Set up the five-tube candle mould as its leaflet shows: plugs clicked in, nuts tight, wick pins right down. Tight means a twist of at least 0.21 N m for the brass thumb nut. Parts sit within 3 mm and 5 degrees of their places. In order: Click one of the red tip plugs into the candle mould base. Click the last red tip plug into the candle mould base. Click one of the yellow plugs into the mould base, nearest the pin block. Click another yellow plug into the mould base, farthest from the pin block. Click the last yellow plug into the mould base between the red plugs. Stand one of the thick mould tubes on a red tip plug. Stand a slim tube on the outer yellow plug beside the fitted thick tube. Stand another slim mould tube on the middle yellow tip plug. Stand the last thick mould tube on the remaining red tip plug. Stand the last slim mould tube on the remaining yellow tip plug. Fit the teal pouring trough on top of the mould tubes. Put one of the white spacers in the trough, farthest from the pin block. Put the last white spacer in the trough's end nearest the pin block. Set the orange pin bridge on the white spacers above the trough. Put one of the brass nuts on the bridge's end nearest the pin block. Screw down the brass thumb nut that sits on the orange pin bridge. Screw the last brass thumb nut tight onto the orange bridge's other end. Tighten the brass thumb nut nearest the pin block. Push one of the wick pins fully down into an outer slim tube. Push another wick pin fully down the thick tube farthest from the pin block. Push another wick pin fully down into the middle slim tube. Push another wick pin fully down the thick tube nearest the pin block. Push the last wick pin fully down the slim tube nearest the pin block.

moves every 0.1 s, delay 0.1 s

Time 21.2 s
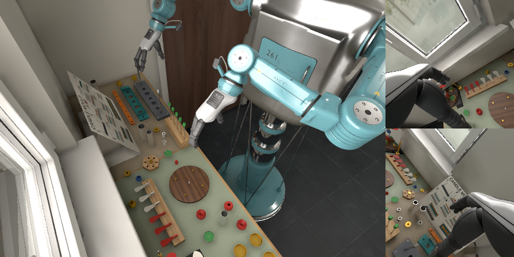C549 R467651471500600500428500431096t515488623i521606624m504606625e512549527 L519634362500600500572500569096t515512623i521394624m504394625e595597335

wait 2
R498501497500500501500
R496503494499501502500
R493505490498502503500
R491506485498502504500e493524510
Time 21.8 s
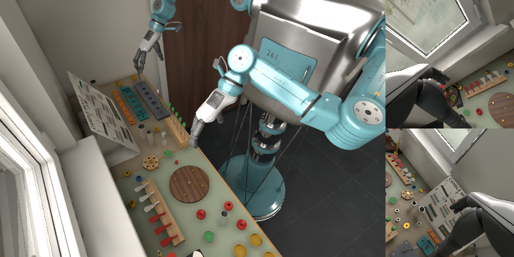C549 R465652470498600499427498431096t515488623i521606624m504606625e511551527 L519634362500600500572500569096t515512623i521394624m504394625e595597335

R489507481498503505500e491532511
R489507477497504506500e490538510
R489506473497505506500e489543508
R490506470497505505500e488548505
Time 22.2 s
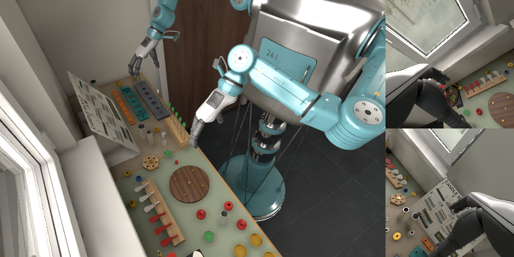C549 R460655461490599496424490435096t515488623i521606624m504606625e508563531 L519634362500600500572500569096t515512623i521394624m504394625e595597335

R492505467498505504500e487551500
R495503465499506503500e486554494
R498501464499506502500e487554488
R502500464499505500500e489553482
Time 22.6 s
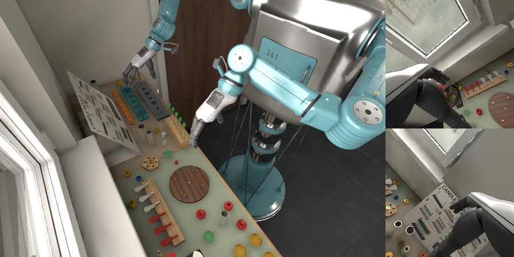C549 R457657447486599495420485442096t515488623i521606624m504606625e502584531 L519635362500600500572500569096t515512623i521394624m504394625e595597335

R506497464500504498500e490551476
R510497466501503497500e492548472
R513494467501502496500e493542468
R515493469502501495500e494536467
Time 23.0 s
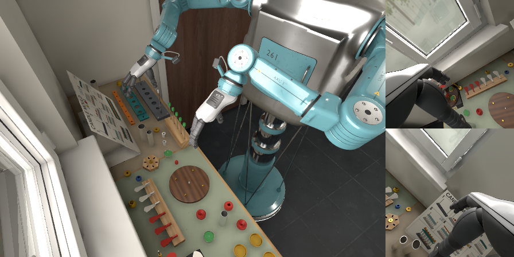C549 R460655432488599496416488446096t515488623i521606624m504606625e498606522 L519634362500600500572500569096t515512623i521394624m504394625e595597335

R516492473502500495500e496532467
R516493477502499495500e498527470
R515493481502498495500e499521473
R513493485502498496500e500515477
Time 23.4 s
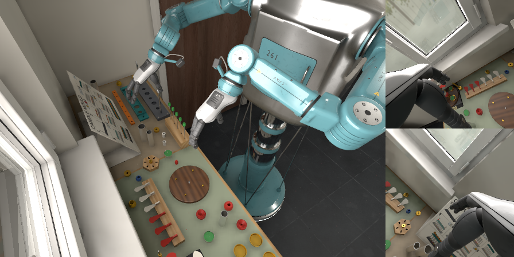C549 R467652421496600498416496446096t515488623i521606624m504606625e496620508 L519634362500600500572500569096t515512623i521394624m504394625e595597335

R510495489e500510483
R507498494501499499500e500506490
R503499498
R500499499500500499500
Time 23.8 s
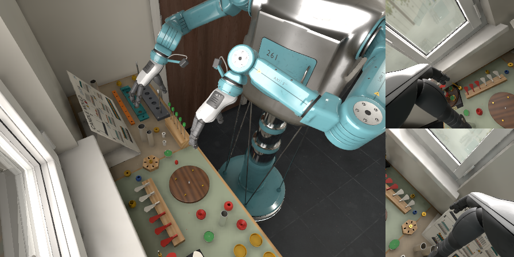C549 R471651417499600500417500444096t515488623i521606624m504606625e496625501 L519634362500600500572500569096t515512623i521394624m504394625e595597335

hold
R500500500
hold
Ri499500500m500496500
Ri497500500m500476497
Ri496500500m501449480
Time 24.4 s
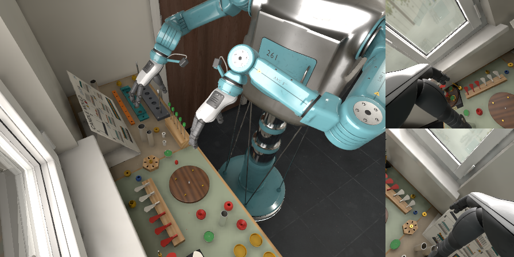C549 R471650417500600500417500444096t515488623i521606624m504606625e496625500 L519634362500600500572500569096t515512623i521394624m504394625e595597335

Ri495500500m502444456
Rm502464456
Rm501486471
hold
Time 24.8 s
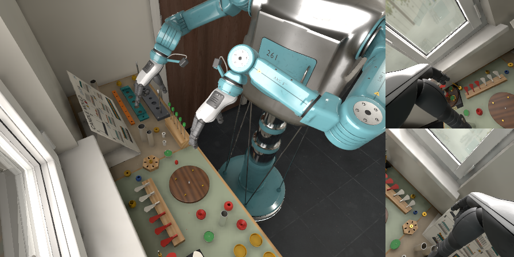C549 R471650417500600500417500444073t515488623i516605624m505546587e496625501 L519634362500600500572500569096t515512623i521394624m504394625e595597335

Rm500499494
hold
Rm500500497 B499502500
B497510499
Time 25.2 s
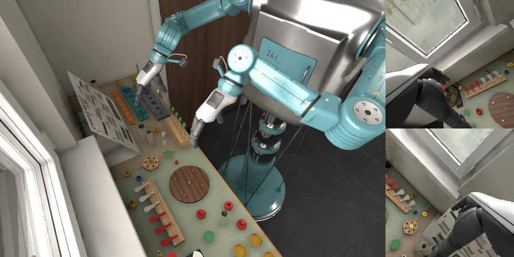C549 R471650417500600500417500444072t515488623i515605624m506544575e496625501 L519634362500600500572500569096t515512623i521394624m504394625e595597335

B493523497
B489537496
B486548495
B484554494
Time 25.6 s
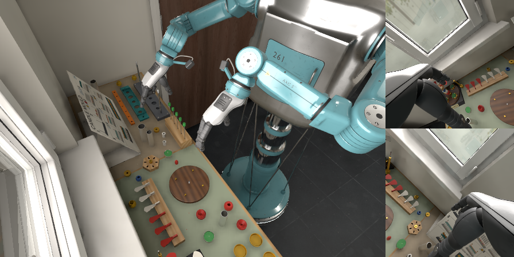C549 R478651414501600500417500445072t515488623i515605624m506544574e504625497 L526635358500600500573500569096t515512623i521394624m504394625e602597331

B483555494
B484552495
B486546495
B489535496
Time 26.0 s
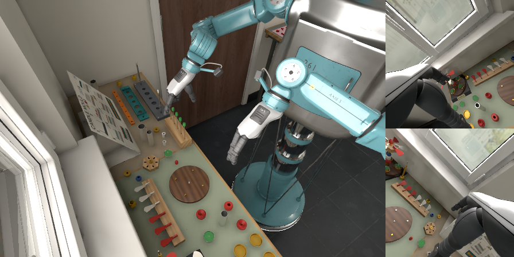C549 R500650403500600500416500446072t515488623i515605624m506544574e527625486 L547634347500600500574500568096t515512623i521394624m504394625e622597318

B493522498
hold
hold
hold
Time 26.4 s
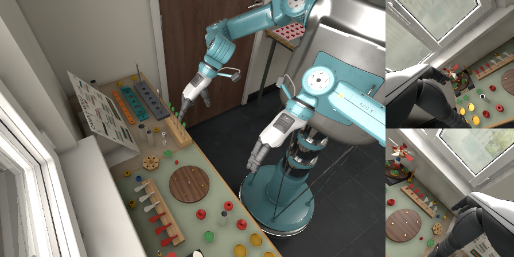C549 R510650398500600500415500447072t515488623i515605624m506544574e537625481 L557634342500600500574500567096t515512623i521394624m504394625e631597313

hold
hold
hold
hold
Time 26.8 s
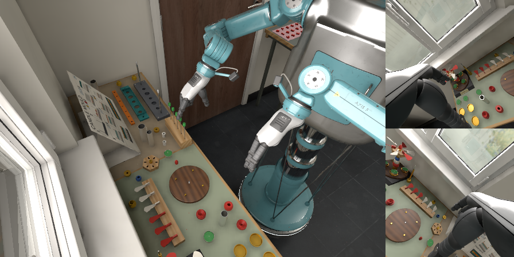C549 R509650399500600500415500447072t515488623i515605624m506544574e537625482 L555634342500600500574500567096t515512623i521394624m504394625e630597313

hold
L500501500
R501505500e501507499 L500505500e499514502
R500512500e502517498 L500512500e498530504
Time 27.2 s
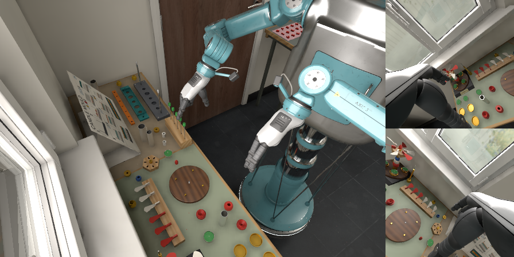C549 R509650399500600500415500447072t515488623i515605624m506544574e537625482 L555634342500600500574500567096t515512623i521394624m504394625e630597313

R499520500e502526497 L500520500e498541505
R499525499e502529497 L499525499e498545505
R500528499e503530498 L500528499e498545506
R500524500e502527498 L500525500e498538505
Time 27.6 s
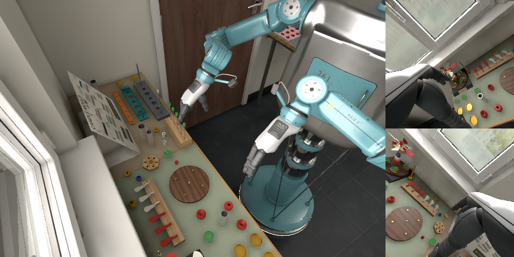C549 R509658399500600500415501447072t515488623i515605624m506544574e538634481 L555642342500600500574500567096t515512623i521394624m504394625e630613315

R500521500e500524498 L500521501e497533504
R500520500e499524498 L500519500e496531503
R500521500e499525498 L500521500e496533503
R500522500e500526498 L500522500e496535504
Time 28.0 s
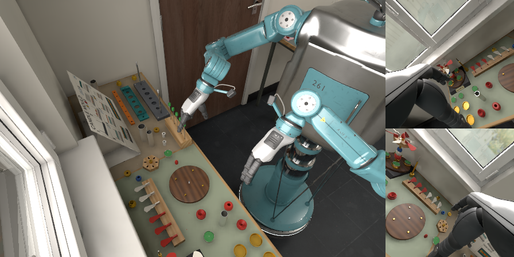C549 R509668399500600500415500447072t515488623i515605624m506544574e538645480 L555652342500600500574500567096t515512623i521394624m504394625e629628316

R500521500e500526497 L500522500e496536506
R501520500e500526497 L500520500e495536507
R500515500e498524496 L500515500e493533507
Re499516496 L500507501e494525509
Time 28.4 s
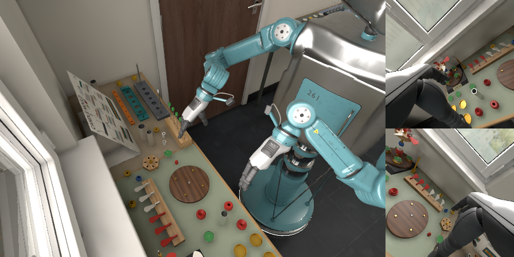C549 R509677399500600500415500447072t515488623i515605624m506544574e538656479 L555661342500600500574500567096t515512623i521394624m504394625e627643319

R500501500 Le497512507
hold
L501501500
hold
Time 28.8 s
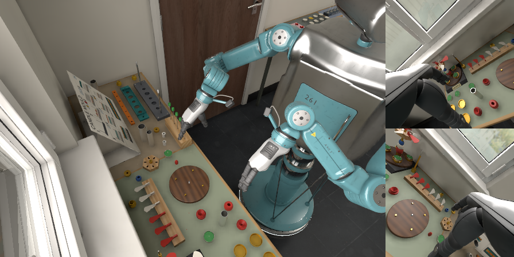C549 R509679399500600500415500447072t515488623i515605624m506544574e538660478 L555663343500600500574500567096t515512623i521394624m504394625e625650321

hold
hold
hold
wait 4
R501507489500499500500t500505502i500490502 L511501492500501500500t500496501i500505501m500505500e510496487
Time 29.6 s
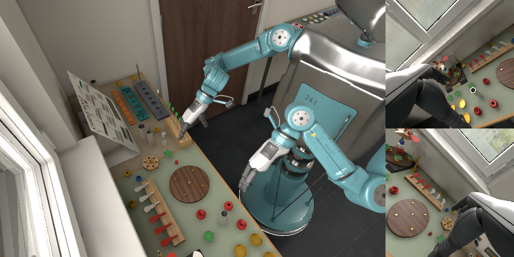C549 R509679399500600500415500447072t515488623i515605624m506544574e538660478 L555663342500600500574500567096t515512623i521394624m504394625e626650321

R503514478t500510502i500484502 L522502482t500490501i500510501m500511500e523491472
R504519469500498500500t500511501i500484501 L534503473500502500500t500489501i500512501m500512500e537486461
R505522465500498500500t500512500i500488500 L541503468500503500500t500488500i500512500m500512500e548481458
R505523464500497500500t500510500i500489500 L544503466t500488500i500511500m500512500e555482462
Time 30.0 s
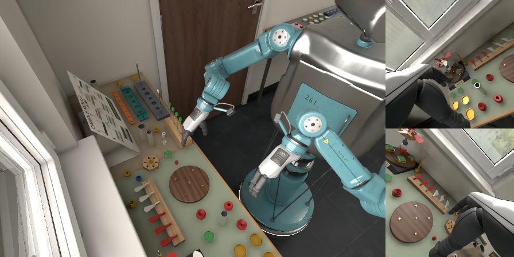C549 R510684391501600500416501446056t515496625i515591626m506544574e538664472 L564664336500600500575501566085t515503624i521404626m504403625e634647311

R505523464t500511500i500488500 L545504466501502499500t500488500i500511500m500512500e558490472
R504523464499498501500t500512500i500495500 L544504466501503499500t500487500i500511500m500512500e560496480
R504523464499497501500t500510500i500495500 L544504466500503500500t500493500i500504500m500502500e562496485
R504523464t500499500i500499500 L544504466500503500500t501475496i500515498m500507498
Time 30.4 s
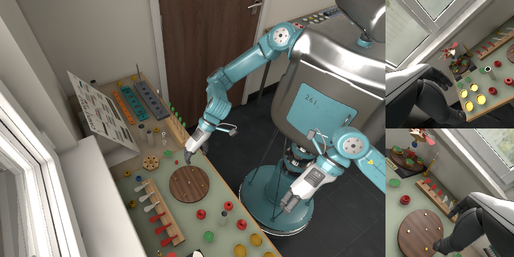C549 R512694376501600500418501443037t515509625i515578626m506544574e540668459 L582665321500600500578500563057t515490624i521418626m504417625e659642298

R505523464500498500500t500510499i501484498m500500499 L545504466500503499500t500499500i500502500m500503500
R505523464500497500500t500500499i500498500m500499500 L545503466500502499500t500491499i500508499m500506500
R504523465t500504500 L544504466500502499500t499509501i500495501m500500501
R504523465499498500500t500501500m500500501 L544504466500503500500i500497500
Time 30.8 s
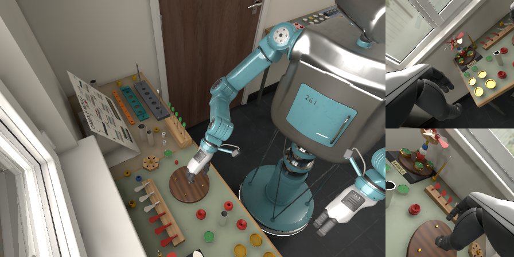C549 R513704360501600501420501440024t515517624i516569625m506544574e544671446 L601667307500600500580500560040t516479624i521425625m504423625e686638295

R504523464499498500500 L542505467m500499500
R505523464500497501500 L531512476500502500500
R504523467 L518518486
R502525478499498500500 L508515494
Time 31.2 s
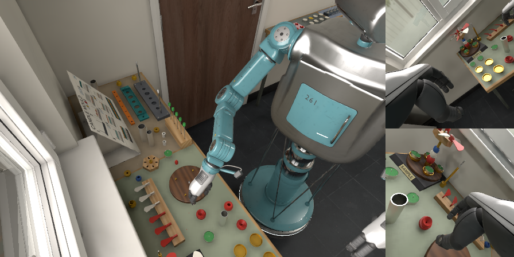C549 R515713345500600501422501437027t515518624i515575626m506543574e548671432 L617669294500600500582500557046t515483624i521423625m504422625e710627300

R501524489
R501516497
hold
hold
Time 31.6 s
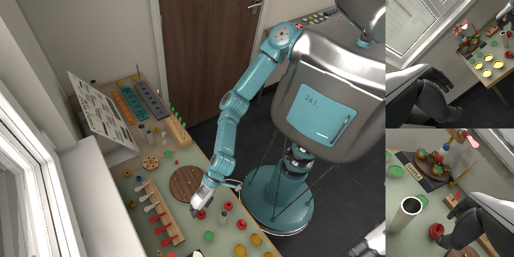C549 R516722339500600500423500436027t515518624i515575626m506543574e551670426 L619673292500600500583500556046t515484624i521422625m504422625e713626301

hold
R500505500
R500510500t500503500i500497500
R500512500t500505500i500495500
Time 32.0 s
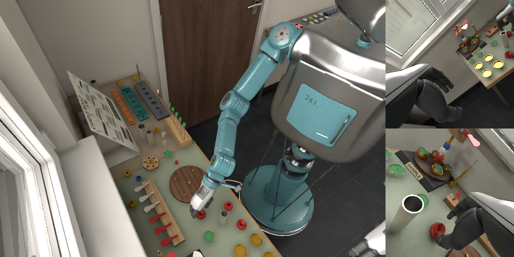C549 R516724339500600500423500436027t515518624i515575626m506543574e552671426 L619673292500600500583500556046t515484624i521422625m504422625e713626301

R500511501500500501500i500495500
R500509500t500504500i500494500
R500507500t500504500i500494500
Ri499494500
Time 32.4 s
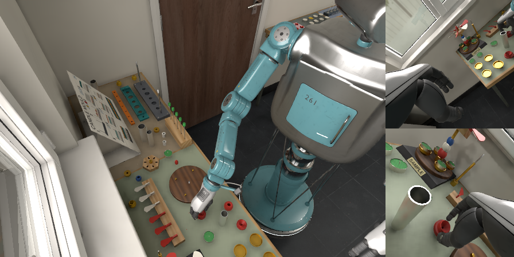C549 R516728339500600500423500436018t516523624i516569626m506543574e553671425 L619673292500600500583500556046t515484624i521422625m504422625e713626301

Rt500504500i500494500
Rt500504500i500496500
Rt500505499i501494498m500500499
Rt500510497i501488496m500500497
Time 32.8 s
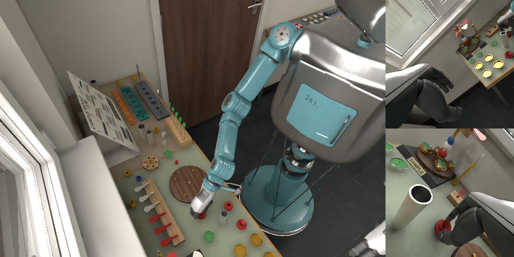C549 R516729339500600500423500436014t516525625i515566626m506543574e553671425 L619673292500600500583500556046t515484624i521422625m504422625e713626301

Rt500515496i502484495
R500499500t501516496m500500497
R499491501500501500500t501516496i503485495m500500497
R498482505500503500500m500500497
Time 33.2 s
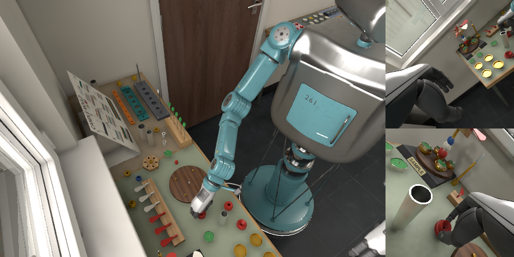C549 R516728339500600500423500436013t515526624i515564625m506544571e553671425 L619673292500600500583500556046t515484624i521422625m504422625e713626301

R493478518500509500500m500500497e491501516
R487478534500514500500
R482479545500517500500m500500497
R481480548500518499500
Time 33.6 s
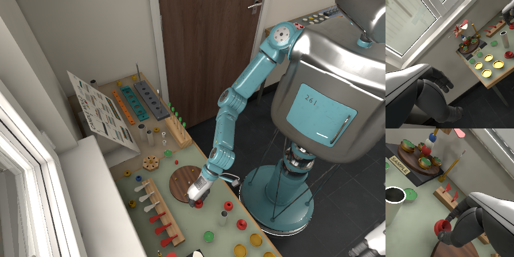C549 R512719349499600500415499448013t515526624i516563625m506544568e550672432 L619673292500600500583500556046t515484624i521422625m504422625e713626301

R481481549501518499500
R480481549501518500500m500500497
R480480549501518500500
R480480549500519500500e492497528
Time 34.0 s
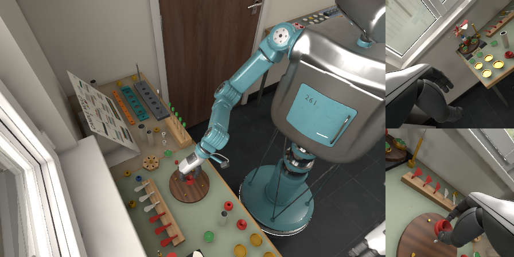C549 R504711370500600500404500472013t515526624i516563625m506544565e547674445 L619673292500600500583500556046t515484624i521422625m504422625e713626301

R480481549500519500500t502517496m500501498
R480481549501517500500
R480480549501511500500
R481480549501506500500
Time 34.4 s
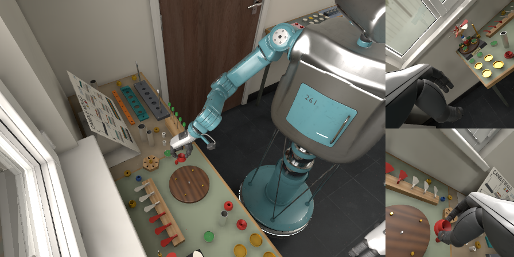C549 R496702390500600500400500496013t516526624i516564625m506545563e545673457 L619673292500600500583500556046t515484624i521422625m504422625e713626301

R481480549
R480481549
R480480549e495480542
R481480549
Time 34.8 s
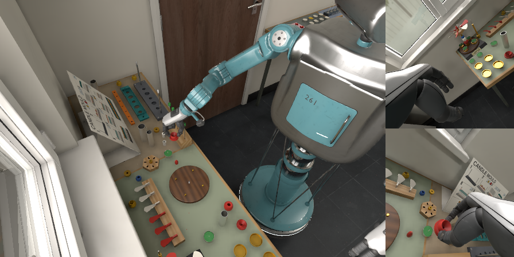C549 R488694411499600500400499500013t516526624i516564625m506545562e543668473 L619673292500600500583500556046t515484624i521422625m504422625e713626301

R481480548
R480481548
R480480549
R480480549
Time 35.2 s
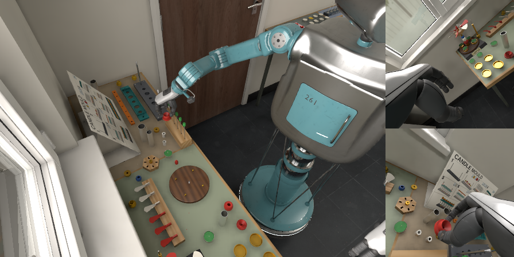C549 R480685432499600500400499499013t516526624i516564625m506545562e543659490 L619673292500600500583500556046t515484624i521422625m504422625e713626301

R480481549
R480484550
R480487551
R480491552
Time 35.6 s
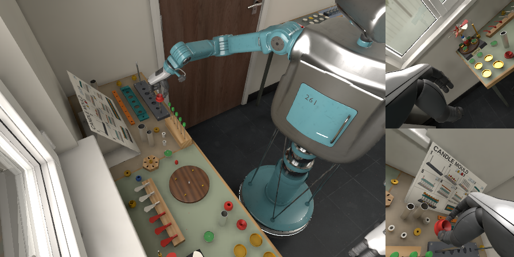C549 R472678453500600500400500499013t516526624i516564625m506545562e546651502 L619673292500600500583500556046t515484624i521422625m504422625e713626301

R479498552
R480505551
R481516549
R482526545
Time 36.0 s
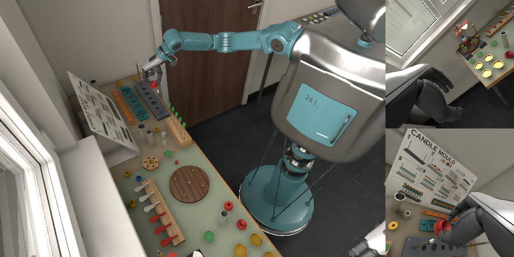C549 R464678475500600500400500499013t516526624i516564625m506545562e550650507 L619673292500600500583500556046t515484624i521422625m504422625e713626301

R485536538
R488544530
R492551521
R494553515
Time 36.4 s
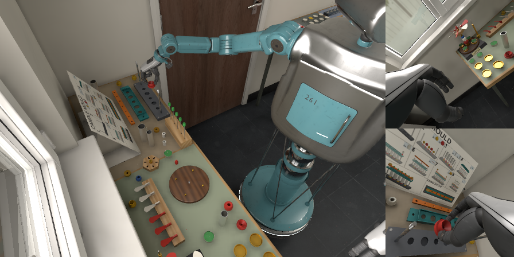C549 R458694490500600500400500499013t516526624i516564625m506545562e553653507 L619673292500600500583500556046t515484624i521422625m504422625e713626301

R496555509t503516496i501485496
R497553505
R499544502
R500532500
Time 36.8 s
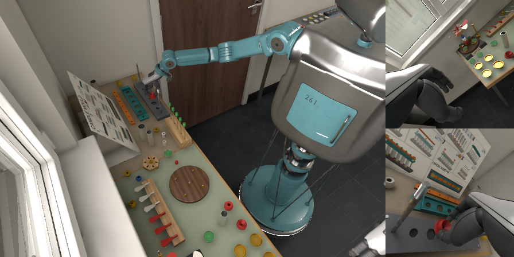C549 R457716494500600500400500499013t518527624i515564626m506545562e552659502 L619673292500600500583500556046t515484624i521422625m504422625e713626301

R500517500
hold
Rt500515496i503484495
hold
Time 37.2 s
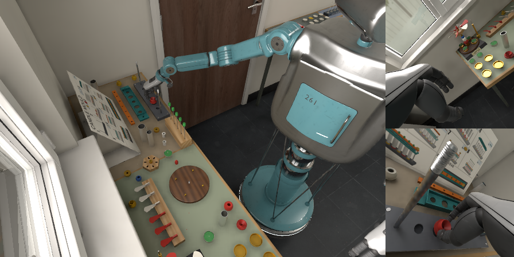C549 R457723494500600500400500499013t518527624i515564626m506545562e552662498 L619673292500600500583500556046t515484624i521422625m504422625e713626301

hold
R501501500
R502503501
R501505501t499515496
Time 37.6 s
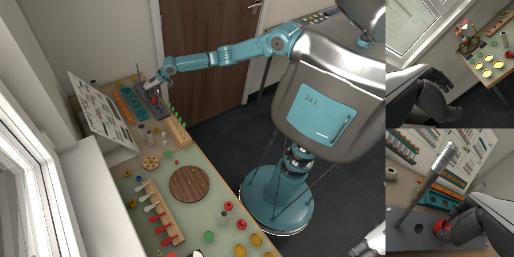C549 R457723494500600500400500499013t518527624i516564626m506545562e552662498 L619673292500600500583500556046t515484624i521422625m504422625e713626301

R500507500
R500508499
R500508500
R500509500
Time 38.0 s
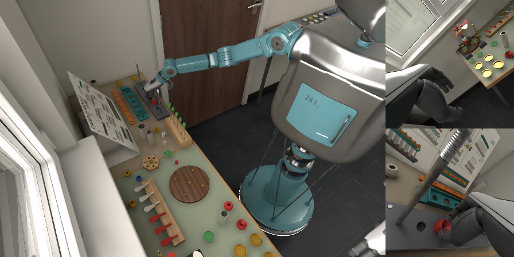C549 R457726494499600500400499499013t517527624i516564626m506545562e552662497 L619673292500600500583500556046t515484624i521422625m504422625e713626301

R501512500
R501517500500500499500
R502520500
R502520501
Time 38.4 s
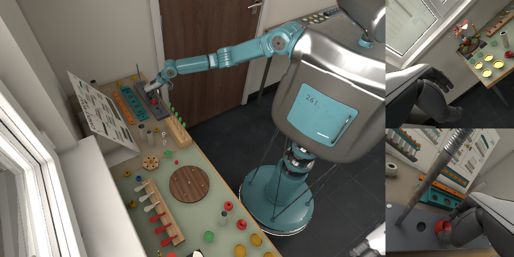C549 R456727494498600500400498500014t516524624i516562625m506545562e551663496 L620673292500600500583500556046t515484624i521422625m504422625e713626301

R503519501
R503513500
R503506500
R503500500
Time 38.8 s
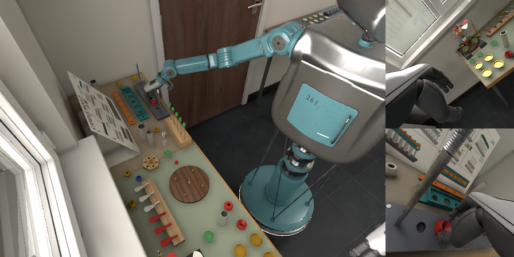C549 R456727494499600500400499499014t516524624i516561625m506545562e551663496 L619673292500600500583500556046t515484624i521422625m504422625e713626301

R503496500
R502495500
Rt500514496i502484495
hold
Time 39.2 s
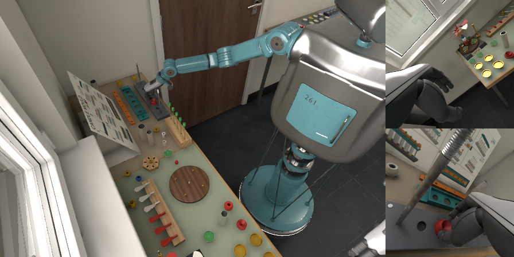C549 R457726494500600500400500499013t516526624i516564626m506545562e552663497 L619673292500600500583500556046t515484624i521422625m504422625e713626301

hold
R500497500t500507499i501491498
R500498500t501500500i501500500
Rt500499500i500501500
R500499501t500499500i500502500
R500500500t500498500i500501500
R500501500t500497500i500502500
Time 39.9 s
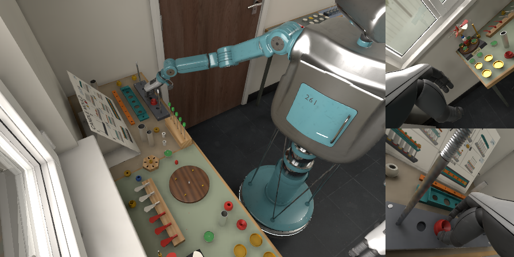C549 R457726494500600500400500499016t516525625i515566626m506545562e552662497 L619673292500600500583500556046t515484624i521422625m504422625e713626301

Rt500492500i500509500m500499504
R500498500m500499506
R500485500t500496500i500507499
R503471500t499499500m500500506
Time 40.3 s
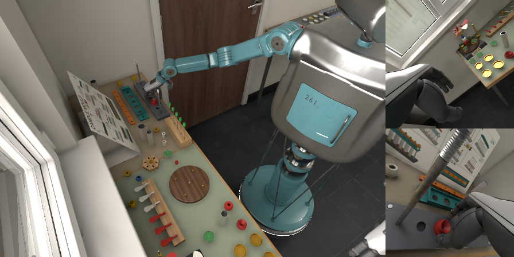C549 R457725494500600500400500500026t516518625i515574626m506544567e552662497 L619673292500600500583500556046t515484624i521422625m504422625e713626301

R515464497m500500506
R529465493m500500505
R543475489500497499500m500500503
R551486487500495499500
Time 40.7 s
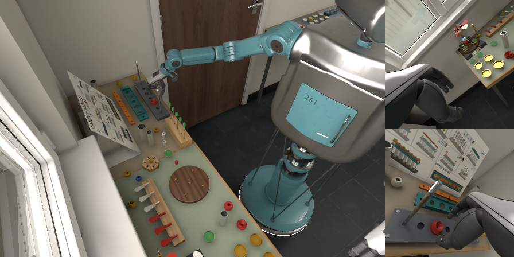C549 R465711492499600501400499499027t515517625i515576625m506544573e559660506 L619673292500600500583500556046t515484624i521422625m504422625e713626301

R553492483499494500500m500500501
R551494477499493500500
R547495470500492499500
R543496463500492499500
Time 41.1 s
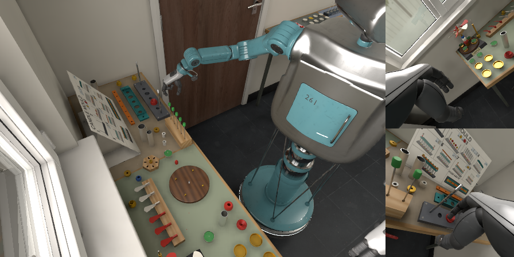C549 R487707484499600501401499490027t515517625i515576625m506544574e577663512 L619673292500600500583500556046t515484624i521422625m504422625e713626301

R540497459499492499500
R538498456499492499500e514505499
R535498455500493499500e509505497
R534498454500493499500e505507494
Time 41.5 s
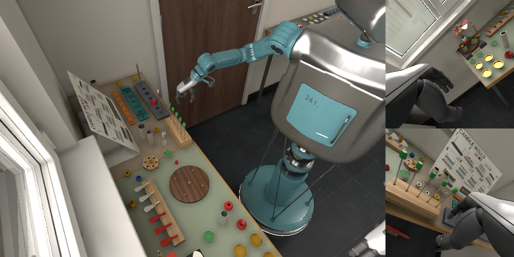C549 R503705466499600501402499479027t515517625i515576625m506544574e586666512 L619673292500600500583500556046t515484624i521422625m504422625e713626301

R532498453499492499500
R531498453499492499500
R530498452499493500500
R530498451500493500500
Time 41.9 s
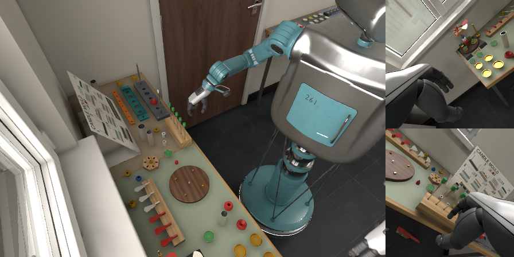C549 R516704446500600500405500468027t515517625i515576625m506544574e587670509 L619673292500600500583500556046t515484624i521422625m504422625e713626301

R529499451500492500500
R528499451500492499500
R528499451500493499500
R528498451499493500500
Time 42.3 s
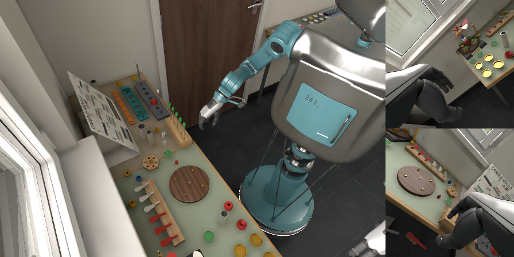C549 R528704425500600501409500458027t515517625i515576625m506544574e583677499 L619673292500600500583500556046t515484624i521422625m504422625e713626301

R527499450499492500500
R527499450500492499500
R526500450500492499500
R526500450500492500500
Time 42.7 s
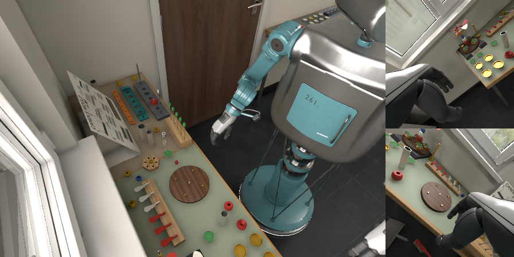C549 R539703404500600501414500449027t515517625i515576625m506544574e579685483 L619673292500600500583500556046t515484624i521422625m504422625e713626301

R526500449499493500500
R525500449499493500500
R524501449500492499500e497504456
R523502448500492499500e484498459
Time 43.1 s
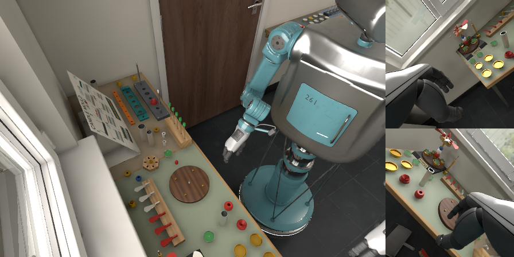C549 R550703383499600500420500440027t515517625i515576625m506544574e579690463 L619673292500600500583500556046t515484624i521422625m504422625e713626301

R521503447499492500500e474492462
R519504448499493500500e473488462
R516506447499493499500e484488460
R512508446499493499500
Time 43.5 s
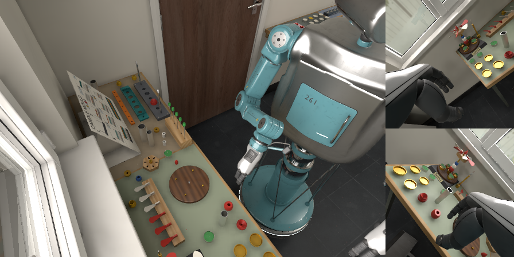C549 R558705360499600501427500432027t515517625i515576625m506544574e570687446 L619673292500600500583500556046t515484624i521422625m504422625e713626301

R503512447499492499500
R494517449499493500500
R486523453499495500500
R484527458499497499500e493484472
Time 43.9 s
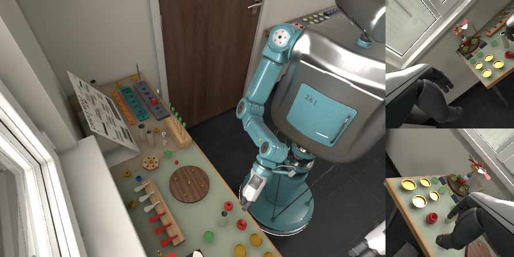C549 R558711338499600501434500424027t515517625i515576625m506544574e569682429 L619673292500600500583500556046t515484624i521422625m504422625e713626301

R487528473499498499500e490487483
R493526489e494494494
R498517498
L500500500
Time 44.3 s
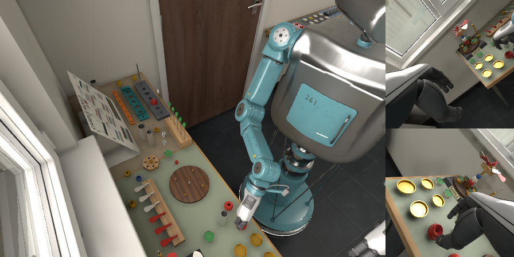C549 R554721328500600501436500423027t515518625i515576625m506544574e567677421 L619673292500600500583500556046t515484624i521422625m504422625e713626301

hold
hold
hold
hold
R499506500500501500500
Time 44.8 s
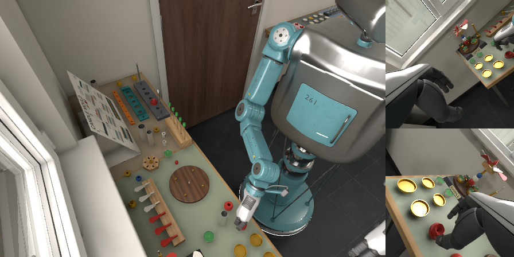C549 R554722329500600500436500423027t515518625i515576625m506544574e567677421 L619673292500600500583500556046t515484624i521422625m504422625e713626301

R499511500t500503500i500498500
R501513500t500506500i500496500
R501513500i500496500e497499500
R500510500t500505500i500496500e494497500
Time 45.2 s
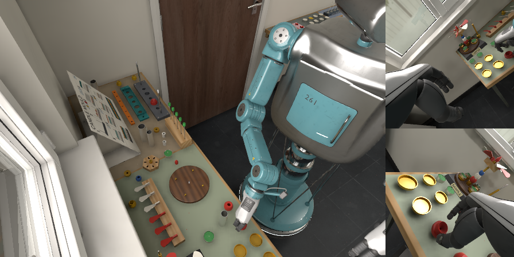C549 R554726329500600500436500423023t515521625i516574625m506544574e568677421 L619673292500600500583500556046t515484624i521422625m504422625e713626301

R499506500t500505500i500496500e494497500
R500503500t500505500i500496500
Rt500505500i500496500
Rt500505500i500496500
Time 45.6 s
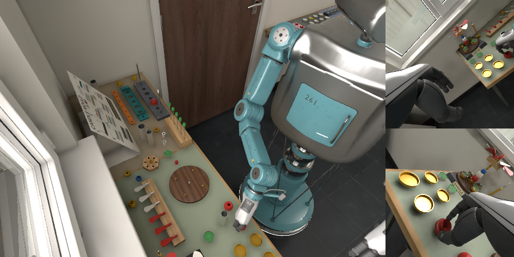C549 R554729329500600500436500423015t515526625i516569625m506544574e566677421 L619673292500600500583500556046t515484624i521422625m504422625e713626301

Rt500502499i500498500
Rt501508497i501493498m500500498
Rt501514496i501487497m500500497
R500499500t501515496i502485496m500500497
R500493500t501515496m500500497
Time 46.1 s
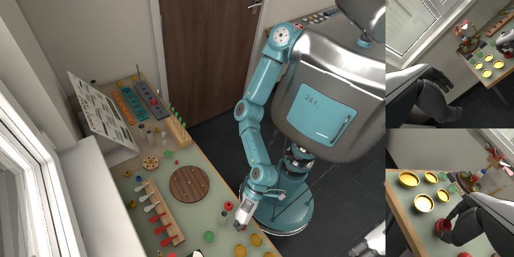C549 R554729329500600500436500423012t515529624i516568625m506544573e566677421 L619673292500600500583500556046t515484624i521422625m504422625e713626301

R500484500t501515496i502485496m500500497
R499471499m500500497
R497461499m500500497
R492454498
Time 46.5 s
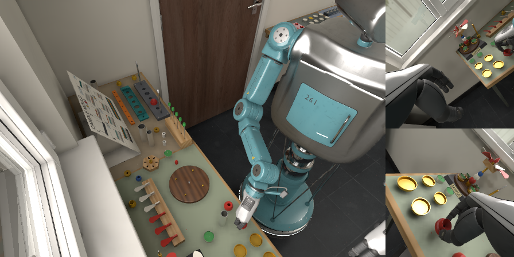C549 R553722329500600500436500423012t515529624i516567625m506544569e565676421 L619673292500600500583500556046t515484624i521422625m504422625e713626301

R487453498t502515496m500500497
R480455496e482482490
R473460494m500500497
R465466492
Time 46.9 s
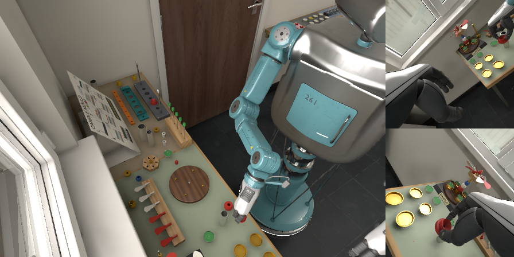C549 R548703328500600500436500423012t515529624i516567625m506544566e559671418 L619673292500600500583500556046t515484624i521422625m504422625e713626301

R462473492
R466484493m500501498
R474494495
R486499497
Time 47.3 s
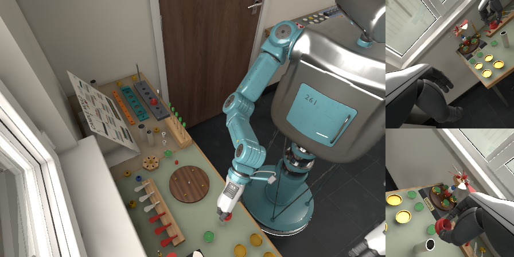C549 R534692325500600500436500423012t515529624i516567625m506544564e552662414 L619673292500600500583500556046t515484624i521422625m504422625e713626301

R495500499
hold
R500500500
hold
B502497495
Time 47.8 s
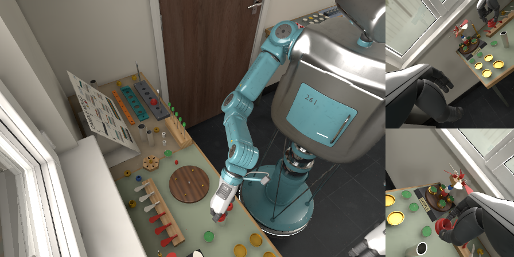C549 R530691324500600500436500423012t515529624i516567625m506545562e551661414 L619673292500600500583500556046t515484624i521422625m504422625e713626301

B505492485
B508487473
B512481463
B515476454
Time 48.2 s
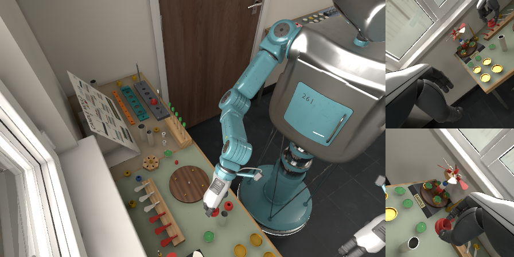C549 R523691330500600500433500426012t515529624i516567625m506545562e548661419 L610673294500600500585500553046t515484624i521422625m504422625e704626300

B517472445
B518469437
B520466431
B521463427
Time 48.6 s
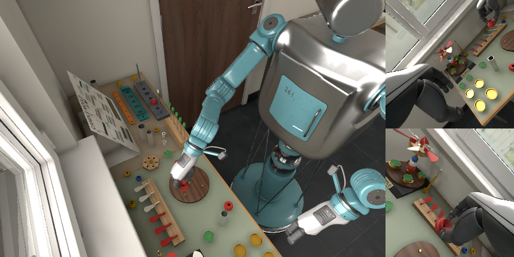C549 R496691355500600500421500438012t515529624i516567625m506545562e536661439 L577673306500600500592500538046t515484624i521422625m504422625e670626296

B522461424
B523460422
Rt503515496 B523461422
B522462424
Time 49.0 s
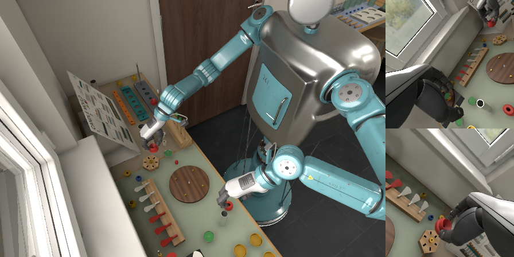C549 R467691398500600500409500458012t515529624i516567625m506545562e525661470 L534673331500600500599500516046t515484624i521422625m504422625e623626300

B521463427
B520465431
B518468437
B516472445
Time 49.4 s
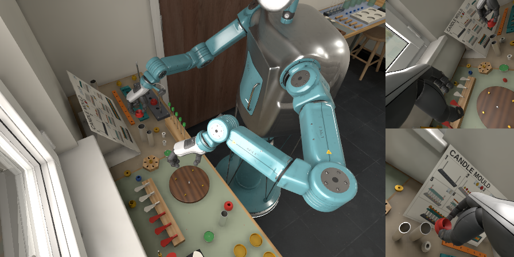C549 R449691445500600500402500479012t516529624i516567625m506545562e521661502 L500673365500600500600500493046t515484624i521422625m504422625e579626315

B514477454
B512482463
B509487473
B505492483
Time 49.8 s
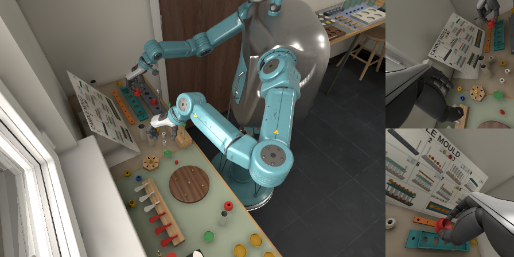C549 R443691477500600500400500494012t516529624i516567625m506545562e523661523 L482673391500600500598500479046t515484624i521422625m504422625e553626329

hold
hold
hold
hold
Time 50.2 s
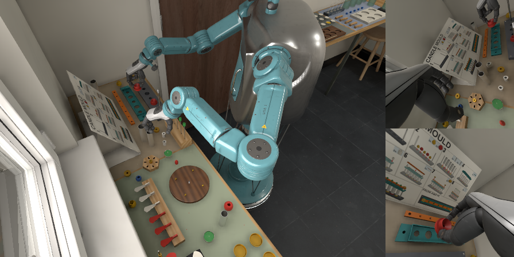C549 R443691484500600500400500497012t516529624i516567625m506545562e524661528 L479673396500600500597500476046t515484624i521422625m504422625e548626333

hold
hold
hold
R501508509500499500500
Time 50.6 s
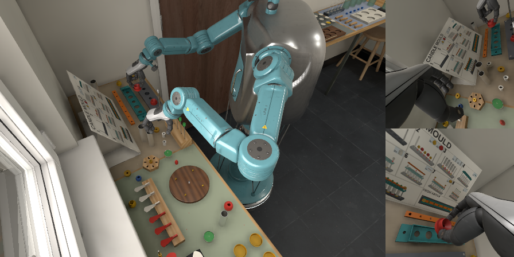C549 R443691484500600500400500497012t516529624i516567625m506545562e524661527 L479673396500600500597500476046t515484624i521422625m504422625e548626332

R501517520500497500500
R502527531500495500500
R503531537500494500500
R503535540500494500500
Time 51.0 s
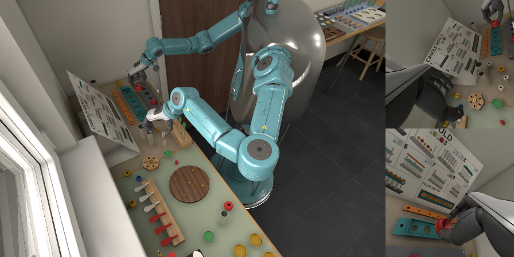C549 R443698491500600500400500493012t516529624i516567625m506545562e527664533 L478673396500600500597500476046t515484624i521422625m504422625e548626332

R503535540500494500500
R503535539500494500500
R503533536500494500500
R502530524500495500500
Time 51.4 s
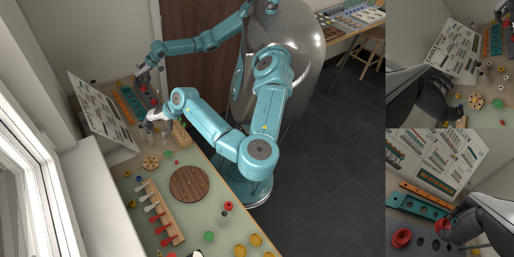C549 R445712508500600500401500484012t516529624i516567625m506545562e534668544 L478673396500600500597500476046t515484624i521422625m504422625e548626332

R501525511
R500515502500499500500
hold
hold
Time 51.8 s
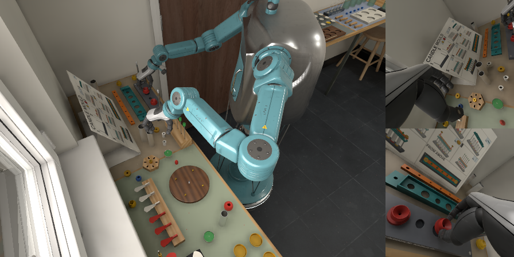C549 R445723514500600500402500479012t516529624i516567625m506545562e536670546 L478673396500600500597500476046t515484624i521422625m504422625e548626332

hold
R501502501
R502504502
R502506502
R501506501
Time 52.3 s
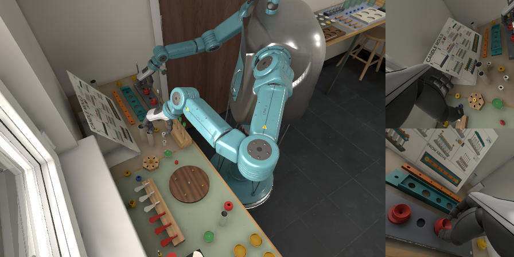C549 R446723514500600500402500479012t516529624i516567625m506545562e537670546 L478673396500600500597500476046t515484624i521422625m504422625e548626332

R500507500
R500509500
R500510500t501514496
R501513500
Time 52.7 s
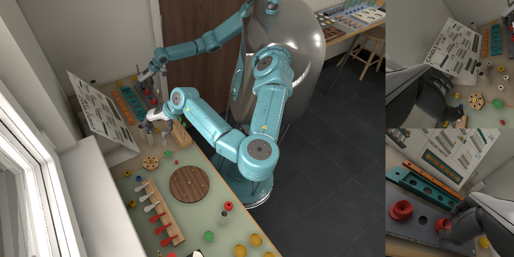C549 R446726515500600500402500479012t516529624i516567625m506545562e537670545 L479673396500600500597500476046t515484624i521422625m504422625e548626333

R501517500
R502520501t501517495
R502521501
R503520501
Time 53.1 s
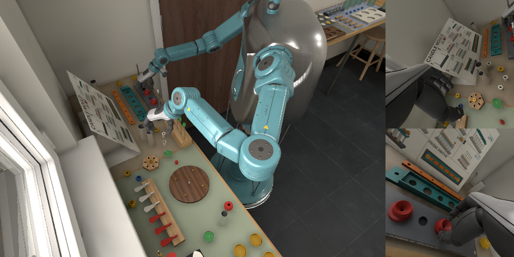C549 R445727514498600500402498479013t516526624i516565624m506545562e537670545 L479673396499600500597500476046t515484624i521422625m504422625e548626333

R503514501
R503507501
R502501501
R502497501
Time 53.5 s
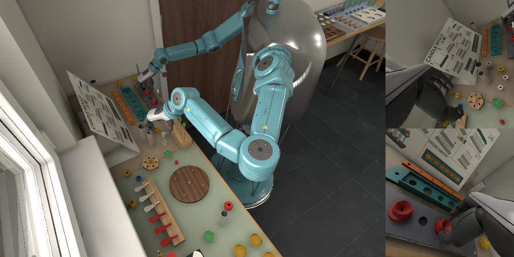C549 R445727514499600500402499479013t515527624i516565624m506545562e537671545 L479673396500600500597500476046t515484624i521422625m504422625e548626333

R501496501
Rt501515496
R500497500
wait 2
Lt500503501i499496501m500504498
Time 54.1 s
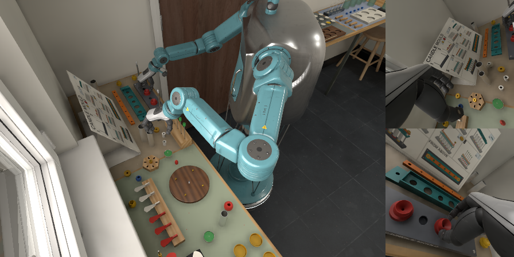C549 R446726515500600500402500479012t516529624i516567625m506545562e537671545 L478673396500600500597500476046t515484624i521422625m504422625e548626332

Lt500512502i498487502m500520488
Lt501521501i496478500m501528472
Lt500524498i495477497m502528458
Lt500518497m502515463
Lm501506477
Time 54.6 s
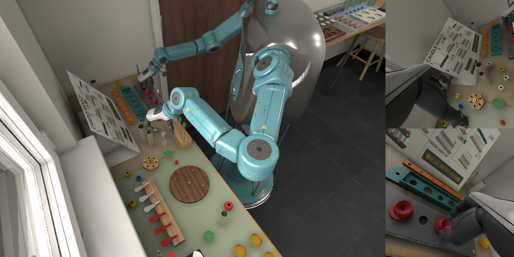C549 R446726515500600500402500479012t516529624i516567625m506545562e537671545 L478673396500600500597500476061t515503625i517402626m505451598e548626332

hold
Li500499500m500501497
hold
Lm500500499
hold
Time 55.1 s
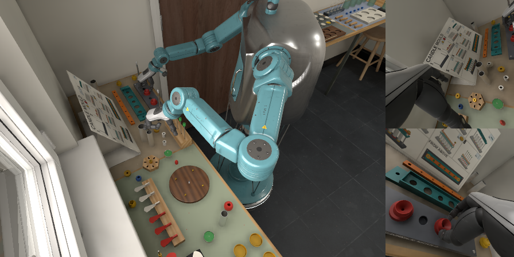C549 R446726515500600500402500479012t516528624i516567625m506545562e537671545 L478673396500600500597500476072t515512623i515394624m506457575e548626332

Rt500510498i501490497 L499502498t501496501i500510502
R500498500t500502500i500498500 L495509491499503500500t501491502i500515502
R500499500t500499500i500501500 L490516483499505501500t501489501i500516501
Rt500499500i500502500 L487521478499506501500t500486500i500512500
R501501500t500499500i500502500 L485523477498506501500t500489500i500511500
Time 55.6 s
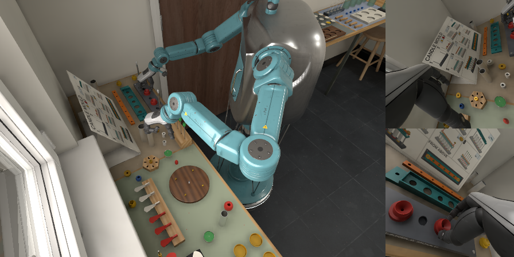C549 R446726515500600500402500479014t516527625i516568626m506545562e537670545 L476677393499600499596500472057t516505625i515408626m506457574e549625332

Rt500498500i500502500 L484524476498506501500t499489500i499512500
Rt500492499i500506500m500499503 L484523476498507501500t500487500i500512500
Rt500492500i500506500m500499507 L485523476498507501500t500488500i500507500
R500496500m500498507 L484523476498507501500t500490500i500505500
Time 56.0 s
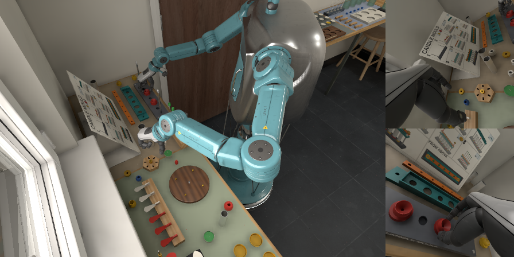C549 R446726515500600500402500479019t516524624i516571625m506544563e537671545 L469687382498600496593500463036t515491625i515422625m506457574e550626332

R500484500m500499507 L484524476498506501500t500501500
R502469501500501500500m500500505 L484524476498506501500t501486498i502519496m500500498
R509458503500504500500m500501504e502494517 L485523476498507501500t500499500i500502500m500499500
R517454505500506500500 L484522476498507502500t500496500m500500501
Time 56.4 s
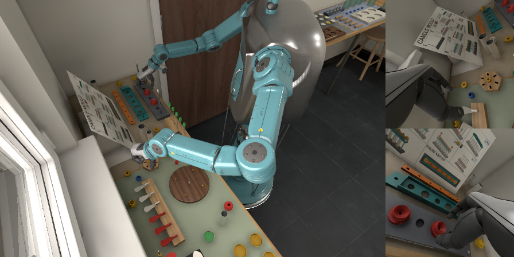C549 R446719515500600500402500480026t515518625i516575625m506543572e537670547 L462697372497600494589500455024t515483624i515430625m506457574e548630333

R528458508500507500500 L484523476498507502500m500500501
R536463511500508499500m500500501 L485524476498507501500
R540465512500508499500 L485523476497507501500
R541465512500507499500 L484523476497507501500
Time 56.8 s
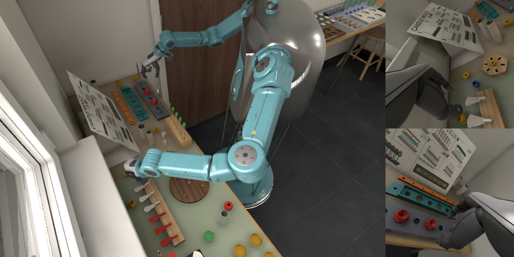C549 R457701518499600500401499490027t515518625i516576625m506544574e543669557 L456706362494600493584501446021t515479624i515429625m506457574e544636336

R541466512500507499500 L484523476497507501500
R541466513500508499500 L486524479498506501500
R540466513500508499500 L491525486498505501500
R538467511500507499500 L497522494498503501500
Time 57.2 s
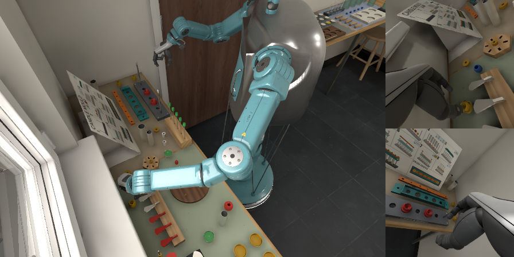C549 R474686523499600500400499501027t515518625i516576625m506543574e550669565 L449716353492599491579500438021t515479624i515429625m506457574e537645343

R529470509500506499500 L499513498
R519477506500504499500 L500504499
R509487503500502499500
hold
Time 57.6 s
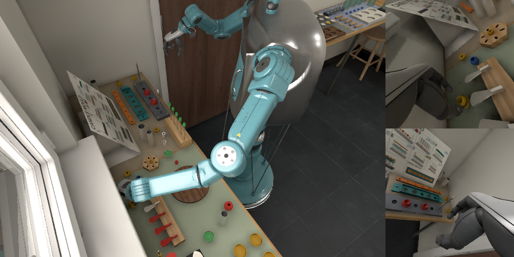C549 R486674526499600500400499509027t515518625i516576625m506543574e552666569 L448722351491599489577500436021t515479624i515429625m506457574e534648346

hold
hold
hold
Le501504501
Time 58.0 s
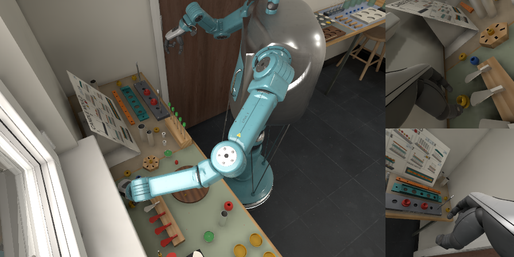C549 R487673527500600500400500510027t515518625i516576625m506543574e551666569 L448722351491599489577500436021t515479624i515429625m506457574e535648346

L499500500e502510504
Le503513506
Le503514507
Le503514508
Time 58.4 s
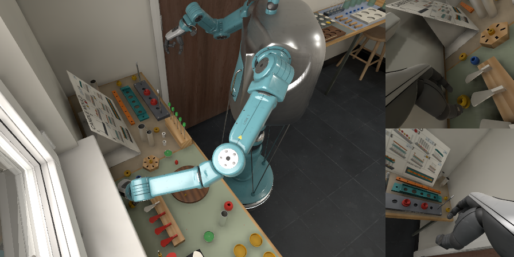C549 R487673527500600500400500510027t515518625i516576625m506543574e551666569 L448722351491599489577500436021t515479624i515429625m506457574e535652348

Le502514509
Le502514509
Le501514510
Le500514512
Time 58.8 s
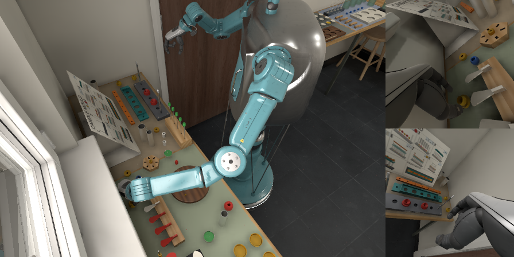C549 R487673527500600500400500510027t515518625i516576625m506543574e551666569 L448722351491599489577500436021t515479624i515429625m506457574e536657351

hold
hold
hold
hold
L500505499
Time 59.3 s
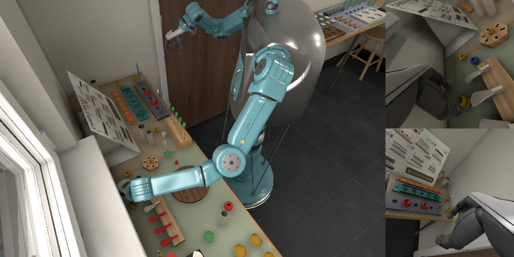C549 R487673526500600500400500510027t515518625i516576625m506543574e551666569 L448722351491599489577500436021t515479624i515429625m506457574e536661354

L501510499t500497500i500503500
L501512500t500494500i500505500
L500511500i500505500
L500509500t500495500i500505500
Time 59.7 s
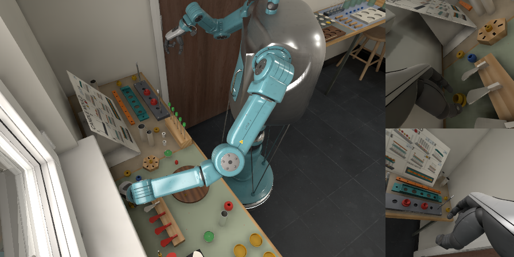C549 R487673527500600500400500510027t515518625i516576625m506543574e551666569 L448726351491599489577500436016t516475624i515432626m506457574e536662355

L500507500t500496500i500505500
Lt499496500i500506500
Lt499496500i500506500
Lt499496500i500504500
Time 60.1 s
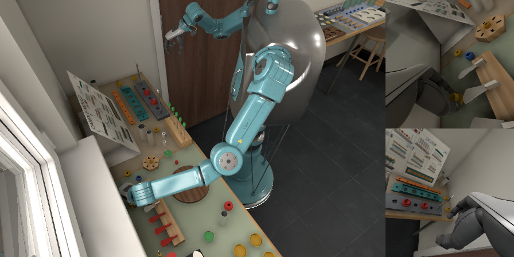C549 R487673527500600500400500510027t515518625i516576625m506543574e551666569 L448729351491599489577500436009t515471625i515437626m506457574e535662357

Lt501495498i501506498
Lt502489497i502511496m500500497
Lt502485495i503516494
L500499500m500500497
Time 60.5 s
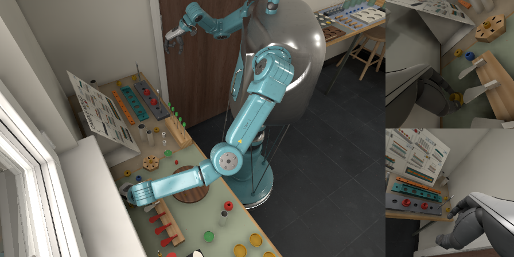C549 R487673527500600500400500510027t515518625i516576625m506543574e551666569 L448728351491599489577500436007t516470624i516439625m506457573e535662357

L500491500t501484495m500500497
L500481502500499500500m500500497
L501471513500497500500m500500497
L503466527500496500500
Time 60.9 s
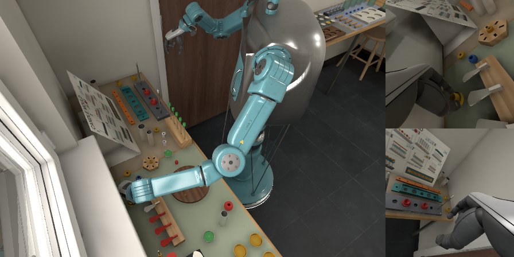C549 R487673526500600500400500510027t515518625i516576625m506543574e551666569 L448723351491599489578500437006t515469624i516439625m506456569e536662355

L504471542501496500500m500500497e516504494
L505478551501495500500
L505482554501495500500
L505482554500495500500m500500497
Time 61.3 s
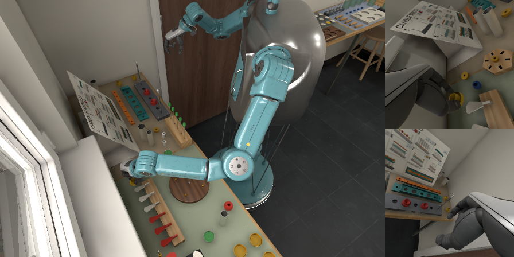C549 R487673527500600500400500510027t515518625i516576625m506543574e551666569 L450712369492599488582500442006t515469624i516439625m506456566e543663352

L505483555500495500500
L504483555501494500500
L505483555501494500500t502485495m500499499
L505483555501495500500
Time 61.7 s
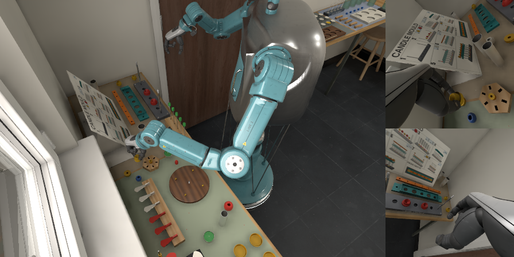C549 R487673527500600500400500510027t515518625i516576625m506543574e551666569 L453705392493599488586500449006t515469624i516439625m506456564e542667356

L505482554501495500500
L505483554500495499500
L505483554500495500500
L505483555500495500500
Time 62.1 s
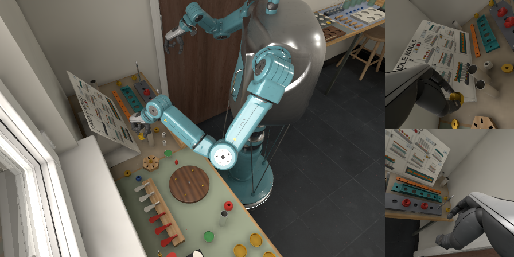C549 R487673526500600500400500510027t515518625i516576625m506543574e551666569 L455697415494599487590500456007t516469624i516439625m506455563e535672368

L505483554500495500500
L505482554500495500500
L505483554500495500500
L505483555500495500500
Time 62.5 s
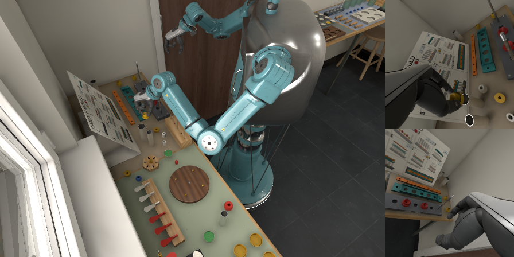C549 R487673527500600500400500510027t515518625i516576625m506543574e551666569 L458690438495599487593500463007t516469624i516439625m506455563e527674384

L505483555500495500500e478488540
L505483555500495500500e473477532
L505483554500495500500e471470529
L505484553501495500500e474469532
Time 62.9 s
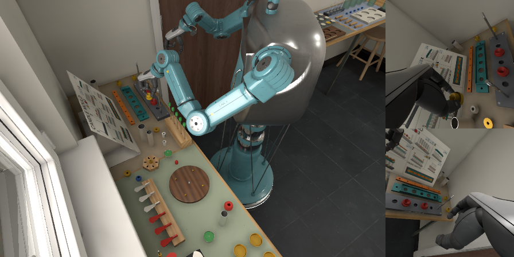C549 R487673527500600500400500510027t515518625i516576625m506543574e551666569 L460683462496599486595500470007t516469624i516439625m506455563e518669401

L505493552501495500500e485478538
L505505549500495500500e493484538
L504527533500496500500e500495522
L501545515501497500500e508509506
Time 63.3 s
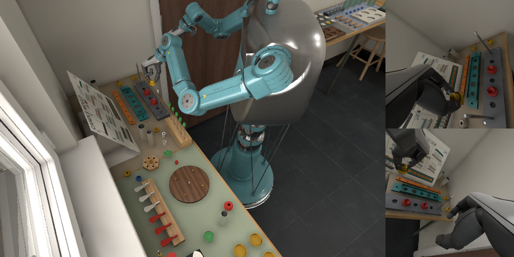C549 R487673527500600500400500510027t515518625i516576625m506543574e551666569 L463682483496599486597500477007t516469624i516439625m506455563e511658417

L500557503e513519498
R500500499 L500558500
L500557499
L500554500e510511500
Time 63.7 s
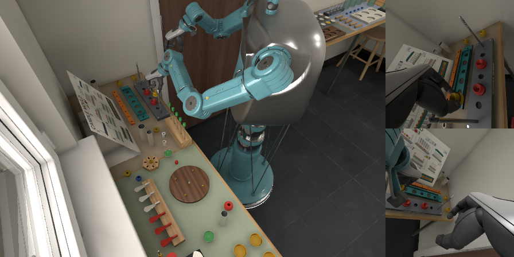C549 R487673526500600500400500510027t515518625i516576625m506543574e551666569 L463705484497599486598500479007t516469624i516439625m506455563e515664418

L501545500e504504500
L500532499e502502501
L500517499
L501505500500500500500
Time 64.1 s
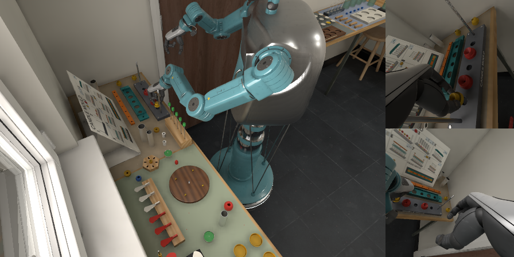C549 R487673526500600500400500510027t515518625i516576625m506543574e551666569 L463722484497599486598500479007t516469624i516439625m506455563e518667418

hold
hold
hold
L499500500
L499501500
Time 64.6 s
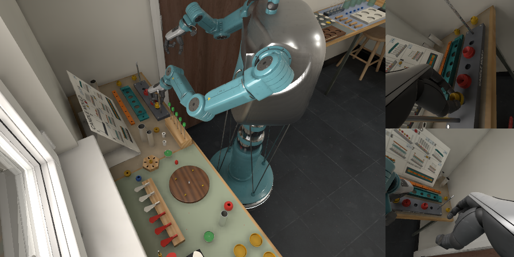C549 R487673526500600500400500510027t515518625i516576625m506543574e551666569 L463722484497599486598500479007t516469624i516439625m506455563e518667418

L499503501e498498501
L500505501e497496500
L500506500e497496500
L500507500e497497500
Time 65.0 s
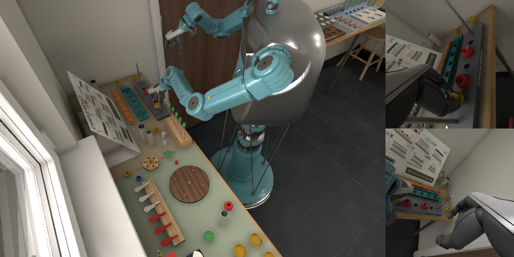C549 R487673526500600500400500510027t515518625i516576625m506543574e551666569 L463724485497599486598500479007t516469624i516439625m506455563e517666419

L500508500e498498501
L500509500t503485496e498498501
L500510500e499498502
L501515499e500499503
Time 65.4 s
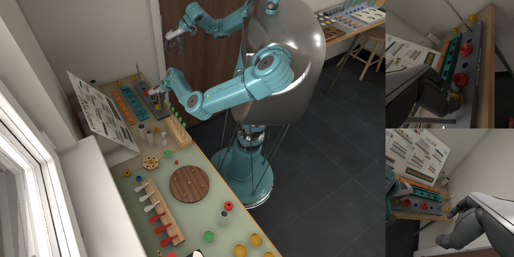C549 R487673526500600500400500510027t515518625i516576625m506543574e551666569 L462726485496599486598501479007t516470624i516440625m506455563e516665419

L501519499t501484495i502514495e501500504
L501521499e502502504
hold
L502516498
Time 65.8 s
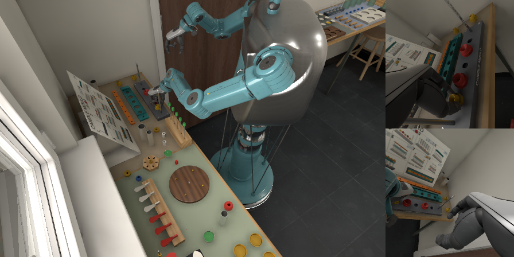C549 R488673526499600500400499510027t515518625i516576625m506543574e551666569 L462727485495599487598502479008t514472624i516442624m506455563e515663420

L502510498e499499498
L502503498
L502498499
L501495499
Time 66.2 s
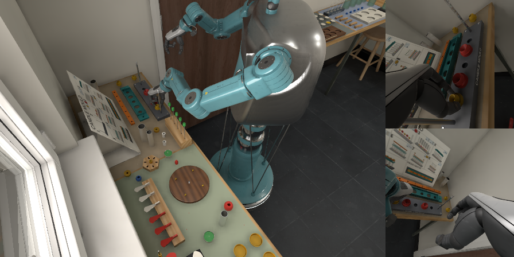C549 R487673526500600500400500510027t515518625i516576625m506543574e551666569 L462726485497599487598500479008t514471624i516441624m506455563e514662419

hold
Lt501485496i502515495
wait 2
L500498500t500492498i501508497
L500499500t500500499i501500500
Lt500501500i500499500
Lt500501500i500498500
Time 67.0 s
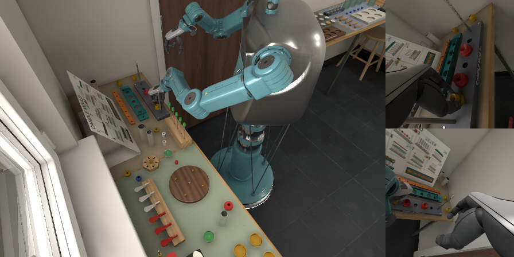C549 R487673526500600500400500510027t515518625i516576625m506543574e551666569 L463726485497599486598500479009t515471624i516440625m506455563e514662419

L501501500t500501500i499498500
Lt500502500i500497500
L500501500t501507500i500491500m500500502
L500497500t501505500i500492500m500501507
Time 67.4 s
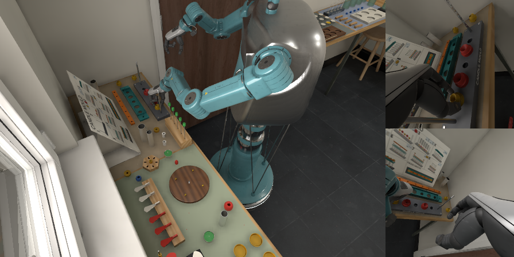C549 R487673526500600500400500510027t515518625i516576625m506543574e551666569 L463726485497599486598500479012t515473624i515437625m506455563e514662419

L500485500
L500471500t500501500m500500506
L500458499i500499500m500500505
L500449500e485482492
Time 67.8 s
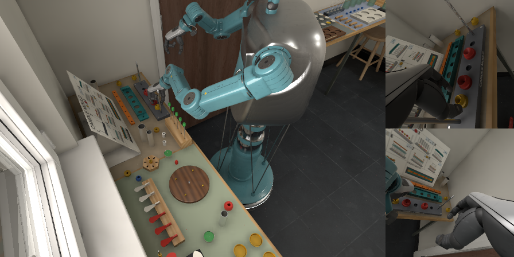C549 R487673526500600500400500510027t515518625i516576625m506543574e551666569 L463720485497599486598500479020t515478624i515429625m506456570e512661417

L500445500e484478494
L500445499m500500501e486478496
L501446494m500500501e489480492
L503450485501500499500e490482485
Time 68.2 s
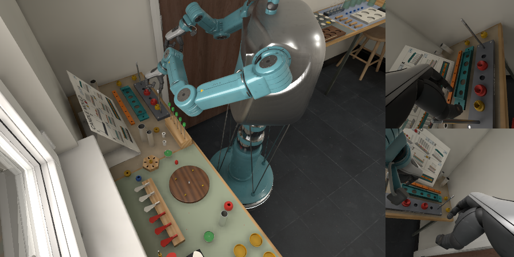C549 R487673526500600500400500510027t515518625i516576625m506543574e551666569 L463697485497599487598500479021t515478624i516428625m506457573e506653414

L506463470502500499500e493490469
L508478456502500499500e498498455
L509490448502501499500e504503447
L510495445502501499500e510503444
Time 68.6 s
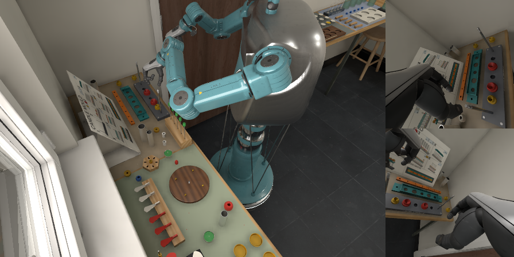C549 R487673526500600500400500510027t515518625i516576625m506543574e551666569 L465681473497599489598500479021t515478624i516428625m506457574e503648402

L511497445502500499500e515502444
L511497445502500499500e518499444
L511498445
L511497445502501499500
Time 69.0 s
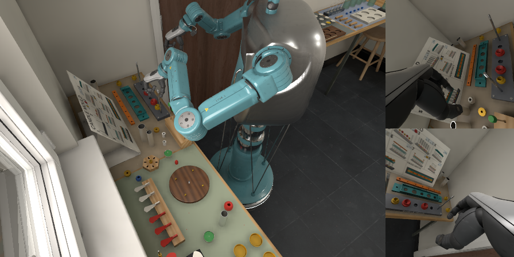C549 R487673526500600500400500510027t515518625i516576625m506543574e551666569 L469679450498600493597500478021t515478624i516428625m506457574e509649378

L511496445
L511497445502500499500
L511497445502500499500
L511496445502500499500
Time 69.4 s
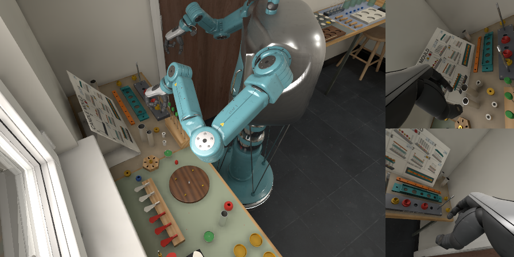C549 R487673526500600500400500510027t515518625i516576625m506543574e551666569 L473677427499600496597500477021t515478624i516428625m507457574e522645355

L510496446502501499500e547466456
L510495448502501499500
L508492456
L506490468501500500500
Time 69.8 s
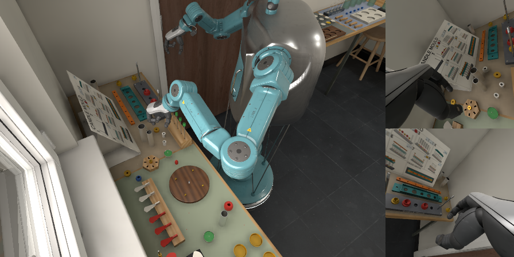C549 R487673526500600500400500510027t515518625i516576625m506543574e551666569 L478676404500600499597500476021t515478624i516428625m507457574e541632336

L503493483
L501497494
hold
hold
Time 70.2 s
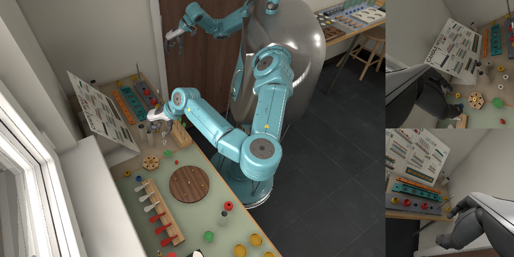C549 R487673526500600500400500510027t515518625i516576625m506543574e551666569 L479673395499600500597501476021t515478624i516428625m507457574e549624332

B501499504
B505495515
B510490531
B515485547
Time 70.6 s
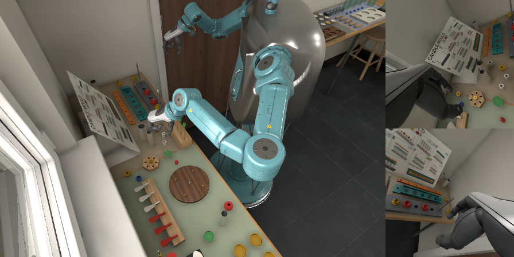C549 R484673524499600500400499507027t515518625i516576625m506543574e549666569 L480673393499600500598501479021t515478624i516428625m507457574e551624332

B518482558
B521480565
B522479568
B522479567
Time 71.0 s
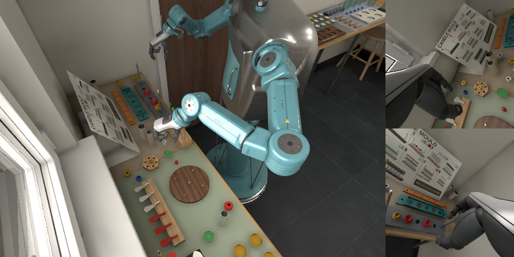C549 R467673513500600500401500489027t515518625i516576625m506543574e524666569 L487673383499600500600501497021t515478624i516428625m507457574e566624335

B520481561
B516484551
B512489538
B507494522
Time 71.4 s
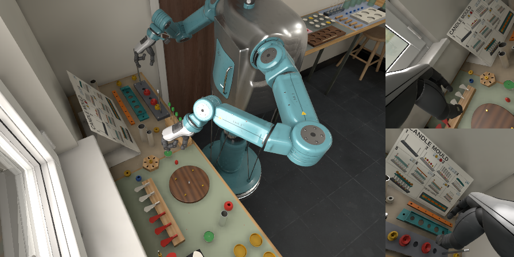C549 R452673499500600500404500471027t515518625i516576625m506543574e497666564 L494673375500600500599500514021t515478624i516428625m506457574e582624342

hold
hold
hold
hold
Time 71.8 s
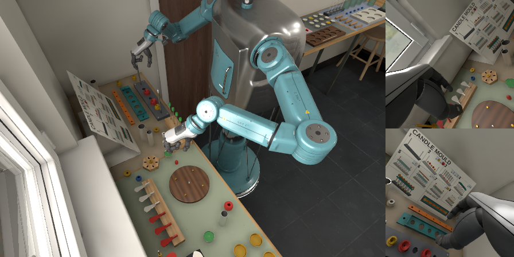C549 R451673497500600500405500469027t515518625i516576625m506543574e492666562 L496673373500600500599500516021t515478624i516428625m507457574e585624343

hold
R493503512t500504500i500496500
R486507525500501500500t500505499m500500499
R480510537500502500500t500502500i500498500m499500500
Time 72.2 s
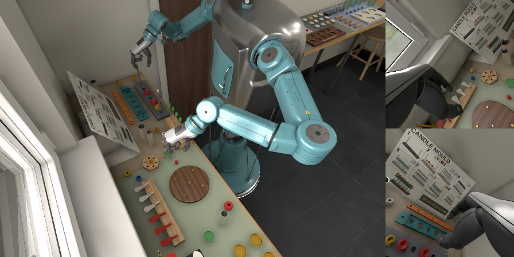C549 R449674500500600500405500469024t516519625i516574625m506543574e493666563 L495673373500600500599500516021t515478624i516428625m506457574e585624343

R476512544500502500500t500504499i500497499m499500500
R473513548500503500500t500509499i500491499m500500498
R473514548500503500500t500502500i500498500m501500500
R473514548500502500500t499498501i499502501
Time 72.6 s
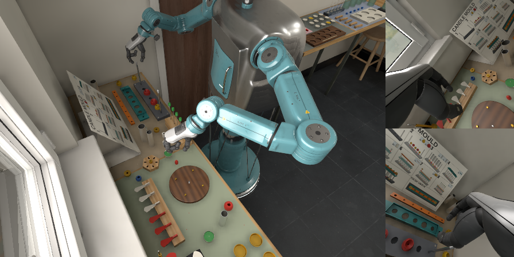C549 R439679519500600500404500473015t516526624i516568625m506543573e501662577 L495673373500600500599500516021t515478624i516428625m507457574e585624343

R473513548500502501500m500500502
R473513548500503501500
R474515547500503500500t500499500
R476521542500503500500
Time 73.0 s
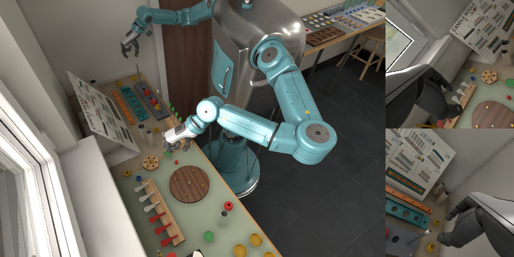C549 R428685539500600500403500476020t515522625i515572626m506543574e507658586 L495673373500600500599500516021t515478624i516428625m507457574e585624343

R481529534
R489541519501502500500
R496551507501503500500
R500555500
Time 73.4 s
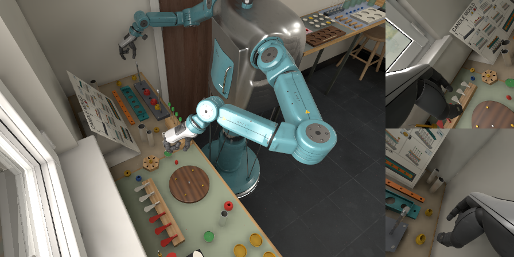C549 R421699551501600500402501479020t515522625i515572626m506543575e510658587 L495673373500600500599500516021t515478624i516428625m506457574e585624343

R501554499500502501500
R500544499500502501500
R501532499
R500517499
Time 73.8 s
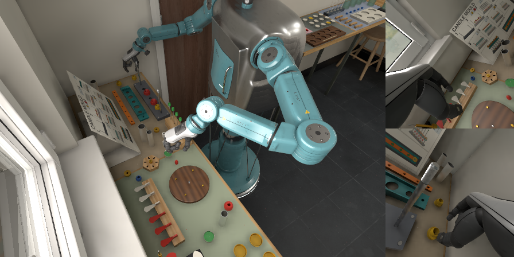C549 R421719551500600500402500482020t515522625i515572626m506543575e513666582 L495673373500600500599500516021t515478624i516428625m506457574e585624343

hold
R500500500
hold
hold
hold
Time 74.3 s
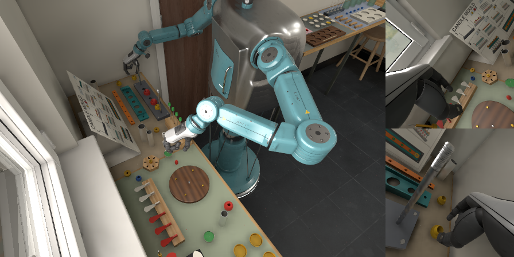C549 R421722551500600500402500482020t515522625i515572626m506543575e513668580 L495673373500600500599500516021t515478624i516428625m507457574e585624343

R500505500
R501510501500501499500t500504500i500495500
R501513500t500506500i500493500
R500512500i500493500
R500509500t500505500i500493500
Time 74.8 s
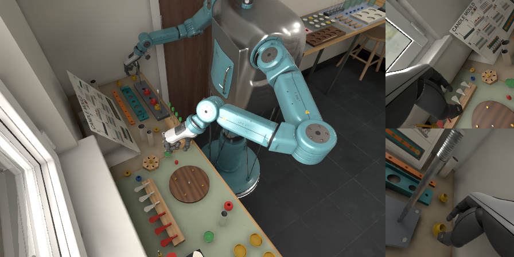C549 R422726551501600500401501483016t515525625i515568626m506543575e513669579 L495673373500600500599500516021t515478624i516428625m507457574e585624343

R500506500t500505500i501493500
R500503500t500505500i501493500
Rt500501499i500496499
Rt501507498i501491497m500500498
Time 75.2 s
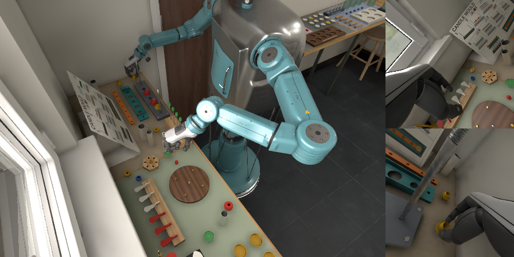C549 R422728551500600500401500483008t515529625i515562626m506543575e513670578 L495673373500600500599500516021t515478624i516428625m507457574e585624343

Rt501513496i502486495m500500497
Rt502517495i503484494
Rm500500497
R500499500t502517495m500500497
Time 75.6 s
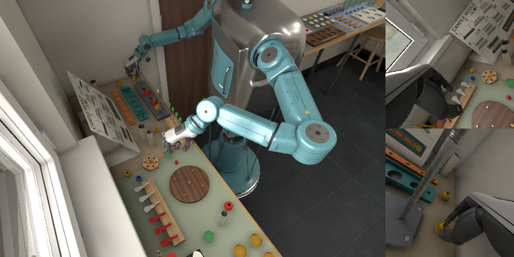C549 R422728551501600500401501483007t515530624i516560626m506544572e513670578 L495673373500600500599500516021t515478624i516428625m506457574e585624343

R500492500m500500497
R499483498m500500497
R495473490
R489467480m500500497
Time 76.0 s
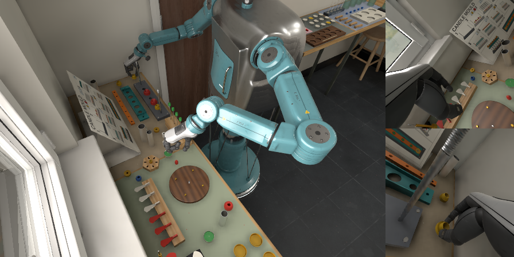C549 R422725551501600500401501483007t515530624i516560626m506544569e513669579 L495673373500600500599500516021t515478624i516428625m506457574e585624343

R483471469
R480478460m500500497
R481480455
R488479455m500500497
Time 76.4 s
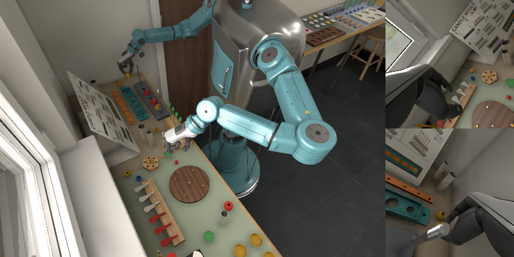C549 R415714539501600500401501483007t515530624i516560626m506544566e505669573 L495673373500600499599500516021t515478624i516428625m507457574e585624343

R507477463
R527476474
R542480489m500501499
R547487499500498500500
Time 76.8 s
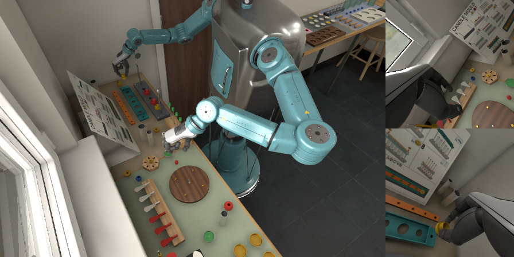C549 R417704523500600500401500483007t515530624i516560626m507544563e500670567 L495673373500600500599500516021t515478624i516428625m506457574e585624343

R542500504500492500500
R534513504500486500500
R524523503500483499500
R516528502500482499500
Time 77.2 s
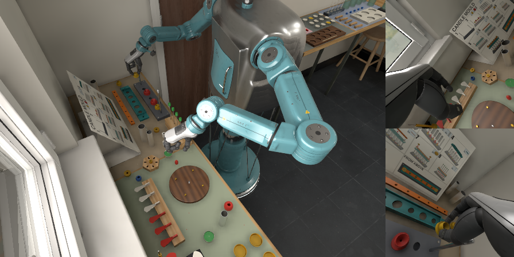C549 R434703523499600500404500473008t515530624i516560626m507545563e512670577 L495673373500600500599500516021t515478624i516428625m506457574e585624343

R510532502500482500500
R506533501499482500500
R503530500499486500500
R501525500500491500500
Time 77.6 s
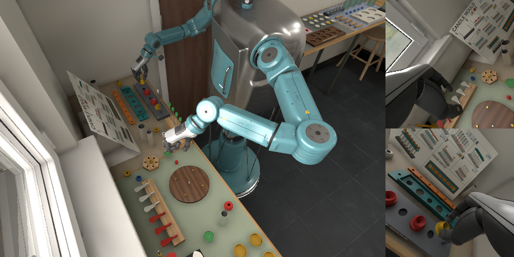C549 R439716524500600500414500449008t515530624i516560626m507545563e516668582 L495673373500600500599500516021t515478624i516428625m507457574e585624343

R501515500500495500500
Rt503517495
hold
R500500500
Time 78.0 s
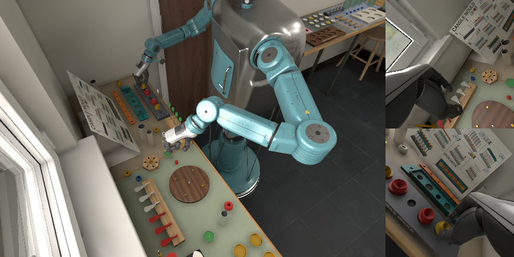C549 R440723524500600500419500441008t515530624i516560626m507545563e516668581 L495673373500600500599500516021t515478624i516428625m506457574e585624343

hold
R499502500
R499503500
R499505500
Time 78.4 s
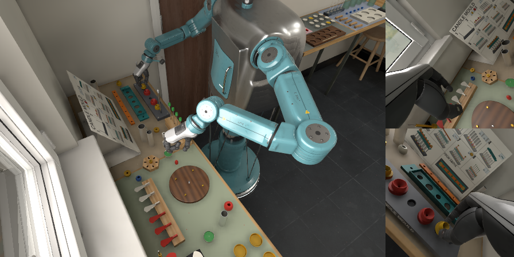C549 R439723524500600500419500441008t516530624i516560626m507545563e516669581 L495673373500600500599500516021t515478624i516428625m507457574e585624343

R500506500
R500508500
R501509500
R500510500
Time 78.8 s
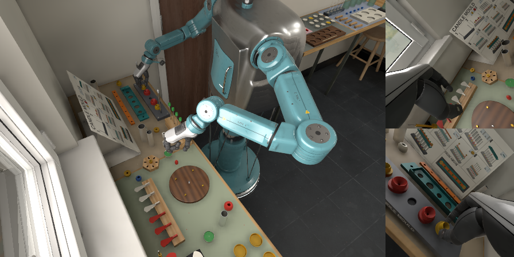C549 R439725524500600500419500441008t516530624i516560625m507545563e516669581 L495673373500600500599500516021t515478624i516428625m506457574e585624343

R500513501
R501517501
R501520501t500518495i502485495
R502521501
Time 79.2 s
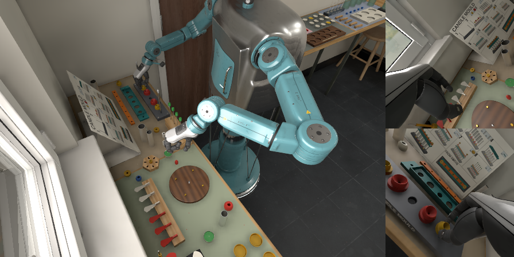C549 R439726524498600499419498441008t516528625i516558625m507545563e517670580 L496673373499600500599501516021t515478624i516428625m506457574e585624343

R502519502
R502513502
R502507502
R502501502
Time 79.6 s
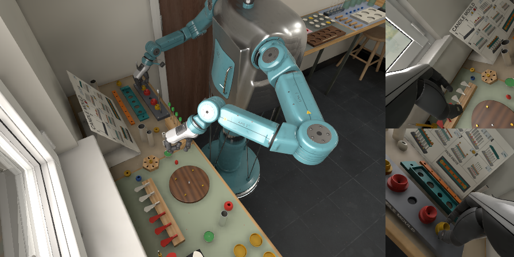C549 R439727523499600499419499441009t516527625i516556624m507545562e516670580 L496673373500600500599501516021t515478624i516428625m506457574e585625343

R502496502
R501496501
Rt501516495
hold
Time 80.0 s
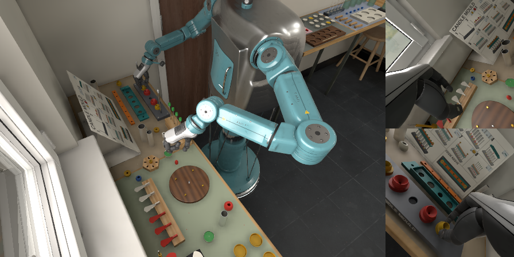C549 R439726524500600500419500441008t516529625i516559626m507545563e516669581 L495673373500600500599500516021t515478624i516428625m507457574e585625343

hold
Rt500512497i502488496
R500499500t500504499i501496499
Rt500499500i500501500
R500500501t500499500i500501500
Rt500498500i499502500
Rt500498500i499502500
Rt500495500i499507500m500500502
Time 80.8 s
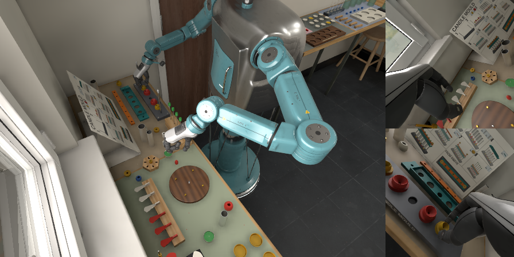C549 R439726524500600500419500441012t516527625i515562626m507545563e517669581 L495673373500600500599500516021t515478624i516428625m507457574e585624343

R500498500t500493500i500510500
R500485499t500496500m500499507
R499470499500503500500m500499504
R495460498500510500500m500499508
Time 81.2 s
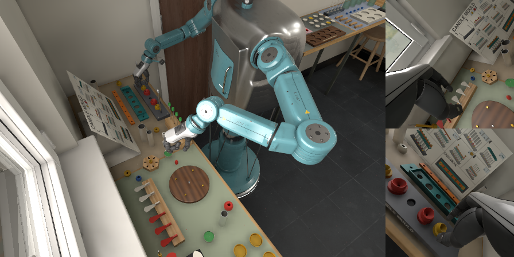C549 R439721524500600500419500442021t516521625i515571626m507544567e516669581 L495673373500600500599500516021t515478624i516428625m507457574e585624343

R488458496500516499500
R474470492500519499500m500500505
R461486489500519500500
R454502491500519500500
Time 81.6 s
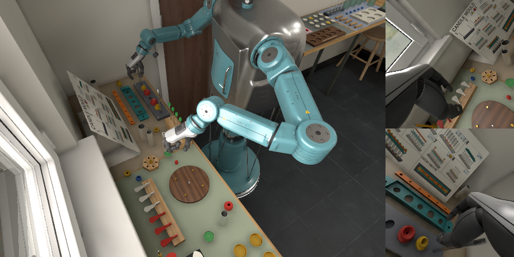C549 R431707522500600500408500462021t516521625i515572626m507543573e511668578 L495673373500600499599500516021t515478624i516428625m506457574e585624343

R453511497500518500500
R455516511501512501500
R457517526501505501500
R462518537
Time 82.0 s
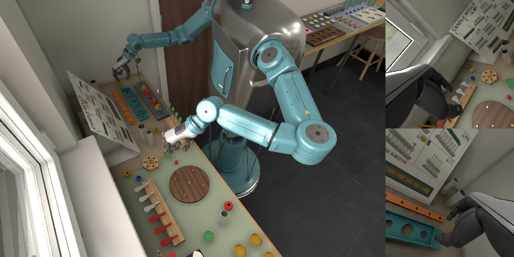C549 R412711523500600500402500482021t516521625i515572626m507543574e500671564 L495673373500600500599500516021t515478624i516428625m506457574e585624343

R468518540
R480521530
R490522516
R497515506
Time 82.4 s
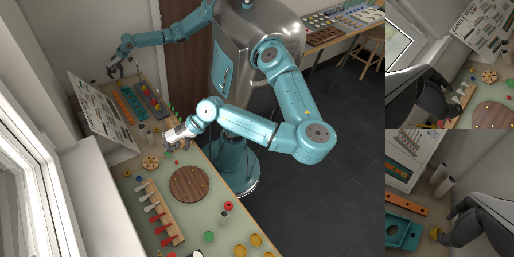C549 R401720537501600500402501482021t516521625i515572626m507543574e494667563 L495673373500600499599500516021t515478624i516428625m506457574e585624343

R499506502
hold
hold
R501505500
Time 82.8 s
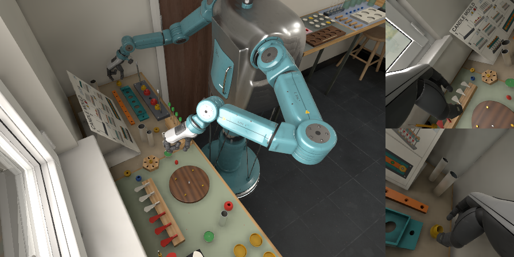C549 R401722538500600500402500482021t516521625i515572626m507543574e493667562 L495673373500600500599500516021t515478624i516428625m507457574e585624343

R501510500500501500500t500504500i500495500
R501513500t500506500i500493500
R500512500i500493500
R500510500t499506500i500492500
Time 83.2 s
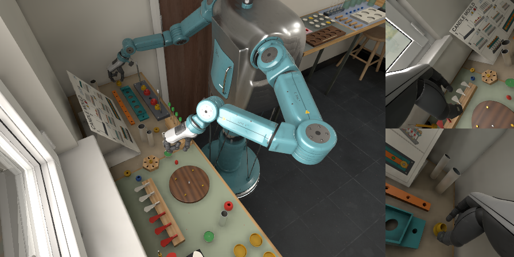C549 R401726538500600500401500483015t516525625i515567626m507543574e494668561 L495673373500600500599500516021t515478624i516428625m507457574e585624343

R500507500t499505500i500493500
Rt500505500i501492500
Rt500501499i500496499
Rt501507498i502491497m500500499
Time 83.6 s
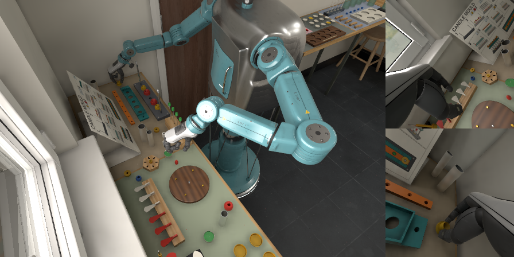C549 R401728538500600500401500483008t515529625i515561627m507543574e494669560 L495673373500600500599500516021t515478624i516428625m507457574e585624343

Rt501513496i502486495m500500497
Rt502518495i503484494
Rm500500497
R500499500t502518495i503484494m500500497
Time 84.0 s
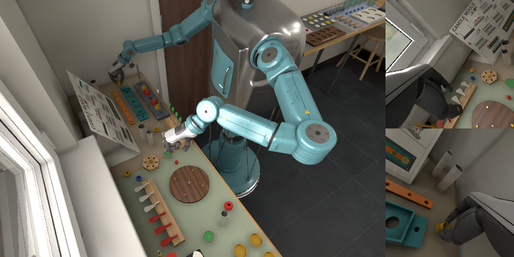C549 R401729538500600500401500483007t515529624i516559626m507544571e494669560 L495673373500600500599500516021t515478624i516428625m506457574e585624343

R500491500m500500497
R502482497500499500500m500500497
R508474487500498500500
R515471474500498500500t502517495m500500497
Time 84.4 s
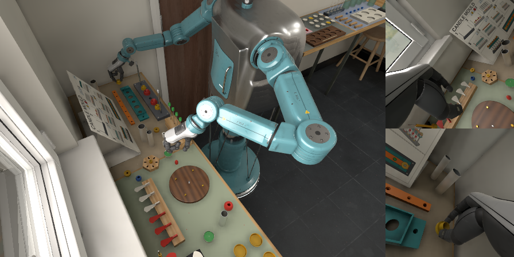C549 R402724537500600500402500482007t515530625i517559626m507544568e494668561 L495673373500600500599500516021t515478624i516428625m506457574e585624343

R522478463500497500500
R527488455500497500500
R533494455500497500500m500500497
R538494459500497500500
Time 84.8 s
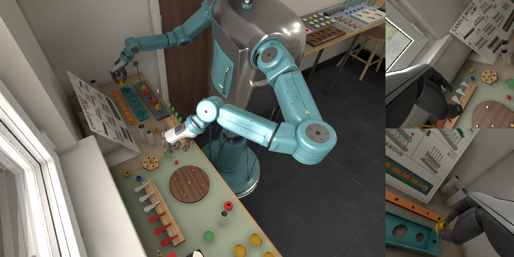C549 R411716521499600500402500478007t515530625i517559626m507544565e498671562 L495673373500600500599500516021t515478624i516428625m507457574e585624343

R544493467499497499500
R549493474499497499500t503517495m500501499
R553494483500496499500
R554496489
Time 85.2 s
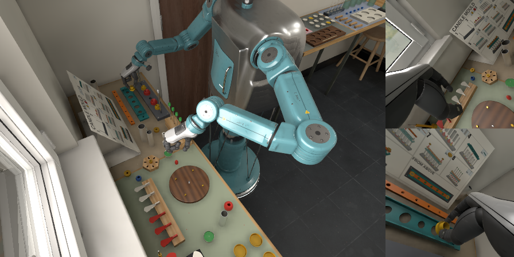C549 R430713507500600500403500474007t515530625i517559626m507544563e506677562 L495673373500600500599500516021t515478624i516428625m506457574e585624343

R550507493500497500500
R543519495500497500500
R527525497500497499500
R511525499
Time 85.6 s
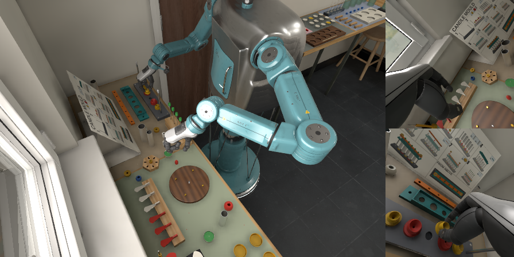C549 R450717504499600500405499470008t516530625i517559626m507545563e519680567 L495673373500600500599500516021t515478624i516428625m506457574e585624343

R502517500
R500507500
hold
hold
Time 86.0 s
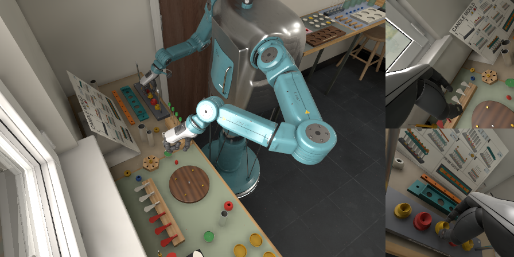C549 R451723504500600500405500469008t516530625i517559626m507545563e522681567 L495673373500600500599500516021t515478624i516428625m507457574e585624343

R499501500
R498503501
R498505500
R499506500
R500507500
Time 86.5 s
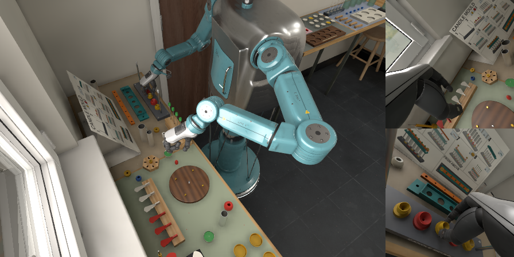C549 R451724504500600500405500469008t516530625i517559626m507545563e522681566 L495673373500600500599500516021t515478624i516428625m507457574e585624343

R501509500
R501513500
R499513500
R501517501i501486495
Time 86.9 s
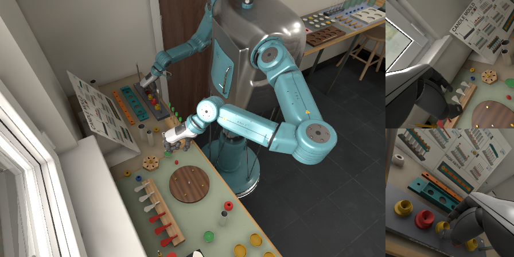C549 R451726504500600500405500469008t516529625i517558625m507545563e523682566 L496673373500600500599500516021t515478624i516428625m507457574e585624343

R501520501t501518495i502485495
R502520501
R502519502
R502514502
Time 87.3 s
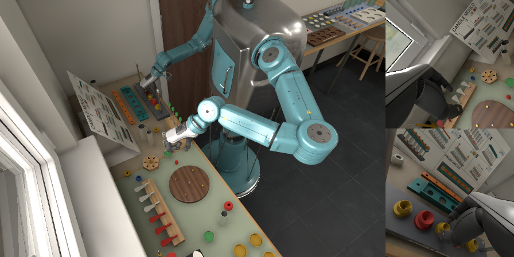C549 R450727504498600499405498469009t515526625i516556624m507545563e523682566 L496673373499600500599501516021t515478624i516428625m506457574e585624343

R503507502
R502501501
R502496501
R501496501
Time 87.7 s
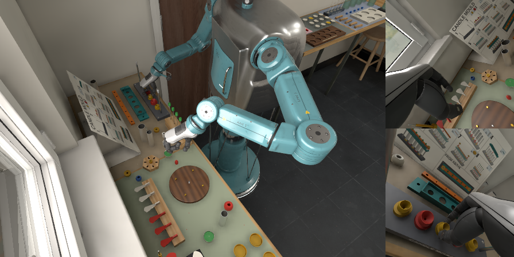C549 R450726504500600500405500469009t515527625i517557625m507545563e523682566 L495673373500600500599500516021t515478624i516428625m507457574e585625343

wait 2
Rt501509498i501492497
R500499500t500499500i500499500
Ri500501500
Rt500498500i500501500
R500500500t500498500i500502500
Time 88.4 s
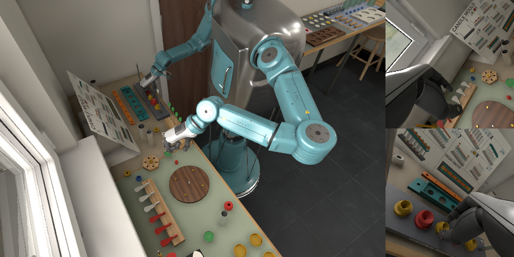C549 R451726504500600500405500469011t515527625i516560626m507545563e523682566 L495673373500600500599500516021t515478624i516428625m506457574e585624343

R500501500t500498500i500502500
Rt500493499i499510499m500499504
R501498500t500500499i499504499
R500486500t500496500i499507500m500499508
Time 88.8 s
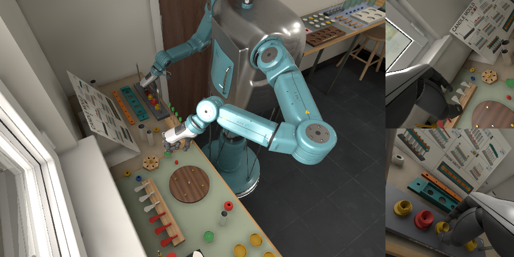C549 R451726504500600500405500469017t515523625i516565626m507544564e523682566 L495673373500600500599500516021t515478624i516428625m506457574e585624343

R497473502500502500500t500493500i499509500m499499507e491495504
R483472511500509500500t500492500i500510500m499500506e485495501
R468477520500515500500t500495500m500500502
R458484525500518500500t500499500m500500502
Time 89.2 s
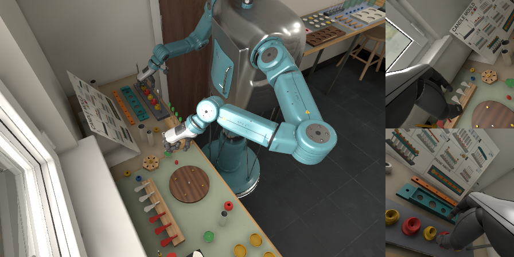C549 R446716507500600500403500477028t515517624i515575625m506543572e519680567 L495673373500600500599500516021t515478624i516428625m507457574e585624343

R456488526500519500500m500500502
R462490523500516500500
R471492518500512500500
R484496510501507500500
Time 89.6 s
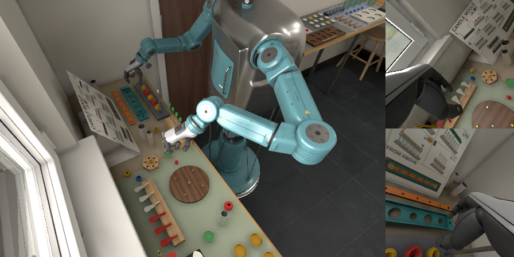C549 R430711517500600499400500501029t515516624i516577625m506543574e511679563 L495673373500600500599500516021t515478624i516428625m506457574e585625343

R494498504
hold
R501500500500500501500
hold
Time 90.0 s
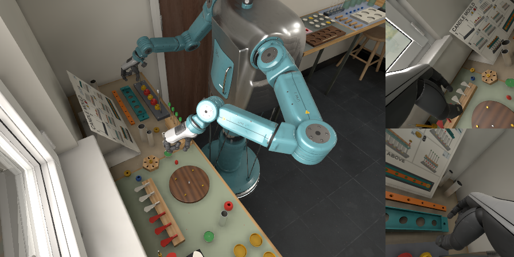C549 R427710519500600500400500506029t515516624i516577625m506543574e508678561 L495673373500600500599500516021t515478624i516428625m506457574e585625343

hold
B500500501
B500500508
B500500522
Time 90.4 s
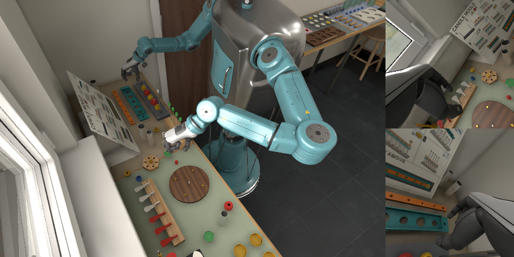C549 R427710519500600500400500505029t515516624i516577625m506543574e508678561 L496673373500600500599500517021t515478624i516428625m506457574e585625343

B499500538
B499499552
B499499562
B499499567
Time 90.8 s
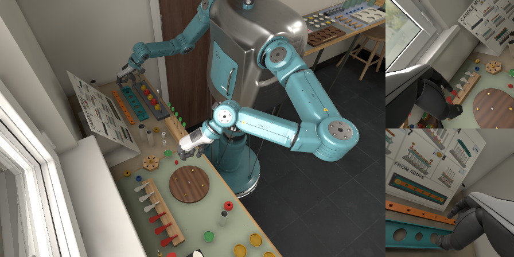C549 R423710500500600500400500493029t515516624i516577625m506543574e500678555 L510673365500600499596500529021t515478624i516428625m506457574e599625345

B499499569
B500499567
B500499560
B499499550
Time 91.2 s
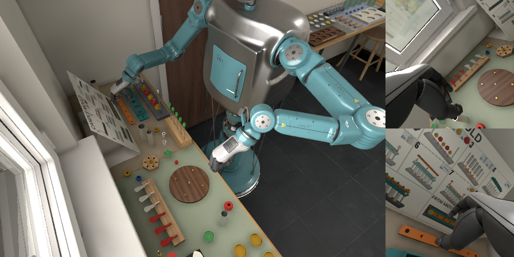C549 R422710470500600500404500472029t515516624i516577625m506543574e486678539 L535673355500600499588501548021t515478624i516428625m506457574e626624355

B499499537
B500500521
hold
hold
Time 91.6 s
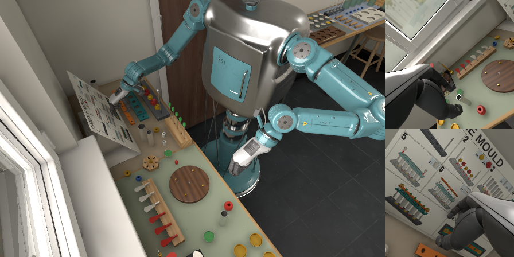C549 R424710456500600500407500463029t515516624i516577625m506543574e480678529 L547673352500600499583501556021t515478624i516428625m506457574e641624362

hold
hold
hold
hold
R498490504
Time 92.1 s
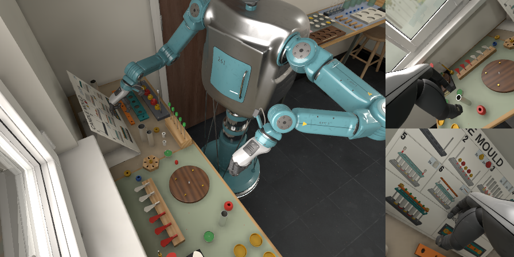C549 R424710457500600500407500464029t515516624i516577625m506543574e480678529 L547673352500600499583500556021t515478624i516428625m506457574e640625362

R496482512500501500500
R491485527500502500500
R486494541500503500500
R482497548500504500500
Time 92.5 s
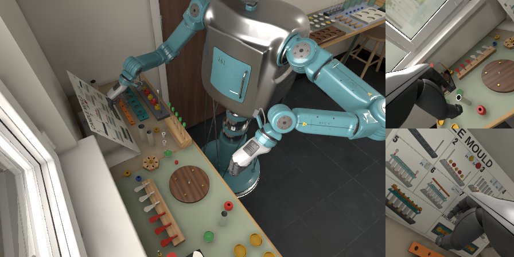C549 R422705462500600500406500465029t515516624i516577625m506543574e479676533 L547673352500600500583500556021t515478624i516428625m506457574e640625362

R481498549500504500500
R479498548500504500500
R476498547500503500500
R471498543500503500500
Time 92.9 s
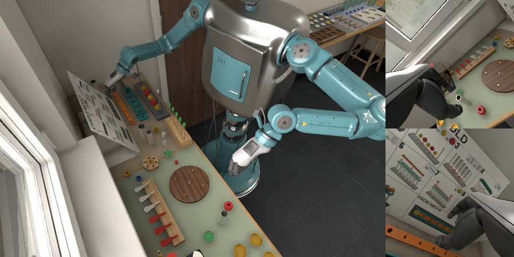C549 R414704482500600500405500470029t515516624i516577625m506543574e481672547 L547673352500600500583500556021t515478624i516428625m506457574e640625362

R467499540501504500500
R462498536501504500500
R459498532500503500500
R456498529500503500500
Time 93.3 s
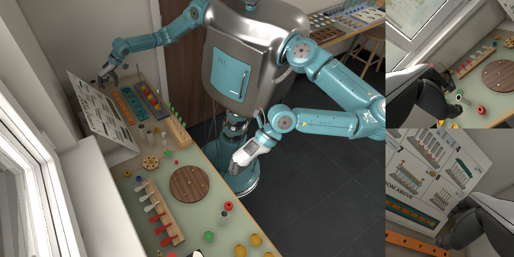C549 R401703500500600500403500475029t515516624i516577625m506543574e479666554 L547673352500600499583500556021t515478624i516428625m506457574e640625362

R455498526500504500500
R455498524500504501500
R458501522500503501500
R471509516501502501500
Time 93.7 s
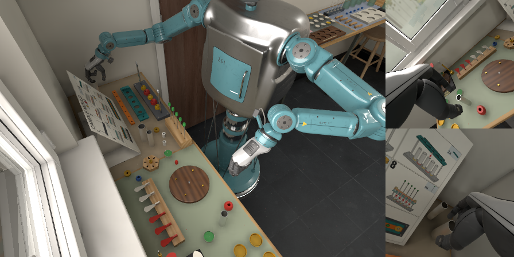C549 R382703511501600499402500480029t515516624i516577625m506543574e470660550 L547673352500600499583500556021t515478624i516428625m506457574e640625362

R486515508501502500500
R497513502
R499505499
hold
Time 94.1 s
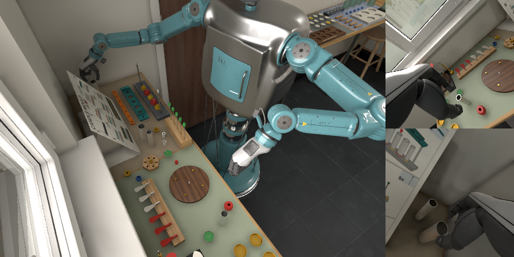C549 R374707516501600500402501483029t515516624i516577625m506543574e466659545 L547673352500600499583500556021t515478624i516428625m507457574e640625362

hold
R501505500500500501500
R501511500t500503500i500497500
R501513500t500505500i500495500
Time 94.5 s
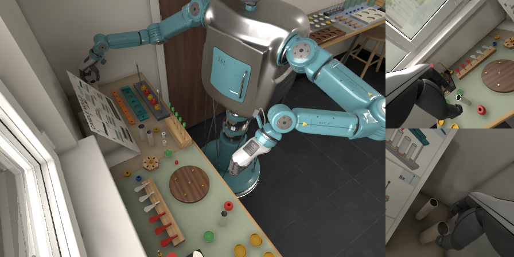C549 R374708516500600500402500483029t515516624i516577625m506543574e466659545 L547673352500600499583500556021t515478624i516428625m506457574e640625362

R500512500t500505500
R500510501t500505500i500495500
R500506500t500504500i500495500
R500503500t500504500i500495500
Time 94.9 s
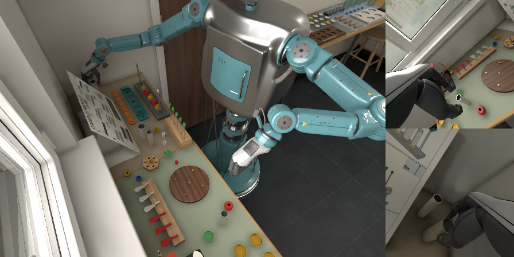C549 R375713516500600500402500482022t515521624i516572625m506543574e467661543 L547673352500600499583500556021t515478624i516428625m506457574e640625362

Rt500504500i500495500
Rt500501500i500499500
Rt500504499i500496499m500500499
Rt501508498i501492498m500500497
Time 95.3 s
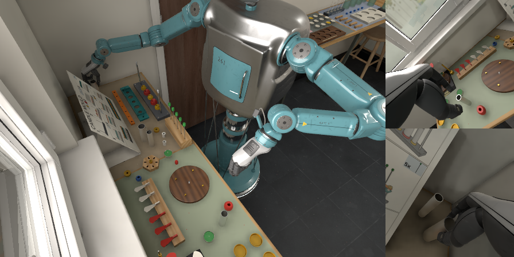C549 R375714516500600500402500483018t515523625i516569626m506543574e467661543 L547673352500600499583500556021t515478624i516428625m506457574e640625362

Rt501511497i501490497
R500499500m500500497
R501492500500499500500i501489498m500500497
R505484500500497500500t500510498m500500497
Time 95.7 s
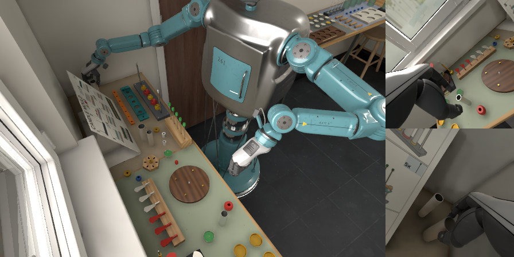C549 R375713516500600500402500482016t515525624i516568625m506543571e467661543 L547673352500600499583500556021t515478624i516428625m506457574e640625362

R521482500500492500500m500500497
R539484500500487500500i501489497m500500497
R551488499500484500500
R555490498500484499500m500500497
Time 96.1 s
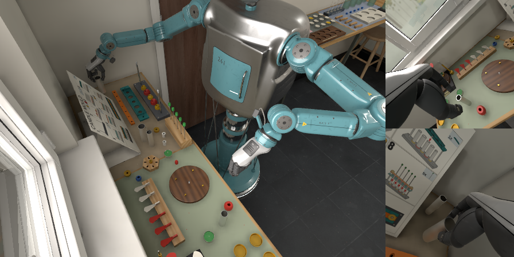C549 R386706516499600500405499469016t515525624i516567625m506543567e472660553 L547673352500600500583500556021t515478624i516428625m506457574e640625362

R556491499500484499500
R556491499500483499500t501511498i501490498m500500497
R556491499499483499500
R556491499499483499500
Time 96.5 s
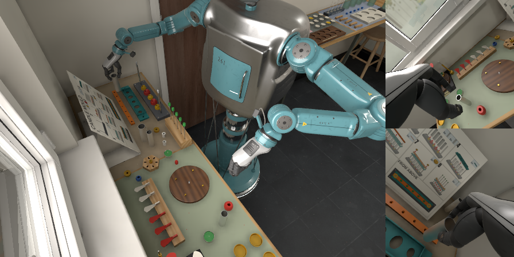C549 R409702515499600500415499448016t515524624i515567625m506543564e486659568 L547673352500600500583500556021t515478624i516428625m507457574e640625362

R556491499500483499500m500501499
R556491499500484499500
R555491500500484499500
R552493500500484499500
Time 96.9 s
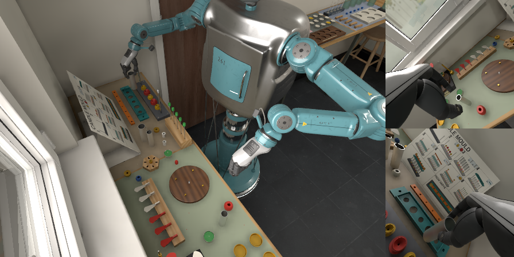C549 R432699514499600500429499429016t515525624i515568626m506544563e502658576 L547673352500600500583500556021t515478624i516428625m507457574e640625362

R537504500500488499500
R519514499500493499500
R507513499500496499500
hold
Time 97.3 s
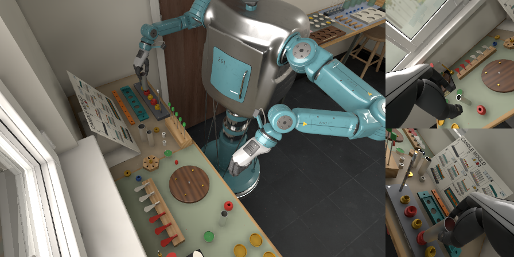C549 R445701514500600500441500419016t515525624i515568626m506544563e513657580 L547673352500600499583500556021t515478624i516428625m506457574e640625362

hold
hold
R500503501499500501500
R501506502498500501500
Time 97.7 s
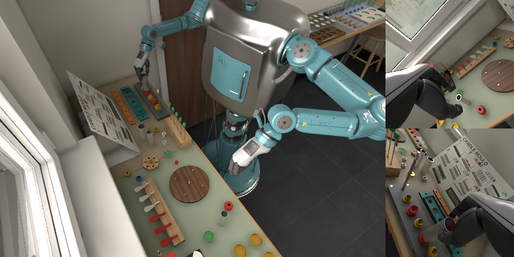C549 R446701514500600500442500419016t515525624i515568626m506544563e513657580 L547673352500600499583500556021t515478624i516428625m506457574e640625362

R501507502498500501500
R501507501
R500508500
R500508500
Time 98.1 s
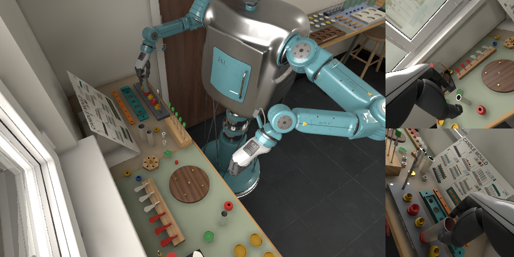C549 R446705514499600498442497419016t515525624i515568626m506544563e516658579 L547673352500600499583500556021t515478624i516428625m506457574e640625362

R500506500
R500505500
R500503500
hold
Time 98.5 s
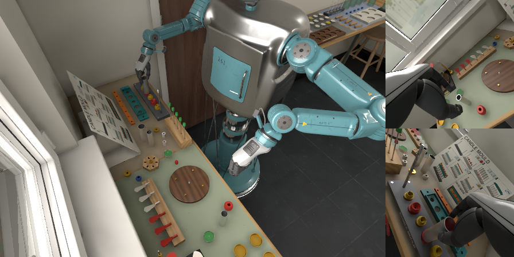C549 R446707514499600498442497419016t515525624i515568626m506544563e516658579 L547673352500600499583500556021t515478624i516428625m506457574e640625362

hold
Rt500505499i501494499
Rt500499500i500499500
R500500500i500501500
Rt500498500i500502500
Rt500498500i500502500
R500499500t500497500i500503500
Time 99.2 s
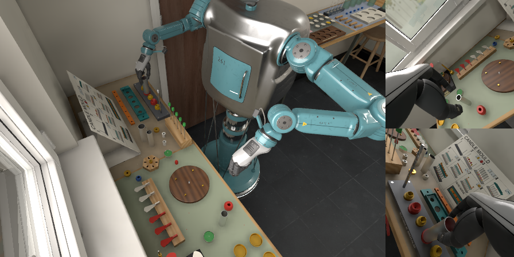C549 R446707514499600498442498419019t515523624i515570626m506544563e516658579 L547673352500600499583500556021t515478624i516428625m506457574e640625362

Rt500493500i500508500m500499504
R500497500t500494500m500500506
R500486500t500496500i500505500m500500506
R498476500500502500500t500503500i500497499m500500506
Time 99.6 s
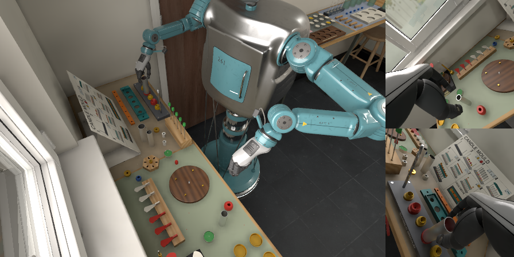C549 R446706514499600498442497419027t515518624i515576626m506544566e516658579 L547673352500600499583500556021t515478624i516428625m506457574e640625362

R488476498500508500500m500500505
R475483495500515499500i500496500m500500505
R465492493500519499500m500500503
R461500493501520500500
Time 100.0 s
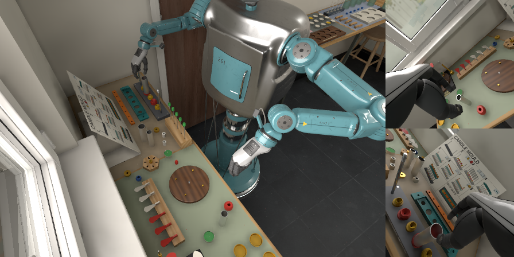C549 R441698513499600498433498426024t515520624i515574625m506544573e511658578 L547673352500600499583500556021t515478624i516428625m506457574e640625362

R460503493501520500500
R460503493501520500500
R459503492500520500500
R459503492500520500500
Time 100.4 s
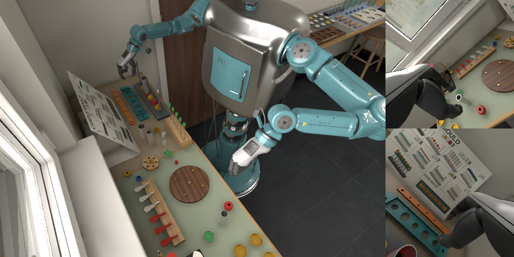C549 R424698511500600499414499448023t515520624i515573626m506543574e498661572 L547673352500600499583500556021t515478624i516428625m507457574e640625362

R459502492500520500500
R459502492501519500500
R455503492501514500500
R450504491500508501500
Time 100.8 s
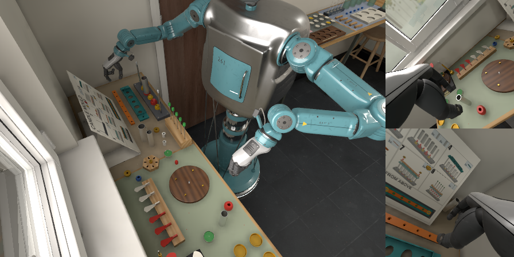C549 R407699508500600500403500475023t515520624i515573626m506543574e484663562 L547673352500600499583500556021t515478624i516428625m507457574e640625362

R446504490500503501500
R444504489
R443504489
R446506489
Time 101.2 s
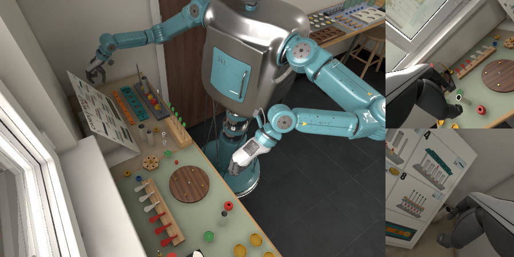C549 R384701504501600500402501483023t515520624i515573626m506543574e469661547 L547673352500600499583500556021t515478624i516428625m506457574e640625362

R462513492
R481519495
R494515498
hold
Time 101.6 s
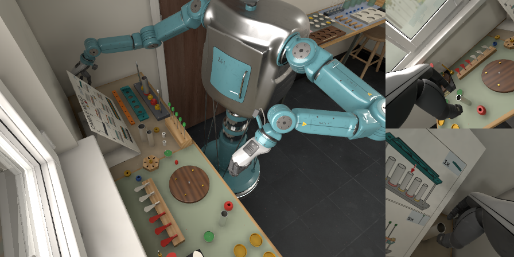C549 R368706501501600500402501482023t515520624i515573626m506543574e459656531 L547673352500600499583500556021t515478624i516428625m506457574e640625362

hold
hold
R500506500
R500511500499501500500t500502500i500496500
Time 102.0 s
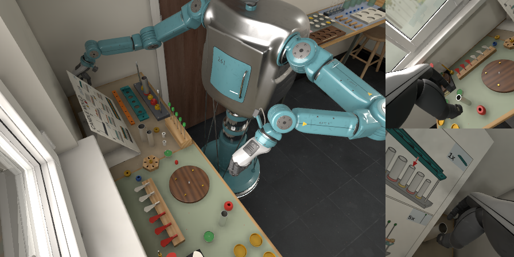C549 R368707501500600500402500482023t515520624i515573626m506543574e459657530 L547673352500600499583500556021t515478624i516428625m506457574e640625362

R500513500t500504500i500494500
R500513500t500504500i500494500
R500510500t500504500i500493500
R500507500t500504500i500493500
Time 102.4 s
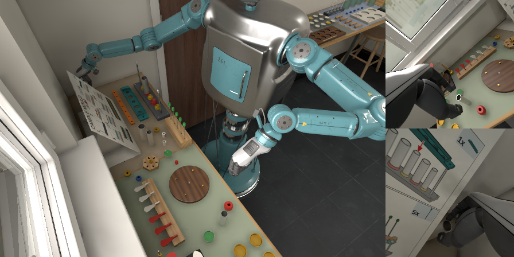C549 R368712501500600499401500483018t515523624i515569626m506543574e460658529 L547673352500600499583500556021t515478624i516428625m507457574e640625362

Rt500504500i500493500
Rt500504500i501493500
Rt500502500i500496499
Rt500506498i501493497m500500498
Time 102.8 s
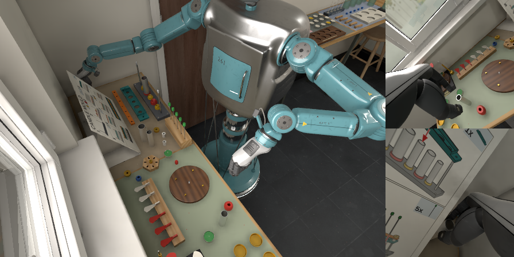C549 R368714501500600499401500483012t515526625i515563626m506544574e460658528 L547673352500600499583500556021t515478624i516428625m506457574e640625362

Rt501511497i502490496m500500497
Rt501512497i502490497
R500499500m500500497
R500491500500499500500i501490497m500500497
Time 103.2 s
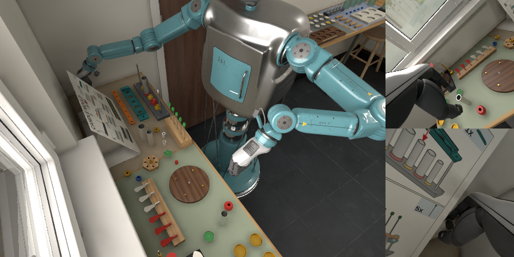C549 R368714501500600499401500483011t515526624i516561625m506544572e460658528 L547673352500600499583500556021t515478624i516428625m506457574e640625362

R501481500500498500500i501489497m500500497
R507468502500495500500m500500497
R516460506500492500500
R530465511500490500500m500500497
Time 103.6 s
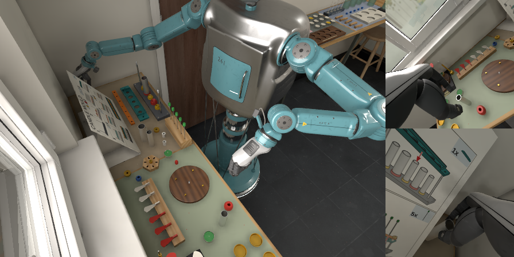C549 R369706501500600499402500480011t515527624i515561626m506544568e460657532 L547673352500600499583500556021t515478624i516428625m506457574e640625362

R543477514500490500500
R551490516500489499500m500500497
R554497517500489499500
R555500517500489499500m500501497e537502543
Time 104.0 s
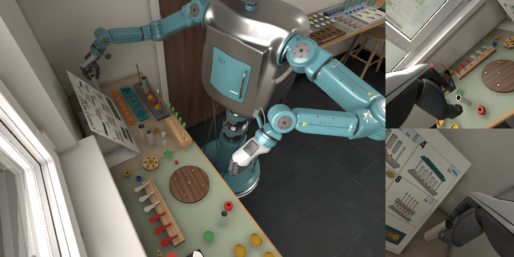C549 R385696507499600500406499466011t515527624i515561626m507544566e469657552 L547673352500600500583500556021t515478624i516428625m506457574e640625362

R554501517500489499500e540505535
R554502518500490499500
R554501519500490499500
R554501519500489499500
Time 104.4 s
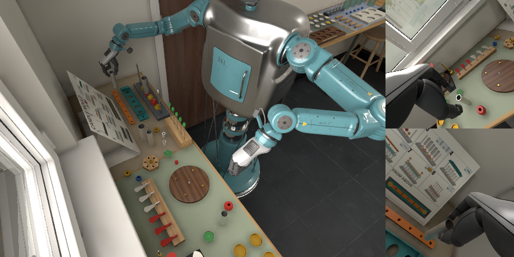C549 R407696513499600500412499452012t515527624i515561626m507545563e486659567 L547673352500600499583500556021t515478624i516428625m507457574e640624362

R554501518500489499500
R553502518500490499500
R549503517500491499500
R535511512500493499500
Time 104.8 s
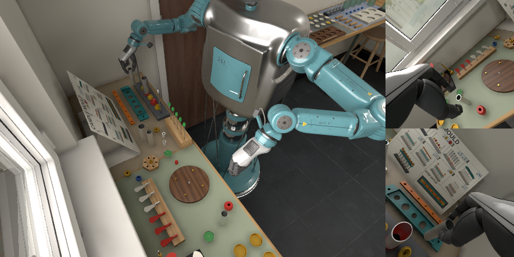C549 R430696521499600500421499439012t515527624i515561626m507545563e507661576 L547673352500600500583500556021t515478624i516428625m506457574e640624362

R518517507500495499500
R506514502
hold
hold
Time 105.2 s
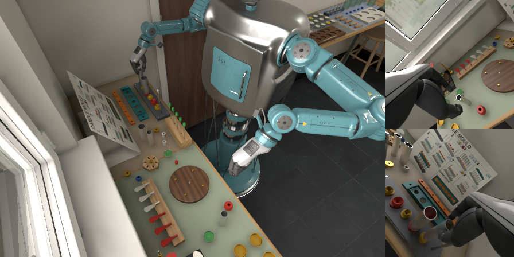C549 R440701524500600500426500433012t515527624i515561626m507545563e518661577 L547673352500600499583500556021t515478624i516428625m506457574e640624362

hold
R500503500500500501500
R500507500
R500508500500500501500
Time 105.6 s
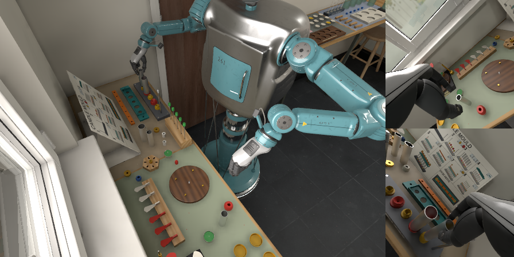C549 R440702524500600500426500433012t515527624i515561626m507545563e518661577 L547673352500600499583500556021t515478624i516428625m506457574e640624362

R500507500
R500507500
R500508500
R500507500
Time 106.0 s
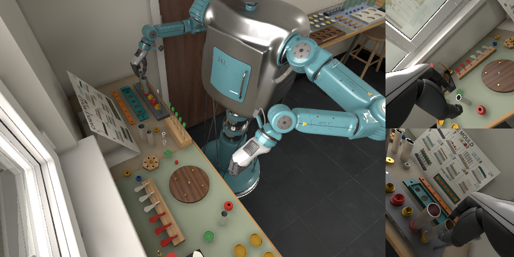C549 R440705524499600500426499433012t515527624i515561626m507545563e519662576 L547673352500600499583500556021t515478624i516428625m506457574e640625362

R500506500
R500503500
hold
hold
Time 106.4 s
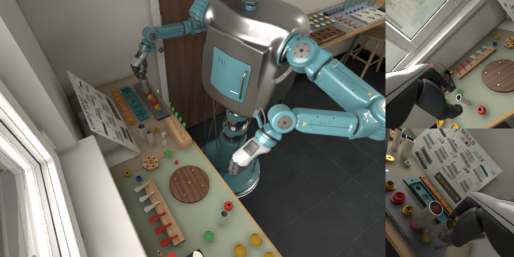C549 R440707524499600500426499433012t515526624i515561626m507545563e519663576 L547673352500600499583500556021t515478624i516428625m506457574e640624362

Rt501505499i501495499
R500500500t499500500i500499500
Rt500499500i500501500
Rt500498500i500501500
Rt501498500i500502500
R500499500t500497500i499503500
Rt500493500i499511499m500499504
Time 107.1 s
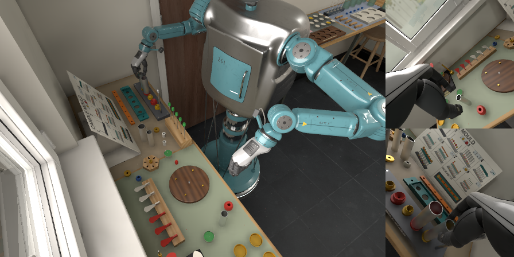C549 R440707524499600500426499433016t515524624i515564626m507545563e519663576 L547673352500600499583500556021t515478624i516428625m506457574e640625362

R500497500t500495500i500510499
R500486500t500498500m500499508
R500474500i500502500m500499507
R500468500m500500506
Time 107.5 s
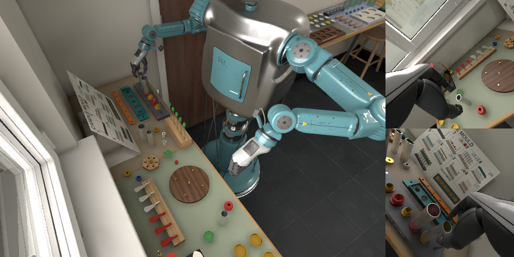C549 R439703524499600500426499433025t515519624i515574625m507544569e519662576 L547673352500600499583500556021t515478624i516428625m506457574e640625362

R500468500m500500504
R500479500
hold
hold
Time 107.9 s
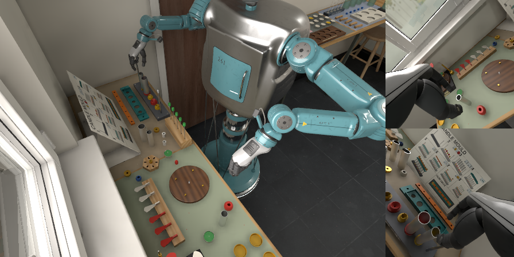C549 R440692524499600500426499433024t515520624i515573625m507543574e516659579 L547673352500600499583500556021t515478624i516428625m506457574e640624362

hold
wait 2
B499506500
B497515500
B495526500
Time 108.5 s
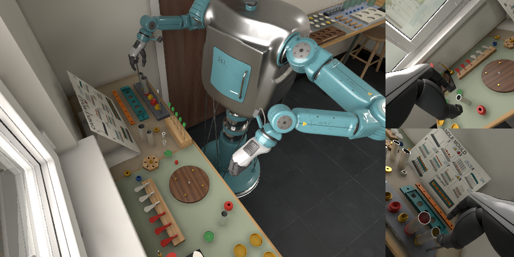C549 R440693523499600500426499433024t515520624i515573625m507543574e517659578 L547673352500600499583500556021t515478624i516428625m506457574e641625362

B492536500
B491545500
B489553500
B488559501
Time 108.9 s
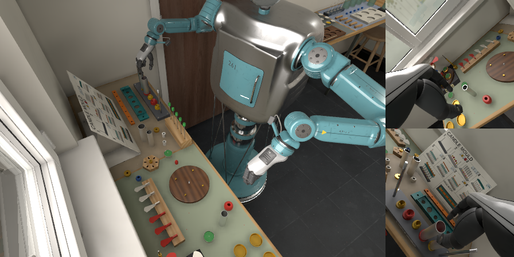C549 R452693515499600500426499433024t515520624i515573625m507543574e529659569 L559673343500600499583500556021t515478624i516428625m506457574e653625353

B487562501
R501499500 B487564501
B487565500
B487563500
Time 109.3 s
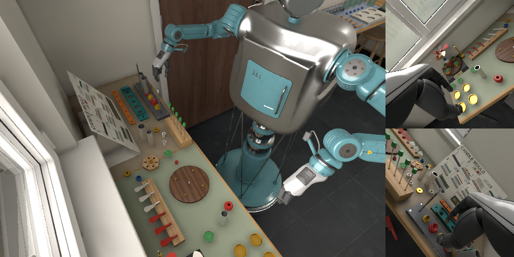C549 R474693498499600500426499433024t515520624i515573625m507543574e551659553 L582673327500600499583500556021t515478624i516428625m506457574e676625337

B488560500
B489555501
B490548501
B492540500
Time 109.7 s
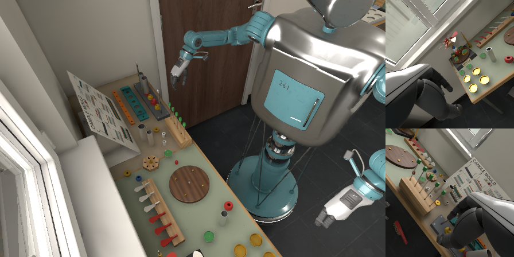C549 R496692481499600500426499433024t515520624i515573625m507543574e573659537 L604673310500600500583500556021t515478624i516428625m506457574e698624320

B494530500
B496520500
B498509500
hold
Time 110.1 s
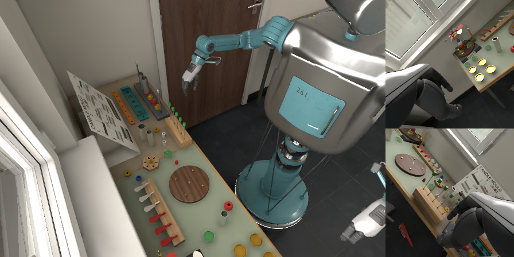C549 R508692473499600500426499433024t515520624i515573625m507543574e584659528 L616673302500600500583500556021t515478624i516428625m507457574e709624312

hold
hold
hold
R496490495
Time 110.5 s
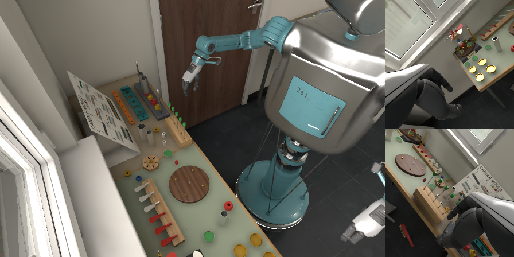C549 R508693473499600500426499433024t515520624i515573625m507543574e584659528 L616673302500600499583500556021t515478624i516428625m507457574e710624312

R489482489
R477486477
R467495466500501500500
R461500460500501500500
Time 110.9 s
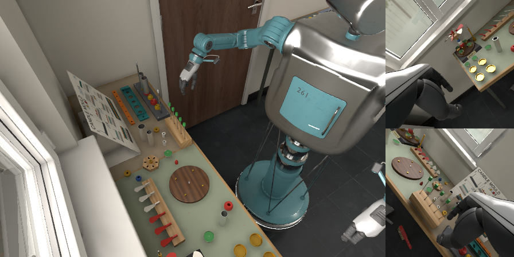C549 R503688468499600500426499433024t515520624i515573625m507543574e576657527 L616673302500600499583500556021t515478624i516428625m507457574e710624312

R461500459
R461500459500501500500
R461500459
R462500461499501500500
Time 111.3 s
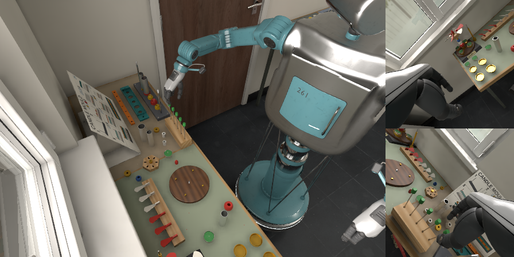C549 R487688451500600500425500434024t515520624i515573625m507543574e552651521 L616673302500600499583500556021t515478624i516428625m506457574e710625312

R464500464499501500500
R464505465499501501500
R463512463
R469525465
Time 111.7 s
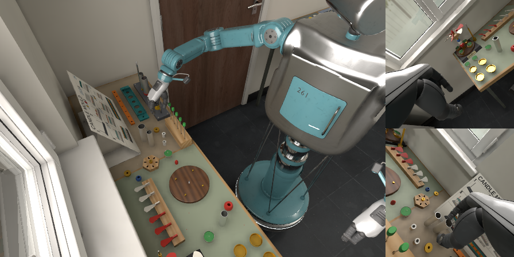C549 R471688437500600500424500435024t515520624i515573625m507543574e536648507 L616673302500600499583500556021t515478624i516428625m507457574e710625312

R478538472500500500500
R488541483
R495535492
R500522497
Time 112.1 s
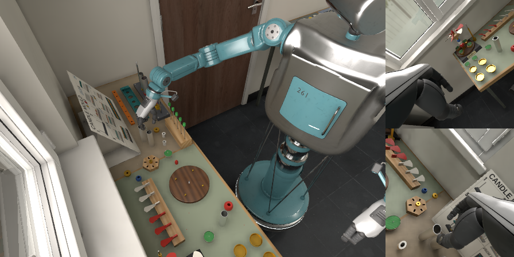C549 R461701426501600500424501436024t515520624i515573625m507543574e531656490 L616673302500600499583500556021t515478624i516428625m507457574e710625312

R501510499
hold
hold
R500505500
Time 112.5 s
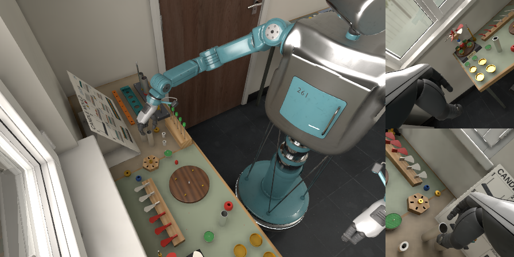C549 R460707425500600500424500435024t515520624i515573625m507543574e532659489 L616673302500600499583500556021t515478624i516428625m506457574e710624312

R499510501t500503500i500497500
R499513501t500505500i500495500
R500512500t500505500i500495500
R501510500t500505500i500495500
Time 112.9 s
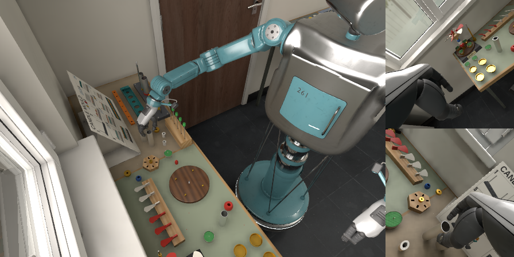C549 R460711425500600500424500435021t515522624i515571625m507543574e533660488 L616673302500600499583500556021t515478624i516428625m506457574e710624312

R500507500t500504500i500495500
Rt500504500i500495500
Rt500504500i500494500
R500500500t500500499i500497500
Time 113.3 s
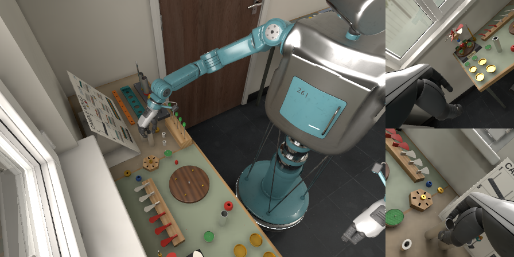C549 R460714425500600500424500435013t515527625i515566626m507543574e533661487 L616673302500600499583500556021t515478624i516428625m506457574e710624312

Rt500504499i501496499
Rt501508498i502493498m500500497
Rt501512498i502490497
R500499500m500500497
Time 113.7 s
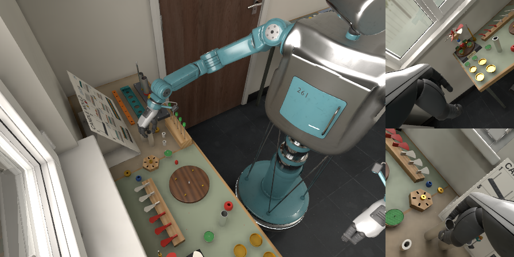C549 R460714425500600500424500435011t515527624i516564626m507543573e533661487 L616673302500600499583500556021t515478624i516428625m506457574e710624312

R500491500t501511497i501490497m500500497
R501480502500501501500m500500497
R502467511499502501500m500500497
R504460521500504500500m500500497
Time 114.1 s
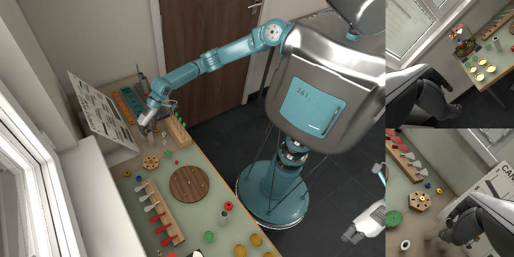C549 R460710425500600500423500436010t515529624i516564625m507544569e533659489 L616673302500600499583500556021t515478624i516428625m506457574e710625312

R505458528500509499500
R505461533500516499500m500500497
R501469541500519500500
R497478547500519500500m500500497
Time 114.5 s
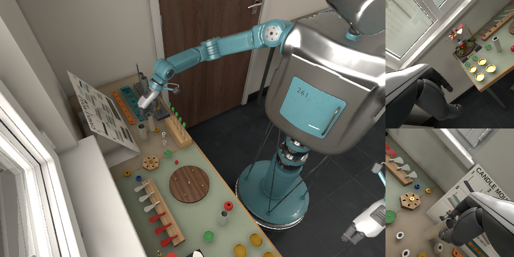C549 R462693436500600500415500447010t515529624i516563625m507544566e534652501 L616673302500600499583500556021t515478624i516428625m506457574e710624312

R494488550500519499500e511485526
R492494552500519499500
R490498553500514500500m500501499
R489501554501508500500
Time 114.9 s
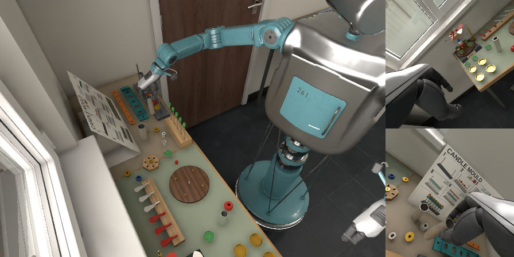C549 R460687457500600499404500472010t515529624i516563625m507544563e538645512 L616673302500600500583500556021t515478624i516428625m507457574e710624312

R488503556501504500500
R488505556
R488506556
R488507554
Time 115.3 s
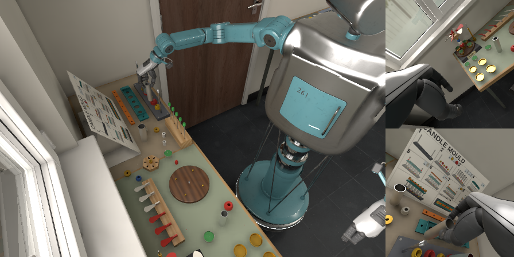C549 R456687481500600500402500480010t515529624i516563625m507545563e544644519 L616673302500600500583500556021t515478624i516428625m506457574e710624312

R489515550
R491525542
R494530525
R498527510
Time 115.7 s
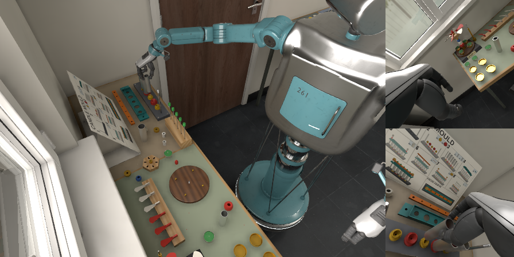C549 R452694502500600499402500480010t515529624i516564625m507545563e546645519 L616673302500600499583500556021t515478624i516428625m507457574e710624312

R500516502
R500506500
hold
hold
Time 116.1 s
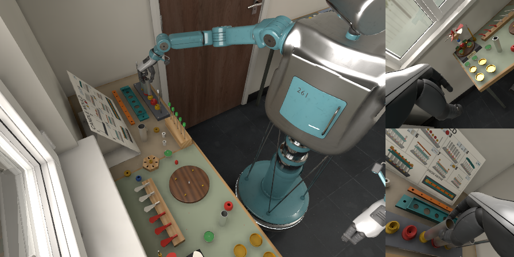C549 R451701504500600500402500480010t515529624i516564625m507545563e546648518 L616673302500600499583500556021t515478624i516428625m507457574e710624312

R501503500500500501500t502510498
R501506500500500503500
R501507500
R500507499
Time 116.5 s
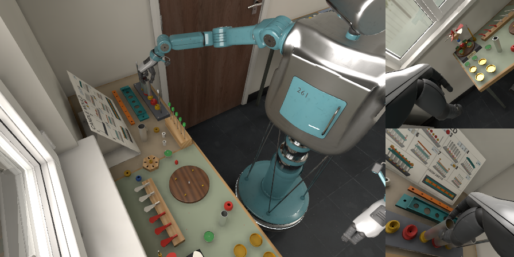C549 R452703504498600500402498480011t516528624i516563625m507545563e547649518 L616673302500600499583500556021t515478624i516428625m506457574e710624312

R500508499
R500508500
R500507500
R500505500
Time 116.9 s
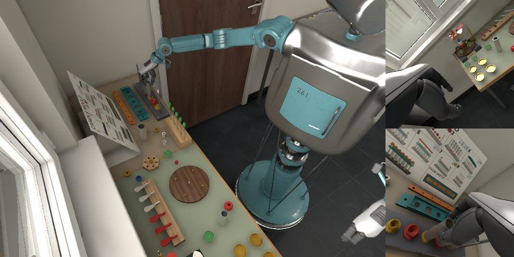C549 R452706504497600500402497480011t516528624i516563625m507545563e547651517 L616673302500600499583500556021t515478624i516428625m506457574e710624312

R500503500
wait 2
R500501500t501505499i501495499
Rt499500500i500500501
R500500500t500499500i500501500
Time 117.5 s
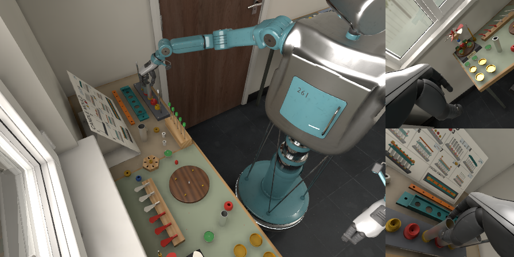C549 R451707504497600500402497480011t516528624i516563625m507545563e547651517 L616673302500600499583500556021t515478624i516428625m507457574e710624312

Rt500498500i500501500
Rt500498500i500502499
R500499500t500497500i500503500
Rt500493500i500508500m500499504
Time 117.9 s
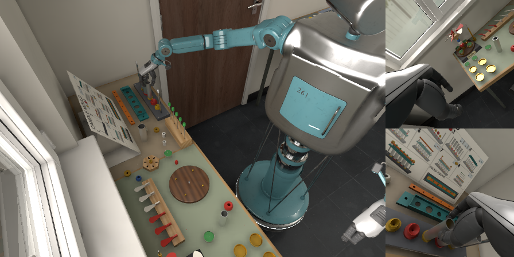C549 R452707504497600500402497480014t516526625i516566626m507545563e547651517 L616673302500600499583500556021t515478624i516428625m506457574e710624312

R500497500t500499500i500502500m500498507
R500489500t500495500i500506500m500498507
R499480498t500494500i500506500m499500506
R494477487m499501505
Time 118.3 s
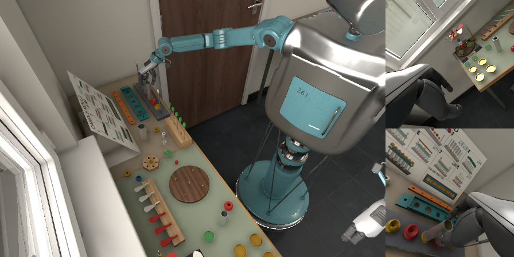C549 R451704504497600500402497480020t515522625i516572626m507542570e547650517 L616673302500600499583500556021t515478624i516428625m507457574e710624312

R489480474500500499500
R483489462
R481499455500501499500m500500501
R481503452
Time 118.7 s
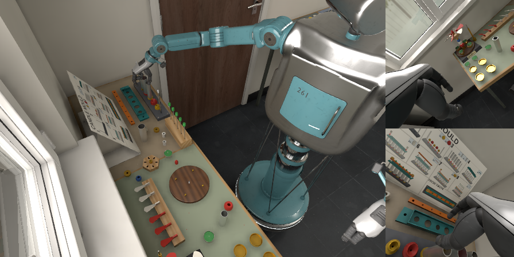C549 R446698492498600500402498480029t515516625i516577626m506543574e542647515 L616673302500600499583500556021t515478624i516428625m506457574e710624312

R484504451
R490504449
R495504448500501500500
R502504448
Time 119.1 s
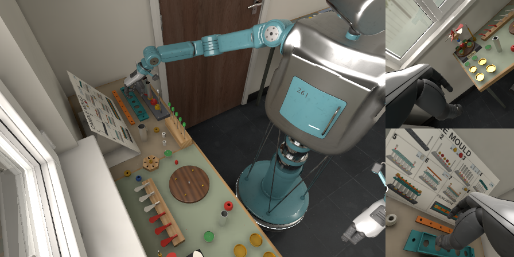C549 R440699471499600500402499481029t515516625i516577626m506543574e533650502 L616673302500600499583500556021t515478624i516428625m506457574e710625312

R508503449
R515504450499500500500
R518504452499501500500
R519504453
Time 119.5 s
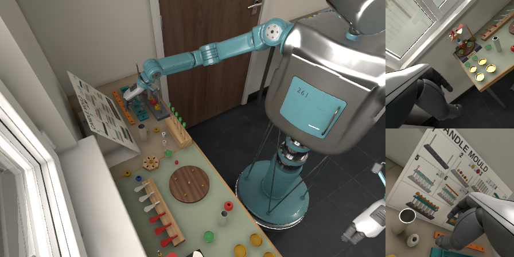C549 R444701450499600500402499482029t515516625i516577626m506543574e531655492 L616673302500600499583500556021t515478624i516428625m507457574e710625312

R518506457500501499500
R513513471
R506517486
R502513497
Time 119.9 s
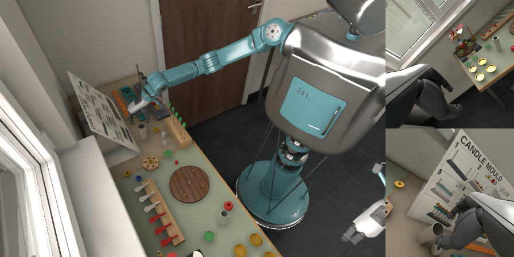C549 R450705434500600500401500483029t515516625i516577626m506543574e532660484 L616673302500600499583500556021t515478624i516428625m506457574e710625312

R501506500
hold
hold
hold
hold
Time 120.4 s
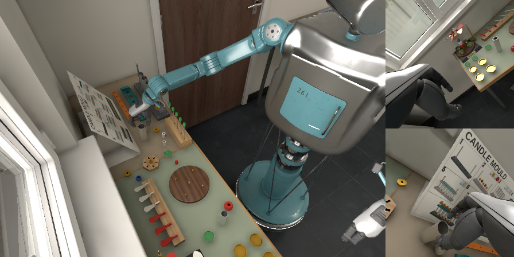C549 R450707434500600500401500483029t515516625i516577626m506543574e532662483 L616673302500600499583500556021t515478624i516428625m506457574e710624312

R499499500
R499499501
hold
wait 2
R500506499
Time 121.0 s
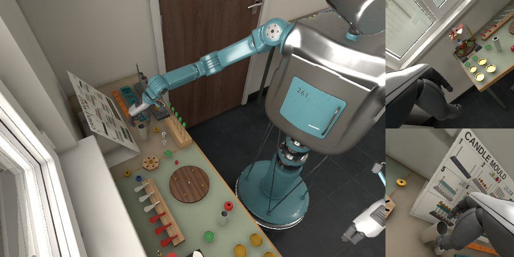C549 R450707434500600500401500483029t515516625i516577626m506543574e532661483 L616673302500600499583500556021t515478624i516428625m507457574e710624312

R500511499t500503500i500496500
R501514500t500506500i500494500
R500512500
R500510500t500505500i500494500
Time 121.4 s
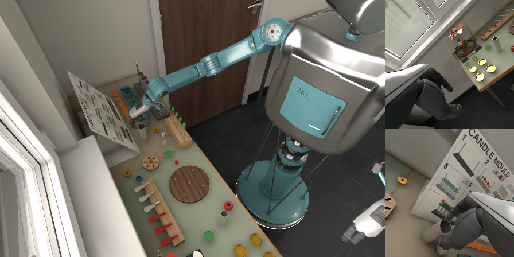C549 R450711434500600500401500483025t515518625i516574626m506543574e533662482 L616673302500600499583500556021t515478624i516428625m506457574e710624312

R500507500t500504500i500494500
Rt500504500i500494500
R500501500t500505500i500493500
Rt500503499i500496499
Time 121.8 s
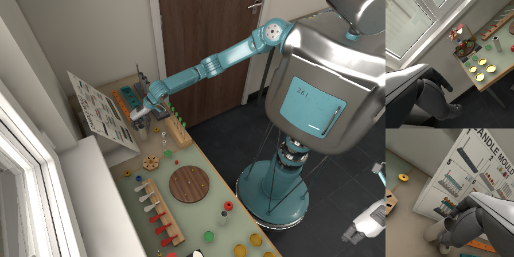C549 R450714434500600500401500483018t515523625i516568626m506543574e533663482 L616673302500600499583500556021t515478624i516428625m506457574e710624312

Rt500507498i500492497m500500498
Rt500511497i501489496m500500497
hold
R500498500t501512498m500500497
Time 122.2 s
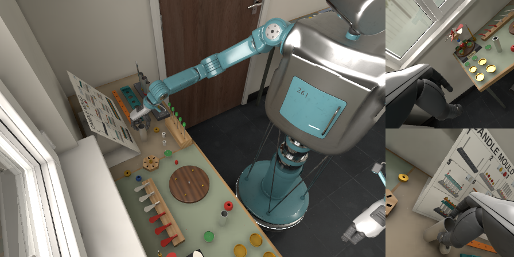C549 R450714434500600500401500483017t515523624i515566625m506543572e533663481 L616673302500600499583500556021t515478624i516428625m506457574e710624312

R500491500m500500497
R500482501m500500497
R500469504
R501460509500499500500m500500497
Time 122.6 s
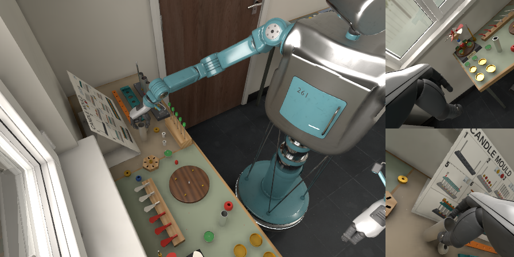C549 R450710434500600500401500483016t515524624i515566625m506544569e533662482 L616673302500600499583500556021t515478624i516428625m506457574e710624312

R502457519
R503460530e498480531
R503470540500499499500m500500497
R504481547
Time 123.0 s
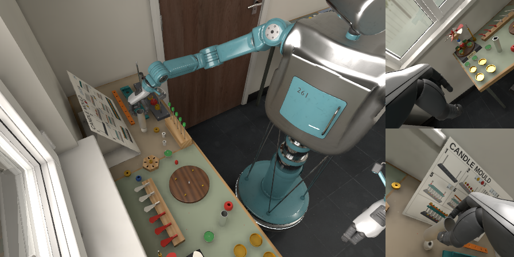C549 R451693442499600500402499482016t515524624i515566625m506544566e532656492 L616673302500600500583500556021t515478624i516428625m506457574e710624312

R505491551
R505496552500499500500t500511498m500501499
R505499552
R505500553500499500500
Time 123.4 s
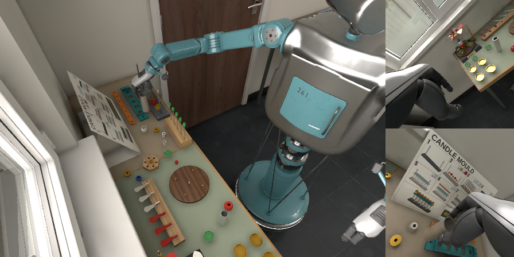C549 R453688463500600500402500481016t515524624i515566625m506544564e537649508 L616673302500600500583500556021t515478624i516428625m507457574e710624312

R505501553
R505505552
R504517544501499500500
R503528534
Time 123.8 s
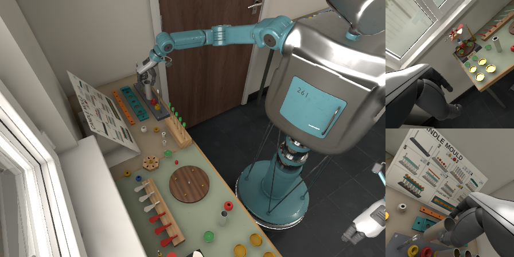C549 R456689484500600499402499480017t515524625i515566625m506544563e546647518 L616673302500600500583500556021t515478624i516428625m507457574e710624312

R502531520
R501526508
R500515501
hold
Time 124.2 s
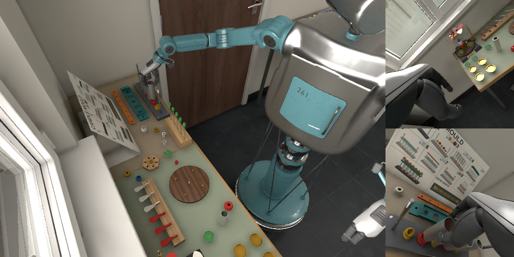C549 R457700494500600500402500479017t515524625i515566625m506544563e550652519 L616673302500600499583500556021t515478624i516428625m507457574e710624312

hold
hold
R500503499501500499500
R500507499501500498500
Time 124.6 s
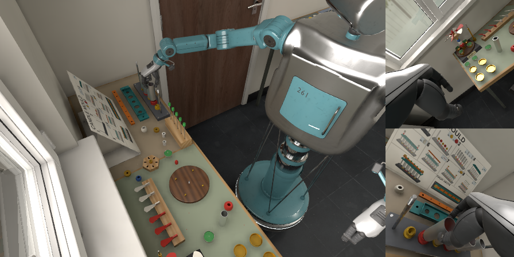C549 R457702494500600500402500479017t515524625i515566625m506544563e550652519 L616673302500600499583500556021t515478624i516428625m506457574e710624312

R500508499
R500507500
R500508500
R500508500
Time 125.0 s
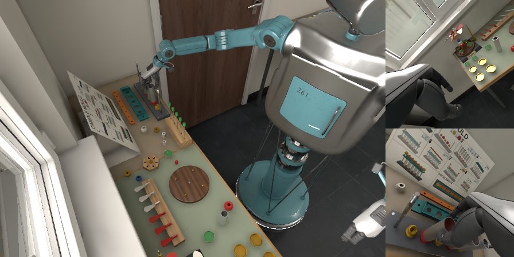C549 R457705494501600501402502479017t515524625i515566625m506544563e549653518 L616673302500600499583500556021t515478624i516428625m506457574e710624312

R500506500
R500505500
R500503500
hold
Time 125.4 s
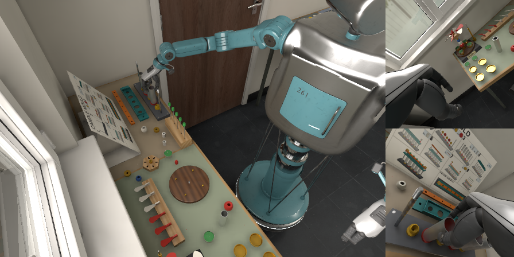C549 R457707494501600501402501479017t515524625i515566625m506544563e549654517 L616673302500600499583500556021t515478624i516428625m506457574e710624312

hold
Rt500506499i501495499
Rt501500500i500500501
R500501500t500499500i500501500
R500500500t500498500i500501500
Rt500498500i500502499
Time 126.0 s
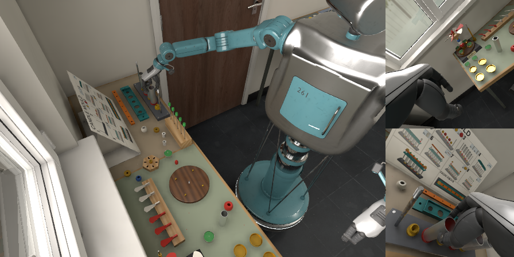C549 R457707494501600501402501479019t515522625i515568626m506544563e549654517 L616673302500600499583500556021t515478624i516428625m507457574e710624312

R500499500t500497500i500503500
Rt500493500i500508500m500499504
R500497500t500495500m500500506
R500486500m500500506
R501473499t500503500i500498500m500500506
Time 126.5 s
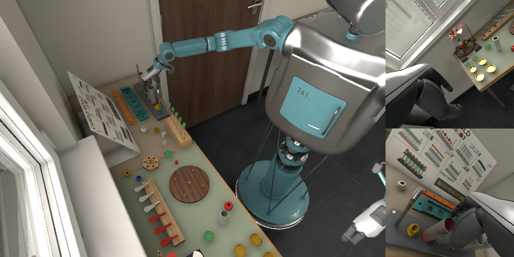C549 R457707494501600501402501479027t515517625i515575625m506544566e549653517 L616673302500600499583500556021t515478624i516428625m506457574e710624312

R502459495500498500500m500499505
R506452489500496500500
R512457475500494500500m500500502
R519470462500494500500
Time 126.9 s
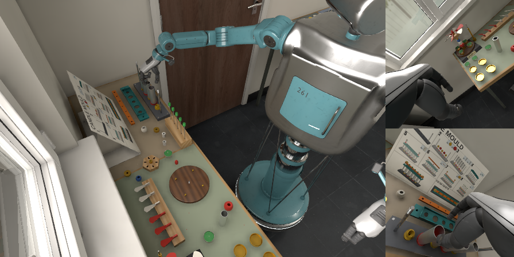C549 R458691492501600501403501476024t515519625i515574625m506543573e549649520 L616673302500600499583500556021t515478624i516428625m506457574e710624312

R523485454500495499500
R525497450500495499500m500500501
R525503449499494500500
R526505448499494500500
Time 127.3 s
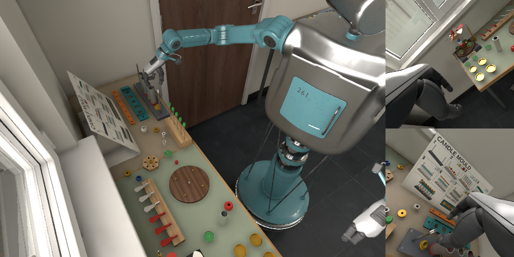C549 R467683473501600502405502469024t515520625i515573625m506543574e549648520 L616673302500600499583500556021t515478624i516428625m506457574e710624312

R526505448499494500500
R526504449499494500500
R526504449499494499500
R526504449499494499500
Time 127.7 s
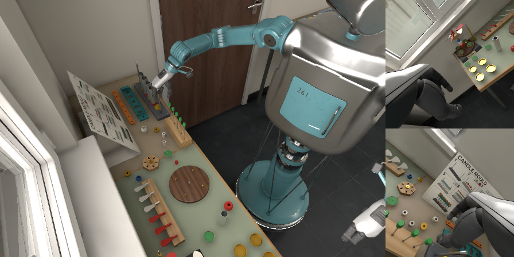C549 R478685451500600501408501461024t515520625i515573625m506543574e545648517 L616673302500600499583500556021t515478624i516428625m506457574e710624312

R525504449500495500500
R526505448500495500500
R526505448499494500500
R526505448499494500500
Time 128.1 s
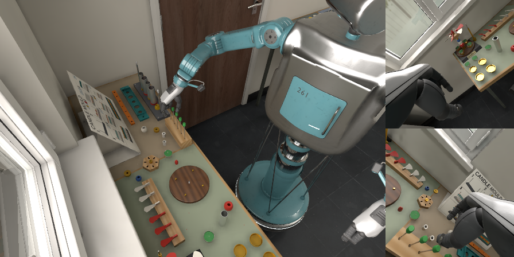C549 R488687430501600501411501454024t515520625i515573625m506543574e538653506 L616673302500600499583500556021t515478624i516428625m506457574e710624312

R526504448499494500500
R526504448499494500500
R526505449500494500500
R526505449500494500500
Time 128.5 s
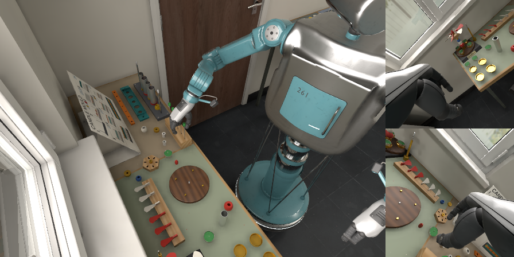C549 R499689407500600500416500446024t515520625i515573625m506543574e535663489 L616673302500600499583500556021t515478624i516428625m506457574e710624312

R525504449500494500500
R525504449499494500500
R526504449499495500500
R526504449499495500500
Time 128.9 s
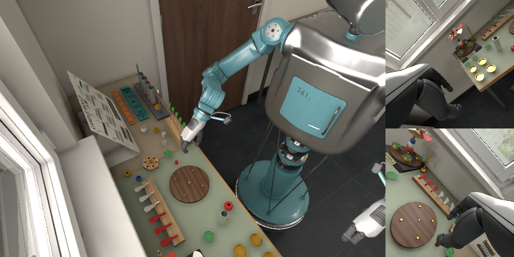C549 R509691386500600501421501439024t515520625i515573625m506543574e536668468 L616673302500600499583500556021t515478624i516428625m506457574e710624312

R526504448500494500500
R525505448500494500500
R525505449499495500500e510496457
R526504449499495500500
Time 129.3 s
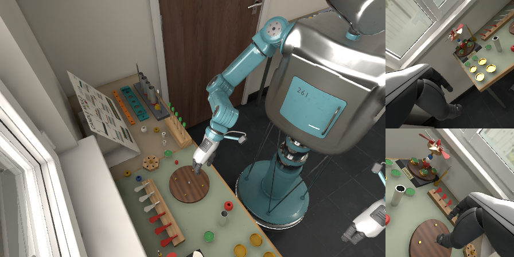C549 R520693364500600501426501433024t515520625i515573625m506543574e540670448 L616673302500600499583500556021t515478624i516428625m506457574e710624312

R526504449499494501500
R526505450499494501500
R523515455499494500500
R519525462499495500500
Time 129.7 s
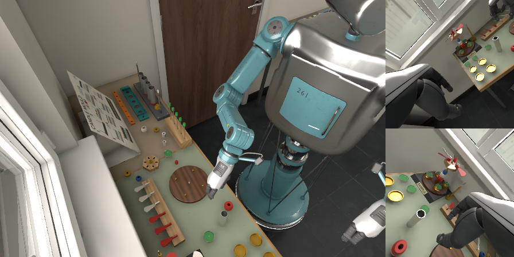C549 R530695342500600501431500427024t515520625i515573625m506543574e546666430 L616673302500600499583500556021t515478624i516428625m506457574e710625312

R511530477499496500500
R504527490
R500518499
hold
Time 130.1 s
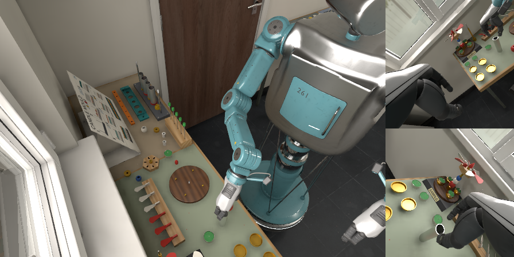C549 R536706331500600500436500423024t515520625i515573625m506543574e552665422 L616673302500600499583500556021t515478624i516428625m506457574e710625312

hold
R500500500500499500500
hold
R500500500500500500500
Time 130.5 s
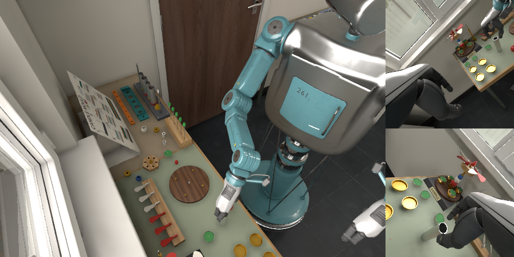C549 R536707331500600500436500423024t515520625i515573625m506543574e553666423 L616673302500600499583500556021t515478624i516428625m506457574e710625312

R500501500
R500505500
R500510500t500504500i500497500
R500512500500501500500t500506500i500495500
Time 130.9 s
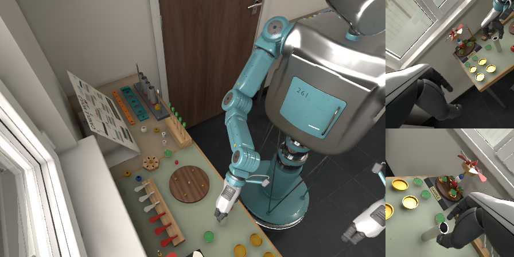C549 R536709331500600500436500423023t515520625i515573625m506543574e553666423 L616673302500600499583500556021t515478624i516428625m506457574e710625312

R500512500i500495500
R500509500t500505500i500494500
R500507501t500505500i500494500
Rt500505500i500494500
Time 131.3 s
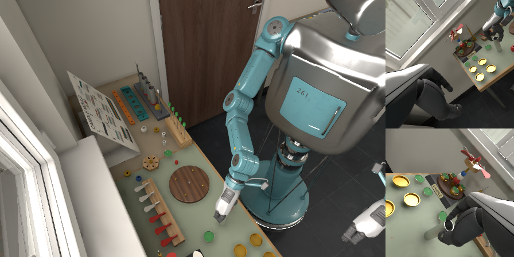C549 R536713331500600500435500424014t515526625i515567626m506543574e554667423 L616673302500600499583500556021t515478624i516428625m506457574e710625312

Rt500505500i500494500
Rt500503499i500497499
Rt501507498i501493498m500500498
Rt501511496i502490496m500500497
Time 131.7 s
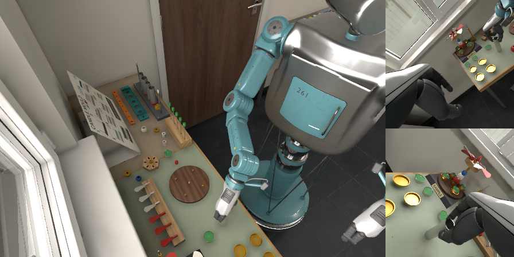C549 R536714331500600500435500424011t515528625i515565626m506543574e554668423 L616673302500600499583500556021t515478624i516428625m506457574e710625312

Rt501511497i502490497
R499499500t501512497i502489497m500500497
R499491500m500500497
R498482504m500500497
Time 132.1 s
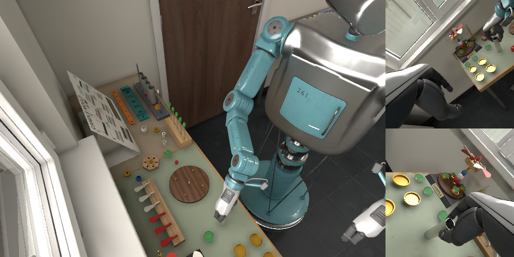C549 R535713331500600500435500424010t515529624i516564625m506543571e554668423 L616673302500600499583500556021t515478624i516428625m506457574e710625312

R494476518m500500497e484500516
R488475534
R484476544t501511497m500500497
R484479546
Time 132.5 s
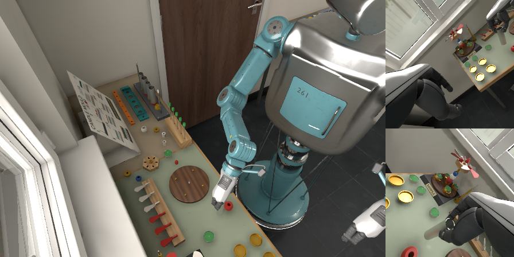C549 R532703340500600499435499424010t515529624i516564625m506543567e549668430 L616673302500600499583500556021t515478624i516428625m506457574e710624312

R486487541m500500497
R489495532
R494499518
Rm500501498
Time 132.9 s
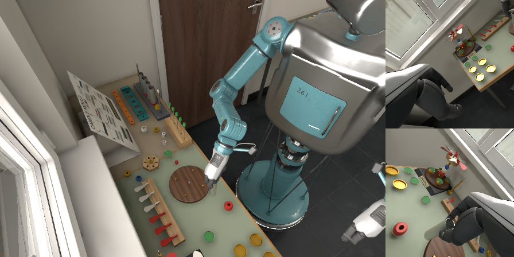C549 R527699356500600499435499424010t515529624i516564625m507543564e542671444 L616673302500600500583500556021t515478624i516428625m506457574e710624312

hold
hold
hold
hold
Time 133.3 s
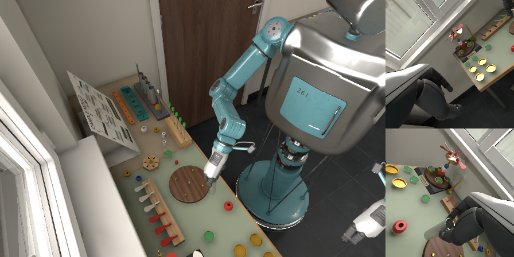C549 R527698356500600500435500424010t515529624i516564625m507544563e542671446 L616673302500600499583500556021t515478624i516428625m507457574e710624312

B502496498
B506487491
R498501501 B512474481
B518462471
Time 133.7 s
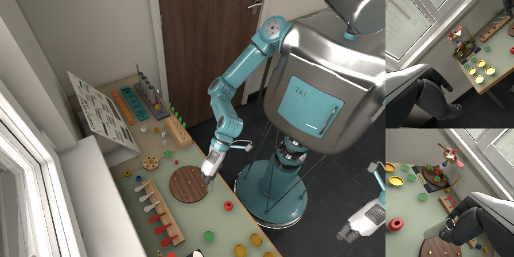C549 R523698360499600500434500425010t515529624i516564625m507544563e540671448 L611673303499600500584501555021t515478624i516428625m507457574e706624312

B522452465
B524447462
B524447461
B522451463
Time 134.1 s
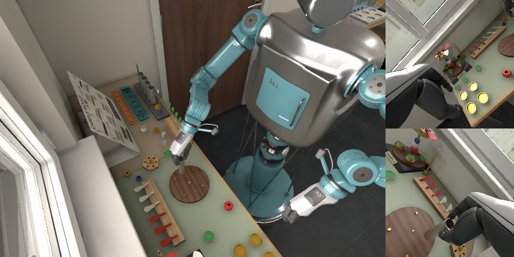C549 R494699383500600500426500432010t515529624i516564625m507544563e522671466 L575673317500600500589500545021t515478624i516428625m506457574e674625315

B519458468
B515468476
B509481486
hold
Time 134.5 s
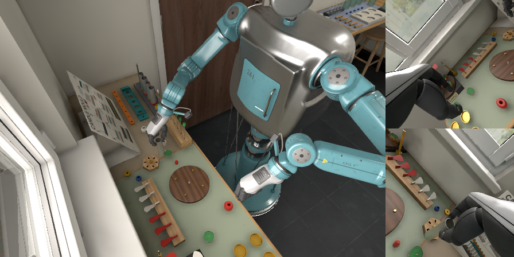C549 R472699404500600500421500439010t515529624i516564625m507544563e508671486 L548673331500600499593500537021t515478624i516428625m506457574e644625320

Rt502511498m500501500
hold
hold
hold
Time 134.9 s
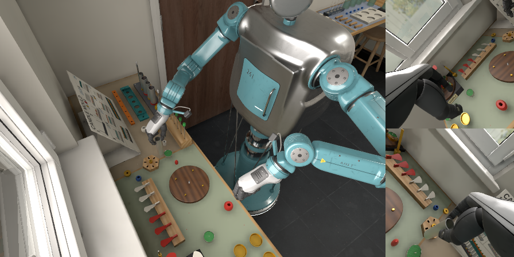C549 R473699404500600500421500439010t515529625i516564625m507545562e507671488 L548673331500600500593500537021t515478624i516428625m507457574e642624321

hold
hold
R500485501
R498470504
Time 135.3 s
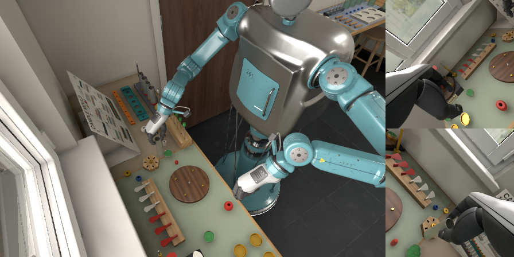C549 R473698404500600500420500439010t516529625i516564625m507545563e507671488 L548673331500600500593500537021t515478624i516428625m506457574e642624321

R493458512
R488455521
R482464534
R477477543
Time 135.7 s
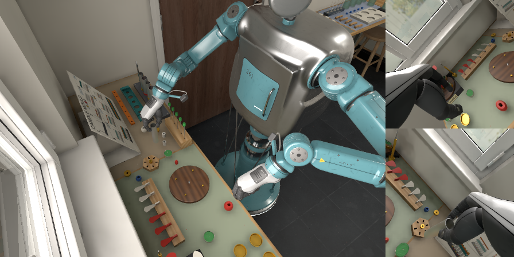C549 R469681410500600499421499439010t516529625i516564625m507545563e502666489 L548673331500600500593500537021t515478624i516428625m506457574e642624321

R475490550500501500500
R476499552
R480504554
R484505555
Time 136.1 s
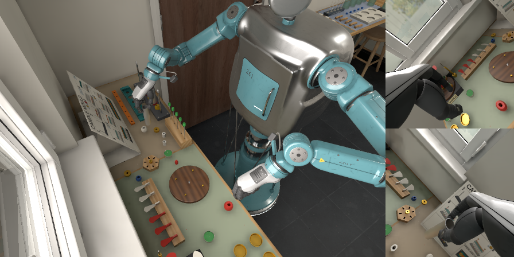C549 R459678432499600499420499440010t516529625i516564625m507545563e500663505 L548673331500600500593500537021t515478624i516428625m506457574e642624321

R491505557501501500500
R497505558
R504505558
R508506557500500499500
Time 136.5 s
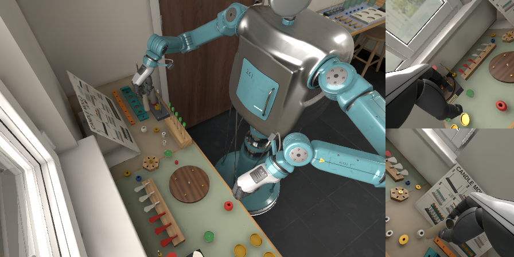C549 R457680456499600500419499441010t516529625i516564625m507545563e505661527 L548673331500600500593500537021t515478624i516428625m506457574e642624321

R511511555
R511518551e536482547
R510531541e537496531
R507542529501501500500
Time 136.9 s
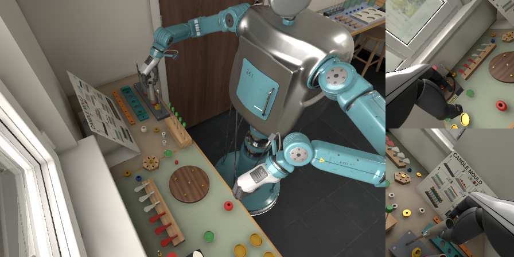C549 R461685478500600499420499440010t516529625i516564625m507545563e519653550 L548673332500600500593500537021t515478624i516428625m506457574e642624321

R504542516
R502533507
R501519502
hold
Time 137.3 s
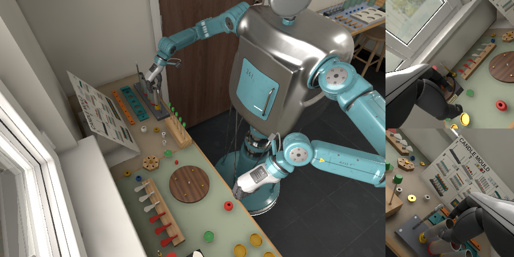C549 R463701484500600500419500441010t516529625i516564625m507545563e529657554 L548673331500600500593500537021t515478624i516428625m506457574e642624321

hold
hold
hold
hold
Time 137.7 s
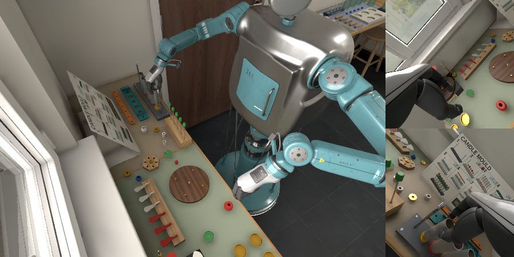C549 R463701484500600500419500441010t516529625i516564625m507545563e530657554 L548673331500600499593500537021t515478624i516428625m506457574e642624321

R500499499
hold
R500500499
hold
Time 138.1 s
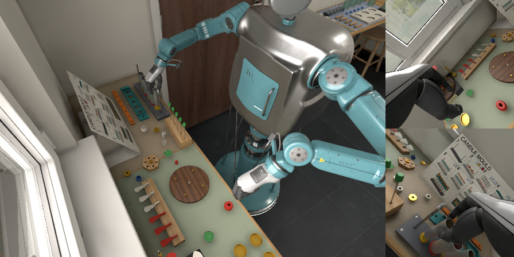C549 R463701484500600500419500441010t516529625i516564625m507545563e530657553 L548673331500600499593500537021t515478624i516428625m506457574e642624321

hold
R500503501
R500507502501500501500
R500508501
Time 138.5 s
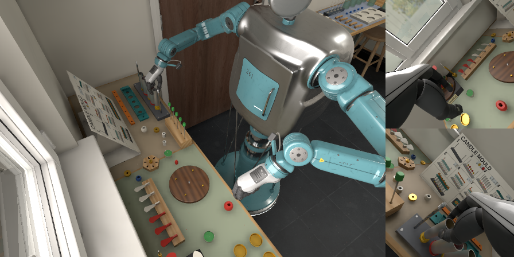C549 R463702484499600500419500441010t516529625i516564625m507545563e530658553 L548673331500600499593500537021t515478624i516428625m506457574e642624321

R500508500
R500508500
R500508500
R500506500
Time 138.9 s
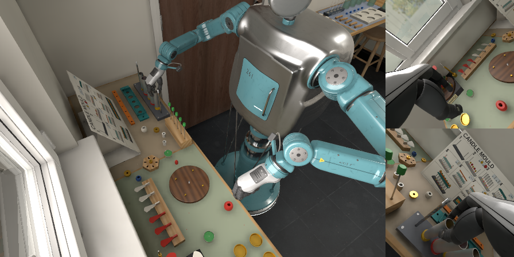C549 R463706484499600501419500441010t516529625i516564625m507545563e531659553 L548673331500600499593500537021t515478624i516428625m507457574e642624321

R500505500
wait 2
Rt501508498i501492498
Rt500503499i500497499
Rt500499500i500501500
R500500500t500499500i500501500
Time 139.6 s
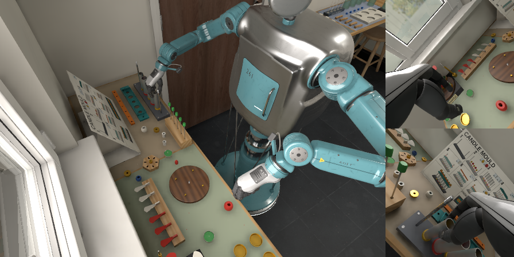C549 R463707484499600501419499441011t515529625i516564625m507545563e531660552 L548673331500600499593500537021t515478624i516428625m507457574e642624321

Rt500498500i500502500
Rt500498500i500502500
R500499500t500494500i500506500m500499502
R500497500t500498500i500502500m500499505
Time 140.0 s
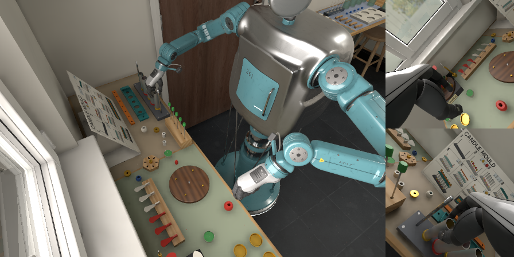C549 R463707484499600501419500441015t515526625i516567626m507545563e531660552 L548673331500600499593500537021t515478624i516428625m506457574e642624321

R500488500t500494500i500507500m500498507
R498479501t500490500i500510500m500499507
R486475506500501499500t500486500i500514500m500500506
R471478512501502497500m500500504
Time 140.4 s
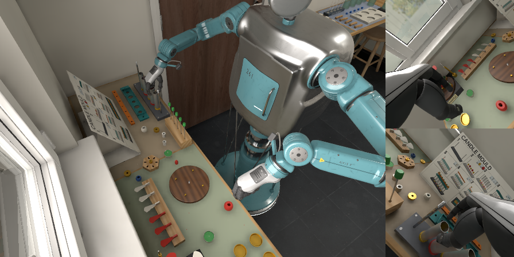C549 R462701485499600501419500441027t515518625i516576626m507543570e530658553 L548673331500600499593500537021t515478624i516428625m507457574e642624321

R458486516502503497500m500500503
R452495518502503497500
R451504519501502497500
R454513519501502497500
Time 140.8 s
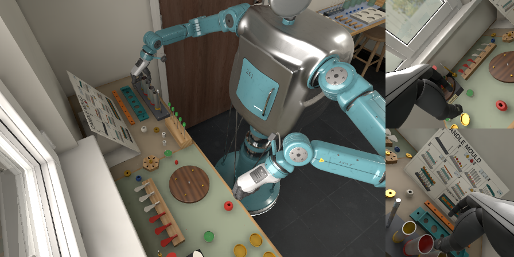C549 R445696492504600503417505445039t515510625i516584626m507543574e520653551 L548673331500600499593500537021t515478624i516428625m506457574e642624321

R461527516502503498500
R469539512502503498500
R480547507502503498500
R489549504502503498500
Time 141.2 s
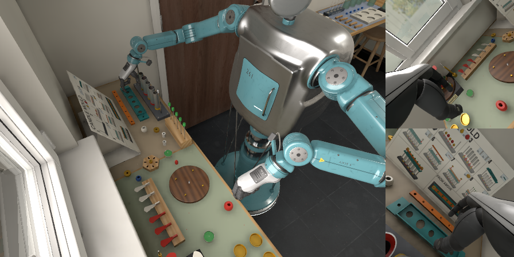C549 R430708498509600504415510448039t515509625i516584626m507543574e511656541 L548673331500600499593500537021t515478624i516428625m507457574e642624321

R496542502
R499531500501501500500
R500517500
hold
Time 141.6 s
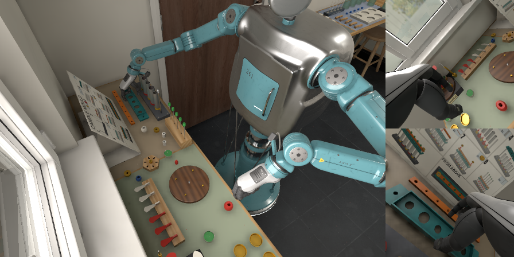C549 R428724499511599506414512450039t515509625i516584626m507543574e509661533 L548673331500600499593500537021t515478624i516428625m507457574e642624321

hold
hold
R501505500
R501511500t500502500i500498500
R501514500t500504500i500496500
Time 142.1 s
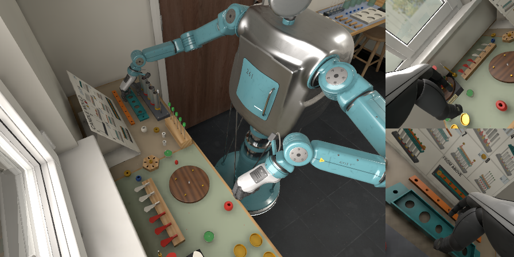C549 R428725499510599506414512450039t515509625i516584626m507543574e510662532 L548673331500600499593500537021t515478624i516428625m506457574e642624321

R500512500i500496500
R500509500i500495500
R499506500t500503500i500495500
R500503500i500495500
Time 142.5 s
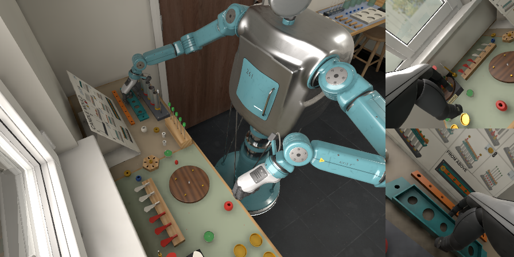C549 R428730499511599506414512450034t515513625i516580626m507543574e510664530 L548673331500600499593500537021t515478624i516428625m506457574e642624321

Rt500499500i500499500
Rt501507499i501492499m500500499
Rt501515497i501485497m500500497
Rt502521496i502479495
Ri502480496m500500497
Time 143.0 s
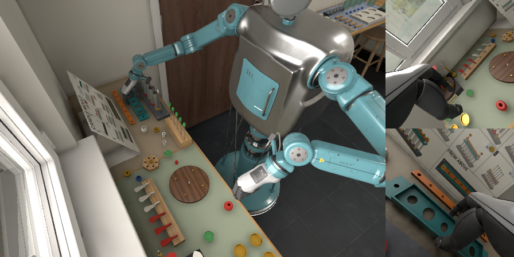C549 R428731499510599506414512450031t515514624i516577625m507543573e510664530 L548673331500600499593500537021t515478624i516428625m507457574e642624321

R500499500t501522496i502478495m500500497
R500494500m500500497
R499488500m500500497
R499482500m500500497
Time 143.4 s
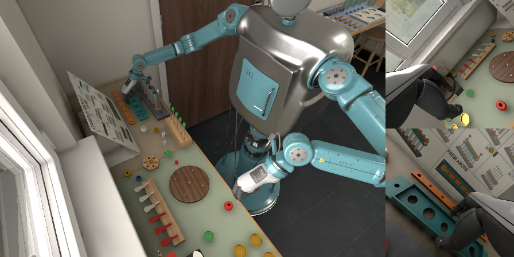C549 R428730499511599506414512450030t515515624i515576625m507544569e510664530 L548673331500600499593500537021t515478624i516428625m506457574e642624321

R500480500
R500487500m500500497
R500495500
hold
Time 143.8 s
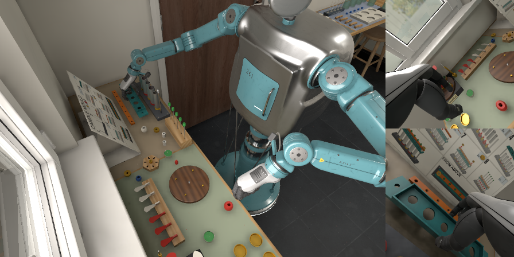C549 R428724499510599506414512450030t515515624i515576625m507544565e510662533 L548673331500600499593500537021t515478624i516428625m506457574e642624321

Rm500501498
R500499500 L500499500
R500494500e500496498 L500494500e501498501
R499485500e501488497 L500486500e501493502
R500477500e501481497 L501479500e501489503
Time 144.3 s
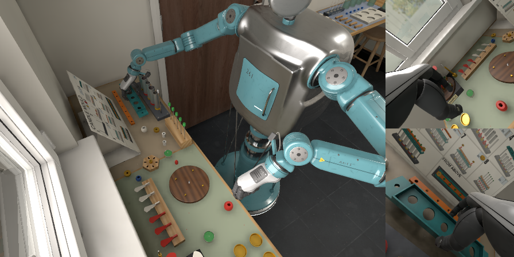C549 R428723499511599506414512450031t515515624i515576625m507545563e510661533 L548672331500600499593500537021t515478624i516428625m507457574e642624321

R500474500e501479497 L501475500e501487503
R500475500e501479497 L500476500e500487503
R500480500e501480496 L499480500e500489503
R500487500e501485494 L500488500e500493503
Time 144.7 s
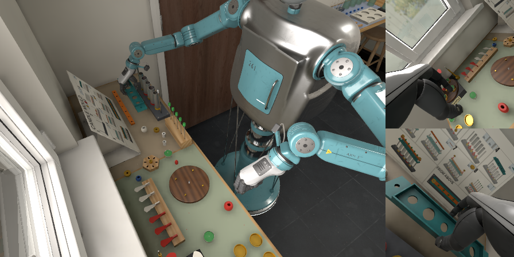C549 R428712499510599506414512450031t515515624i515576625m507545563e510653531 L548662332500600500593500537021t515478624i516428625m507457574e642619322

R500495500 L500496500e500499502
hold
hold
R500499500
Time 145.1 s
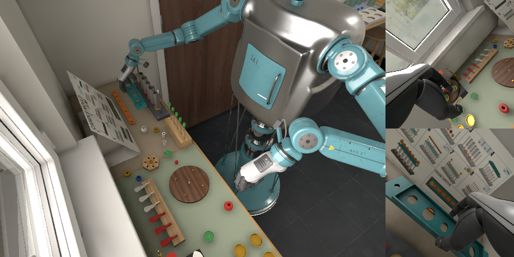C549 R428710499511599506414512450031t515515624i515576625m507545563e511649530 L548659331500600500593500537021t515478624i516428625m506457574e642618323

hold
R501494500
R501482500
R503468501
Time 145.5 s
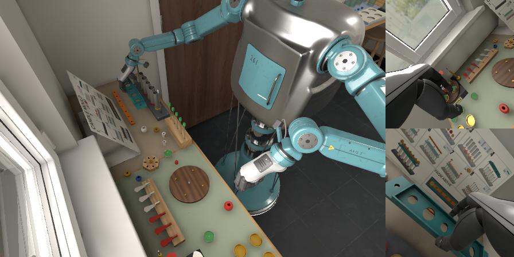C549 R428709499511599506414512450031t515515624i515576625m507545563e511649530 L548659331500600499593500537021t515478624i516428625m506457574e642618323

R508456502
R515452503
R525455506
R536462508
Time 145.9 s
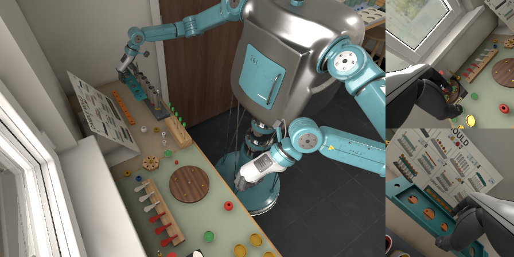C549 R431693500510599506414512450031t515515624i515576625m507545563e512644538 L548659331500600500593500537021t515478624i516428625m506457574e642618323

R544471510
R542484509500500499500
R528501506
R514511503
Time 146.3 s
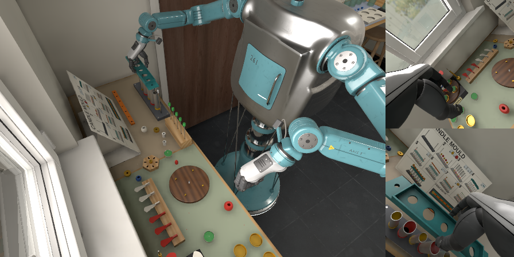C549 R448680503510599506414512450031t515515624i515576625m507545563e522638553 L548659332500600500593500537021t515478624i516428625m506457574e642618323

R505510501
hold
hold
hold
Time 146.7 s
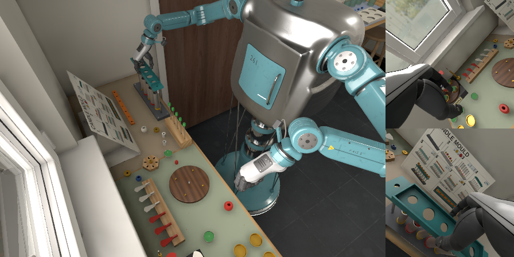C549 R451684504511599506414512450031t515515624i515576625m507545563e526639554 L548659331500600499593500537021t515478624i516428625m506457574e642618323

R500503501
R500506501499500501500t500522496
R500508500
R500508500
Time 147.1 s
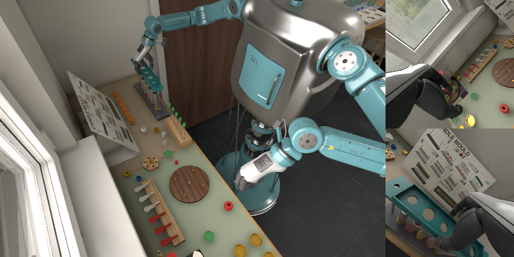C549 R451685504510599505414511450031t514515624i515576625m507545563e526640554 L548659331500600499593500537021t515478624i516428625m506457574e642618323

R500510500
R500513500
R500518500
R500521500
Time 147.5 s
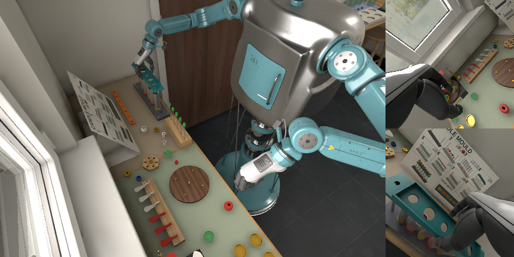C549 R451690504510599505414511450031t514515624i515576625m507545563e527642553 L548659331500600499593500537021t515478624i516428625m507457574e642618323

R500521500
R500519500
R500515500
R500511500
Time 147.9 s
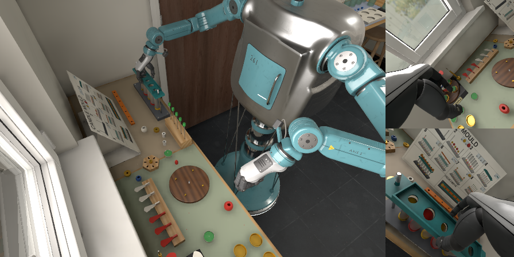C549 R451699504510599505414511450031t514515624i515576625m507545563e528645551 L548659331500600499593500537021t515478624i516428625m506457574e642618323

R500506500
hold
R501502500500499500500
hold
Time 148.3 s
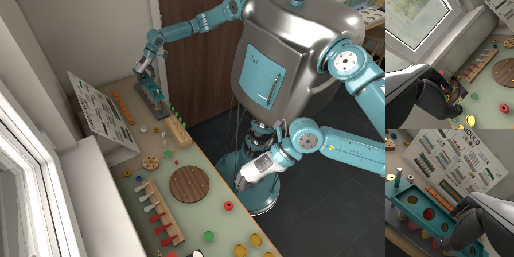C549 R451701504509599505414511450031t514515624i515576625m507545563e529646550 L548659331500600499593500537021t515478624i516428625m506457574e642618323

hold
R500501501t501517497i502484497
Rt501506500i501494500
R500500500t500499500i500501500
Rt500499500i500501500
Rt500498500i500502500
Rt500498500i500502500
R500499500t500495500i500506500m500500502
R500497500t500496500m500499506
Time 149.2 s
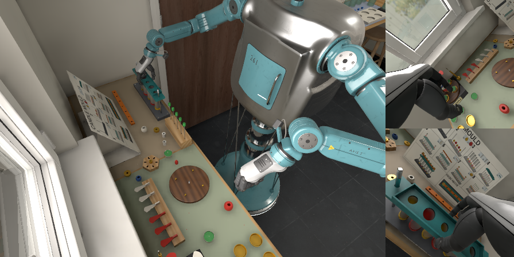C549 R451701504509599505414511449035t514512624i515579625m507545563e529646551 L548659331500600499593500537021t515478624i516428625m506457574e642618323

R500488500t500498500m500498507
R500479498500498500500t501505500i501496500m500499509
R500474486500490500500t501511500i501490500
R499475472499482501500t501513500i501488500
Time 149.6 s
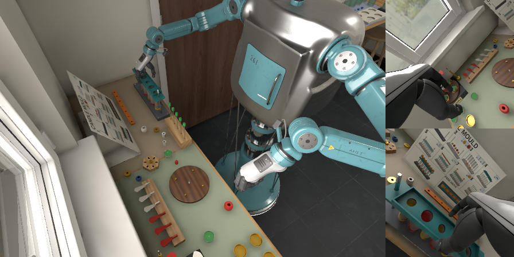C549 R451696504509599506415511449039t514509624i515583625m507543570e528644552 L548659331500600499593500537021t515478624i516428625m507457574e642618323

R498488460498478501500t500511500i500490500
R498502452498478500500t500504500i499496500
R500510448498477500500t500502500i500497500
R502511448498477501500t500499500i500501500
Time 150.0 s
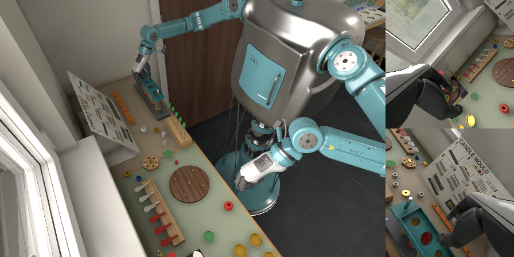C549 R450691488507600506433509426020t515522624i515571625m507543574e520644546 L548659332500600499593500537021t515478624i516428625m506457574e642618323

R508511450498477501500t501504499i501494499
R514511451498478500500t500501500i500499500
R520511453498478500500t500505499i500496499
R526511456498477501500t501512498i501490498m500500498
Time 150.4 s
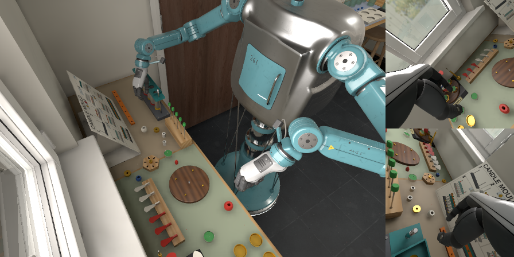C549 R453696467504600505461507408017t515524624i516568625m507543574e513650532 L548659331500600499593500537021t515478624i516428625m506457574e642618323

R531512460497477501500t500502500i500499500m500501500
R533514463497478501500t501506499i501494499m500500498
R532522466498478500500t499494501i499507501m500500502
R528530471498477500500i499505501
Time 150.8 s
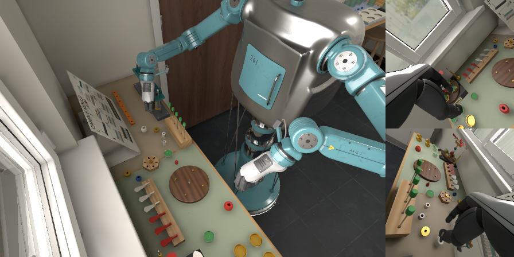C549 R465701449501600503493503400009t516530623i516564624m507544573e512654523 L548659332500600499593500537021t515478624i516428625m506457574e642618323

R521539479498478500500
R513543487498479501500t500497501
R507538494499484501500
R502528498499490501500
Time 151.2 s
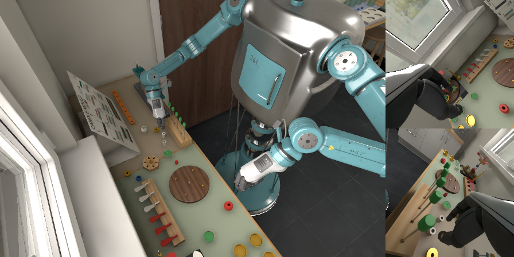C549 R474716439500600501525501403016t515525624i515569625m507543575e512658512 L548659331500600499593500537021t515478624i516428625m506457574e642618323

R500515499
R500505500500499500500
hold
hold
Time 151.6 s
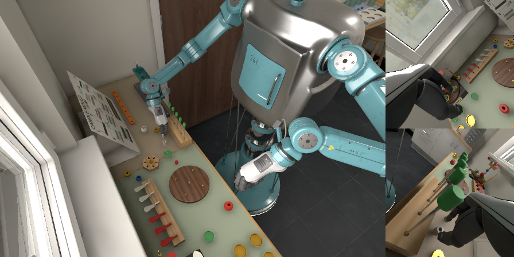C549 R475724439500600500534500406017t515524625i515569625m507543575e512659508 L548659331500600499593500537021t515478624i516428625m507457574e642618323

R500505501
R500511502t500504500i500498500
R500514501t500506500i500496500
R500512500t500506500i500496500
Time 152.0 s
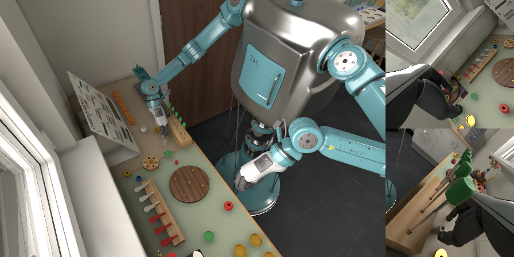C549 R475727439500600500534500406015t515526625i515568625m507543575e513660507 L548659331500600499593500537021t515478624i516428625m506457574e642618323

R500509500t500505500i500495500
R500506500t500505500i500495500
R500503500t500505500i500495500
Rt500505500i500495500
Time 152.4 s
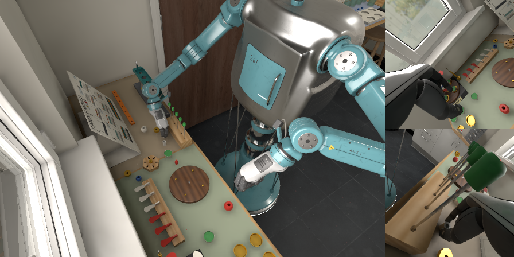C549 R475730439500600500534500406006t515532625i515563625m507543575e513660505 L548659331500600499593500537021t515478624i516428625m506457574e642618323

Rt500502499i500498499
Rt500506498i501494498m500500498
Rt501510496i502490496m500500497
hold
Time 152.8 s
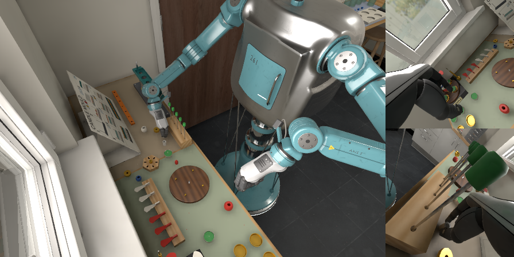C549 R475730439500600500534500406004t515533624i515561625m507543574e513661505 L548659331500600499593500537021t515478624i516428625m507457574e642618323

R500499500t501510497i501490497m500500497
R500491500500502500500m500500497
R499480501500506500500m500500497
R496467505500515500500m500500497
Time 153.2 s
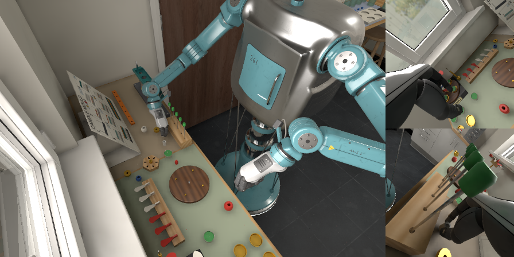C549 R474728439500600500532500405003t515534624i516561625m507544570e513660506 L548659331500600500593500537021t515478624i516428625m507457574e642618323

R491457510500524500500
R484456519500529500500m500500497
R477461527499530499500e506493533
R471470534499530499500m500500497e507493529
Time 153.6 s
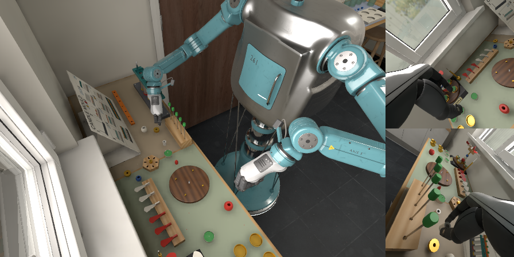C549 R470711445499600501498501400003t515534624i516561625m507544567e515659519 L548659331500600500593500537021t515478624i516428625m506457574e642618323

R468477538500531500500
R467481541500531500500m500500497
R467483542500530500500
R468484543500530500500
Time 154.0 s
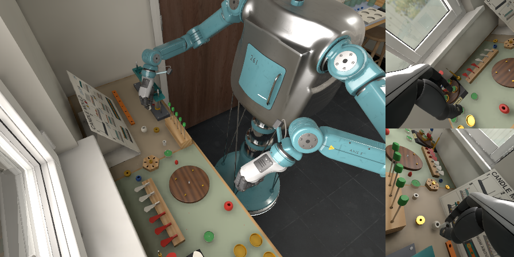C549 R456701462500600500455500411003t515534624i516561625m507544564e518655531 L548659331500600500593500537021t515478624i516428625m506457574e642618323

R471483545500530500500m499501499
R474483547500526500500
R477483548501521500500
R480483550501512500500
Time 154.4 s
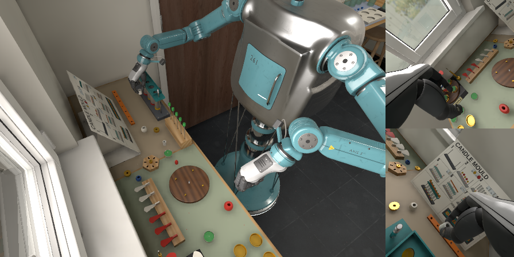C549 R445694481500600500423500436004t515534624i516561625m506545563e520651539 L548659331500600500593500537021t515478624i516428625m506457574e642618323

R483482551
R487482552e503481521
R490483553
R492484554
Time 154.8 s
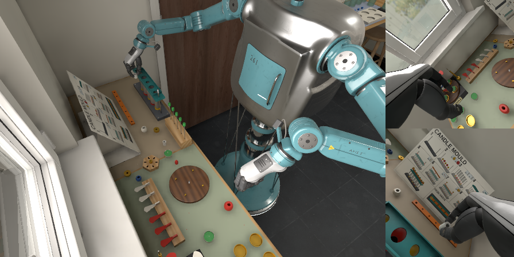C549 R438686503500600500419500441004t515534624i516561625m506545563e521644547 L548659332500600500593500537021t515478624i516428625m507457574e642618323

R492483554
R493483553
R493486550
R495499535501501500500
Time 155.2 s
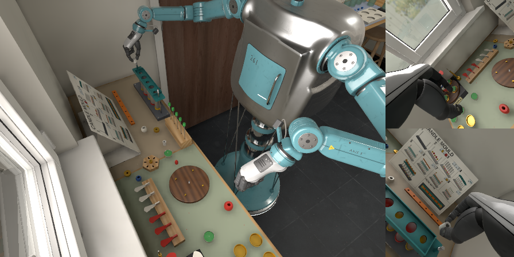C549 R436679525500600500419500441004t515534624i516561625m506545562e523636554 L548659332500600500593500537021t515478624i516428625m507457574e642618323

R498511519
R499512507
hold
hold
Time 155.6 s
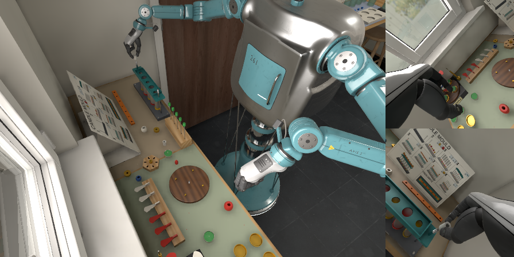C549 R435682533500600500419500442004t515534624i516561625m506545563e524636555 L548659331500600499593500537021t515478624i516428625m507457574e642618323

hold
R502505499
R502509499
R502510499
R500509499
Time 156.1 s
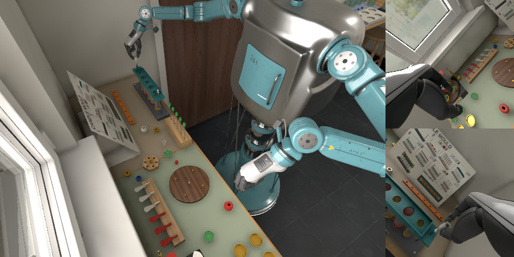C549 R435684533500600501419500442004t515534624i516561625m506545563e524636555 L548659331500600499593500537021t515478624i516428625m506457574e642618323

R500511500
R500513500
R500517500
R500520500t502510497
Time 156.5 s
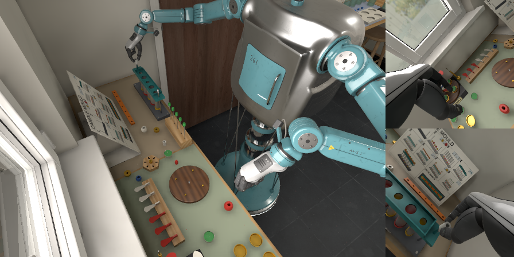C549 R435688533500600501419500442004t515534624i516561625m506545563e524638554 L548659331500600499593500537021t515478624i516428625m506457574e642618323

R500520500
R500517500
R500512500
R500507500
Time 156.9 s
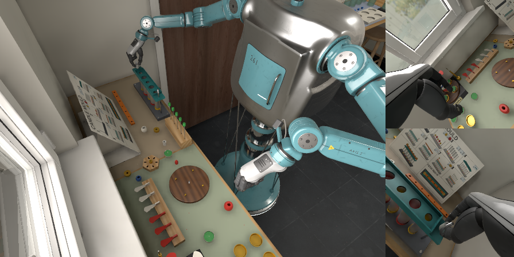C549 R435696533500600501419500442004t515534624i515561625m506545562e524642551 L548659331500600499593500537021t515478624i516428625m507457574e642618323

hold
hold
hold
hold
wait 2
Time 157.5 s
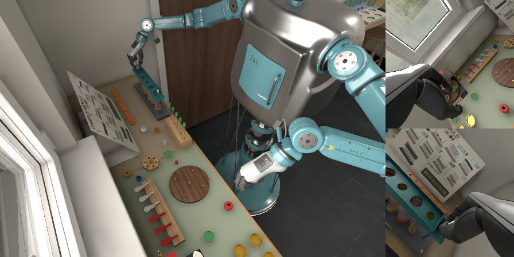C549 R435698533500600501419500442004t515534624i515561625m506545562e524642551 L548659331500600499593500537021t515478624i516428625m506457574e642618323

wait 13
R500501500
hold
hold
hold
hold
hold
hold
hold
hold
hold
hold
hold
Rt501505499i501495499
R500500500t499500500i500499500
Rt500499500i500501500
R500500500t500498500i500502500
Rt501498500i500502500
R500497500t501497500i500503500
R500486500500501500500t500493500i500506500m500499504
R500474497500504500500
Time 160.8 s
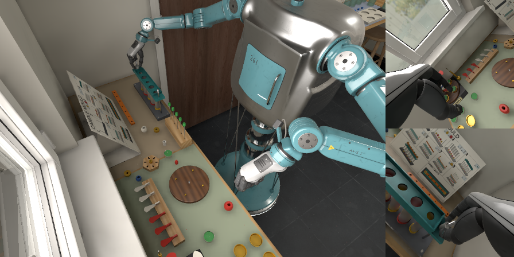C549 R435698533500600501419500442008t516531624i515564625m506545563e524642551 L548659331500600499593500537021t515478624i516428625m506457574e642618323

R502468484501513500500m500499508
R504473468503522500500m500499507
R505489454503526500500m500500506e500508494
R506507447503528500500m500501503
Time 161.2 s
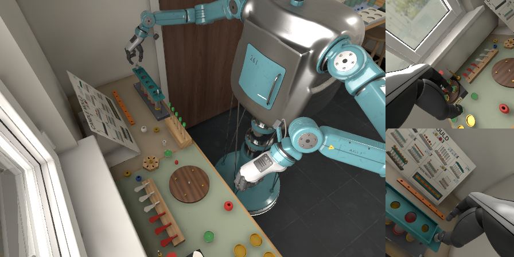C549 R436686526500600503410502457016t515525624i516569625m506543570e526639555 L548659332500600499593500537021t515478624i516428625m506457574e642618323

R506517444503528500500m500500502
R506518444503528501500m500500502
R507517444503528501500
R509517445503528501500
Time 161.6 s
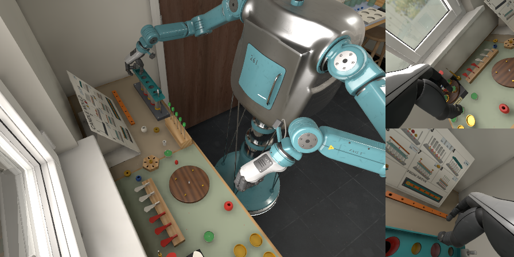C549 R439691504503600508400503495017t515525624i516569625m506543573e522650542 L548659332500600499593500537021t515478624i516428625m507457574e642618323

R512517445504527501500
R515518446504526501500
R518518447503523501500
R520518449502518500500
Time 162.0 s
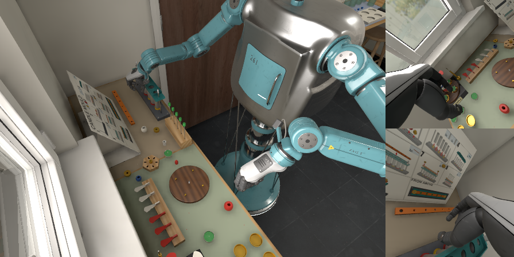C549 R443699480506599511406502534017t515525624i516569625m506543574e517661516 L548659331500600499593500537021t515478624i516428625m506457574e642618323

R523518451502510500500
R527518452501504500500
R530518453
R531518454e512505471
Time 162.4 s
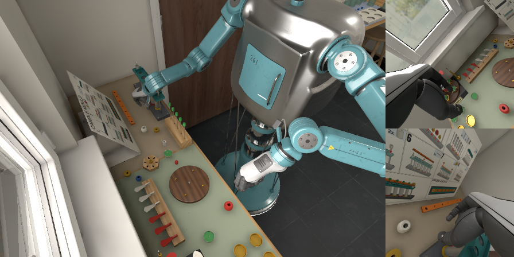C549 R453706459507599512414500550017t515525624i516569625m506543574e520665495 L548659331500600499593500537021t515478624i516428625m506457574e642618323

R532518455
R532518456
R533518456
R531518458
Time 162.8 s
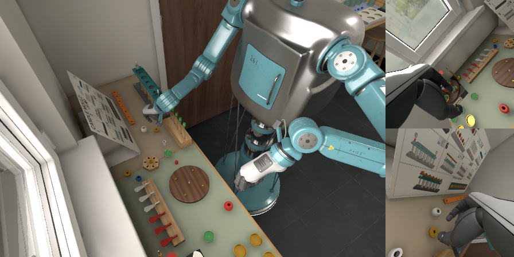C549 R466714440507599512414500550017t515525624i516569625m506543574e525667482 L548659331500600499593500537021t515478624i516428625m506457574e642618323

R522521471e507496479
R511522485e499495491
R503516496e497497498
hold
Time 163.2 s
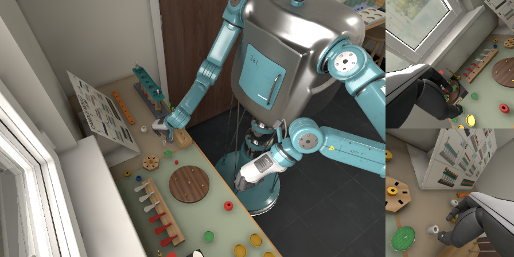C549 R475722427507599513414500550017t515525624i516569625m506543574e528665472 L548659331500600499593500537021t515478624i516428625m507457574e642618323

hold
hold
R499505501
R499511501499499500500t500503500i500497500
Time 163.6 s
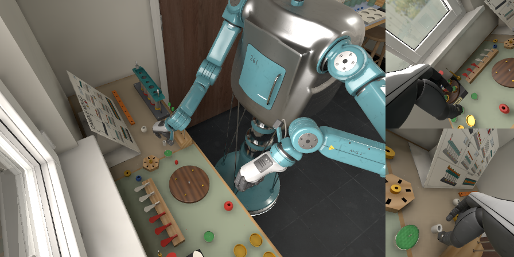C549 R476724426507599512414500550017t515525624i516569625m506543574e528665472 L548659331500600499593500537021t515478624i516428625m506457574e642618323

R500513501t500505500i500495500
R500512501e498498500
R500509500t500504500i500495500e495497499
R499506500t500504500i500495500e495497499
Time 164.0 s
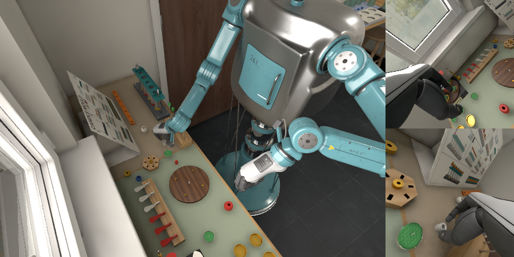C549 R475729427507599511413501550011t515528624i516566626m506543574e528665472 L548659331500600499593500537021t515478624i516428625m506457574e642618323

R500504500t500504500i500495500e498499500
Rt500504500i500494500
Rt500501499i500497499
Rt501505498i501494497m500500498
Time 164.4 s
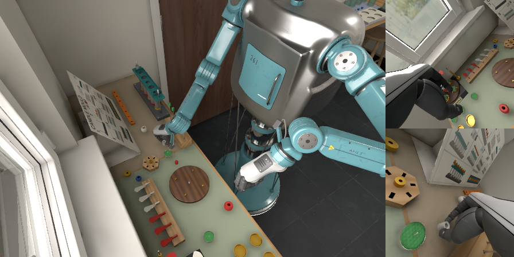C549 R475730427507599511413501550006t515531625i516562626m506543574e527664472 L548659331500600499593500537021t515478624i516428625m507457574e642618323

Rt501510497i502491496m500500497
Rt501511497i501491497
R500498500m500500497
R500491500500499500500m500500497
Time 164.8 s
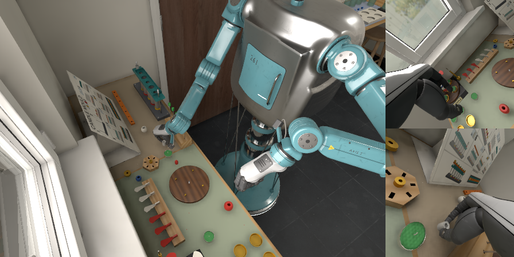C549 R475730427507599511413501550005t515532624i516560625m506543572e527664472 L548659331500600500593500537021t515478624i516428625m506457574e642618323

R500482501500496500500m500500497
R499468504500490500500m500500497
R499457509501485500500
R498452518501482500500m500500497
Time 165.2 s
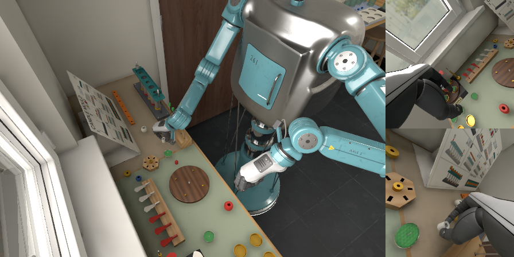C549 R475723427506599512410500543005t515532624i516560625m506543569e526666477 L548659331500600500593500537021t515478624i516428625m507457574e642618323

R497454527500480500500e484501547
R495458535500480500500m500500497e483497553
R494463541501480500500e486492556
R493466544501480499500e488488558
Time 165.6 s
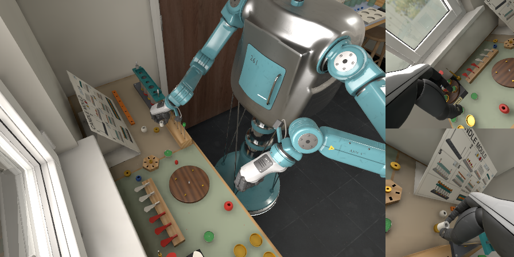C549 R474703438502599513401500517005t515532624i516560625m506544566e521666496 L548659331500600500593500537021t515478624i516428625m507457574e642618323

R493469545501480499500m500501498e490483560
R493469546500480499500
R493469546500481500500
R493469545500481500500
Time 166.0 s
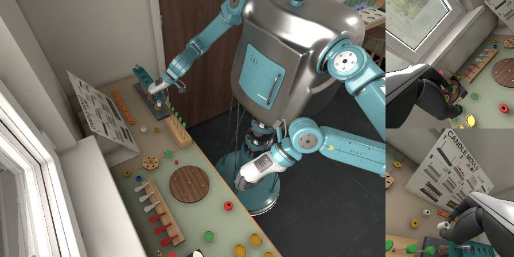C549 R471690457498599514401500488005t515532624i516560625m506544563e517659522 L548659331500600500593500537021t515478624i516428625m507457574e642618323

R494472541501482500500
R496488529501486500500
R498505517500491499500
R498509507500496499500
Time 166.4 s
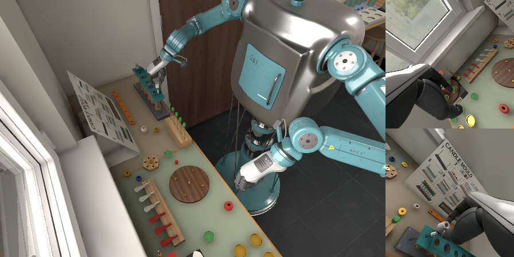C549 R469679473494599513407500463005t515532624i516560625m506545563e518645544 L548659332500600500593500537021t515478624i516428625m506457574e642618323

hold
hold
R500500500
R500501500
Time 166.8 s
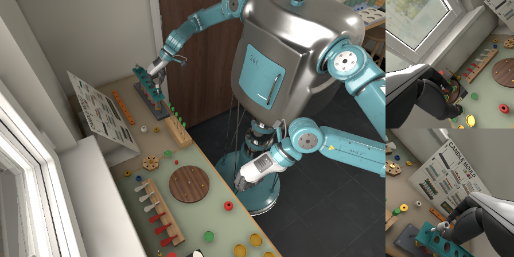C549 R468682475495599513409501459005t515532624i516560625m506545563e519643547 L548659331500600500593500537021t515478624i516428625m507457574e642618323

R500505501
R500509502
R500510501
R500510500
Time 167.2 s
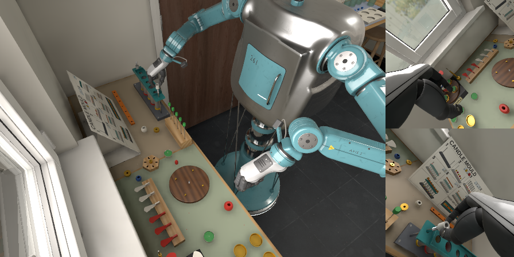C549 R468684475495599513409501460005t515532624i516560625m506545563e520644547 L548659331500600499593500537021t515478624i516428625m506457574e642618323

R500510500
R500513500
R500518500
R500521500
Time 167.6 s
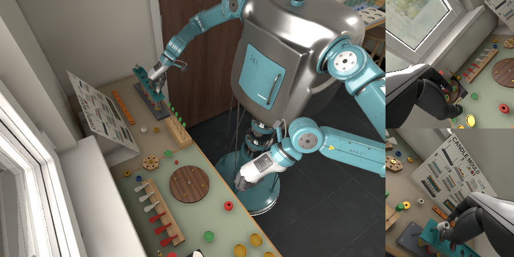C549 R468689475495599513408501460005t515532624i516560625m506545563e522645547 L548659331500600499593500537021t515478624i516428625m507457574e642618323

R500519500
R500516500
R500512500
R500508500
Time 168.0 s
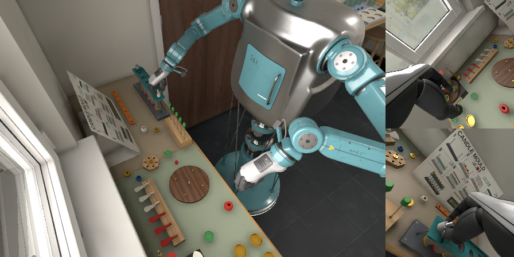C549 R468697475495599513409501460005t515532624i516560625m506545563e524648546 L548659331500600499593500537021t515478624i516428625m506457574e642618323

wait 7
Rt501505499i501496499
R500500500t500499500i500499500
Ri500501500
Rt500498500i500502500
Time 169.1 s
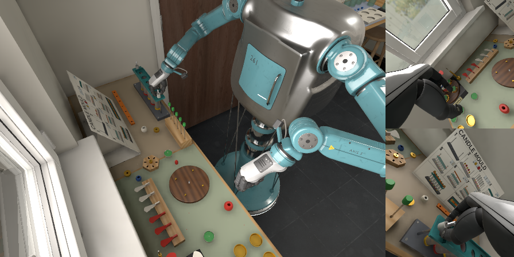C549 R468698475495599513408500460006t515531624i516561625m506545563e524649545 L548659331500600499593500537021t515478624i516428625m506457574e642618323

R500500500t500498500i500502500
R500498500t500497500i500503500
R500491500t500495500i499506500m500500503
R498483502m500499504
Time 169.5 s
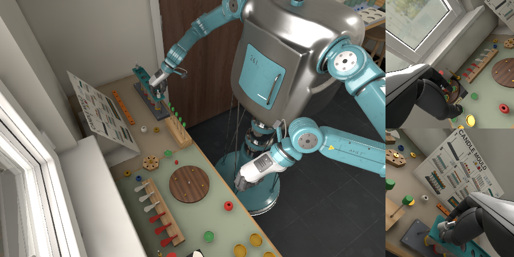C549 R468697475495599513409501460010t514529624i516563625m506545563e524649546 L548659331500600499593500537021t515478624i516428625m506457574e642618323

R492479508i500505500m500499508
R484480516t501498500
R476487523i500501500
R473495527m500500502e496476515
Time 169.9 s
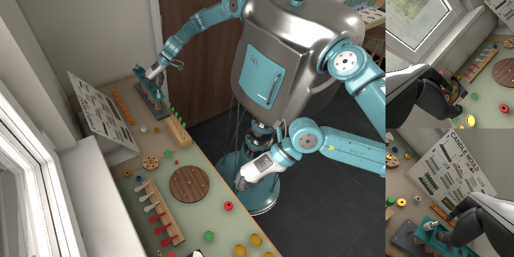C549 R464689480495599513409500460016t515525624i515569625m506543571e522644548 L548659331500600500593500537021t515478624i516428625m507457574e642618323

R477503523m500500502
R484507516m500500502
R492506508m500500502
Rm500500502
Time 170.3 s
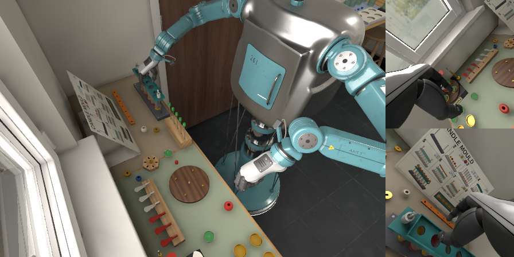C549 R455690488495599513409501460017t515524624i515569625m506543573e521637553 L548659331500600499593500537021t515478624i516428625m507457574e642618323

hold
hold
B500497504
B500488515
B500474530
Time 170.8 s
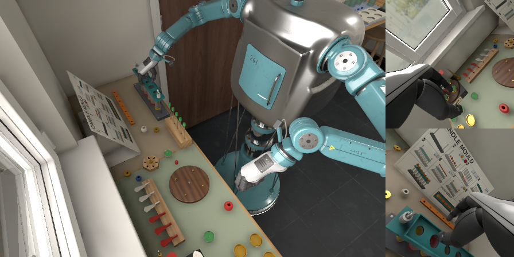C549 R454690488495599513409501459017t515524624i515569625m507543574e521637553 L549659332500600500592500538021t515478624i516428625m506457574e642618323

B500461545
B500451557
B501445565
B502442569
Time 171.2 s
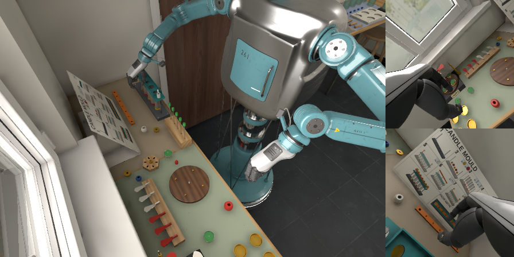C549 R441691482493599512416500446017t515524624i515569625m507543574e500637555 L557659341500600499586500551021t515478624i516428625m506457574e650618343

B502442568
B502446563
B501454555
B501465543
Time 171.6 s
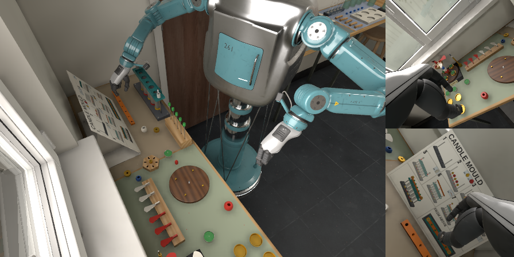C549 R424691470491599510428501430017t515524624i515569625m507543574e467637553 L566659355500600499574501567021t515478624i516428625m506457574e657618376

B500477528
B500490512
hold
hold
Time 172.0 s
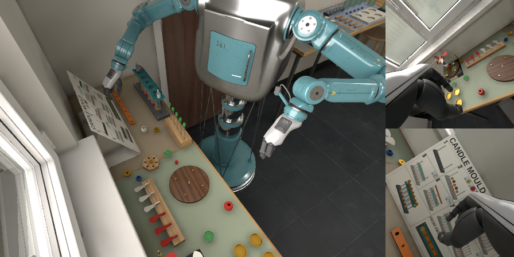C549 R419691465490599510434501425017t515524624i515569625m507543574e452637550 L569659361500600499569500572021t515478624i516428625m506457574e658618392

hold
hold
hold
hold
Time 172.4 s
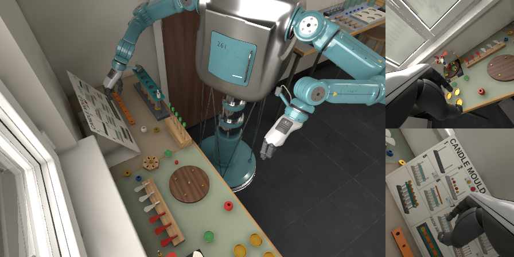C549 R419691465490599510433501425017t515524624i515569625m507543574e453637550 L569659360500600499569500572021t515478624i516428625m507457574e658618391

hold
R500496505500503498500
R499494511500507495500
R498506518500511493500
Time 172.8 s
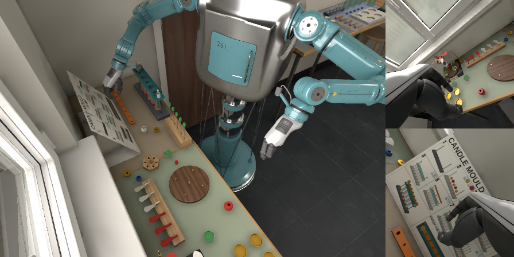C549 R419690466492599510431502427017t515524624i515569625m507543574e453636551 L569659360500600499569500572021t515478624i516428625m506457574e658618391

R497522524500513491500
R497531528500515490500
R497532529500515490500
R498533530500512492500
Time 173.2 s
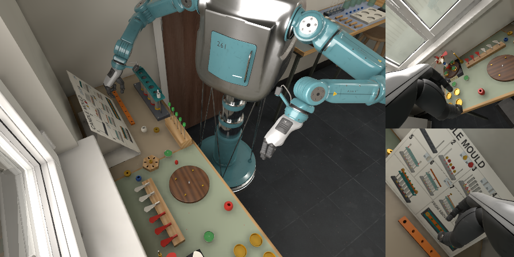C549 R419699476507599510419512442017t515524624i515569625m507543574e454634555 L569659360500600499569500572021t515478624i516428625m506457574e658618391

R498535531500508495500
R499538533
R499538531500501499500
R500534521
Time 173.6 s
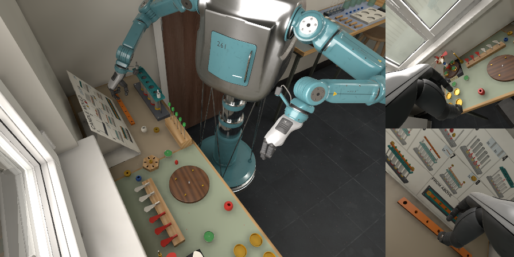C549 R419714490515599508415517450017t515524624i515569625m507543574e459636560 L569659360500600499569500572021t515478624i516428625m507457574e658618391

R500527510
R501515502
R500505500
hold
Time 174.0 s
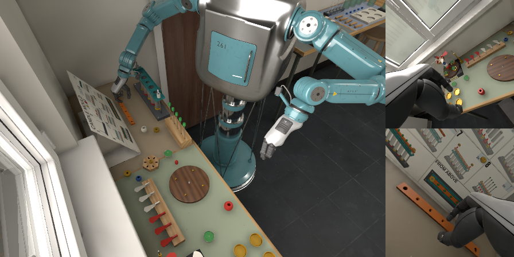C549 R419723494515598508415517450017t515524624i515569625m507543574e462640561 L569659360500600499569500572021t515478624i516428625m506457574e658618391

hold
hold
Re508510500
Re519522500
R500500500e525529497
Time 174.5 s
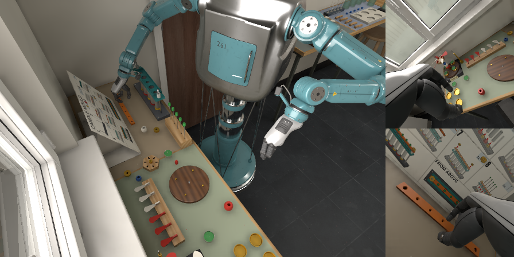C549 R419723494515598508415517450017t515524624i515569625m507543574e464641561 L569659360500600499569500572021t515478624i516428625m506457574e658618391

Re526530494
Re526530491
Re527529487
R499499500e527528483
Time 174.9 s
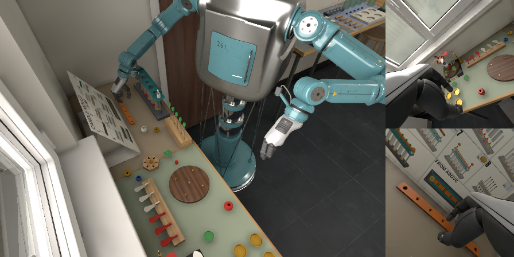C549 R419723494515598508415517450017t515524624i515569625m507543574e474653559 L569659360500600499569500572021t515478624i516428625m506457574e658618391

Re523524482
R500501500
hold
R500500500
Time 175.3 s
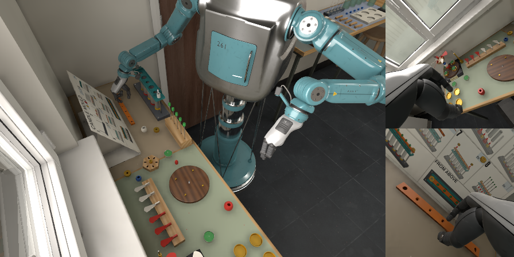C549 R419723494515598508415517450017t515524624i515569625m507543574e483663553 L569659360500600500569500572021t515478624i516428625m506457574e658618391

hold
hold
R501506500501500500500
R502513501
R502515501
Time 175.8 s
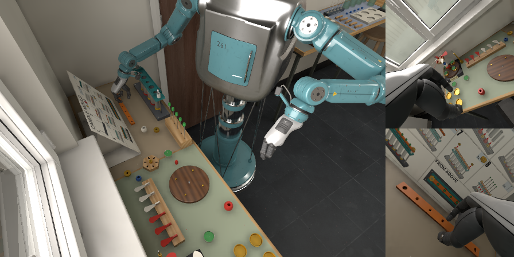C549 R419724494515598509415518450017t515524624i515569625m507543574e483663552 L569659360500600499569500572021t515478624i516428625m506457574e658618391

R501513501500500501500
R500509500
R500506501
R497503504
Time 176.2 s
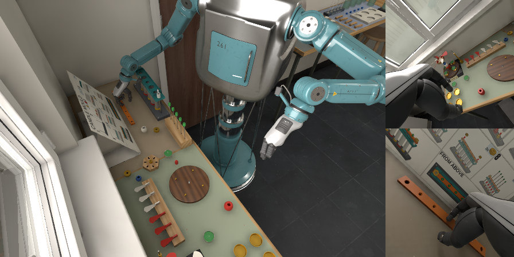C549 R419729494515598509415517450017t515524624i515569625m507543574e484664551 L569659360500600499569500572021t515478624i516428625m506457574e658618391

R493502509
R491502512
R491501513
R492501513i500502501
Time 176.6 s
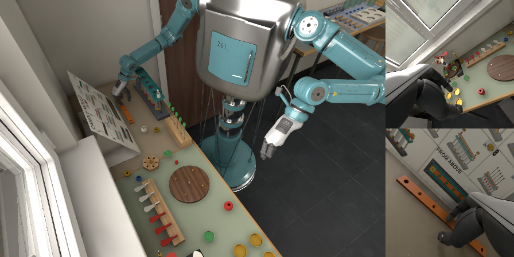C549 R417730497514599509415517450016t515524624i515568625m507543574e483663552 L569659360500600499569500572021t515478624i516428625m506457574e658618391

R491501513i500503501
R491502513
R491502513
R492502513i499503500
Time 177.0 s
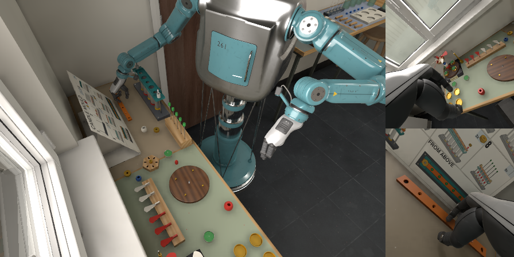C549 R413730502514599509415517450016t515524624i516568625m507543574e482661554 L569659360500600499569500572021t515478624i516428625m506457574e658618391

R492502513
R491502513i499503500
R491502513i499503501
R491502513i499503501
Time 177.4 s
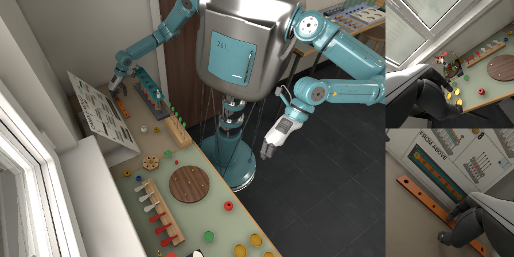C549 R410730507514599509415517450017t515524624i515569625m507543574e480659555 L569659360500600499569500572021t515478624i516428625m506457574e658618391

R492502513
R495502509i499504500
R499501504
R501496501
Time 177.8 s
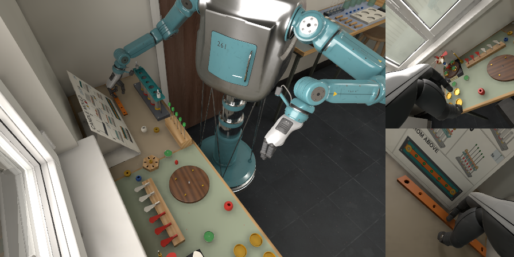C549 R407730511514599509415517450017t515524624i515569625m507543574e478657557 L569659360500600499569500572021t515478624i516428625m507457574e658618391

R500489500
R499480499i500499500
R500477500i501497500
R500484500
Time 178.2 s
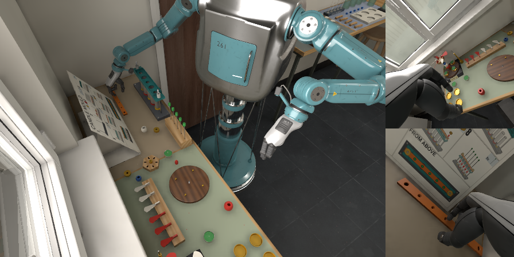C549 R407725511514599509415517450018t515524624i514572625m507543574e478656558 L569659360500600499569500572021t515478624i516428625m506457574e658618391

R500494500
hold
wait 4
R500500501
hold
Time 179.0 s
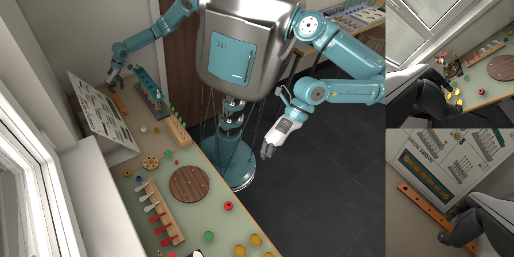C549 R407721511515599509415517450017t515524624i515570625m507543574e478655560 L569659360500600499569500572021t515478624i516428625m506457574e658618391

hold
hold
R500490500
R500480500
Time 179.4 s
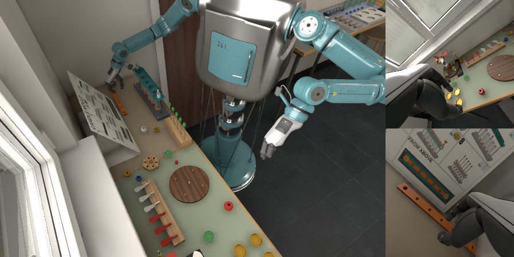C549 R407721512515598509415517450017t515524624i515570625m507543574e478655560 L569659360500600499569500572021t515478624i516428625m506457574e658618391

R500475499
R500477500
R500485500
hold
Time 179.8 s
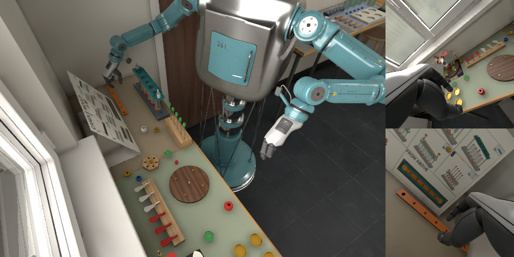C549 R407711512514599509415517450017t515524624i515570625m507543574e477652563 L569659360500600499569500572021t515478624i516428625m507457574e658618391

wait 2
Rt500499501i500502501
Rt499491502i499510502
Rt499479502i499523501
Rt500470499i500530498
Rt501472497i501526496
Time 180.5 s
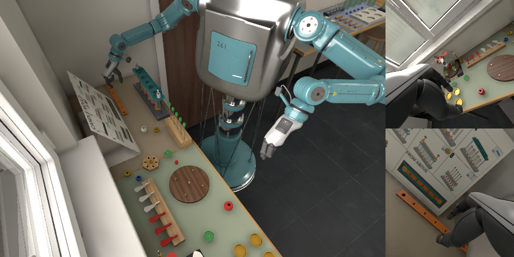C549 R407711512515599509415517450030t515516626i515580627m507543574e477651563 L569659360500600499569500572021t515478624i516428625m506457574e658618391

hold
hold
hold
hold
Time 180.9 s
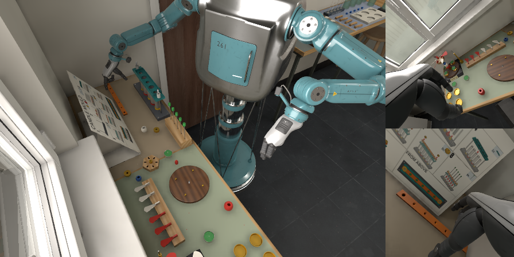C549 R407711512515599509415517450071t515489623i515605624m507543574e477651563 L569659360500600499569500572021t515478624i516428625m506457574e658618391

Rt500507501i500491502
Rt500513501i500485502
Rt500515500i500483496
Rt500513495i500487492
Rt500512488i500488485
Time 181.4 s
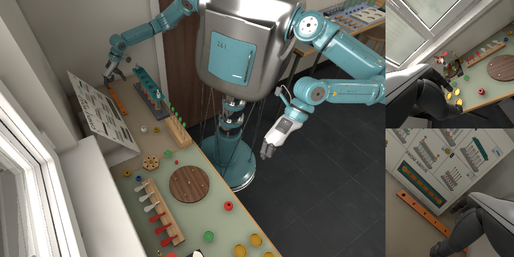C549 R407711512515599509415517450052t516500624i516591625m507543574e477651563 L569659360500600499569500572021t515478624i516428625m507457574e658618391

Rt500512484i500489487
Rt500509487i501490491
Rt500511492i501491496
Rt500502499i500502500
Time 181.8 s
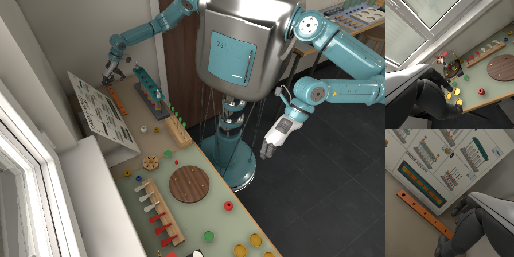C549 R407711512515599509415517450030t516515610i516576609m507543574e477651563 L569659360500600499569500572021t515478624i516428625m507457574e658618391

Rt501508498i501495498m500500498
Rt501503499i501497499m499500500
hold
Rt500501500i500499501m500500501
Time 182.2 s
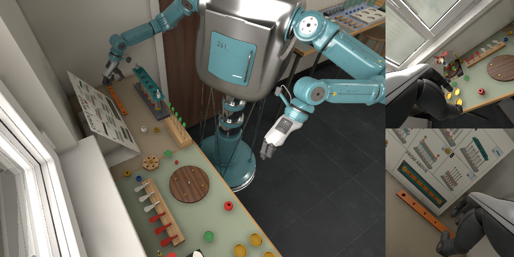C549 R407711512515599509415517450020t517523607i517571607m506543573e477651563 L569659360500600499569500572021t515478624i516428625m506457574e658618391

Ri500499500
Rt500506498i501493498m501500498
Rt500501500i500498500m500501500
Ri499501501
Rm500500501
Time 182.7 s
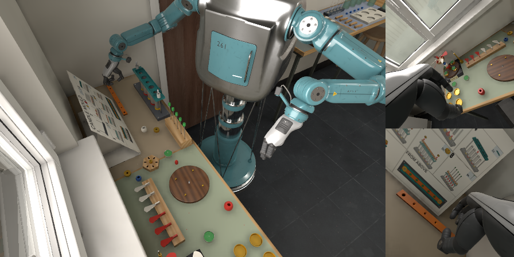C549 R407711512515599509415517450013t517526605i518565606m506543573e477651563 L569659360500600499569500572021t515478624i516428625m507457574e658618391

hold
Ri500501500
hold
hold
R497498500496501500500
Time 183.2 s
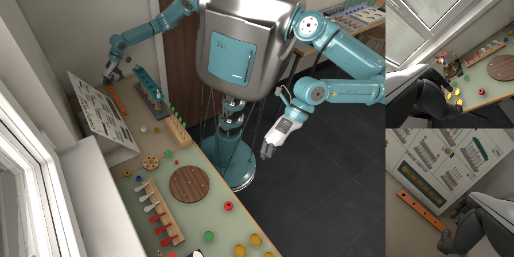C549 R407711512515599509415517450017t517525606i517569608m506543574e477651563 L569659360500600499569500572021t515478624i516428625m506457574e658618391

R494498501492501500500
R491512502488501499500
R488527502484500499500
R487536502482501499500
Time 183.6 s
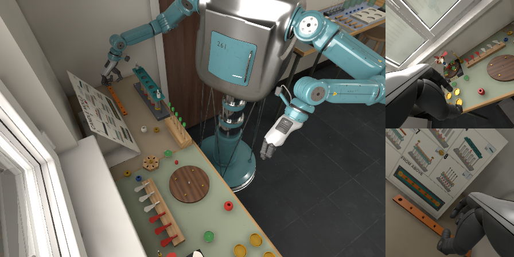C549 R404714512515599496414511449017t517525606i517569608m506543574e478652563 L569659360500600499569500572021t515478624i516428625m506457574e658618391

R487537502483501500500
R492533501487501501500
R496526501491501501500
R499515501
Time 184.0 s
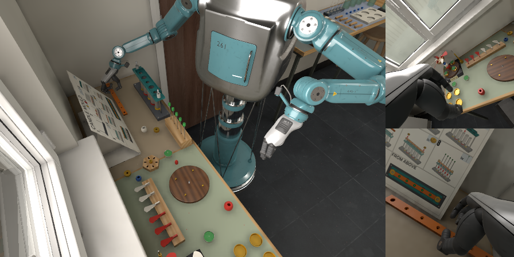C549 R400728511515595474414500449017t517525606i517569608m506543574e477658555 L569659360500600499569500572021t515478624i516428625m506457574e658618391

hold
R500501500500500500500
hold
R500500500
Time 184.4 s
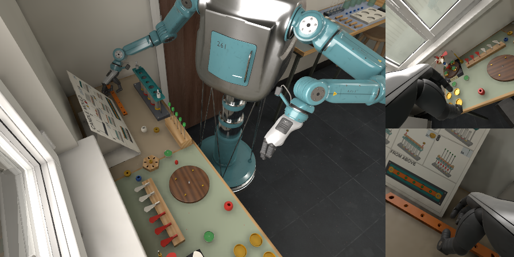C549 R400731511515595471414498450017t517525606i517569608m506543574e477660552 L569659360500600499569500572021t515478624i516428625m507457574e658618391

R500500500
R500505500
R499510500
R499513500
R500512500t500503500i500497500
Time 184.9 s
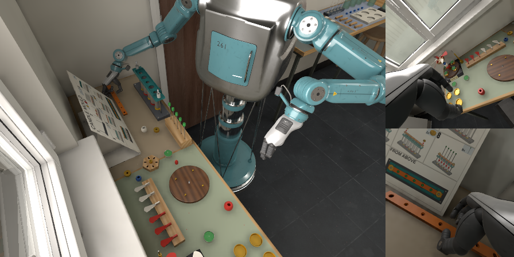C549 R400733511515595471414498450017t517525606i517569608m506543574e476660551 L569659360500600499569500572021t515478624i516428625m506457574e658618391

R501510500t501505500i501495500
R500506499
R500503500i501495500
R500501500i500495500
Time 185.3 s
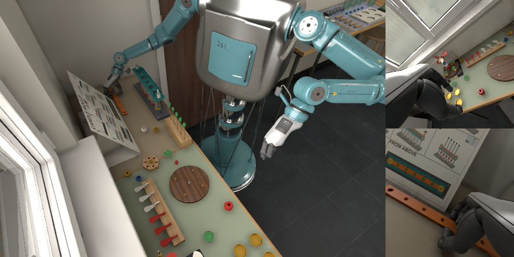C549 R400737511515595471414498450011t517528606i518565608m506543574e475661548 L569659360500600499569500572021t515478624i516428625m506457574e658618391

Rt500497500i500499500
Rt500500499i500497498m500500499
Rt500505498i501495497m500500497
Rt500508497i501492496
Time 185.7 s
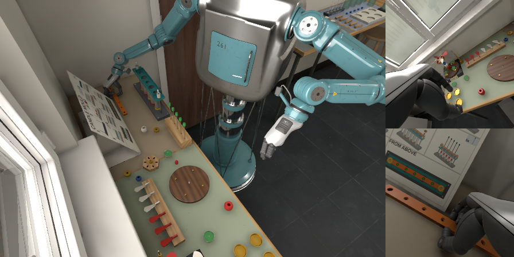C549 R400737511515595472414498450010t517528606i518562607m507543574e475661547 L569659360500600499569500572021t515478624i516428625m506457574e658618391

Rm500500497
Rt501509496i502490496m500500497
R500499500m500500497
R500491500500499500500m500500497
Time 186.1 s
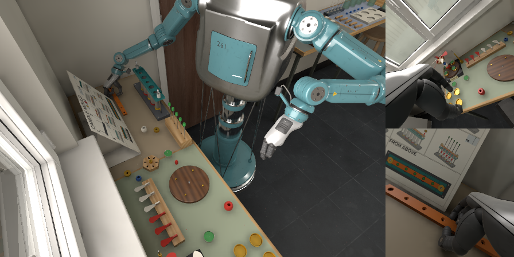C549 R400737511515595472414498450008t518530606i518562608m507544570e475661547 L569659360500600499569500572021t515478624i516428625m506457574e658618391

R499480499m500500497
R499465494499497500500
R499454488499495500500t500508496m500500497
R498450479500494500500
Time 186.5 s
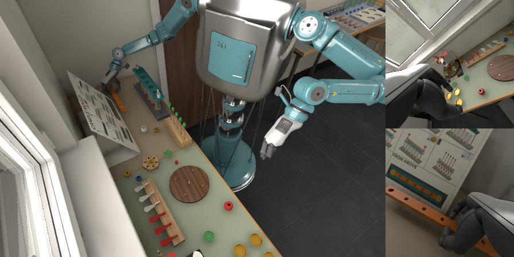C549 R399726510516595471415498447008t518530607i518562608m507544566e477659552 L569659360500600499569500572021t515478624i516428625m506457574e658618391

R497451472500494500500
R496452468500494500500m500501498
R496453466500494499500
R496453466499494499500
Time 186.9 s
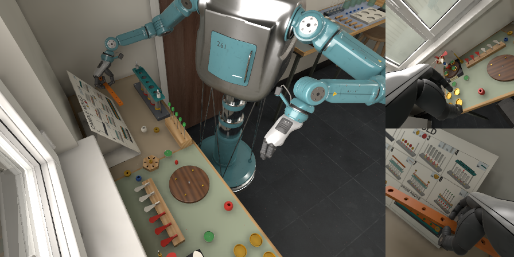C549 R398706498518595474420498440008t518530607i518562608m507544564e473653557 L569659360500600499569500572021t515478624i516428625m506457574e658618391

R496454467499494500500
R497459475500494500500
R499467484500496500500
R499481492
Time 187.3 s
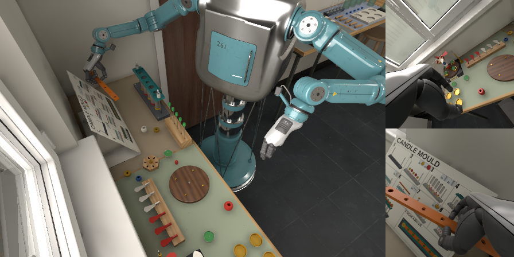C549 R396688486520595475425499433009t518530607i518562608m507545563e464647555 L569659360500600499569500572021t515478624i516428625m506457574e658618391

R500493497
hold
hold
B500501499
B500507493
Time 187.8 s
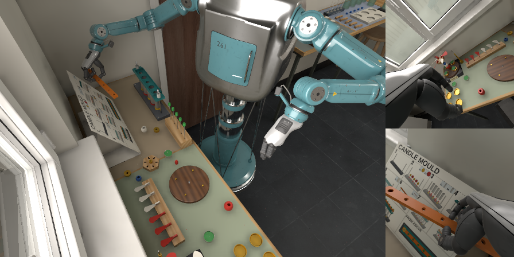C549 R396684485520595475426498433009t518530607i518562608m507545563e462645555 L569659360500600499569500572021t515478624i516428625m506457574e658618391

B501518483
R501499499500499500500 B503532470
B504543459
B504552451
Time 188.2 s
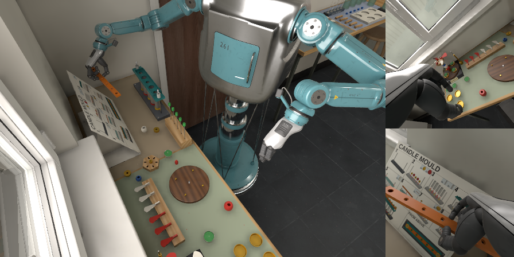C549 R402685489519594474423498436009t518530607i518562608m507545563e471645555 L568659356500600499573500569021t515478624i516428625m506457574e658618382

B505558445
B506562441
B506562441
R500500499 B506559443
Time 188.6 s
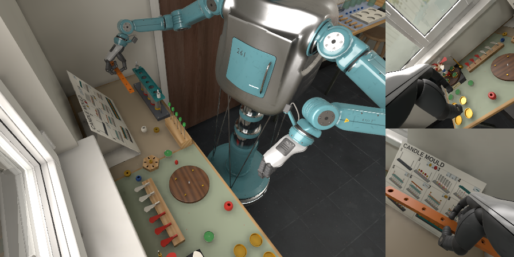C549 R422684499515595471414498449009t518530607i518562608m507545563e501645553 L564659340500600499583500556021t515478624i516428625m506457574e658618352

B506553448
B505546456
B503535466
B501523478
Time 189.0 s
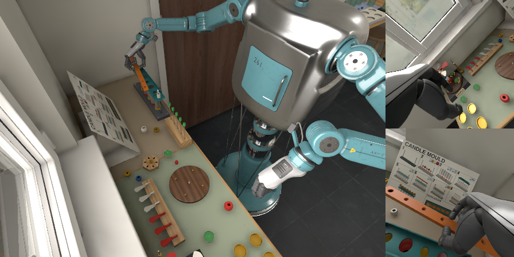C549 R443684505510595469407498464009t518530607i518562608m507545563e529645546 L558659326500600500591500542021t515478624i516428625m506457574e652618322

B500510490
hold
hold
hold
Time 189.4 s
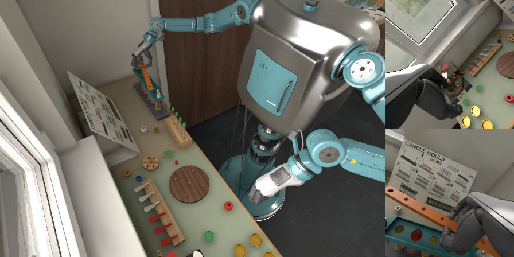C549 R449684506509595469405498468009t518530607i518562608m507545563e537645544 L556659322500600500592500538021t515478624i516428625m506457574e650618315

hold
hold
hold
R501496502500493500500
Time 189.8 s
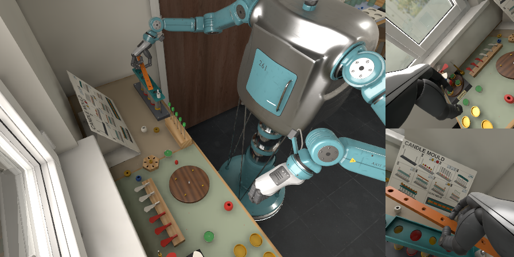C549 R448684506509595469405498468009t518530607i518562608m507545563e536645544 L556659323500600500592500538021t515478624i516428625m506457574e650618315

R503492503500486500500
R503499503500486500500
R502509501500490499500
R500509500500495499500
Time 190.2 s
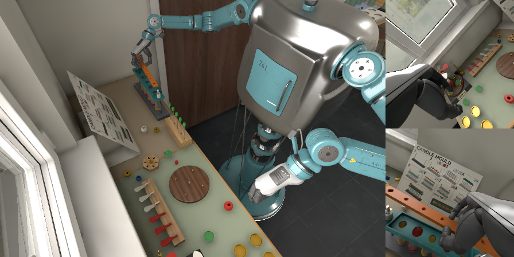C549 R449683507513595470411498454009t518530607i518562608m507545563e534643544 L556659323500600499592500538021t515478624i516428625m506457574e650618315

R500503500500498500500
hold
hold
R500508501499500499500
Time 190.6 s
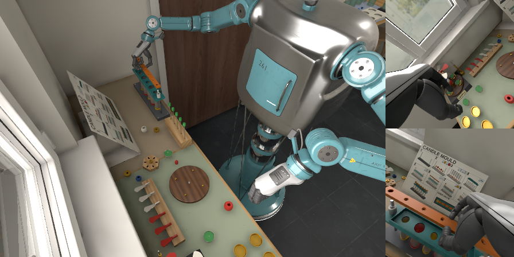C549 R450686507515595471413498450009t518530607i518562608m507545563e533644543 L556659323500600499592500538021t515478624i516428625m506457574e650618315

R500515501498500498500
R500514501
R500510500
R500507500
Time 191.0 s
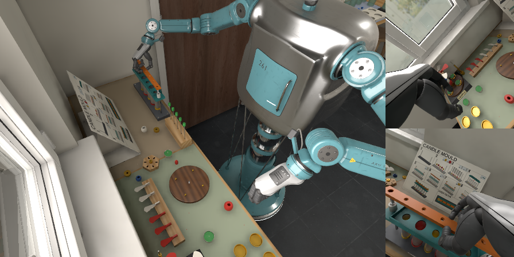C549 R450690507517594469413499450009t518530607i518562608m507545563e532645541 L556659323500600499592500538021t515478624i516428625m506457574e650618315

R500507500
R500508500
R500510500
R500511500
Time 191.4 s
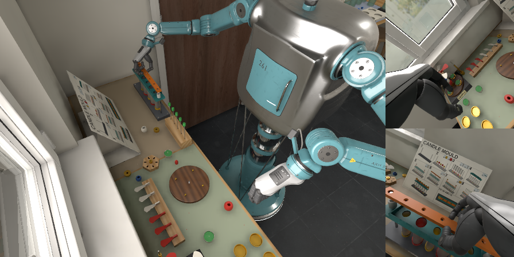C549 R450693507517594469413499450009t518530607i518562608m507545563e532646540 L556659323500600499592500538021t515478624i516428625m506457574e650618315

R500511500
R500509500
R500507500
R500504500
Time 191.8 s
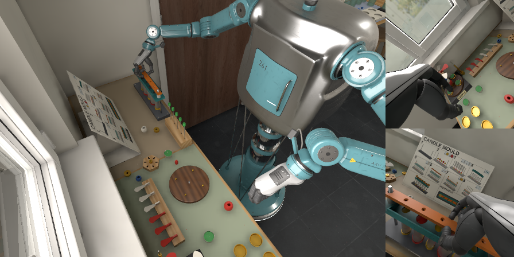C549 R450698507517594469413499450009t518530607i518562608m507545563e532648539 L556659323500600499592500538021t515478624i516428625m506457574e650618315

R500502500
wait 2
Rt500504498i500495498
Rt499500500i500499500
Rt500499500i500501500
Rt500498500i500502500
Rt500497500i500503500
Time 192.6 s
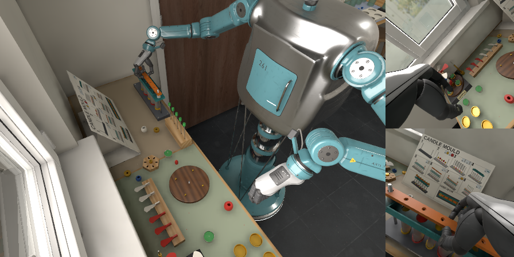C549 R450699507517594469413499450010t518529607i518563608m507545563e532648538 L556659323500600500592500538021t515478624i516428625m506457574e650618315

R500500500t500496500i500503500
Rt499495500i499505500m500499504
Rt499497500m500500506
Rm500500507
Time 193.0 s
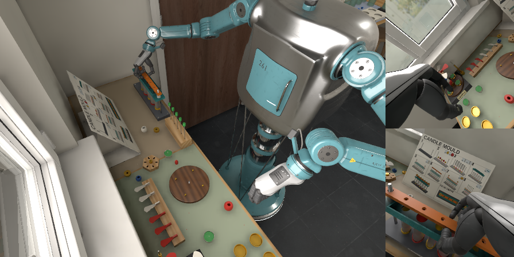C549 R450699507517594469413499450017t517524607i518568608m507544565e532648538 L556659323500600499592500538021t515478624i516428625m506457574e650618315

Rm500500506
Rm500499505
Rm500499504
R500499500
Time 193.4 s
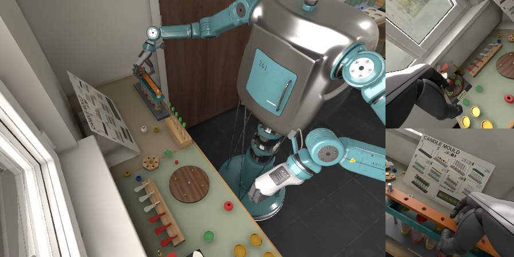C549 R450699507517594469413499450018t517524607i517570608m507543572e532648538 L556659323500600499592500538021t515478624i516428625m506457574e650618315

hold
hold
R500499500
R500495500
R500487500
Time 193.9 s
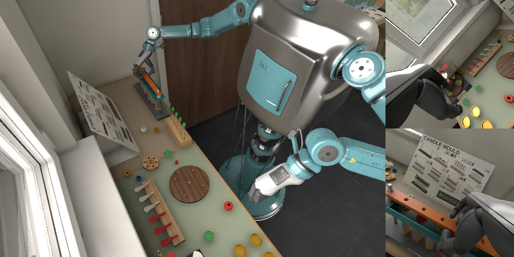C549 R450698507517594469413499450018t517524607i517570608m507543574e532648538 L556659323500600499592500538021t515478624i516428625m506457574e650618315

R502481495
R504477486
R506481479
R506489477
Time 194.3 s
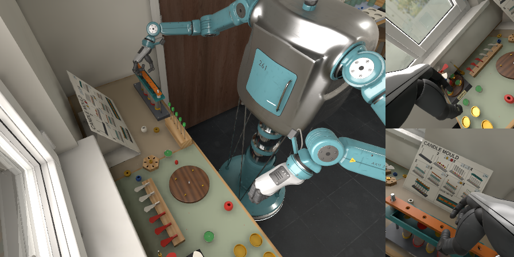C549 R450691505517594470413499450018t517524607i517570608m507543574e533646541 L556659323500600499592500538021t515478624i516428625m506457574e650618315

R504496482
hold
hold
R500500500
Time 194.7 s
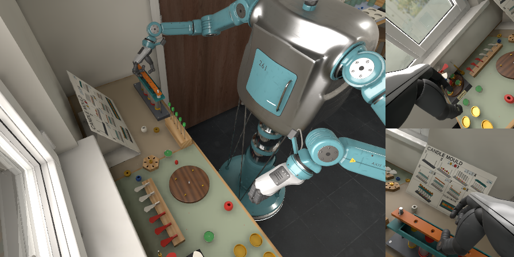C549 R452688498517594470413499450018t517524607i517570608m507543574e534647541 L556659323500600499592500538021t515478624i516428625m506457574e650618315

hold
Rt500500501i500501502m500500501
Rt501495508i500508510m499501512
Rt501482516i501522516m498514534
Rt500471515i503531513m499544547
Rt501471509i506526506m501558538
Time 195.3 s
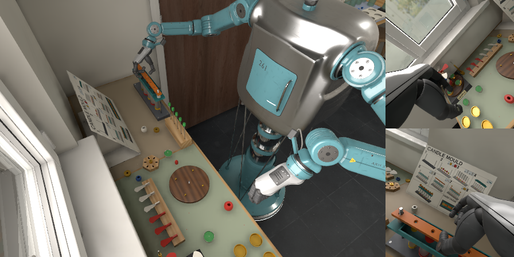C549 R452688498517594469413499450028t518518615i517579619m506544588e534647541 L556659323500600499592500538021t515478624i516428625m506457574e650618315

Rt499480501i506514500m502549518
Rt498491499i504505499m502528503
Rt497496499
Ri501501500
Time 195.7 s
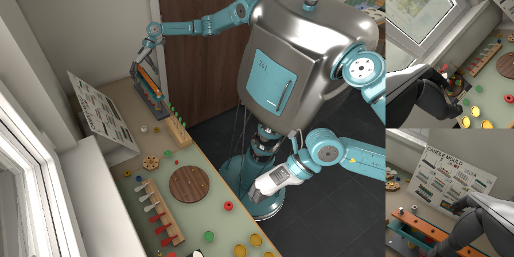C549 R452688498517594469413499450096t517490623i523605624m506602626e534647541 L556659323500600499592500538021t515478624i516428625m506457574e650618315

hold
hold
R499492494501504500500t500506502i500490502m500495500
R497485488502508499500t500511502i500488501m500489500
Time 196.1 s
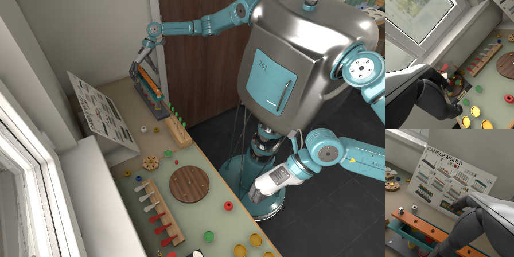C549 R452688498517594469413499450096t515487623i524606624m507606625e534647541 L556659323500600499592500538021t515478624i516428625m506457574e650618315

R494490477504513499500t500511501i500489500m500488500
R492501468505517499500t500512500i500490499m500488500
R491507463505519499500t500509500i500489500m500488500
R492508462505519499500t500511500i500487500m500488500
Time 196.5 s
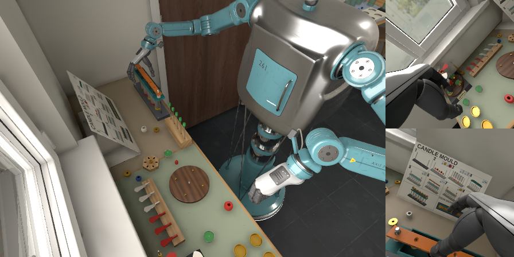C549 R450685489513595472406503466078t515500625i524592625m507594625e532647540 L556659323500600499592500538021t515478624i516428625m506457574e650618315

R495508462505519500500t500512500i500487500m500488500
R499508462505519500500t500510500i500495500m500489500
R506508463505519500500t500509500i500495500m500495500
R512508464505519499500t500502500m500496500
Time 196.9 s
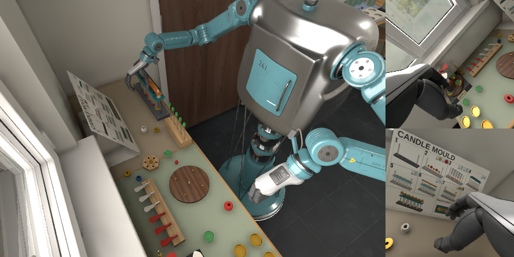C549 R447689473507597477400506493051t515513625i524578625m507579626e527653528 L556659323500600499592500538021t515478624i516428625m506457574e650618315

R518509467505519499500t500503500
R522509469505519499500t500500499i500499500
R523513472505519500500t500507499i500497500m500496499
R522518476505519500500t500502500i500499500m500499500
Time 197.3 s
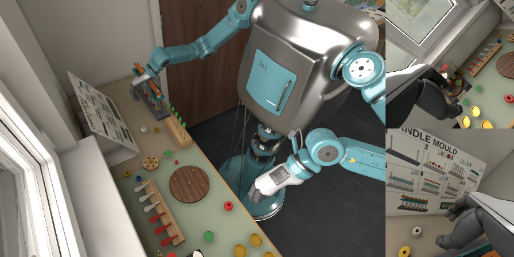C549 R454693459503598482403507521044t515517625i524575625m507575625e526661514 L556659323500600499592500538021t515478624i516428625m507457574e650618315

R519525480505519499500t500508499i500496499m500496499
R515531484506519499500t500499500i500501500m500502500
R511535488506519499500
R508537492505519499500
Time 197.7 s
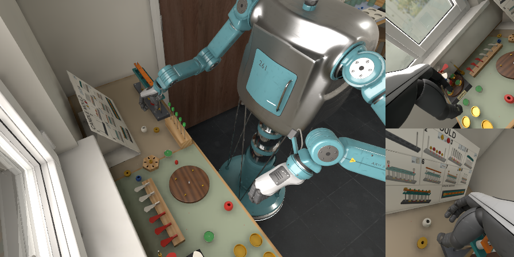C549 R461703450500599490412505548035t515522624i524572625m507572625e530667499 L556659323500600499592500538021t515478624i516428625m506457574e650618315

R505538495505518499500
R503538496505518499500
R502534497504514499500
R501527499503510500500e497497483
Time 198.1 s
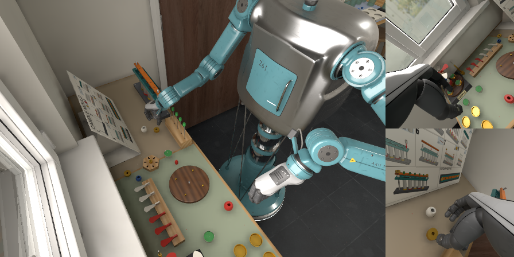C549 R464719448500600497429502570041t515519624i524574625m507575625e532669485 L556659323500600499592500538021t515478624i516428625m507457574e650618315

R500516501
hold
hold
hold
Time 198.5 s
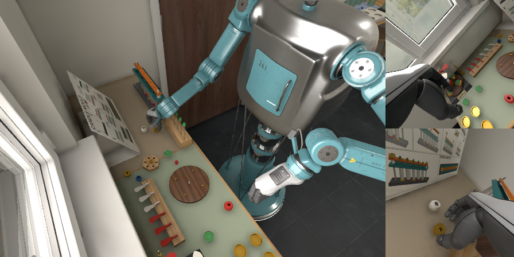C549 R464726448500600500436500576041t515519624i524574625m507575625e531668481 L556659323500600499592500538021t515478624i516428625m507457574e650618315

hold
R500500500
R499500500
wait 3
R500505500500501499500
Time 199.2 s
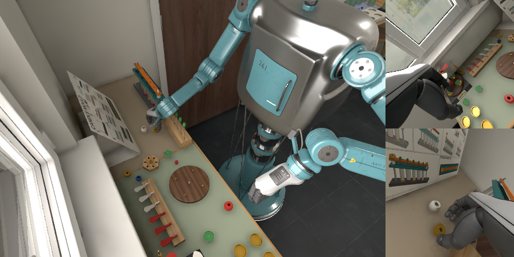C549 R464726448500600500435500576041t515519624i524574625m507575625e531668481 L556659323500600499592500538021t515478624i516428625m506457574e650618315

R501510500t500502500i500498500m500498500
R501513500t500504500i500495500m500496500
R500512500m500496500
R500509500t500504500i500495500m500496500
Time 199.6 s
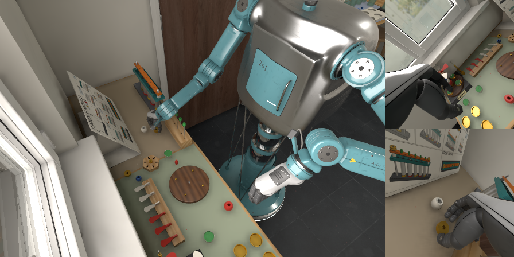C549 R464730448501600500436500577036t515522624i524572625m507573625e531668480 L556659323500600499592500538021t515478624i516428625m506457574e650618315

R500506500t500503500i500495500m500496500
R500503500t500503500m500496500
Rt500503500i500495500m500496500
Rt500503500i500495500m500496500
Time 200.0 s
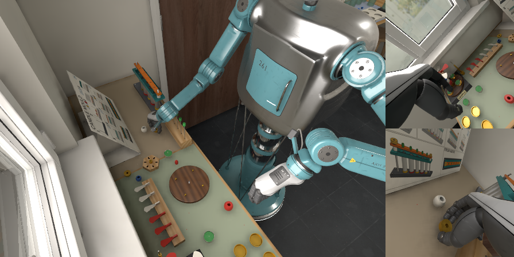C549 R464732448501600500436500577027t515525624i524566625m507568625e531668479 L556659323500600499592500538021t515478624i516428625m506457574e650618315

Rt500500501i500498500m500496500
Rt500499500i500501500m500496500
Rt500499500m500495500
R500499500t500503500i500499500m499500500
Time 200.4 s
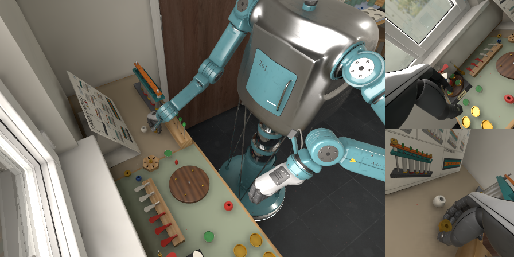C549 R464732448501600500436500577025t515524625i524565626m507564625e531668479 L556659323500600499592500538021t515478624i516428625m506457574e650618315

R500492500500498500500t500508499i500496499m500499499
R500482501500495500500m500500499
R500467502500488500500i499496499m500498499
R501455504500481500500t501507498i499495499m500497499
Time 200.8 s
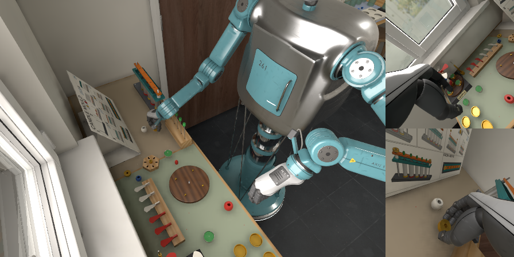C549 R464727448501600500432501573023t515526625i524564625m507564625e532669481 L556659323500600500592500538021t515478624i516428625m506457574e650618315

R501449508500477500500e496499539
R502448512500476500500t501508498i499494499m500497499e493494542
R502449518500475500500t501510498m500496499e493491545
R503451524500475500500t502511498i499493498e493487548
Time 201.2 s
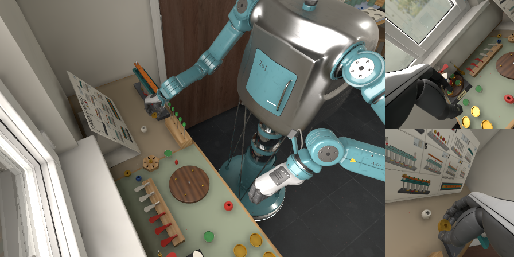C549 R465706452500600500412500547022t515527624i524564626m506563625e531668496 L556659323500600500592500538021t515478624i516428625m506457574e650618315

R503456531500475500500
R504459536500475499500
R504462539500475499500
R504467537500477500500
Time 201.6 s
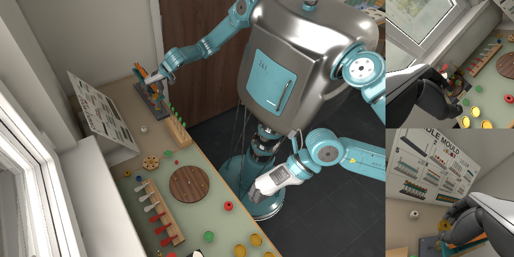C549 R467687465500600500401500512021t515527625i524564626m507562625e530661518 L556659323500600500592500538021t515478624i516428625m506457574e650618315

R503484527500483500500
R502502515500489500500
R501508506
R500504502
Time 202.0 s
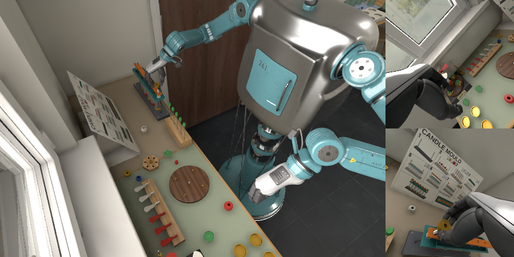C549 R468683475500600500401500489021t515527625i524564626m507562625e533652536 L556659323500600500592500538021t515478624i516428625m506457574e650618315

hold
hold
R499505501
R499510502
R499511502
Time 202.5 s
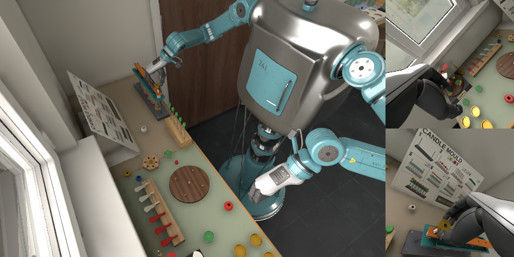C549 R468684476500600500401500489021t515527625i524564626m507562625e534652536 L556659323500600499592500538021t515478624i516428625m507457574e650618315

R500509501
R500509500
R500509500
R501511500
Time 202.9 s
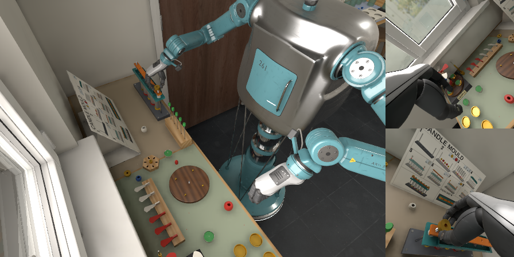C549 R467687476500600500401499489021t515527624i524564626m507562625e536653536 L556659323500600499592500538021t515478624i516428625m506457574e650618315

R500509500
R499504500
hold
hold
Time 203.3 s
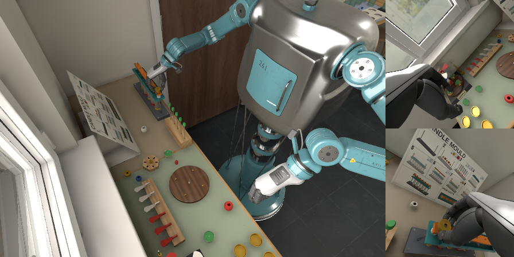C549 R468690476500600500401500489021t515526625i524563625m507561624e537654536 L556659323500600500592500538021t515478624i516428625m506457574e650618315

hold
R499501501500506500500t502517495i499492498m499496499
R500501501500517500500t502519494m499496498
R500501501500525500500t501510498i499496499m500498499
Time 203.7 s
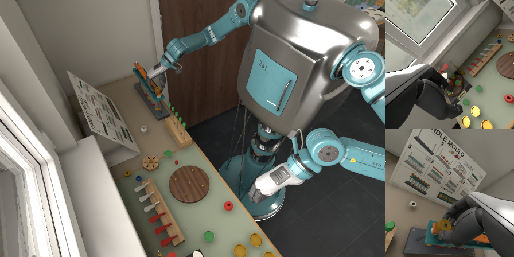C549 R468690476500600500400500495020t515526625i524563625m506561624e537654535 L556659323500600499592500538021t515478624i516428625m506457574e650618315

R499501501500528500500t500499500i499500500m501500500
R499501500501511500500t500498500i499501500m501501500
R500500499501478499500t501498500i500502500m500502500e499483522
R500500499500461500500t501498500i500503500m500503500
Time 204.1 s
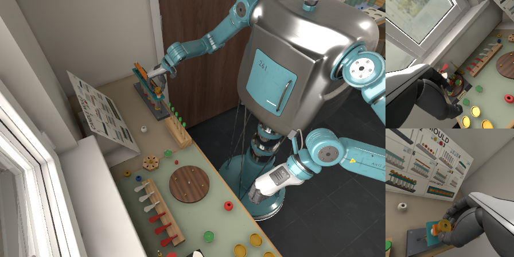C549 R468691476500600500401500516024t514524625i524564626m507562624e536660527 L556659322500600500592500538021t515478624i516428625m506457574e650618315

R501498500499467500500t501498500i500503500m500503500
R501499499499477500500t500497500i500503500m500503500
R500499498500481500500t500499500
R500499499500481500500m500501500
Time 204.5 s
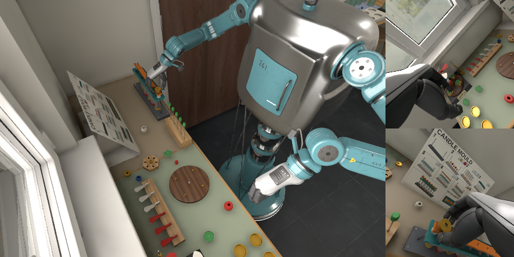C549 R468690476500600500404500472030t515522625i524568626m507566625e537650539 L556659323500600500592500538021t515478624i516428625m506457574e650617315

R500499500500481500500i500501500m500502500
R500500500500475500500t500502500m500503501
R501501499500463499500
R502500499500455499500
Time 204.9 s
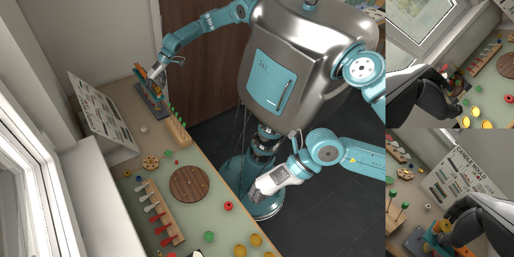C549 R468690475500600501419501441031t515522625i524569626m507568625e534642545 L556659323500600500592500538021t515478624i516428625m506457574e650618315

R500499500500454500500t500501500m500501500
R499499501500455500500
R499499500499452500500
R501500499499446500500t500502500i500498500m500499500
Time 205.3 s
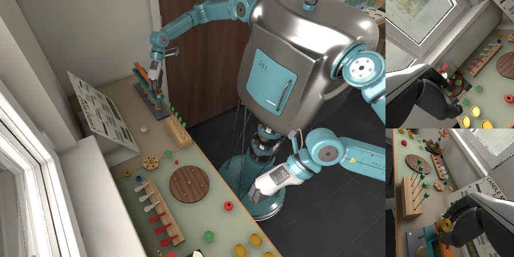C549 R468690476500600501473501404030t515524625i524569626m507569625e526631546 L556659323500600499592500538021t515478624i516428625m506457574e650618315

R501500499499443500500t500506500i500494500m500495500
R501499499500444500500
R501499499500475500500t500506500i500494500m500495500
R500500499501519500500t499503499i500498499m500499499
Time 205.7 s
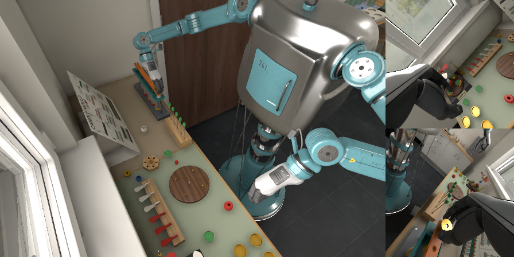C549 R468690475500600499547500412024t516526625i524565626m507566625e515638532 L556659323500600499592500538021t515478624i516428625m506457574e650618315

R500500501501548500500t499510497i499496499m500497499
R500500501500556500500t501517495i498494498m499494498
R499500500500555500500t502518495i498492498m499491497
R500500498500551500500i498491497e523497520
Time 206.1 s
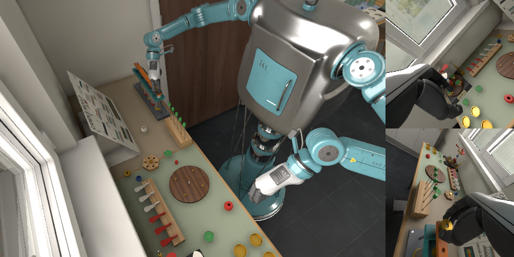C549 R469690475500600501484501401021t515529624i524564626m506566626e523634542 L556659323500600500592500538021t515478624i516428625m506457574e650617315

R500500497499550501500i499490497m500490496e530531503
R499500499499552501500m500491497e533550489
R498499500500555500500t503518495i499493498m500492497
R498499500500557500500
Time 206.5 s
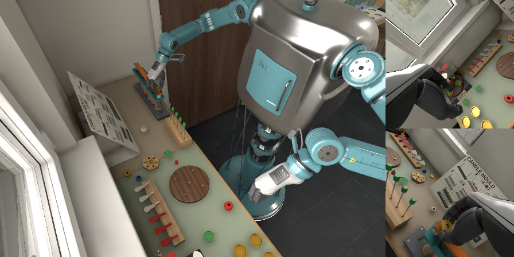C549 R468690475501600500421501438021t514528624i524563625m506565625e534642545 L556659323500600499592500538021t515478624i516428625m506457574e650618315

R498499501500557501500t502511497i499496499m500495498
R498499501500557501500t500502500i500499500m500499500
R498499500501541501500t499499500i500501500m500501500
R499499500501499500500t499499500i500501500m500502500
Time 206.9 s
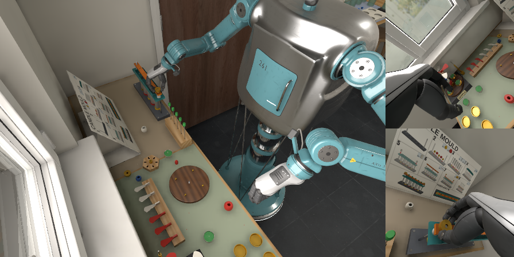C549 R468690475500600499401500513023t515526625i524563625m507565625e538660529 L556659323500600499592500538021t515478624i516428625m506457574e650618315

R500500500501461500500t500499500i500503500m500503500
R501501501501445500500t500499499i500503500m500503500
R501501500500443500500t499499499i500503500
R501500499500444499500i500502500e484454531
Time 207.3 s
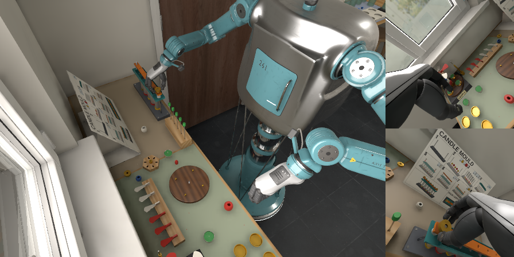C549 R468690475500600501407500463028t515524625i524566625m507568625e538653537 L556659323500600499592500538021t515478624i516428625m506457574e650618315

R501500499500445499500t500499500i500502500m500501500
R501500501500448499500i500502500
R499500502499450500500t501501500
R499500501499448500500
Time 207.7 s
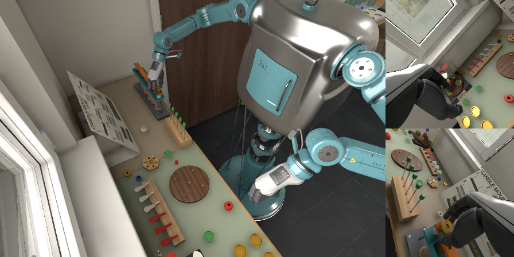C549 R469690475500600502459502409031t514523624i524568625m507569625e529636546 L556659323500600499592500538021t515478624i516428625m506457574e650618315

R500499500499444500500t501503500i500497500m500498500
R501499500500443500500t500505500i500495500m500495500
R501499500500445500500t500505500i500495500m500495500
R500499500500463499500t500505500i500494500m500495500
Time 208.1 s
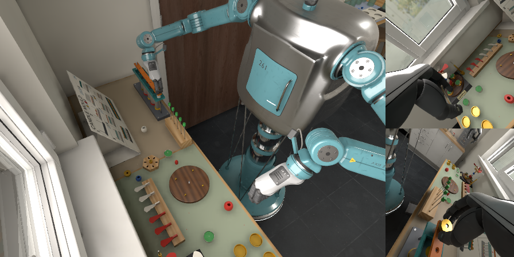C549 R469690475499600500536500407025t515526624i524566626m507567626e518638535 L556659323500600499592500538021t515478624i516428625m507457574e650618315

Rt500503499i499498499m500498499
R501500501501497500500t500509498i499496499m500496498
Rt500513496i498495498m500495497
R500500500500503500500
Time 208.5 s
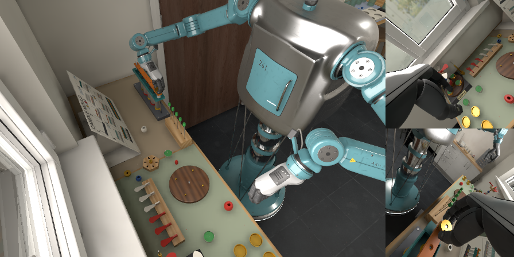C549 R469690475500600500557500418023t515527624i524564625m507565625e513639527 L556659323500600499592500538021t515478624i516428625m506457574e650618315

R499500500500521500500i499495499m499493498
R499500499500542501500t501512497
R499500499500554501500t501513497i499494499
R499501500500557500500t501514496i499493498m500492497
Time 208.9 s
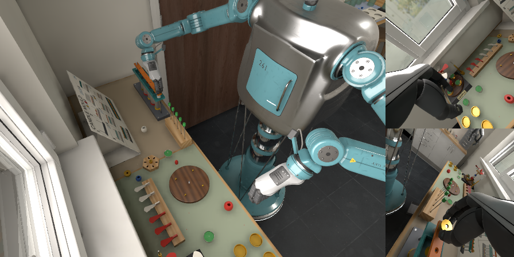C549 R469690475500600501520501402022t515528624i524563625m506565625e518639534 L556659323500600500592500538021t515478624i516428625m506457574e650618315

R499501500500555500500t501516496i499492498m500491497e526489530
R499500498499552500500t501517495i499492497e529513514
R499500499499553500500e533538496
R499500500500556500500i499494498e531547483
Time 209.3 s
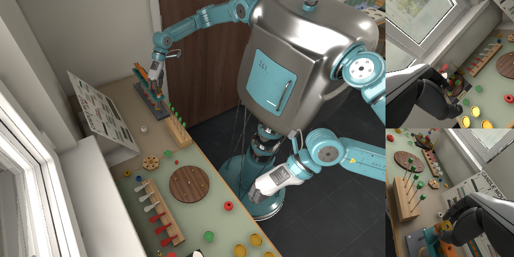C549 R469690475501600500445501416021t515528624i524562625m506565625e529637545 L556659323500600500592500538021t515478624i516428625m506457574e650618315

R498500500500557501500
R498500501500558501500t501516496m500492497
R498500501500558500500t500507499i499497500m500497499
R498500501501556500500t500499500i500500499m500501500
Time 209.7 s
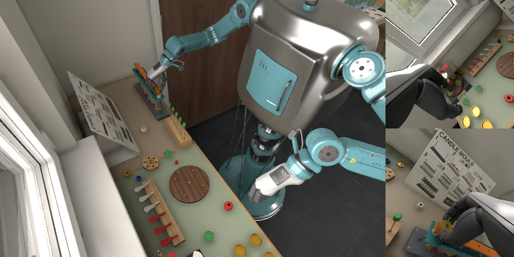C549 R468690475500600499401500483021t515528624i524563625m506565625e540656535 L556659323500600499592500538021t515478624i516428625m506457574e650618315

R499500500501524500500i500501500
R500500500501480500500t500499500i500502500m500502500
R500500501500452500500t500499500i500503500m500502500
R501500501500444500500t500498500i500503500m500503500
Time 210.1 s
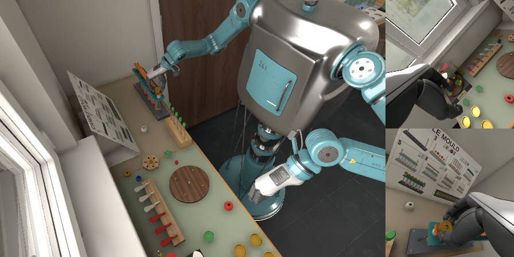C549 R468690475501600501400501495025t515525625i524564625m506566626e539662527 L556659322500600500592500538021t515478624i516428625m506457574e650618315

R501500500500443500500t499498499
R501500499499444500500t500499499i500501500
R500499499499446500500e476462516
R500499501499448500500t500501500i500502500m500501500
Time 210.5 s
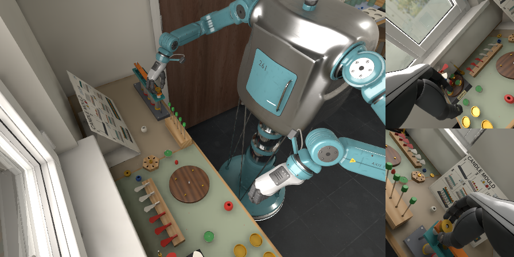C549 R469691475500600502434501424030t515523624i524567625m506569626e535644544 L556659323500600500592500538021t515478624i516428625m506457574e650618315

R499499501499447500500
R499499501499446499500
R500499500499444499500t500504500i500496500m500494499
R500500500499443500500t500504500
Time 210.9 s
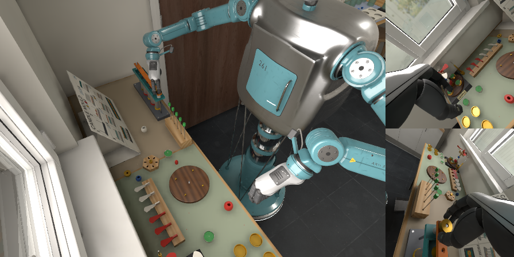C549 R469690475500600501506501400030t515524624i524568625m506570626e524639540 L556659323500600499592500538021t515478624i516428625m506457574e650618315

R500499499500464501500t500504500m500495500
R500500499501507500500t500499500i499500500m500501500
R500501501501541500500t500506499i499497499m500499499
R501500501500555500500t501513497i499495499m500496498
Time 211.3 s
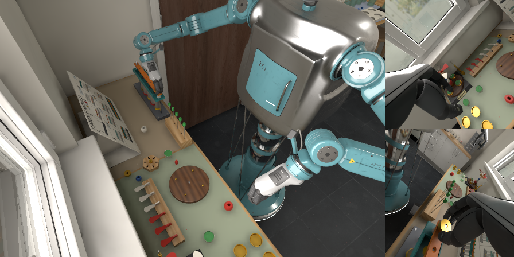C549 R468690475500600501529501404025t515525624i524565625m506565625e516640532 L556659322500600500592500538021t515478624i516428625m506457574e650618315

R500499499499557501500t502517496i499492498m500492497e531491534
R499499498499555501500t502514496e533511518
R499499499499554501500t502515496i499492498m499490497e534529502
R498499499499556500500i499493498
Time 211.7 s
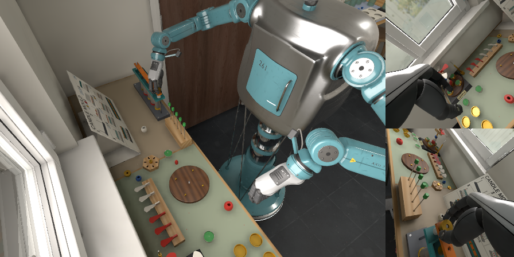C549 R469691475501600501452501412021t515528624i524563625m507565625e530639544 L556659323500600500592500538021t515478624i516428625m506457574e650618315

R498499500500557501500e523539479
R498499500500557501500
R497499501500557501500t501510498i499496499m500495498
R497499501500557501500t500502500i500499500m500499500
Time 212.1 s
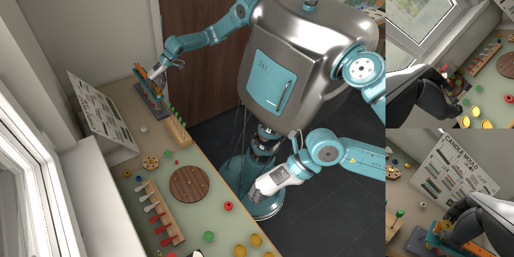C549 R468691475501600500403501475021t515528624i524563625m506564625e540655536 L556659323500600499592500538021t515478624i516428625m506457574e650618315

R498498501500540501500t500499500i500501500m500501500
R499499500501498500500t500499500i500502500m500502500
R500501501501461500500t500499500i500503500m500503500
R501501501500445500500t500499499i500503500m500503500
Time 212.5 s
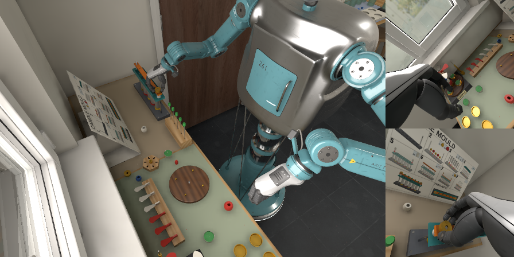C549 R468690475500600500400500503025t516525625i524564625m506566625e540664524 L556659322500600500592500538021t515478624i516428625m506457574e650618315

R501500500500443500500
R501500499500442499500
R501500500499443499500i500501500m500501500e477458522
R500499501499445500500i500502500
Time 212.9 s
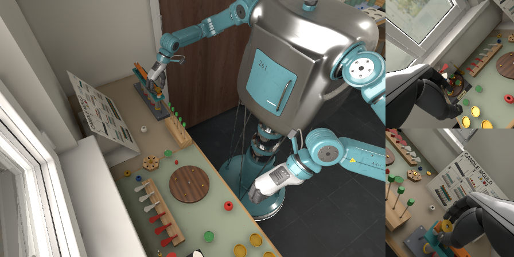C549 R468691475501600502430502429028t515524624i524566625m506568625e536647542 L556659323500600500592500538021t515478624i516428625m506457574e650618315

R499499501499445500500i500502500
R499499501499444500500i500502500e471499478
R499499500499444500500t500503500i500497500m501496500
R501500500499444500500t500504501m501495500
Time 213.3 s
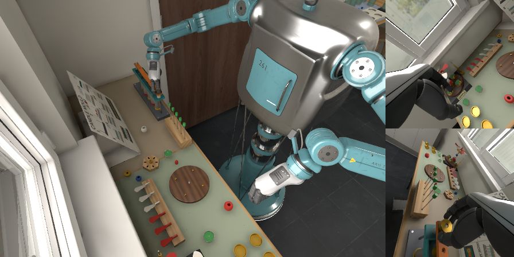C549 R468690475500600501502501400030t515524624i524569625m506569625e525640540 L556659323500600499592500538021t515478624i516428625m507457574e650618315

R500499501500450500500i500496500m500495500
R500499500500470500500t500499500i500496500m500499500
Ri500496501
Rt500506499i500499500m500497499
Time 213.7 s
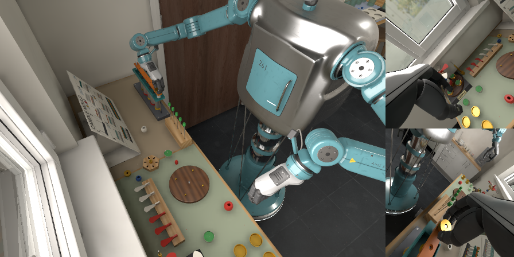C549 R469690475500600499556500417025t516525625i524564625m506565626e514641527 L556659322500600499592500538021t515478624i516428625m506457574e650618315

Rt500513498i499497499m500494498
R499501501501507500500
R500501500501527500500t500512497i499496498m500494498
R500501500500547500500t500512497i499495498m499493497
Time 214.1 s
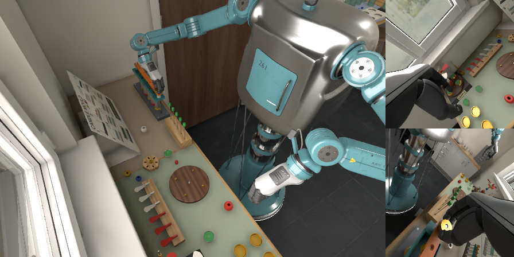C549 R469690475500600501549500413022t516528625i524564625m507565626e514641527 L556659323500600500592500538021t515478624i516428625m506457574e650618315

R500501500499556500500t501514496i499494498m499492497
R499500500499556500500t501516495i499494498m499491496
R499500498499555500500i499493498e531505522
R499500499499551501500e532523506
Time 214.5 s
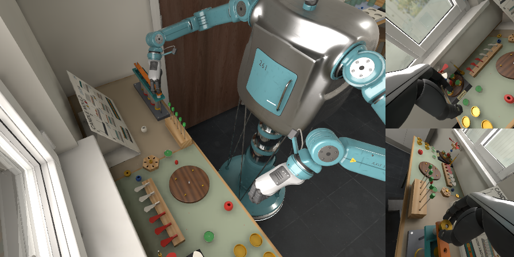C549 R469690475501600501473501404021t515528624i524564625m506565625e526639542 L556659323500600500592500538021t515478624i516428625m506457574e650617315

R499499500499539501500m500491497
R498499500500527500500t502517495i499494498
R498500500500520500500
R499500500500519500500
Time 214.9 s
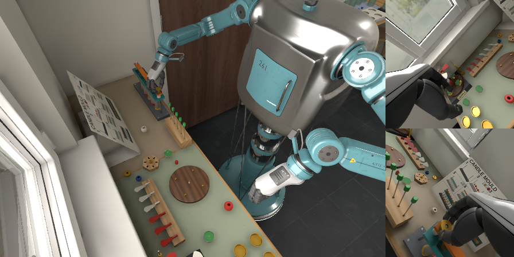C549 R468690475500600500429501429021t516528624i524563625m507564625e536646543 L556659323500600499592500538021t515478624i516428625m506457574e650618315

R499499500500519500500
R499500500500522500500
R499500500500535500500
R498500500500548500500t500512497i499496499m500494498e508536460
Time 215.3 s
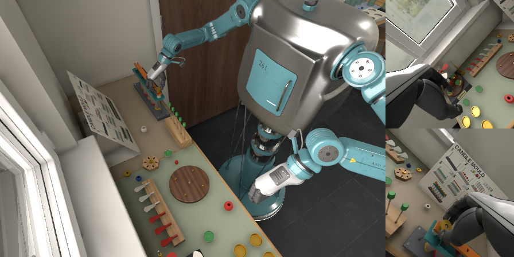C549 R468690475501600500411501455021t516528624i524563625m507564625e539652539 L556659323500600499592500538021t515478624i516428625m506457574e650618315

R498500500500555500500t500503500i500499500m500498500
R499499500500547501500t500499500i500501500m500501500
R499500500501507501500t500499500i500502500m500502500
R500501500501467500500t501499500i500503500m500502500
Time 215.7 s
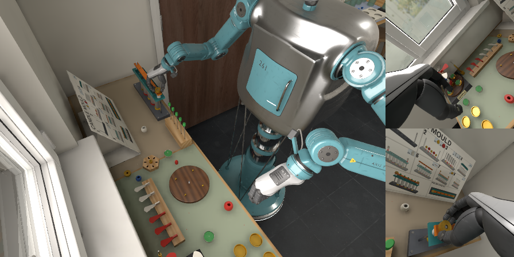C549 R468690475500600499402500519024t515526625i524564625m507565626e541665521 L556659322500600500592500538021t515478624i516428625m506457574e650618315

R501501501501447500500t501499500i500503500m500503500
R501500501500443500500t500499499
R501500500500442499500
R501500500499443499500e477457526
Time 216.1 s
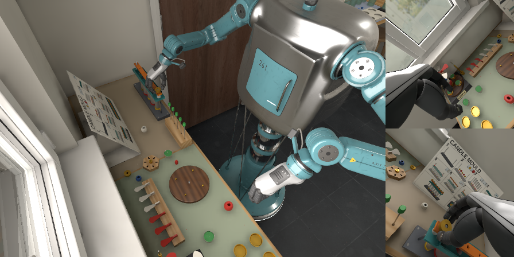C549 R468690475500600501414501449028t517524624i524567625m507568625e540654537 L556659323500600499592500538021t515478624i516428625m507457574e650618315

R500500500499444500500t499500500i500501500m500501500
R499499501499445500500i500502501e472482495
R499499501499445500500
R500499500499444499500t499502501i500499501m500497500
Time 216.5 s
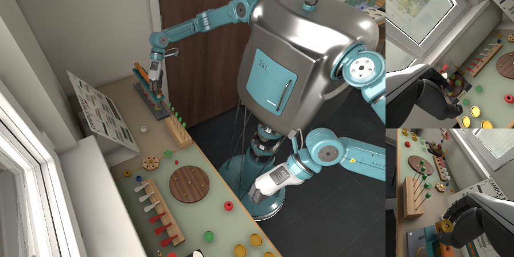C549 R469691475500600501478501403030t516524624i524568625m507569625e529641542 L556659323500600499592500538021t515478624i516428625m506457574e650618315

R500499500499444500500t499504501i500494500m500495500
R500499500500451500500t499504500m500495500
R500500500500489500500t500506500i500493500m500494500
R500501501501530500500t500505499i500497499m500498499
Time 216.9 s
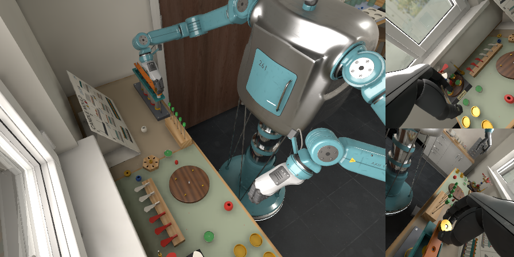C549 R468690475500600500546500411024t515526625i524565626m507565626e516641529 L556659322500600499592500538021t515478624i516428625m506457574e650618315

R500500501500552500500t501512497i499495498m499497498
R500500501500556500500t503517495i498492497m499494497e533495535
R500500499500556500500t504518495i498491497m499492497e533504525
R500499498500555501500i498489497m500491497e533517511
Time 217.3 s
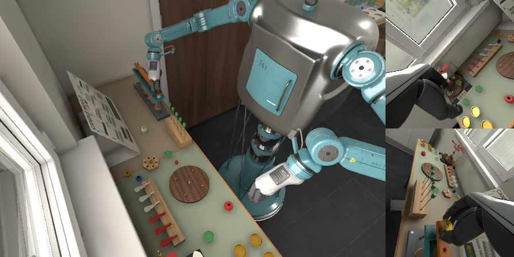C549 R468691475501600501477501403021t514529624i524565626m506565625e526640540 L556659323500600500592500538021t515478624i516428625m507457574e650618315

R500499499499555501500t504517495
R499499499499556501500e526534486
R499499499499557501500
R498499499500558501500t504514496i499492497m500493497
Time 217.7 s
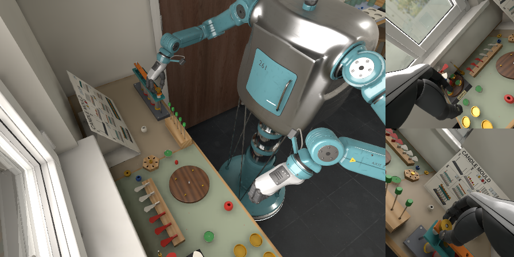C549 R468691475501600500415501448021t514528624i524564626m506564625e537649541 L556659323500600499592500538021t515478624i516428625m507457574e650618315

R498499500500558501500t501506499i499497499m500498499
R498499500500553501500t499500500i500501500m500501500
R499498499500517501500t500499500i500502500m500502500
R500499499500474501500i500503500m500503500
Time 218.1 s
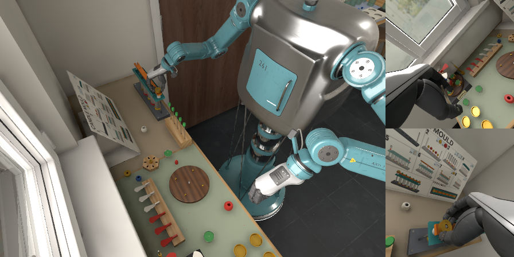C549 R468691475501600499402501519024t512526625i524564625m506565625e540665523 L556659322500600499592500538021t515478624i516428625m506457574e650618315

R500500501500450501500t502499500i500503500m500503500
R501500501500444500500t501498499i500504500m500504500
R501499499500443500500
R500499499499443500500m500501500e479458527
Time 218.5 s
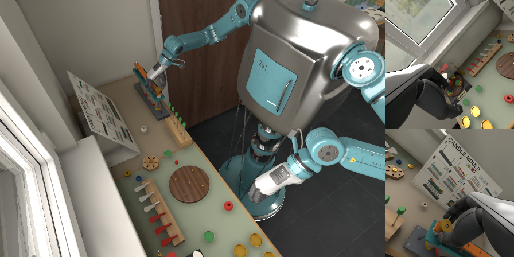C549 R468691475501600501412501452029t514524624i524568625m507569625e539655537 L556659323500600499592500538021t515478624i516428625m506457574e650618315

R499499501499445500500t501500500i500501500
R499499501499446500500
R499499501499446500500e472494484
R500500500499444500500t501501500i500498500m500499500
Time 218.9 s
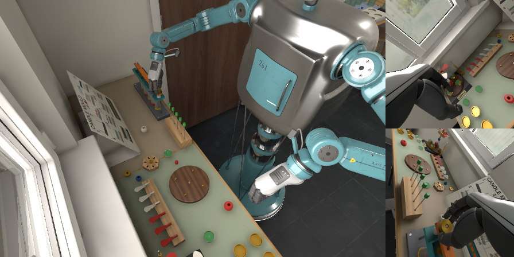C549 R468691475500600501474501404031t514523624i524569625m507569625e529640543 L556659323500600499592500538021t515478624i516428625m506457574e650618315

R501500500499443500500t501504500i500495500m500495500
R500499500500445500500
R500499500500462500500t500504500i500495500m500495500
R500499500500483500500t500499500i500495500m500501500
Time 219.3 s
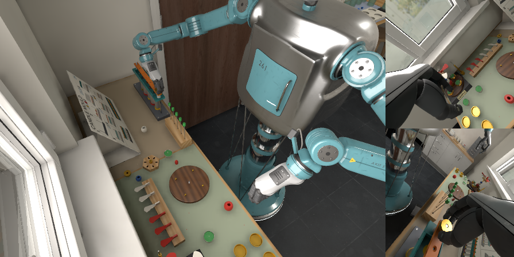C549 R468690475500600500549500413025t516526624i524565625m506566625e516641530 L556659323500600499592500538021t515478624i516428625m507457574e650618315

R501500500t500501500i499499500m500499500
Rt500508498i499497498m500496498
Rt501515496i499494497m500492497
Rt501518495i499492497m499492497
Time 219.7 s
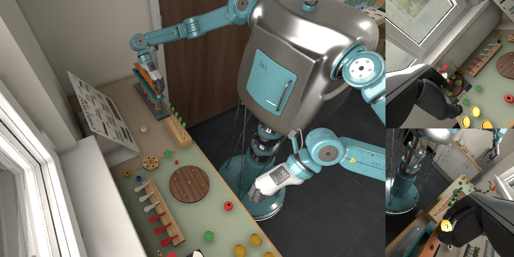C549 R469690475500600500556500417024t515526624i524564625m507565625e513641526 L556659323500600499592500538021t515478624i516428625m507457574e650618315

R500500500501509500500i499493498
R500500500501530500500
R500500500500548500500t502516496
R500500500499555501500
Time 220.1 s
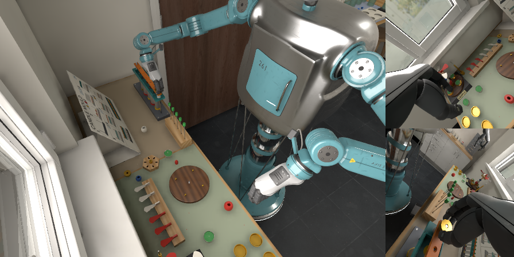C549 R469690475500600501530501405022t515527624i524564625m506564625e516641531 L556659323500600500592500538021t515478624i516428625m506457574e650618315

R499500500500556501500e532494533
R499500499499554500500e532507519
R499500499499554500500e531520506
R499500499499555500500
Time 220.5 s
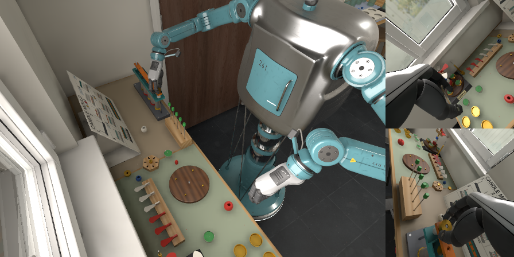C549 R469690475500600501453501412022t515527624i524564625m506564625e530641543 L556659323500600500592500538021t515478624i516428625m506457574e650618315

R499500499500557500500e523537481
R498500500500557501500
R498500500500557501500t501510497i499495499m500495498
R498500500500557500500t500502500i500499500m500499500
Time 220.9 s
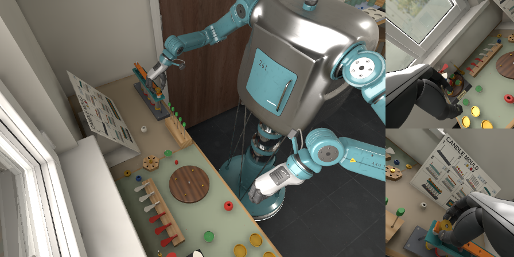C549 R468690475500600500404500473022t515527624i524564625m506564625e540655537 L556659323500600499592500538021t515478624i516428625m506457574e650618315

R498499500500544500500t500499500i500501500m500501500
R499500500501503500500t500499500i500502500m500502500
R500501500501464500500t501500500i500503500m500503500
R501501501501447499500t500500499
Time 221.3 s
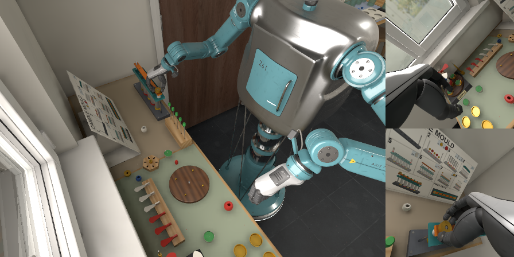C549 R468690475500600500400500505026t515524624i524565625m506565625e540664524 L556659322500600500592500538021t515478624i516428625m506457574e650618315

R501500500501443499500
R501501499500442499500i500501500m500501500
R501500499499443499500i500501500m500502500e477458524
R500500501499445500500t500500501i500502500
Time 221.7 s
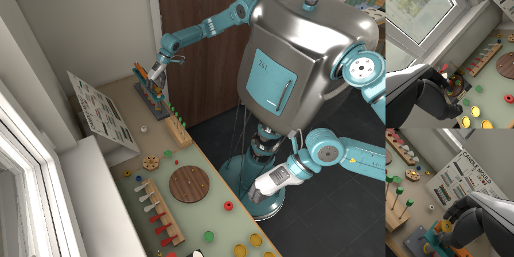C549 R468691475501600501428501431028t515524624i524567625m506567625e537648542 L556659323500600500592500538021t515478624i516428625m506457574e650618315

R499500501499446500500
R499500501500445500500e471498479
R500499500500444500500t500503500i500498500m501497500
R501499500500443499500t500506500i500496500m501495500
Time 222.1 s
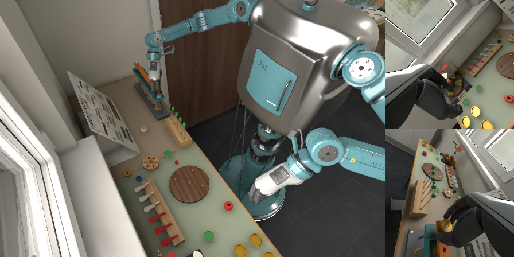C549 R468691475500600501499501400030t515524624i524568625m506569625e525640540 L556659323500600499592500538021t515478624i516428625m507457574e650618315

R500499500500454499500
R500500500500493500500t500502500i500496500m500501500
R500500500500533500500t499499500i500496501m500501500
R501500501500553500500t499503499i499501500m500498499
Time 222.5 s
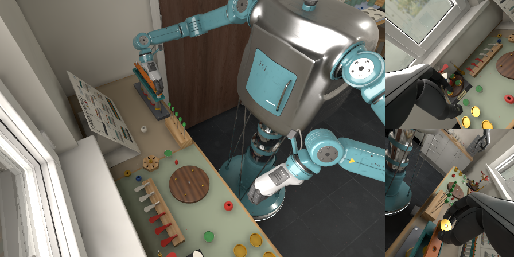C549 R468691475500600500533500406024t515526625i524565625m507567626e516641530 L556659322500600500592500538021t515478624i516428625m506457574e650618315

R499500500500556500500t501510498i499498499m500494499
R498500498500555501500t502516495i498495497m499491497e531503523
R499500498499554501500t502519495i499491498m499491497e534524506
R500499499499555501500i499493498e532535493
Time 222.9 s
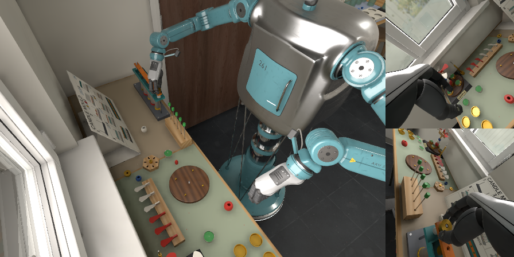C549 R468691475501600501456501410022t514527624i524564625m506564625e529639543 L556659323500600500592500538021t515478624i516428625m506457574e650618315

R499499499500556500500
R498499499500557501500t503518495
R497499500500557501500t502514497i499495499m500494498
R497499500500557501500t501505499i500498500m500498499
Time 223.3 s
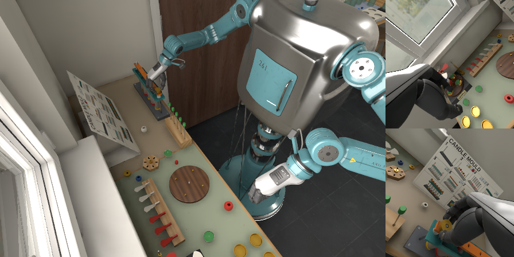C549 R468691475501600500405501469022t514528624i524564625m506565625e540654537 L556659323500600499592500538021t515478624i516428625m507457574e650618315

R498499500500550501500t500499500i500501500m500501500
R498499500501512501500i500502500m500502500
R499500500501470500500t501499500i500503500m500503500
R500501501501448500500t500499499i500503500m500503500
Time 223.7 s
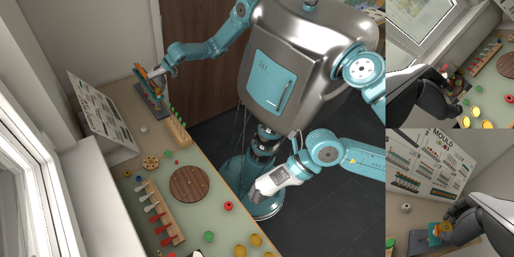C549 R468690475500600500400500508026t514524625i524565625m506566625e540665523 L556659322500600500592500538021t515478624i516428625m506457574e650618315

R501500501500443500500t499499499i500503500m500503500
R501500499500443499500e485458537
R501500499500443499500t500499500
R500500501500444500500t501501500i500501500e474468511
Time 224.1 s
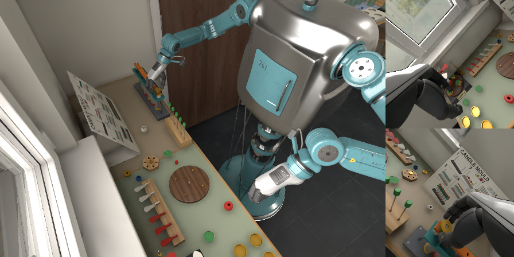C549 R468691475501600501425501434030t514523624i524568625m506569625e538650541 L556659323500600500592500538021t515478624i516428625m506457574e650618315

R499499502500446500500
R499500501499446500500
R499499501499444500500t501502500i500498500m500498500
R500500500499443500500t501504500i500496500m500495500
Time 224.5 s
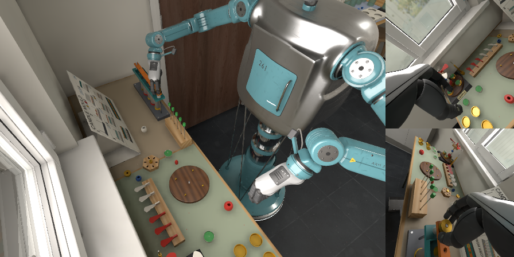C549 R468691475500600501495501400030t515524624i524569625m506569625e526640541 L556659323500600499592500538021t515478624i516428625m506457574e650618315

R501499500500446500500i500496500
R501499500500464500500t500504500i500495500m500495500
R500499500500485500500t500499500i500495500m500500499
Ri500495500m500501500
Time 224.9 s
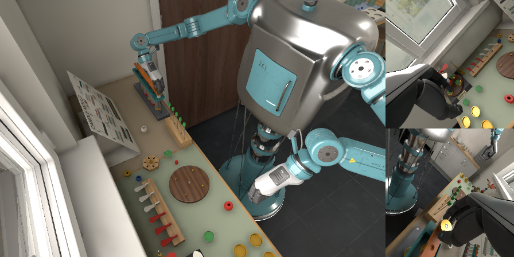C549 R469690475500600499554499416023t516526624i524564625m506565626e514641528 L556659322500600499592500538021t515478624i516428625m506457574e650618315

R500501500501500500500t500505499i499498499m500497499
Rt500513497i499496498m500493498
R500500500500503500500t500510498i499497498m500494498
R500500500500521500500i499496499
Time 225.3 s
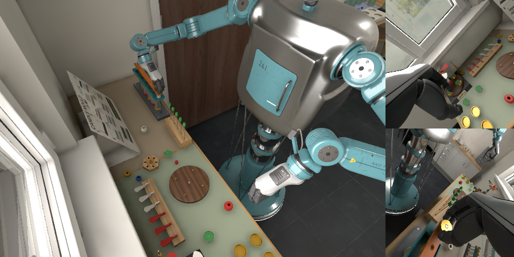C549 R469690475500600500555500416022t516527624i524563625m506564625e513641527 L556659323500600499592500538021t515478624i516428625m506457574e650618315

R499501500500542500500t500510498m500495498
R499501500500553500500t500512497i499495499m500494498e533498537
R499500500500556500500t501513497m500493498
R499500499500555500500t501514496i499493498m499492497e532501525
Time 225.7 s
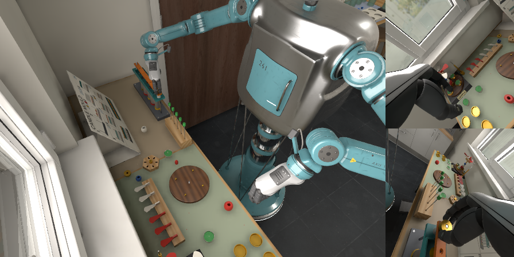C549 R469691475500600501498501400021t515528624i524563625m507565625e522641537 L556659323500600500592500538021t515478624i516428625m506457574e650618315

R499501499500554501500t501516496m499491497e532515511
R499501500499555501500
R498500500499556500500e525535486
R498500500500556500500
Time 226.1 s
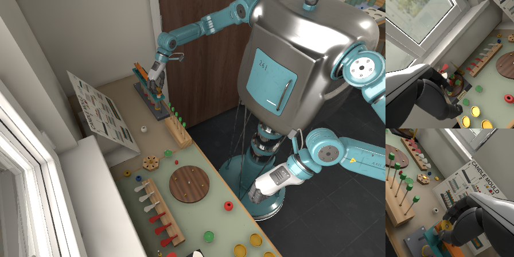C549 R469691475500600500428500431021t515528624i524562625m506565625e535645543 L556659323500600500592500538021t515478624i516428625m506457574e650617315

R498500501500557500500t502514496i499494498m500493497
R498500501500557501500t501506499i499498499m500497499
R498500501500554501500t500499500i500501500m500501500
R498500501501520500500i500501500
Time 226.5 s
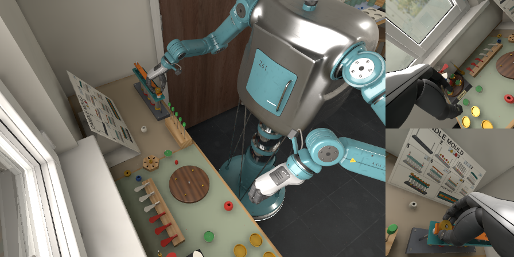C549 R468691475500600499400500506022t516527624i524563625m506565625e541662528 L556659323500600499592500538021t515478624i516428625m506457574e650618315

R499500500501477500500t500499500i500502500m500502500
R500500501501451500500t500499500i500503500m500503500
R501500501500443500500t499498499i500503500
R501500500499442500500i500502500
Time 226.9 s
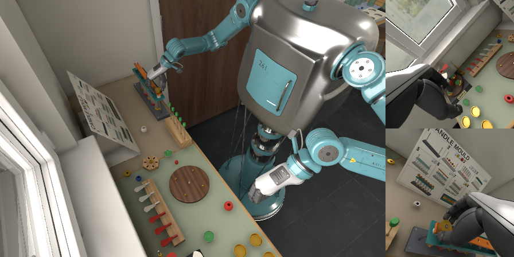C549 R468691475501600501403501474027t516525625i524566625m506567625e540660531 L556659323500600499592500538021t515478624i516428625m506457574e650618315

R501500499499443500500t499499500i500501500m500501500
R500499500499445500500i500502500m500501500e475463515
R499499502499446500500t500501500
R498499501499445500500t500501500i500502500
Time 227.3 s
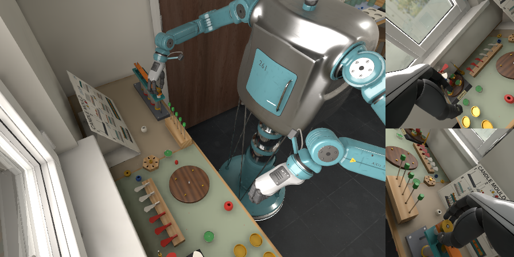C549 R469691475501600502452502412030t515523624i524568625m506569625e533642544 L556659323500600499592500538021t515478624i516428625m506457574e650618315

R499499501499444500500t500502500i500500501m500499500
R500499500499444500500t500505500i500496500m500495500
R500499500499445500500
R500499500500476500500t500502500i500494500m500495500
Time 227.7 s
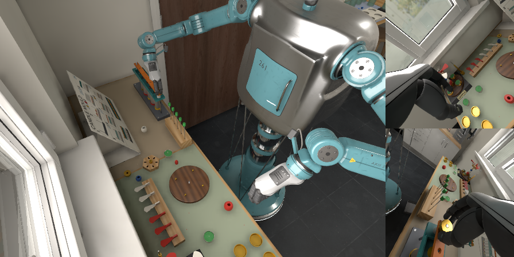C549 R469691475500600500531500405026t515526624i524567625m506567626e520640535 L556659323500600499592500538021t515478624i516428625m506457574e650618315

R500500500500520500500t500499500i500495500m500500499
R500500501501548500500t500503499i499500500m500499499e529499534
R500500501500556500500t501511498i499498499m500496499
R499500499500556501500t502517496i498495498m500492498e531497529
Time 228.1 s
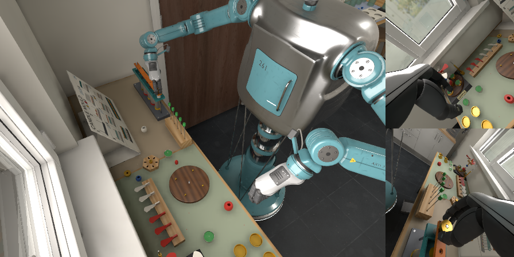C549 R469691475501600501502501400025t515526624i524565626m506566625e521640536 L556659323500600499592500538021t515478624i516428625m507457574e650618315

R499500498500554501500t502517495i499492497m500490496e531510515
R499500499499554501500t501517495m500490496e530524501
R498499500499555501500i499493498
R498499500500556501500e521539476
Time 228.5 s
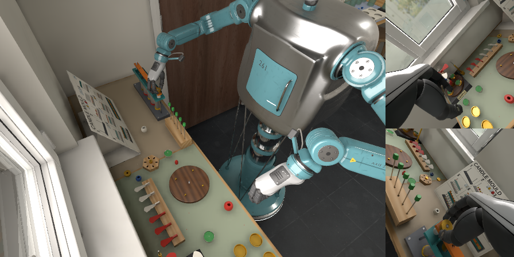C549 R469691475501600501430501428021t515528624i524563625m507565625e534644543 L556659323500600499592500538021t515478624i516428625m506457574e650618315

R497499500500557501500t501516496m499491497
R497499501500557501500t501508498i500497499m499496499
R497499501500557501500t500501500i500501500m500501500
R498499501500529500500t500499500
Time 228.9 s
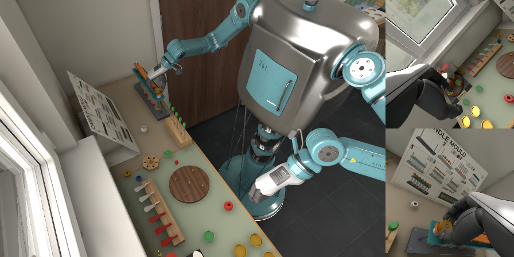C549 R468691475500600500400500502022t516527624i524563625m506565625e541661529 L556659323500600499592500538021t515478624i516428625m506457574e650618315

R499499500500484500500t500499500i500502500m501502500
R500500501501454500500t500499500i500503500m500503500
R501500501501444500500i500503500
R501501500500443500500t499500499
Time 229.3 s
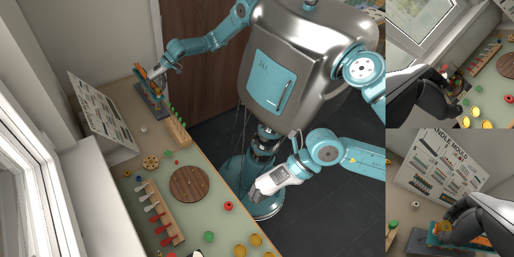C549 R468691475500600501403500478027t516524625i524565625m507567625e540660530 L556659323500600499592500538021t515478624i516428625m506457574e650618315

R501501499499443499500t500500499
R500500500499445500500i500501500m500501500
R499499501499447500500i500502500
R499499502499447500500
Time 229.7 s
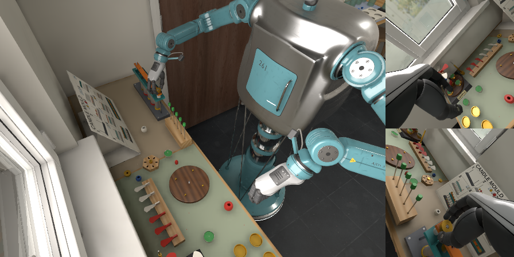C549 R469691475500600501449501414029t515524624i524567625m507569625e533642544 L556659323500600499592500538021t515478624i516428625m506457574e650618315

R499499501499446500500
R500500500499445500500t500504501i500497501m500495500
R500500500500444500500
R500499500500454500500i500496500m500494499
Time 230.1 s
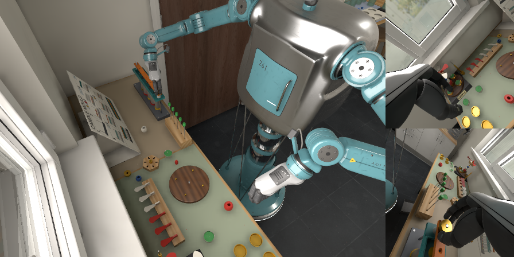C549 R469691475500600500525500403027t515525624i524567626m507567626e521640537 L556659323500600499592500538021t515478624i516428625m506457574e650618315

R500499500500475500500t500498500i500494500m500499500
R501500501501492500500i500493499
Rt499505499i500499500m500498500
Rt500512497i499497498m500495498
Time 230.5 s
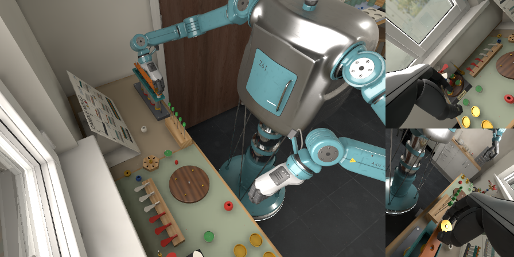C549 R469691475500600500555500416025t516525625i524563626m507566626e513640527 L556659323500600499592500538021t515478624i516428625m507457574e650618315

R499500500500511500500t500511498
R499500500500532500500t500511498i499496499m499494498
R499500500500549500500t500512498i499495499m499494498
R499500500500555500500t500513496i499494498m499493497
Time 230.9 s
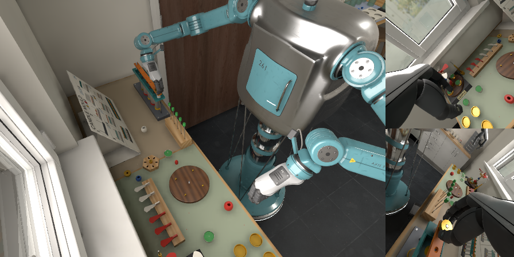C549 R469691475500600501527501404021t516528625i524563625m507565626e517640532 L556659323500600500592500538021t515478624i516428625m507457574e650618315

R499501499500556500500t501514496i499493498m500491497e531495531
R499500498499556501500t501516495i499492497m500490496e535516515
R499500499499556501500t501517495e536533500
R498500500499556500500
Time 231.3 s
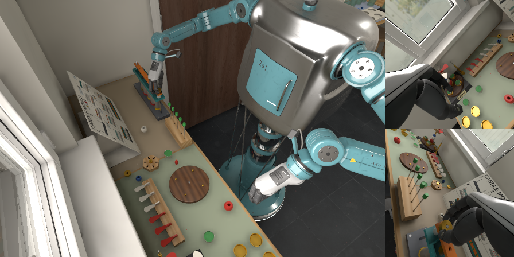C549 R469691475500600501450501414020t515528624i524562625m507565625e530640544 L556659323500600500592500538021t515478624i516428625m506457574e650618315

R498500500500557500500i498494498e523540476
R498500501500557501500
R498499501500557501500t501510498i499496499m499495498
R498499501500557500500t500501500i501499500m500499500
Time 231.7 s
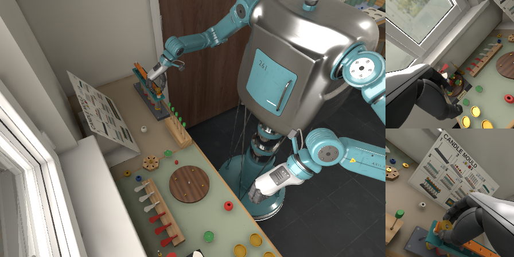C549 R468691475501600500403500477021t516528624i524563625m507565625e541657535 L556659323500600499592500538021t515478624i516428625m506457574e650618315

R498499501500536500500t500499500i501500500m500501500
R499500501501493501500t500499500i500501500m500502500
R500501501501459501500t500499500i500503500m500502500
R501500501501445500500t500499500i500504500m500503500
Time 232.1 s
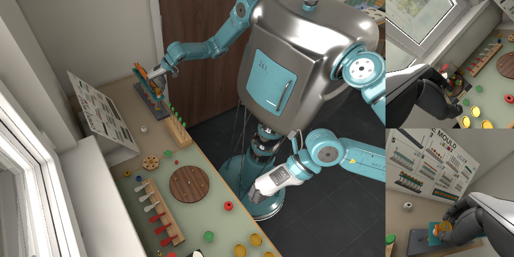C549 R468691475500600500400500501025t516525625i524563625m507566625e541665523 L556659322500600500592500538021t515478624i516428625m507457574e650618315

R501500500500443500500t499498499m500503500
R501500499499443500500
R500499500499444500500t500499500i500501500e476460522
R499499501499445500500i500502500
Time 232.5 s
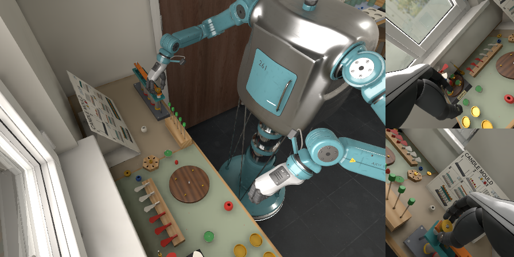C549 R469691475500600501430501429030t515523624i525567625m507569625e537648541 L556659323500600500592500538021t515478624i516428625m506457574e650618315

R499499501499446500500t500501500i499502500e472486491
R499499501499445500500
R500499500499444500500t500506500i499496501m500495500
R500499500500444500500i500497501
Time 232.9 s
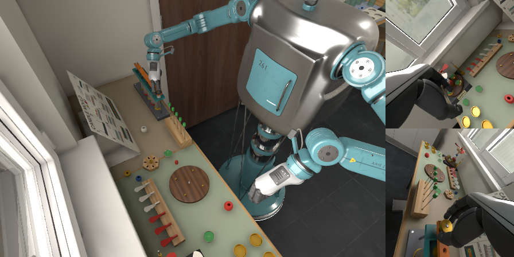C549 R469691475500600500502500400030t515524624i524568625m507569625e525641539 L556659323500600499592500538021t515478624i516428625m506457574e650618315

R500499500500461500500i500496500m500495500
R500500500500502500500t499499500i500493500m500499500
R501501500501538500500t500507498i500496499m500497499
R501500501500554500500t501514496i499494498m500495498
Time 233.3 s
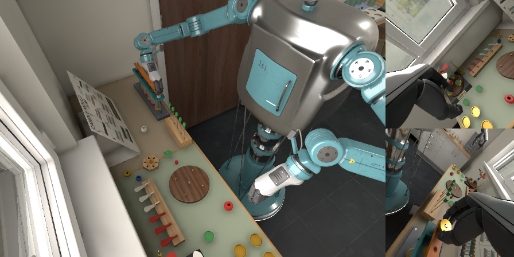C549 R468691475500600500529500404024t515525625i524564626m507565626e517641531 L556659322500600500592500538021t515478624i516428625m507457574e650618315

R499500500500556500500t503521494i499493497m499492496e532495533
R499499499499555500500t504519495e532508519
R499499499499554501500i498491497m499491496e532521506
R499499499499555501500m500492497
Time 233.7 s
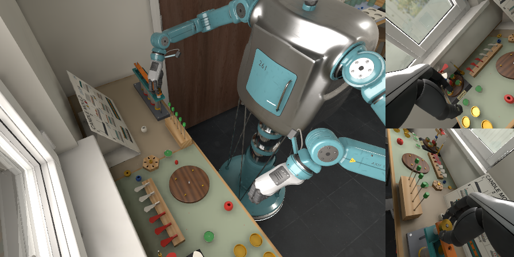C549 R468691475501600501452501412021t514528624i524564625m506564625e530641543 L556659323500600500592500538021t515478624i516428625m506457574e650618315

R499499499500556501500e523537481
R498499499500557501500
R498499500500557501500t502512497i499494498m500495498
R498498500500557501500t500503500i500499500m500499500
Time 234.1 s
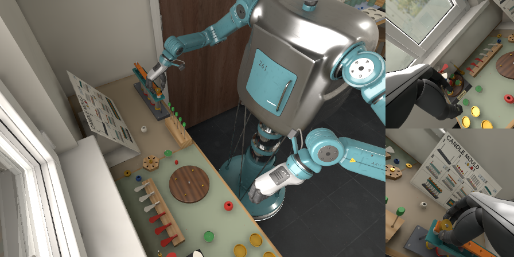C549 R468691475501600500404501474021t515527624i524564625m506564625e540656536 L556659323500600499592500538021t515478624i516428625m506457574e650618315

R498498500500543501500t500499500i500501500m500501500
R499499500501503501500t500499500i500502500m500502500
R500500500501465500500t501500499i500503500m500503500
R500500500500447500500t501499499i500504500m500503500
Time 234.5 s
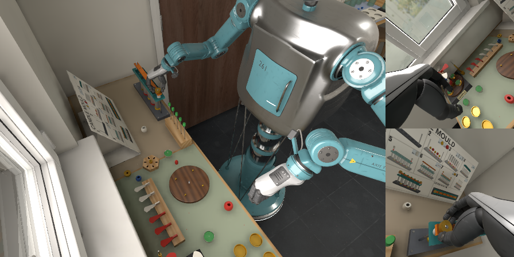C549 R468691475500600500400500505026t514524625i524565625m506565625e541665523 L556659322500600500592500538021t515478624i516428625m506457574e650618315

R500500500500443500500
R501499499500443500500
R501499500499444500500i500501500e478458524
R500499501499445500500m500501500
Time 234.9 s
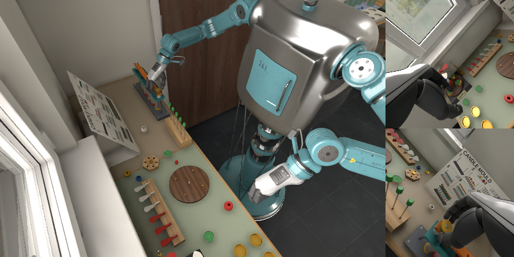C549 R469691475501600501428502431030t515524624i524568625m506568625e537649541 L556659323500600500592500538021t515478624i516428625m506457574e650618315

R499499501499446500500t500501500
R499500501499446500500e471497480
R500500500499445500500t500502500i500497500m500497500
R500500500499444500500t500504500i500495500m500496500
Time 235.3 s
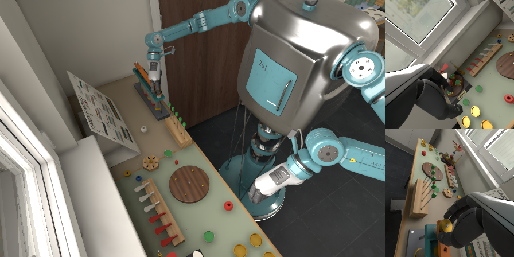C549 R469691475500600501498501400030t515524624i524569625m506569625e526640540 L556659323500600499592500538021t515478624i516428625m507457574e650618315

R500499500500448500500m500496500
R500499500500468500500t500503500i500495500m500501500
Rt500498500i500495500
Rt500501500i500499500m500499500
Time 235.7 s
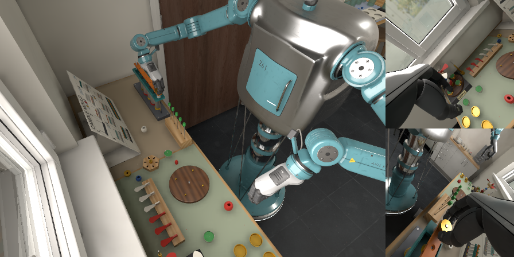C549 R469691475500600499553499415025t516526624i524564626m506566625e514641527 L556659323500600499592500538021t515478624i516428625m506457574e650618315

Rt500508498i499497499m500495499
R499500500501505500500t501516497i499495498m500492498
R499500500501524500500t501518495i499493497m500492497
R500500500500544501500
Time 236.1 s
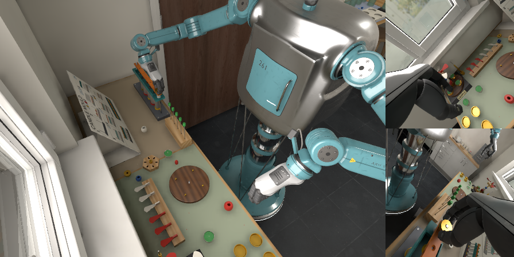C549 R469691475500600500548500412022t516527624i524563625m507565625e514641527 L556659323500600500592500538021t515478624i516428625m506457574e650618315

R500500500500555501500i498491497m499492497
R499500499500556500500
R499500498499554500500m499491497e530504521
R499500499499553500500e531520508
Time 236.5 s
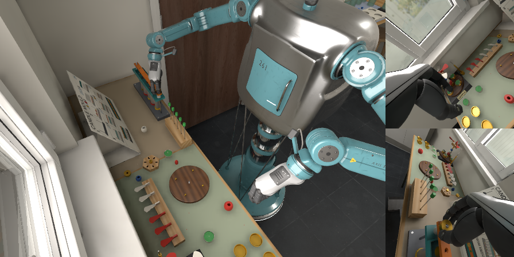C549 R469691475500600501473501404021t515528624i524563625m506565625e526639541 L556659323500600500592500538021t515478624i516428625m506457574e650618315

R498500500499555500500
R498500500500556500500e524536483
R498499500500556501500
R498499501500557501500t501513497i499494499m500494498
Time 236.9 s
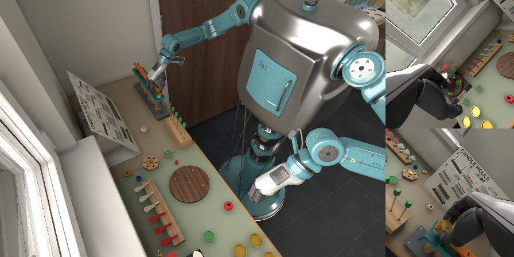C549 R468691475501600500413501451021t515528624i523562625m506564625e538650541 L556659323500600499592500538021t515478624i516428625m507457574e650618315

R498500501500557501500t500504499i500498499m500498499
R498499501500549500500t500499500i500501500m500501500
R499499501501511500500t500499500
R499500501501470500500t501499500i500502500m500502500
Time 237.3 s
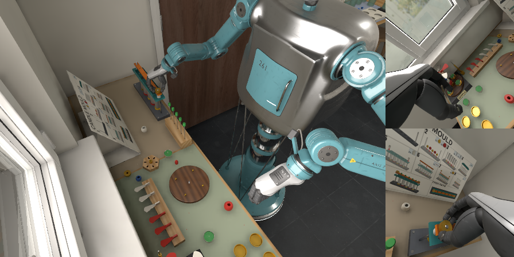C549 R468691475501600499402501520024t515526624i524563625m506565625e540665522 L556659322500600500592500538021t515478624i516428625m506457574e650618315

R500501502501449500500t500499500i500503500m500502500
R501500501500444500500i500502500
R501500499499443500500
R501500499499443500500
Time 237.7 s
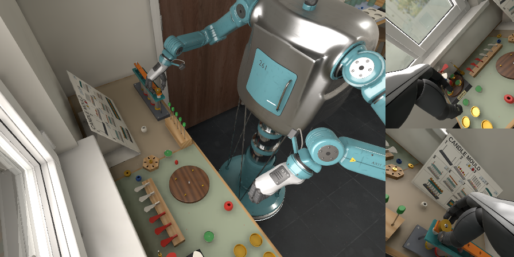C549 R468691475501600501413501451027t515525624i524566625m506567625e539654537 L556659323500600499592500538021t515478624i516428625m506457574e650618315

R500499500499444500500i500502500m500501500e474464513
R499499501499446500500
R499499501499446500500
R500499501499445500500t500502500i500499500m500498500
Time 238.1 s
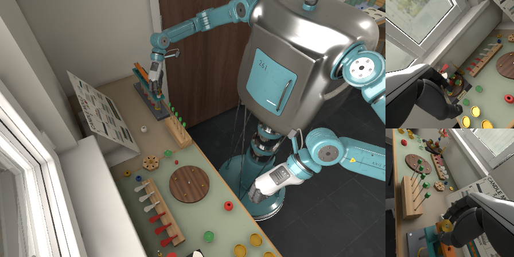C549 R469691475500600501474501404029t515524624i524568625m506568625e529640543 L556659323500600499592500538021t515478624i516428625m506457574e650617315

R500499501499444500500t500505500i500496500m500496500
R500500500500448500500m500496500
R500500500500480500500t500505500i500496500m500501500
R500500500500517500500t500505499i500499500m500498499
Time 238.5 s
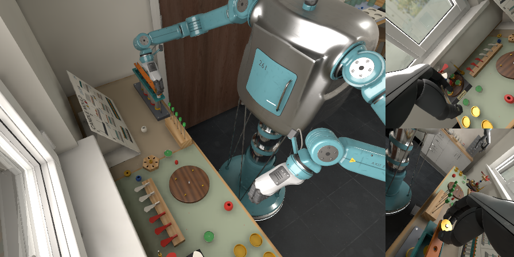C549 R468691475500600500545500411024t515526625i524565625m506566625e516641531 L556659323500600499592500538021t515478624i516428625m506457574e650618315

R500500501500537500500t500512497i499497499m500496498
R500500500500541500500t501509498e525498528
R500500499500542500500t501502500i500499500m500498500
R499499499500540500500t501498500i501500500m500501500
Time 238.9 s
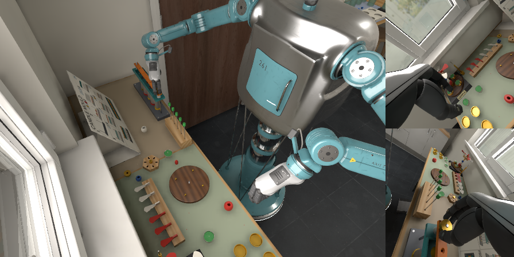C549 R469691475500600500496500400023t514528624i524565625m506566625e523640538 L556659323500600500592500538021t515478624i516428625m506457574e650618315

R500499499499526500500t501497500i500501500m500502500
R500500499499511500500t501497500i500502500m500503500
Rt501498500i500503500
Ri500502500
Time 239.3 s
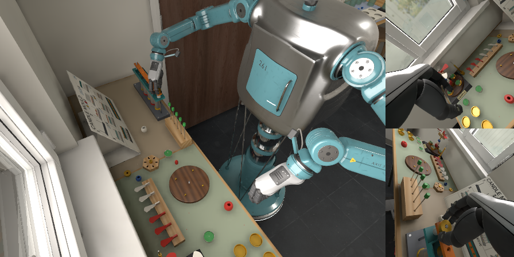C549 R468691475500600500465500406028t515524625i524567625m506568625e529638544 L556659323500600499592500538021t515478624i516428625m507457574e650618315

Rt500498500i500502500m500501500
R500499500t500494500i500507500m500506500
R500496500t500495500
R500486500
R500475501
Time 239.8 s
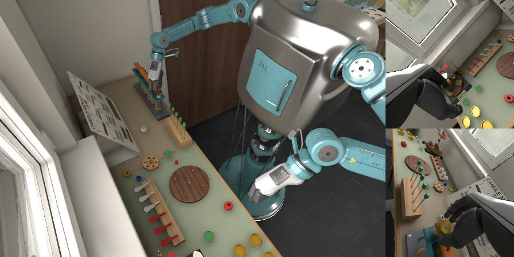C549 R468690475500600500465500406038t515520625i524573625m506573625e529638544 L556659323500600499592500538021t515478624i516428625m506457574e650618315

R500468501
R500467500
R500478500
R500491500
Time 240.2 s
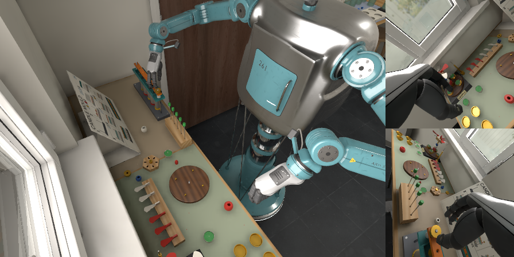C549 R468678475500600500465500406041t515519625i524575625m506575625e527632547 L556659323500600499592500538021t515478624i516428625m506457574e650618315

hold
R500500500
B500499501
B501499508
B504499521
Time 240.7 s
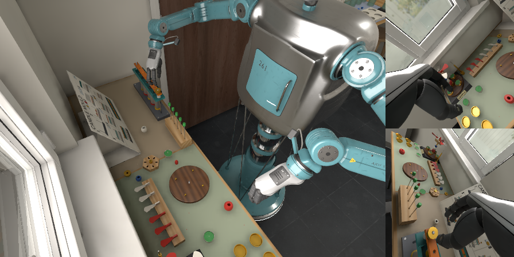C549 R468676475500600500465500406041t515519625i524575625m506575625e526631547 L556659323500600500592500538021t515478624i516428625m507457574e650618315

B507499536
B510499550
B512499561
B513498567
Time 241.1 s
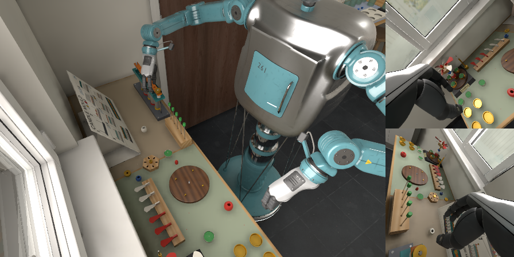C549 R463676460500600500475500403041t515519625i524575625m506575625e514631537 L566659317500600499588500548021t515478624i516428625m506457574e660618319

B513498569
B512499567
B511499560
B509499550
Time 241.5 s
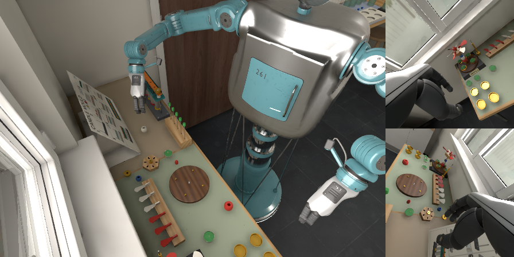C549 R458676428500600500495500400041t515519625i524575625m506575625e491631514 L587659309500600499576500565021t515478624i516428625m506457574e679618331

B507499537
B504499522
hold
hold
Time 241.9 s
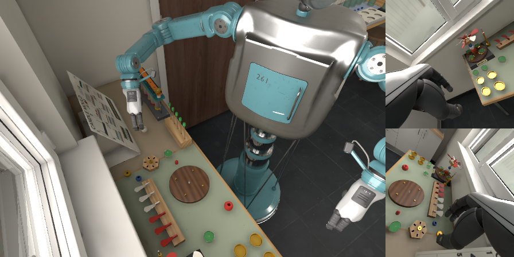C549 R458676409500600500507500400041t515519625i524575625m506575625e481631498 L600659307500600500568500573021t515478624i516428625m506457574e689618339

hold
hold
hold
R494510493500506500500
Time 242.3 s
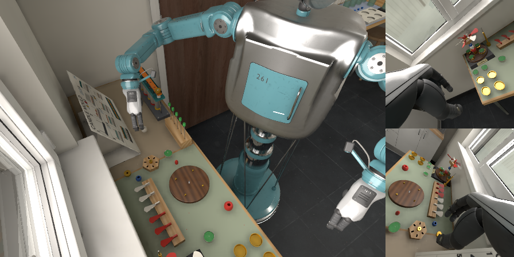C549 R458676409500600500507500400041t515519625i524575625m506575625e481631499 L600659307500600499568500573021t515478624i516428625m506457574e689618339

R487522485500514500500
R481533477500520500500
R477539472500524500500
R476542470500526500500
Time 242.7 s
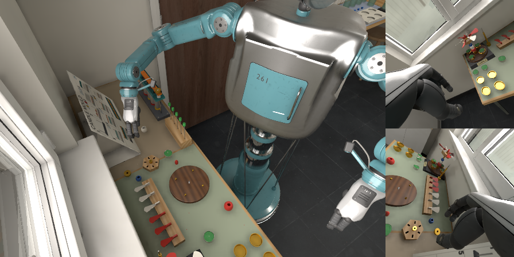C549 R453684404500600500490500400041t515519625i524575625m506575625e481637493 L600659307500600499568500573021t515478624i516428625m506457574e689618339

R476543470500527501500
R475543470500527501500
R477544471499526501500
R483548478499526501500
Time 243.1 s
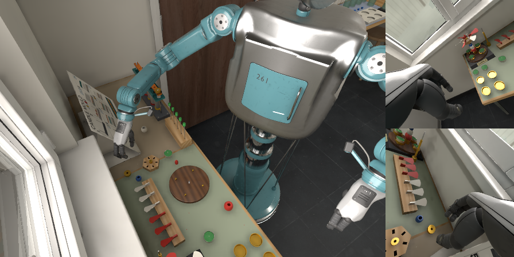C549 R442702392501600501454501411041t515519625i524575625m506575625e485651477 L600659307500600499568500573021t515478624i516428625m506457574e689618339

R491551488500525501500
R497544496500519501500
R499533500500512501500
R500518501500506501500
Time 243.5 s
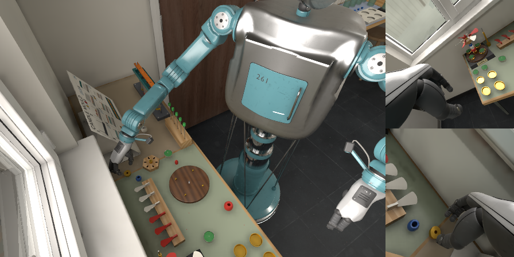C549 R438721385501600500427501431041t515519625i524575625m506575625e493660463 L600659307500600499568500573021t515478624i516428625m507457574e689618339

hold
R500501500
hold
R500501500
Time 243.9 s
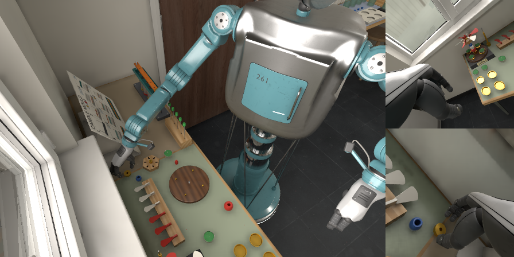C549 R437726385500600500424500435041t515519625i524575625m506575625e495662461 L601659307500600499568500573021t515478624i516428625m506457574e689618339

R500505501
R500510501t500504500i500497500m500497500
R500513501t500507500i500495500m500495500
R500512500500501500500i500495500
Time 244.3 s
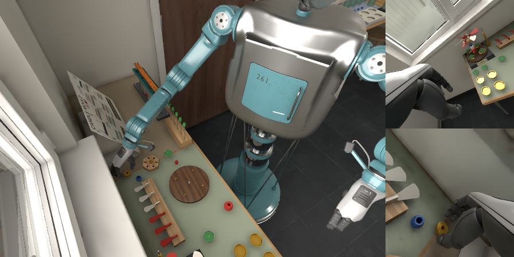C549 R437729386500600500424500435038t515520625i524574625m506574625e495662460 L601659307500600499568500573021t515478624i516428625m506457574e689618339

R500510500t500505500i500495500m500495500
R500507500t500505500i500495500m500495500
Ri500495500m500495500
Rt500505500i500495500m500495500
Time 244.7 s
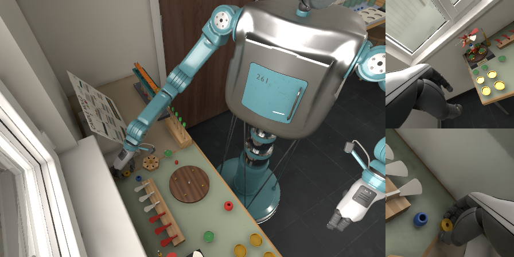C549 R437732386500600500423500436026t515527625i524568625m506567625e496663458 L601659307500600499568500573021t515478624i516428625m506457574e689618339

Rt500501500i499499500m501500500
Rt501505498i499498499m500499499
Rt501509497i499497498m500497498
Rt501512497i499495499m500495498
R500499500t501510498i499495499
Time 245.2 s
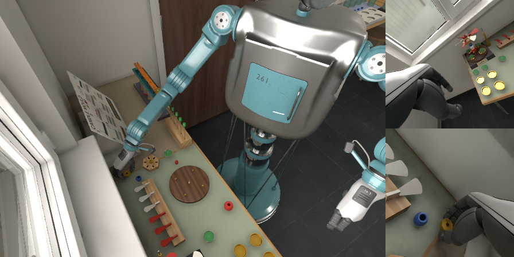C549 R437733386500600500423500436023t515528624i524566625m506566625e496663458 L600659307500600499568500573021t515478624i516428625m507457574e689618339

R500492500
R500483500i499494499
R500470500
R500459500
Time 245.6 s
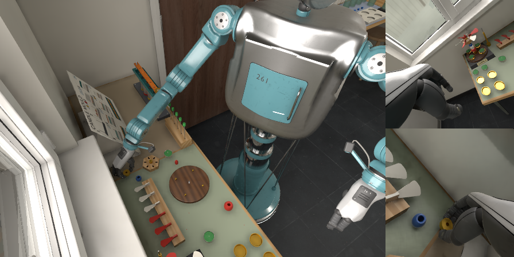C549 R437729386500600500423500436023t515529624i524566626m507566625e496663460 L600659307500600499568500573021t515478624i516428625m507457574e689618339

R500452500
R500449501
R500449504500504500500
R500450510500508500500
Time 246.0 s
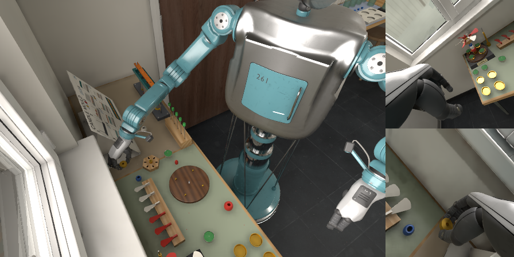C549 R437710386500600500423500436022t515529624i524566626m507566625e492660465 L600659307500600499568500573021t515478624i516428625m506457574e689618339

R501456521500510500500
R501462532500511499500
R501469540501511499500
R501473542501510500500
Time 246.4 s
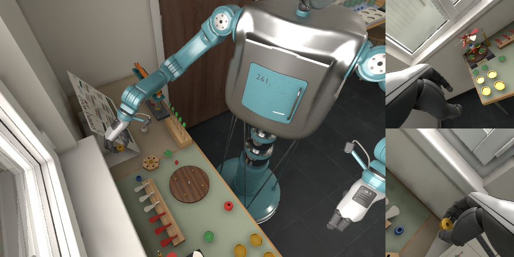C549 R438691394500600499415499447022t515529624i524566626m507566625e490657472 L600659307500600500568500573021t515478624i516428625m506457574e689618339

R501477535500509500500
R501481525500507500500
R500489513501504499500
hold
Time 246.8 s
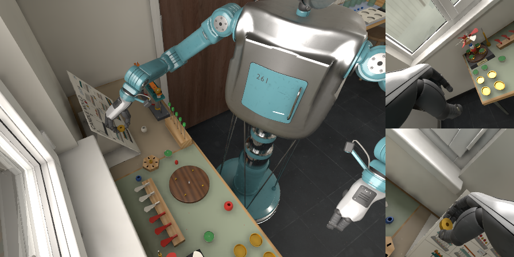C549 R439681409499600500409499458022t515529624i524566626m507566625e490654483 L601659307500600499568500573021t515478624i516428625m507457574e689618339

hold
R500501500500500500500
hold
B499500499
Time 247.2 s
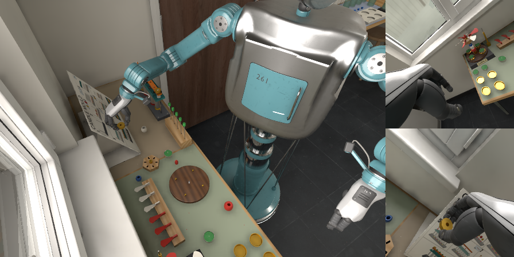C549 R439680410500600500409500459022t515529624i524566626m507566625e490654483 L600659307500600499568500573021t515478624i516428625m506457574e689618339

B494496492
B485490478
B474484462
B464478448
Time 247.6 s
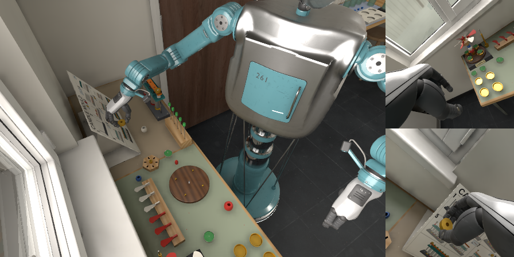C549 R438680417500600501407500462022t515529624i524566626m507566625e491654490 L597659309500600500570500571021t515478624i516428625m506457574e686618340

B456474439
R501499501 B452472433
B451472431
B452472432
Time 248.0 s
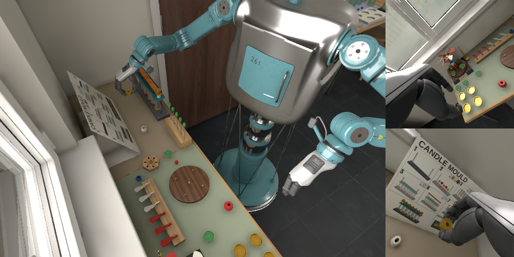C549 R439680467500600500402500479022t515529624i524566626m507566625e504654529 L576659333500600500582500558021t515478624i516428625m507457574e670618346

Rt500509497i500495498m499496499 B456475438
B464479448
B473484461
B484490476
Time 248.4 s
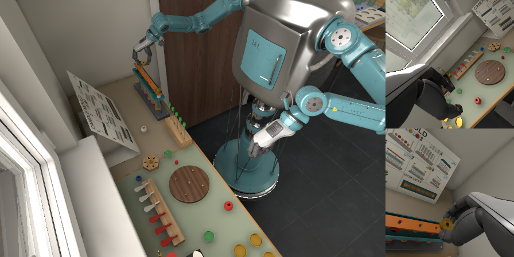C549 R451680519500600499400500498022t515529624i524566625m506566625e526654566 L560658361500600499591500541021t515478624i516428625m506457574e654618356

hold
hold
hold
hold
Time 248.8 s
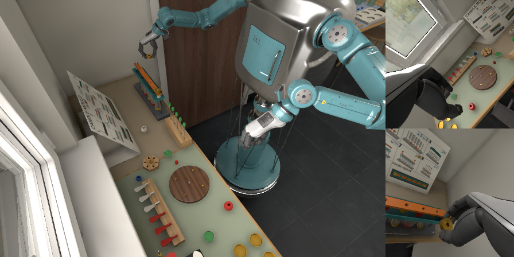C549 R454680529500600500400500502022t514529624i524566625m506566625e532654574 L557659367500600499593500537021t515478624i516428625m507457574e651618358

hold
hold
hold
hold
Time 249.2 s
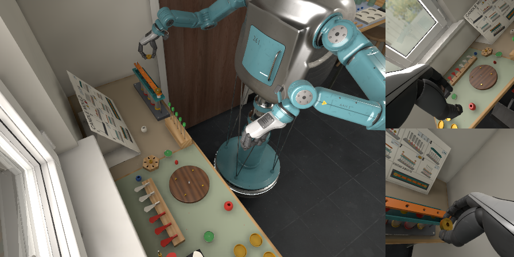C549 R454680529500600500400500502022t514529624i524566625m506566625e532654574 L557659367500600499593500537021t515478624i516428625m506457574e651618358

hold
R491499502500489500500
R482498504500477500500
R478497505500472500500
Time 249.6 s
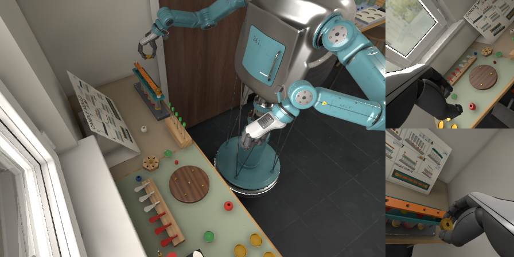C549 R453680529500600500400500496022t514529624i524566625m506566625e531653574 L557659367500600499593500537021t515478624i516428625m507457574e651618358

R478497505500471500500
R477497505500471500500
R477498506500471501500
R477499506499470501500
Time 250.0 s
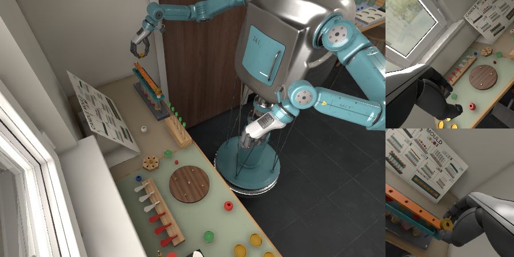C549 R444679531501600501410501456022t514529624i524566625m506566625e526645578 L557659367500600499593500537021t515478624i516428625m507457574e651618358

R479501505499471500500
R485508503500476500500
R493515501501483501500
R498512500500491501500
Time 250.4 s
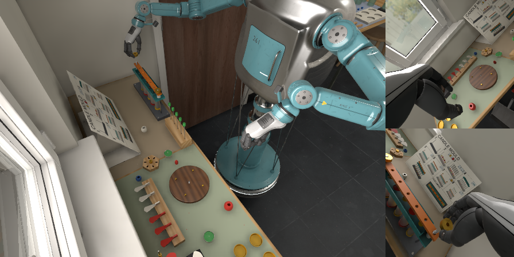C549 R435680533501600499434500425022t514529624i524566625m506566625e517640572 L557659367500600499593500537021t515478624i516428625m506457574e651618358

hold
hold
R500500500501500500500
hold
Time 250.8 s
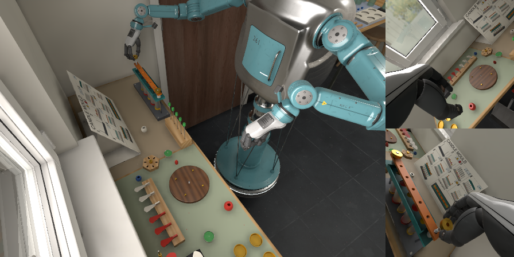C549 R435683533500600499441499420022t514529624i524566625m506566625e516641570 L557659367500600499593500537021t515478624i516428625m506457574e651618358

hold
R501505502
R501510503
R501512502
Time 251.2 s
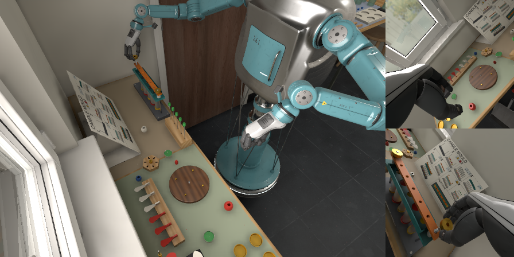C549 R435684533500600500441500420022t514529624i524566625m506566625e516641570 L557659367500600499593500537021t515478624i516428625m507457574e651618358

R500510500
R500509499
R500508500
R500508500
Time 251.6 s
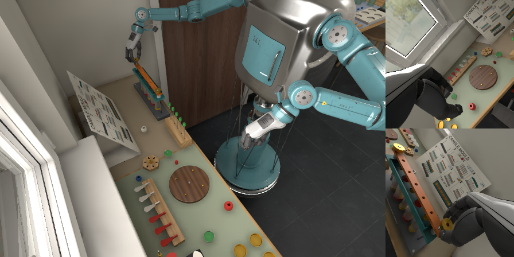C549 R435688534500600500441500420022t514529624i524566625m506566625e516642569 L557659367500600499593500537021t515478624i516428625m507457574e651618358

R500507500
hold
hold
R501501500500503500500t501510498i499494499m500495498
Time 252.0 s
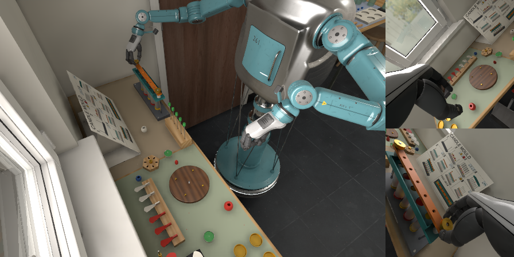C549 R435691534500600500441500420022t514529624i524566625m506566625e516643569 L557659367500600499593500537021t515478624i516428625m506457574e651618358

R501501499500521500500t502514497i499492498m500493497e514519498
R501500500500541499500t502515496e523530494
R501500500500554500500i499492498m500493497
R501500500500557500500m500492497
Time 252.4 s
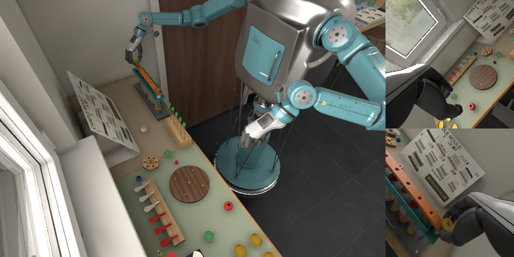C549 R435691533500600500420500440021t514529624i525566625m506566625e521649568 L557659367500600499593500537021t515478624i516428625m506457574e651618358

R500500500500557501500
R500500499500558501500
R500500499500558500500
R499500499500557500500t502512497i498493498m500494498
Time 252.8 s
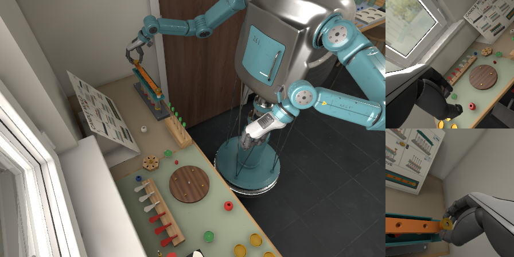C549 R435691533500600500402500518021t514530624i525566625m506565625e525658558 L557659367500600499593500537021t515478624i516428625m507457574e651618358

R499500500501557500500t501505499i499497499m500498499
R499500500501552500500t500500499i500501500m500501500
R499499500501516500500t500499500i501502500m500502500
R499499500501473500500t500499500i500503500m500502500
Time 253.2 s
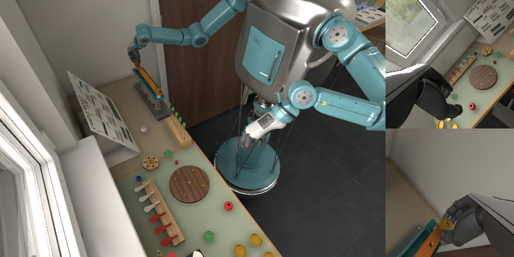C549 R435691533500600499445501583023t514528624i525566625m506565624e517656537 L557659367500600499593500537021t515478624i516428625m507457574e651618358

R499498501500449500500t501499500m500502500
R499498501500443500500i500502500
R499498500500442500500m500501500
R500499499500442500500
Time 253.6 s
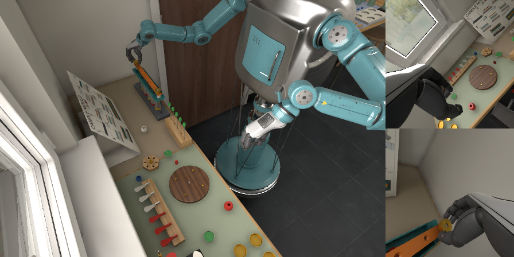C549 R435691533501600500409501542028t515526624i525569625m506568625e523659550 L557659367500600499593500537021t515478624i516428625m507457574e651618358

R500499499499442500500m500499500
R500499500499442500500t500502500i499498500
R500499500499443500500t500504500i499496500m500496500
R500498500498448501500i499496500
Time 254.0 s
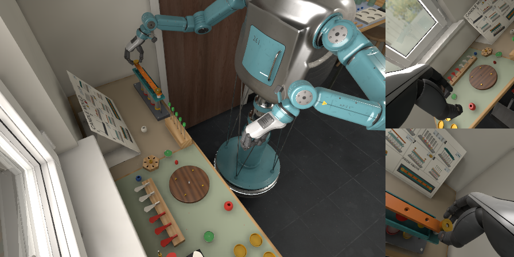C549 R435691533501600502408502461027t515526624i525569625m506568625e523653565 L557659367500600500593500537021t515478624i516428625m507457574e651618358

R499498500498481501500t500499500i499496500m500499500
R500499499499522500500t500501500i499499500
R500499499500547500500t501509498i499497499m500498499
R500499500500555501500t502516496i499495498m500494498e515522488
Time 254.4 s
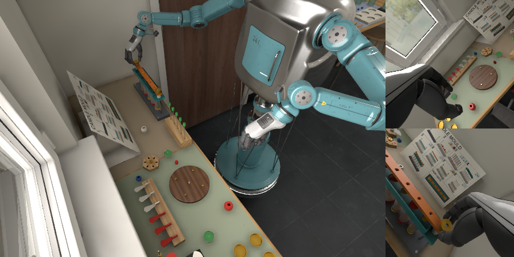C549 R435691533501600501421501438025t515526624i524566625m506566625e521649568 L557659367500600499593500537021t515478624i516428625m506457574e651618358

R499500500499557501500t502517495i499494498m500492497
R498500501499558501500i499493498m500491497
R498499501500557501500
R498499502501557500500t501514496i499494499m500493498
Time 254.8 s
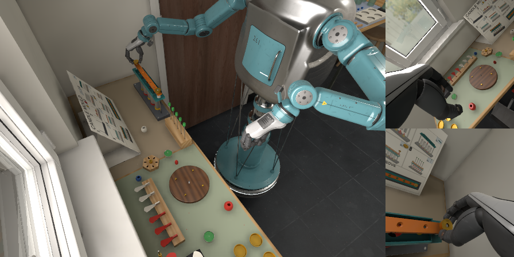C549 R435691533501600499401501514021t515529624i524565625m506566625e524657558 L557659367500600499593500537021t515478624i516428625m507457574e651618358

R498499502501557500500t500506498i500498499m500497499
R499499502501556500500t500501500i500501500m500501500
R499499502501525500500t500500499i500502500m500502500
R500499501501480500500t501500500i500503500m500503500e508506520
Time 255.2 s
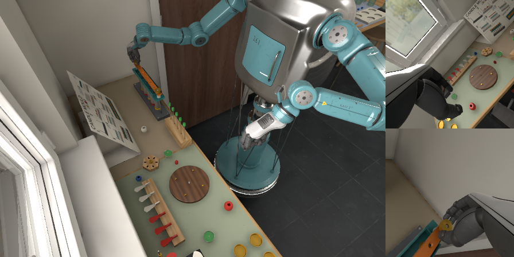C549 R435691533500600499443501582023t515527624i524564624m507565625e517656538 L557659367500600499593500537021t515478624i516428625m506457574e651618358

R500500501500452500500
R501500500500443500500t500501500
R500500500500442500500
R501500499500441500500t499502499
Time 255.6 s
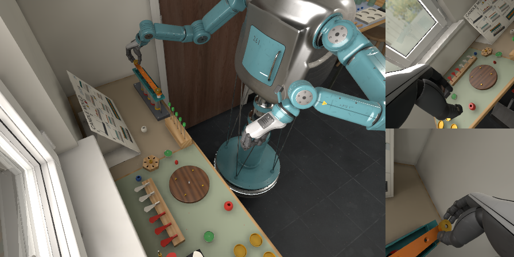C549 R435690533501600500411501546028t516525624i524567624m507568625e522659550 L557659367500600499593500537021t515478624i516428625m506457574e651618358

R501500499499442500500
R501500499499442500500t498500500i500502501m500500501
R500499500499443501500t499498501i500498501m500496501
R500499500499444501500i500502501
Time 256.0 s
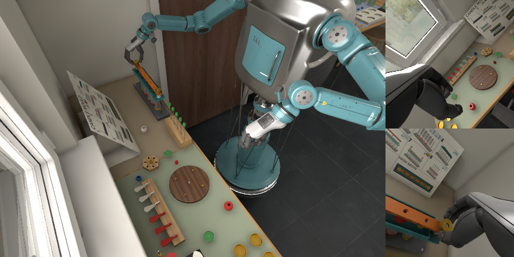C549 R435691533501600501406502466027t515526624i524568625m507568625e523653566 L557659367500600500593500537021t515478624i516428625m507457574e651618358

R500498500499472501500m500494500
R500498499499514500500t501504500i500498500m500498499e508510498
R500500499499544500500t501511498i499494499m500496498e519524493
R500500501500555501500t501516496i499491498m499494497
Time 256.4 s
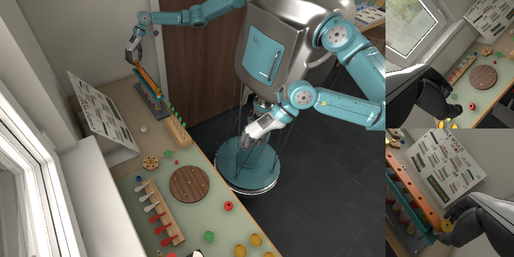C549 R435690533501600501424501435027t515524625i524569626m507565626e520649567 L557659367500600499593500537021t515478624i516428625m507457574e651618358

R499499501500557501500t501516495i499492497m499491496
R499499501500557501500t501514496i499494498
R498499502500558501500t501515496i499492498m500489496
R499499502500558501500i499493499
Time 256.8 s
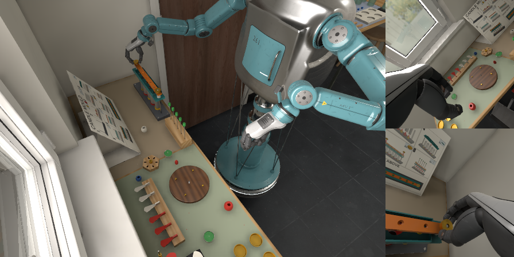C549 R435691533501600500400501510021t516529624i523564625m506565625e525658558 L557659367500600499593500537021t515478624i516428625m506457574e651618358

R499499502501557500500t500508498i500497499m500495498
R499499502501557500500t500501500i500501500m499501500
R500499502501532500500t499500500i500502500m499502500
R500499501501488501500t500499500i500503500m500502500
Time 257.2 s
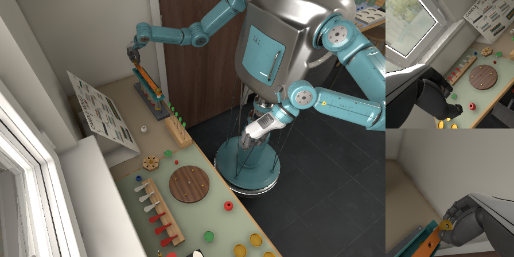C549 R434691533501600499441501580022t516527624i524564625m507565625e517657537 L557659367500600499593500537021t515478624i516428625m506457574e651618358

R500500501501456501500m500502500
R501500501500444500500
R501500500500442500500
R500499499500441500500t499501499
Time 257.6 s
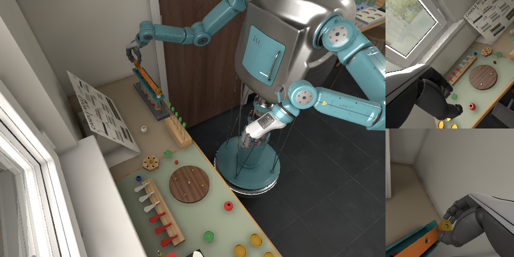C549 R435691533501600500413501550027t516525625i524566625m506568626e522660547 L557659367500600499593500537021t515478624i516428625m507457574e651618358

R501499499500441500500
R501499500499442500500
R500499500499443501500t499499501i500497501m500494500
R500499500499443501500t499498501i500501501
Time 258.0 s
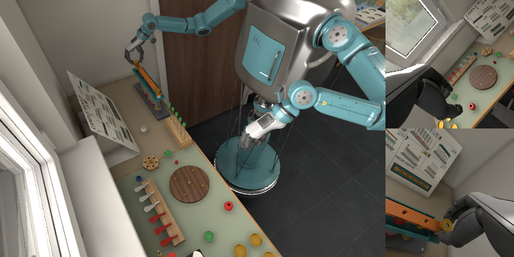C549 R435691533501600501405502469027t516526624i524567625m506568626e524654564 L557659367500600500593500537021t515478624i516428625m507457574e651618358

R500499500498454501500i500502500
R500498500498476501500t500506499i500498499m500498498
Rt501513497i499494498m500496497
Rt501515496i499492498m500495497
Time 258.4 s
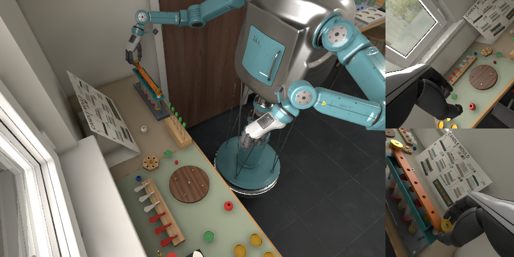C549 R435691533500600500440500420026t515525625i524567625m506564626e517646565 L557659367500600499593500537021t515478624i516428625m507457574e651618358

Rt501510497i499496499m500495498
R500499499500512500500t501510498i500495499m500493498
R500500499500533499500
R500500499500548500500m500494498
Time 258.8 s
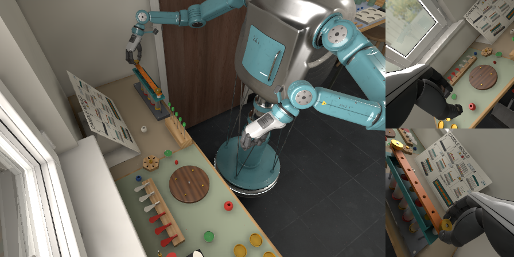C549 R435691533500600500436500424022t515527624i523565625m506564625e518647566 L557659367500600499593500537021t515478624i516428625m506457574e651618358

R500500500500554500500t502513497i499495499e517523492
R499500500500556500500t503514496i499494499m500493497
R499500500500558500500t503516495i499493498m500492496
R499499500501558501500m499492497
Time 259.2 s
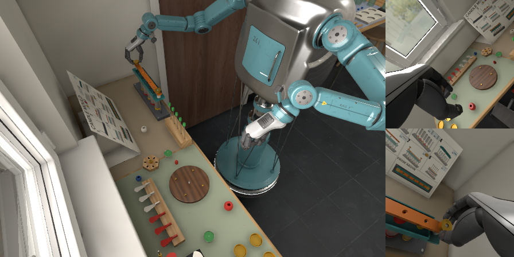C549 R435691533501600500401501487022t514527624i524564625m506564625e524655563 L557659367500600499593500537021t515478624i516428625m506457574e651618358

R499499500501558501500
R499499501501557500500t501509498i499496499m500496499
R499499501501557500500t500501500i500500501m501500500
R499499501501537500500t500499500i500501500m501502500
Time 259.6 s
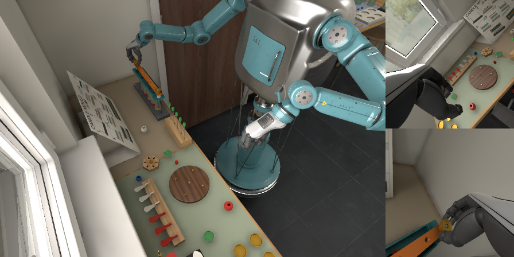C549 R435691533500600499423501564022t515527624i524564625m506563625e520659544 L557659367500600499593500537021t515478624i516428625m506457574e651618358

R499499500501494500500i500503500m500503500
R500500500501459500500t501499500i500503500m500502500
R501500500501445500500i500503500m500502500e521508550
R501500500500443500500
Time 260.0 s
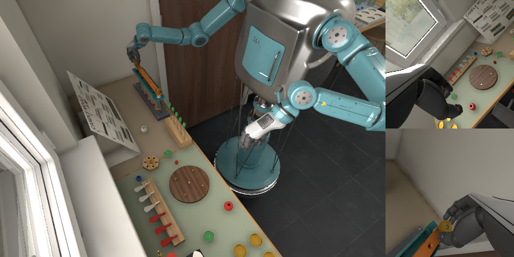C549 R434691533500600500426500568027t514524624i524566625m507566625e520659543 L557659367500600500593500537021t515478624i516428625m506457574e651618358

R501500499500442500500
R501500499500442500500
R501500500500443499500i500501500m500501500
R500500501499444499500t501506500i500496500
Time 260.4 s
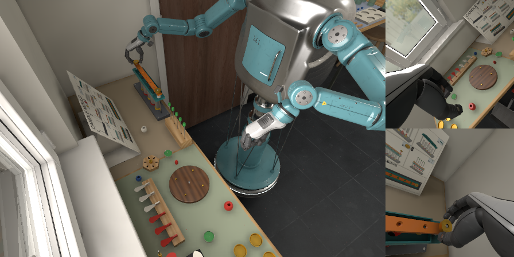C549 R435691533500600501400500491029t514524624i524567625m507567625e525656562 L557659367500600500593500537021t515478624i516428625m506457574e651618358

R500500501499445500500
R500499500499461501500
R499499500499501500500t500502499i499500500m500499500
R499500500499537499500t500509498i499497499m500496499e515515501
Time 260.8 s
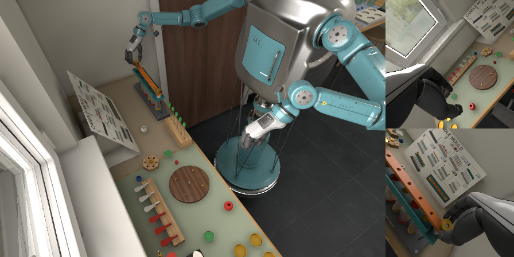C549 R435691533500600501431500428025t515527625i524566625m507568625e519647568 L557659367500600499593500537021t515478624i516428625m507457574e651618358

R500500500499553500500t501515495i499494498m499493498
R499499499500556501500t502518495i499492498m499493498
R498499500500557501500t503517495i499491498m499493498
R498499500500558501500
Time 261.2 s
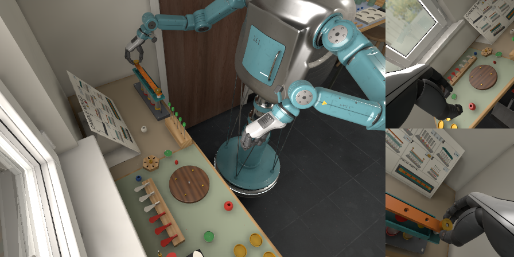C549 R435691533501600500401501483022t514529624i524565625m506566625e524654565 L557659367500600499593500537021t515478624i516428625m507457574e651618358

R498499501500558501500
R498499501501557500500t502511498i499495499m500497499
R498499501501557500500t501503500i500499500m500499500
R498498501501544500500t500500499i500501500m500501500
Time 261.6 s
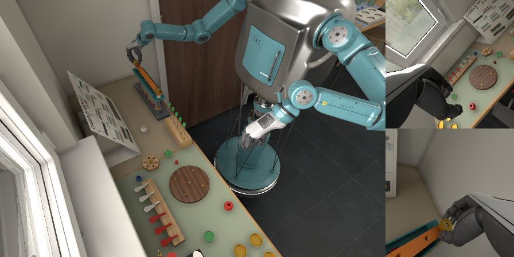C549 R435691533500600499421501561022t513528624i524564625m506564624e521658547 L557659367500600499593500537021t515478624i516428625m507457574e651618358

R499499501501503500500t500500499i500503500m500502500
R500500501501464500500t501500500i500503500m500503500
R501500501501446500500t501500500i500503500
R501500500501443500500
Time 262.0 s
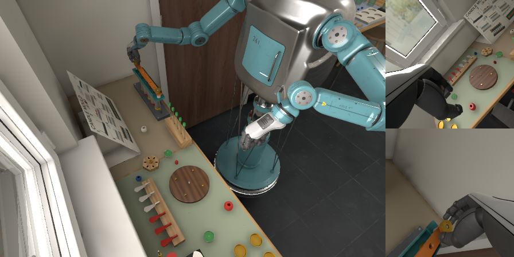C549 R434691533500600500429500570027t513525624i524566625m506566625e519658543 L557659366500600500593500537021t515478624i516428625m506457574e651618358

R500500499500443500500e511491549
R500500499500442499500
R501499500500442499500
R501500501499443500500t501501500i499496500m501497500
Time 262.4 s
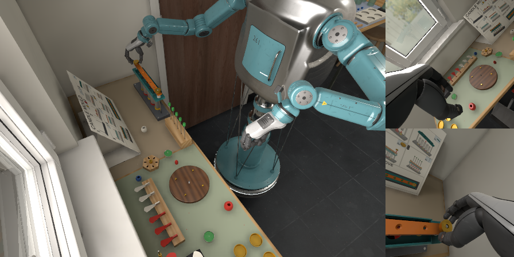C549 R435691533501600501400501496028t514525624i524568625m506568625e524655562 L557659367500600500593500537021t515478624i516428625m506457574e651618358

R500500501499445500500i499495500m501496500
R499499501499455501500
R500499500499493500500t501501500i500499500m500501500e498503494
R500500500499532500500t501508499i500497499m500498499e515521494
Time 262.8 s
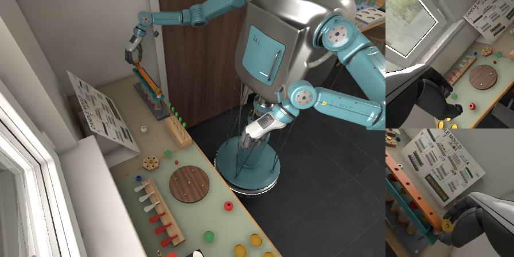C549 R435691533500600501430500428025t514525624i524565626m507565625e519646568 L557659367500600500593500537021t515478624i516428625m506457574e651618358

R501500500500552500500t502514497i499494498m499495498
R499499500500556500500t502518495i499493497m499492497
R498499501500557501500t501515496i499493498m499491497
R498499502500557501500t501515496i499492498m500490497
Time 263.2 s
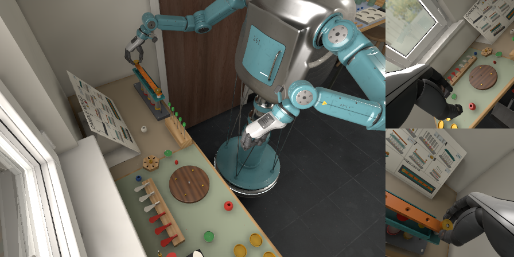C549 R435691533501600500402501480021t515529624i524564625m506566625e524655564 L557659367500600499593500537021t515478624i516428625m506457574e651618358

R498498502500557501500
R499499502501557500500t501512497i499494499m500493498
R499499503501557500500t500504499i500499499m499498499
R500499503501549501500t500500499i500501500m499501500
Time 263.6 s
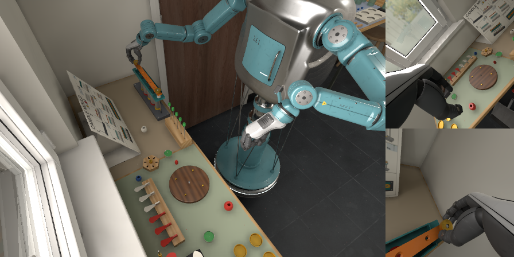C549 R435691533501600499419501558021t515528624i524563625m507565625e521659546 L557659367500600499593500537021t515478624i516428625m507457574e651618358

R500499502501511501500t500499500i500502500m500502500
R500499501501469500500i500503500m500503500
R501500501501448500500t500499500i500503500
R501500500500443500500
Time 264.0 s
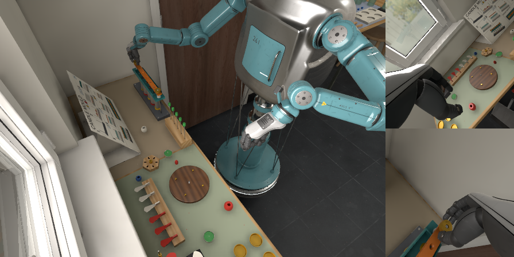C549 R434691533500600500432501573026t516525624i524565625m506567625e519658540 L557659366500600500593500537021t515478624i516428625m506457574e651618358

R500500499500442500500
R500500498500441500500
R501499499499442501500
R501499500499442500500t500503500i500498500m500498500
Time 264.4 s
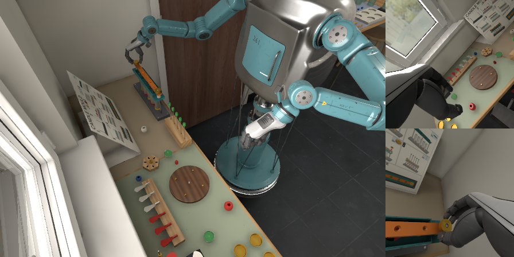C549 R435691533501600501400501500028t515525624i524567625m506568625e525657559 L557659367500600500593500537021t515478624i516428625m507457574e651618358

R500499500499442500500t500505500i500496500m500495500
R500499499499446501500t500505500i499500500m500498500
R500498499498466501500t500502500m500501500
R500498500498486501500t500506498i499498499m500498499
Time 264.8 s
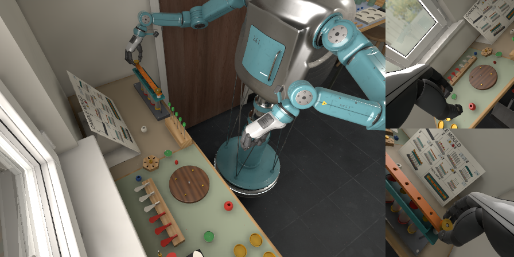C549 R435691533501600501431501428024t516527625i524565625m506566625e519647566 L557659367500600499593500537021t515478624i516428625m507457574e651618358

Rt500513497i499494499m500494498
Rt500518495i499491498m500492497
R499499500500504500500
R499500500501522500500i499492498m500492497
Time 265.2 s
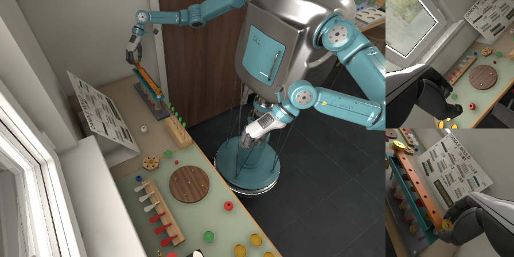C549 R435691533500600499440500420022t517528624i523565625m506565625e517646566 L557659367500600499593500537021t515478624i516428625m506457574e651618358

R499500500501542500500
R499500500500553500500e520522498
R498500500499556501500t501517495
R498500501500557501500
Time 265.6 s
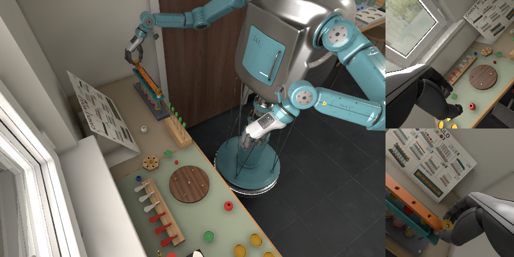C549 R435691533501600500409501458021t515528624i523564625m506565625e523652567 L557659367500600500593500537021t515478624i516428625m506457574e651618358

R498499502500557501500
R498499502500557500500
R499499503501557500500t501514496i499495499m500494498
R499499503501557500500t500505499i500498500m500498500
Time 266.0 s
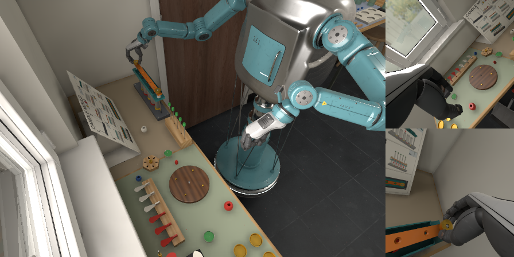C549 R435691533501600499408501538021t515528624i523563625m506565625e523659552 L557659367500600499593500537021t515478624i516428625m507457574e651618358

R499499503501552500500t499500500i500501500m500501500
R500499502501515501500t500499500
R500500501501472501500t500499500i500502500m500502500
R501501501501449500500t500499500i500503500m500503500e520511547
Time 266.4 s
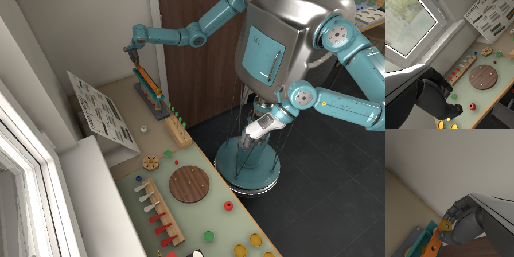C549 R434691533500600499446501584024t515526625i524564625m507566625e516656537 L557659366500600500593500537021t515478624i516428625m507457574e651618358

R501500500501443500500t499499499m500502500
R500500499500442500500
R500500498499442500500
R501499498499442500500
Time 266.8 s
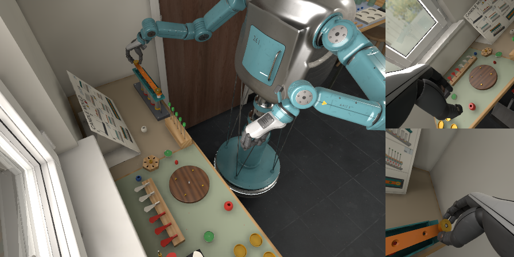C549 R435691533501600501403501523029t515524624i524567625m507568625e524658556 L557659367500600500593500537021t515478624i516428625m507457574e651618358

R501499499499442500500t500502500i500499500m500498500
R501499500499443501500t500504500i500496500m500496500
R500499500499448501500i500501500m500495500
R500499499499481501500t500504500i500501500m500501500
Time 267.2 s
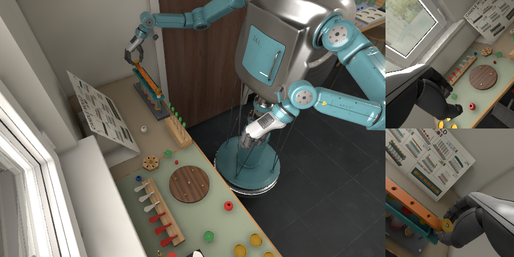C549 R435691533501600501417502445026t515525624i524567625m507567625e521649568 L557659367500600500593500537021t515478624i516428625m506457574e651618358

R500499499499522500500t500501500i500498500m500499500e510509503
R500499499499547500500t500508498i500495499m500497498
R499499499499555501500t501512497i499493498m500494498
R499500500500556501500t501513496i499493498m499492497
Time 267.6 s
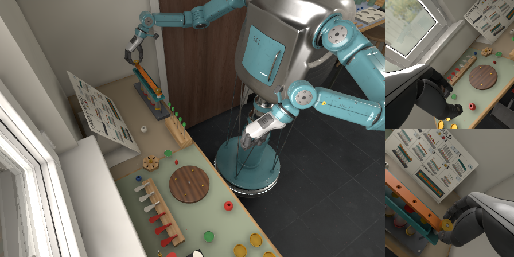C549 R435691533501600500410501455024t515527624i524565625m507567625e522650568 L557659367500600499593500537021t515478624i516428625m507457574e651618358

R499499501500557501500t502514496i499493498m499492497
R499499501500557501500t502514496
R499499502501557501500t501513497
R499499502501557500500t500506498i499497499m500497499
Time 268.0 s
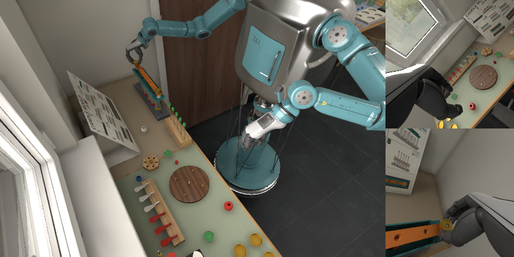C549 R435691533501600499406501535021t515529624i524564625m506566625e523658555 L557659367500600499593500537021t515478624i516428625m506457574e651618358

R499499502501555500500t499500500i500501500m500501500
R499499502501523501500t500499500i500502500m500502500
R500499501501480501500t500499500i500503500m500503500
R501500501500452500500i500502500
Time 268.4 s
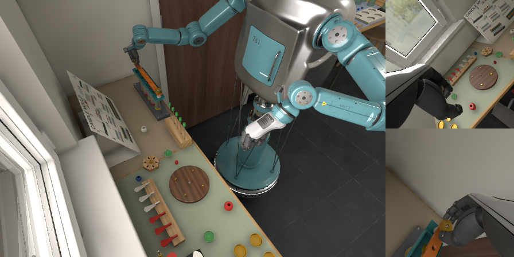C549 R434691533500600500447501585024t515526624i524565625m506567625e516655538 L557659366500600500593500537021t515478624i516428625m507457574e651618358

R501500501500444500500m500501500
R500500500500442500500
R500500498500442500500t499502499
R501499498500442501500
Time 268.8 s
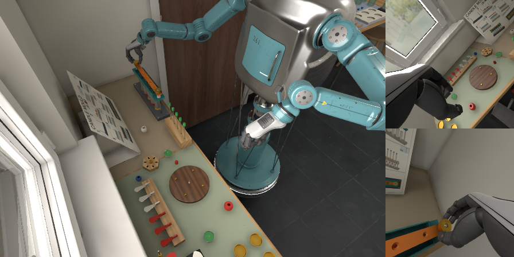C549 R435691533501600500404501527027t515525624i524567625m506568625e523658555 L557659367500600500593500537021t515478624i516428625m507457574e651618358

R501499500499442501500t499499500i500501500
R500499501499443500500t500498501i500497501m500496501
R500499500499445500500i500502500m500496500
R500498499498472501500t501500500i500501500m500501500
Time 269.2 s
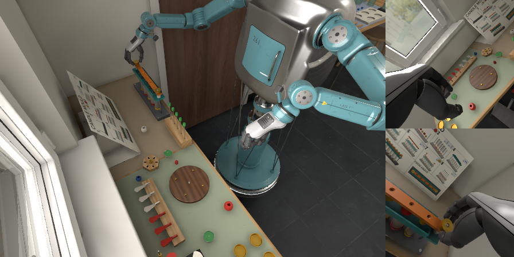C549 R435691533501600501414502448028t515525624i524568625m506568625e522650568 L557659367500600499593500537021t515478624i516428625m507457574e651618358

R500498499499514501500t501507498i499499499m500499498e509511497
R500499500500544500500t501516497i499493499m500495498
R500500500500555500500t501518496i499491498m500492497e517525486
R498500500500557501500t501514497
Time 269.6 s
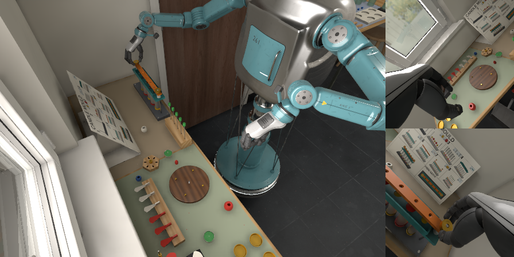C549 R435691533501600500413501452023t515528623i523566625m506567625e522651567 L557659367500600499593500537021t515478624i516428625m507457574e651618358

R498499501500557501500t501514496i499493498m500491497
R498499502500557501500
R498500502500557501500
R499499502501557501500t500508498i500497499m499496499
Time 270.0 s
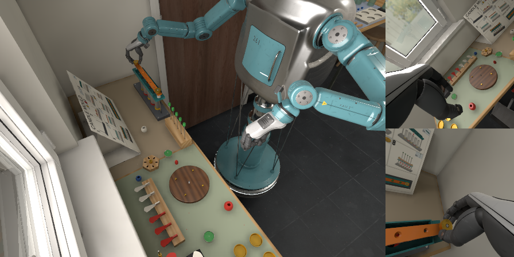C549 R435691533501600499405501531021t516529624i524564625m507566625e524659554 L557659367500600499593500537021t515478624i516428625m507457574e651618358

R499499502501556500500t500501500i500501500m500501500
R499499502501532500500t500499500i500502500m500502500
R500500501501488500500i500503500m500503500
R500500501501456501500
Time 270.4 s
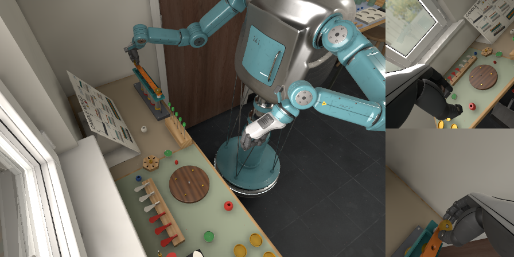C549 R434691533500600499447501585024t515527624i524565625m507567625e516656536 L557659366500600500593500537021t515478624i516428625m507457574e651618358

R501500501501444501500t500501500i500501500m500501500e520509551
R500500500500442500500
R500500499500442500500t498502499
R501499499499442500500t499502499
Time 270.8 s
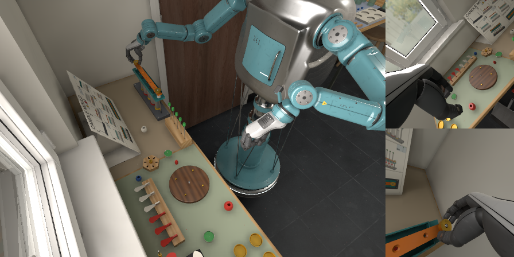C549 R435691533501600500405501531027t516526624i524567625m507568625e524659553 L557659367500600500593500537021t515478624i516428625m507457574e651618358

R501499499499442500500
R500499500499443501500t499499501i500498501m500496501
R500499500499445501500t499498501i500502501
R500498500499455501500m500496500
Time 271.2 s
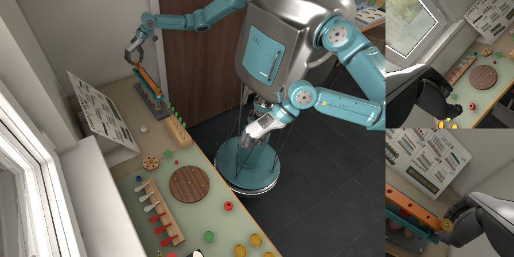C549 R435691533501600501412501452026t516526624i524567625m507568625e522651567 L557659367500600500593500537021t515478624i516428625m507457574e651618358

R500498499499476501500t500505499i500499500m500498499
R500499500499492500500t501512497i499494498m500496497
R501500500t501516496i499492498m499495497
Rt501514496
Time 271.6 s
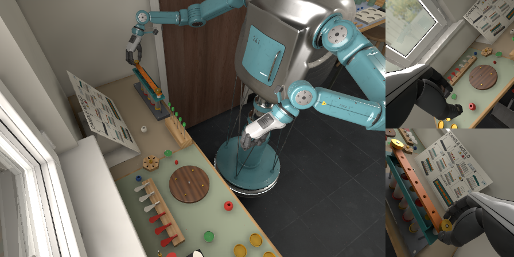C549 R435691533500600500439500420024t515527624i524566625m507565625e517646566 L557659367500600499593500537021t515478624i516428625m506457574e651618358

R500500499500511500500t501514497i500494499m499493498
R499500498500531500500t501511497i500496499m500495498e516514506
R499500498500547500500
R499500498500554501500t502513497i499496499m500494498
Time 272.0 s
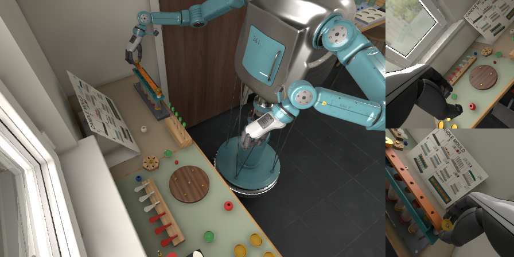C549 R435691533501600500425501434022t515528624i524564625m506565625e520648567 L557659367500600499593500537021t515478624i516428625m507457574e651618358

R498500499500556501500t502514496i499495499m500493498
R498499500500557501500t502516496m500492498
R498499500500557501500
R499500501500557501500t502517495i499494498m500492497
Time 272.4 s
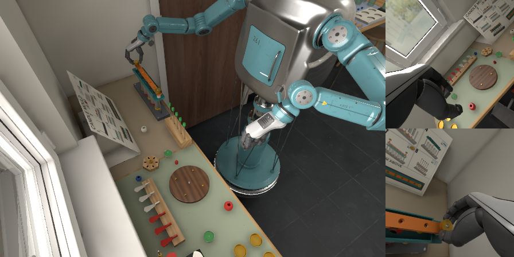C549 R435691533501600500400501507021t514528624i524564625m506565625e524656561 L557659367500600499593500537021t515478624i516428625m506457574e651618358

R499500501501557500500t501510497i499497499m500495498
R499499501501557500500t500502500i500499500m500499500
R500499501501540500500t500499500i500501500m500501500
R500499500501498500500t500499500i500502500m500502500
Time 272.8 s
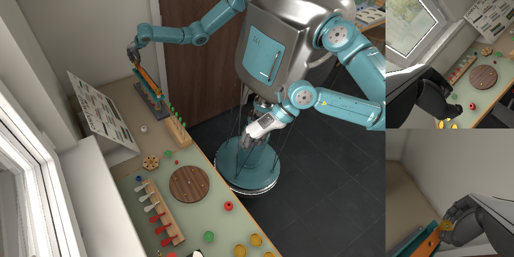C549 R434691533500600499437500578022t514527624i523563625m507565625e518657540 L557659367500600499593500537021t515478624i516428625m506457574e651618358

R500500500500461500500t500498500i500503500m500502500
R501500500500446500500m500502500
R501500500500443500500
R501500499500442500500
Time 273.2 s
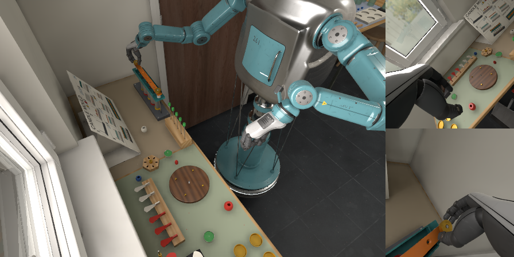C549 R434691533500600500416500554027t514524624i524566625m507567625e521659548 L557659367500600499593500537021t515478624i516428625m507457574e651618358

R501500499500442500500t501500500i500502500m500501500
R501500499500443500500
R500499500499444500500t501506500i500497500m500496500
R500499500499445500500i500497500m500495500
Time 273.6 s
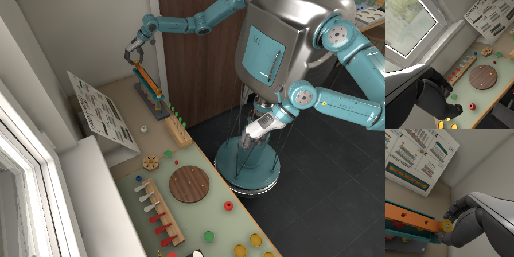C549 R435691533501600501403501475029t515525624i524568625m507569625e524654565 L557659367500600500593500537021t515478624i516428625m506457574e651618358

R500498500499458501500m500495500
R499499500499497501500t499500500i500497501m499500500
R499500500499533500500i500497501m500501500
R500500499499551500500t499500499i500496500
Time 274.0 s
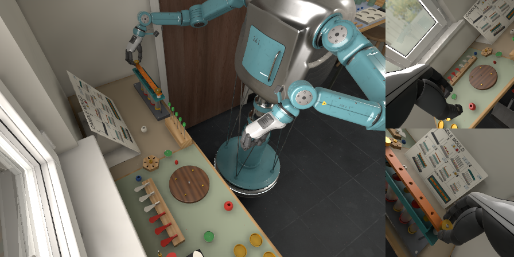C549 R435691533500600501426501433024t516527625i524565625m506566626e520648568 L557659367500600499593500537021t515478624i516428625m507457574e651618358

R499499499499555501500t501507499i500499499m500496499e511522481
R498499501500557501500t502513497i499496498m500492497
R498499502500557500500t503519495i499494498m499489496
R499499502500557500500t502519495i499493498m499489496
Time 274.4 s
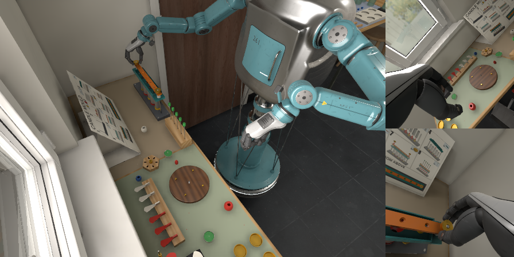C549 R435691532500600500400500503023t515527625i524563625m506567626e524656561 L557659367500600499593500537021t515478624i516428625m507457574e651618358

R499499502501557501500t501513497i499495499m500493498
R499499502501556501500t499503499i500499499m500498499
R500499501501546500500t499499500i500501500m501501500
R500499501501506500500t499498500i500502500m500502500
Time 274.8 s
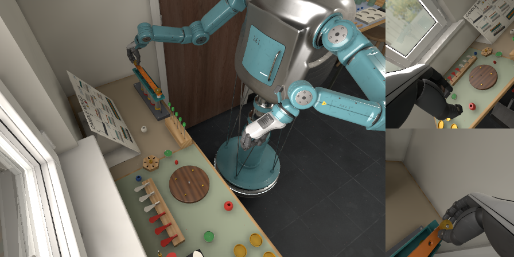C549 R434691533500600499434501575022t517528625i524563625m506566626e518657541 L557659367500600499593500537021t515478624i516428625m507457574e651618358

R500499501501466500500t499498500i500502500m500502500e514509533
R501500501501447500500t500497500i500503500m500503500
R501500499500443500500i500503500
R500500498500442500500t500498500
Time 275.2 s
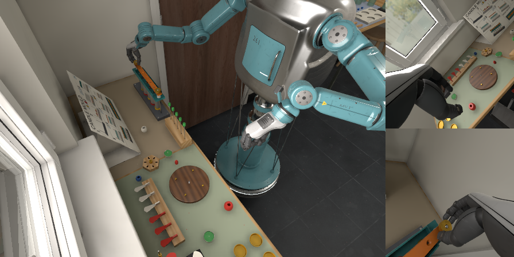C549 R435691533500600500418500557028t516524625i524565625m506569626e521658548 L557659367500600499593500537021t515478624i516428625m507457574e651618358

R501500498499442500500t500499500i500502500
R501499499499443500500t499500500m500499500
R501499500499443501500t499506499i500497500m500495499
R500499500499444501500t499507499i499496500m500494499
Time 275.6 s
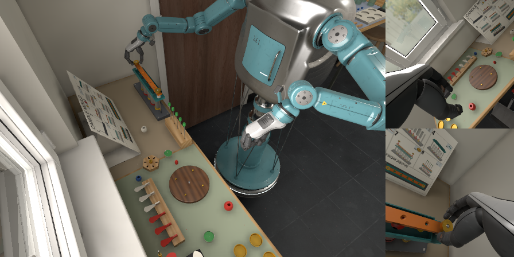C549 R435691533501600501402501479031t516523625i524568625m507570626e524653565 L557659367500600500593500537021t515478624i516428625m506457574e651618358

R500498500499452501500i499495500m500494499
R499498500499489501500t500499500i500495500m499500500e497501495
R499499500499528500500t500499500i500496500m500501500
R500500500499550500500t500503500i500500499m500499500e518524492
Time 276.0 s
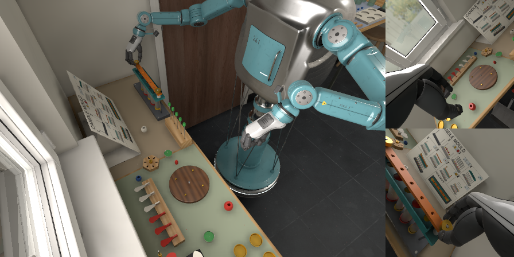C549 R435691533500600501428500431024t516526625i524564625m506565625e519647567 L557659367500600499593500537021t515478624i516428625m507457574e651618358

R499500500500555501500t501511498i499498499m500494499
R498500501500557501500t501516496i499494498m500491497
R498499501500557501500t501517495i499492498m499490496
R499499502500557500500t501517495i499492498m499490496
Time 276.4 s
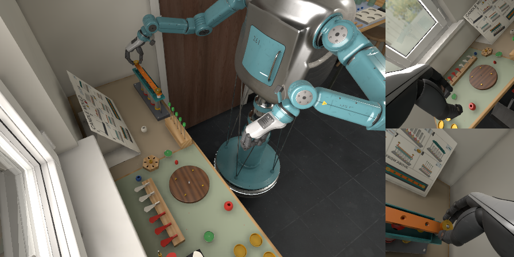C549 R435691532501600500400500499022t516527624i524563625m506566626e525657561 L557659367500600499593500537021t515478624i516428625m506457574e651618358

R499499502501556500500t501514496i499494498m500492497
R499499502501556500500t500505499i499498499m500497499
R500499502501551501500t500499500i500501500m501501500
R501499501501515501500t500499500i500502500m500502500
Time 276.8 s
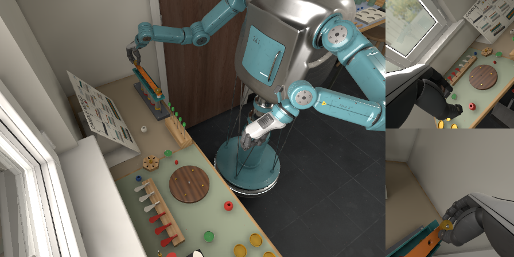C549 R434691533501600499431501573022t516527624i524562625m506566625e519658541 L557659367500600499593500537021t515478624i516428625m507457574e651618358

R501499501501473500500t500498500i500502500m500502500
R501500501501450500500t500498500i500502500m500502500e520511546
R500500500500444500500t499497500i500502500
R500500498500442500500
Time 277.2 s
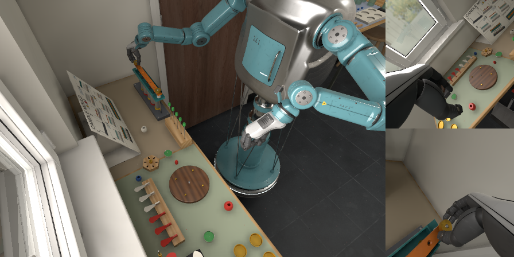C549 R435691533500600500420500560027t516525625i524565625m506568626e521659545 L557659367500600500593500537021t515478624i516428625m506457574e651618358

R500500498499442500500
R501499499499443500500t500501500i500501500
R501499500499443500500t500504500i499499501m500497500
R500499500499444500500t500506500i499496501m500494500
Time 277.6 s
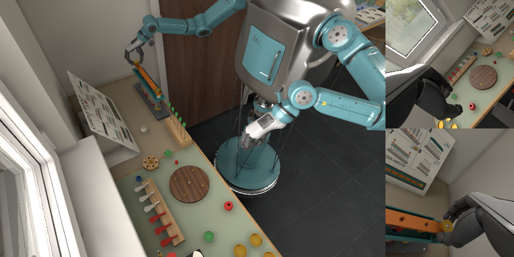C549 R435692533501600501402501483030t515523624i524566625m507570626e524655563 L557659367500600500593500537021t515478624i516428625m507457574e651618358

R499498500499447501500t500506500i500495500
R499498500498464501500t499500500i500493500m500499500
R499498500498484501500i500493499m500501499
Rt499505499i499498499m500497499
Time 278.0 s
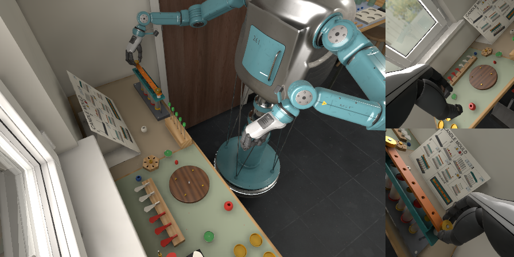C549 R435691532500600500436500423023t517526625i524563626m507565626e518646566 L557659367500600499593500537021t515478624i516428625m506457574e651618358

Rt500513497i499496498m500493498
R500500501500502500500t500515496
R500500501501518500500i499495498
R499500500501538500500t500514496i499494498m499494498e518516506
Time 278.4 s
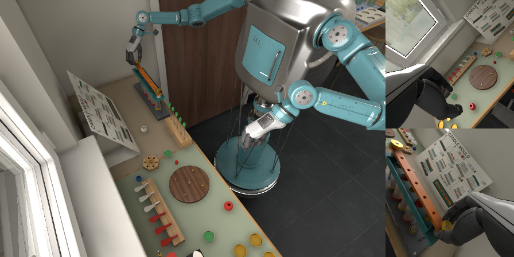C549 R435691532500600499438499421021t516527625i524561626m507564625e517646566 L557659367500600499593500537021t515478624i516428625m506457574e651618358

R499500500500551500500t500515496m499493497
R499500500499555500500t501516496i499493498m499492497
R499500501499556500500t501518495i498492497m499491496
R499500501500557501500
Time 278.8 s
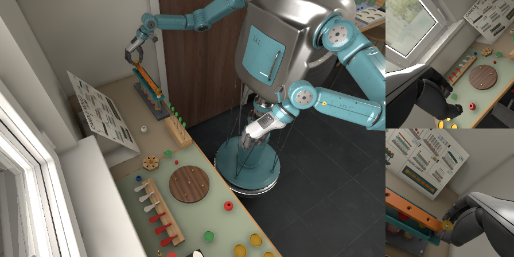C549 R435691532500600500403501475020t515528624i524561625m506564625e524653566 L557659367500600499593500537021t515478624i516428625m506457574e651618358

R499499502501557500500
R499499502501557500500t502516496i499492498m500491497
R500499502501557500500t500507498i500496499m500496499
R500499502501555500500t499500500i501500500m500501500
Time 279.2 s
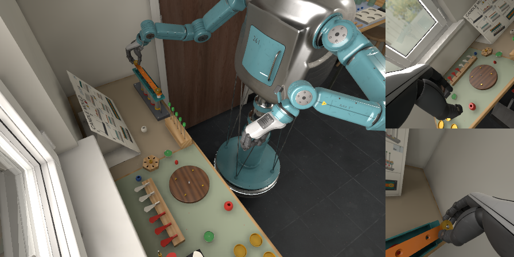C549 R434691533500600499416501554020t516528624i524562625m506564625e521658548 L557659367500600499593500537021t515478624i516428625m507457574e651618358

R501499501501523500500t499499500i500501500m500501500
R501499500501480501500t500499500i499502500m500502500
R501500501500452501500t500498500i499502500m500502500
R501500500500444500500t500497500i499503500m500503500
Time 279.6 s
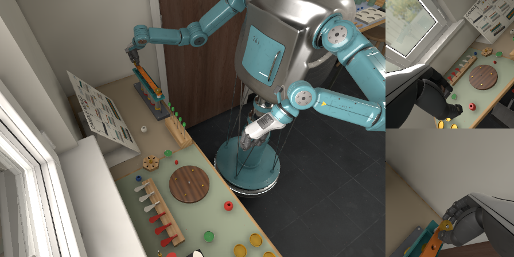C549 R434691533500600500436500577024t516526625i524564626m506566626e518657540 L557659366500600500593500537021t515478624i516428625m506457574e651618358

R500500499500443500500t499497499i500503499
R500500498500443500500t500498499
R500499499499443500500t499500500i500503500
R501499500499443500500i500500501m500498500
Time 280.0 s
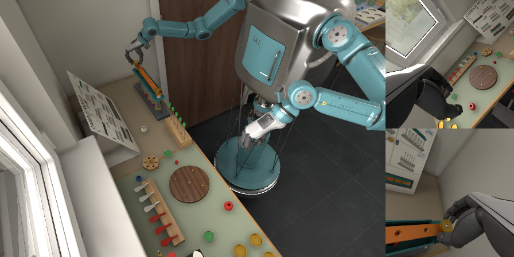C549 R435692533500600501400500508030t516523624i524567625m506569626e525657559 L557659367500600500593500537021t515478624i516428625m506457574e651618358

R500499500499444500500t499505501i500497501m500495500
R500499500499445500500t500505500i500495500m500495500
R499498500499472501500t500506500i500493500m500494500
R499498500499515501500t500501500i500493500m500499500
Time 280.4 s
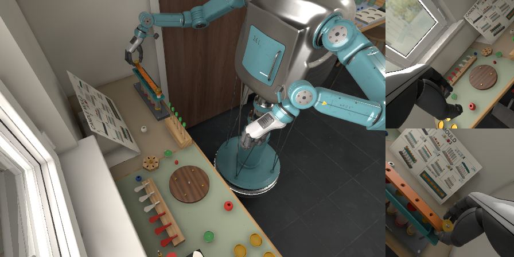C549 R435692533501600501425502434025t515526625i524566626m506566626e520648567 L557659367500600499593500537021t515478624i516428625m506457574e651618358

R499499500499544501500i500496499
R499500500499554501500t500509498m500496498
R499500501500556501500t501515496i499496498m500491497
R499499501500556500500t502519494i498493497m500488495
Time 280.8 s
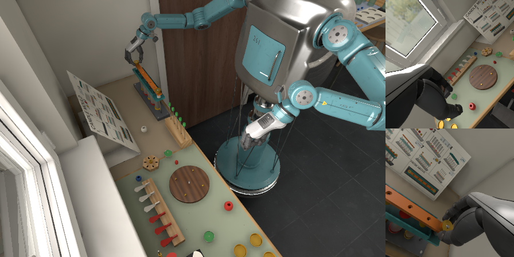C549 R435692532500600500404500471022t515526625i524562626m506566626e524652567 L557659367500600499593500537021t515478624i516428625m507457574e651618358

R499499501500556501500t502517495
R499499502500557501500
R499499502501557500500t501508498i500496499m500494498
R500499502501556500500t499500500i501500500m500500501
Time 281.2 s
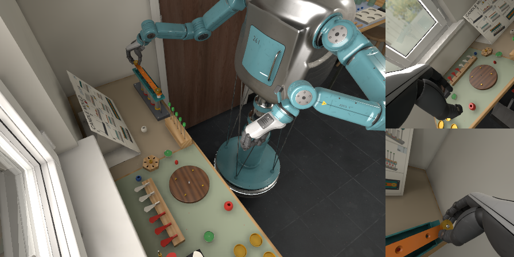C549 R434692533500600499414500550020t516528624i524562625m507565626e521658551 L557659367500600499593500537021t515478624i516428625m507457574e651618358

R500498501501531500500t499499500i500501500m500502500
R500499501501488500500t499499500i500502500m500502500
R501500501500456500500t500498500i499502500m500502499
R501500500500445501500t500498500i500503500m500503500
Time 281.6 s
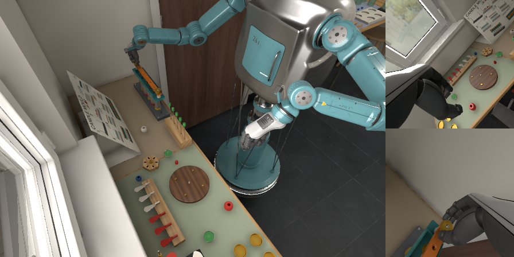C549 R434691533501600500439500579024t516526625i524563625m507567626e517656540 L557659366500600500593500537021t515478624i516428625m507457574e651618358

R500499499500443501500t499497500i500503500m500503500
R500500499500443500500i500502500
R501500499500443500500t499499500i500503500
R501499499499443500500t500501500
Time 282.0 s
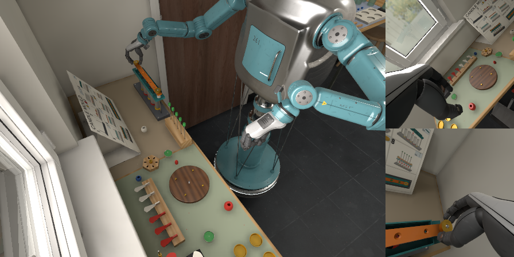C549 R435692533501600501401500512030t515523625i524567625m507570626e524657559 L557659367500600500593500537021t515478624i516428625m507457574e651618358

R501499500499444500500t500507500i500495500m500494499
R500499501499445500500i500495500
R499498500498465501500t500506500i500495500m500494500
R499498499498506501500t500501500i500495500m499500500e504509495
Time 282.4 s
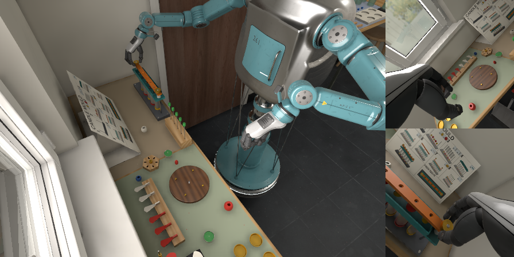C549 R435692533501600501423502437024t515527625i524565625m507567625e520647569 L557659367500600499593500537021t515478624i516428625m507457574e651618358

R499499500500539500500t499501499i500495500m500501500
R499500500500553500500i500494500e517524488
R498499500500556501500t501508498i499498499m500494498
R499500501500556501500t502515497i498496498m500491497
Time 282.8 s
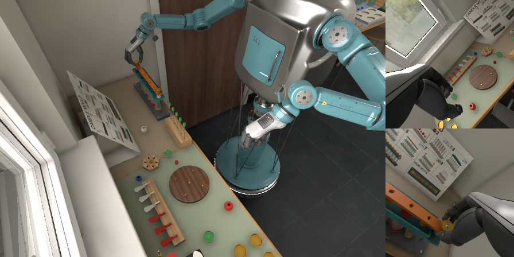C549 R435692532501600500405501468023t515526625i525561626m507567626e524653566 L557659367500600499593500537021t515478624i516428625m507457574e651618358

R499500502501556501500t503521494i498494497m499488496
R499499502501557501500i498492497
R499499502501557501500t500511497i499495498m500493498
R499499503501556500500t499501500i500499500m500499500
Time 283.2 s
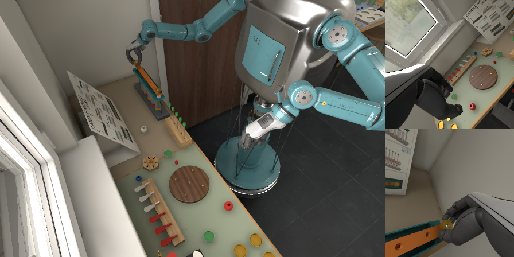C549 R435692532500600499412501547020t517529624i524562625m506566626e522659549 L557659367500600499593500537021t515478624i516428625m507457574e651618358

R500499502501539500500t499498500i500501500m501501500
R501499501501498501500t499498500i500502500m500502500
R501499501500461501500t499498500i500502500m500502500
R501500501500445500500t499497500i500503500m500503500e520510551
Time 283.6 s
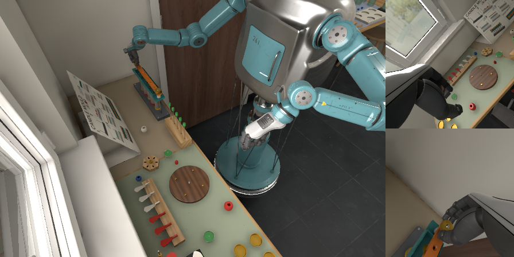C549 R434692533500600500442500581024t516526625i524563626m507567626e517657537 L557659366500600500593500537021t515478624i516428625m507457574e651618358

R500500499500443500500t500497500i500503500
R500500498500443500500t500497500
R501499498500443500500t500500499
R501499499499442500500t500501500i500503500
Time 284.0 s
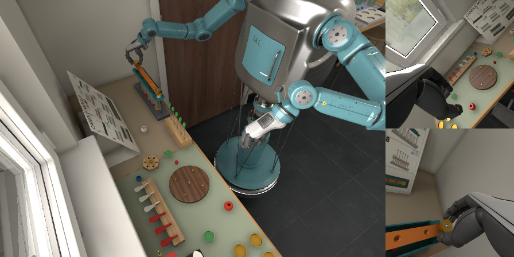C549 R435692533501600501401501516031t516523625i524567626m507570626e524658557 L557659367500600500593500537021t515478624i516428625m507457574e651618358

R501499500499443500500t499507500i499495500m500494499
R500499500499445501500t499505500
R499498500498452501500t499506500m500494500
R499498500498471501500t500501500i500494500m499500500
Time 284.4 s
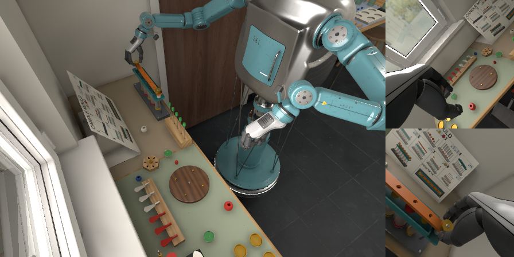C549 R435692533501600501420502440024t515527625i524565626m507567626e521649567 L557659367500600499593500537021t515478624i516428625m506457574e651618358

Rt500505499i500497499m500498499
Rt500512497i499495498m500496498
Rt500517495i499494497m500493497
Rt499509498i499497499m500497499
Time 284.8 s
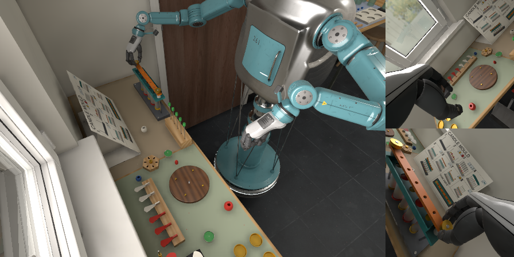C549 R435692533500600500438500422021t516528625i524562625m507565625e517646566 L557659367500600499593500537021t515478624i516428625m507457574e651618358

R499499500500499500500t500501500i500499500m499500500
Rt500498501i500501501m500501501
R499499500500497500500t500497500i500501500m500502500
R500499500500495500500t499497500i500502500m500503500
R500500500500494500500t499497500i500503500m500504500
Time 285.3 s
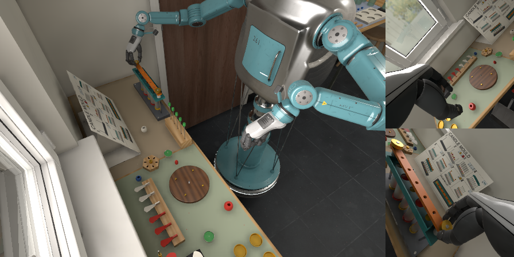C549 R435691533500600500440500420025t517525625i524563626m506566626e517645566 L557659367500600499593500537021t515478624i516428625m507457574e651618358

R500500500500494500500t498504499i500494500m500495500
Rm500495500
Rt499504499i500493499
Rt500504499m500499499
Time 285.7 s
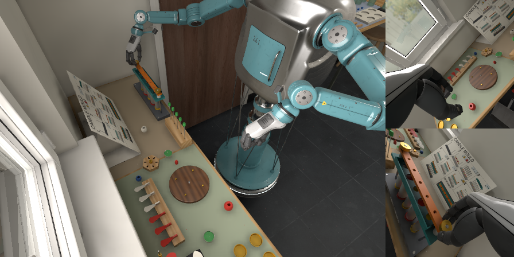C549 R435691533500600500446500416024t515525625i524562626m506565626e515644565 L557659367500600499593500537021t515478624i516428625m506457574e651618358

Rt501513497i498492497m500495498
R500500500500501500500t502522494i498489496m500491496
Rt502527492i497486495m499489496
hold
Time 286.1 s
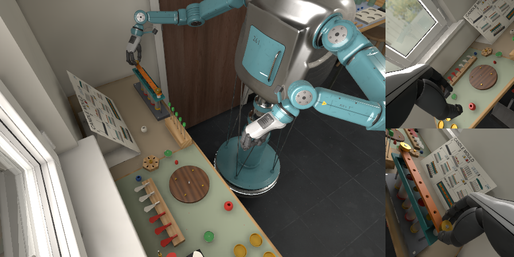C549 R435691532500600500445500416021t516526624i524561626m507563625e515645565 L557659367500600499593500537021t515478624i516428625m506457574e651618358

Rt502525492
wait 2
R500500500500501500500
R500500500500505500500
R499499500500510500500
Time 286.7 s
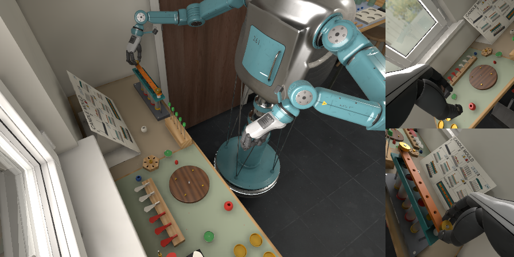C549 R435691532500600500445500417020t516527625i524561626m506563625e516645565 L557659367500600499593500537021t515478624i516428625m506457574e651618358

R499500500500517500500
R499500500500523501500
R499499501500526501500
R499500501500527500500
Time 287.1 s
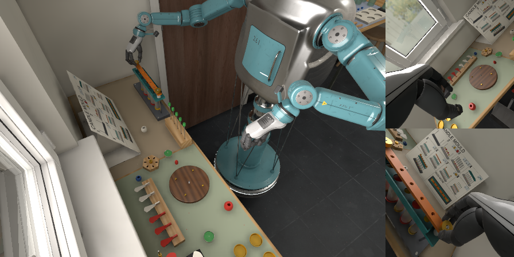C549 R435691532500600500427500432020t515527625i524560626m506563625e520647568 L557659367500600500593500537021t515478624i516428625m507457574e651618358

R499500501500527500500
R499499501500526500500e507512493
R499499501500526500500
R499500501500527500500
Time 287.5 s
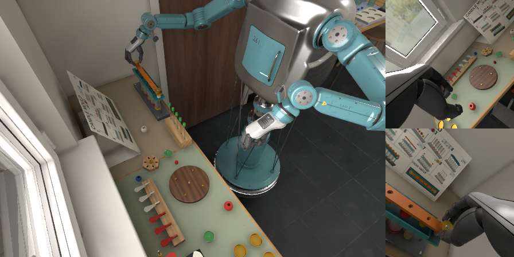C549 R435691532500600500407500464020t515527624i524560626m506563625e524652567 L557659367500600500593500537021t515478624i516428625m506457574e651618358

R500499501500527500500
R500499501500526500500
R500500501500526500500
R500499501500526500500
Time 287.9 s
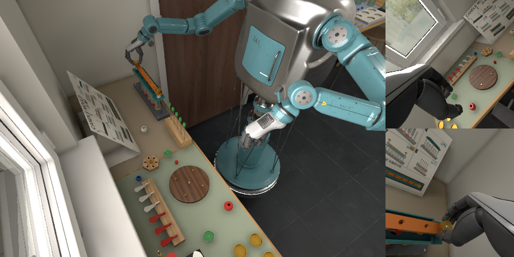C549 R434692532500600500400500502019t514527624i524560626m506564625e525656562 L557659367500600499593500537021t515478624i516428625m506457574e651618358

R500499502500527500500
R500499502501527500500
R500499502501526500500
R501499501500526500500
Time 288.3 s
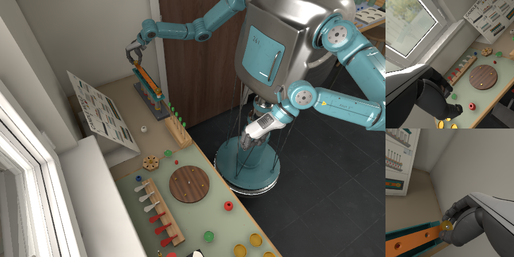C549 R434692533499600500408500539019t514528624i524560626m506564625e523659553 L557659367500600499593500537021t515478624i516428625m506457574e651618358

R501499502500527500500
R501499502500527499500m500488494
R501499502500526499500
R501499501501525499500
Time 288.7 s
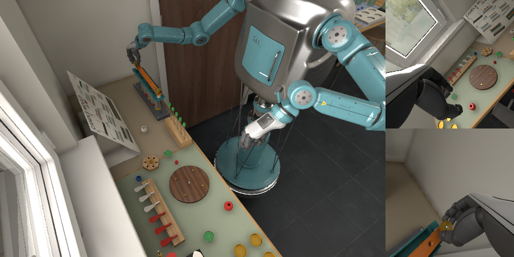C549 R434692533499600500429500571019t514528624i524560626m506564625e519658543 L557659367500600499593500537021t515478624i516428625m506457574e651618358

R502499501501522500500
R502499501500517500500t506524492
R502499501500510499500
hold
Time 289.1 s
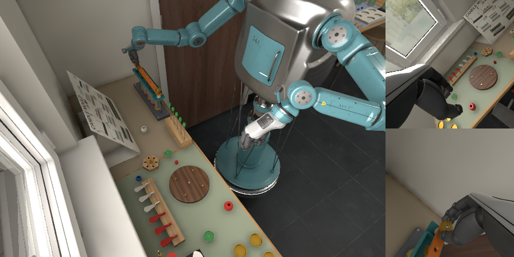C549 R434692533499600500455500589019t512528624i524559626m507565625e515655534 L557659367500600499593500537021t515478624i516428625m506457574e651618358

hold
R501499500500500500500t508523492
hold
hold
hold
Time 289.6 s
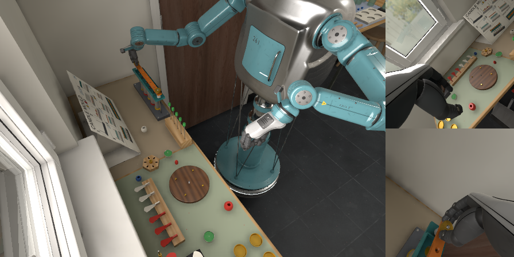C549 R434692533499600500458500591019t514528624i524559626m507565625e514654533 L557659367500600499593500537021t515478624i516428625m507457574e651618358

hold
R501500500500500500500
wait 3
R501499501500499499500t503514496i498493498m499492497
R502499501t501502500i500499500m500498500
R502499501500499499500t500499500i500501500m500501500
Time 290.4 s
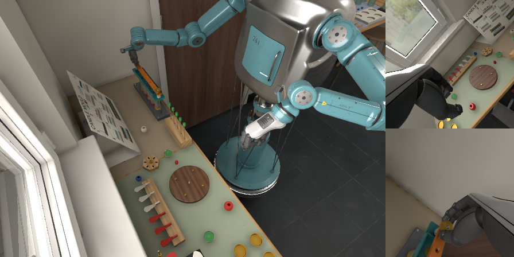C549 R434692533499600500458499591019t515528624i524559626m507565625e514654533 L557659367500600499593500537021t515478624i516428625m506457574e651618358

R502500501500496499500t500499500i500501500m500502500
R502500500500482499500t500499499i500502499m500502499
R502501500500468500500t500498500i500502500m500503500
R501501500500459500500t500495500i500509499m500505500
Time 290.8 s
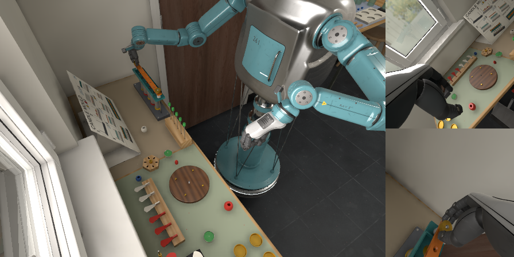C549 R434691533500600500448500586024t515526624i525562626m507567625e516655536 L557659367500600500593500537021t515478624i516428625m506457574e651618358

R500500499500457500500t500495500i499510499m500503500
R500500499500457499500
R500500499499457499500t500501500i499503500
R500500500499456500500i500499500
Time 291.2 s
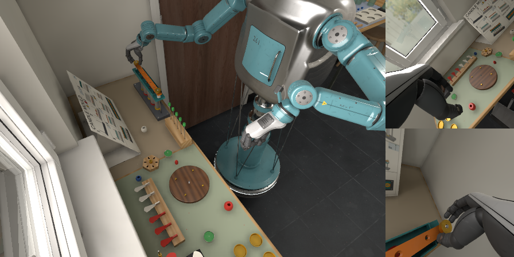C549 R435691533500600501409500541036t515521624i524572625m507570625e523659551 L557659367500600500593500537021t515478624i516428625m506457574e651618358

R500500500499456500500
R500500499499456500500
R500500500499459500500t500502500i500498500m499497500
R499500500499474500500t500505500i500496500m499495500
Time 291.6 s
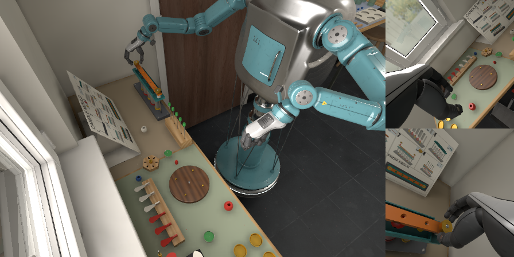C549 R435691533500600501402500478033t515523624i524571625m507570625e524655564 L557659367500600500593500537021t515478624i516428625m507457574e651618358

hold
Rt500504500i500496500m500495500
R500500500t500499500i500496500m500495500
R500500500500501500500m500495500
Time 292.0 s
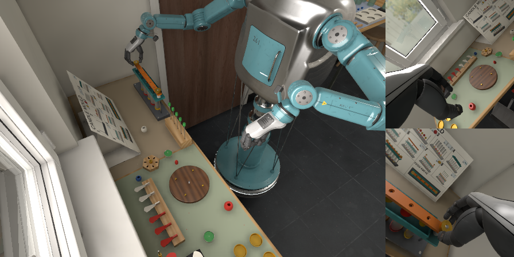C549 R435691533500600500410500457026t515525625i524567625m506565625e523652567 L557659367500600499593500537021t515478624i516428625m506457574e651618358

Ri500496501m500501500
Ri500496501
Ri500495500
Ri500493500
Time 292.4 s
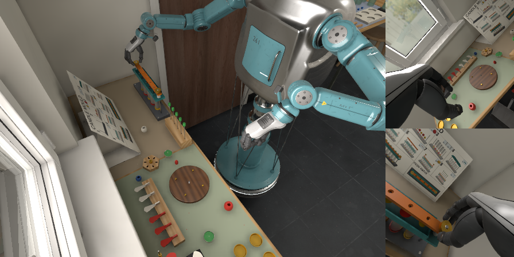C549 R435691533500600500410500457025t515524625i524563626m506565626e523652567 L557659367500600499593500537021t515478624i516428625m507457574e651618358

Rt500505499i499496499m500497499
Rt501511498i499494498m500494498
Rt501512497m500494498
R500500501500502500500t501512497i499494497
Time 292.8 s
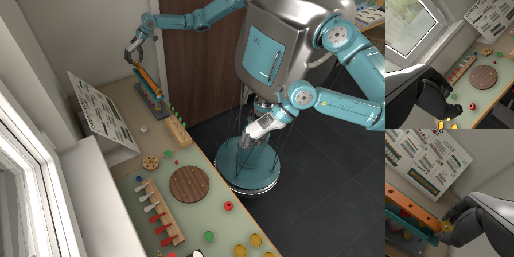C549 R435691532500600500410500457021t515526624i524560626m506564625e523652567 L557659367500600500593500537021t515478624i516428625m506457574e651618358

R500500501500506500500t501514497i498492497m500494498
R500499501500512500500t501515496i498491497m500492497
R500499501500520500500
R499500501500525500500t503518495i498491497m499491496
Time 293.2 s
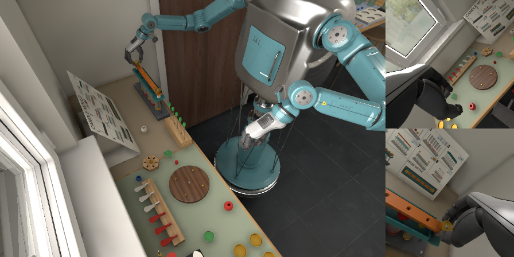C549 R435691532500600500405500469021t514527624i524560625m507564625e524653566 L557659367500600500593500537021t515478624i516428625m506457574e651618358

R499500501500527500500t505520494i498490496m499489495
R500499502500527500500t506522493i497490496m499488495
R500499502501527500500t507522493
R500499502501523500500m498487495
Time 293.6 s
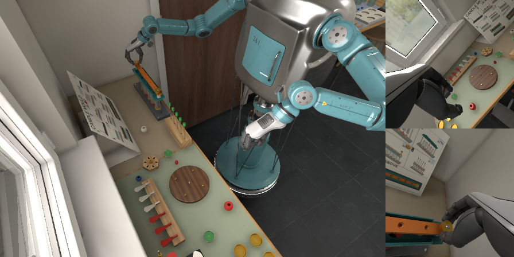C549 R434692532500600499400500506020t512527624i524559625m507565625e525657560 L557659367500600500593500537021t515478624i516428625m506457574e651618358

R500499502500516500500i498489496
R500499502500511500500
R501499502500509500500
R501499501501509500500
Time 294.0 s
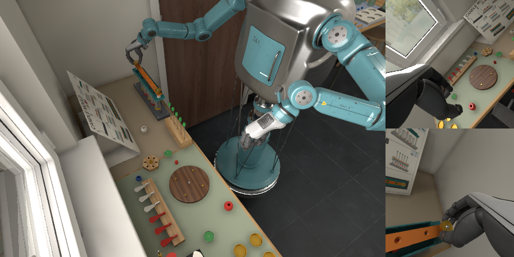C549 R434692533500600500404500528020t513527624i525560625m505564625e524659555 L557659367500600499593500537021t515478624i516428625m506457574e651618358

R500499501501509500500
R500499501500513500500
R500499502500520500500t508521494
R500499502500521500500
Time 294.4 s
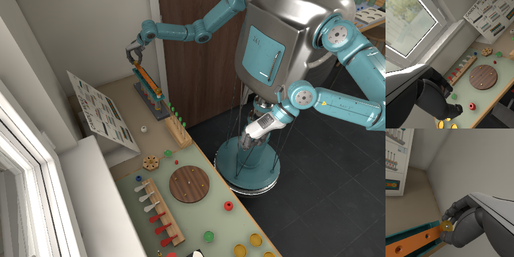C549 R434692532499600500410500544019t511528623i525559625m505564625e523659551 L557659367500600499593500537021t515478624i516428625m506457574e651618358

R500499502500516500500t511521494
R501499502500511499500
R501499502500510499500
R501499502501510500500t512522493
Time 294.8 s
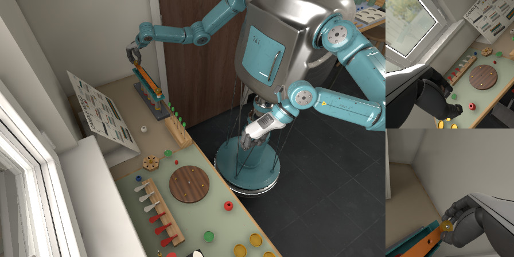C549 R434692532500600500421500562019t511528624i525559625m505564625e521659545 L557659367500600499593500537021t515478624i516428625m507457574e651618358

R501499502501510500500
R501499502500509499500
R501500500500498500500t513522493i496489496
hold
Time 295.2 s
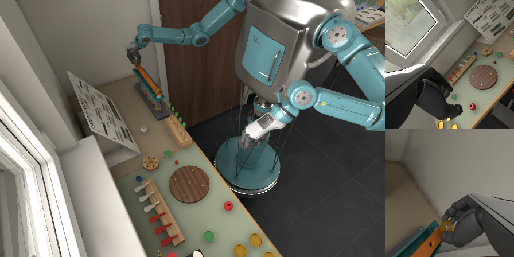C549 R434692532500600500429500570019t511528624i525559625m505565625e519658542 L557659367500600500593500537021t515478624i516428625m506457574e651618358

R501499501500497500500
hold
Rt513522493
Rt508514497i498493498m501492497
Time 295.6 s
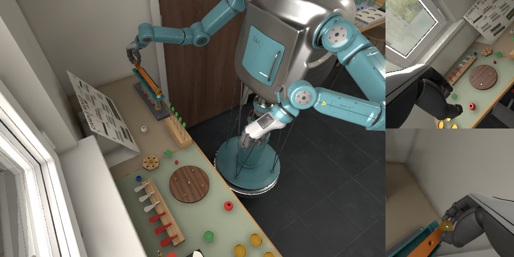C549 R434692532499600500425499566020t512528624i525560626m505565625e520659543 L557659367500600500593500537021t515478624i516428625m506457574e651618358

Rt501502500i500499500m500499500
R500498500t500499500i500501500m500501500
Rt500499500i500502500m499501500
R501498500t501498499i499502499m500502499
R501498500t501498500i499502500m500502500
R500495500t501493500i500510500m500507500
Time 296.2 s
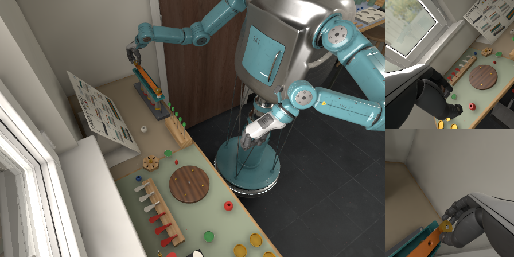C549 R434691533499600500425499566025t512525624i525563626m505567626e520659543 L557659367500600499593500537021t515478624i516428625m506457574e651618358

R500485500500499500500t502493500i500514499m501508500
R501477499500493500500t502495500i499512499m501506500
R502474497500483500500i499505500
R504477493500474500500t501500500i499500500
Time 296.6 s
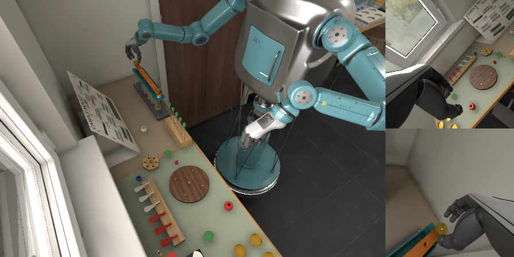C549 R434685532499600500423499563041t513519624i525575625m506574625e519658544 L557659367500600499593500537021t515478624i516428625m506457574e651618358

R508481488500471500500
R511487483500470500500
R513494479500470499500t501500501i500499500
R514499478500470499500
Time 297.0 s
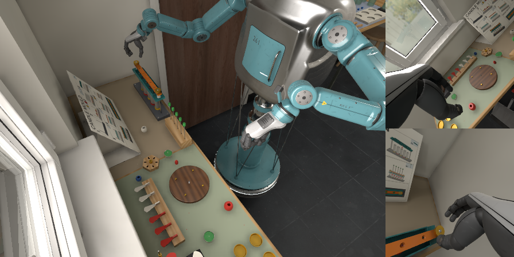C549 R437677528499600500404499528042t514519624i524575625m506575625e521658552 L557659367500600500593500537021t515478624i516428625m507457574e651618358

R514502477500471500500
R514504478500471500500
R514504478500471500500
R514504477499470499500
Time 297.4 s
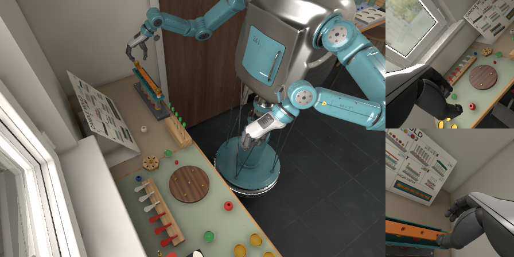C549 R443677518499600501401499485041t515518625i524575625m506575625e524658557 L557659367500600500593500537021t515478624i516428625m506457574e651618358

R513504477499470499500
R513504478500471500500
R514504478500471500500
R514503478500470500500
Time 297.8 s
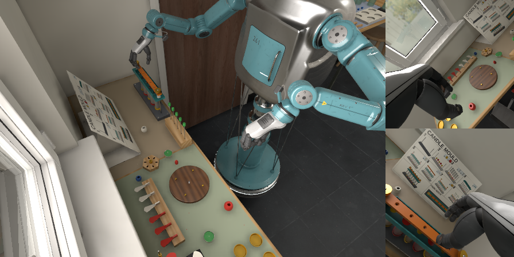C549 R449679508499600500417499445041t515518625i524575625m506575625e524657560 L557659367500600499593500537021t515478624i516428625m507457574e651618358

R514503478500470500500
R513504478500471500500
R514504478500471499500
R514503477500470499500
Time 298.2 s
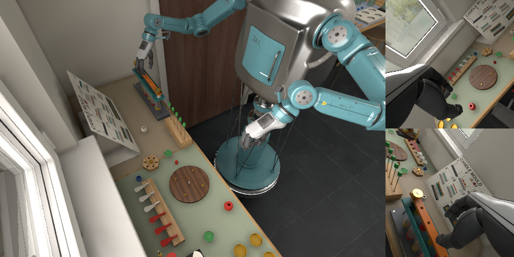C549 R455681499499600500448500415041t515518625i524575625m506575625e521655559 L557659367500600499593500537021t515478624i516428625m506457574e651618358

R514503477500470500500
R514504477500471500500
R514504478500471500500
R513504478500470500500
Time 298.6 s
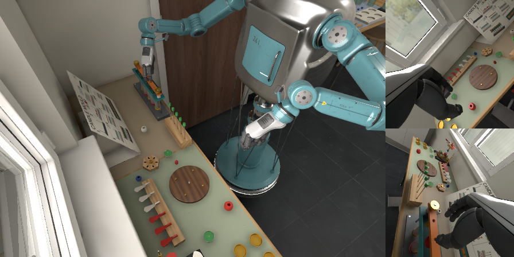C549 R460682489500600500488500401041t515518625i524575625m506575625e516652553 L557659367500600499593500537021t515478624i516428625m507457574e651618358

R513504477500470500500
R513504478500471500500
R513507480500471500500
R511512483500474500500
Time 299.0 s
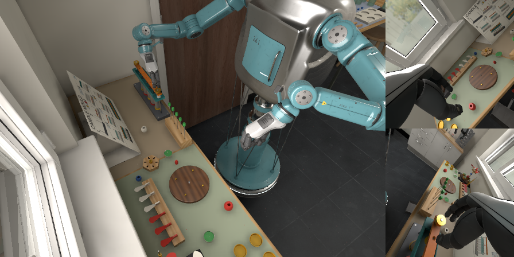C549 R466684480500600500531500405041t515518625i524575625m506575625e511649543 L557659367500600499593500537021t515478624i516428625m506457574e651618358

R506518490501482500500
R502518497501490500500
R500511501
hold
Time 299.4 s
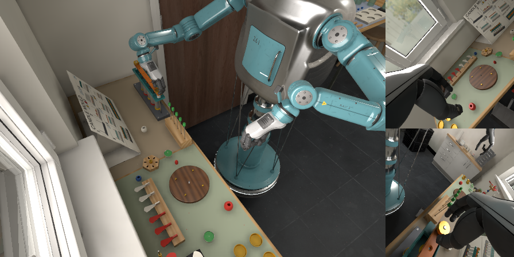C549 R469690475500600500557500418041t515519625i524575625m506575625e508647534 L557659367500600499593500537021t515478624i516428625m506457574e651618358

hold
R500500500500497500500t500503500i500499500m501498500
R500500500499493500500t500506500i500496500m501495500
R500500500i500496500m500495500
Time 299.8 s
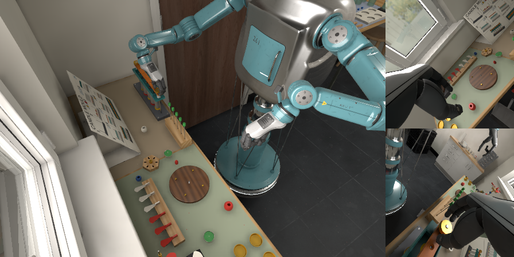C549 R469691475500600500560500420039t515520625i524574625m506574625e508646534 L557659367500600499593500537021t515478624i516428625m507457574e651618358

R500500500500499500500t500506500i500496500m500495500
Rt500506500i500496500m500495500
Rt500505500i500496500m500495500
R500501500500501500500t500500499i500496500m500495500
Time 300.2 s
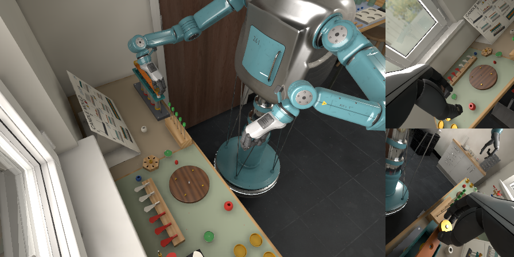C549 R469691475500600500562500421028t515526625i524569625m507567625e508646533 L557659367500600499593500537021t515478624i516428625m506457574e651618358

Rt500499499i500496500m500494500
Ri500496500m500500499
Ri500496500
Ri500496500m500501499
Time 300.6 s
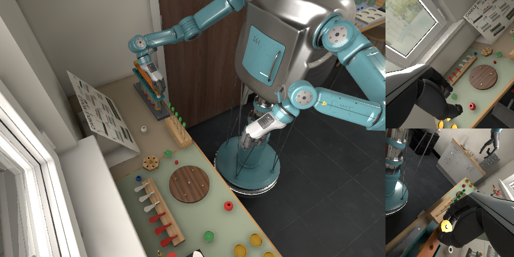C549 R469691475500600500561500421026t515524624i524564625m507565626e508646533 L557659367500600499593500537021t515478624i516428625m506457574e651618358

Ri500495500
R500500500500501500500t501506499i499498499m500497499
R499500500500504500500t501510498i499497499m500495499
R499499500500509500500t501511498
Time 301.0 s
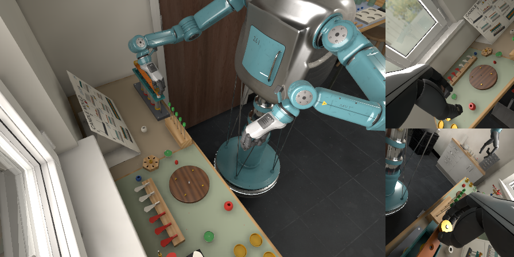C549 R469691475500600500560500420024t515525624i524562625m507565625e508646533 L557659367500600499593500537021t515478624i516428625m507457574e651618358

R499499500500521500500t501512497i499495498m499495498
R500500499500532500500t502514496i499493497m499493497
R500500499500537500500t503516496i498492497m499492497
R500499499500538500500t505514497m500494498
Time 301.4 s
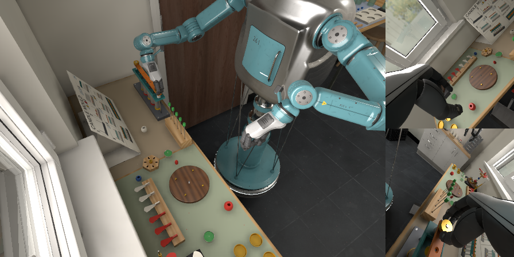C549 R469691475500600500530500405021t512527624i524563625m506564624e512651539 L557659367500600500593500537021t515478624i516428625m506457574e651618358

R500499499499539500500t507516496i498491498m500493498
R500500499499539500500t508519495i498490497m500492497e523519512
R500500499500538500500t509521494i498489497m499491497
R501500499500539500500t510522493
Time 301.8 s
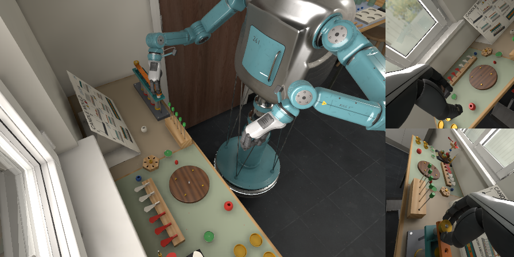C549 R468691475500600500475500403020t510527624i524562625m506563625e520658547 L557659367500600499593500537021t515478624i516428625m507457574e651618358

R500500499500539500500t511521493
R500500499500539500500t512522493i498490496
R500499499500539500500
R500499499500537500500
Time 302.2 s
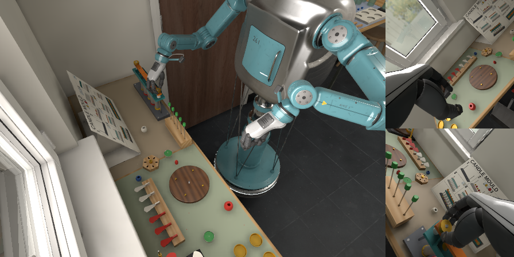C549 R468691475500600500428500431020t509528623i524562625m506563625e529665545 L557659367500600499593500537021t515478624i516428625m506457574e651618358

R500499499500527500500
R501499498501517500500t514522493m500491496
R501499498501511500500
R500499498500509500500t515522493i497488496
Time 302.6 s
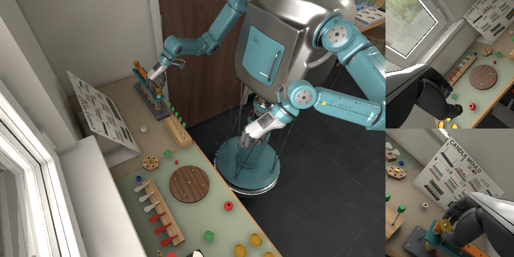C549 R468691475500600500409500459020t509528623i525562625m505563625e533669538 L557659367500600499593500537021t515478624i516428625m507457574e651618358

R500500499500509500500
R500500499501510500500t507521493
R499500499501516500500
R499500500500522500500
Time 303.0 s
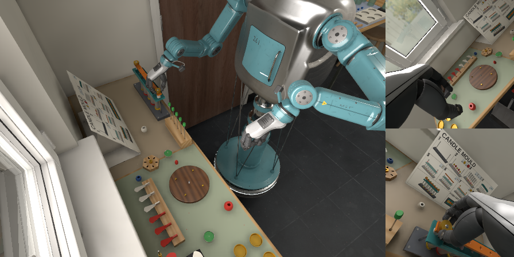C549 R468691475500600500404500472020t516527624i524561625m505564625e535669535 L557659367500600499593500537021t515478624i516428625m506457574e651618358

R499500500500520500500e499499488
R499500501500514500500
R499500501500510500500
R499500501501510500500e498499493
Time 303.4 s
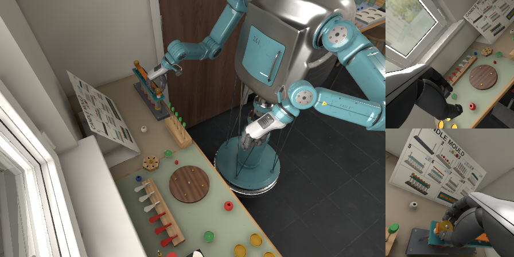C549 R468691475500600499400500496020t514527624i524561625m506565625e535670530 L557659367500600499593500537021t515478624i516428625m507457574e651618358

R500500500500499500500
hold
hold
hold
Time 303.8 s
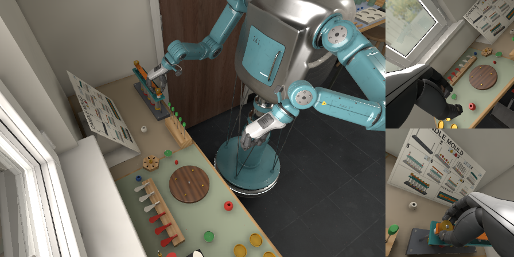C549 R468691475500600499400500496020t514527624i524561625m506565625e535669530 L557659367500600499593500537021t515478624i516428625m507457574e651618358

hold
Rt507517495i498492497m500491496
R500499500t503507499i499497499m500496499
R500498500t500499500i500501500m500501500
Rt500499500i500501500m500501500
R500498500t501499500i500502500m500502500
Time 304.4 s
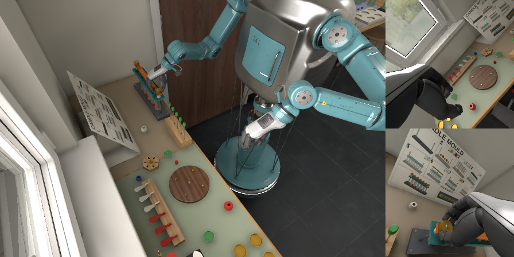C549 R468691475500600499400500496022t514526624i525562625m506565625e535669530 L557659367500600499593500537021t515478624i516428625m506457574e651618358

R500497500t501498500i500502500m500502500
R500491500t501496500i500506500m500505500
R501485499t501492500i499511500m500508500
R507480492t501494500e491494495
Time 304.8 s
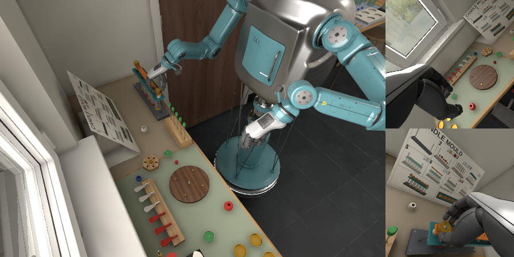C549 R468689475500600499400500497028t514524624i525565625m506568625e534669530 L557659367500600499593500537021t515478624i516428625m506457574e651618358

R513480484t500497500m501504500e490493492
R515485482e494495489
R514492484e496497491
R509497490e497498496
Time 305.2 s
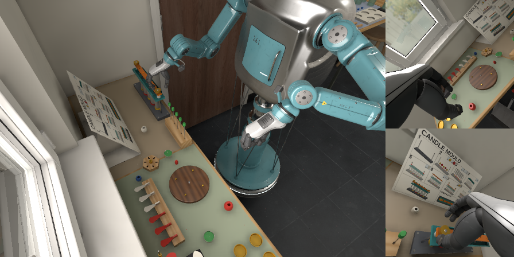C549 R472682469499600499400499497042t515518624i524575625m506575625e531667526 L557659367500600499593500537021t515478624i516428625m506457574e651618358

hold
hold
hold
hold
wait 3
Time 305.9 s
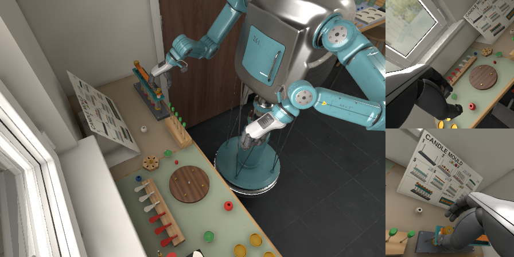C549 R475681467500600499400500497042t515518624i524575625m507575625e530666525 L557659367500600499593500537021t515478624i516428625m506457574e651618358

hold
R500500499i500502501m500499500
Rt500493502i498509502m499490495
Rt500482502i495520502m498477480
Rt501474500i493525499m499471461
Rt501476497i494521496m501479456
Ri496511497m501492470
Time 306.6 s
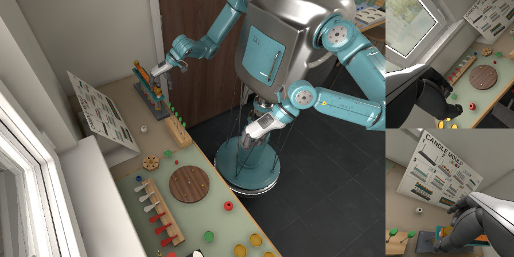C549 R475681467500600499400500497056t515502626i520594627m505552606e530666525 L557659367500600499593500537021t515478624i516428625m507457574e651618358

Ri498505498m501499487
Rm500500496
hold
Rt500508501i500493501
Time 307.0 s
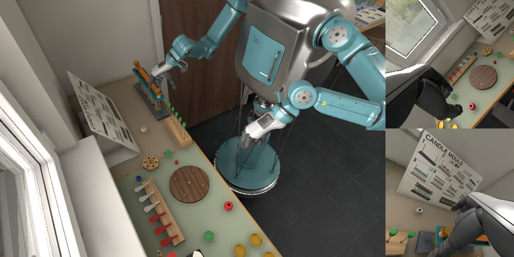C549 R475681467500600499400500497072t515488623i516605624m506544575e530666525 L557659367500600499593500537021t515478624i516428625m507457574e651618358

Rt500513502i500487502
Rt500516501i500483501
Rt499513500i499486500
Rt499511500i499488500
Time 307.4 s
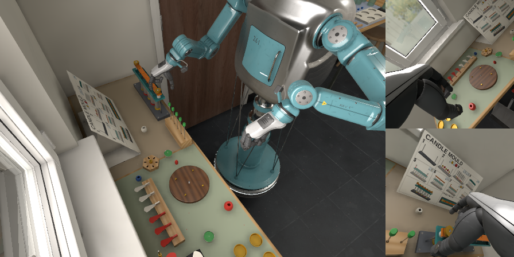C549 R475681467500600499400500497050t516502625i516590625m506544575e530666525 L557659367500600499593500537021t515478624i516428625m507457574e651618358

Rt500512500i500488500
Rt500514500i500487500
Ri500488500
Rt500509500i500489500
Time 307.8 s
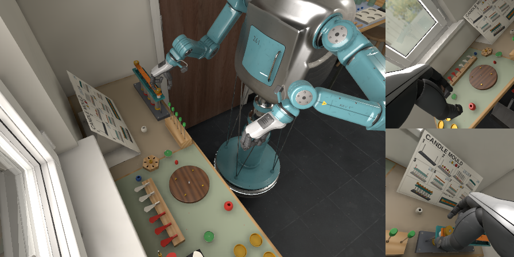C549 R475681467500600499400500497028t515516625i515575625m506544575e530666525 L557659367500600499593500537021t515478624i516428625m506457574e651618358

Rt500508500i500495500
Rt500498500
Rt501505499i501492499m500500499
Rt500501500i500498500
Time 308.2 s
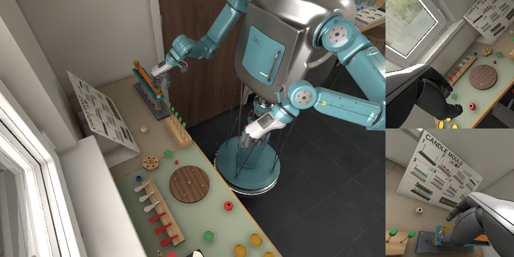C549 R475681467500600499400500497019t515522625i515569625m506543575e530666525 L557659367500600499593500537021t515478624i516428625m506457574e651618358

Rt500505499i500496499
Rt501513497i501490497m500500498
Rt500500501i500501500m500500501
Rt500506499i500495499m500500499
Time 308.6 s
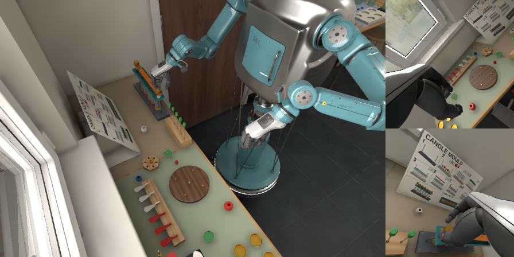C549 R475681467500600499400500497007t516530623i516560624m506543573e530666525 L557659367500600499593500537021t515478624i516428625m507457574e651618358

Rt500496502i499507502m500500502
Rt500498500m500500501
hold
hold
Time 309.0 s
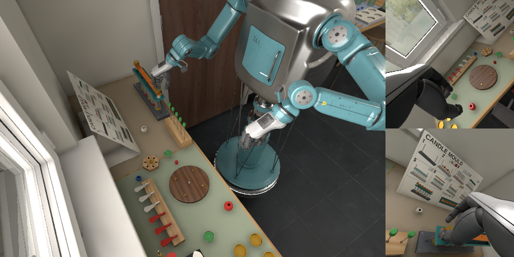C549 R475681467500600499400500497011t515528624i516565625m506543574e530666525 L557659367500600499593500537021t515478624i516428625m506457574e651618358

R507503492500494501500t500499500
R515506483500487502500
R519509478500483503500
R518511478499483503500
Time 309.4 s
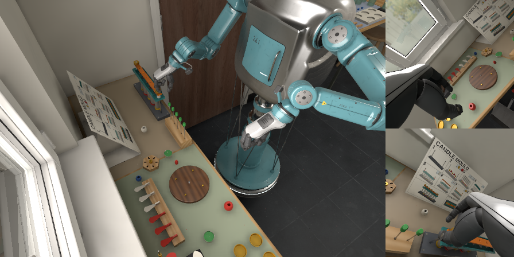C549 R478683462498600500401498485013t515527624i516566625m506543574e531667526 L557659367500600499593500537021t515478624i516428625m507457574e651618358

R512516485499486503500
R507519492499490502500
R503513497500494501500
R501505499
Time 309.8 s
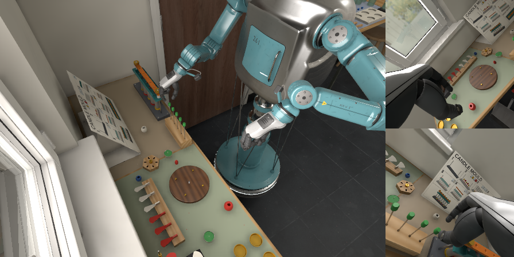C549 R483689456494600498406494467013t515527624i516566625m506543574e534669528 L557659367500600499593500537021t515478624i516428625m507457574e651618358

hold
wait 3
R499499500
hold
hold
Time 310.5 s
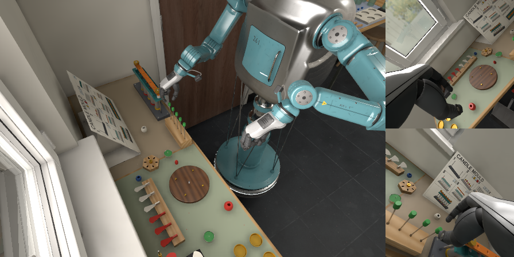C549 R483690456494600498406494466013t515527624i516566625m506543574e534669529 L557659367500600499593500537021t515478624i516428625m506457574e651618358

hold
R500505500
R500510501t500502500i500497500
R500513501t500504500i500495500
R500513501i500495500
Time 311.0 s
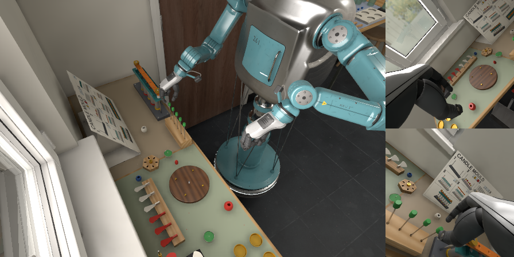C549 R483691456494600498406494466013t515527624i516566626m506543574e535669529 L557659367500600499593500537021t515478624i516428625m507457574e651618358

R500510500t500504500i500494500
R500507500t500503500i501494500
Rt500503500i501494500
Rt500503500i501494500
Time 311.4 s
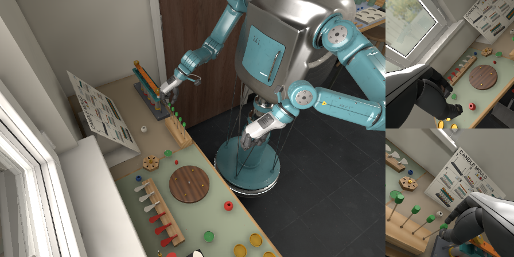C549 R483696456494600498406494466005t515531624i516559626m506543574e536670530 L557659367500600499593500537021t515478624i516428625m507457574e651618358

Rt500501500i500497499
Rt500505499i500494498m500500498
Rt501508498i501493497m500500497
Rm500500497
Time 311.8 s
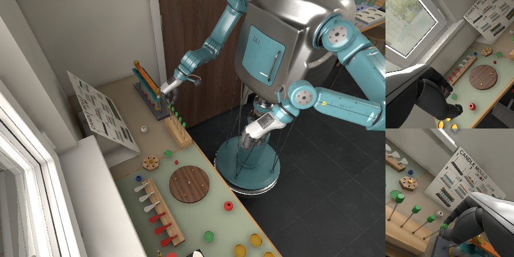C549 R483696456494600498406494466003t515532624i516556626m506543574e536670530 L557659367500600499593500537021t515478624i516428625m507457574e651618358

R500499500t501509497i502491497m500500497
R500489500m500500497
R500477500m500500497
R500468499t501508498m500500497
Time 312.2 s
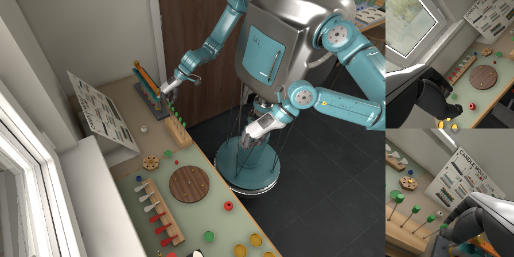C549 R483694457494600498406494466002t515533624i517556626m506544570e536670530 L557659367500600499593500537021t515478624i516428625m506457574e651618358

R500462500e486492492
R500455505m500500497e483490493
R501452513
R502457528m500500497
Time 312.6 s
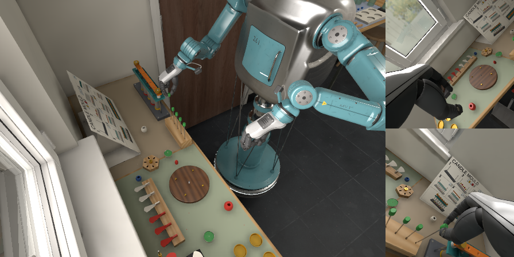C549 R483679457494600498406494466002t515533624i517556626m506544567e531667527 L557659367500600500593500537021t515478624i516428625m507457574e651618358

R502465541500499500500
R495472547m500501498
R485476548500499499500
R476480547501498499500
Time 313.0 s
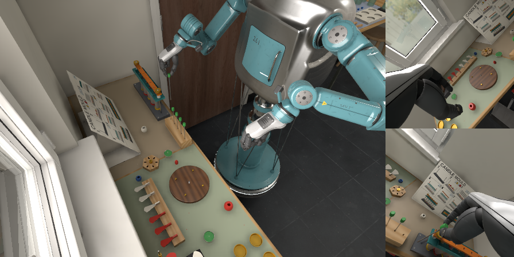C549 R483663472494600497407493465002t515533624i517556626m506544564e526664534 L557659367500600500593500537021t515478624i516428625m506457574e651618358

R470483545
R465486544501499500500
R463487542500499500500
R461488541500499500500
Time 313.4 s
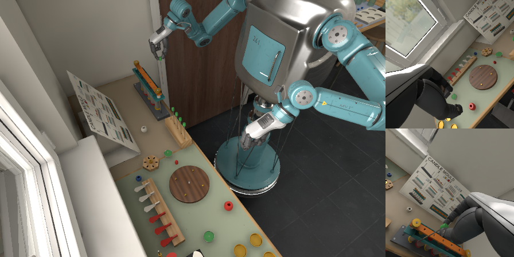C549 R471655492495600498407494463003t515533624i517556626m506545564e522660546 L557659367500600500593500537021t515478624i516428625m506457574e651618358

R460489540500498501500
R460490540
R460491540500499500500
R460494539
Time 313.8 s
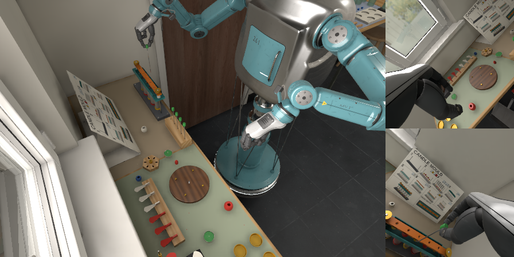C549 R455650509495600497408494461003t515533624i517556626m506545564e518653555 L557659367500600500593500537021t515478624i516428625m506457574e651618358

R463499536
R476510524501500501500
R489519511
R498516502
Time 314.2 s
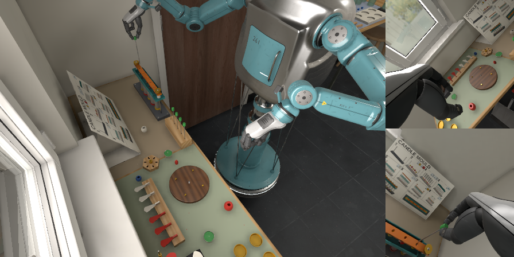C549 R441650523495600497409494460003t515533624i517556626m506545564e515648560 L557659367500600499593500537021t515478624i516428625m507457574e651618358

hold
hold
R500500500
R500501500
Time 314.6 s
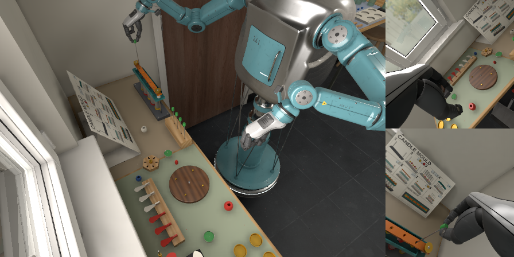C549 R440654524494600498409494460003t515533624i517556626m506545564e517649560 L557659367500600499593500537021t515478624i516428625m507457574e651618358

R499503500
R499506501499500499500t502508498i500492498m500500499
R499508501
R500509500
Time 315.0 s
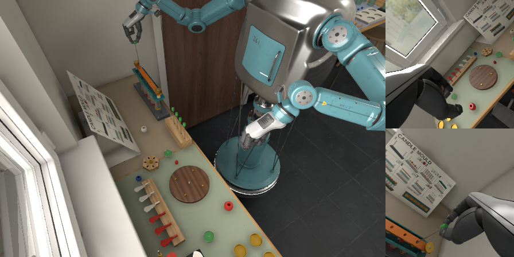C549 R440656524495600497409495460003t516533624i516556626m506545563e517650560 L557659367500600499593500537021t515478624i516428625m506457574e651618358

R500513500
R500521500
R500532500
R500540500t499505499i501494498
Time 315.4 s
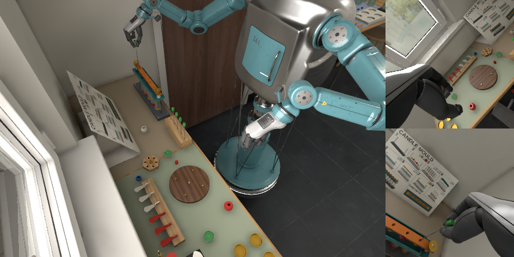C549 R440663524495600497409495460000t517537623i517551625m506545563e519652560 L557659367500600500593500537021t515478624i516428625m507457574e651618358

R500543500
R500542500t499505499
R500537500t500506499
R500531499
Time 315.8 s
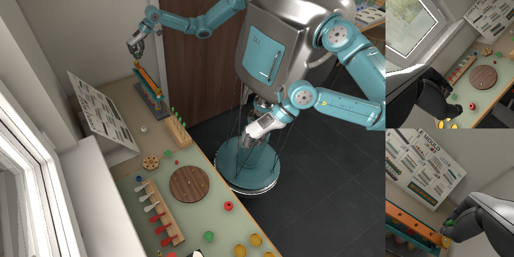C549 R440681524495600497408495460000t516537624i517551625m506545563e526658560 L557659367500600500593500537021t515478624i516428625m506457574e651618358

R500523500i501494498
R500517500
R500514500
R500511500
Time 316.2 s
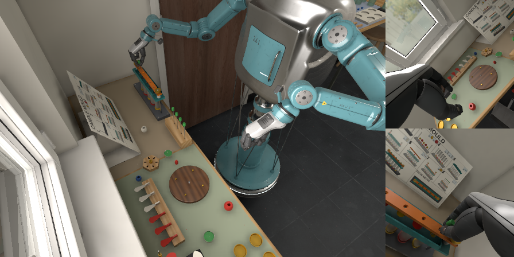C549 R440690524495600497408495460000t516537624i517551625m506545563e529661559 L557659367500600499593500537021t515478624i516428625m506457574e651618358

R500506500
R500502500
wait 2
R500500500t500503499i500497499
R499500500t500499500i500499500
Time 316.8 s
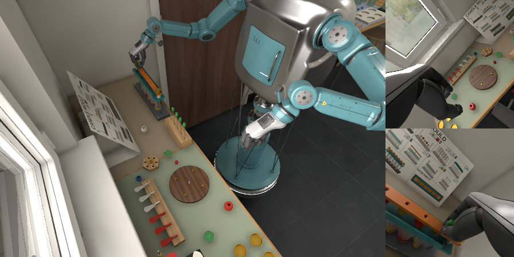C549 R440692524495600497409494460000t516537624i517551625m506545563e530661559 L557659367500600499593500537021t515478624i516428625m507457574e651618358

Ri500501500
Rt500498500i500501500
R500499500t500498500i500502500
Rt500497500i500503500
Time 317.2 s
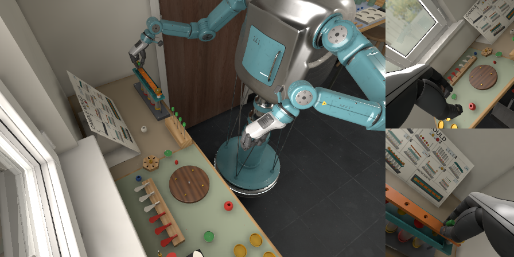C549 R439692524495600497408495460000t516536624i517553625m506545563e529661559 L557659367500600499593500537021t515478624i516428625m506457574e651618358

Rt500496500i499504500
R500500500
hold
Rt500499500i500502500m500500501
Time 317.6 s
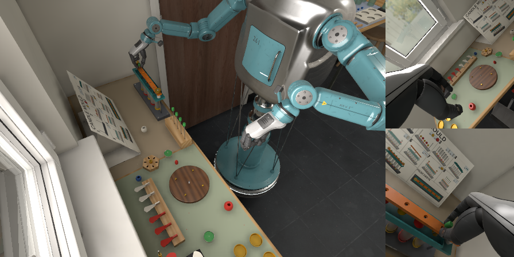C549 R439692524495600497408494460004t516532624i516556625m506545563e529661559 L557659367500600499593500537021t515478624i516428625m507457574e651618358

Rt500497500i500506500m500500502
Ri499506500m500499507
Rt499497500i499505500m500499505
Rt499497500i499504500m500497505
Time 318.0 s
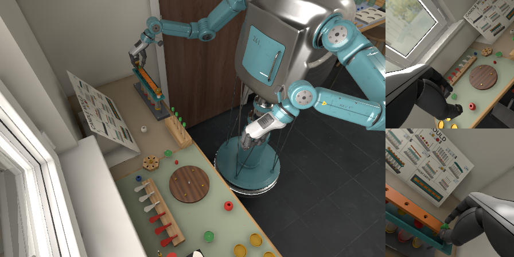C549 R439692524495600497408494460009t516529624i516561625m506544567e529661559 L557659367500600499593500537021t515478624i516428625m507457574e651618358

Rt500499500i500503500m500498504
hold
R500499500t500501500m500500502
Rm500501502
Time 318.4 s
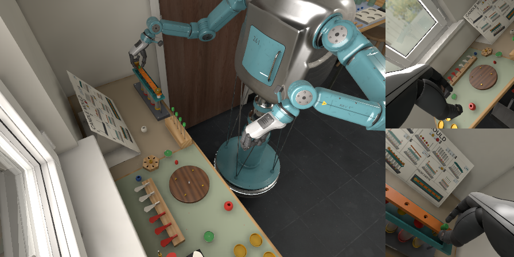C549 R439692524495600497408494460011t515527624i516565625m506542572e529661559 L557659367500600499593500537021t515478624i516428625m506457574e651618358

hold
hold
R500498500t500499500i500502500m500501501
R500495500
R500487500
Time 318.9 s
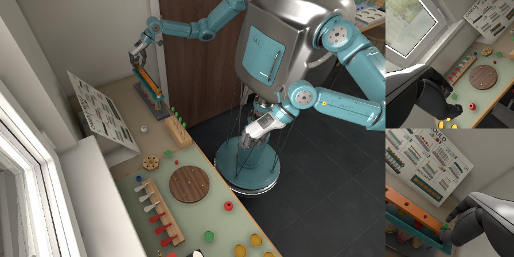C549 R439691524495600497408494460011t515528624i516565625m506543573e529661559 L557659367500600499593500537021t515478624i516428625m507457574e651618358

R502480498
R510480484500499500500
R520487469500498500500
R527494459500498500500
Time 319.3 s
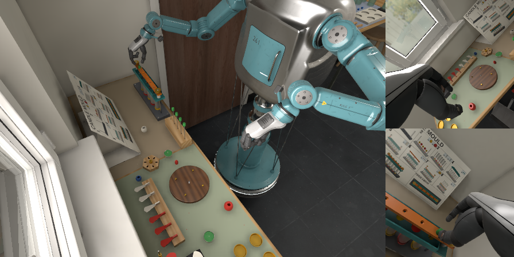C549 R441684522495600497409494460013t515527624i516567625m506543574e528660559 L557659367500600499593500537021t515478624i516428625m506457574e651618358

R529499456500498500500
R529501455e510513478
R528501455500498500500e509512476
R528501455500498500500
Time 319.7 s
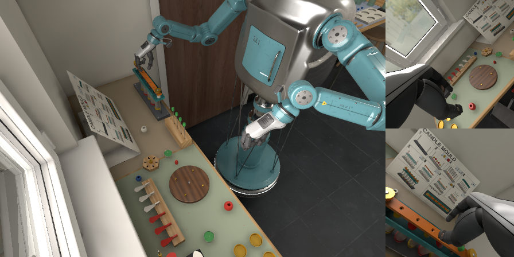C549 R452683504495600497410494457013t515527624i516567625m506543574e532665552 L557659367500600499593500537021t515478624i516428625m507457574e651618358

R529501455500498500500
R529501456500498500500
R529501456
R529501455500498500500
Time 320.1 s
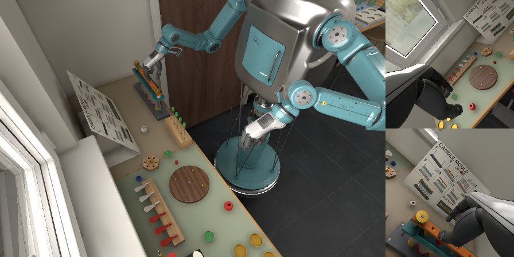C549 R464684485494600497411494455013t515527624i516567625m506543574e535669542 L557659367500600499593500537021t515478624i516428625m506457574e651618358

R529501455
R529501455500498500500e500500479
R529501455e493496485
R528502457500498499500e487493488
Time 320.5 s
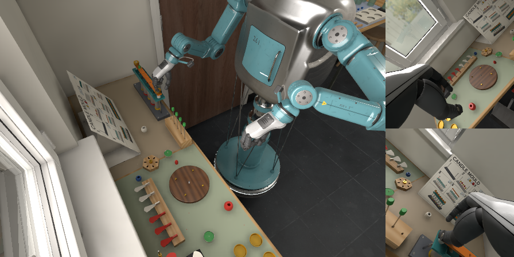C549 R476684465494600497412494453013t515527624i516567625m506543574e537671531 L557659367500600499593500537021t515478624i516428625m506457574e651618358

R527504460499498499500e485491488
R518511473e491495494
R508517487500499500500e497498501
R503513497e499500504
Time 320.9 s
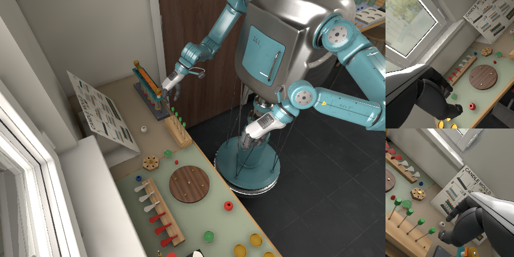C549 R486686449494600497413494451013t515527624i516567625m506543574e532668526 L557659367500600499593500537021t515478624i516428625m507457574e651618358

R501505500
R500501500
hold
hold
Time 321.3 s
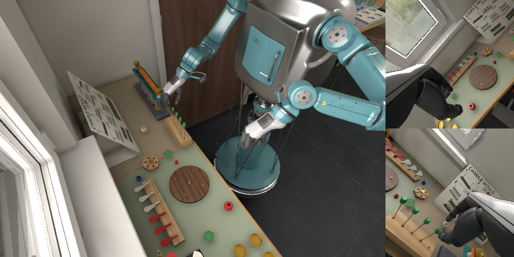C549 R487690448495600498413494451013t515527624i516567625m506543574e532668527 L557659367500600499593500537021t515478624i516428625m506457574e651618358

R500505500499499500500
R500510500t500502500i500498500
R499513501t500504500i500495500
R499512500
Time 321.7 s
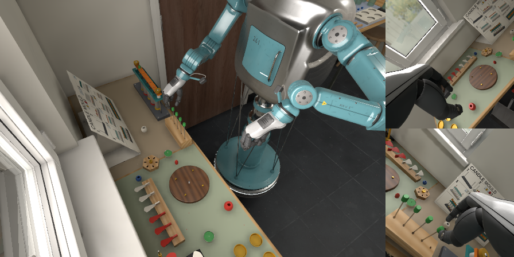C549 R487692448495600497414494450012t515528624i516566625m506543574e533668528 L557659367500600499593500537021t515478624i516428625m506457574e651618358

R500510500t500504500i500495500
R501507500t500503500i500495500
Rt500503500i500495500
Rt499503500i500495500
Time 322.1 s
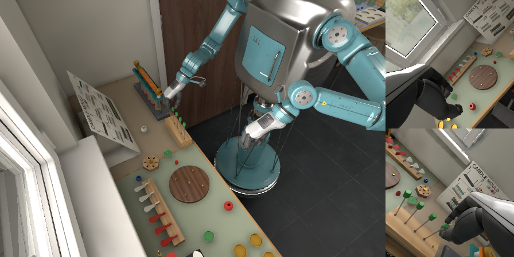C549 R487696448495600497414494450004t515532624i516560626m506543574e534669529 L557659367500600499593500537021t515478624i516428625m507457574e651618358

Rt500503500i501494500
Rt500502500i501497499
Rt501506498i501493497m500500497
Ri501494497
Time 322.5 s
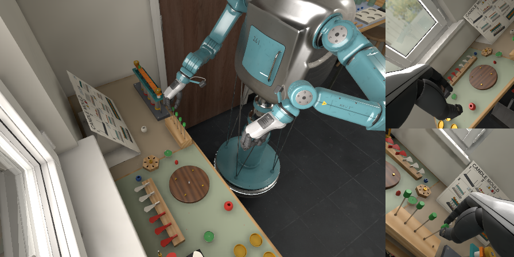C549 R487696448495600497414494450003t515533625i516557626m506543574e534669529 L557659367500600499593500537021t515478624i516428625m507457574e651618358

R499498500t501509498i501492498m500500497
R500489500m500500497
R500478500i501492498m500500497
R500469499i501491497m500500497
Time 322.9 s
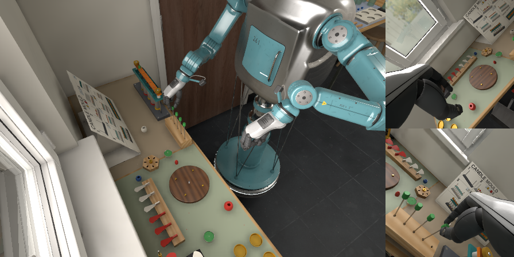C549 R487693449495600497414494450001t515534624i516557626m506543570e534669529 L557659367500600499593500537021t515478624i516428625m506457574e651618358

R500463500m500500497
R500456504m500500497
R501452511
R502457526t501509497m500500497e485490507
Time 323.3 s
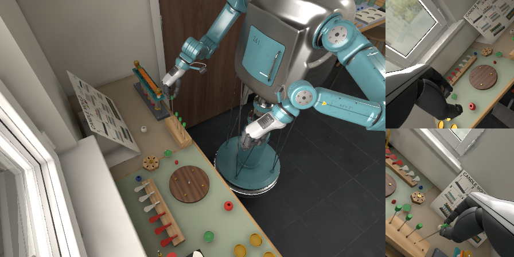C549 R487676450495600496414493450001t515534625i516557626m507544566e529666525 L557659367500600500593500537021t515478624i516428625m507457574e651618358

R502465540
R496471547
R488476548m500501498
R478480546
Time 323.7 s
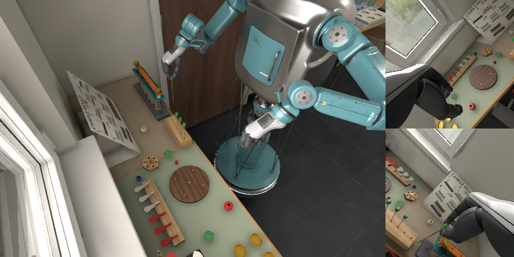C549 R487662466494600496414493450001t515534624i516557626m507544564e524663532 L557659367500600500593500537021t515478624i516428625m507457574e651618358

R471483544
R466485543
R464487542501501500500
R462489540
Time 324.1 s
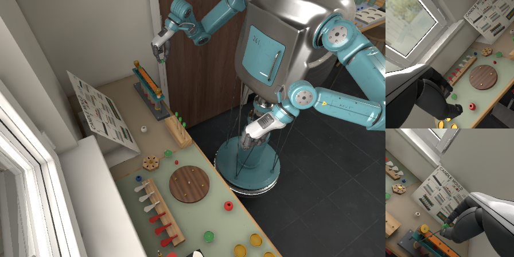C549 R474655485495600496414494450002t515534624i516557626m507545563e520659544 L557659367500600500593500537021t515478624i516428625m506457574e651618358

R460489539
R460489539
R460490539
R461494538
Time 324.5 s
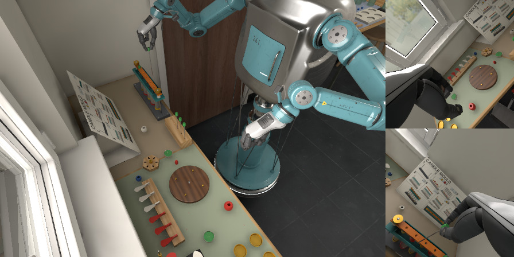C549 R458650502495600497414494450002t515534624i516557626m507545563e517653554 L557659367500600500593500537021t515478624i516428625m507457574e651618358

R464499535
R477510523
R490519510
R498516502
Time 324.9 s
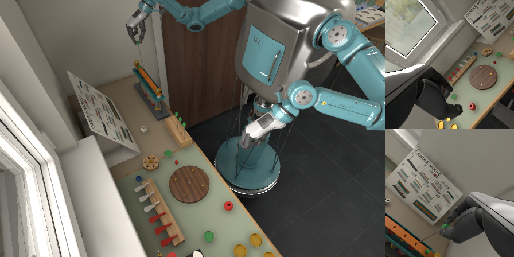C549 R446652514495600497414494450002t515534624i516557626m507545563e515648560 L557659367500600499593500537021t515478624i516428625m507457574e651618358

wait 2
R500500500
hold
R500503500
R500506499499500500500
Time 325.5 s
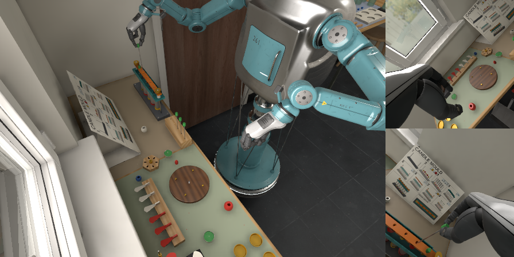C549 R446654514495600497413494450002t515534624i516557626m507545563e517650560 L557659367500600499593500537021t515478624i516428625m506457574e651618358

R500508499t502509498
R500509500
R500514500
R500520500
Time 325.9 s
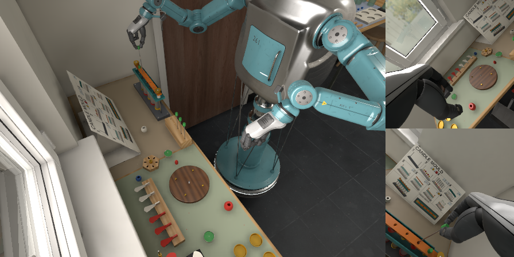C549 R446657514495600496413493450002t516534625i516557626m507545563e519651561 L557659367500600499593500537021t515478624i516428625m507457574e651618358

R501531500
R500539500
R500543500
R500542500
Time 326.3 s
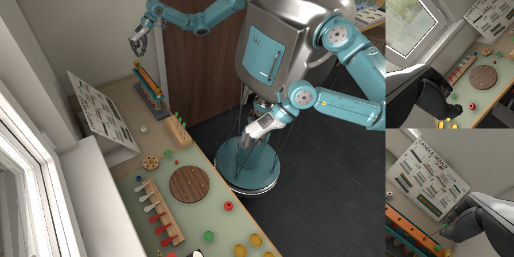C549 R446670514495600496413494450002t516534625i516557626m507545563e524656561 L557659367500600500593500537021t515478624i516428625m506457574e651618358

R500537499
R500531500
R500523500
R500517500
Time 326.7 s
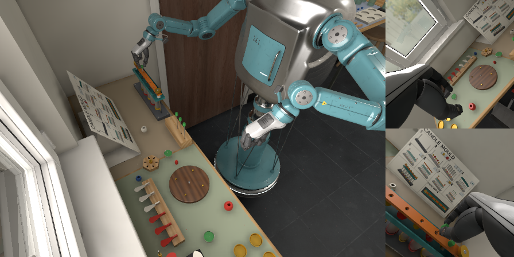C549 R446686514495600496413494450002t516534625i516557626m507545563e529660561 L557659367500600499593500537021t515478624i516428625m506457574e651618358

R500514500
R501511500
R500506500
hold
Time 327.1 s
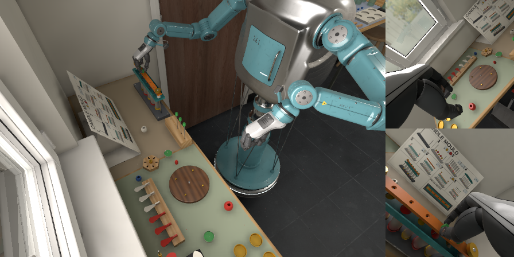C549 R446692514495600496413493450002t516534625i516557626m507545563e531662560 L557659367500600499593500537021t515478624i516428625m506457574e651618358

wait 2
Rt501504499i501496499
R500501500t499500500i500501500
R500500500t500499500
Rt500498500i500502500
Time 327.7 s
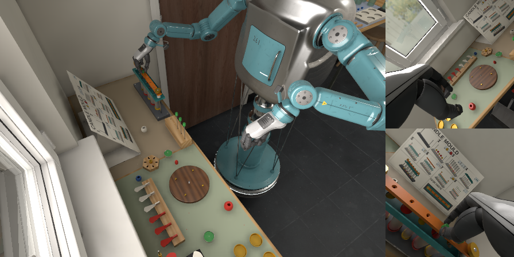C549 R446692514495600496413493450003t516533625i516558626m507545563e531662560 L557659367500600499593500537021t515478624i516428625m507457574e651618358

Rt500498500i499502500
R500499500t500497500i499503500
Rt500493500i499508500m500499504
R500497500t500495500
R500486500t500497500m500499508
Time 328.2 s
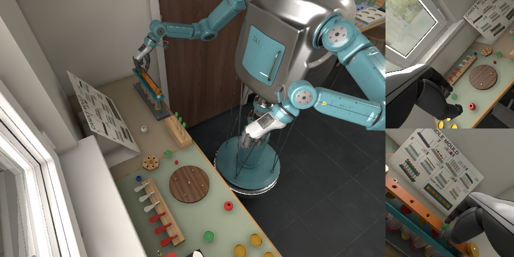C549 R446692514495600496413493450009t516529625i515561626m507544563e531662560 L557659367500600499593500537021t515478624i516428625m507457574e651618358

R502476497e494498498
R512479481
R523489463m499501503
R530495454m500500502
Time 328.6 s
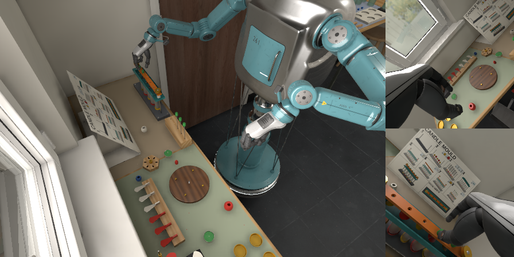C549 R448685511494600496413493450014t516526625i515567626m507543571e530662559 L557659367500600499593500537021t515478624i516428625m506457574e651618358

R531499452m500500502
R531501451m500500502
R531501451
R531500451
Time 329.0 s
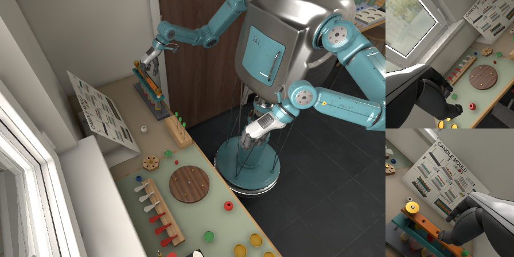C549 R460684491494600496413493451014t516526625i515567626m507543573e532666549 L557659367500600499593500537021t515478624i516428625m506457574e651618358

R531501452
R531501452
R531501451
R531500451e499498472
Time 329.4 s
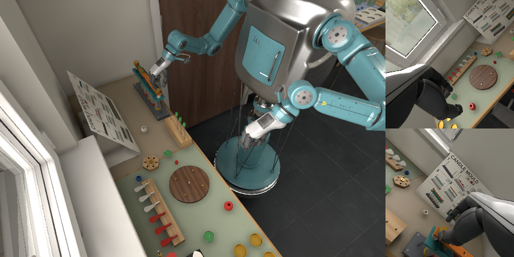C549 R473684470495600496413493451014t516526625i515567626m506544574e535670536 L557659367500600499593500537021t515478624i516428625m506457574e651618358

R531500451e489492480
R531501453e483488481
R529504456e483488480
R520511469e487491488
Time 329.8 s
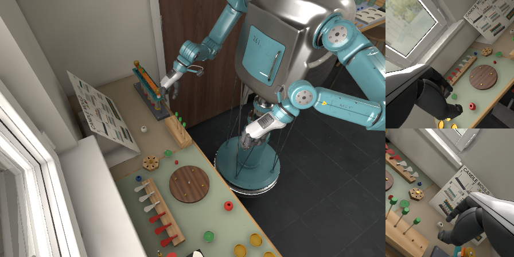C549 R486684449494600497413493451014t516526625i515567626m506544574e532668526 L557659367500600499593500537021t515478624i516428625m506457574e651618358

R510517484500500499500e492494497
R503514495e496497502
hold
hold
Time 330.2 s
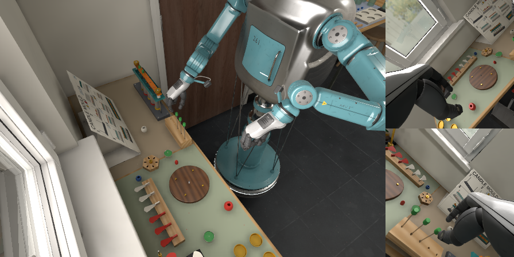C549 R491689440495600497413494451014t516526625i515567626m506544574e528665523 L557659367500600499593500537021t515478624i516428625m507457574e651618358

hold
R501505501500499500500
R501510501t499505500i500495500
R500513501t500507500i501493500
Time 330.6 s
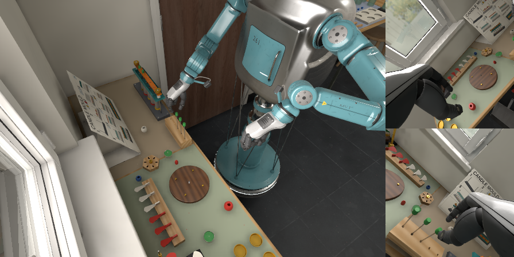C549 R491690440495600497413494450014t516526625i515567626m506544574e529665523 L557659367500600500593500537021t515478624i516428625m507457574e651618358

R500512500i501493499
R500510500t500506499i501492499
R500506500t500506500i501494500
R500503500t500503499i500497500
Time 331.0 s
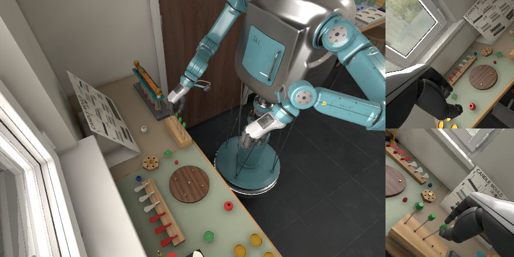C549 R491695441495600497414494450004t516533625i516559625m506544574e530666524 L557659367500600499593500537021t515478624i516428625m506457574e651618358

Rt500504499i500497499
R500501500t501507497i501493497m500500497
Rt501508497
Rt500509497i501492497m500500497
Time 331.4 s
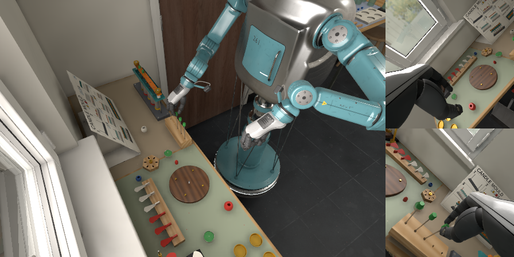C549 R491696441495600497414494450001t515535624i516558626m506544574e530666524 L557659367500600499593500537021t515478624i516428625m506457574e651618358

Rt501509498m500500497
R500498500m500500497
R500489500m500500497
R500478500
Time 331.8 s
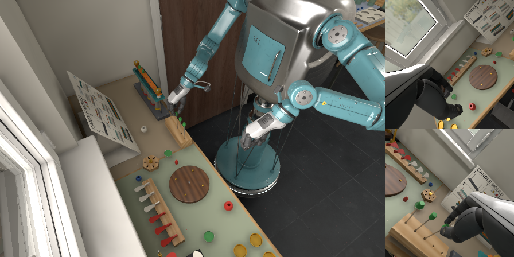C549 R492696441495600497414494450001t515535624i516558625m506544570e530666524 L557659367500600499593500537021t515478624i516428625m507457574e651618358

R500469500m500500497
R500463500
R499454500e483486488
R497448502m500500497e473478490
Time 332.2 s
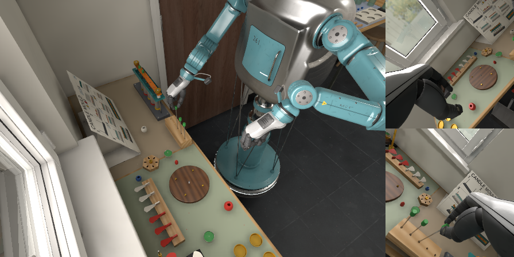C549 R491684441495600497414494450001t515535624i516558625m506544566e527664522 L557659367500600499593500537021t515478624i516428625m507457574e651618358

R488449508e471475495
R479455515e475477500
R468467523t501508498m500501498
R460480528
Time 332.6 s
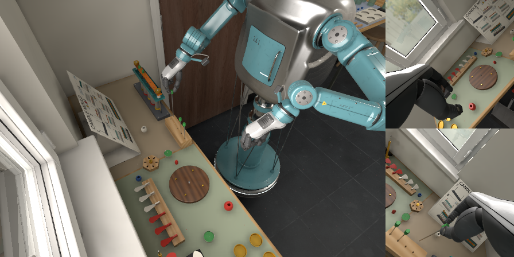C549 R487663444495600497414494450001t515535624i516558625m507544564e517655520 L557659367500600499593500537021t515478624i516428625m507457574e651618358

R456489533
R457492535
R460492539
R465492543
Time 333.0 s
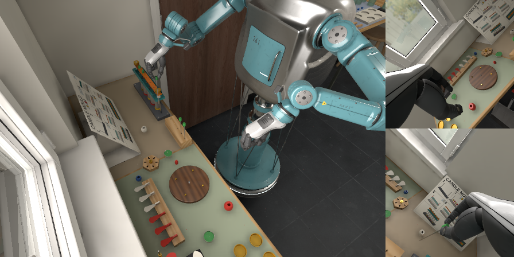C549 R470657457495600497414494450001t515535625i516558625m507545562e511650529 L557659367500600500593500537021t515478624i516428625m506457574e651618358

R471492547
R476492550500501501500
R482493552
R486493553
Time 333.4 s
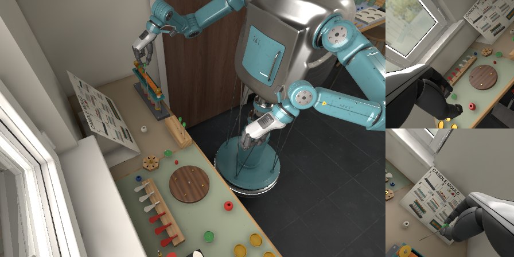C549 R457653477495600497413494450001t515535625i516558625m507545562e509647544 L557659367500600500593500537021t515478624i516428625m506457574e651618358

R489493554501500500500
R490495551
R493504535
R496514518
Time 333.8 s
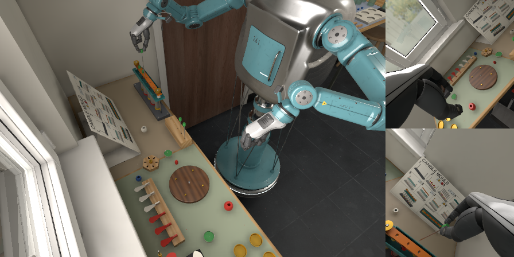C549 R452650499494600497413493450001t515535625i516558625m507545562e513644561 L557659367500600500593500537021t515478624i516428625m506457574e651618358

R499513506
hold
hold
hold
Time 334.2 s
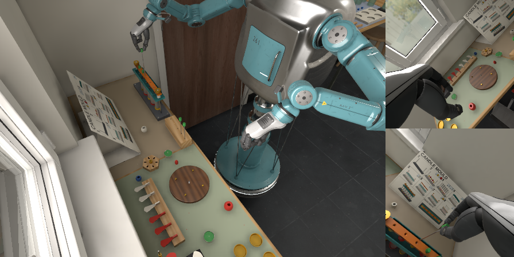C549 R451654504494600497413494450001t515535625i516558625m507545562e515645565 L557659367500600499593500537021t515478624i516428625m506457574e651618358

hold
hold
hold
R500500499
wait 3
R500501501501500498500
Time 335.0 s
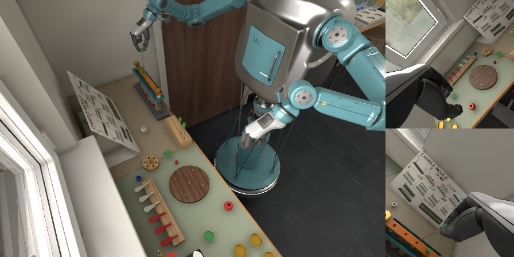C549 R452654504494600497413494450001t515535625i516558625m507545562e515645564 L557659367500600499593500537021t515478624i516428625m506457574e651618358

R500501501502500496500
R500503500
R501505499
R501507500
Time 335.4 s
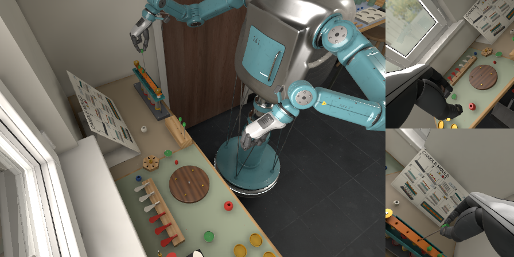C549 R452655504498600499413498450001t515535625i516558625m507545562e514644563 L557659367500600499593500537021t515478624i516428625m507457574e651618358

R500509500
R500514500
R500520500
R500531500
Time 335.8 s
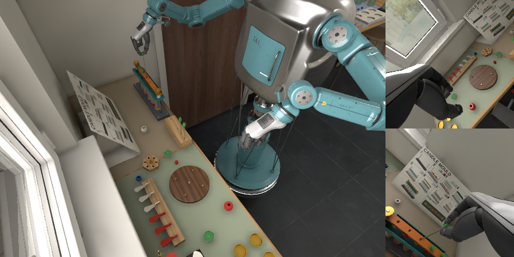C549 R452660504498600499413498450001t515535625i516558625m507545562e516646564 L557659367500600499593500537021t515478624i516428625m507457574e651618358

R500540500
R500544500
R500542500
R500536500
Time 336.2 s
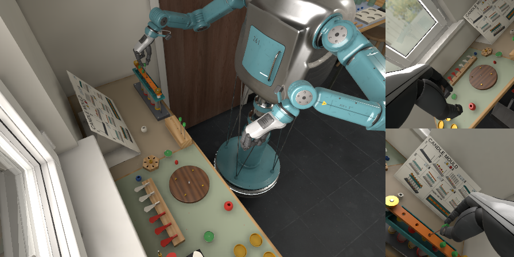C549 R452677504498600499413498450001t515535625i516558625m507545562e521651565 L557659367500600499593500537021t515478624i516428625m506457574e651618358

R500530500
R500523500
R500518500
R500513500
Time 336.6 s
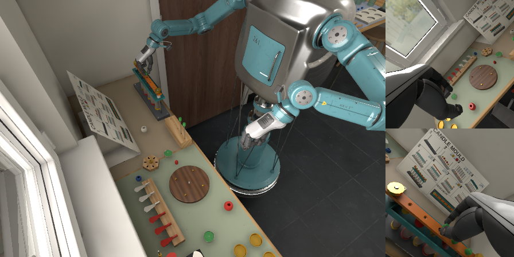C549 R452689504498600499413498450001t515535625i516558625m507545562e526655565 L557659367500600499593500537021t515478624i516428625m507457574e651618358

R500511500
R500507500
hold
hold
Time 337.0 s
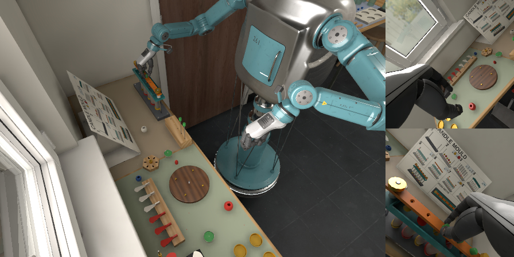C549 R452692504498600499413497450001t515535625i516558625m507545562e527657564 L557659367500600499593500537021t515478624i516428625m507457574e651618358

Rt501506498i501494498
R501501500t500502499i500498499
Rt500499500i500501500
R500500500t500499500i500501500
Rt500498500i500502500
Rt500497500i500502500
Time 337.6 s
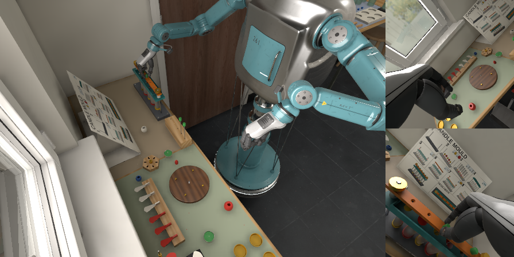C549 R452692504498600499413498450003t515534625i516559625m507545562e527657564 L557659367500600500593500537021t515478624i516428625m506457574e651618358

R500499500t500494500i499506500m500500502
R500497500t500494500i499506500
R500487500i499505500m500499507
R502477497i500503500m500497506
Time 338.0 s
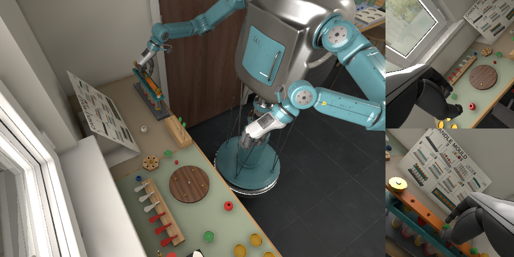C549 R452692504498600499413498450011t515529625i515564625m507545564e527657564 L557659367500600499593500537021t515478624i516428625m506457574e651618358

R511479482m500499507
R522487466m500501504
R529495455499500501500m500501504
R530499453
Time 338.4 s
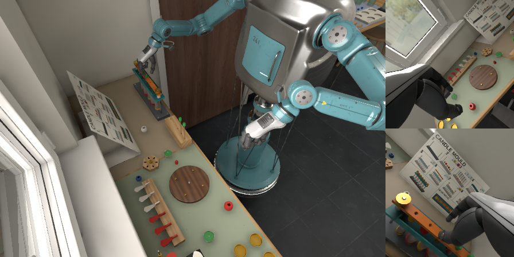C549 R456684497498600499413498450013t515527625i515567625m507543571e525657561 L557659367500600499593500537021t515478624i516428625m506457574e651618358

R530501452
R530501453
R530500452
R530501453
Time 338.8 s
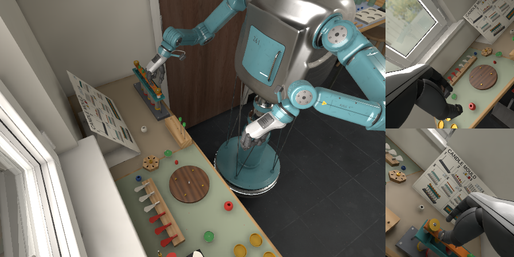C549 R469684477497600498413496451014t515527625i515567625m507544573e526662548 L557659367500600499593500537021t515478624i516428625m507457574e651618358

R530501453499499501500
R530501453
R531501453
R531501452e503498464
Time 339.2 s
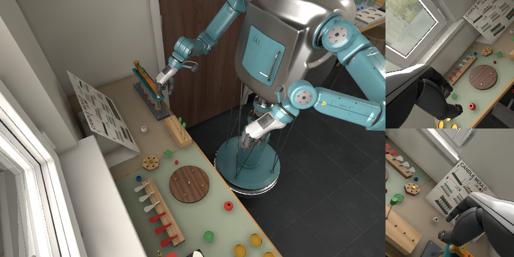C549 R481684456496600498414495450014t515527625i515567625m507544573e528666533 L557659367500600499593500537021t515478624i516428625m507457574e651618358

R530501453e493490470
R527502457499500501500e492489472
R519511471e500496482
R510517485
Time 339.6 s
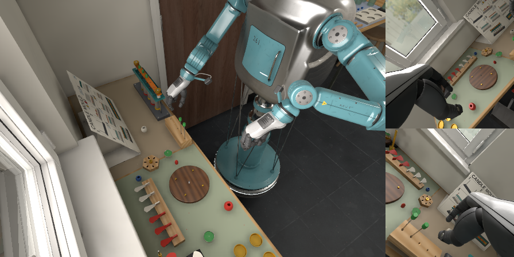C549 R493685437495600497414494450014t515527625i515567625m507544573e527663518 L557659367500600499593500537021t515478624i516428625m506457574e651618358

R504513495
hold
hold
hold
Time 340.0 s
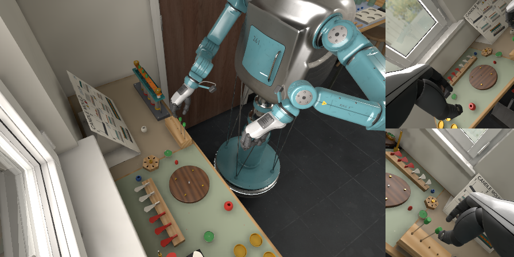C549 R496690433495600497414494450014t515527625i515567625m507544573e529664516 L557659367500600499593500537021t515478624i516428625m507457574e651618358

hold
hold
R499500501
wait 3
R500505500
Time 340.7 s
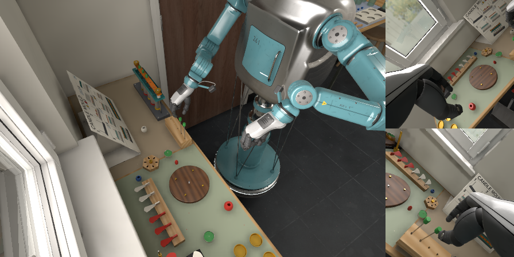C549 R496690433495600497414494450014t515527625i515567625m507544573e529664517 L557659367500600499593500537021t515478624i516428625m506457574e651618358

R501511499t500504500i500498500
R501514500t500506500i500496500
R500512500
R500509500t500505500i500496500
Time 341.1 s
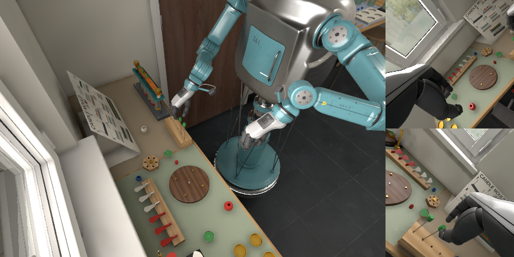C549 R496694433495600497414494450009t515531625i515565625m507544574e530665517 L557659367500600499593500537021t515478624i516428625m506457574e651618358

R500506500t500505500i500496500
R500504500t500505500i500496500
Rt500505500i500495500
Rt500501500i500499500
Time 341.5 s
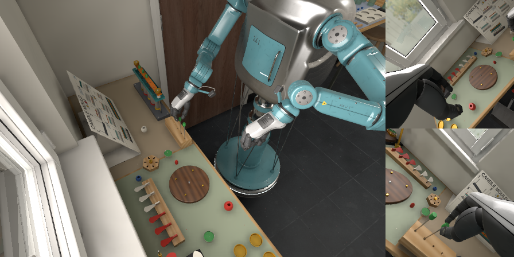C549 R496696433495600497414494450002t515535625i515561626m507544574e531665518 L557659367500600499593500537021t515478624i516428625m506457574e651618358

R500500500t501505498i501496498
Rt501508497i502492497m500500497
Ri501493498
R500498500i501493498m500500497
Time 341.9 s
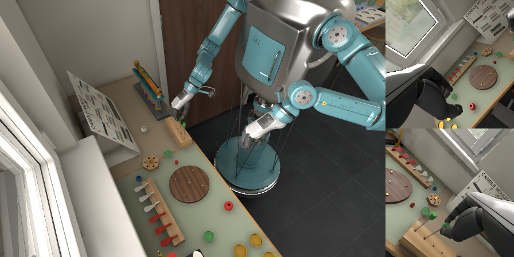C549 R496696433495600497414494450000t515536624i516560625m507544572e531665518 L557659367500600499593500537021t515478624i516428625m507457574e651618358

R500489500m500500497
R500479500m500500497
R500471499m500500497
R500465499
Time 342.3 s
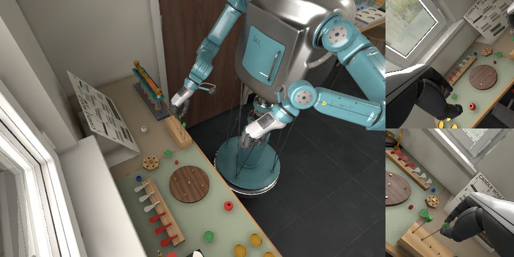C549 R496690433495600497414494450000t515536624i516560625m507544569e530665517 L557659367500600499593500537021t515478624i516428625m507457574e651618358

R500457500m500500497e485486490
R499452504e474478493
R496457517e467475509
R494467533501500500500m500500497e473483523
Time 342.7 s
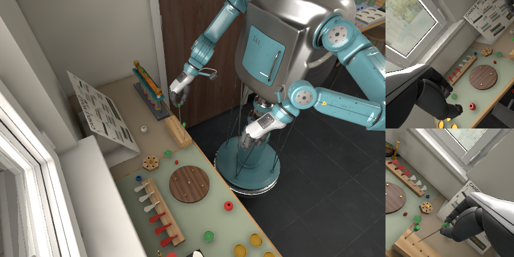C549 R496672434495600496414494450000t515536624i516560625m507544566e523659514 L557659367500600500593500537021t515478624i516428625m506457574e651618358

R492477545e483493534
R490485550
R488488551
R485488550
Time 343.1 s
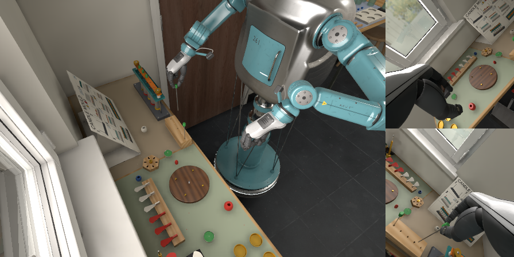C549 R492663453494600497414494450000t515536624i516560625m507544563e515654527 L557659367500600500593500537021t515478624i516428625m507457574e651618358

R480488548
R475488545
R469487541
R465487538
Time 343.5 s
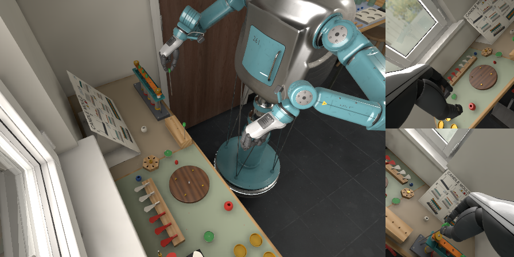C549 R483658473495600497414494450000t515536624i516560625m507544563e514652545 L557659367500600500593500537021t515478624i516428625m506457574e651618358

R461488535
R458488532
R458488529
R461490527
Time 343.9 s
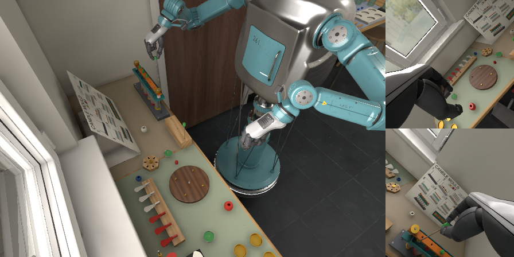C549 R467652487495600497414494450000t515536624i516560625m507544563e512646557 L557659367500600500593500537021t515478624i516428625m506457574e651618358

R472502519
R486513510
R496512503
R499505500
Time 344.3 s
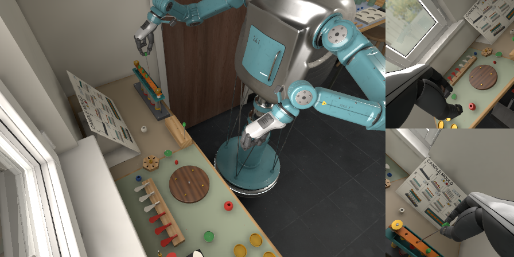C549 R457654494495600497414494450000t515536624i516560625m507544563e513643562 L557659367500600499593500537021t515478624i516428625m506457574e651618358

R500501500500500501500
hold
hold
R502500500500500501500
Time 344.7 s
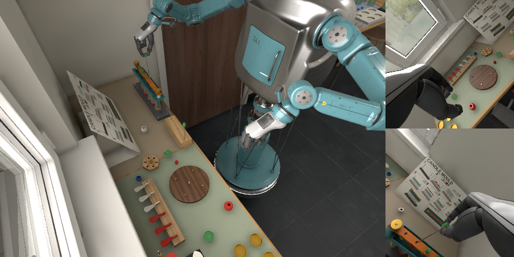C549 R457655494494600497414494450000t515536624i516560625m507544563e513643563 L557659367500600499593500537021t515478624i516428625m507457574e651618358

R503501500499500502500
R502503501
R501506501
R500507500
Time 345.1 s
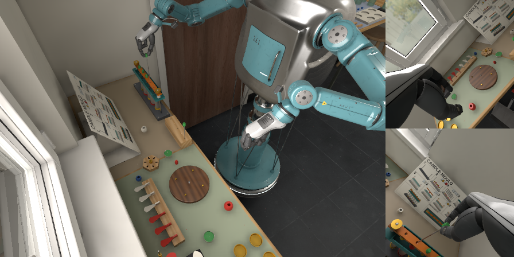C549 R458655495492600496414492450000t515536624i516560625m507544563e514644564 L557659367500600499593500537021t515478624i516428625m506457574e651618358

R500509499
R500514500
R500520500
R500530500
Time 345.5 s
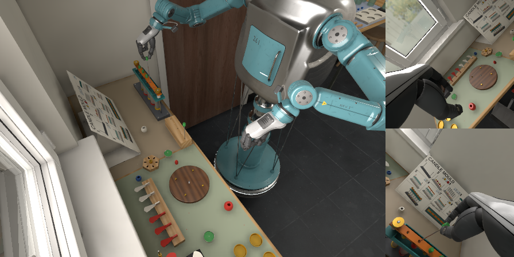C549 R458660494492600496414492450000t515536624i516560625m507544563e516646564 L557659367500600500593500537021t515478624i516428625m506457574e651618358

R500540500
R500544500
R500542500
R500536500
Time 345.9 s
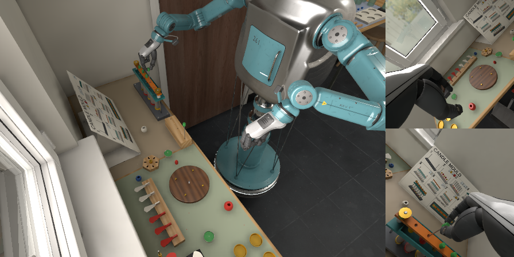C549 R458677494493600496414492450000t515536624i516560625m507544563e521651566 L557659367500600500593500537021t515478624i516428625m507457574e651618358

R501530500
R500523500
R500518500
R500514500
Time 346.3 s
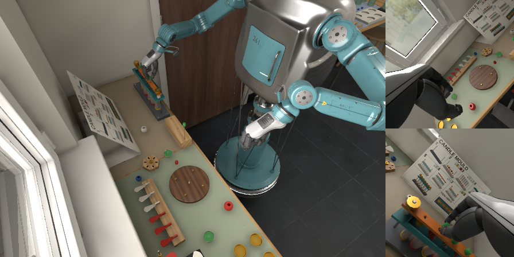C549 R458689494493600496414492450000t515536624i516560625m507544563e526655566 L557659367500600499593500537021t515478624i516428625m507457574e651618358

R500511500
R500506500
R500502500
hold
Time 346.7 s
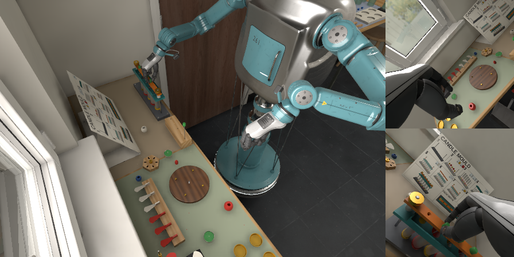C549 R458692494492600496414492450000t515537624i516560625m507544563e527656565 L557659367500600499593500537021t515478624i516428625m506457574e651618358

hold
Rt500504499i500496499
R500500500t500499500i500499500
Ri500501500
Rt500498500i500502500
R500499500t500498500i500502500
Rt500497500i500503500
Rt500493500i500505500m500500503
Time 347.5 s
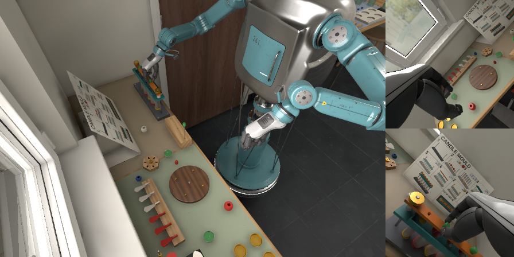C549 R458692494493600496414492450004t515534624i516562625m507544563e527656565 L557659367500600499593500537021t515478624i516428625m506457574e651618358

R500497500m500499504
R500487500t500495500m500500506e494494503
R501478497i499501500m499500506
R510480483m499500506
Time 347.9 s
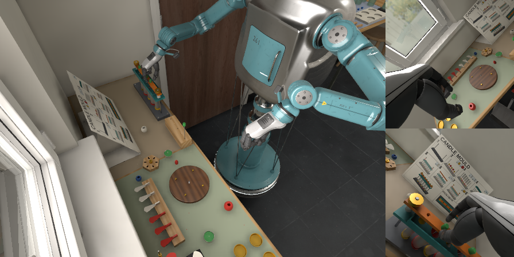C549 R458690494492600496414492450012t515528624i516566625m507543567e526655566 L557659367500600500593500537021t515478624i516428625m507457574e651618358

R521487467m499500505
R527494456500500499500m500500502
R529498453m500500502
R529500453
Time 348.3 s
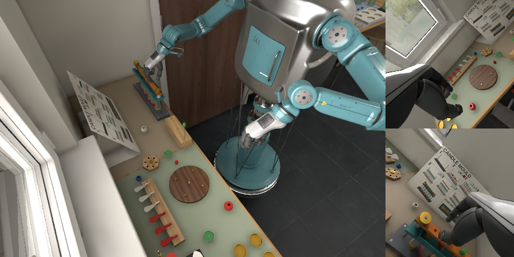C549 R465684483493600496414492450013t515527624i515567625m506543573e524657558 L557659367500600499593500537021t515478624i516428625m506457574e651618358

R529501454
R529501454
R529501453
R529500453500500499500
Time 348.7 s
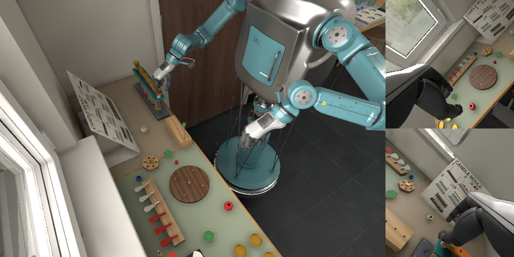C549 R477684463493600497414492450013t515527624i515567625m506543574e525663542 L557659367500600499593500537021t515478624i516428625m506457574e651618358

R529501453
R529501453e505499460
R529501454e499492463
R528500455500500500500e501491463
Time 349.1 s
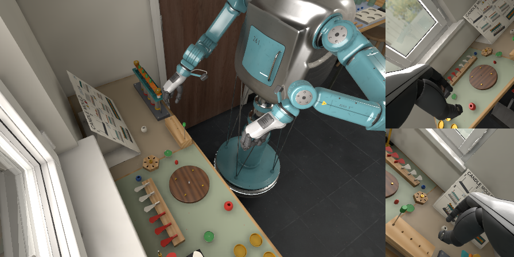C549 R489684443494600497414493450013t515527624i515567625m506543574e527664524 L557659367500600499593500537021t515478624i516428625m506457574e651618358

R527503458e507493463
R519511471
R509517485
R503514496
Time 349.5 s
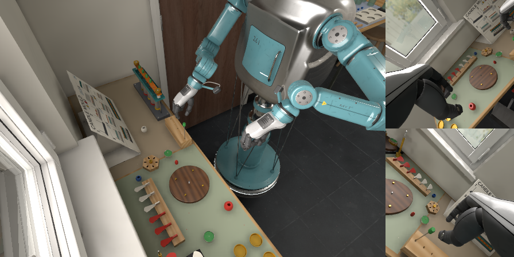C549 R499686426494600497414493450013t515527624i515567625m506543574e529661510 L557659366500600499593500537021t515478624i516428625m507457574e651618358

hold
hold
hold
R500505500500500499500
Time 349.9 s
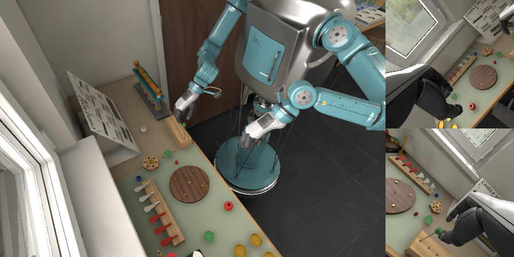C549 R500690425494600497414493450013t515527624i515567625m506543574e530662509 L557659367500600499593500537021t515478624i516428625m507457574e651618358

R499510501t500503500i500497500
R500512500t500505500i500495500
R500512500t500505500
R500510500t500505500i500495500
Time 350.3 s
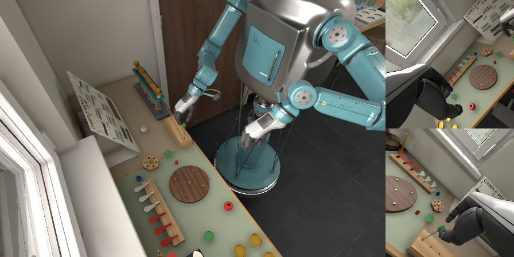C549 R500693425495600497414494450008t515530624i515564626m506543574e531663510 L557659367500600499593500537021t515478624i516428625m506457574e651618358

R500507501t500504500i501495500
Rt500504500i501495500
R500501500t500504500i501494500
Rt500502499i500497499
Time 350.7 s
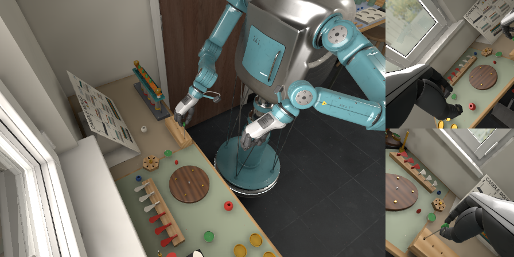C549 R500696425495600497414494450002t515534625i516559626m506543574e532664510 L557659367500600499593500537021t515478624i516428625m506457574e651618358

Rt501506498i501494498m500500498
Rt501507497i501494497m500500497
Rt501509498i501493498
R500498500i501492498m500500497
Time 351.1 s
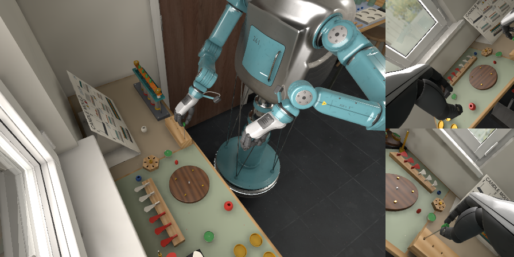C549 R500696425495600497414494450001t515535624i516558625m506543572e532664510 L557659367500600499593500537021t515478624i516428625m507457574e651618358

R500489500m500500497
R500479499m500500497
R500470499i501492497m500500497
R500464500m500500497
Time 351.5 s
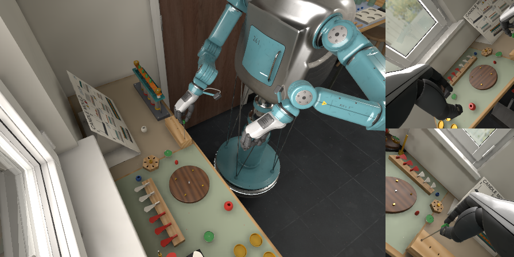C549 R500690425495600497414494450001t515535625i516558626m506543569e531663510 L557659367500600499593500537021t515478624i516428625m506457574e651618358

R500456501
R499450502m500500497e486484488
R494449508e477479494
R488453517e466473505
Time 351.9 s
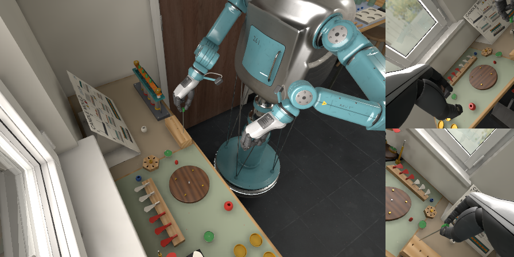C549 R500671425495600497414494450001t515535625i516558625m506544566e527658505 L557659367500600499593500537021t515478624i516428625m507457574e651618358

R481463529m500501498e460472522
R476473538e465477533
R473481543e476487538
R472485544e484493539
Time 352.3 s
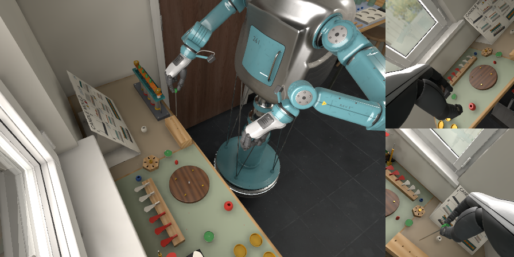C549 R491656439495600497414494450001t515535625i516558625m506545564e512648513 L557659367500600500593500537021t515478624i516428625m506457574e651618358

R471487544
R471487544
R471487544
R471487545
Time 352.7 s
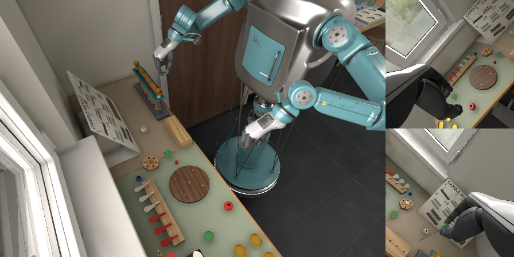C549 R480651457495600497414494450001t515535625i516558625m506545563e507645530 L557659367500600500593500537021t515478624i516428625m506457574e651618358

R471487545
R472489544
R474500541
R477512535501500501500
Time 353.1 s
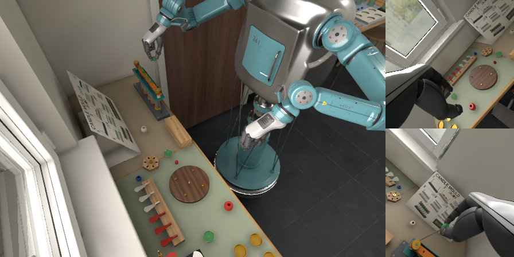C549 R468646476495600497414494450001t515535625i516558625m506545563e506642546 L557659367500600500593500537021t515478624i516428625m507457574e651618358

R485520522
R494523509
R499516501
hold
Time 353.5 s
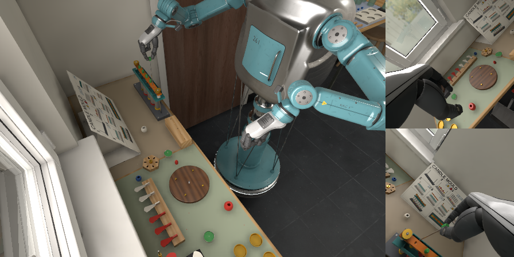C549 R463654484494600498414494450001t515535625i516558625m506545563e510643556 L557659367500600500593500537021t515478624i516428625m506457574e651618358

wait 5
R500500499
hold
hold
hold
R501500501500500498500
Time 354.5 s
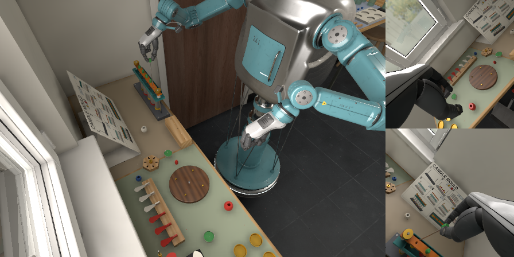C549 R463654484494600498414494450001t515535625i516558625m506545563e510644556 L557659367500600499593500537021t515478624i516428625m506457574e651618358

R501501501501500496500
R500503501
R500505500
R500507500
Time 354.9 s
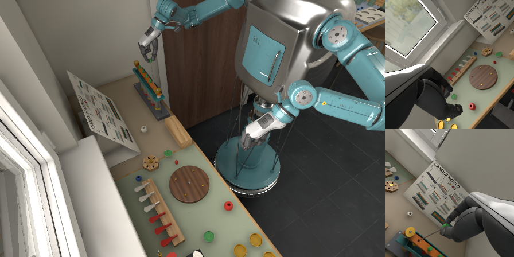C549 R463655484498600498414497450001t515535625i516558625m506545563e510643556 L557659367500600499593500537021t515478624i516428625m507457574e651618358

R500509500
R500514500
R500520500
R500530500
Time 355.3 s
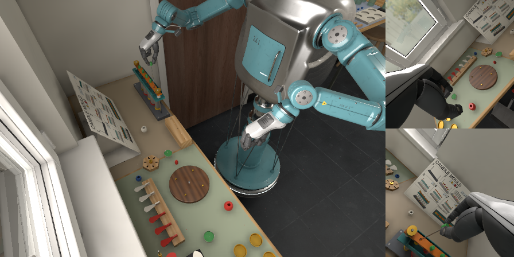C549 R463660484498600498414497450001t515535625i516558625m506545563e512645557 L557659367500600499593500537021t515478624i516428625m507457574e651618358

R500540500
R500544500
R500542500
R501537500
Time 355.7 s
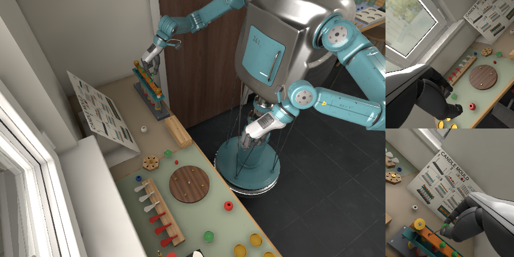C549 R463677484498600498414497450001t515535625i516558625m506545563e517650559 L557659367500600499593500537021t515478624i516428625m507457574e651618358

R501530500
R500523500
R500518500t501509497i501493498
R500514500
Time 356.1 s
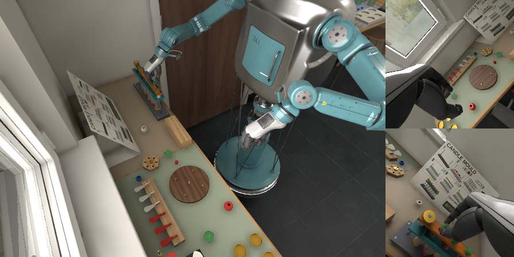C549 R463689484498600498414497450001t515535625i516558625m506545563e521654560 L557659367500600499593500537021t515478624i516428625m506457574e651618358

R500511500
R500506500
R500502500
hold
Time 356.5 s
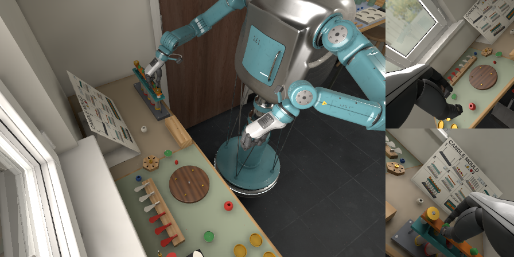C549 R463692484497600498414497450001t515536624i516558626m506545563e522655559 L557659367500600499593500537021t515478624i516428625m506457574e651618358

hold
Rt501504499i501496499
Rt500501500i500500501
R500500500t500499500i500501500
Rt500498500i500501500
Rt500497500i500502499
Rt500497500i499503500
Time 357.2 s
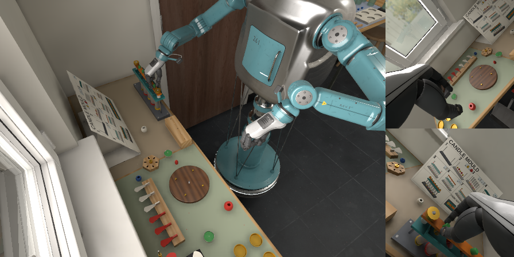C549 R463692484498600499414497450003t515534624i516560626m506545563e522655559 L557659367500600500593500537021t515478624i516428625m506457574e651618358

R500498500t500494500i499507500m500500502
R500497500t500499500i499502500m500499507
R499489501t500494500i500506499m500500505
R501479502t500490500i500509499m500500503
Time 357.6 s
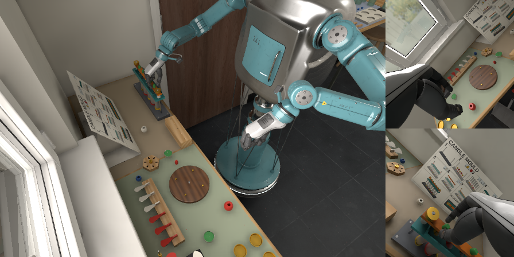C549 R463691484498600498414497450010t515530624i515565626m506544565e522655559 L557659367500600499593500537021t515478624i516428625m507457574e651618358

R511470506t500485500i500514500m500500502e494489511
R522468512m500500502
R531471519m500500505
R538477523
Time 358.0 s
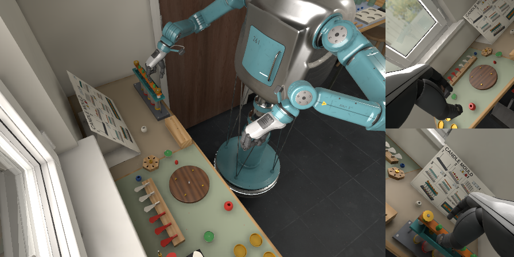C549 R468680487497600498414497450028t515517624i515577626m506544570e521651564 L557659367500600500593500537021t515478624i516428625m506457574e651618358

R541481525
R541483525
R535488521
R527494515
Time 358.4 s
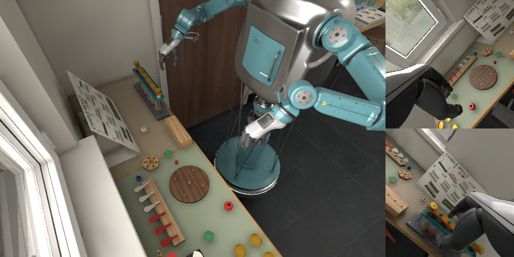C549 R484671496497600498414496450032t515515624i515579626m506544574e526646577 L557659367500600500593500537021t515478624i516428625m507457574e651618358

R515498508
hold
hold
hold
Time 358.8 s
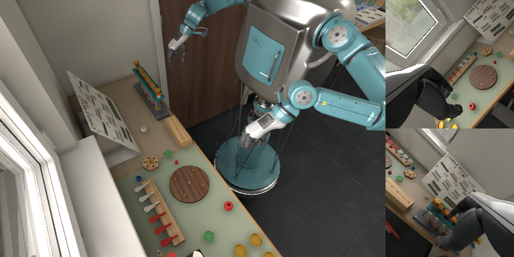C549 R492670500497600498414497450032t515515624i515579626m506544574e529643583 L557659367500600500593500537021t515478624i516428625m506457574e651618358

hold
hold
R500501501
hold
hold
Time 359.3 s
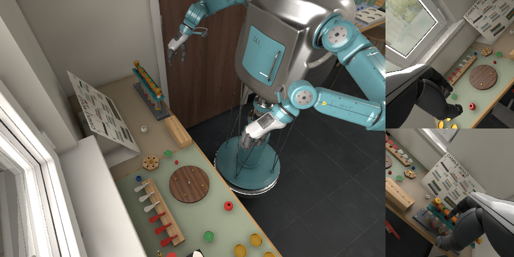C549 R492670500497600498414497450032t515515624i515579626m506544574e529643583 L557659367500600499593500537021t515478624i516428625m506457574e651618358

hold
R499500500
hold
hold
hold
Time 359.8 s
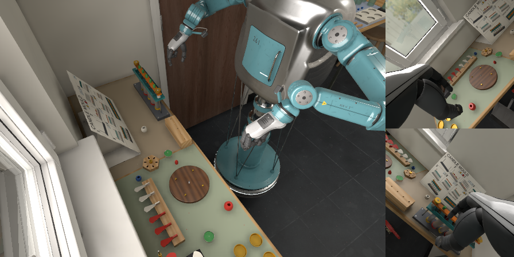C549 R491670501497600498414497450032t515515624i515579626m506544574e529643583 L557659367500600499593500537021t515478624i516428625m506457574e651618358

hold
hold
hold
hold
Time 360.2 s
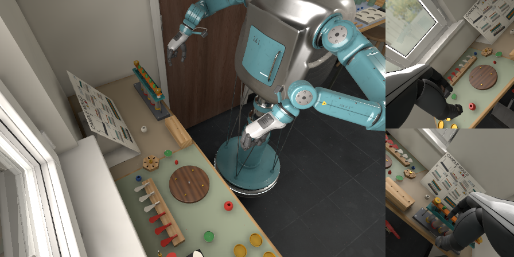C549 R491670501497600498414497450032t515515624i515579626m506544574e529643583 L557659367500600499593500537021t515478624i516428625m506457574e651618358

hold
hold
hold
hold
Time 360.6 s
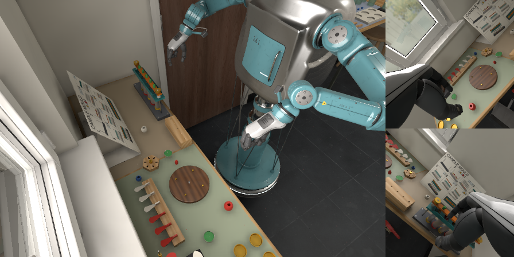C549 R491670501497600498414497450032t515515624i515579626m506544574e529643583 L557659367500600499593500537021t515478624i516428625m506457574e651618358

done
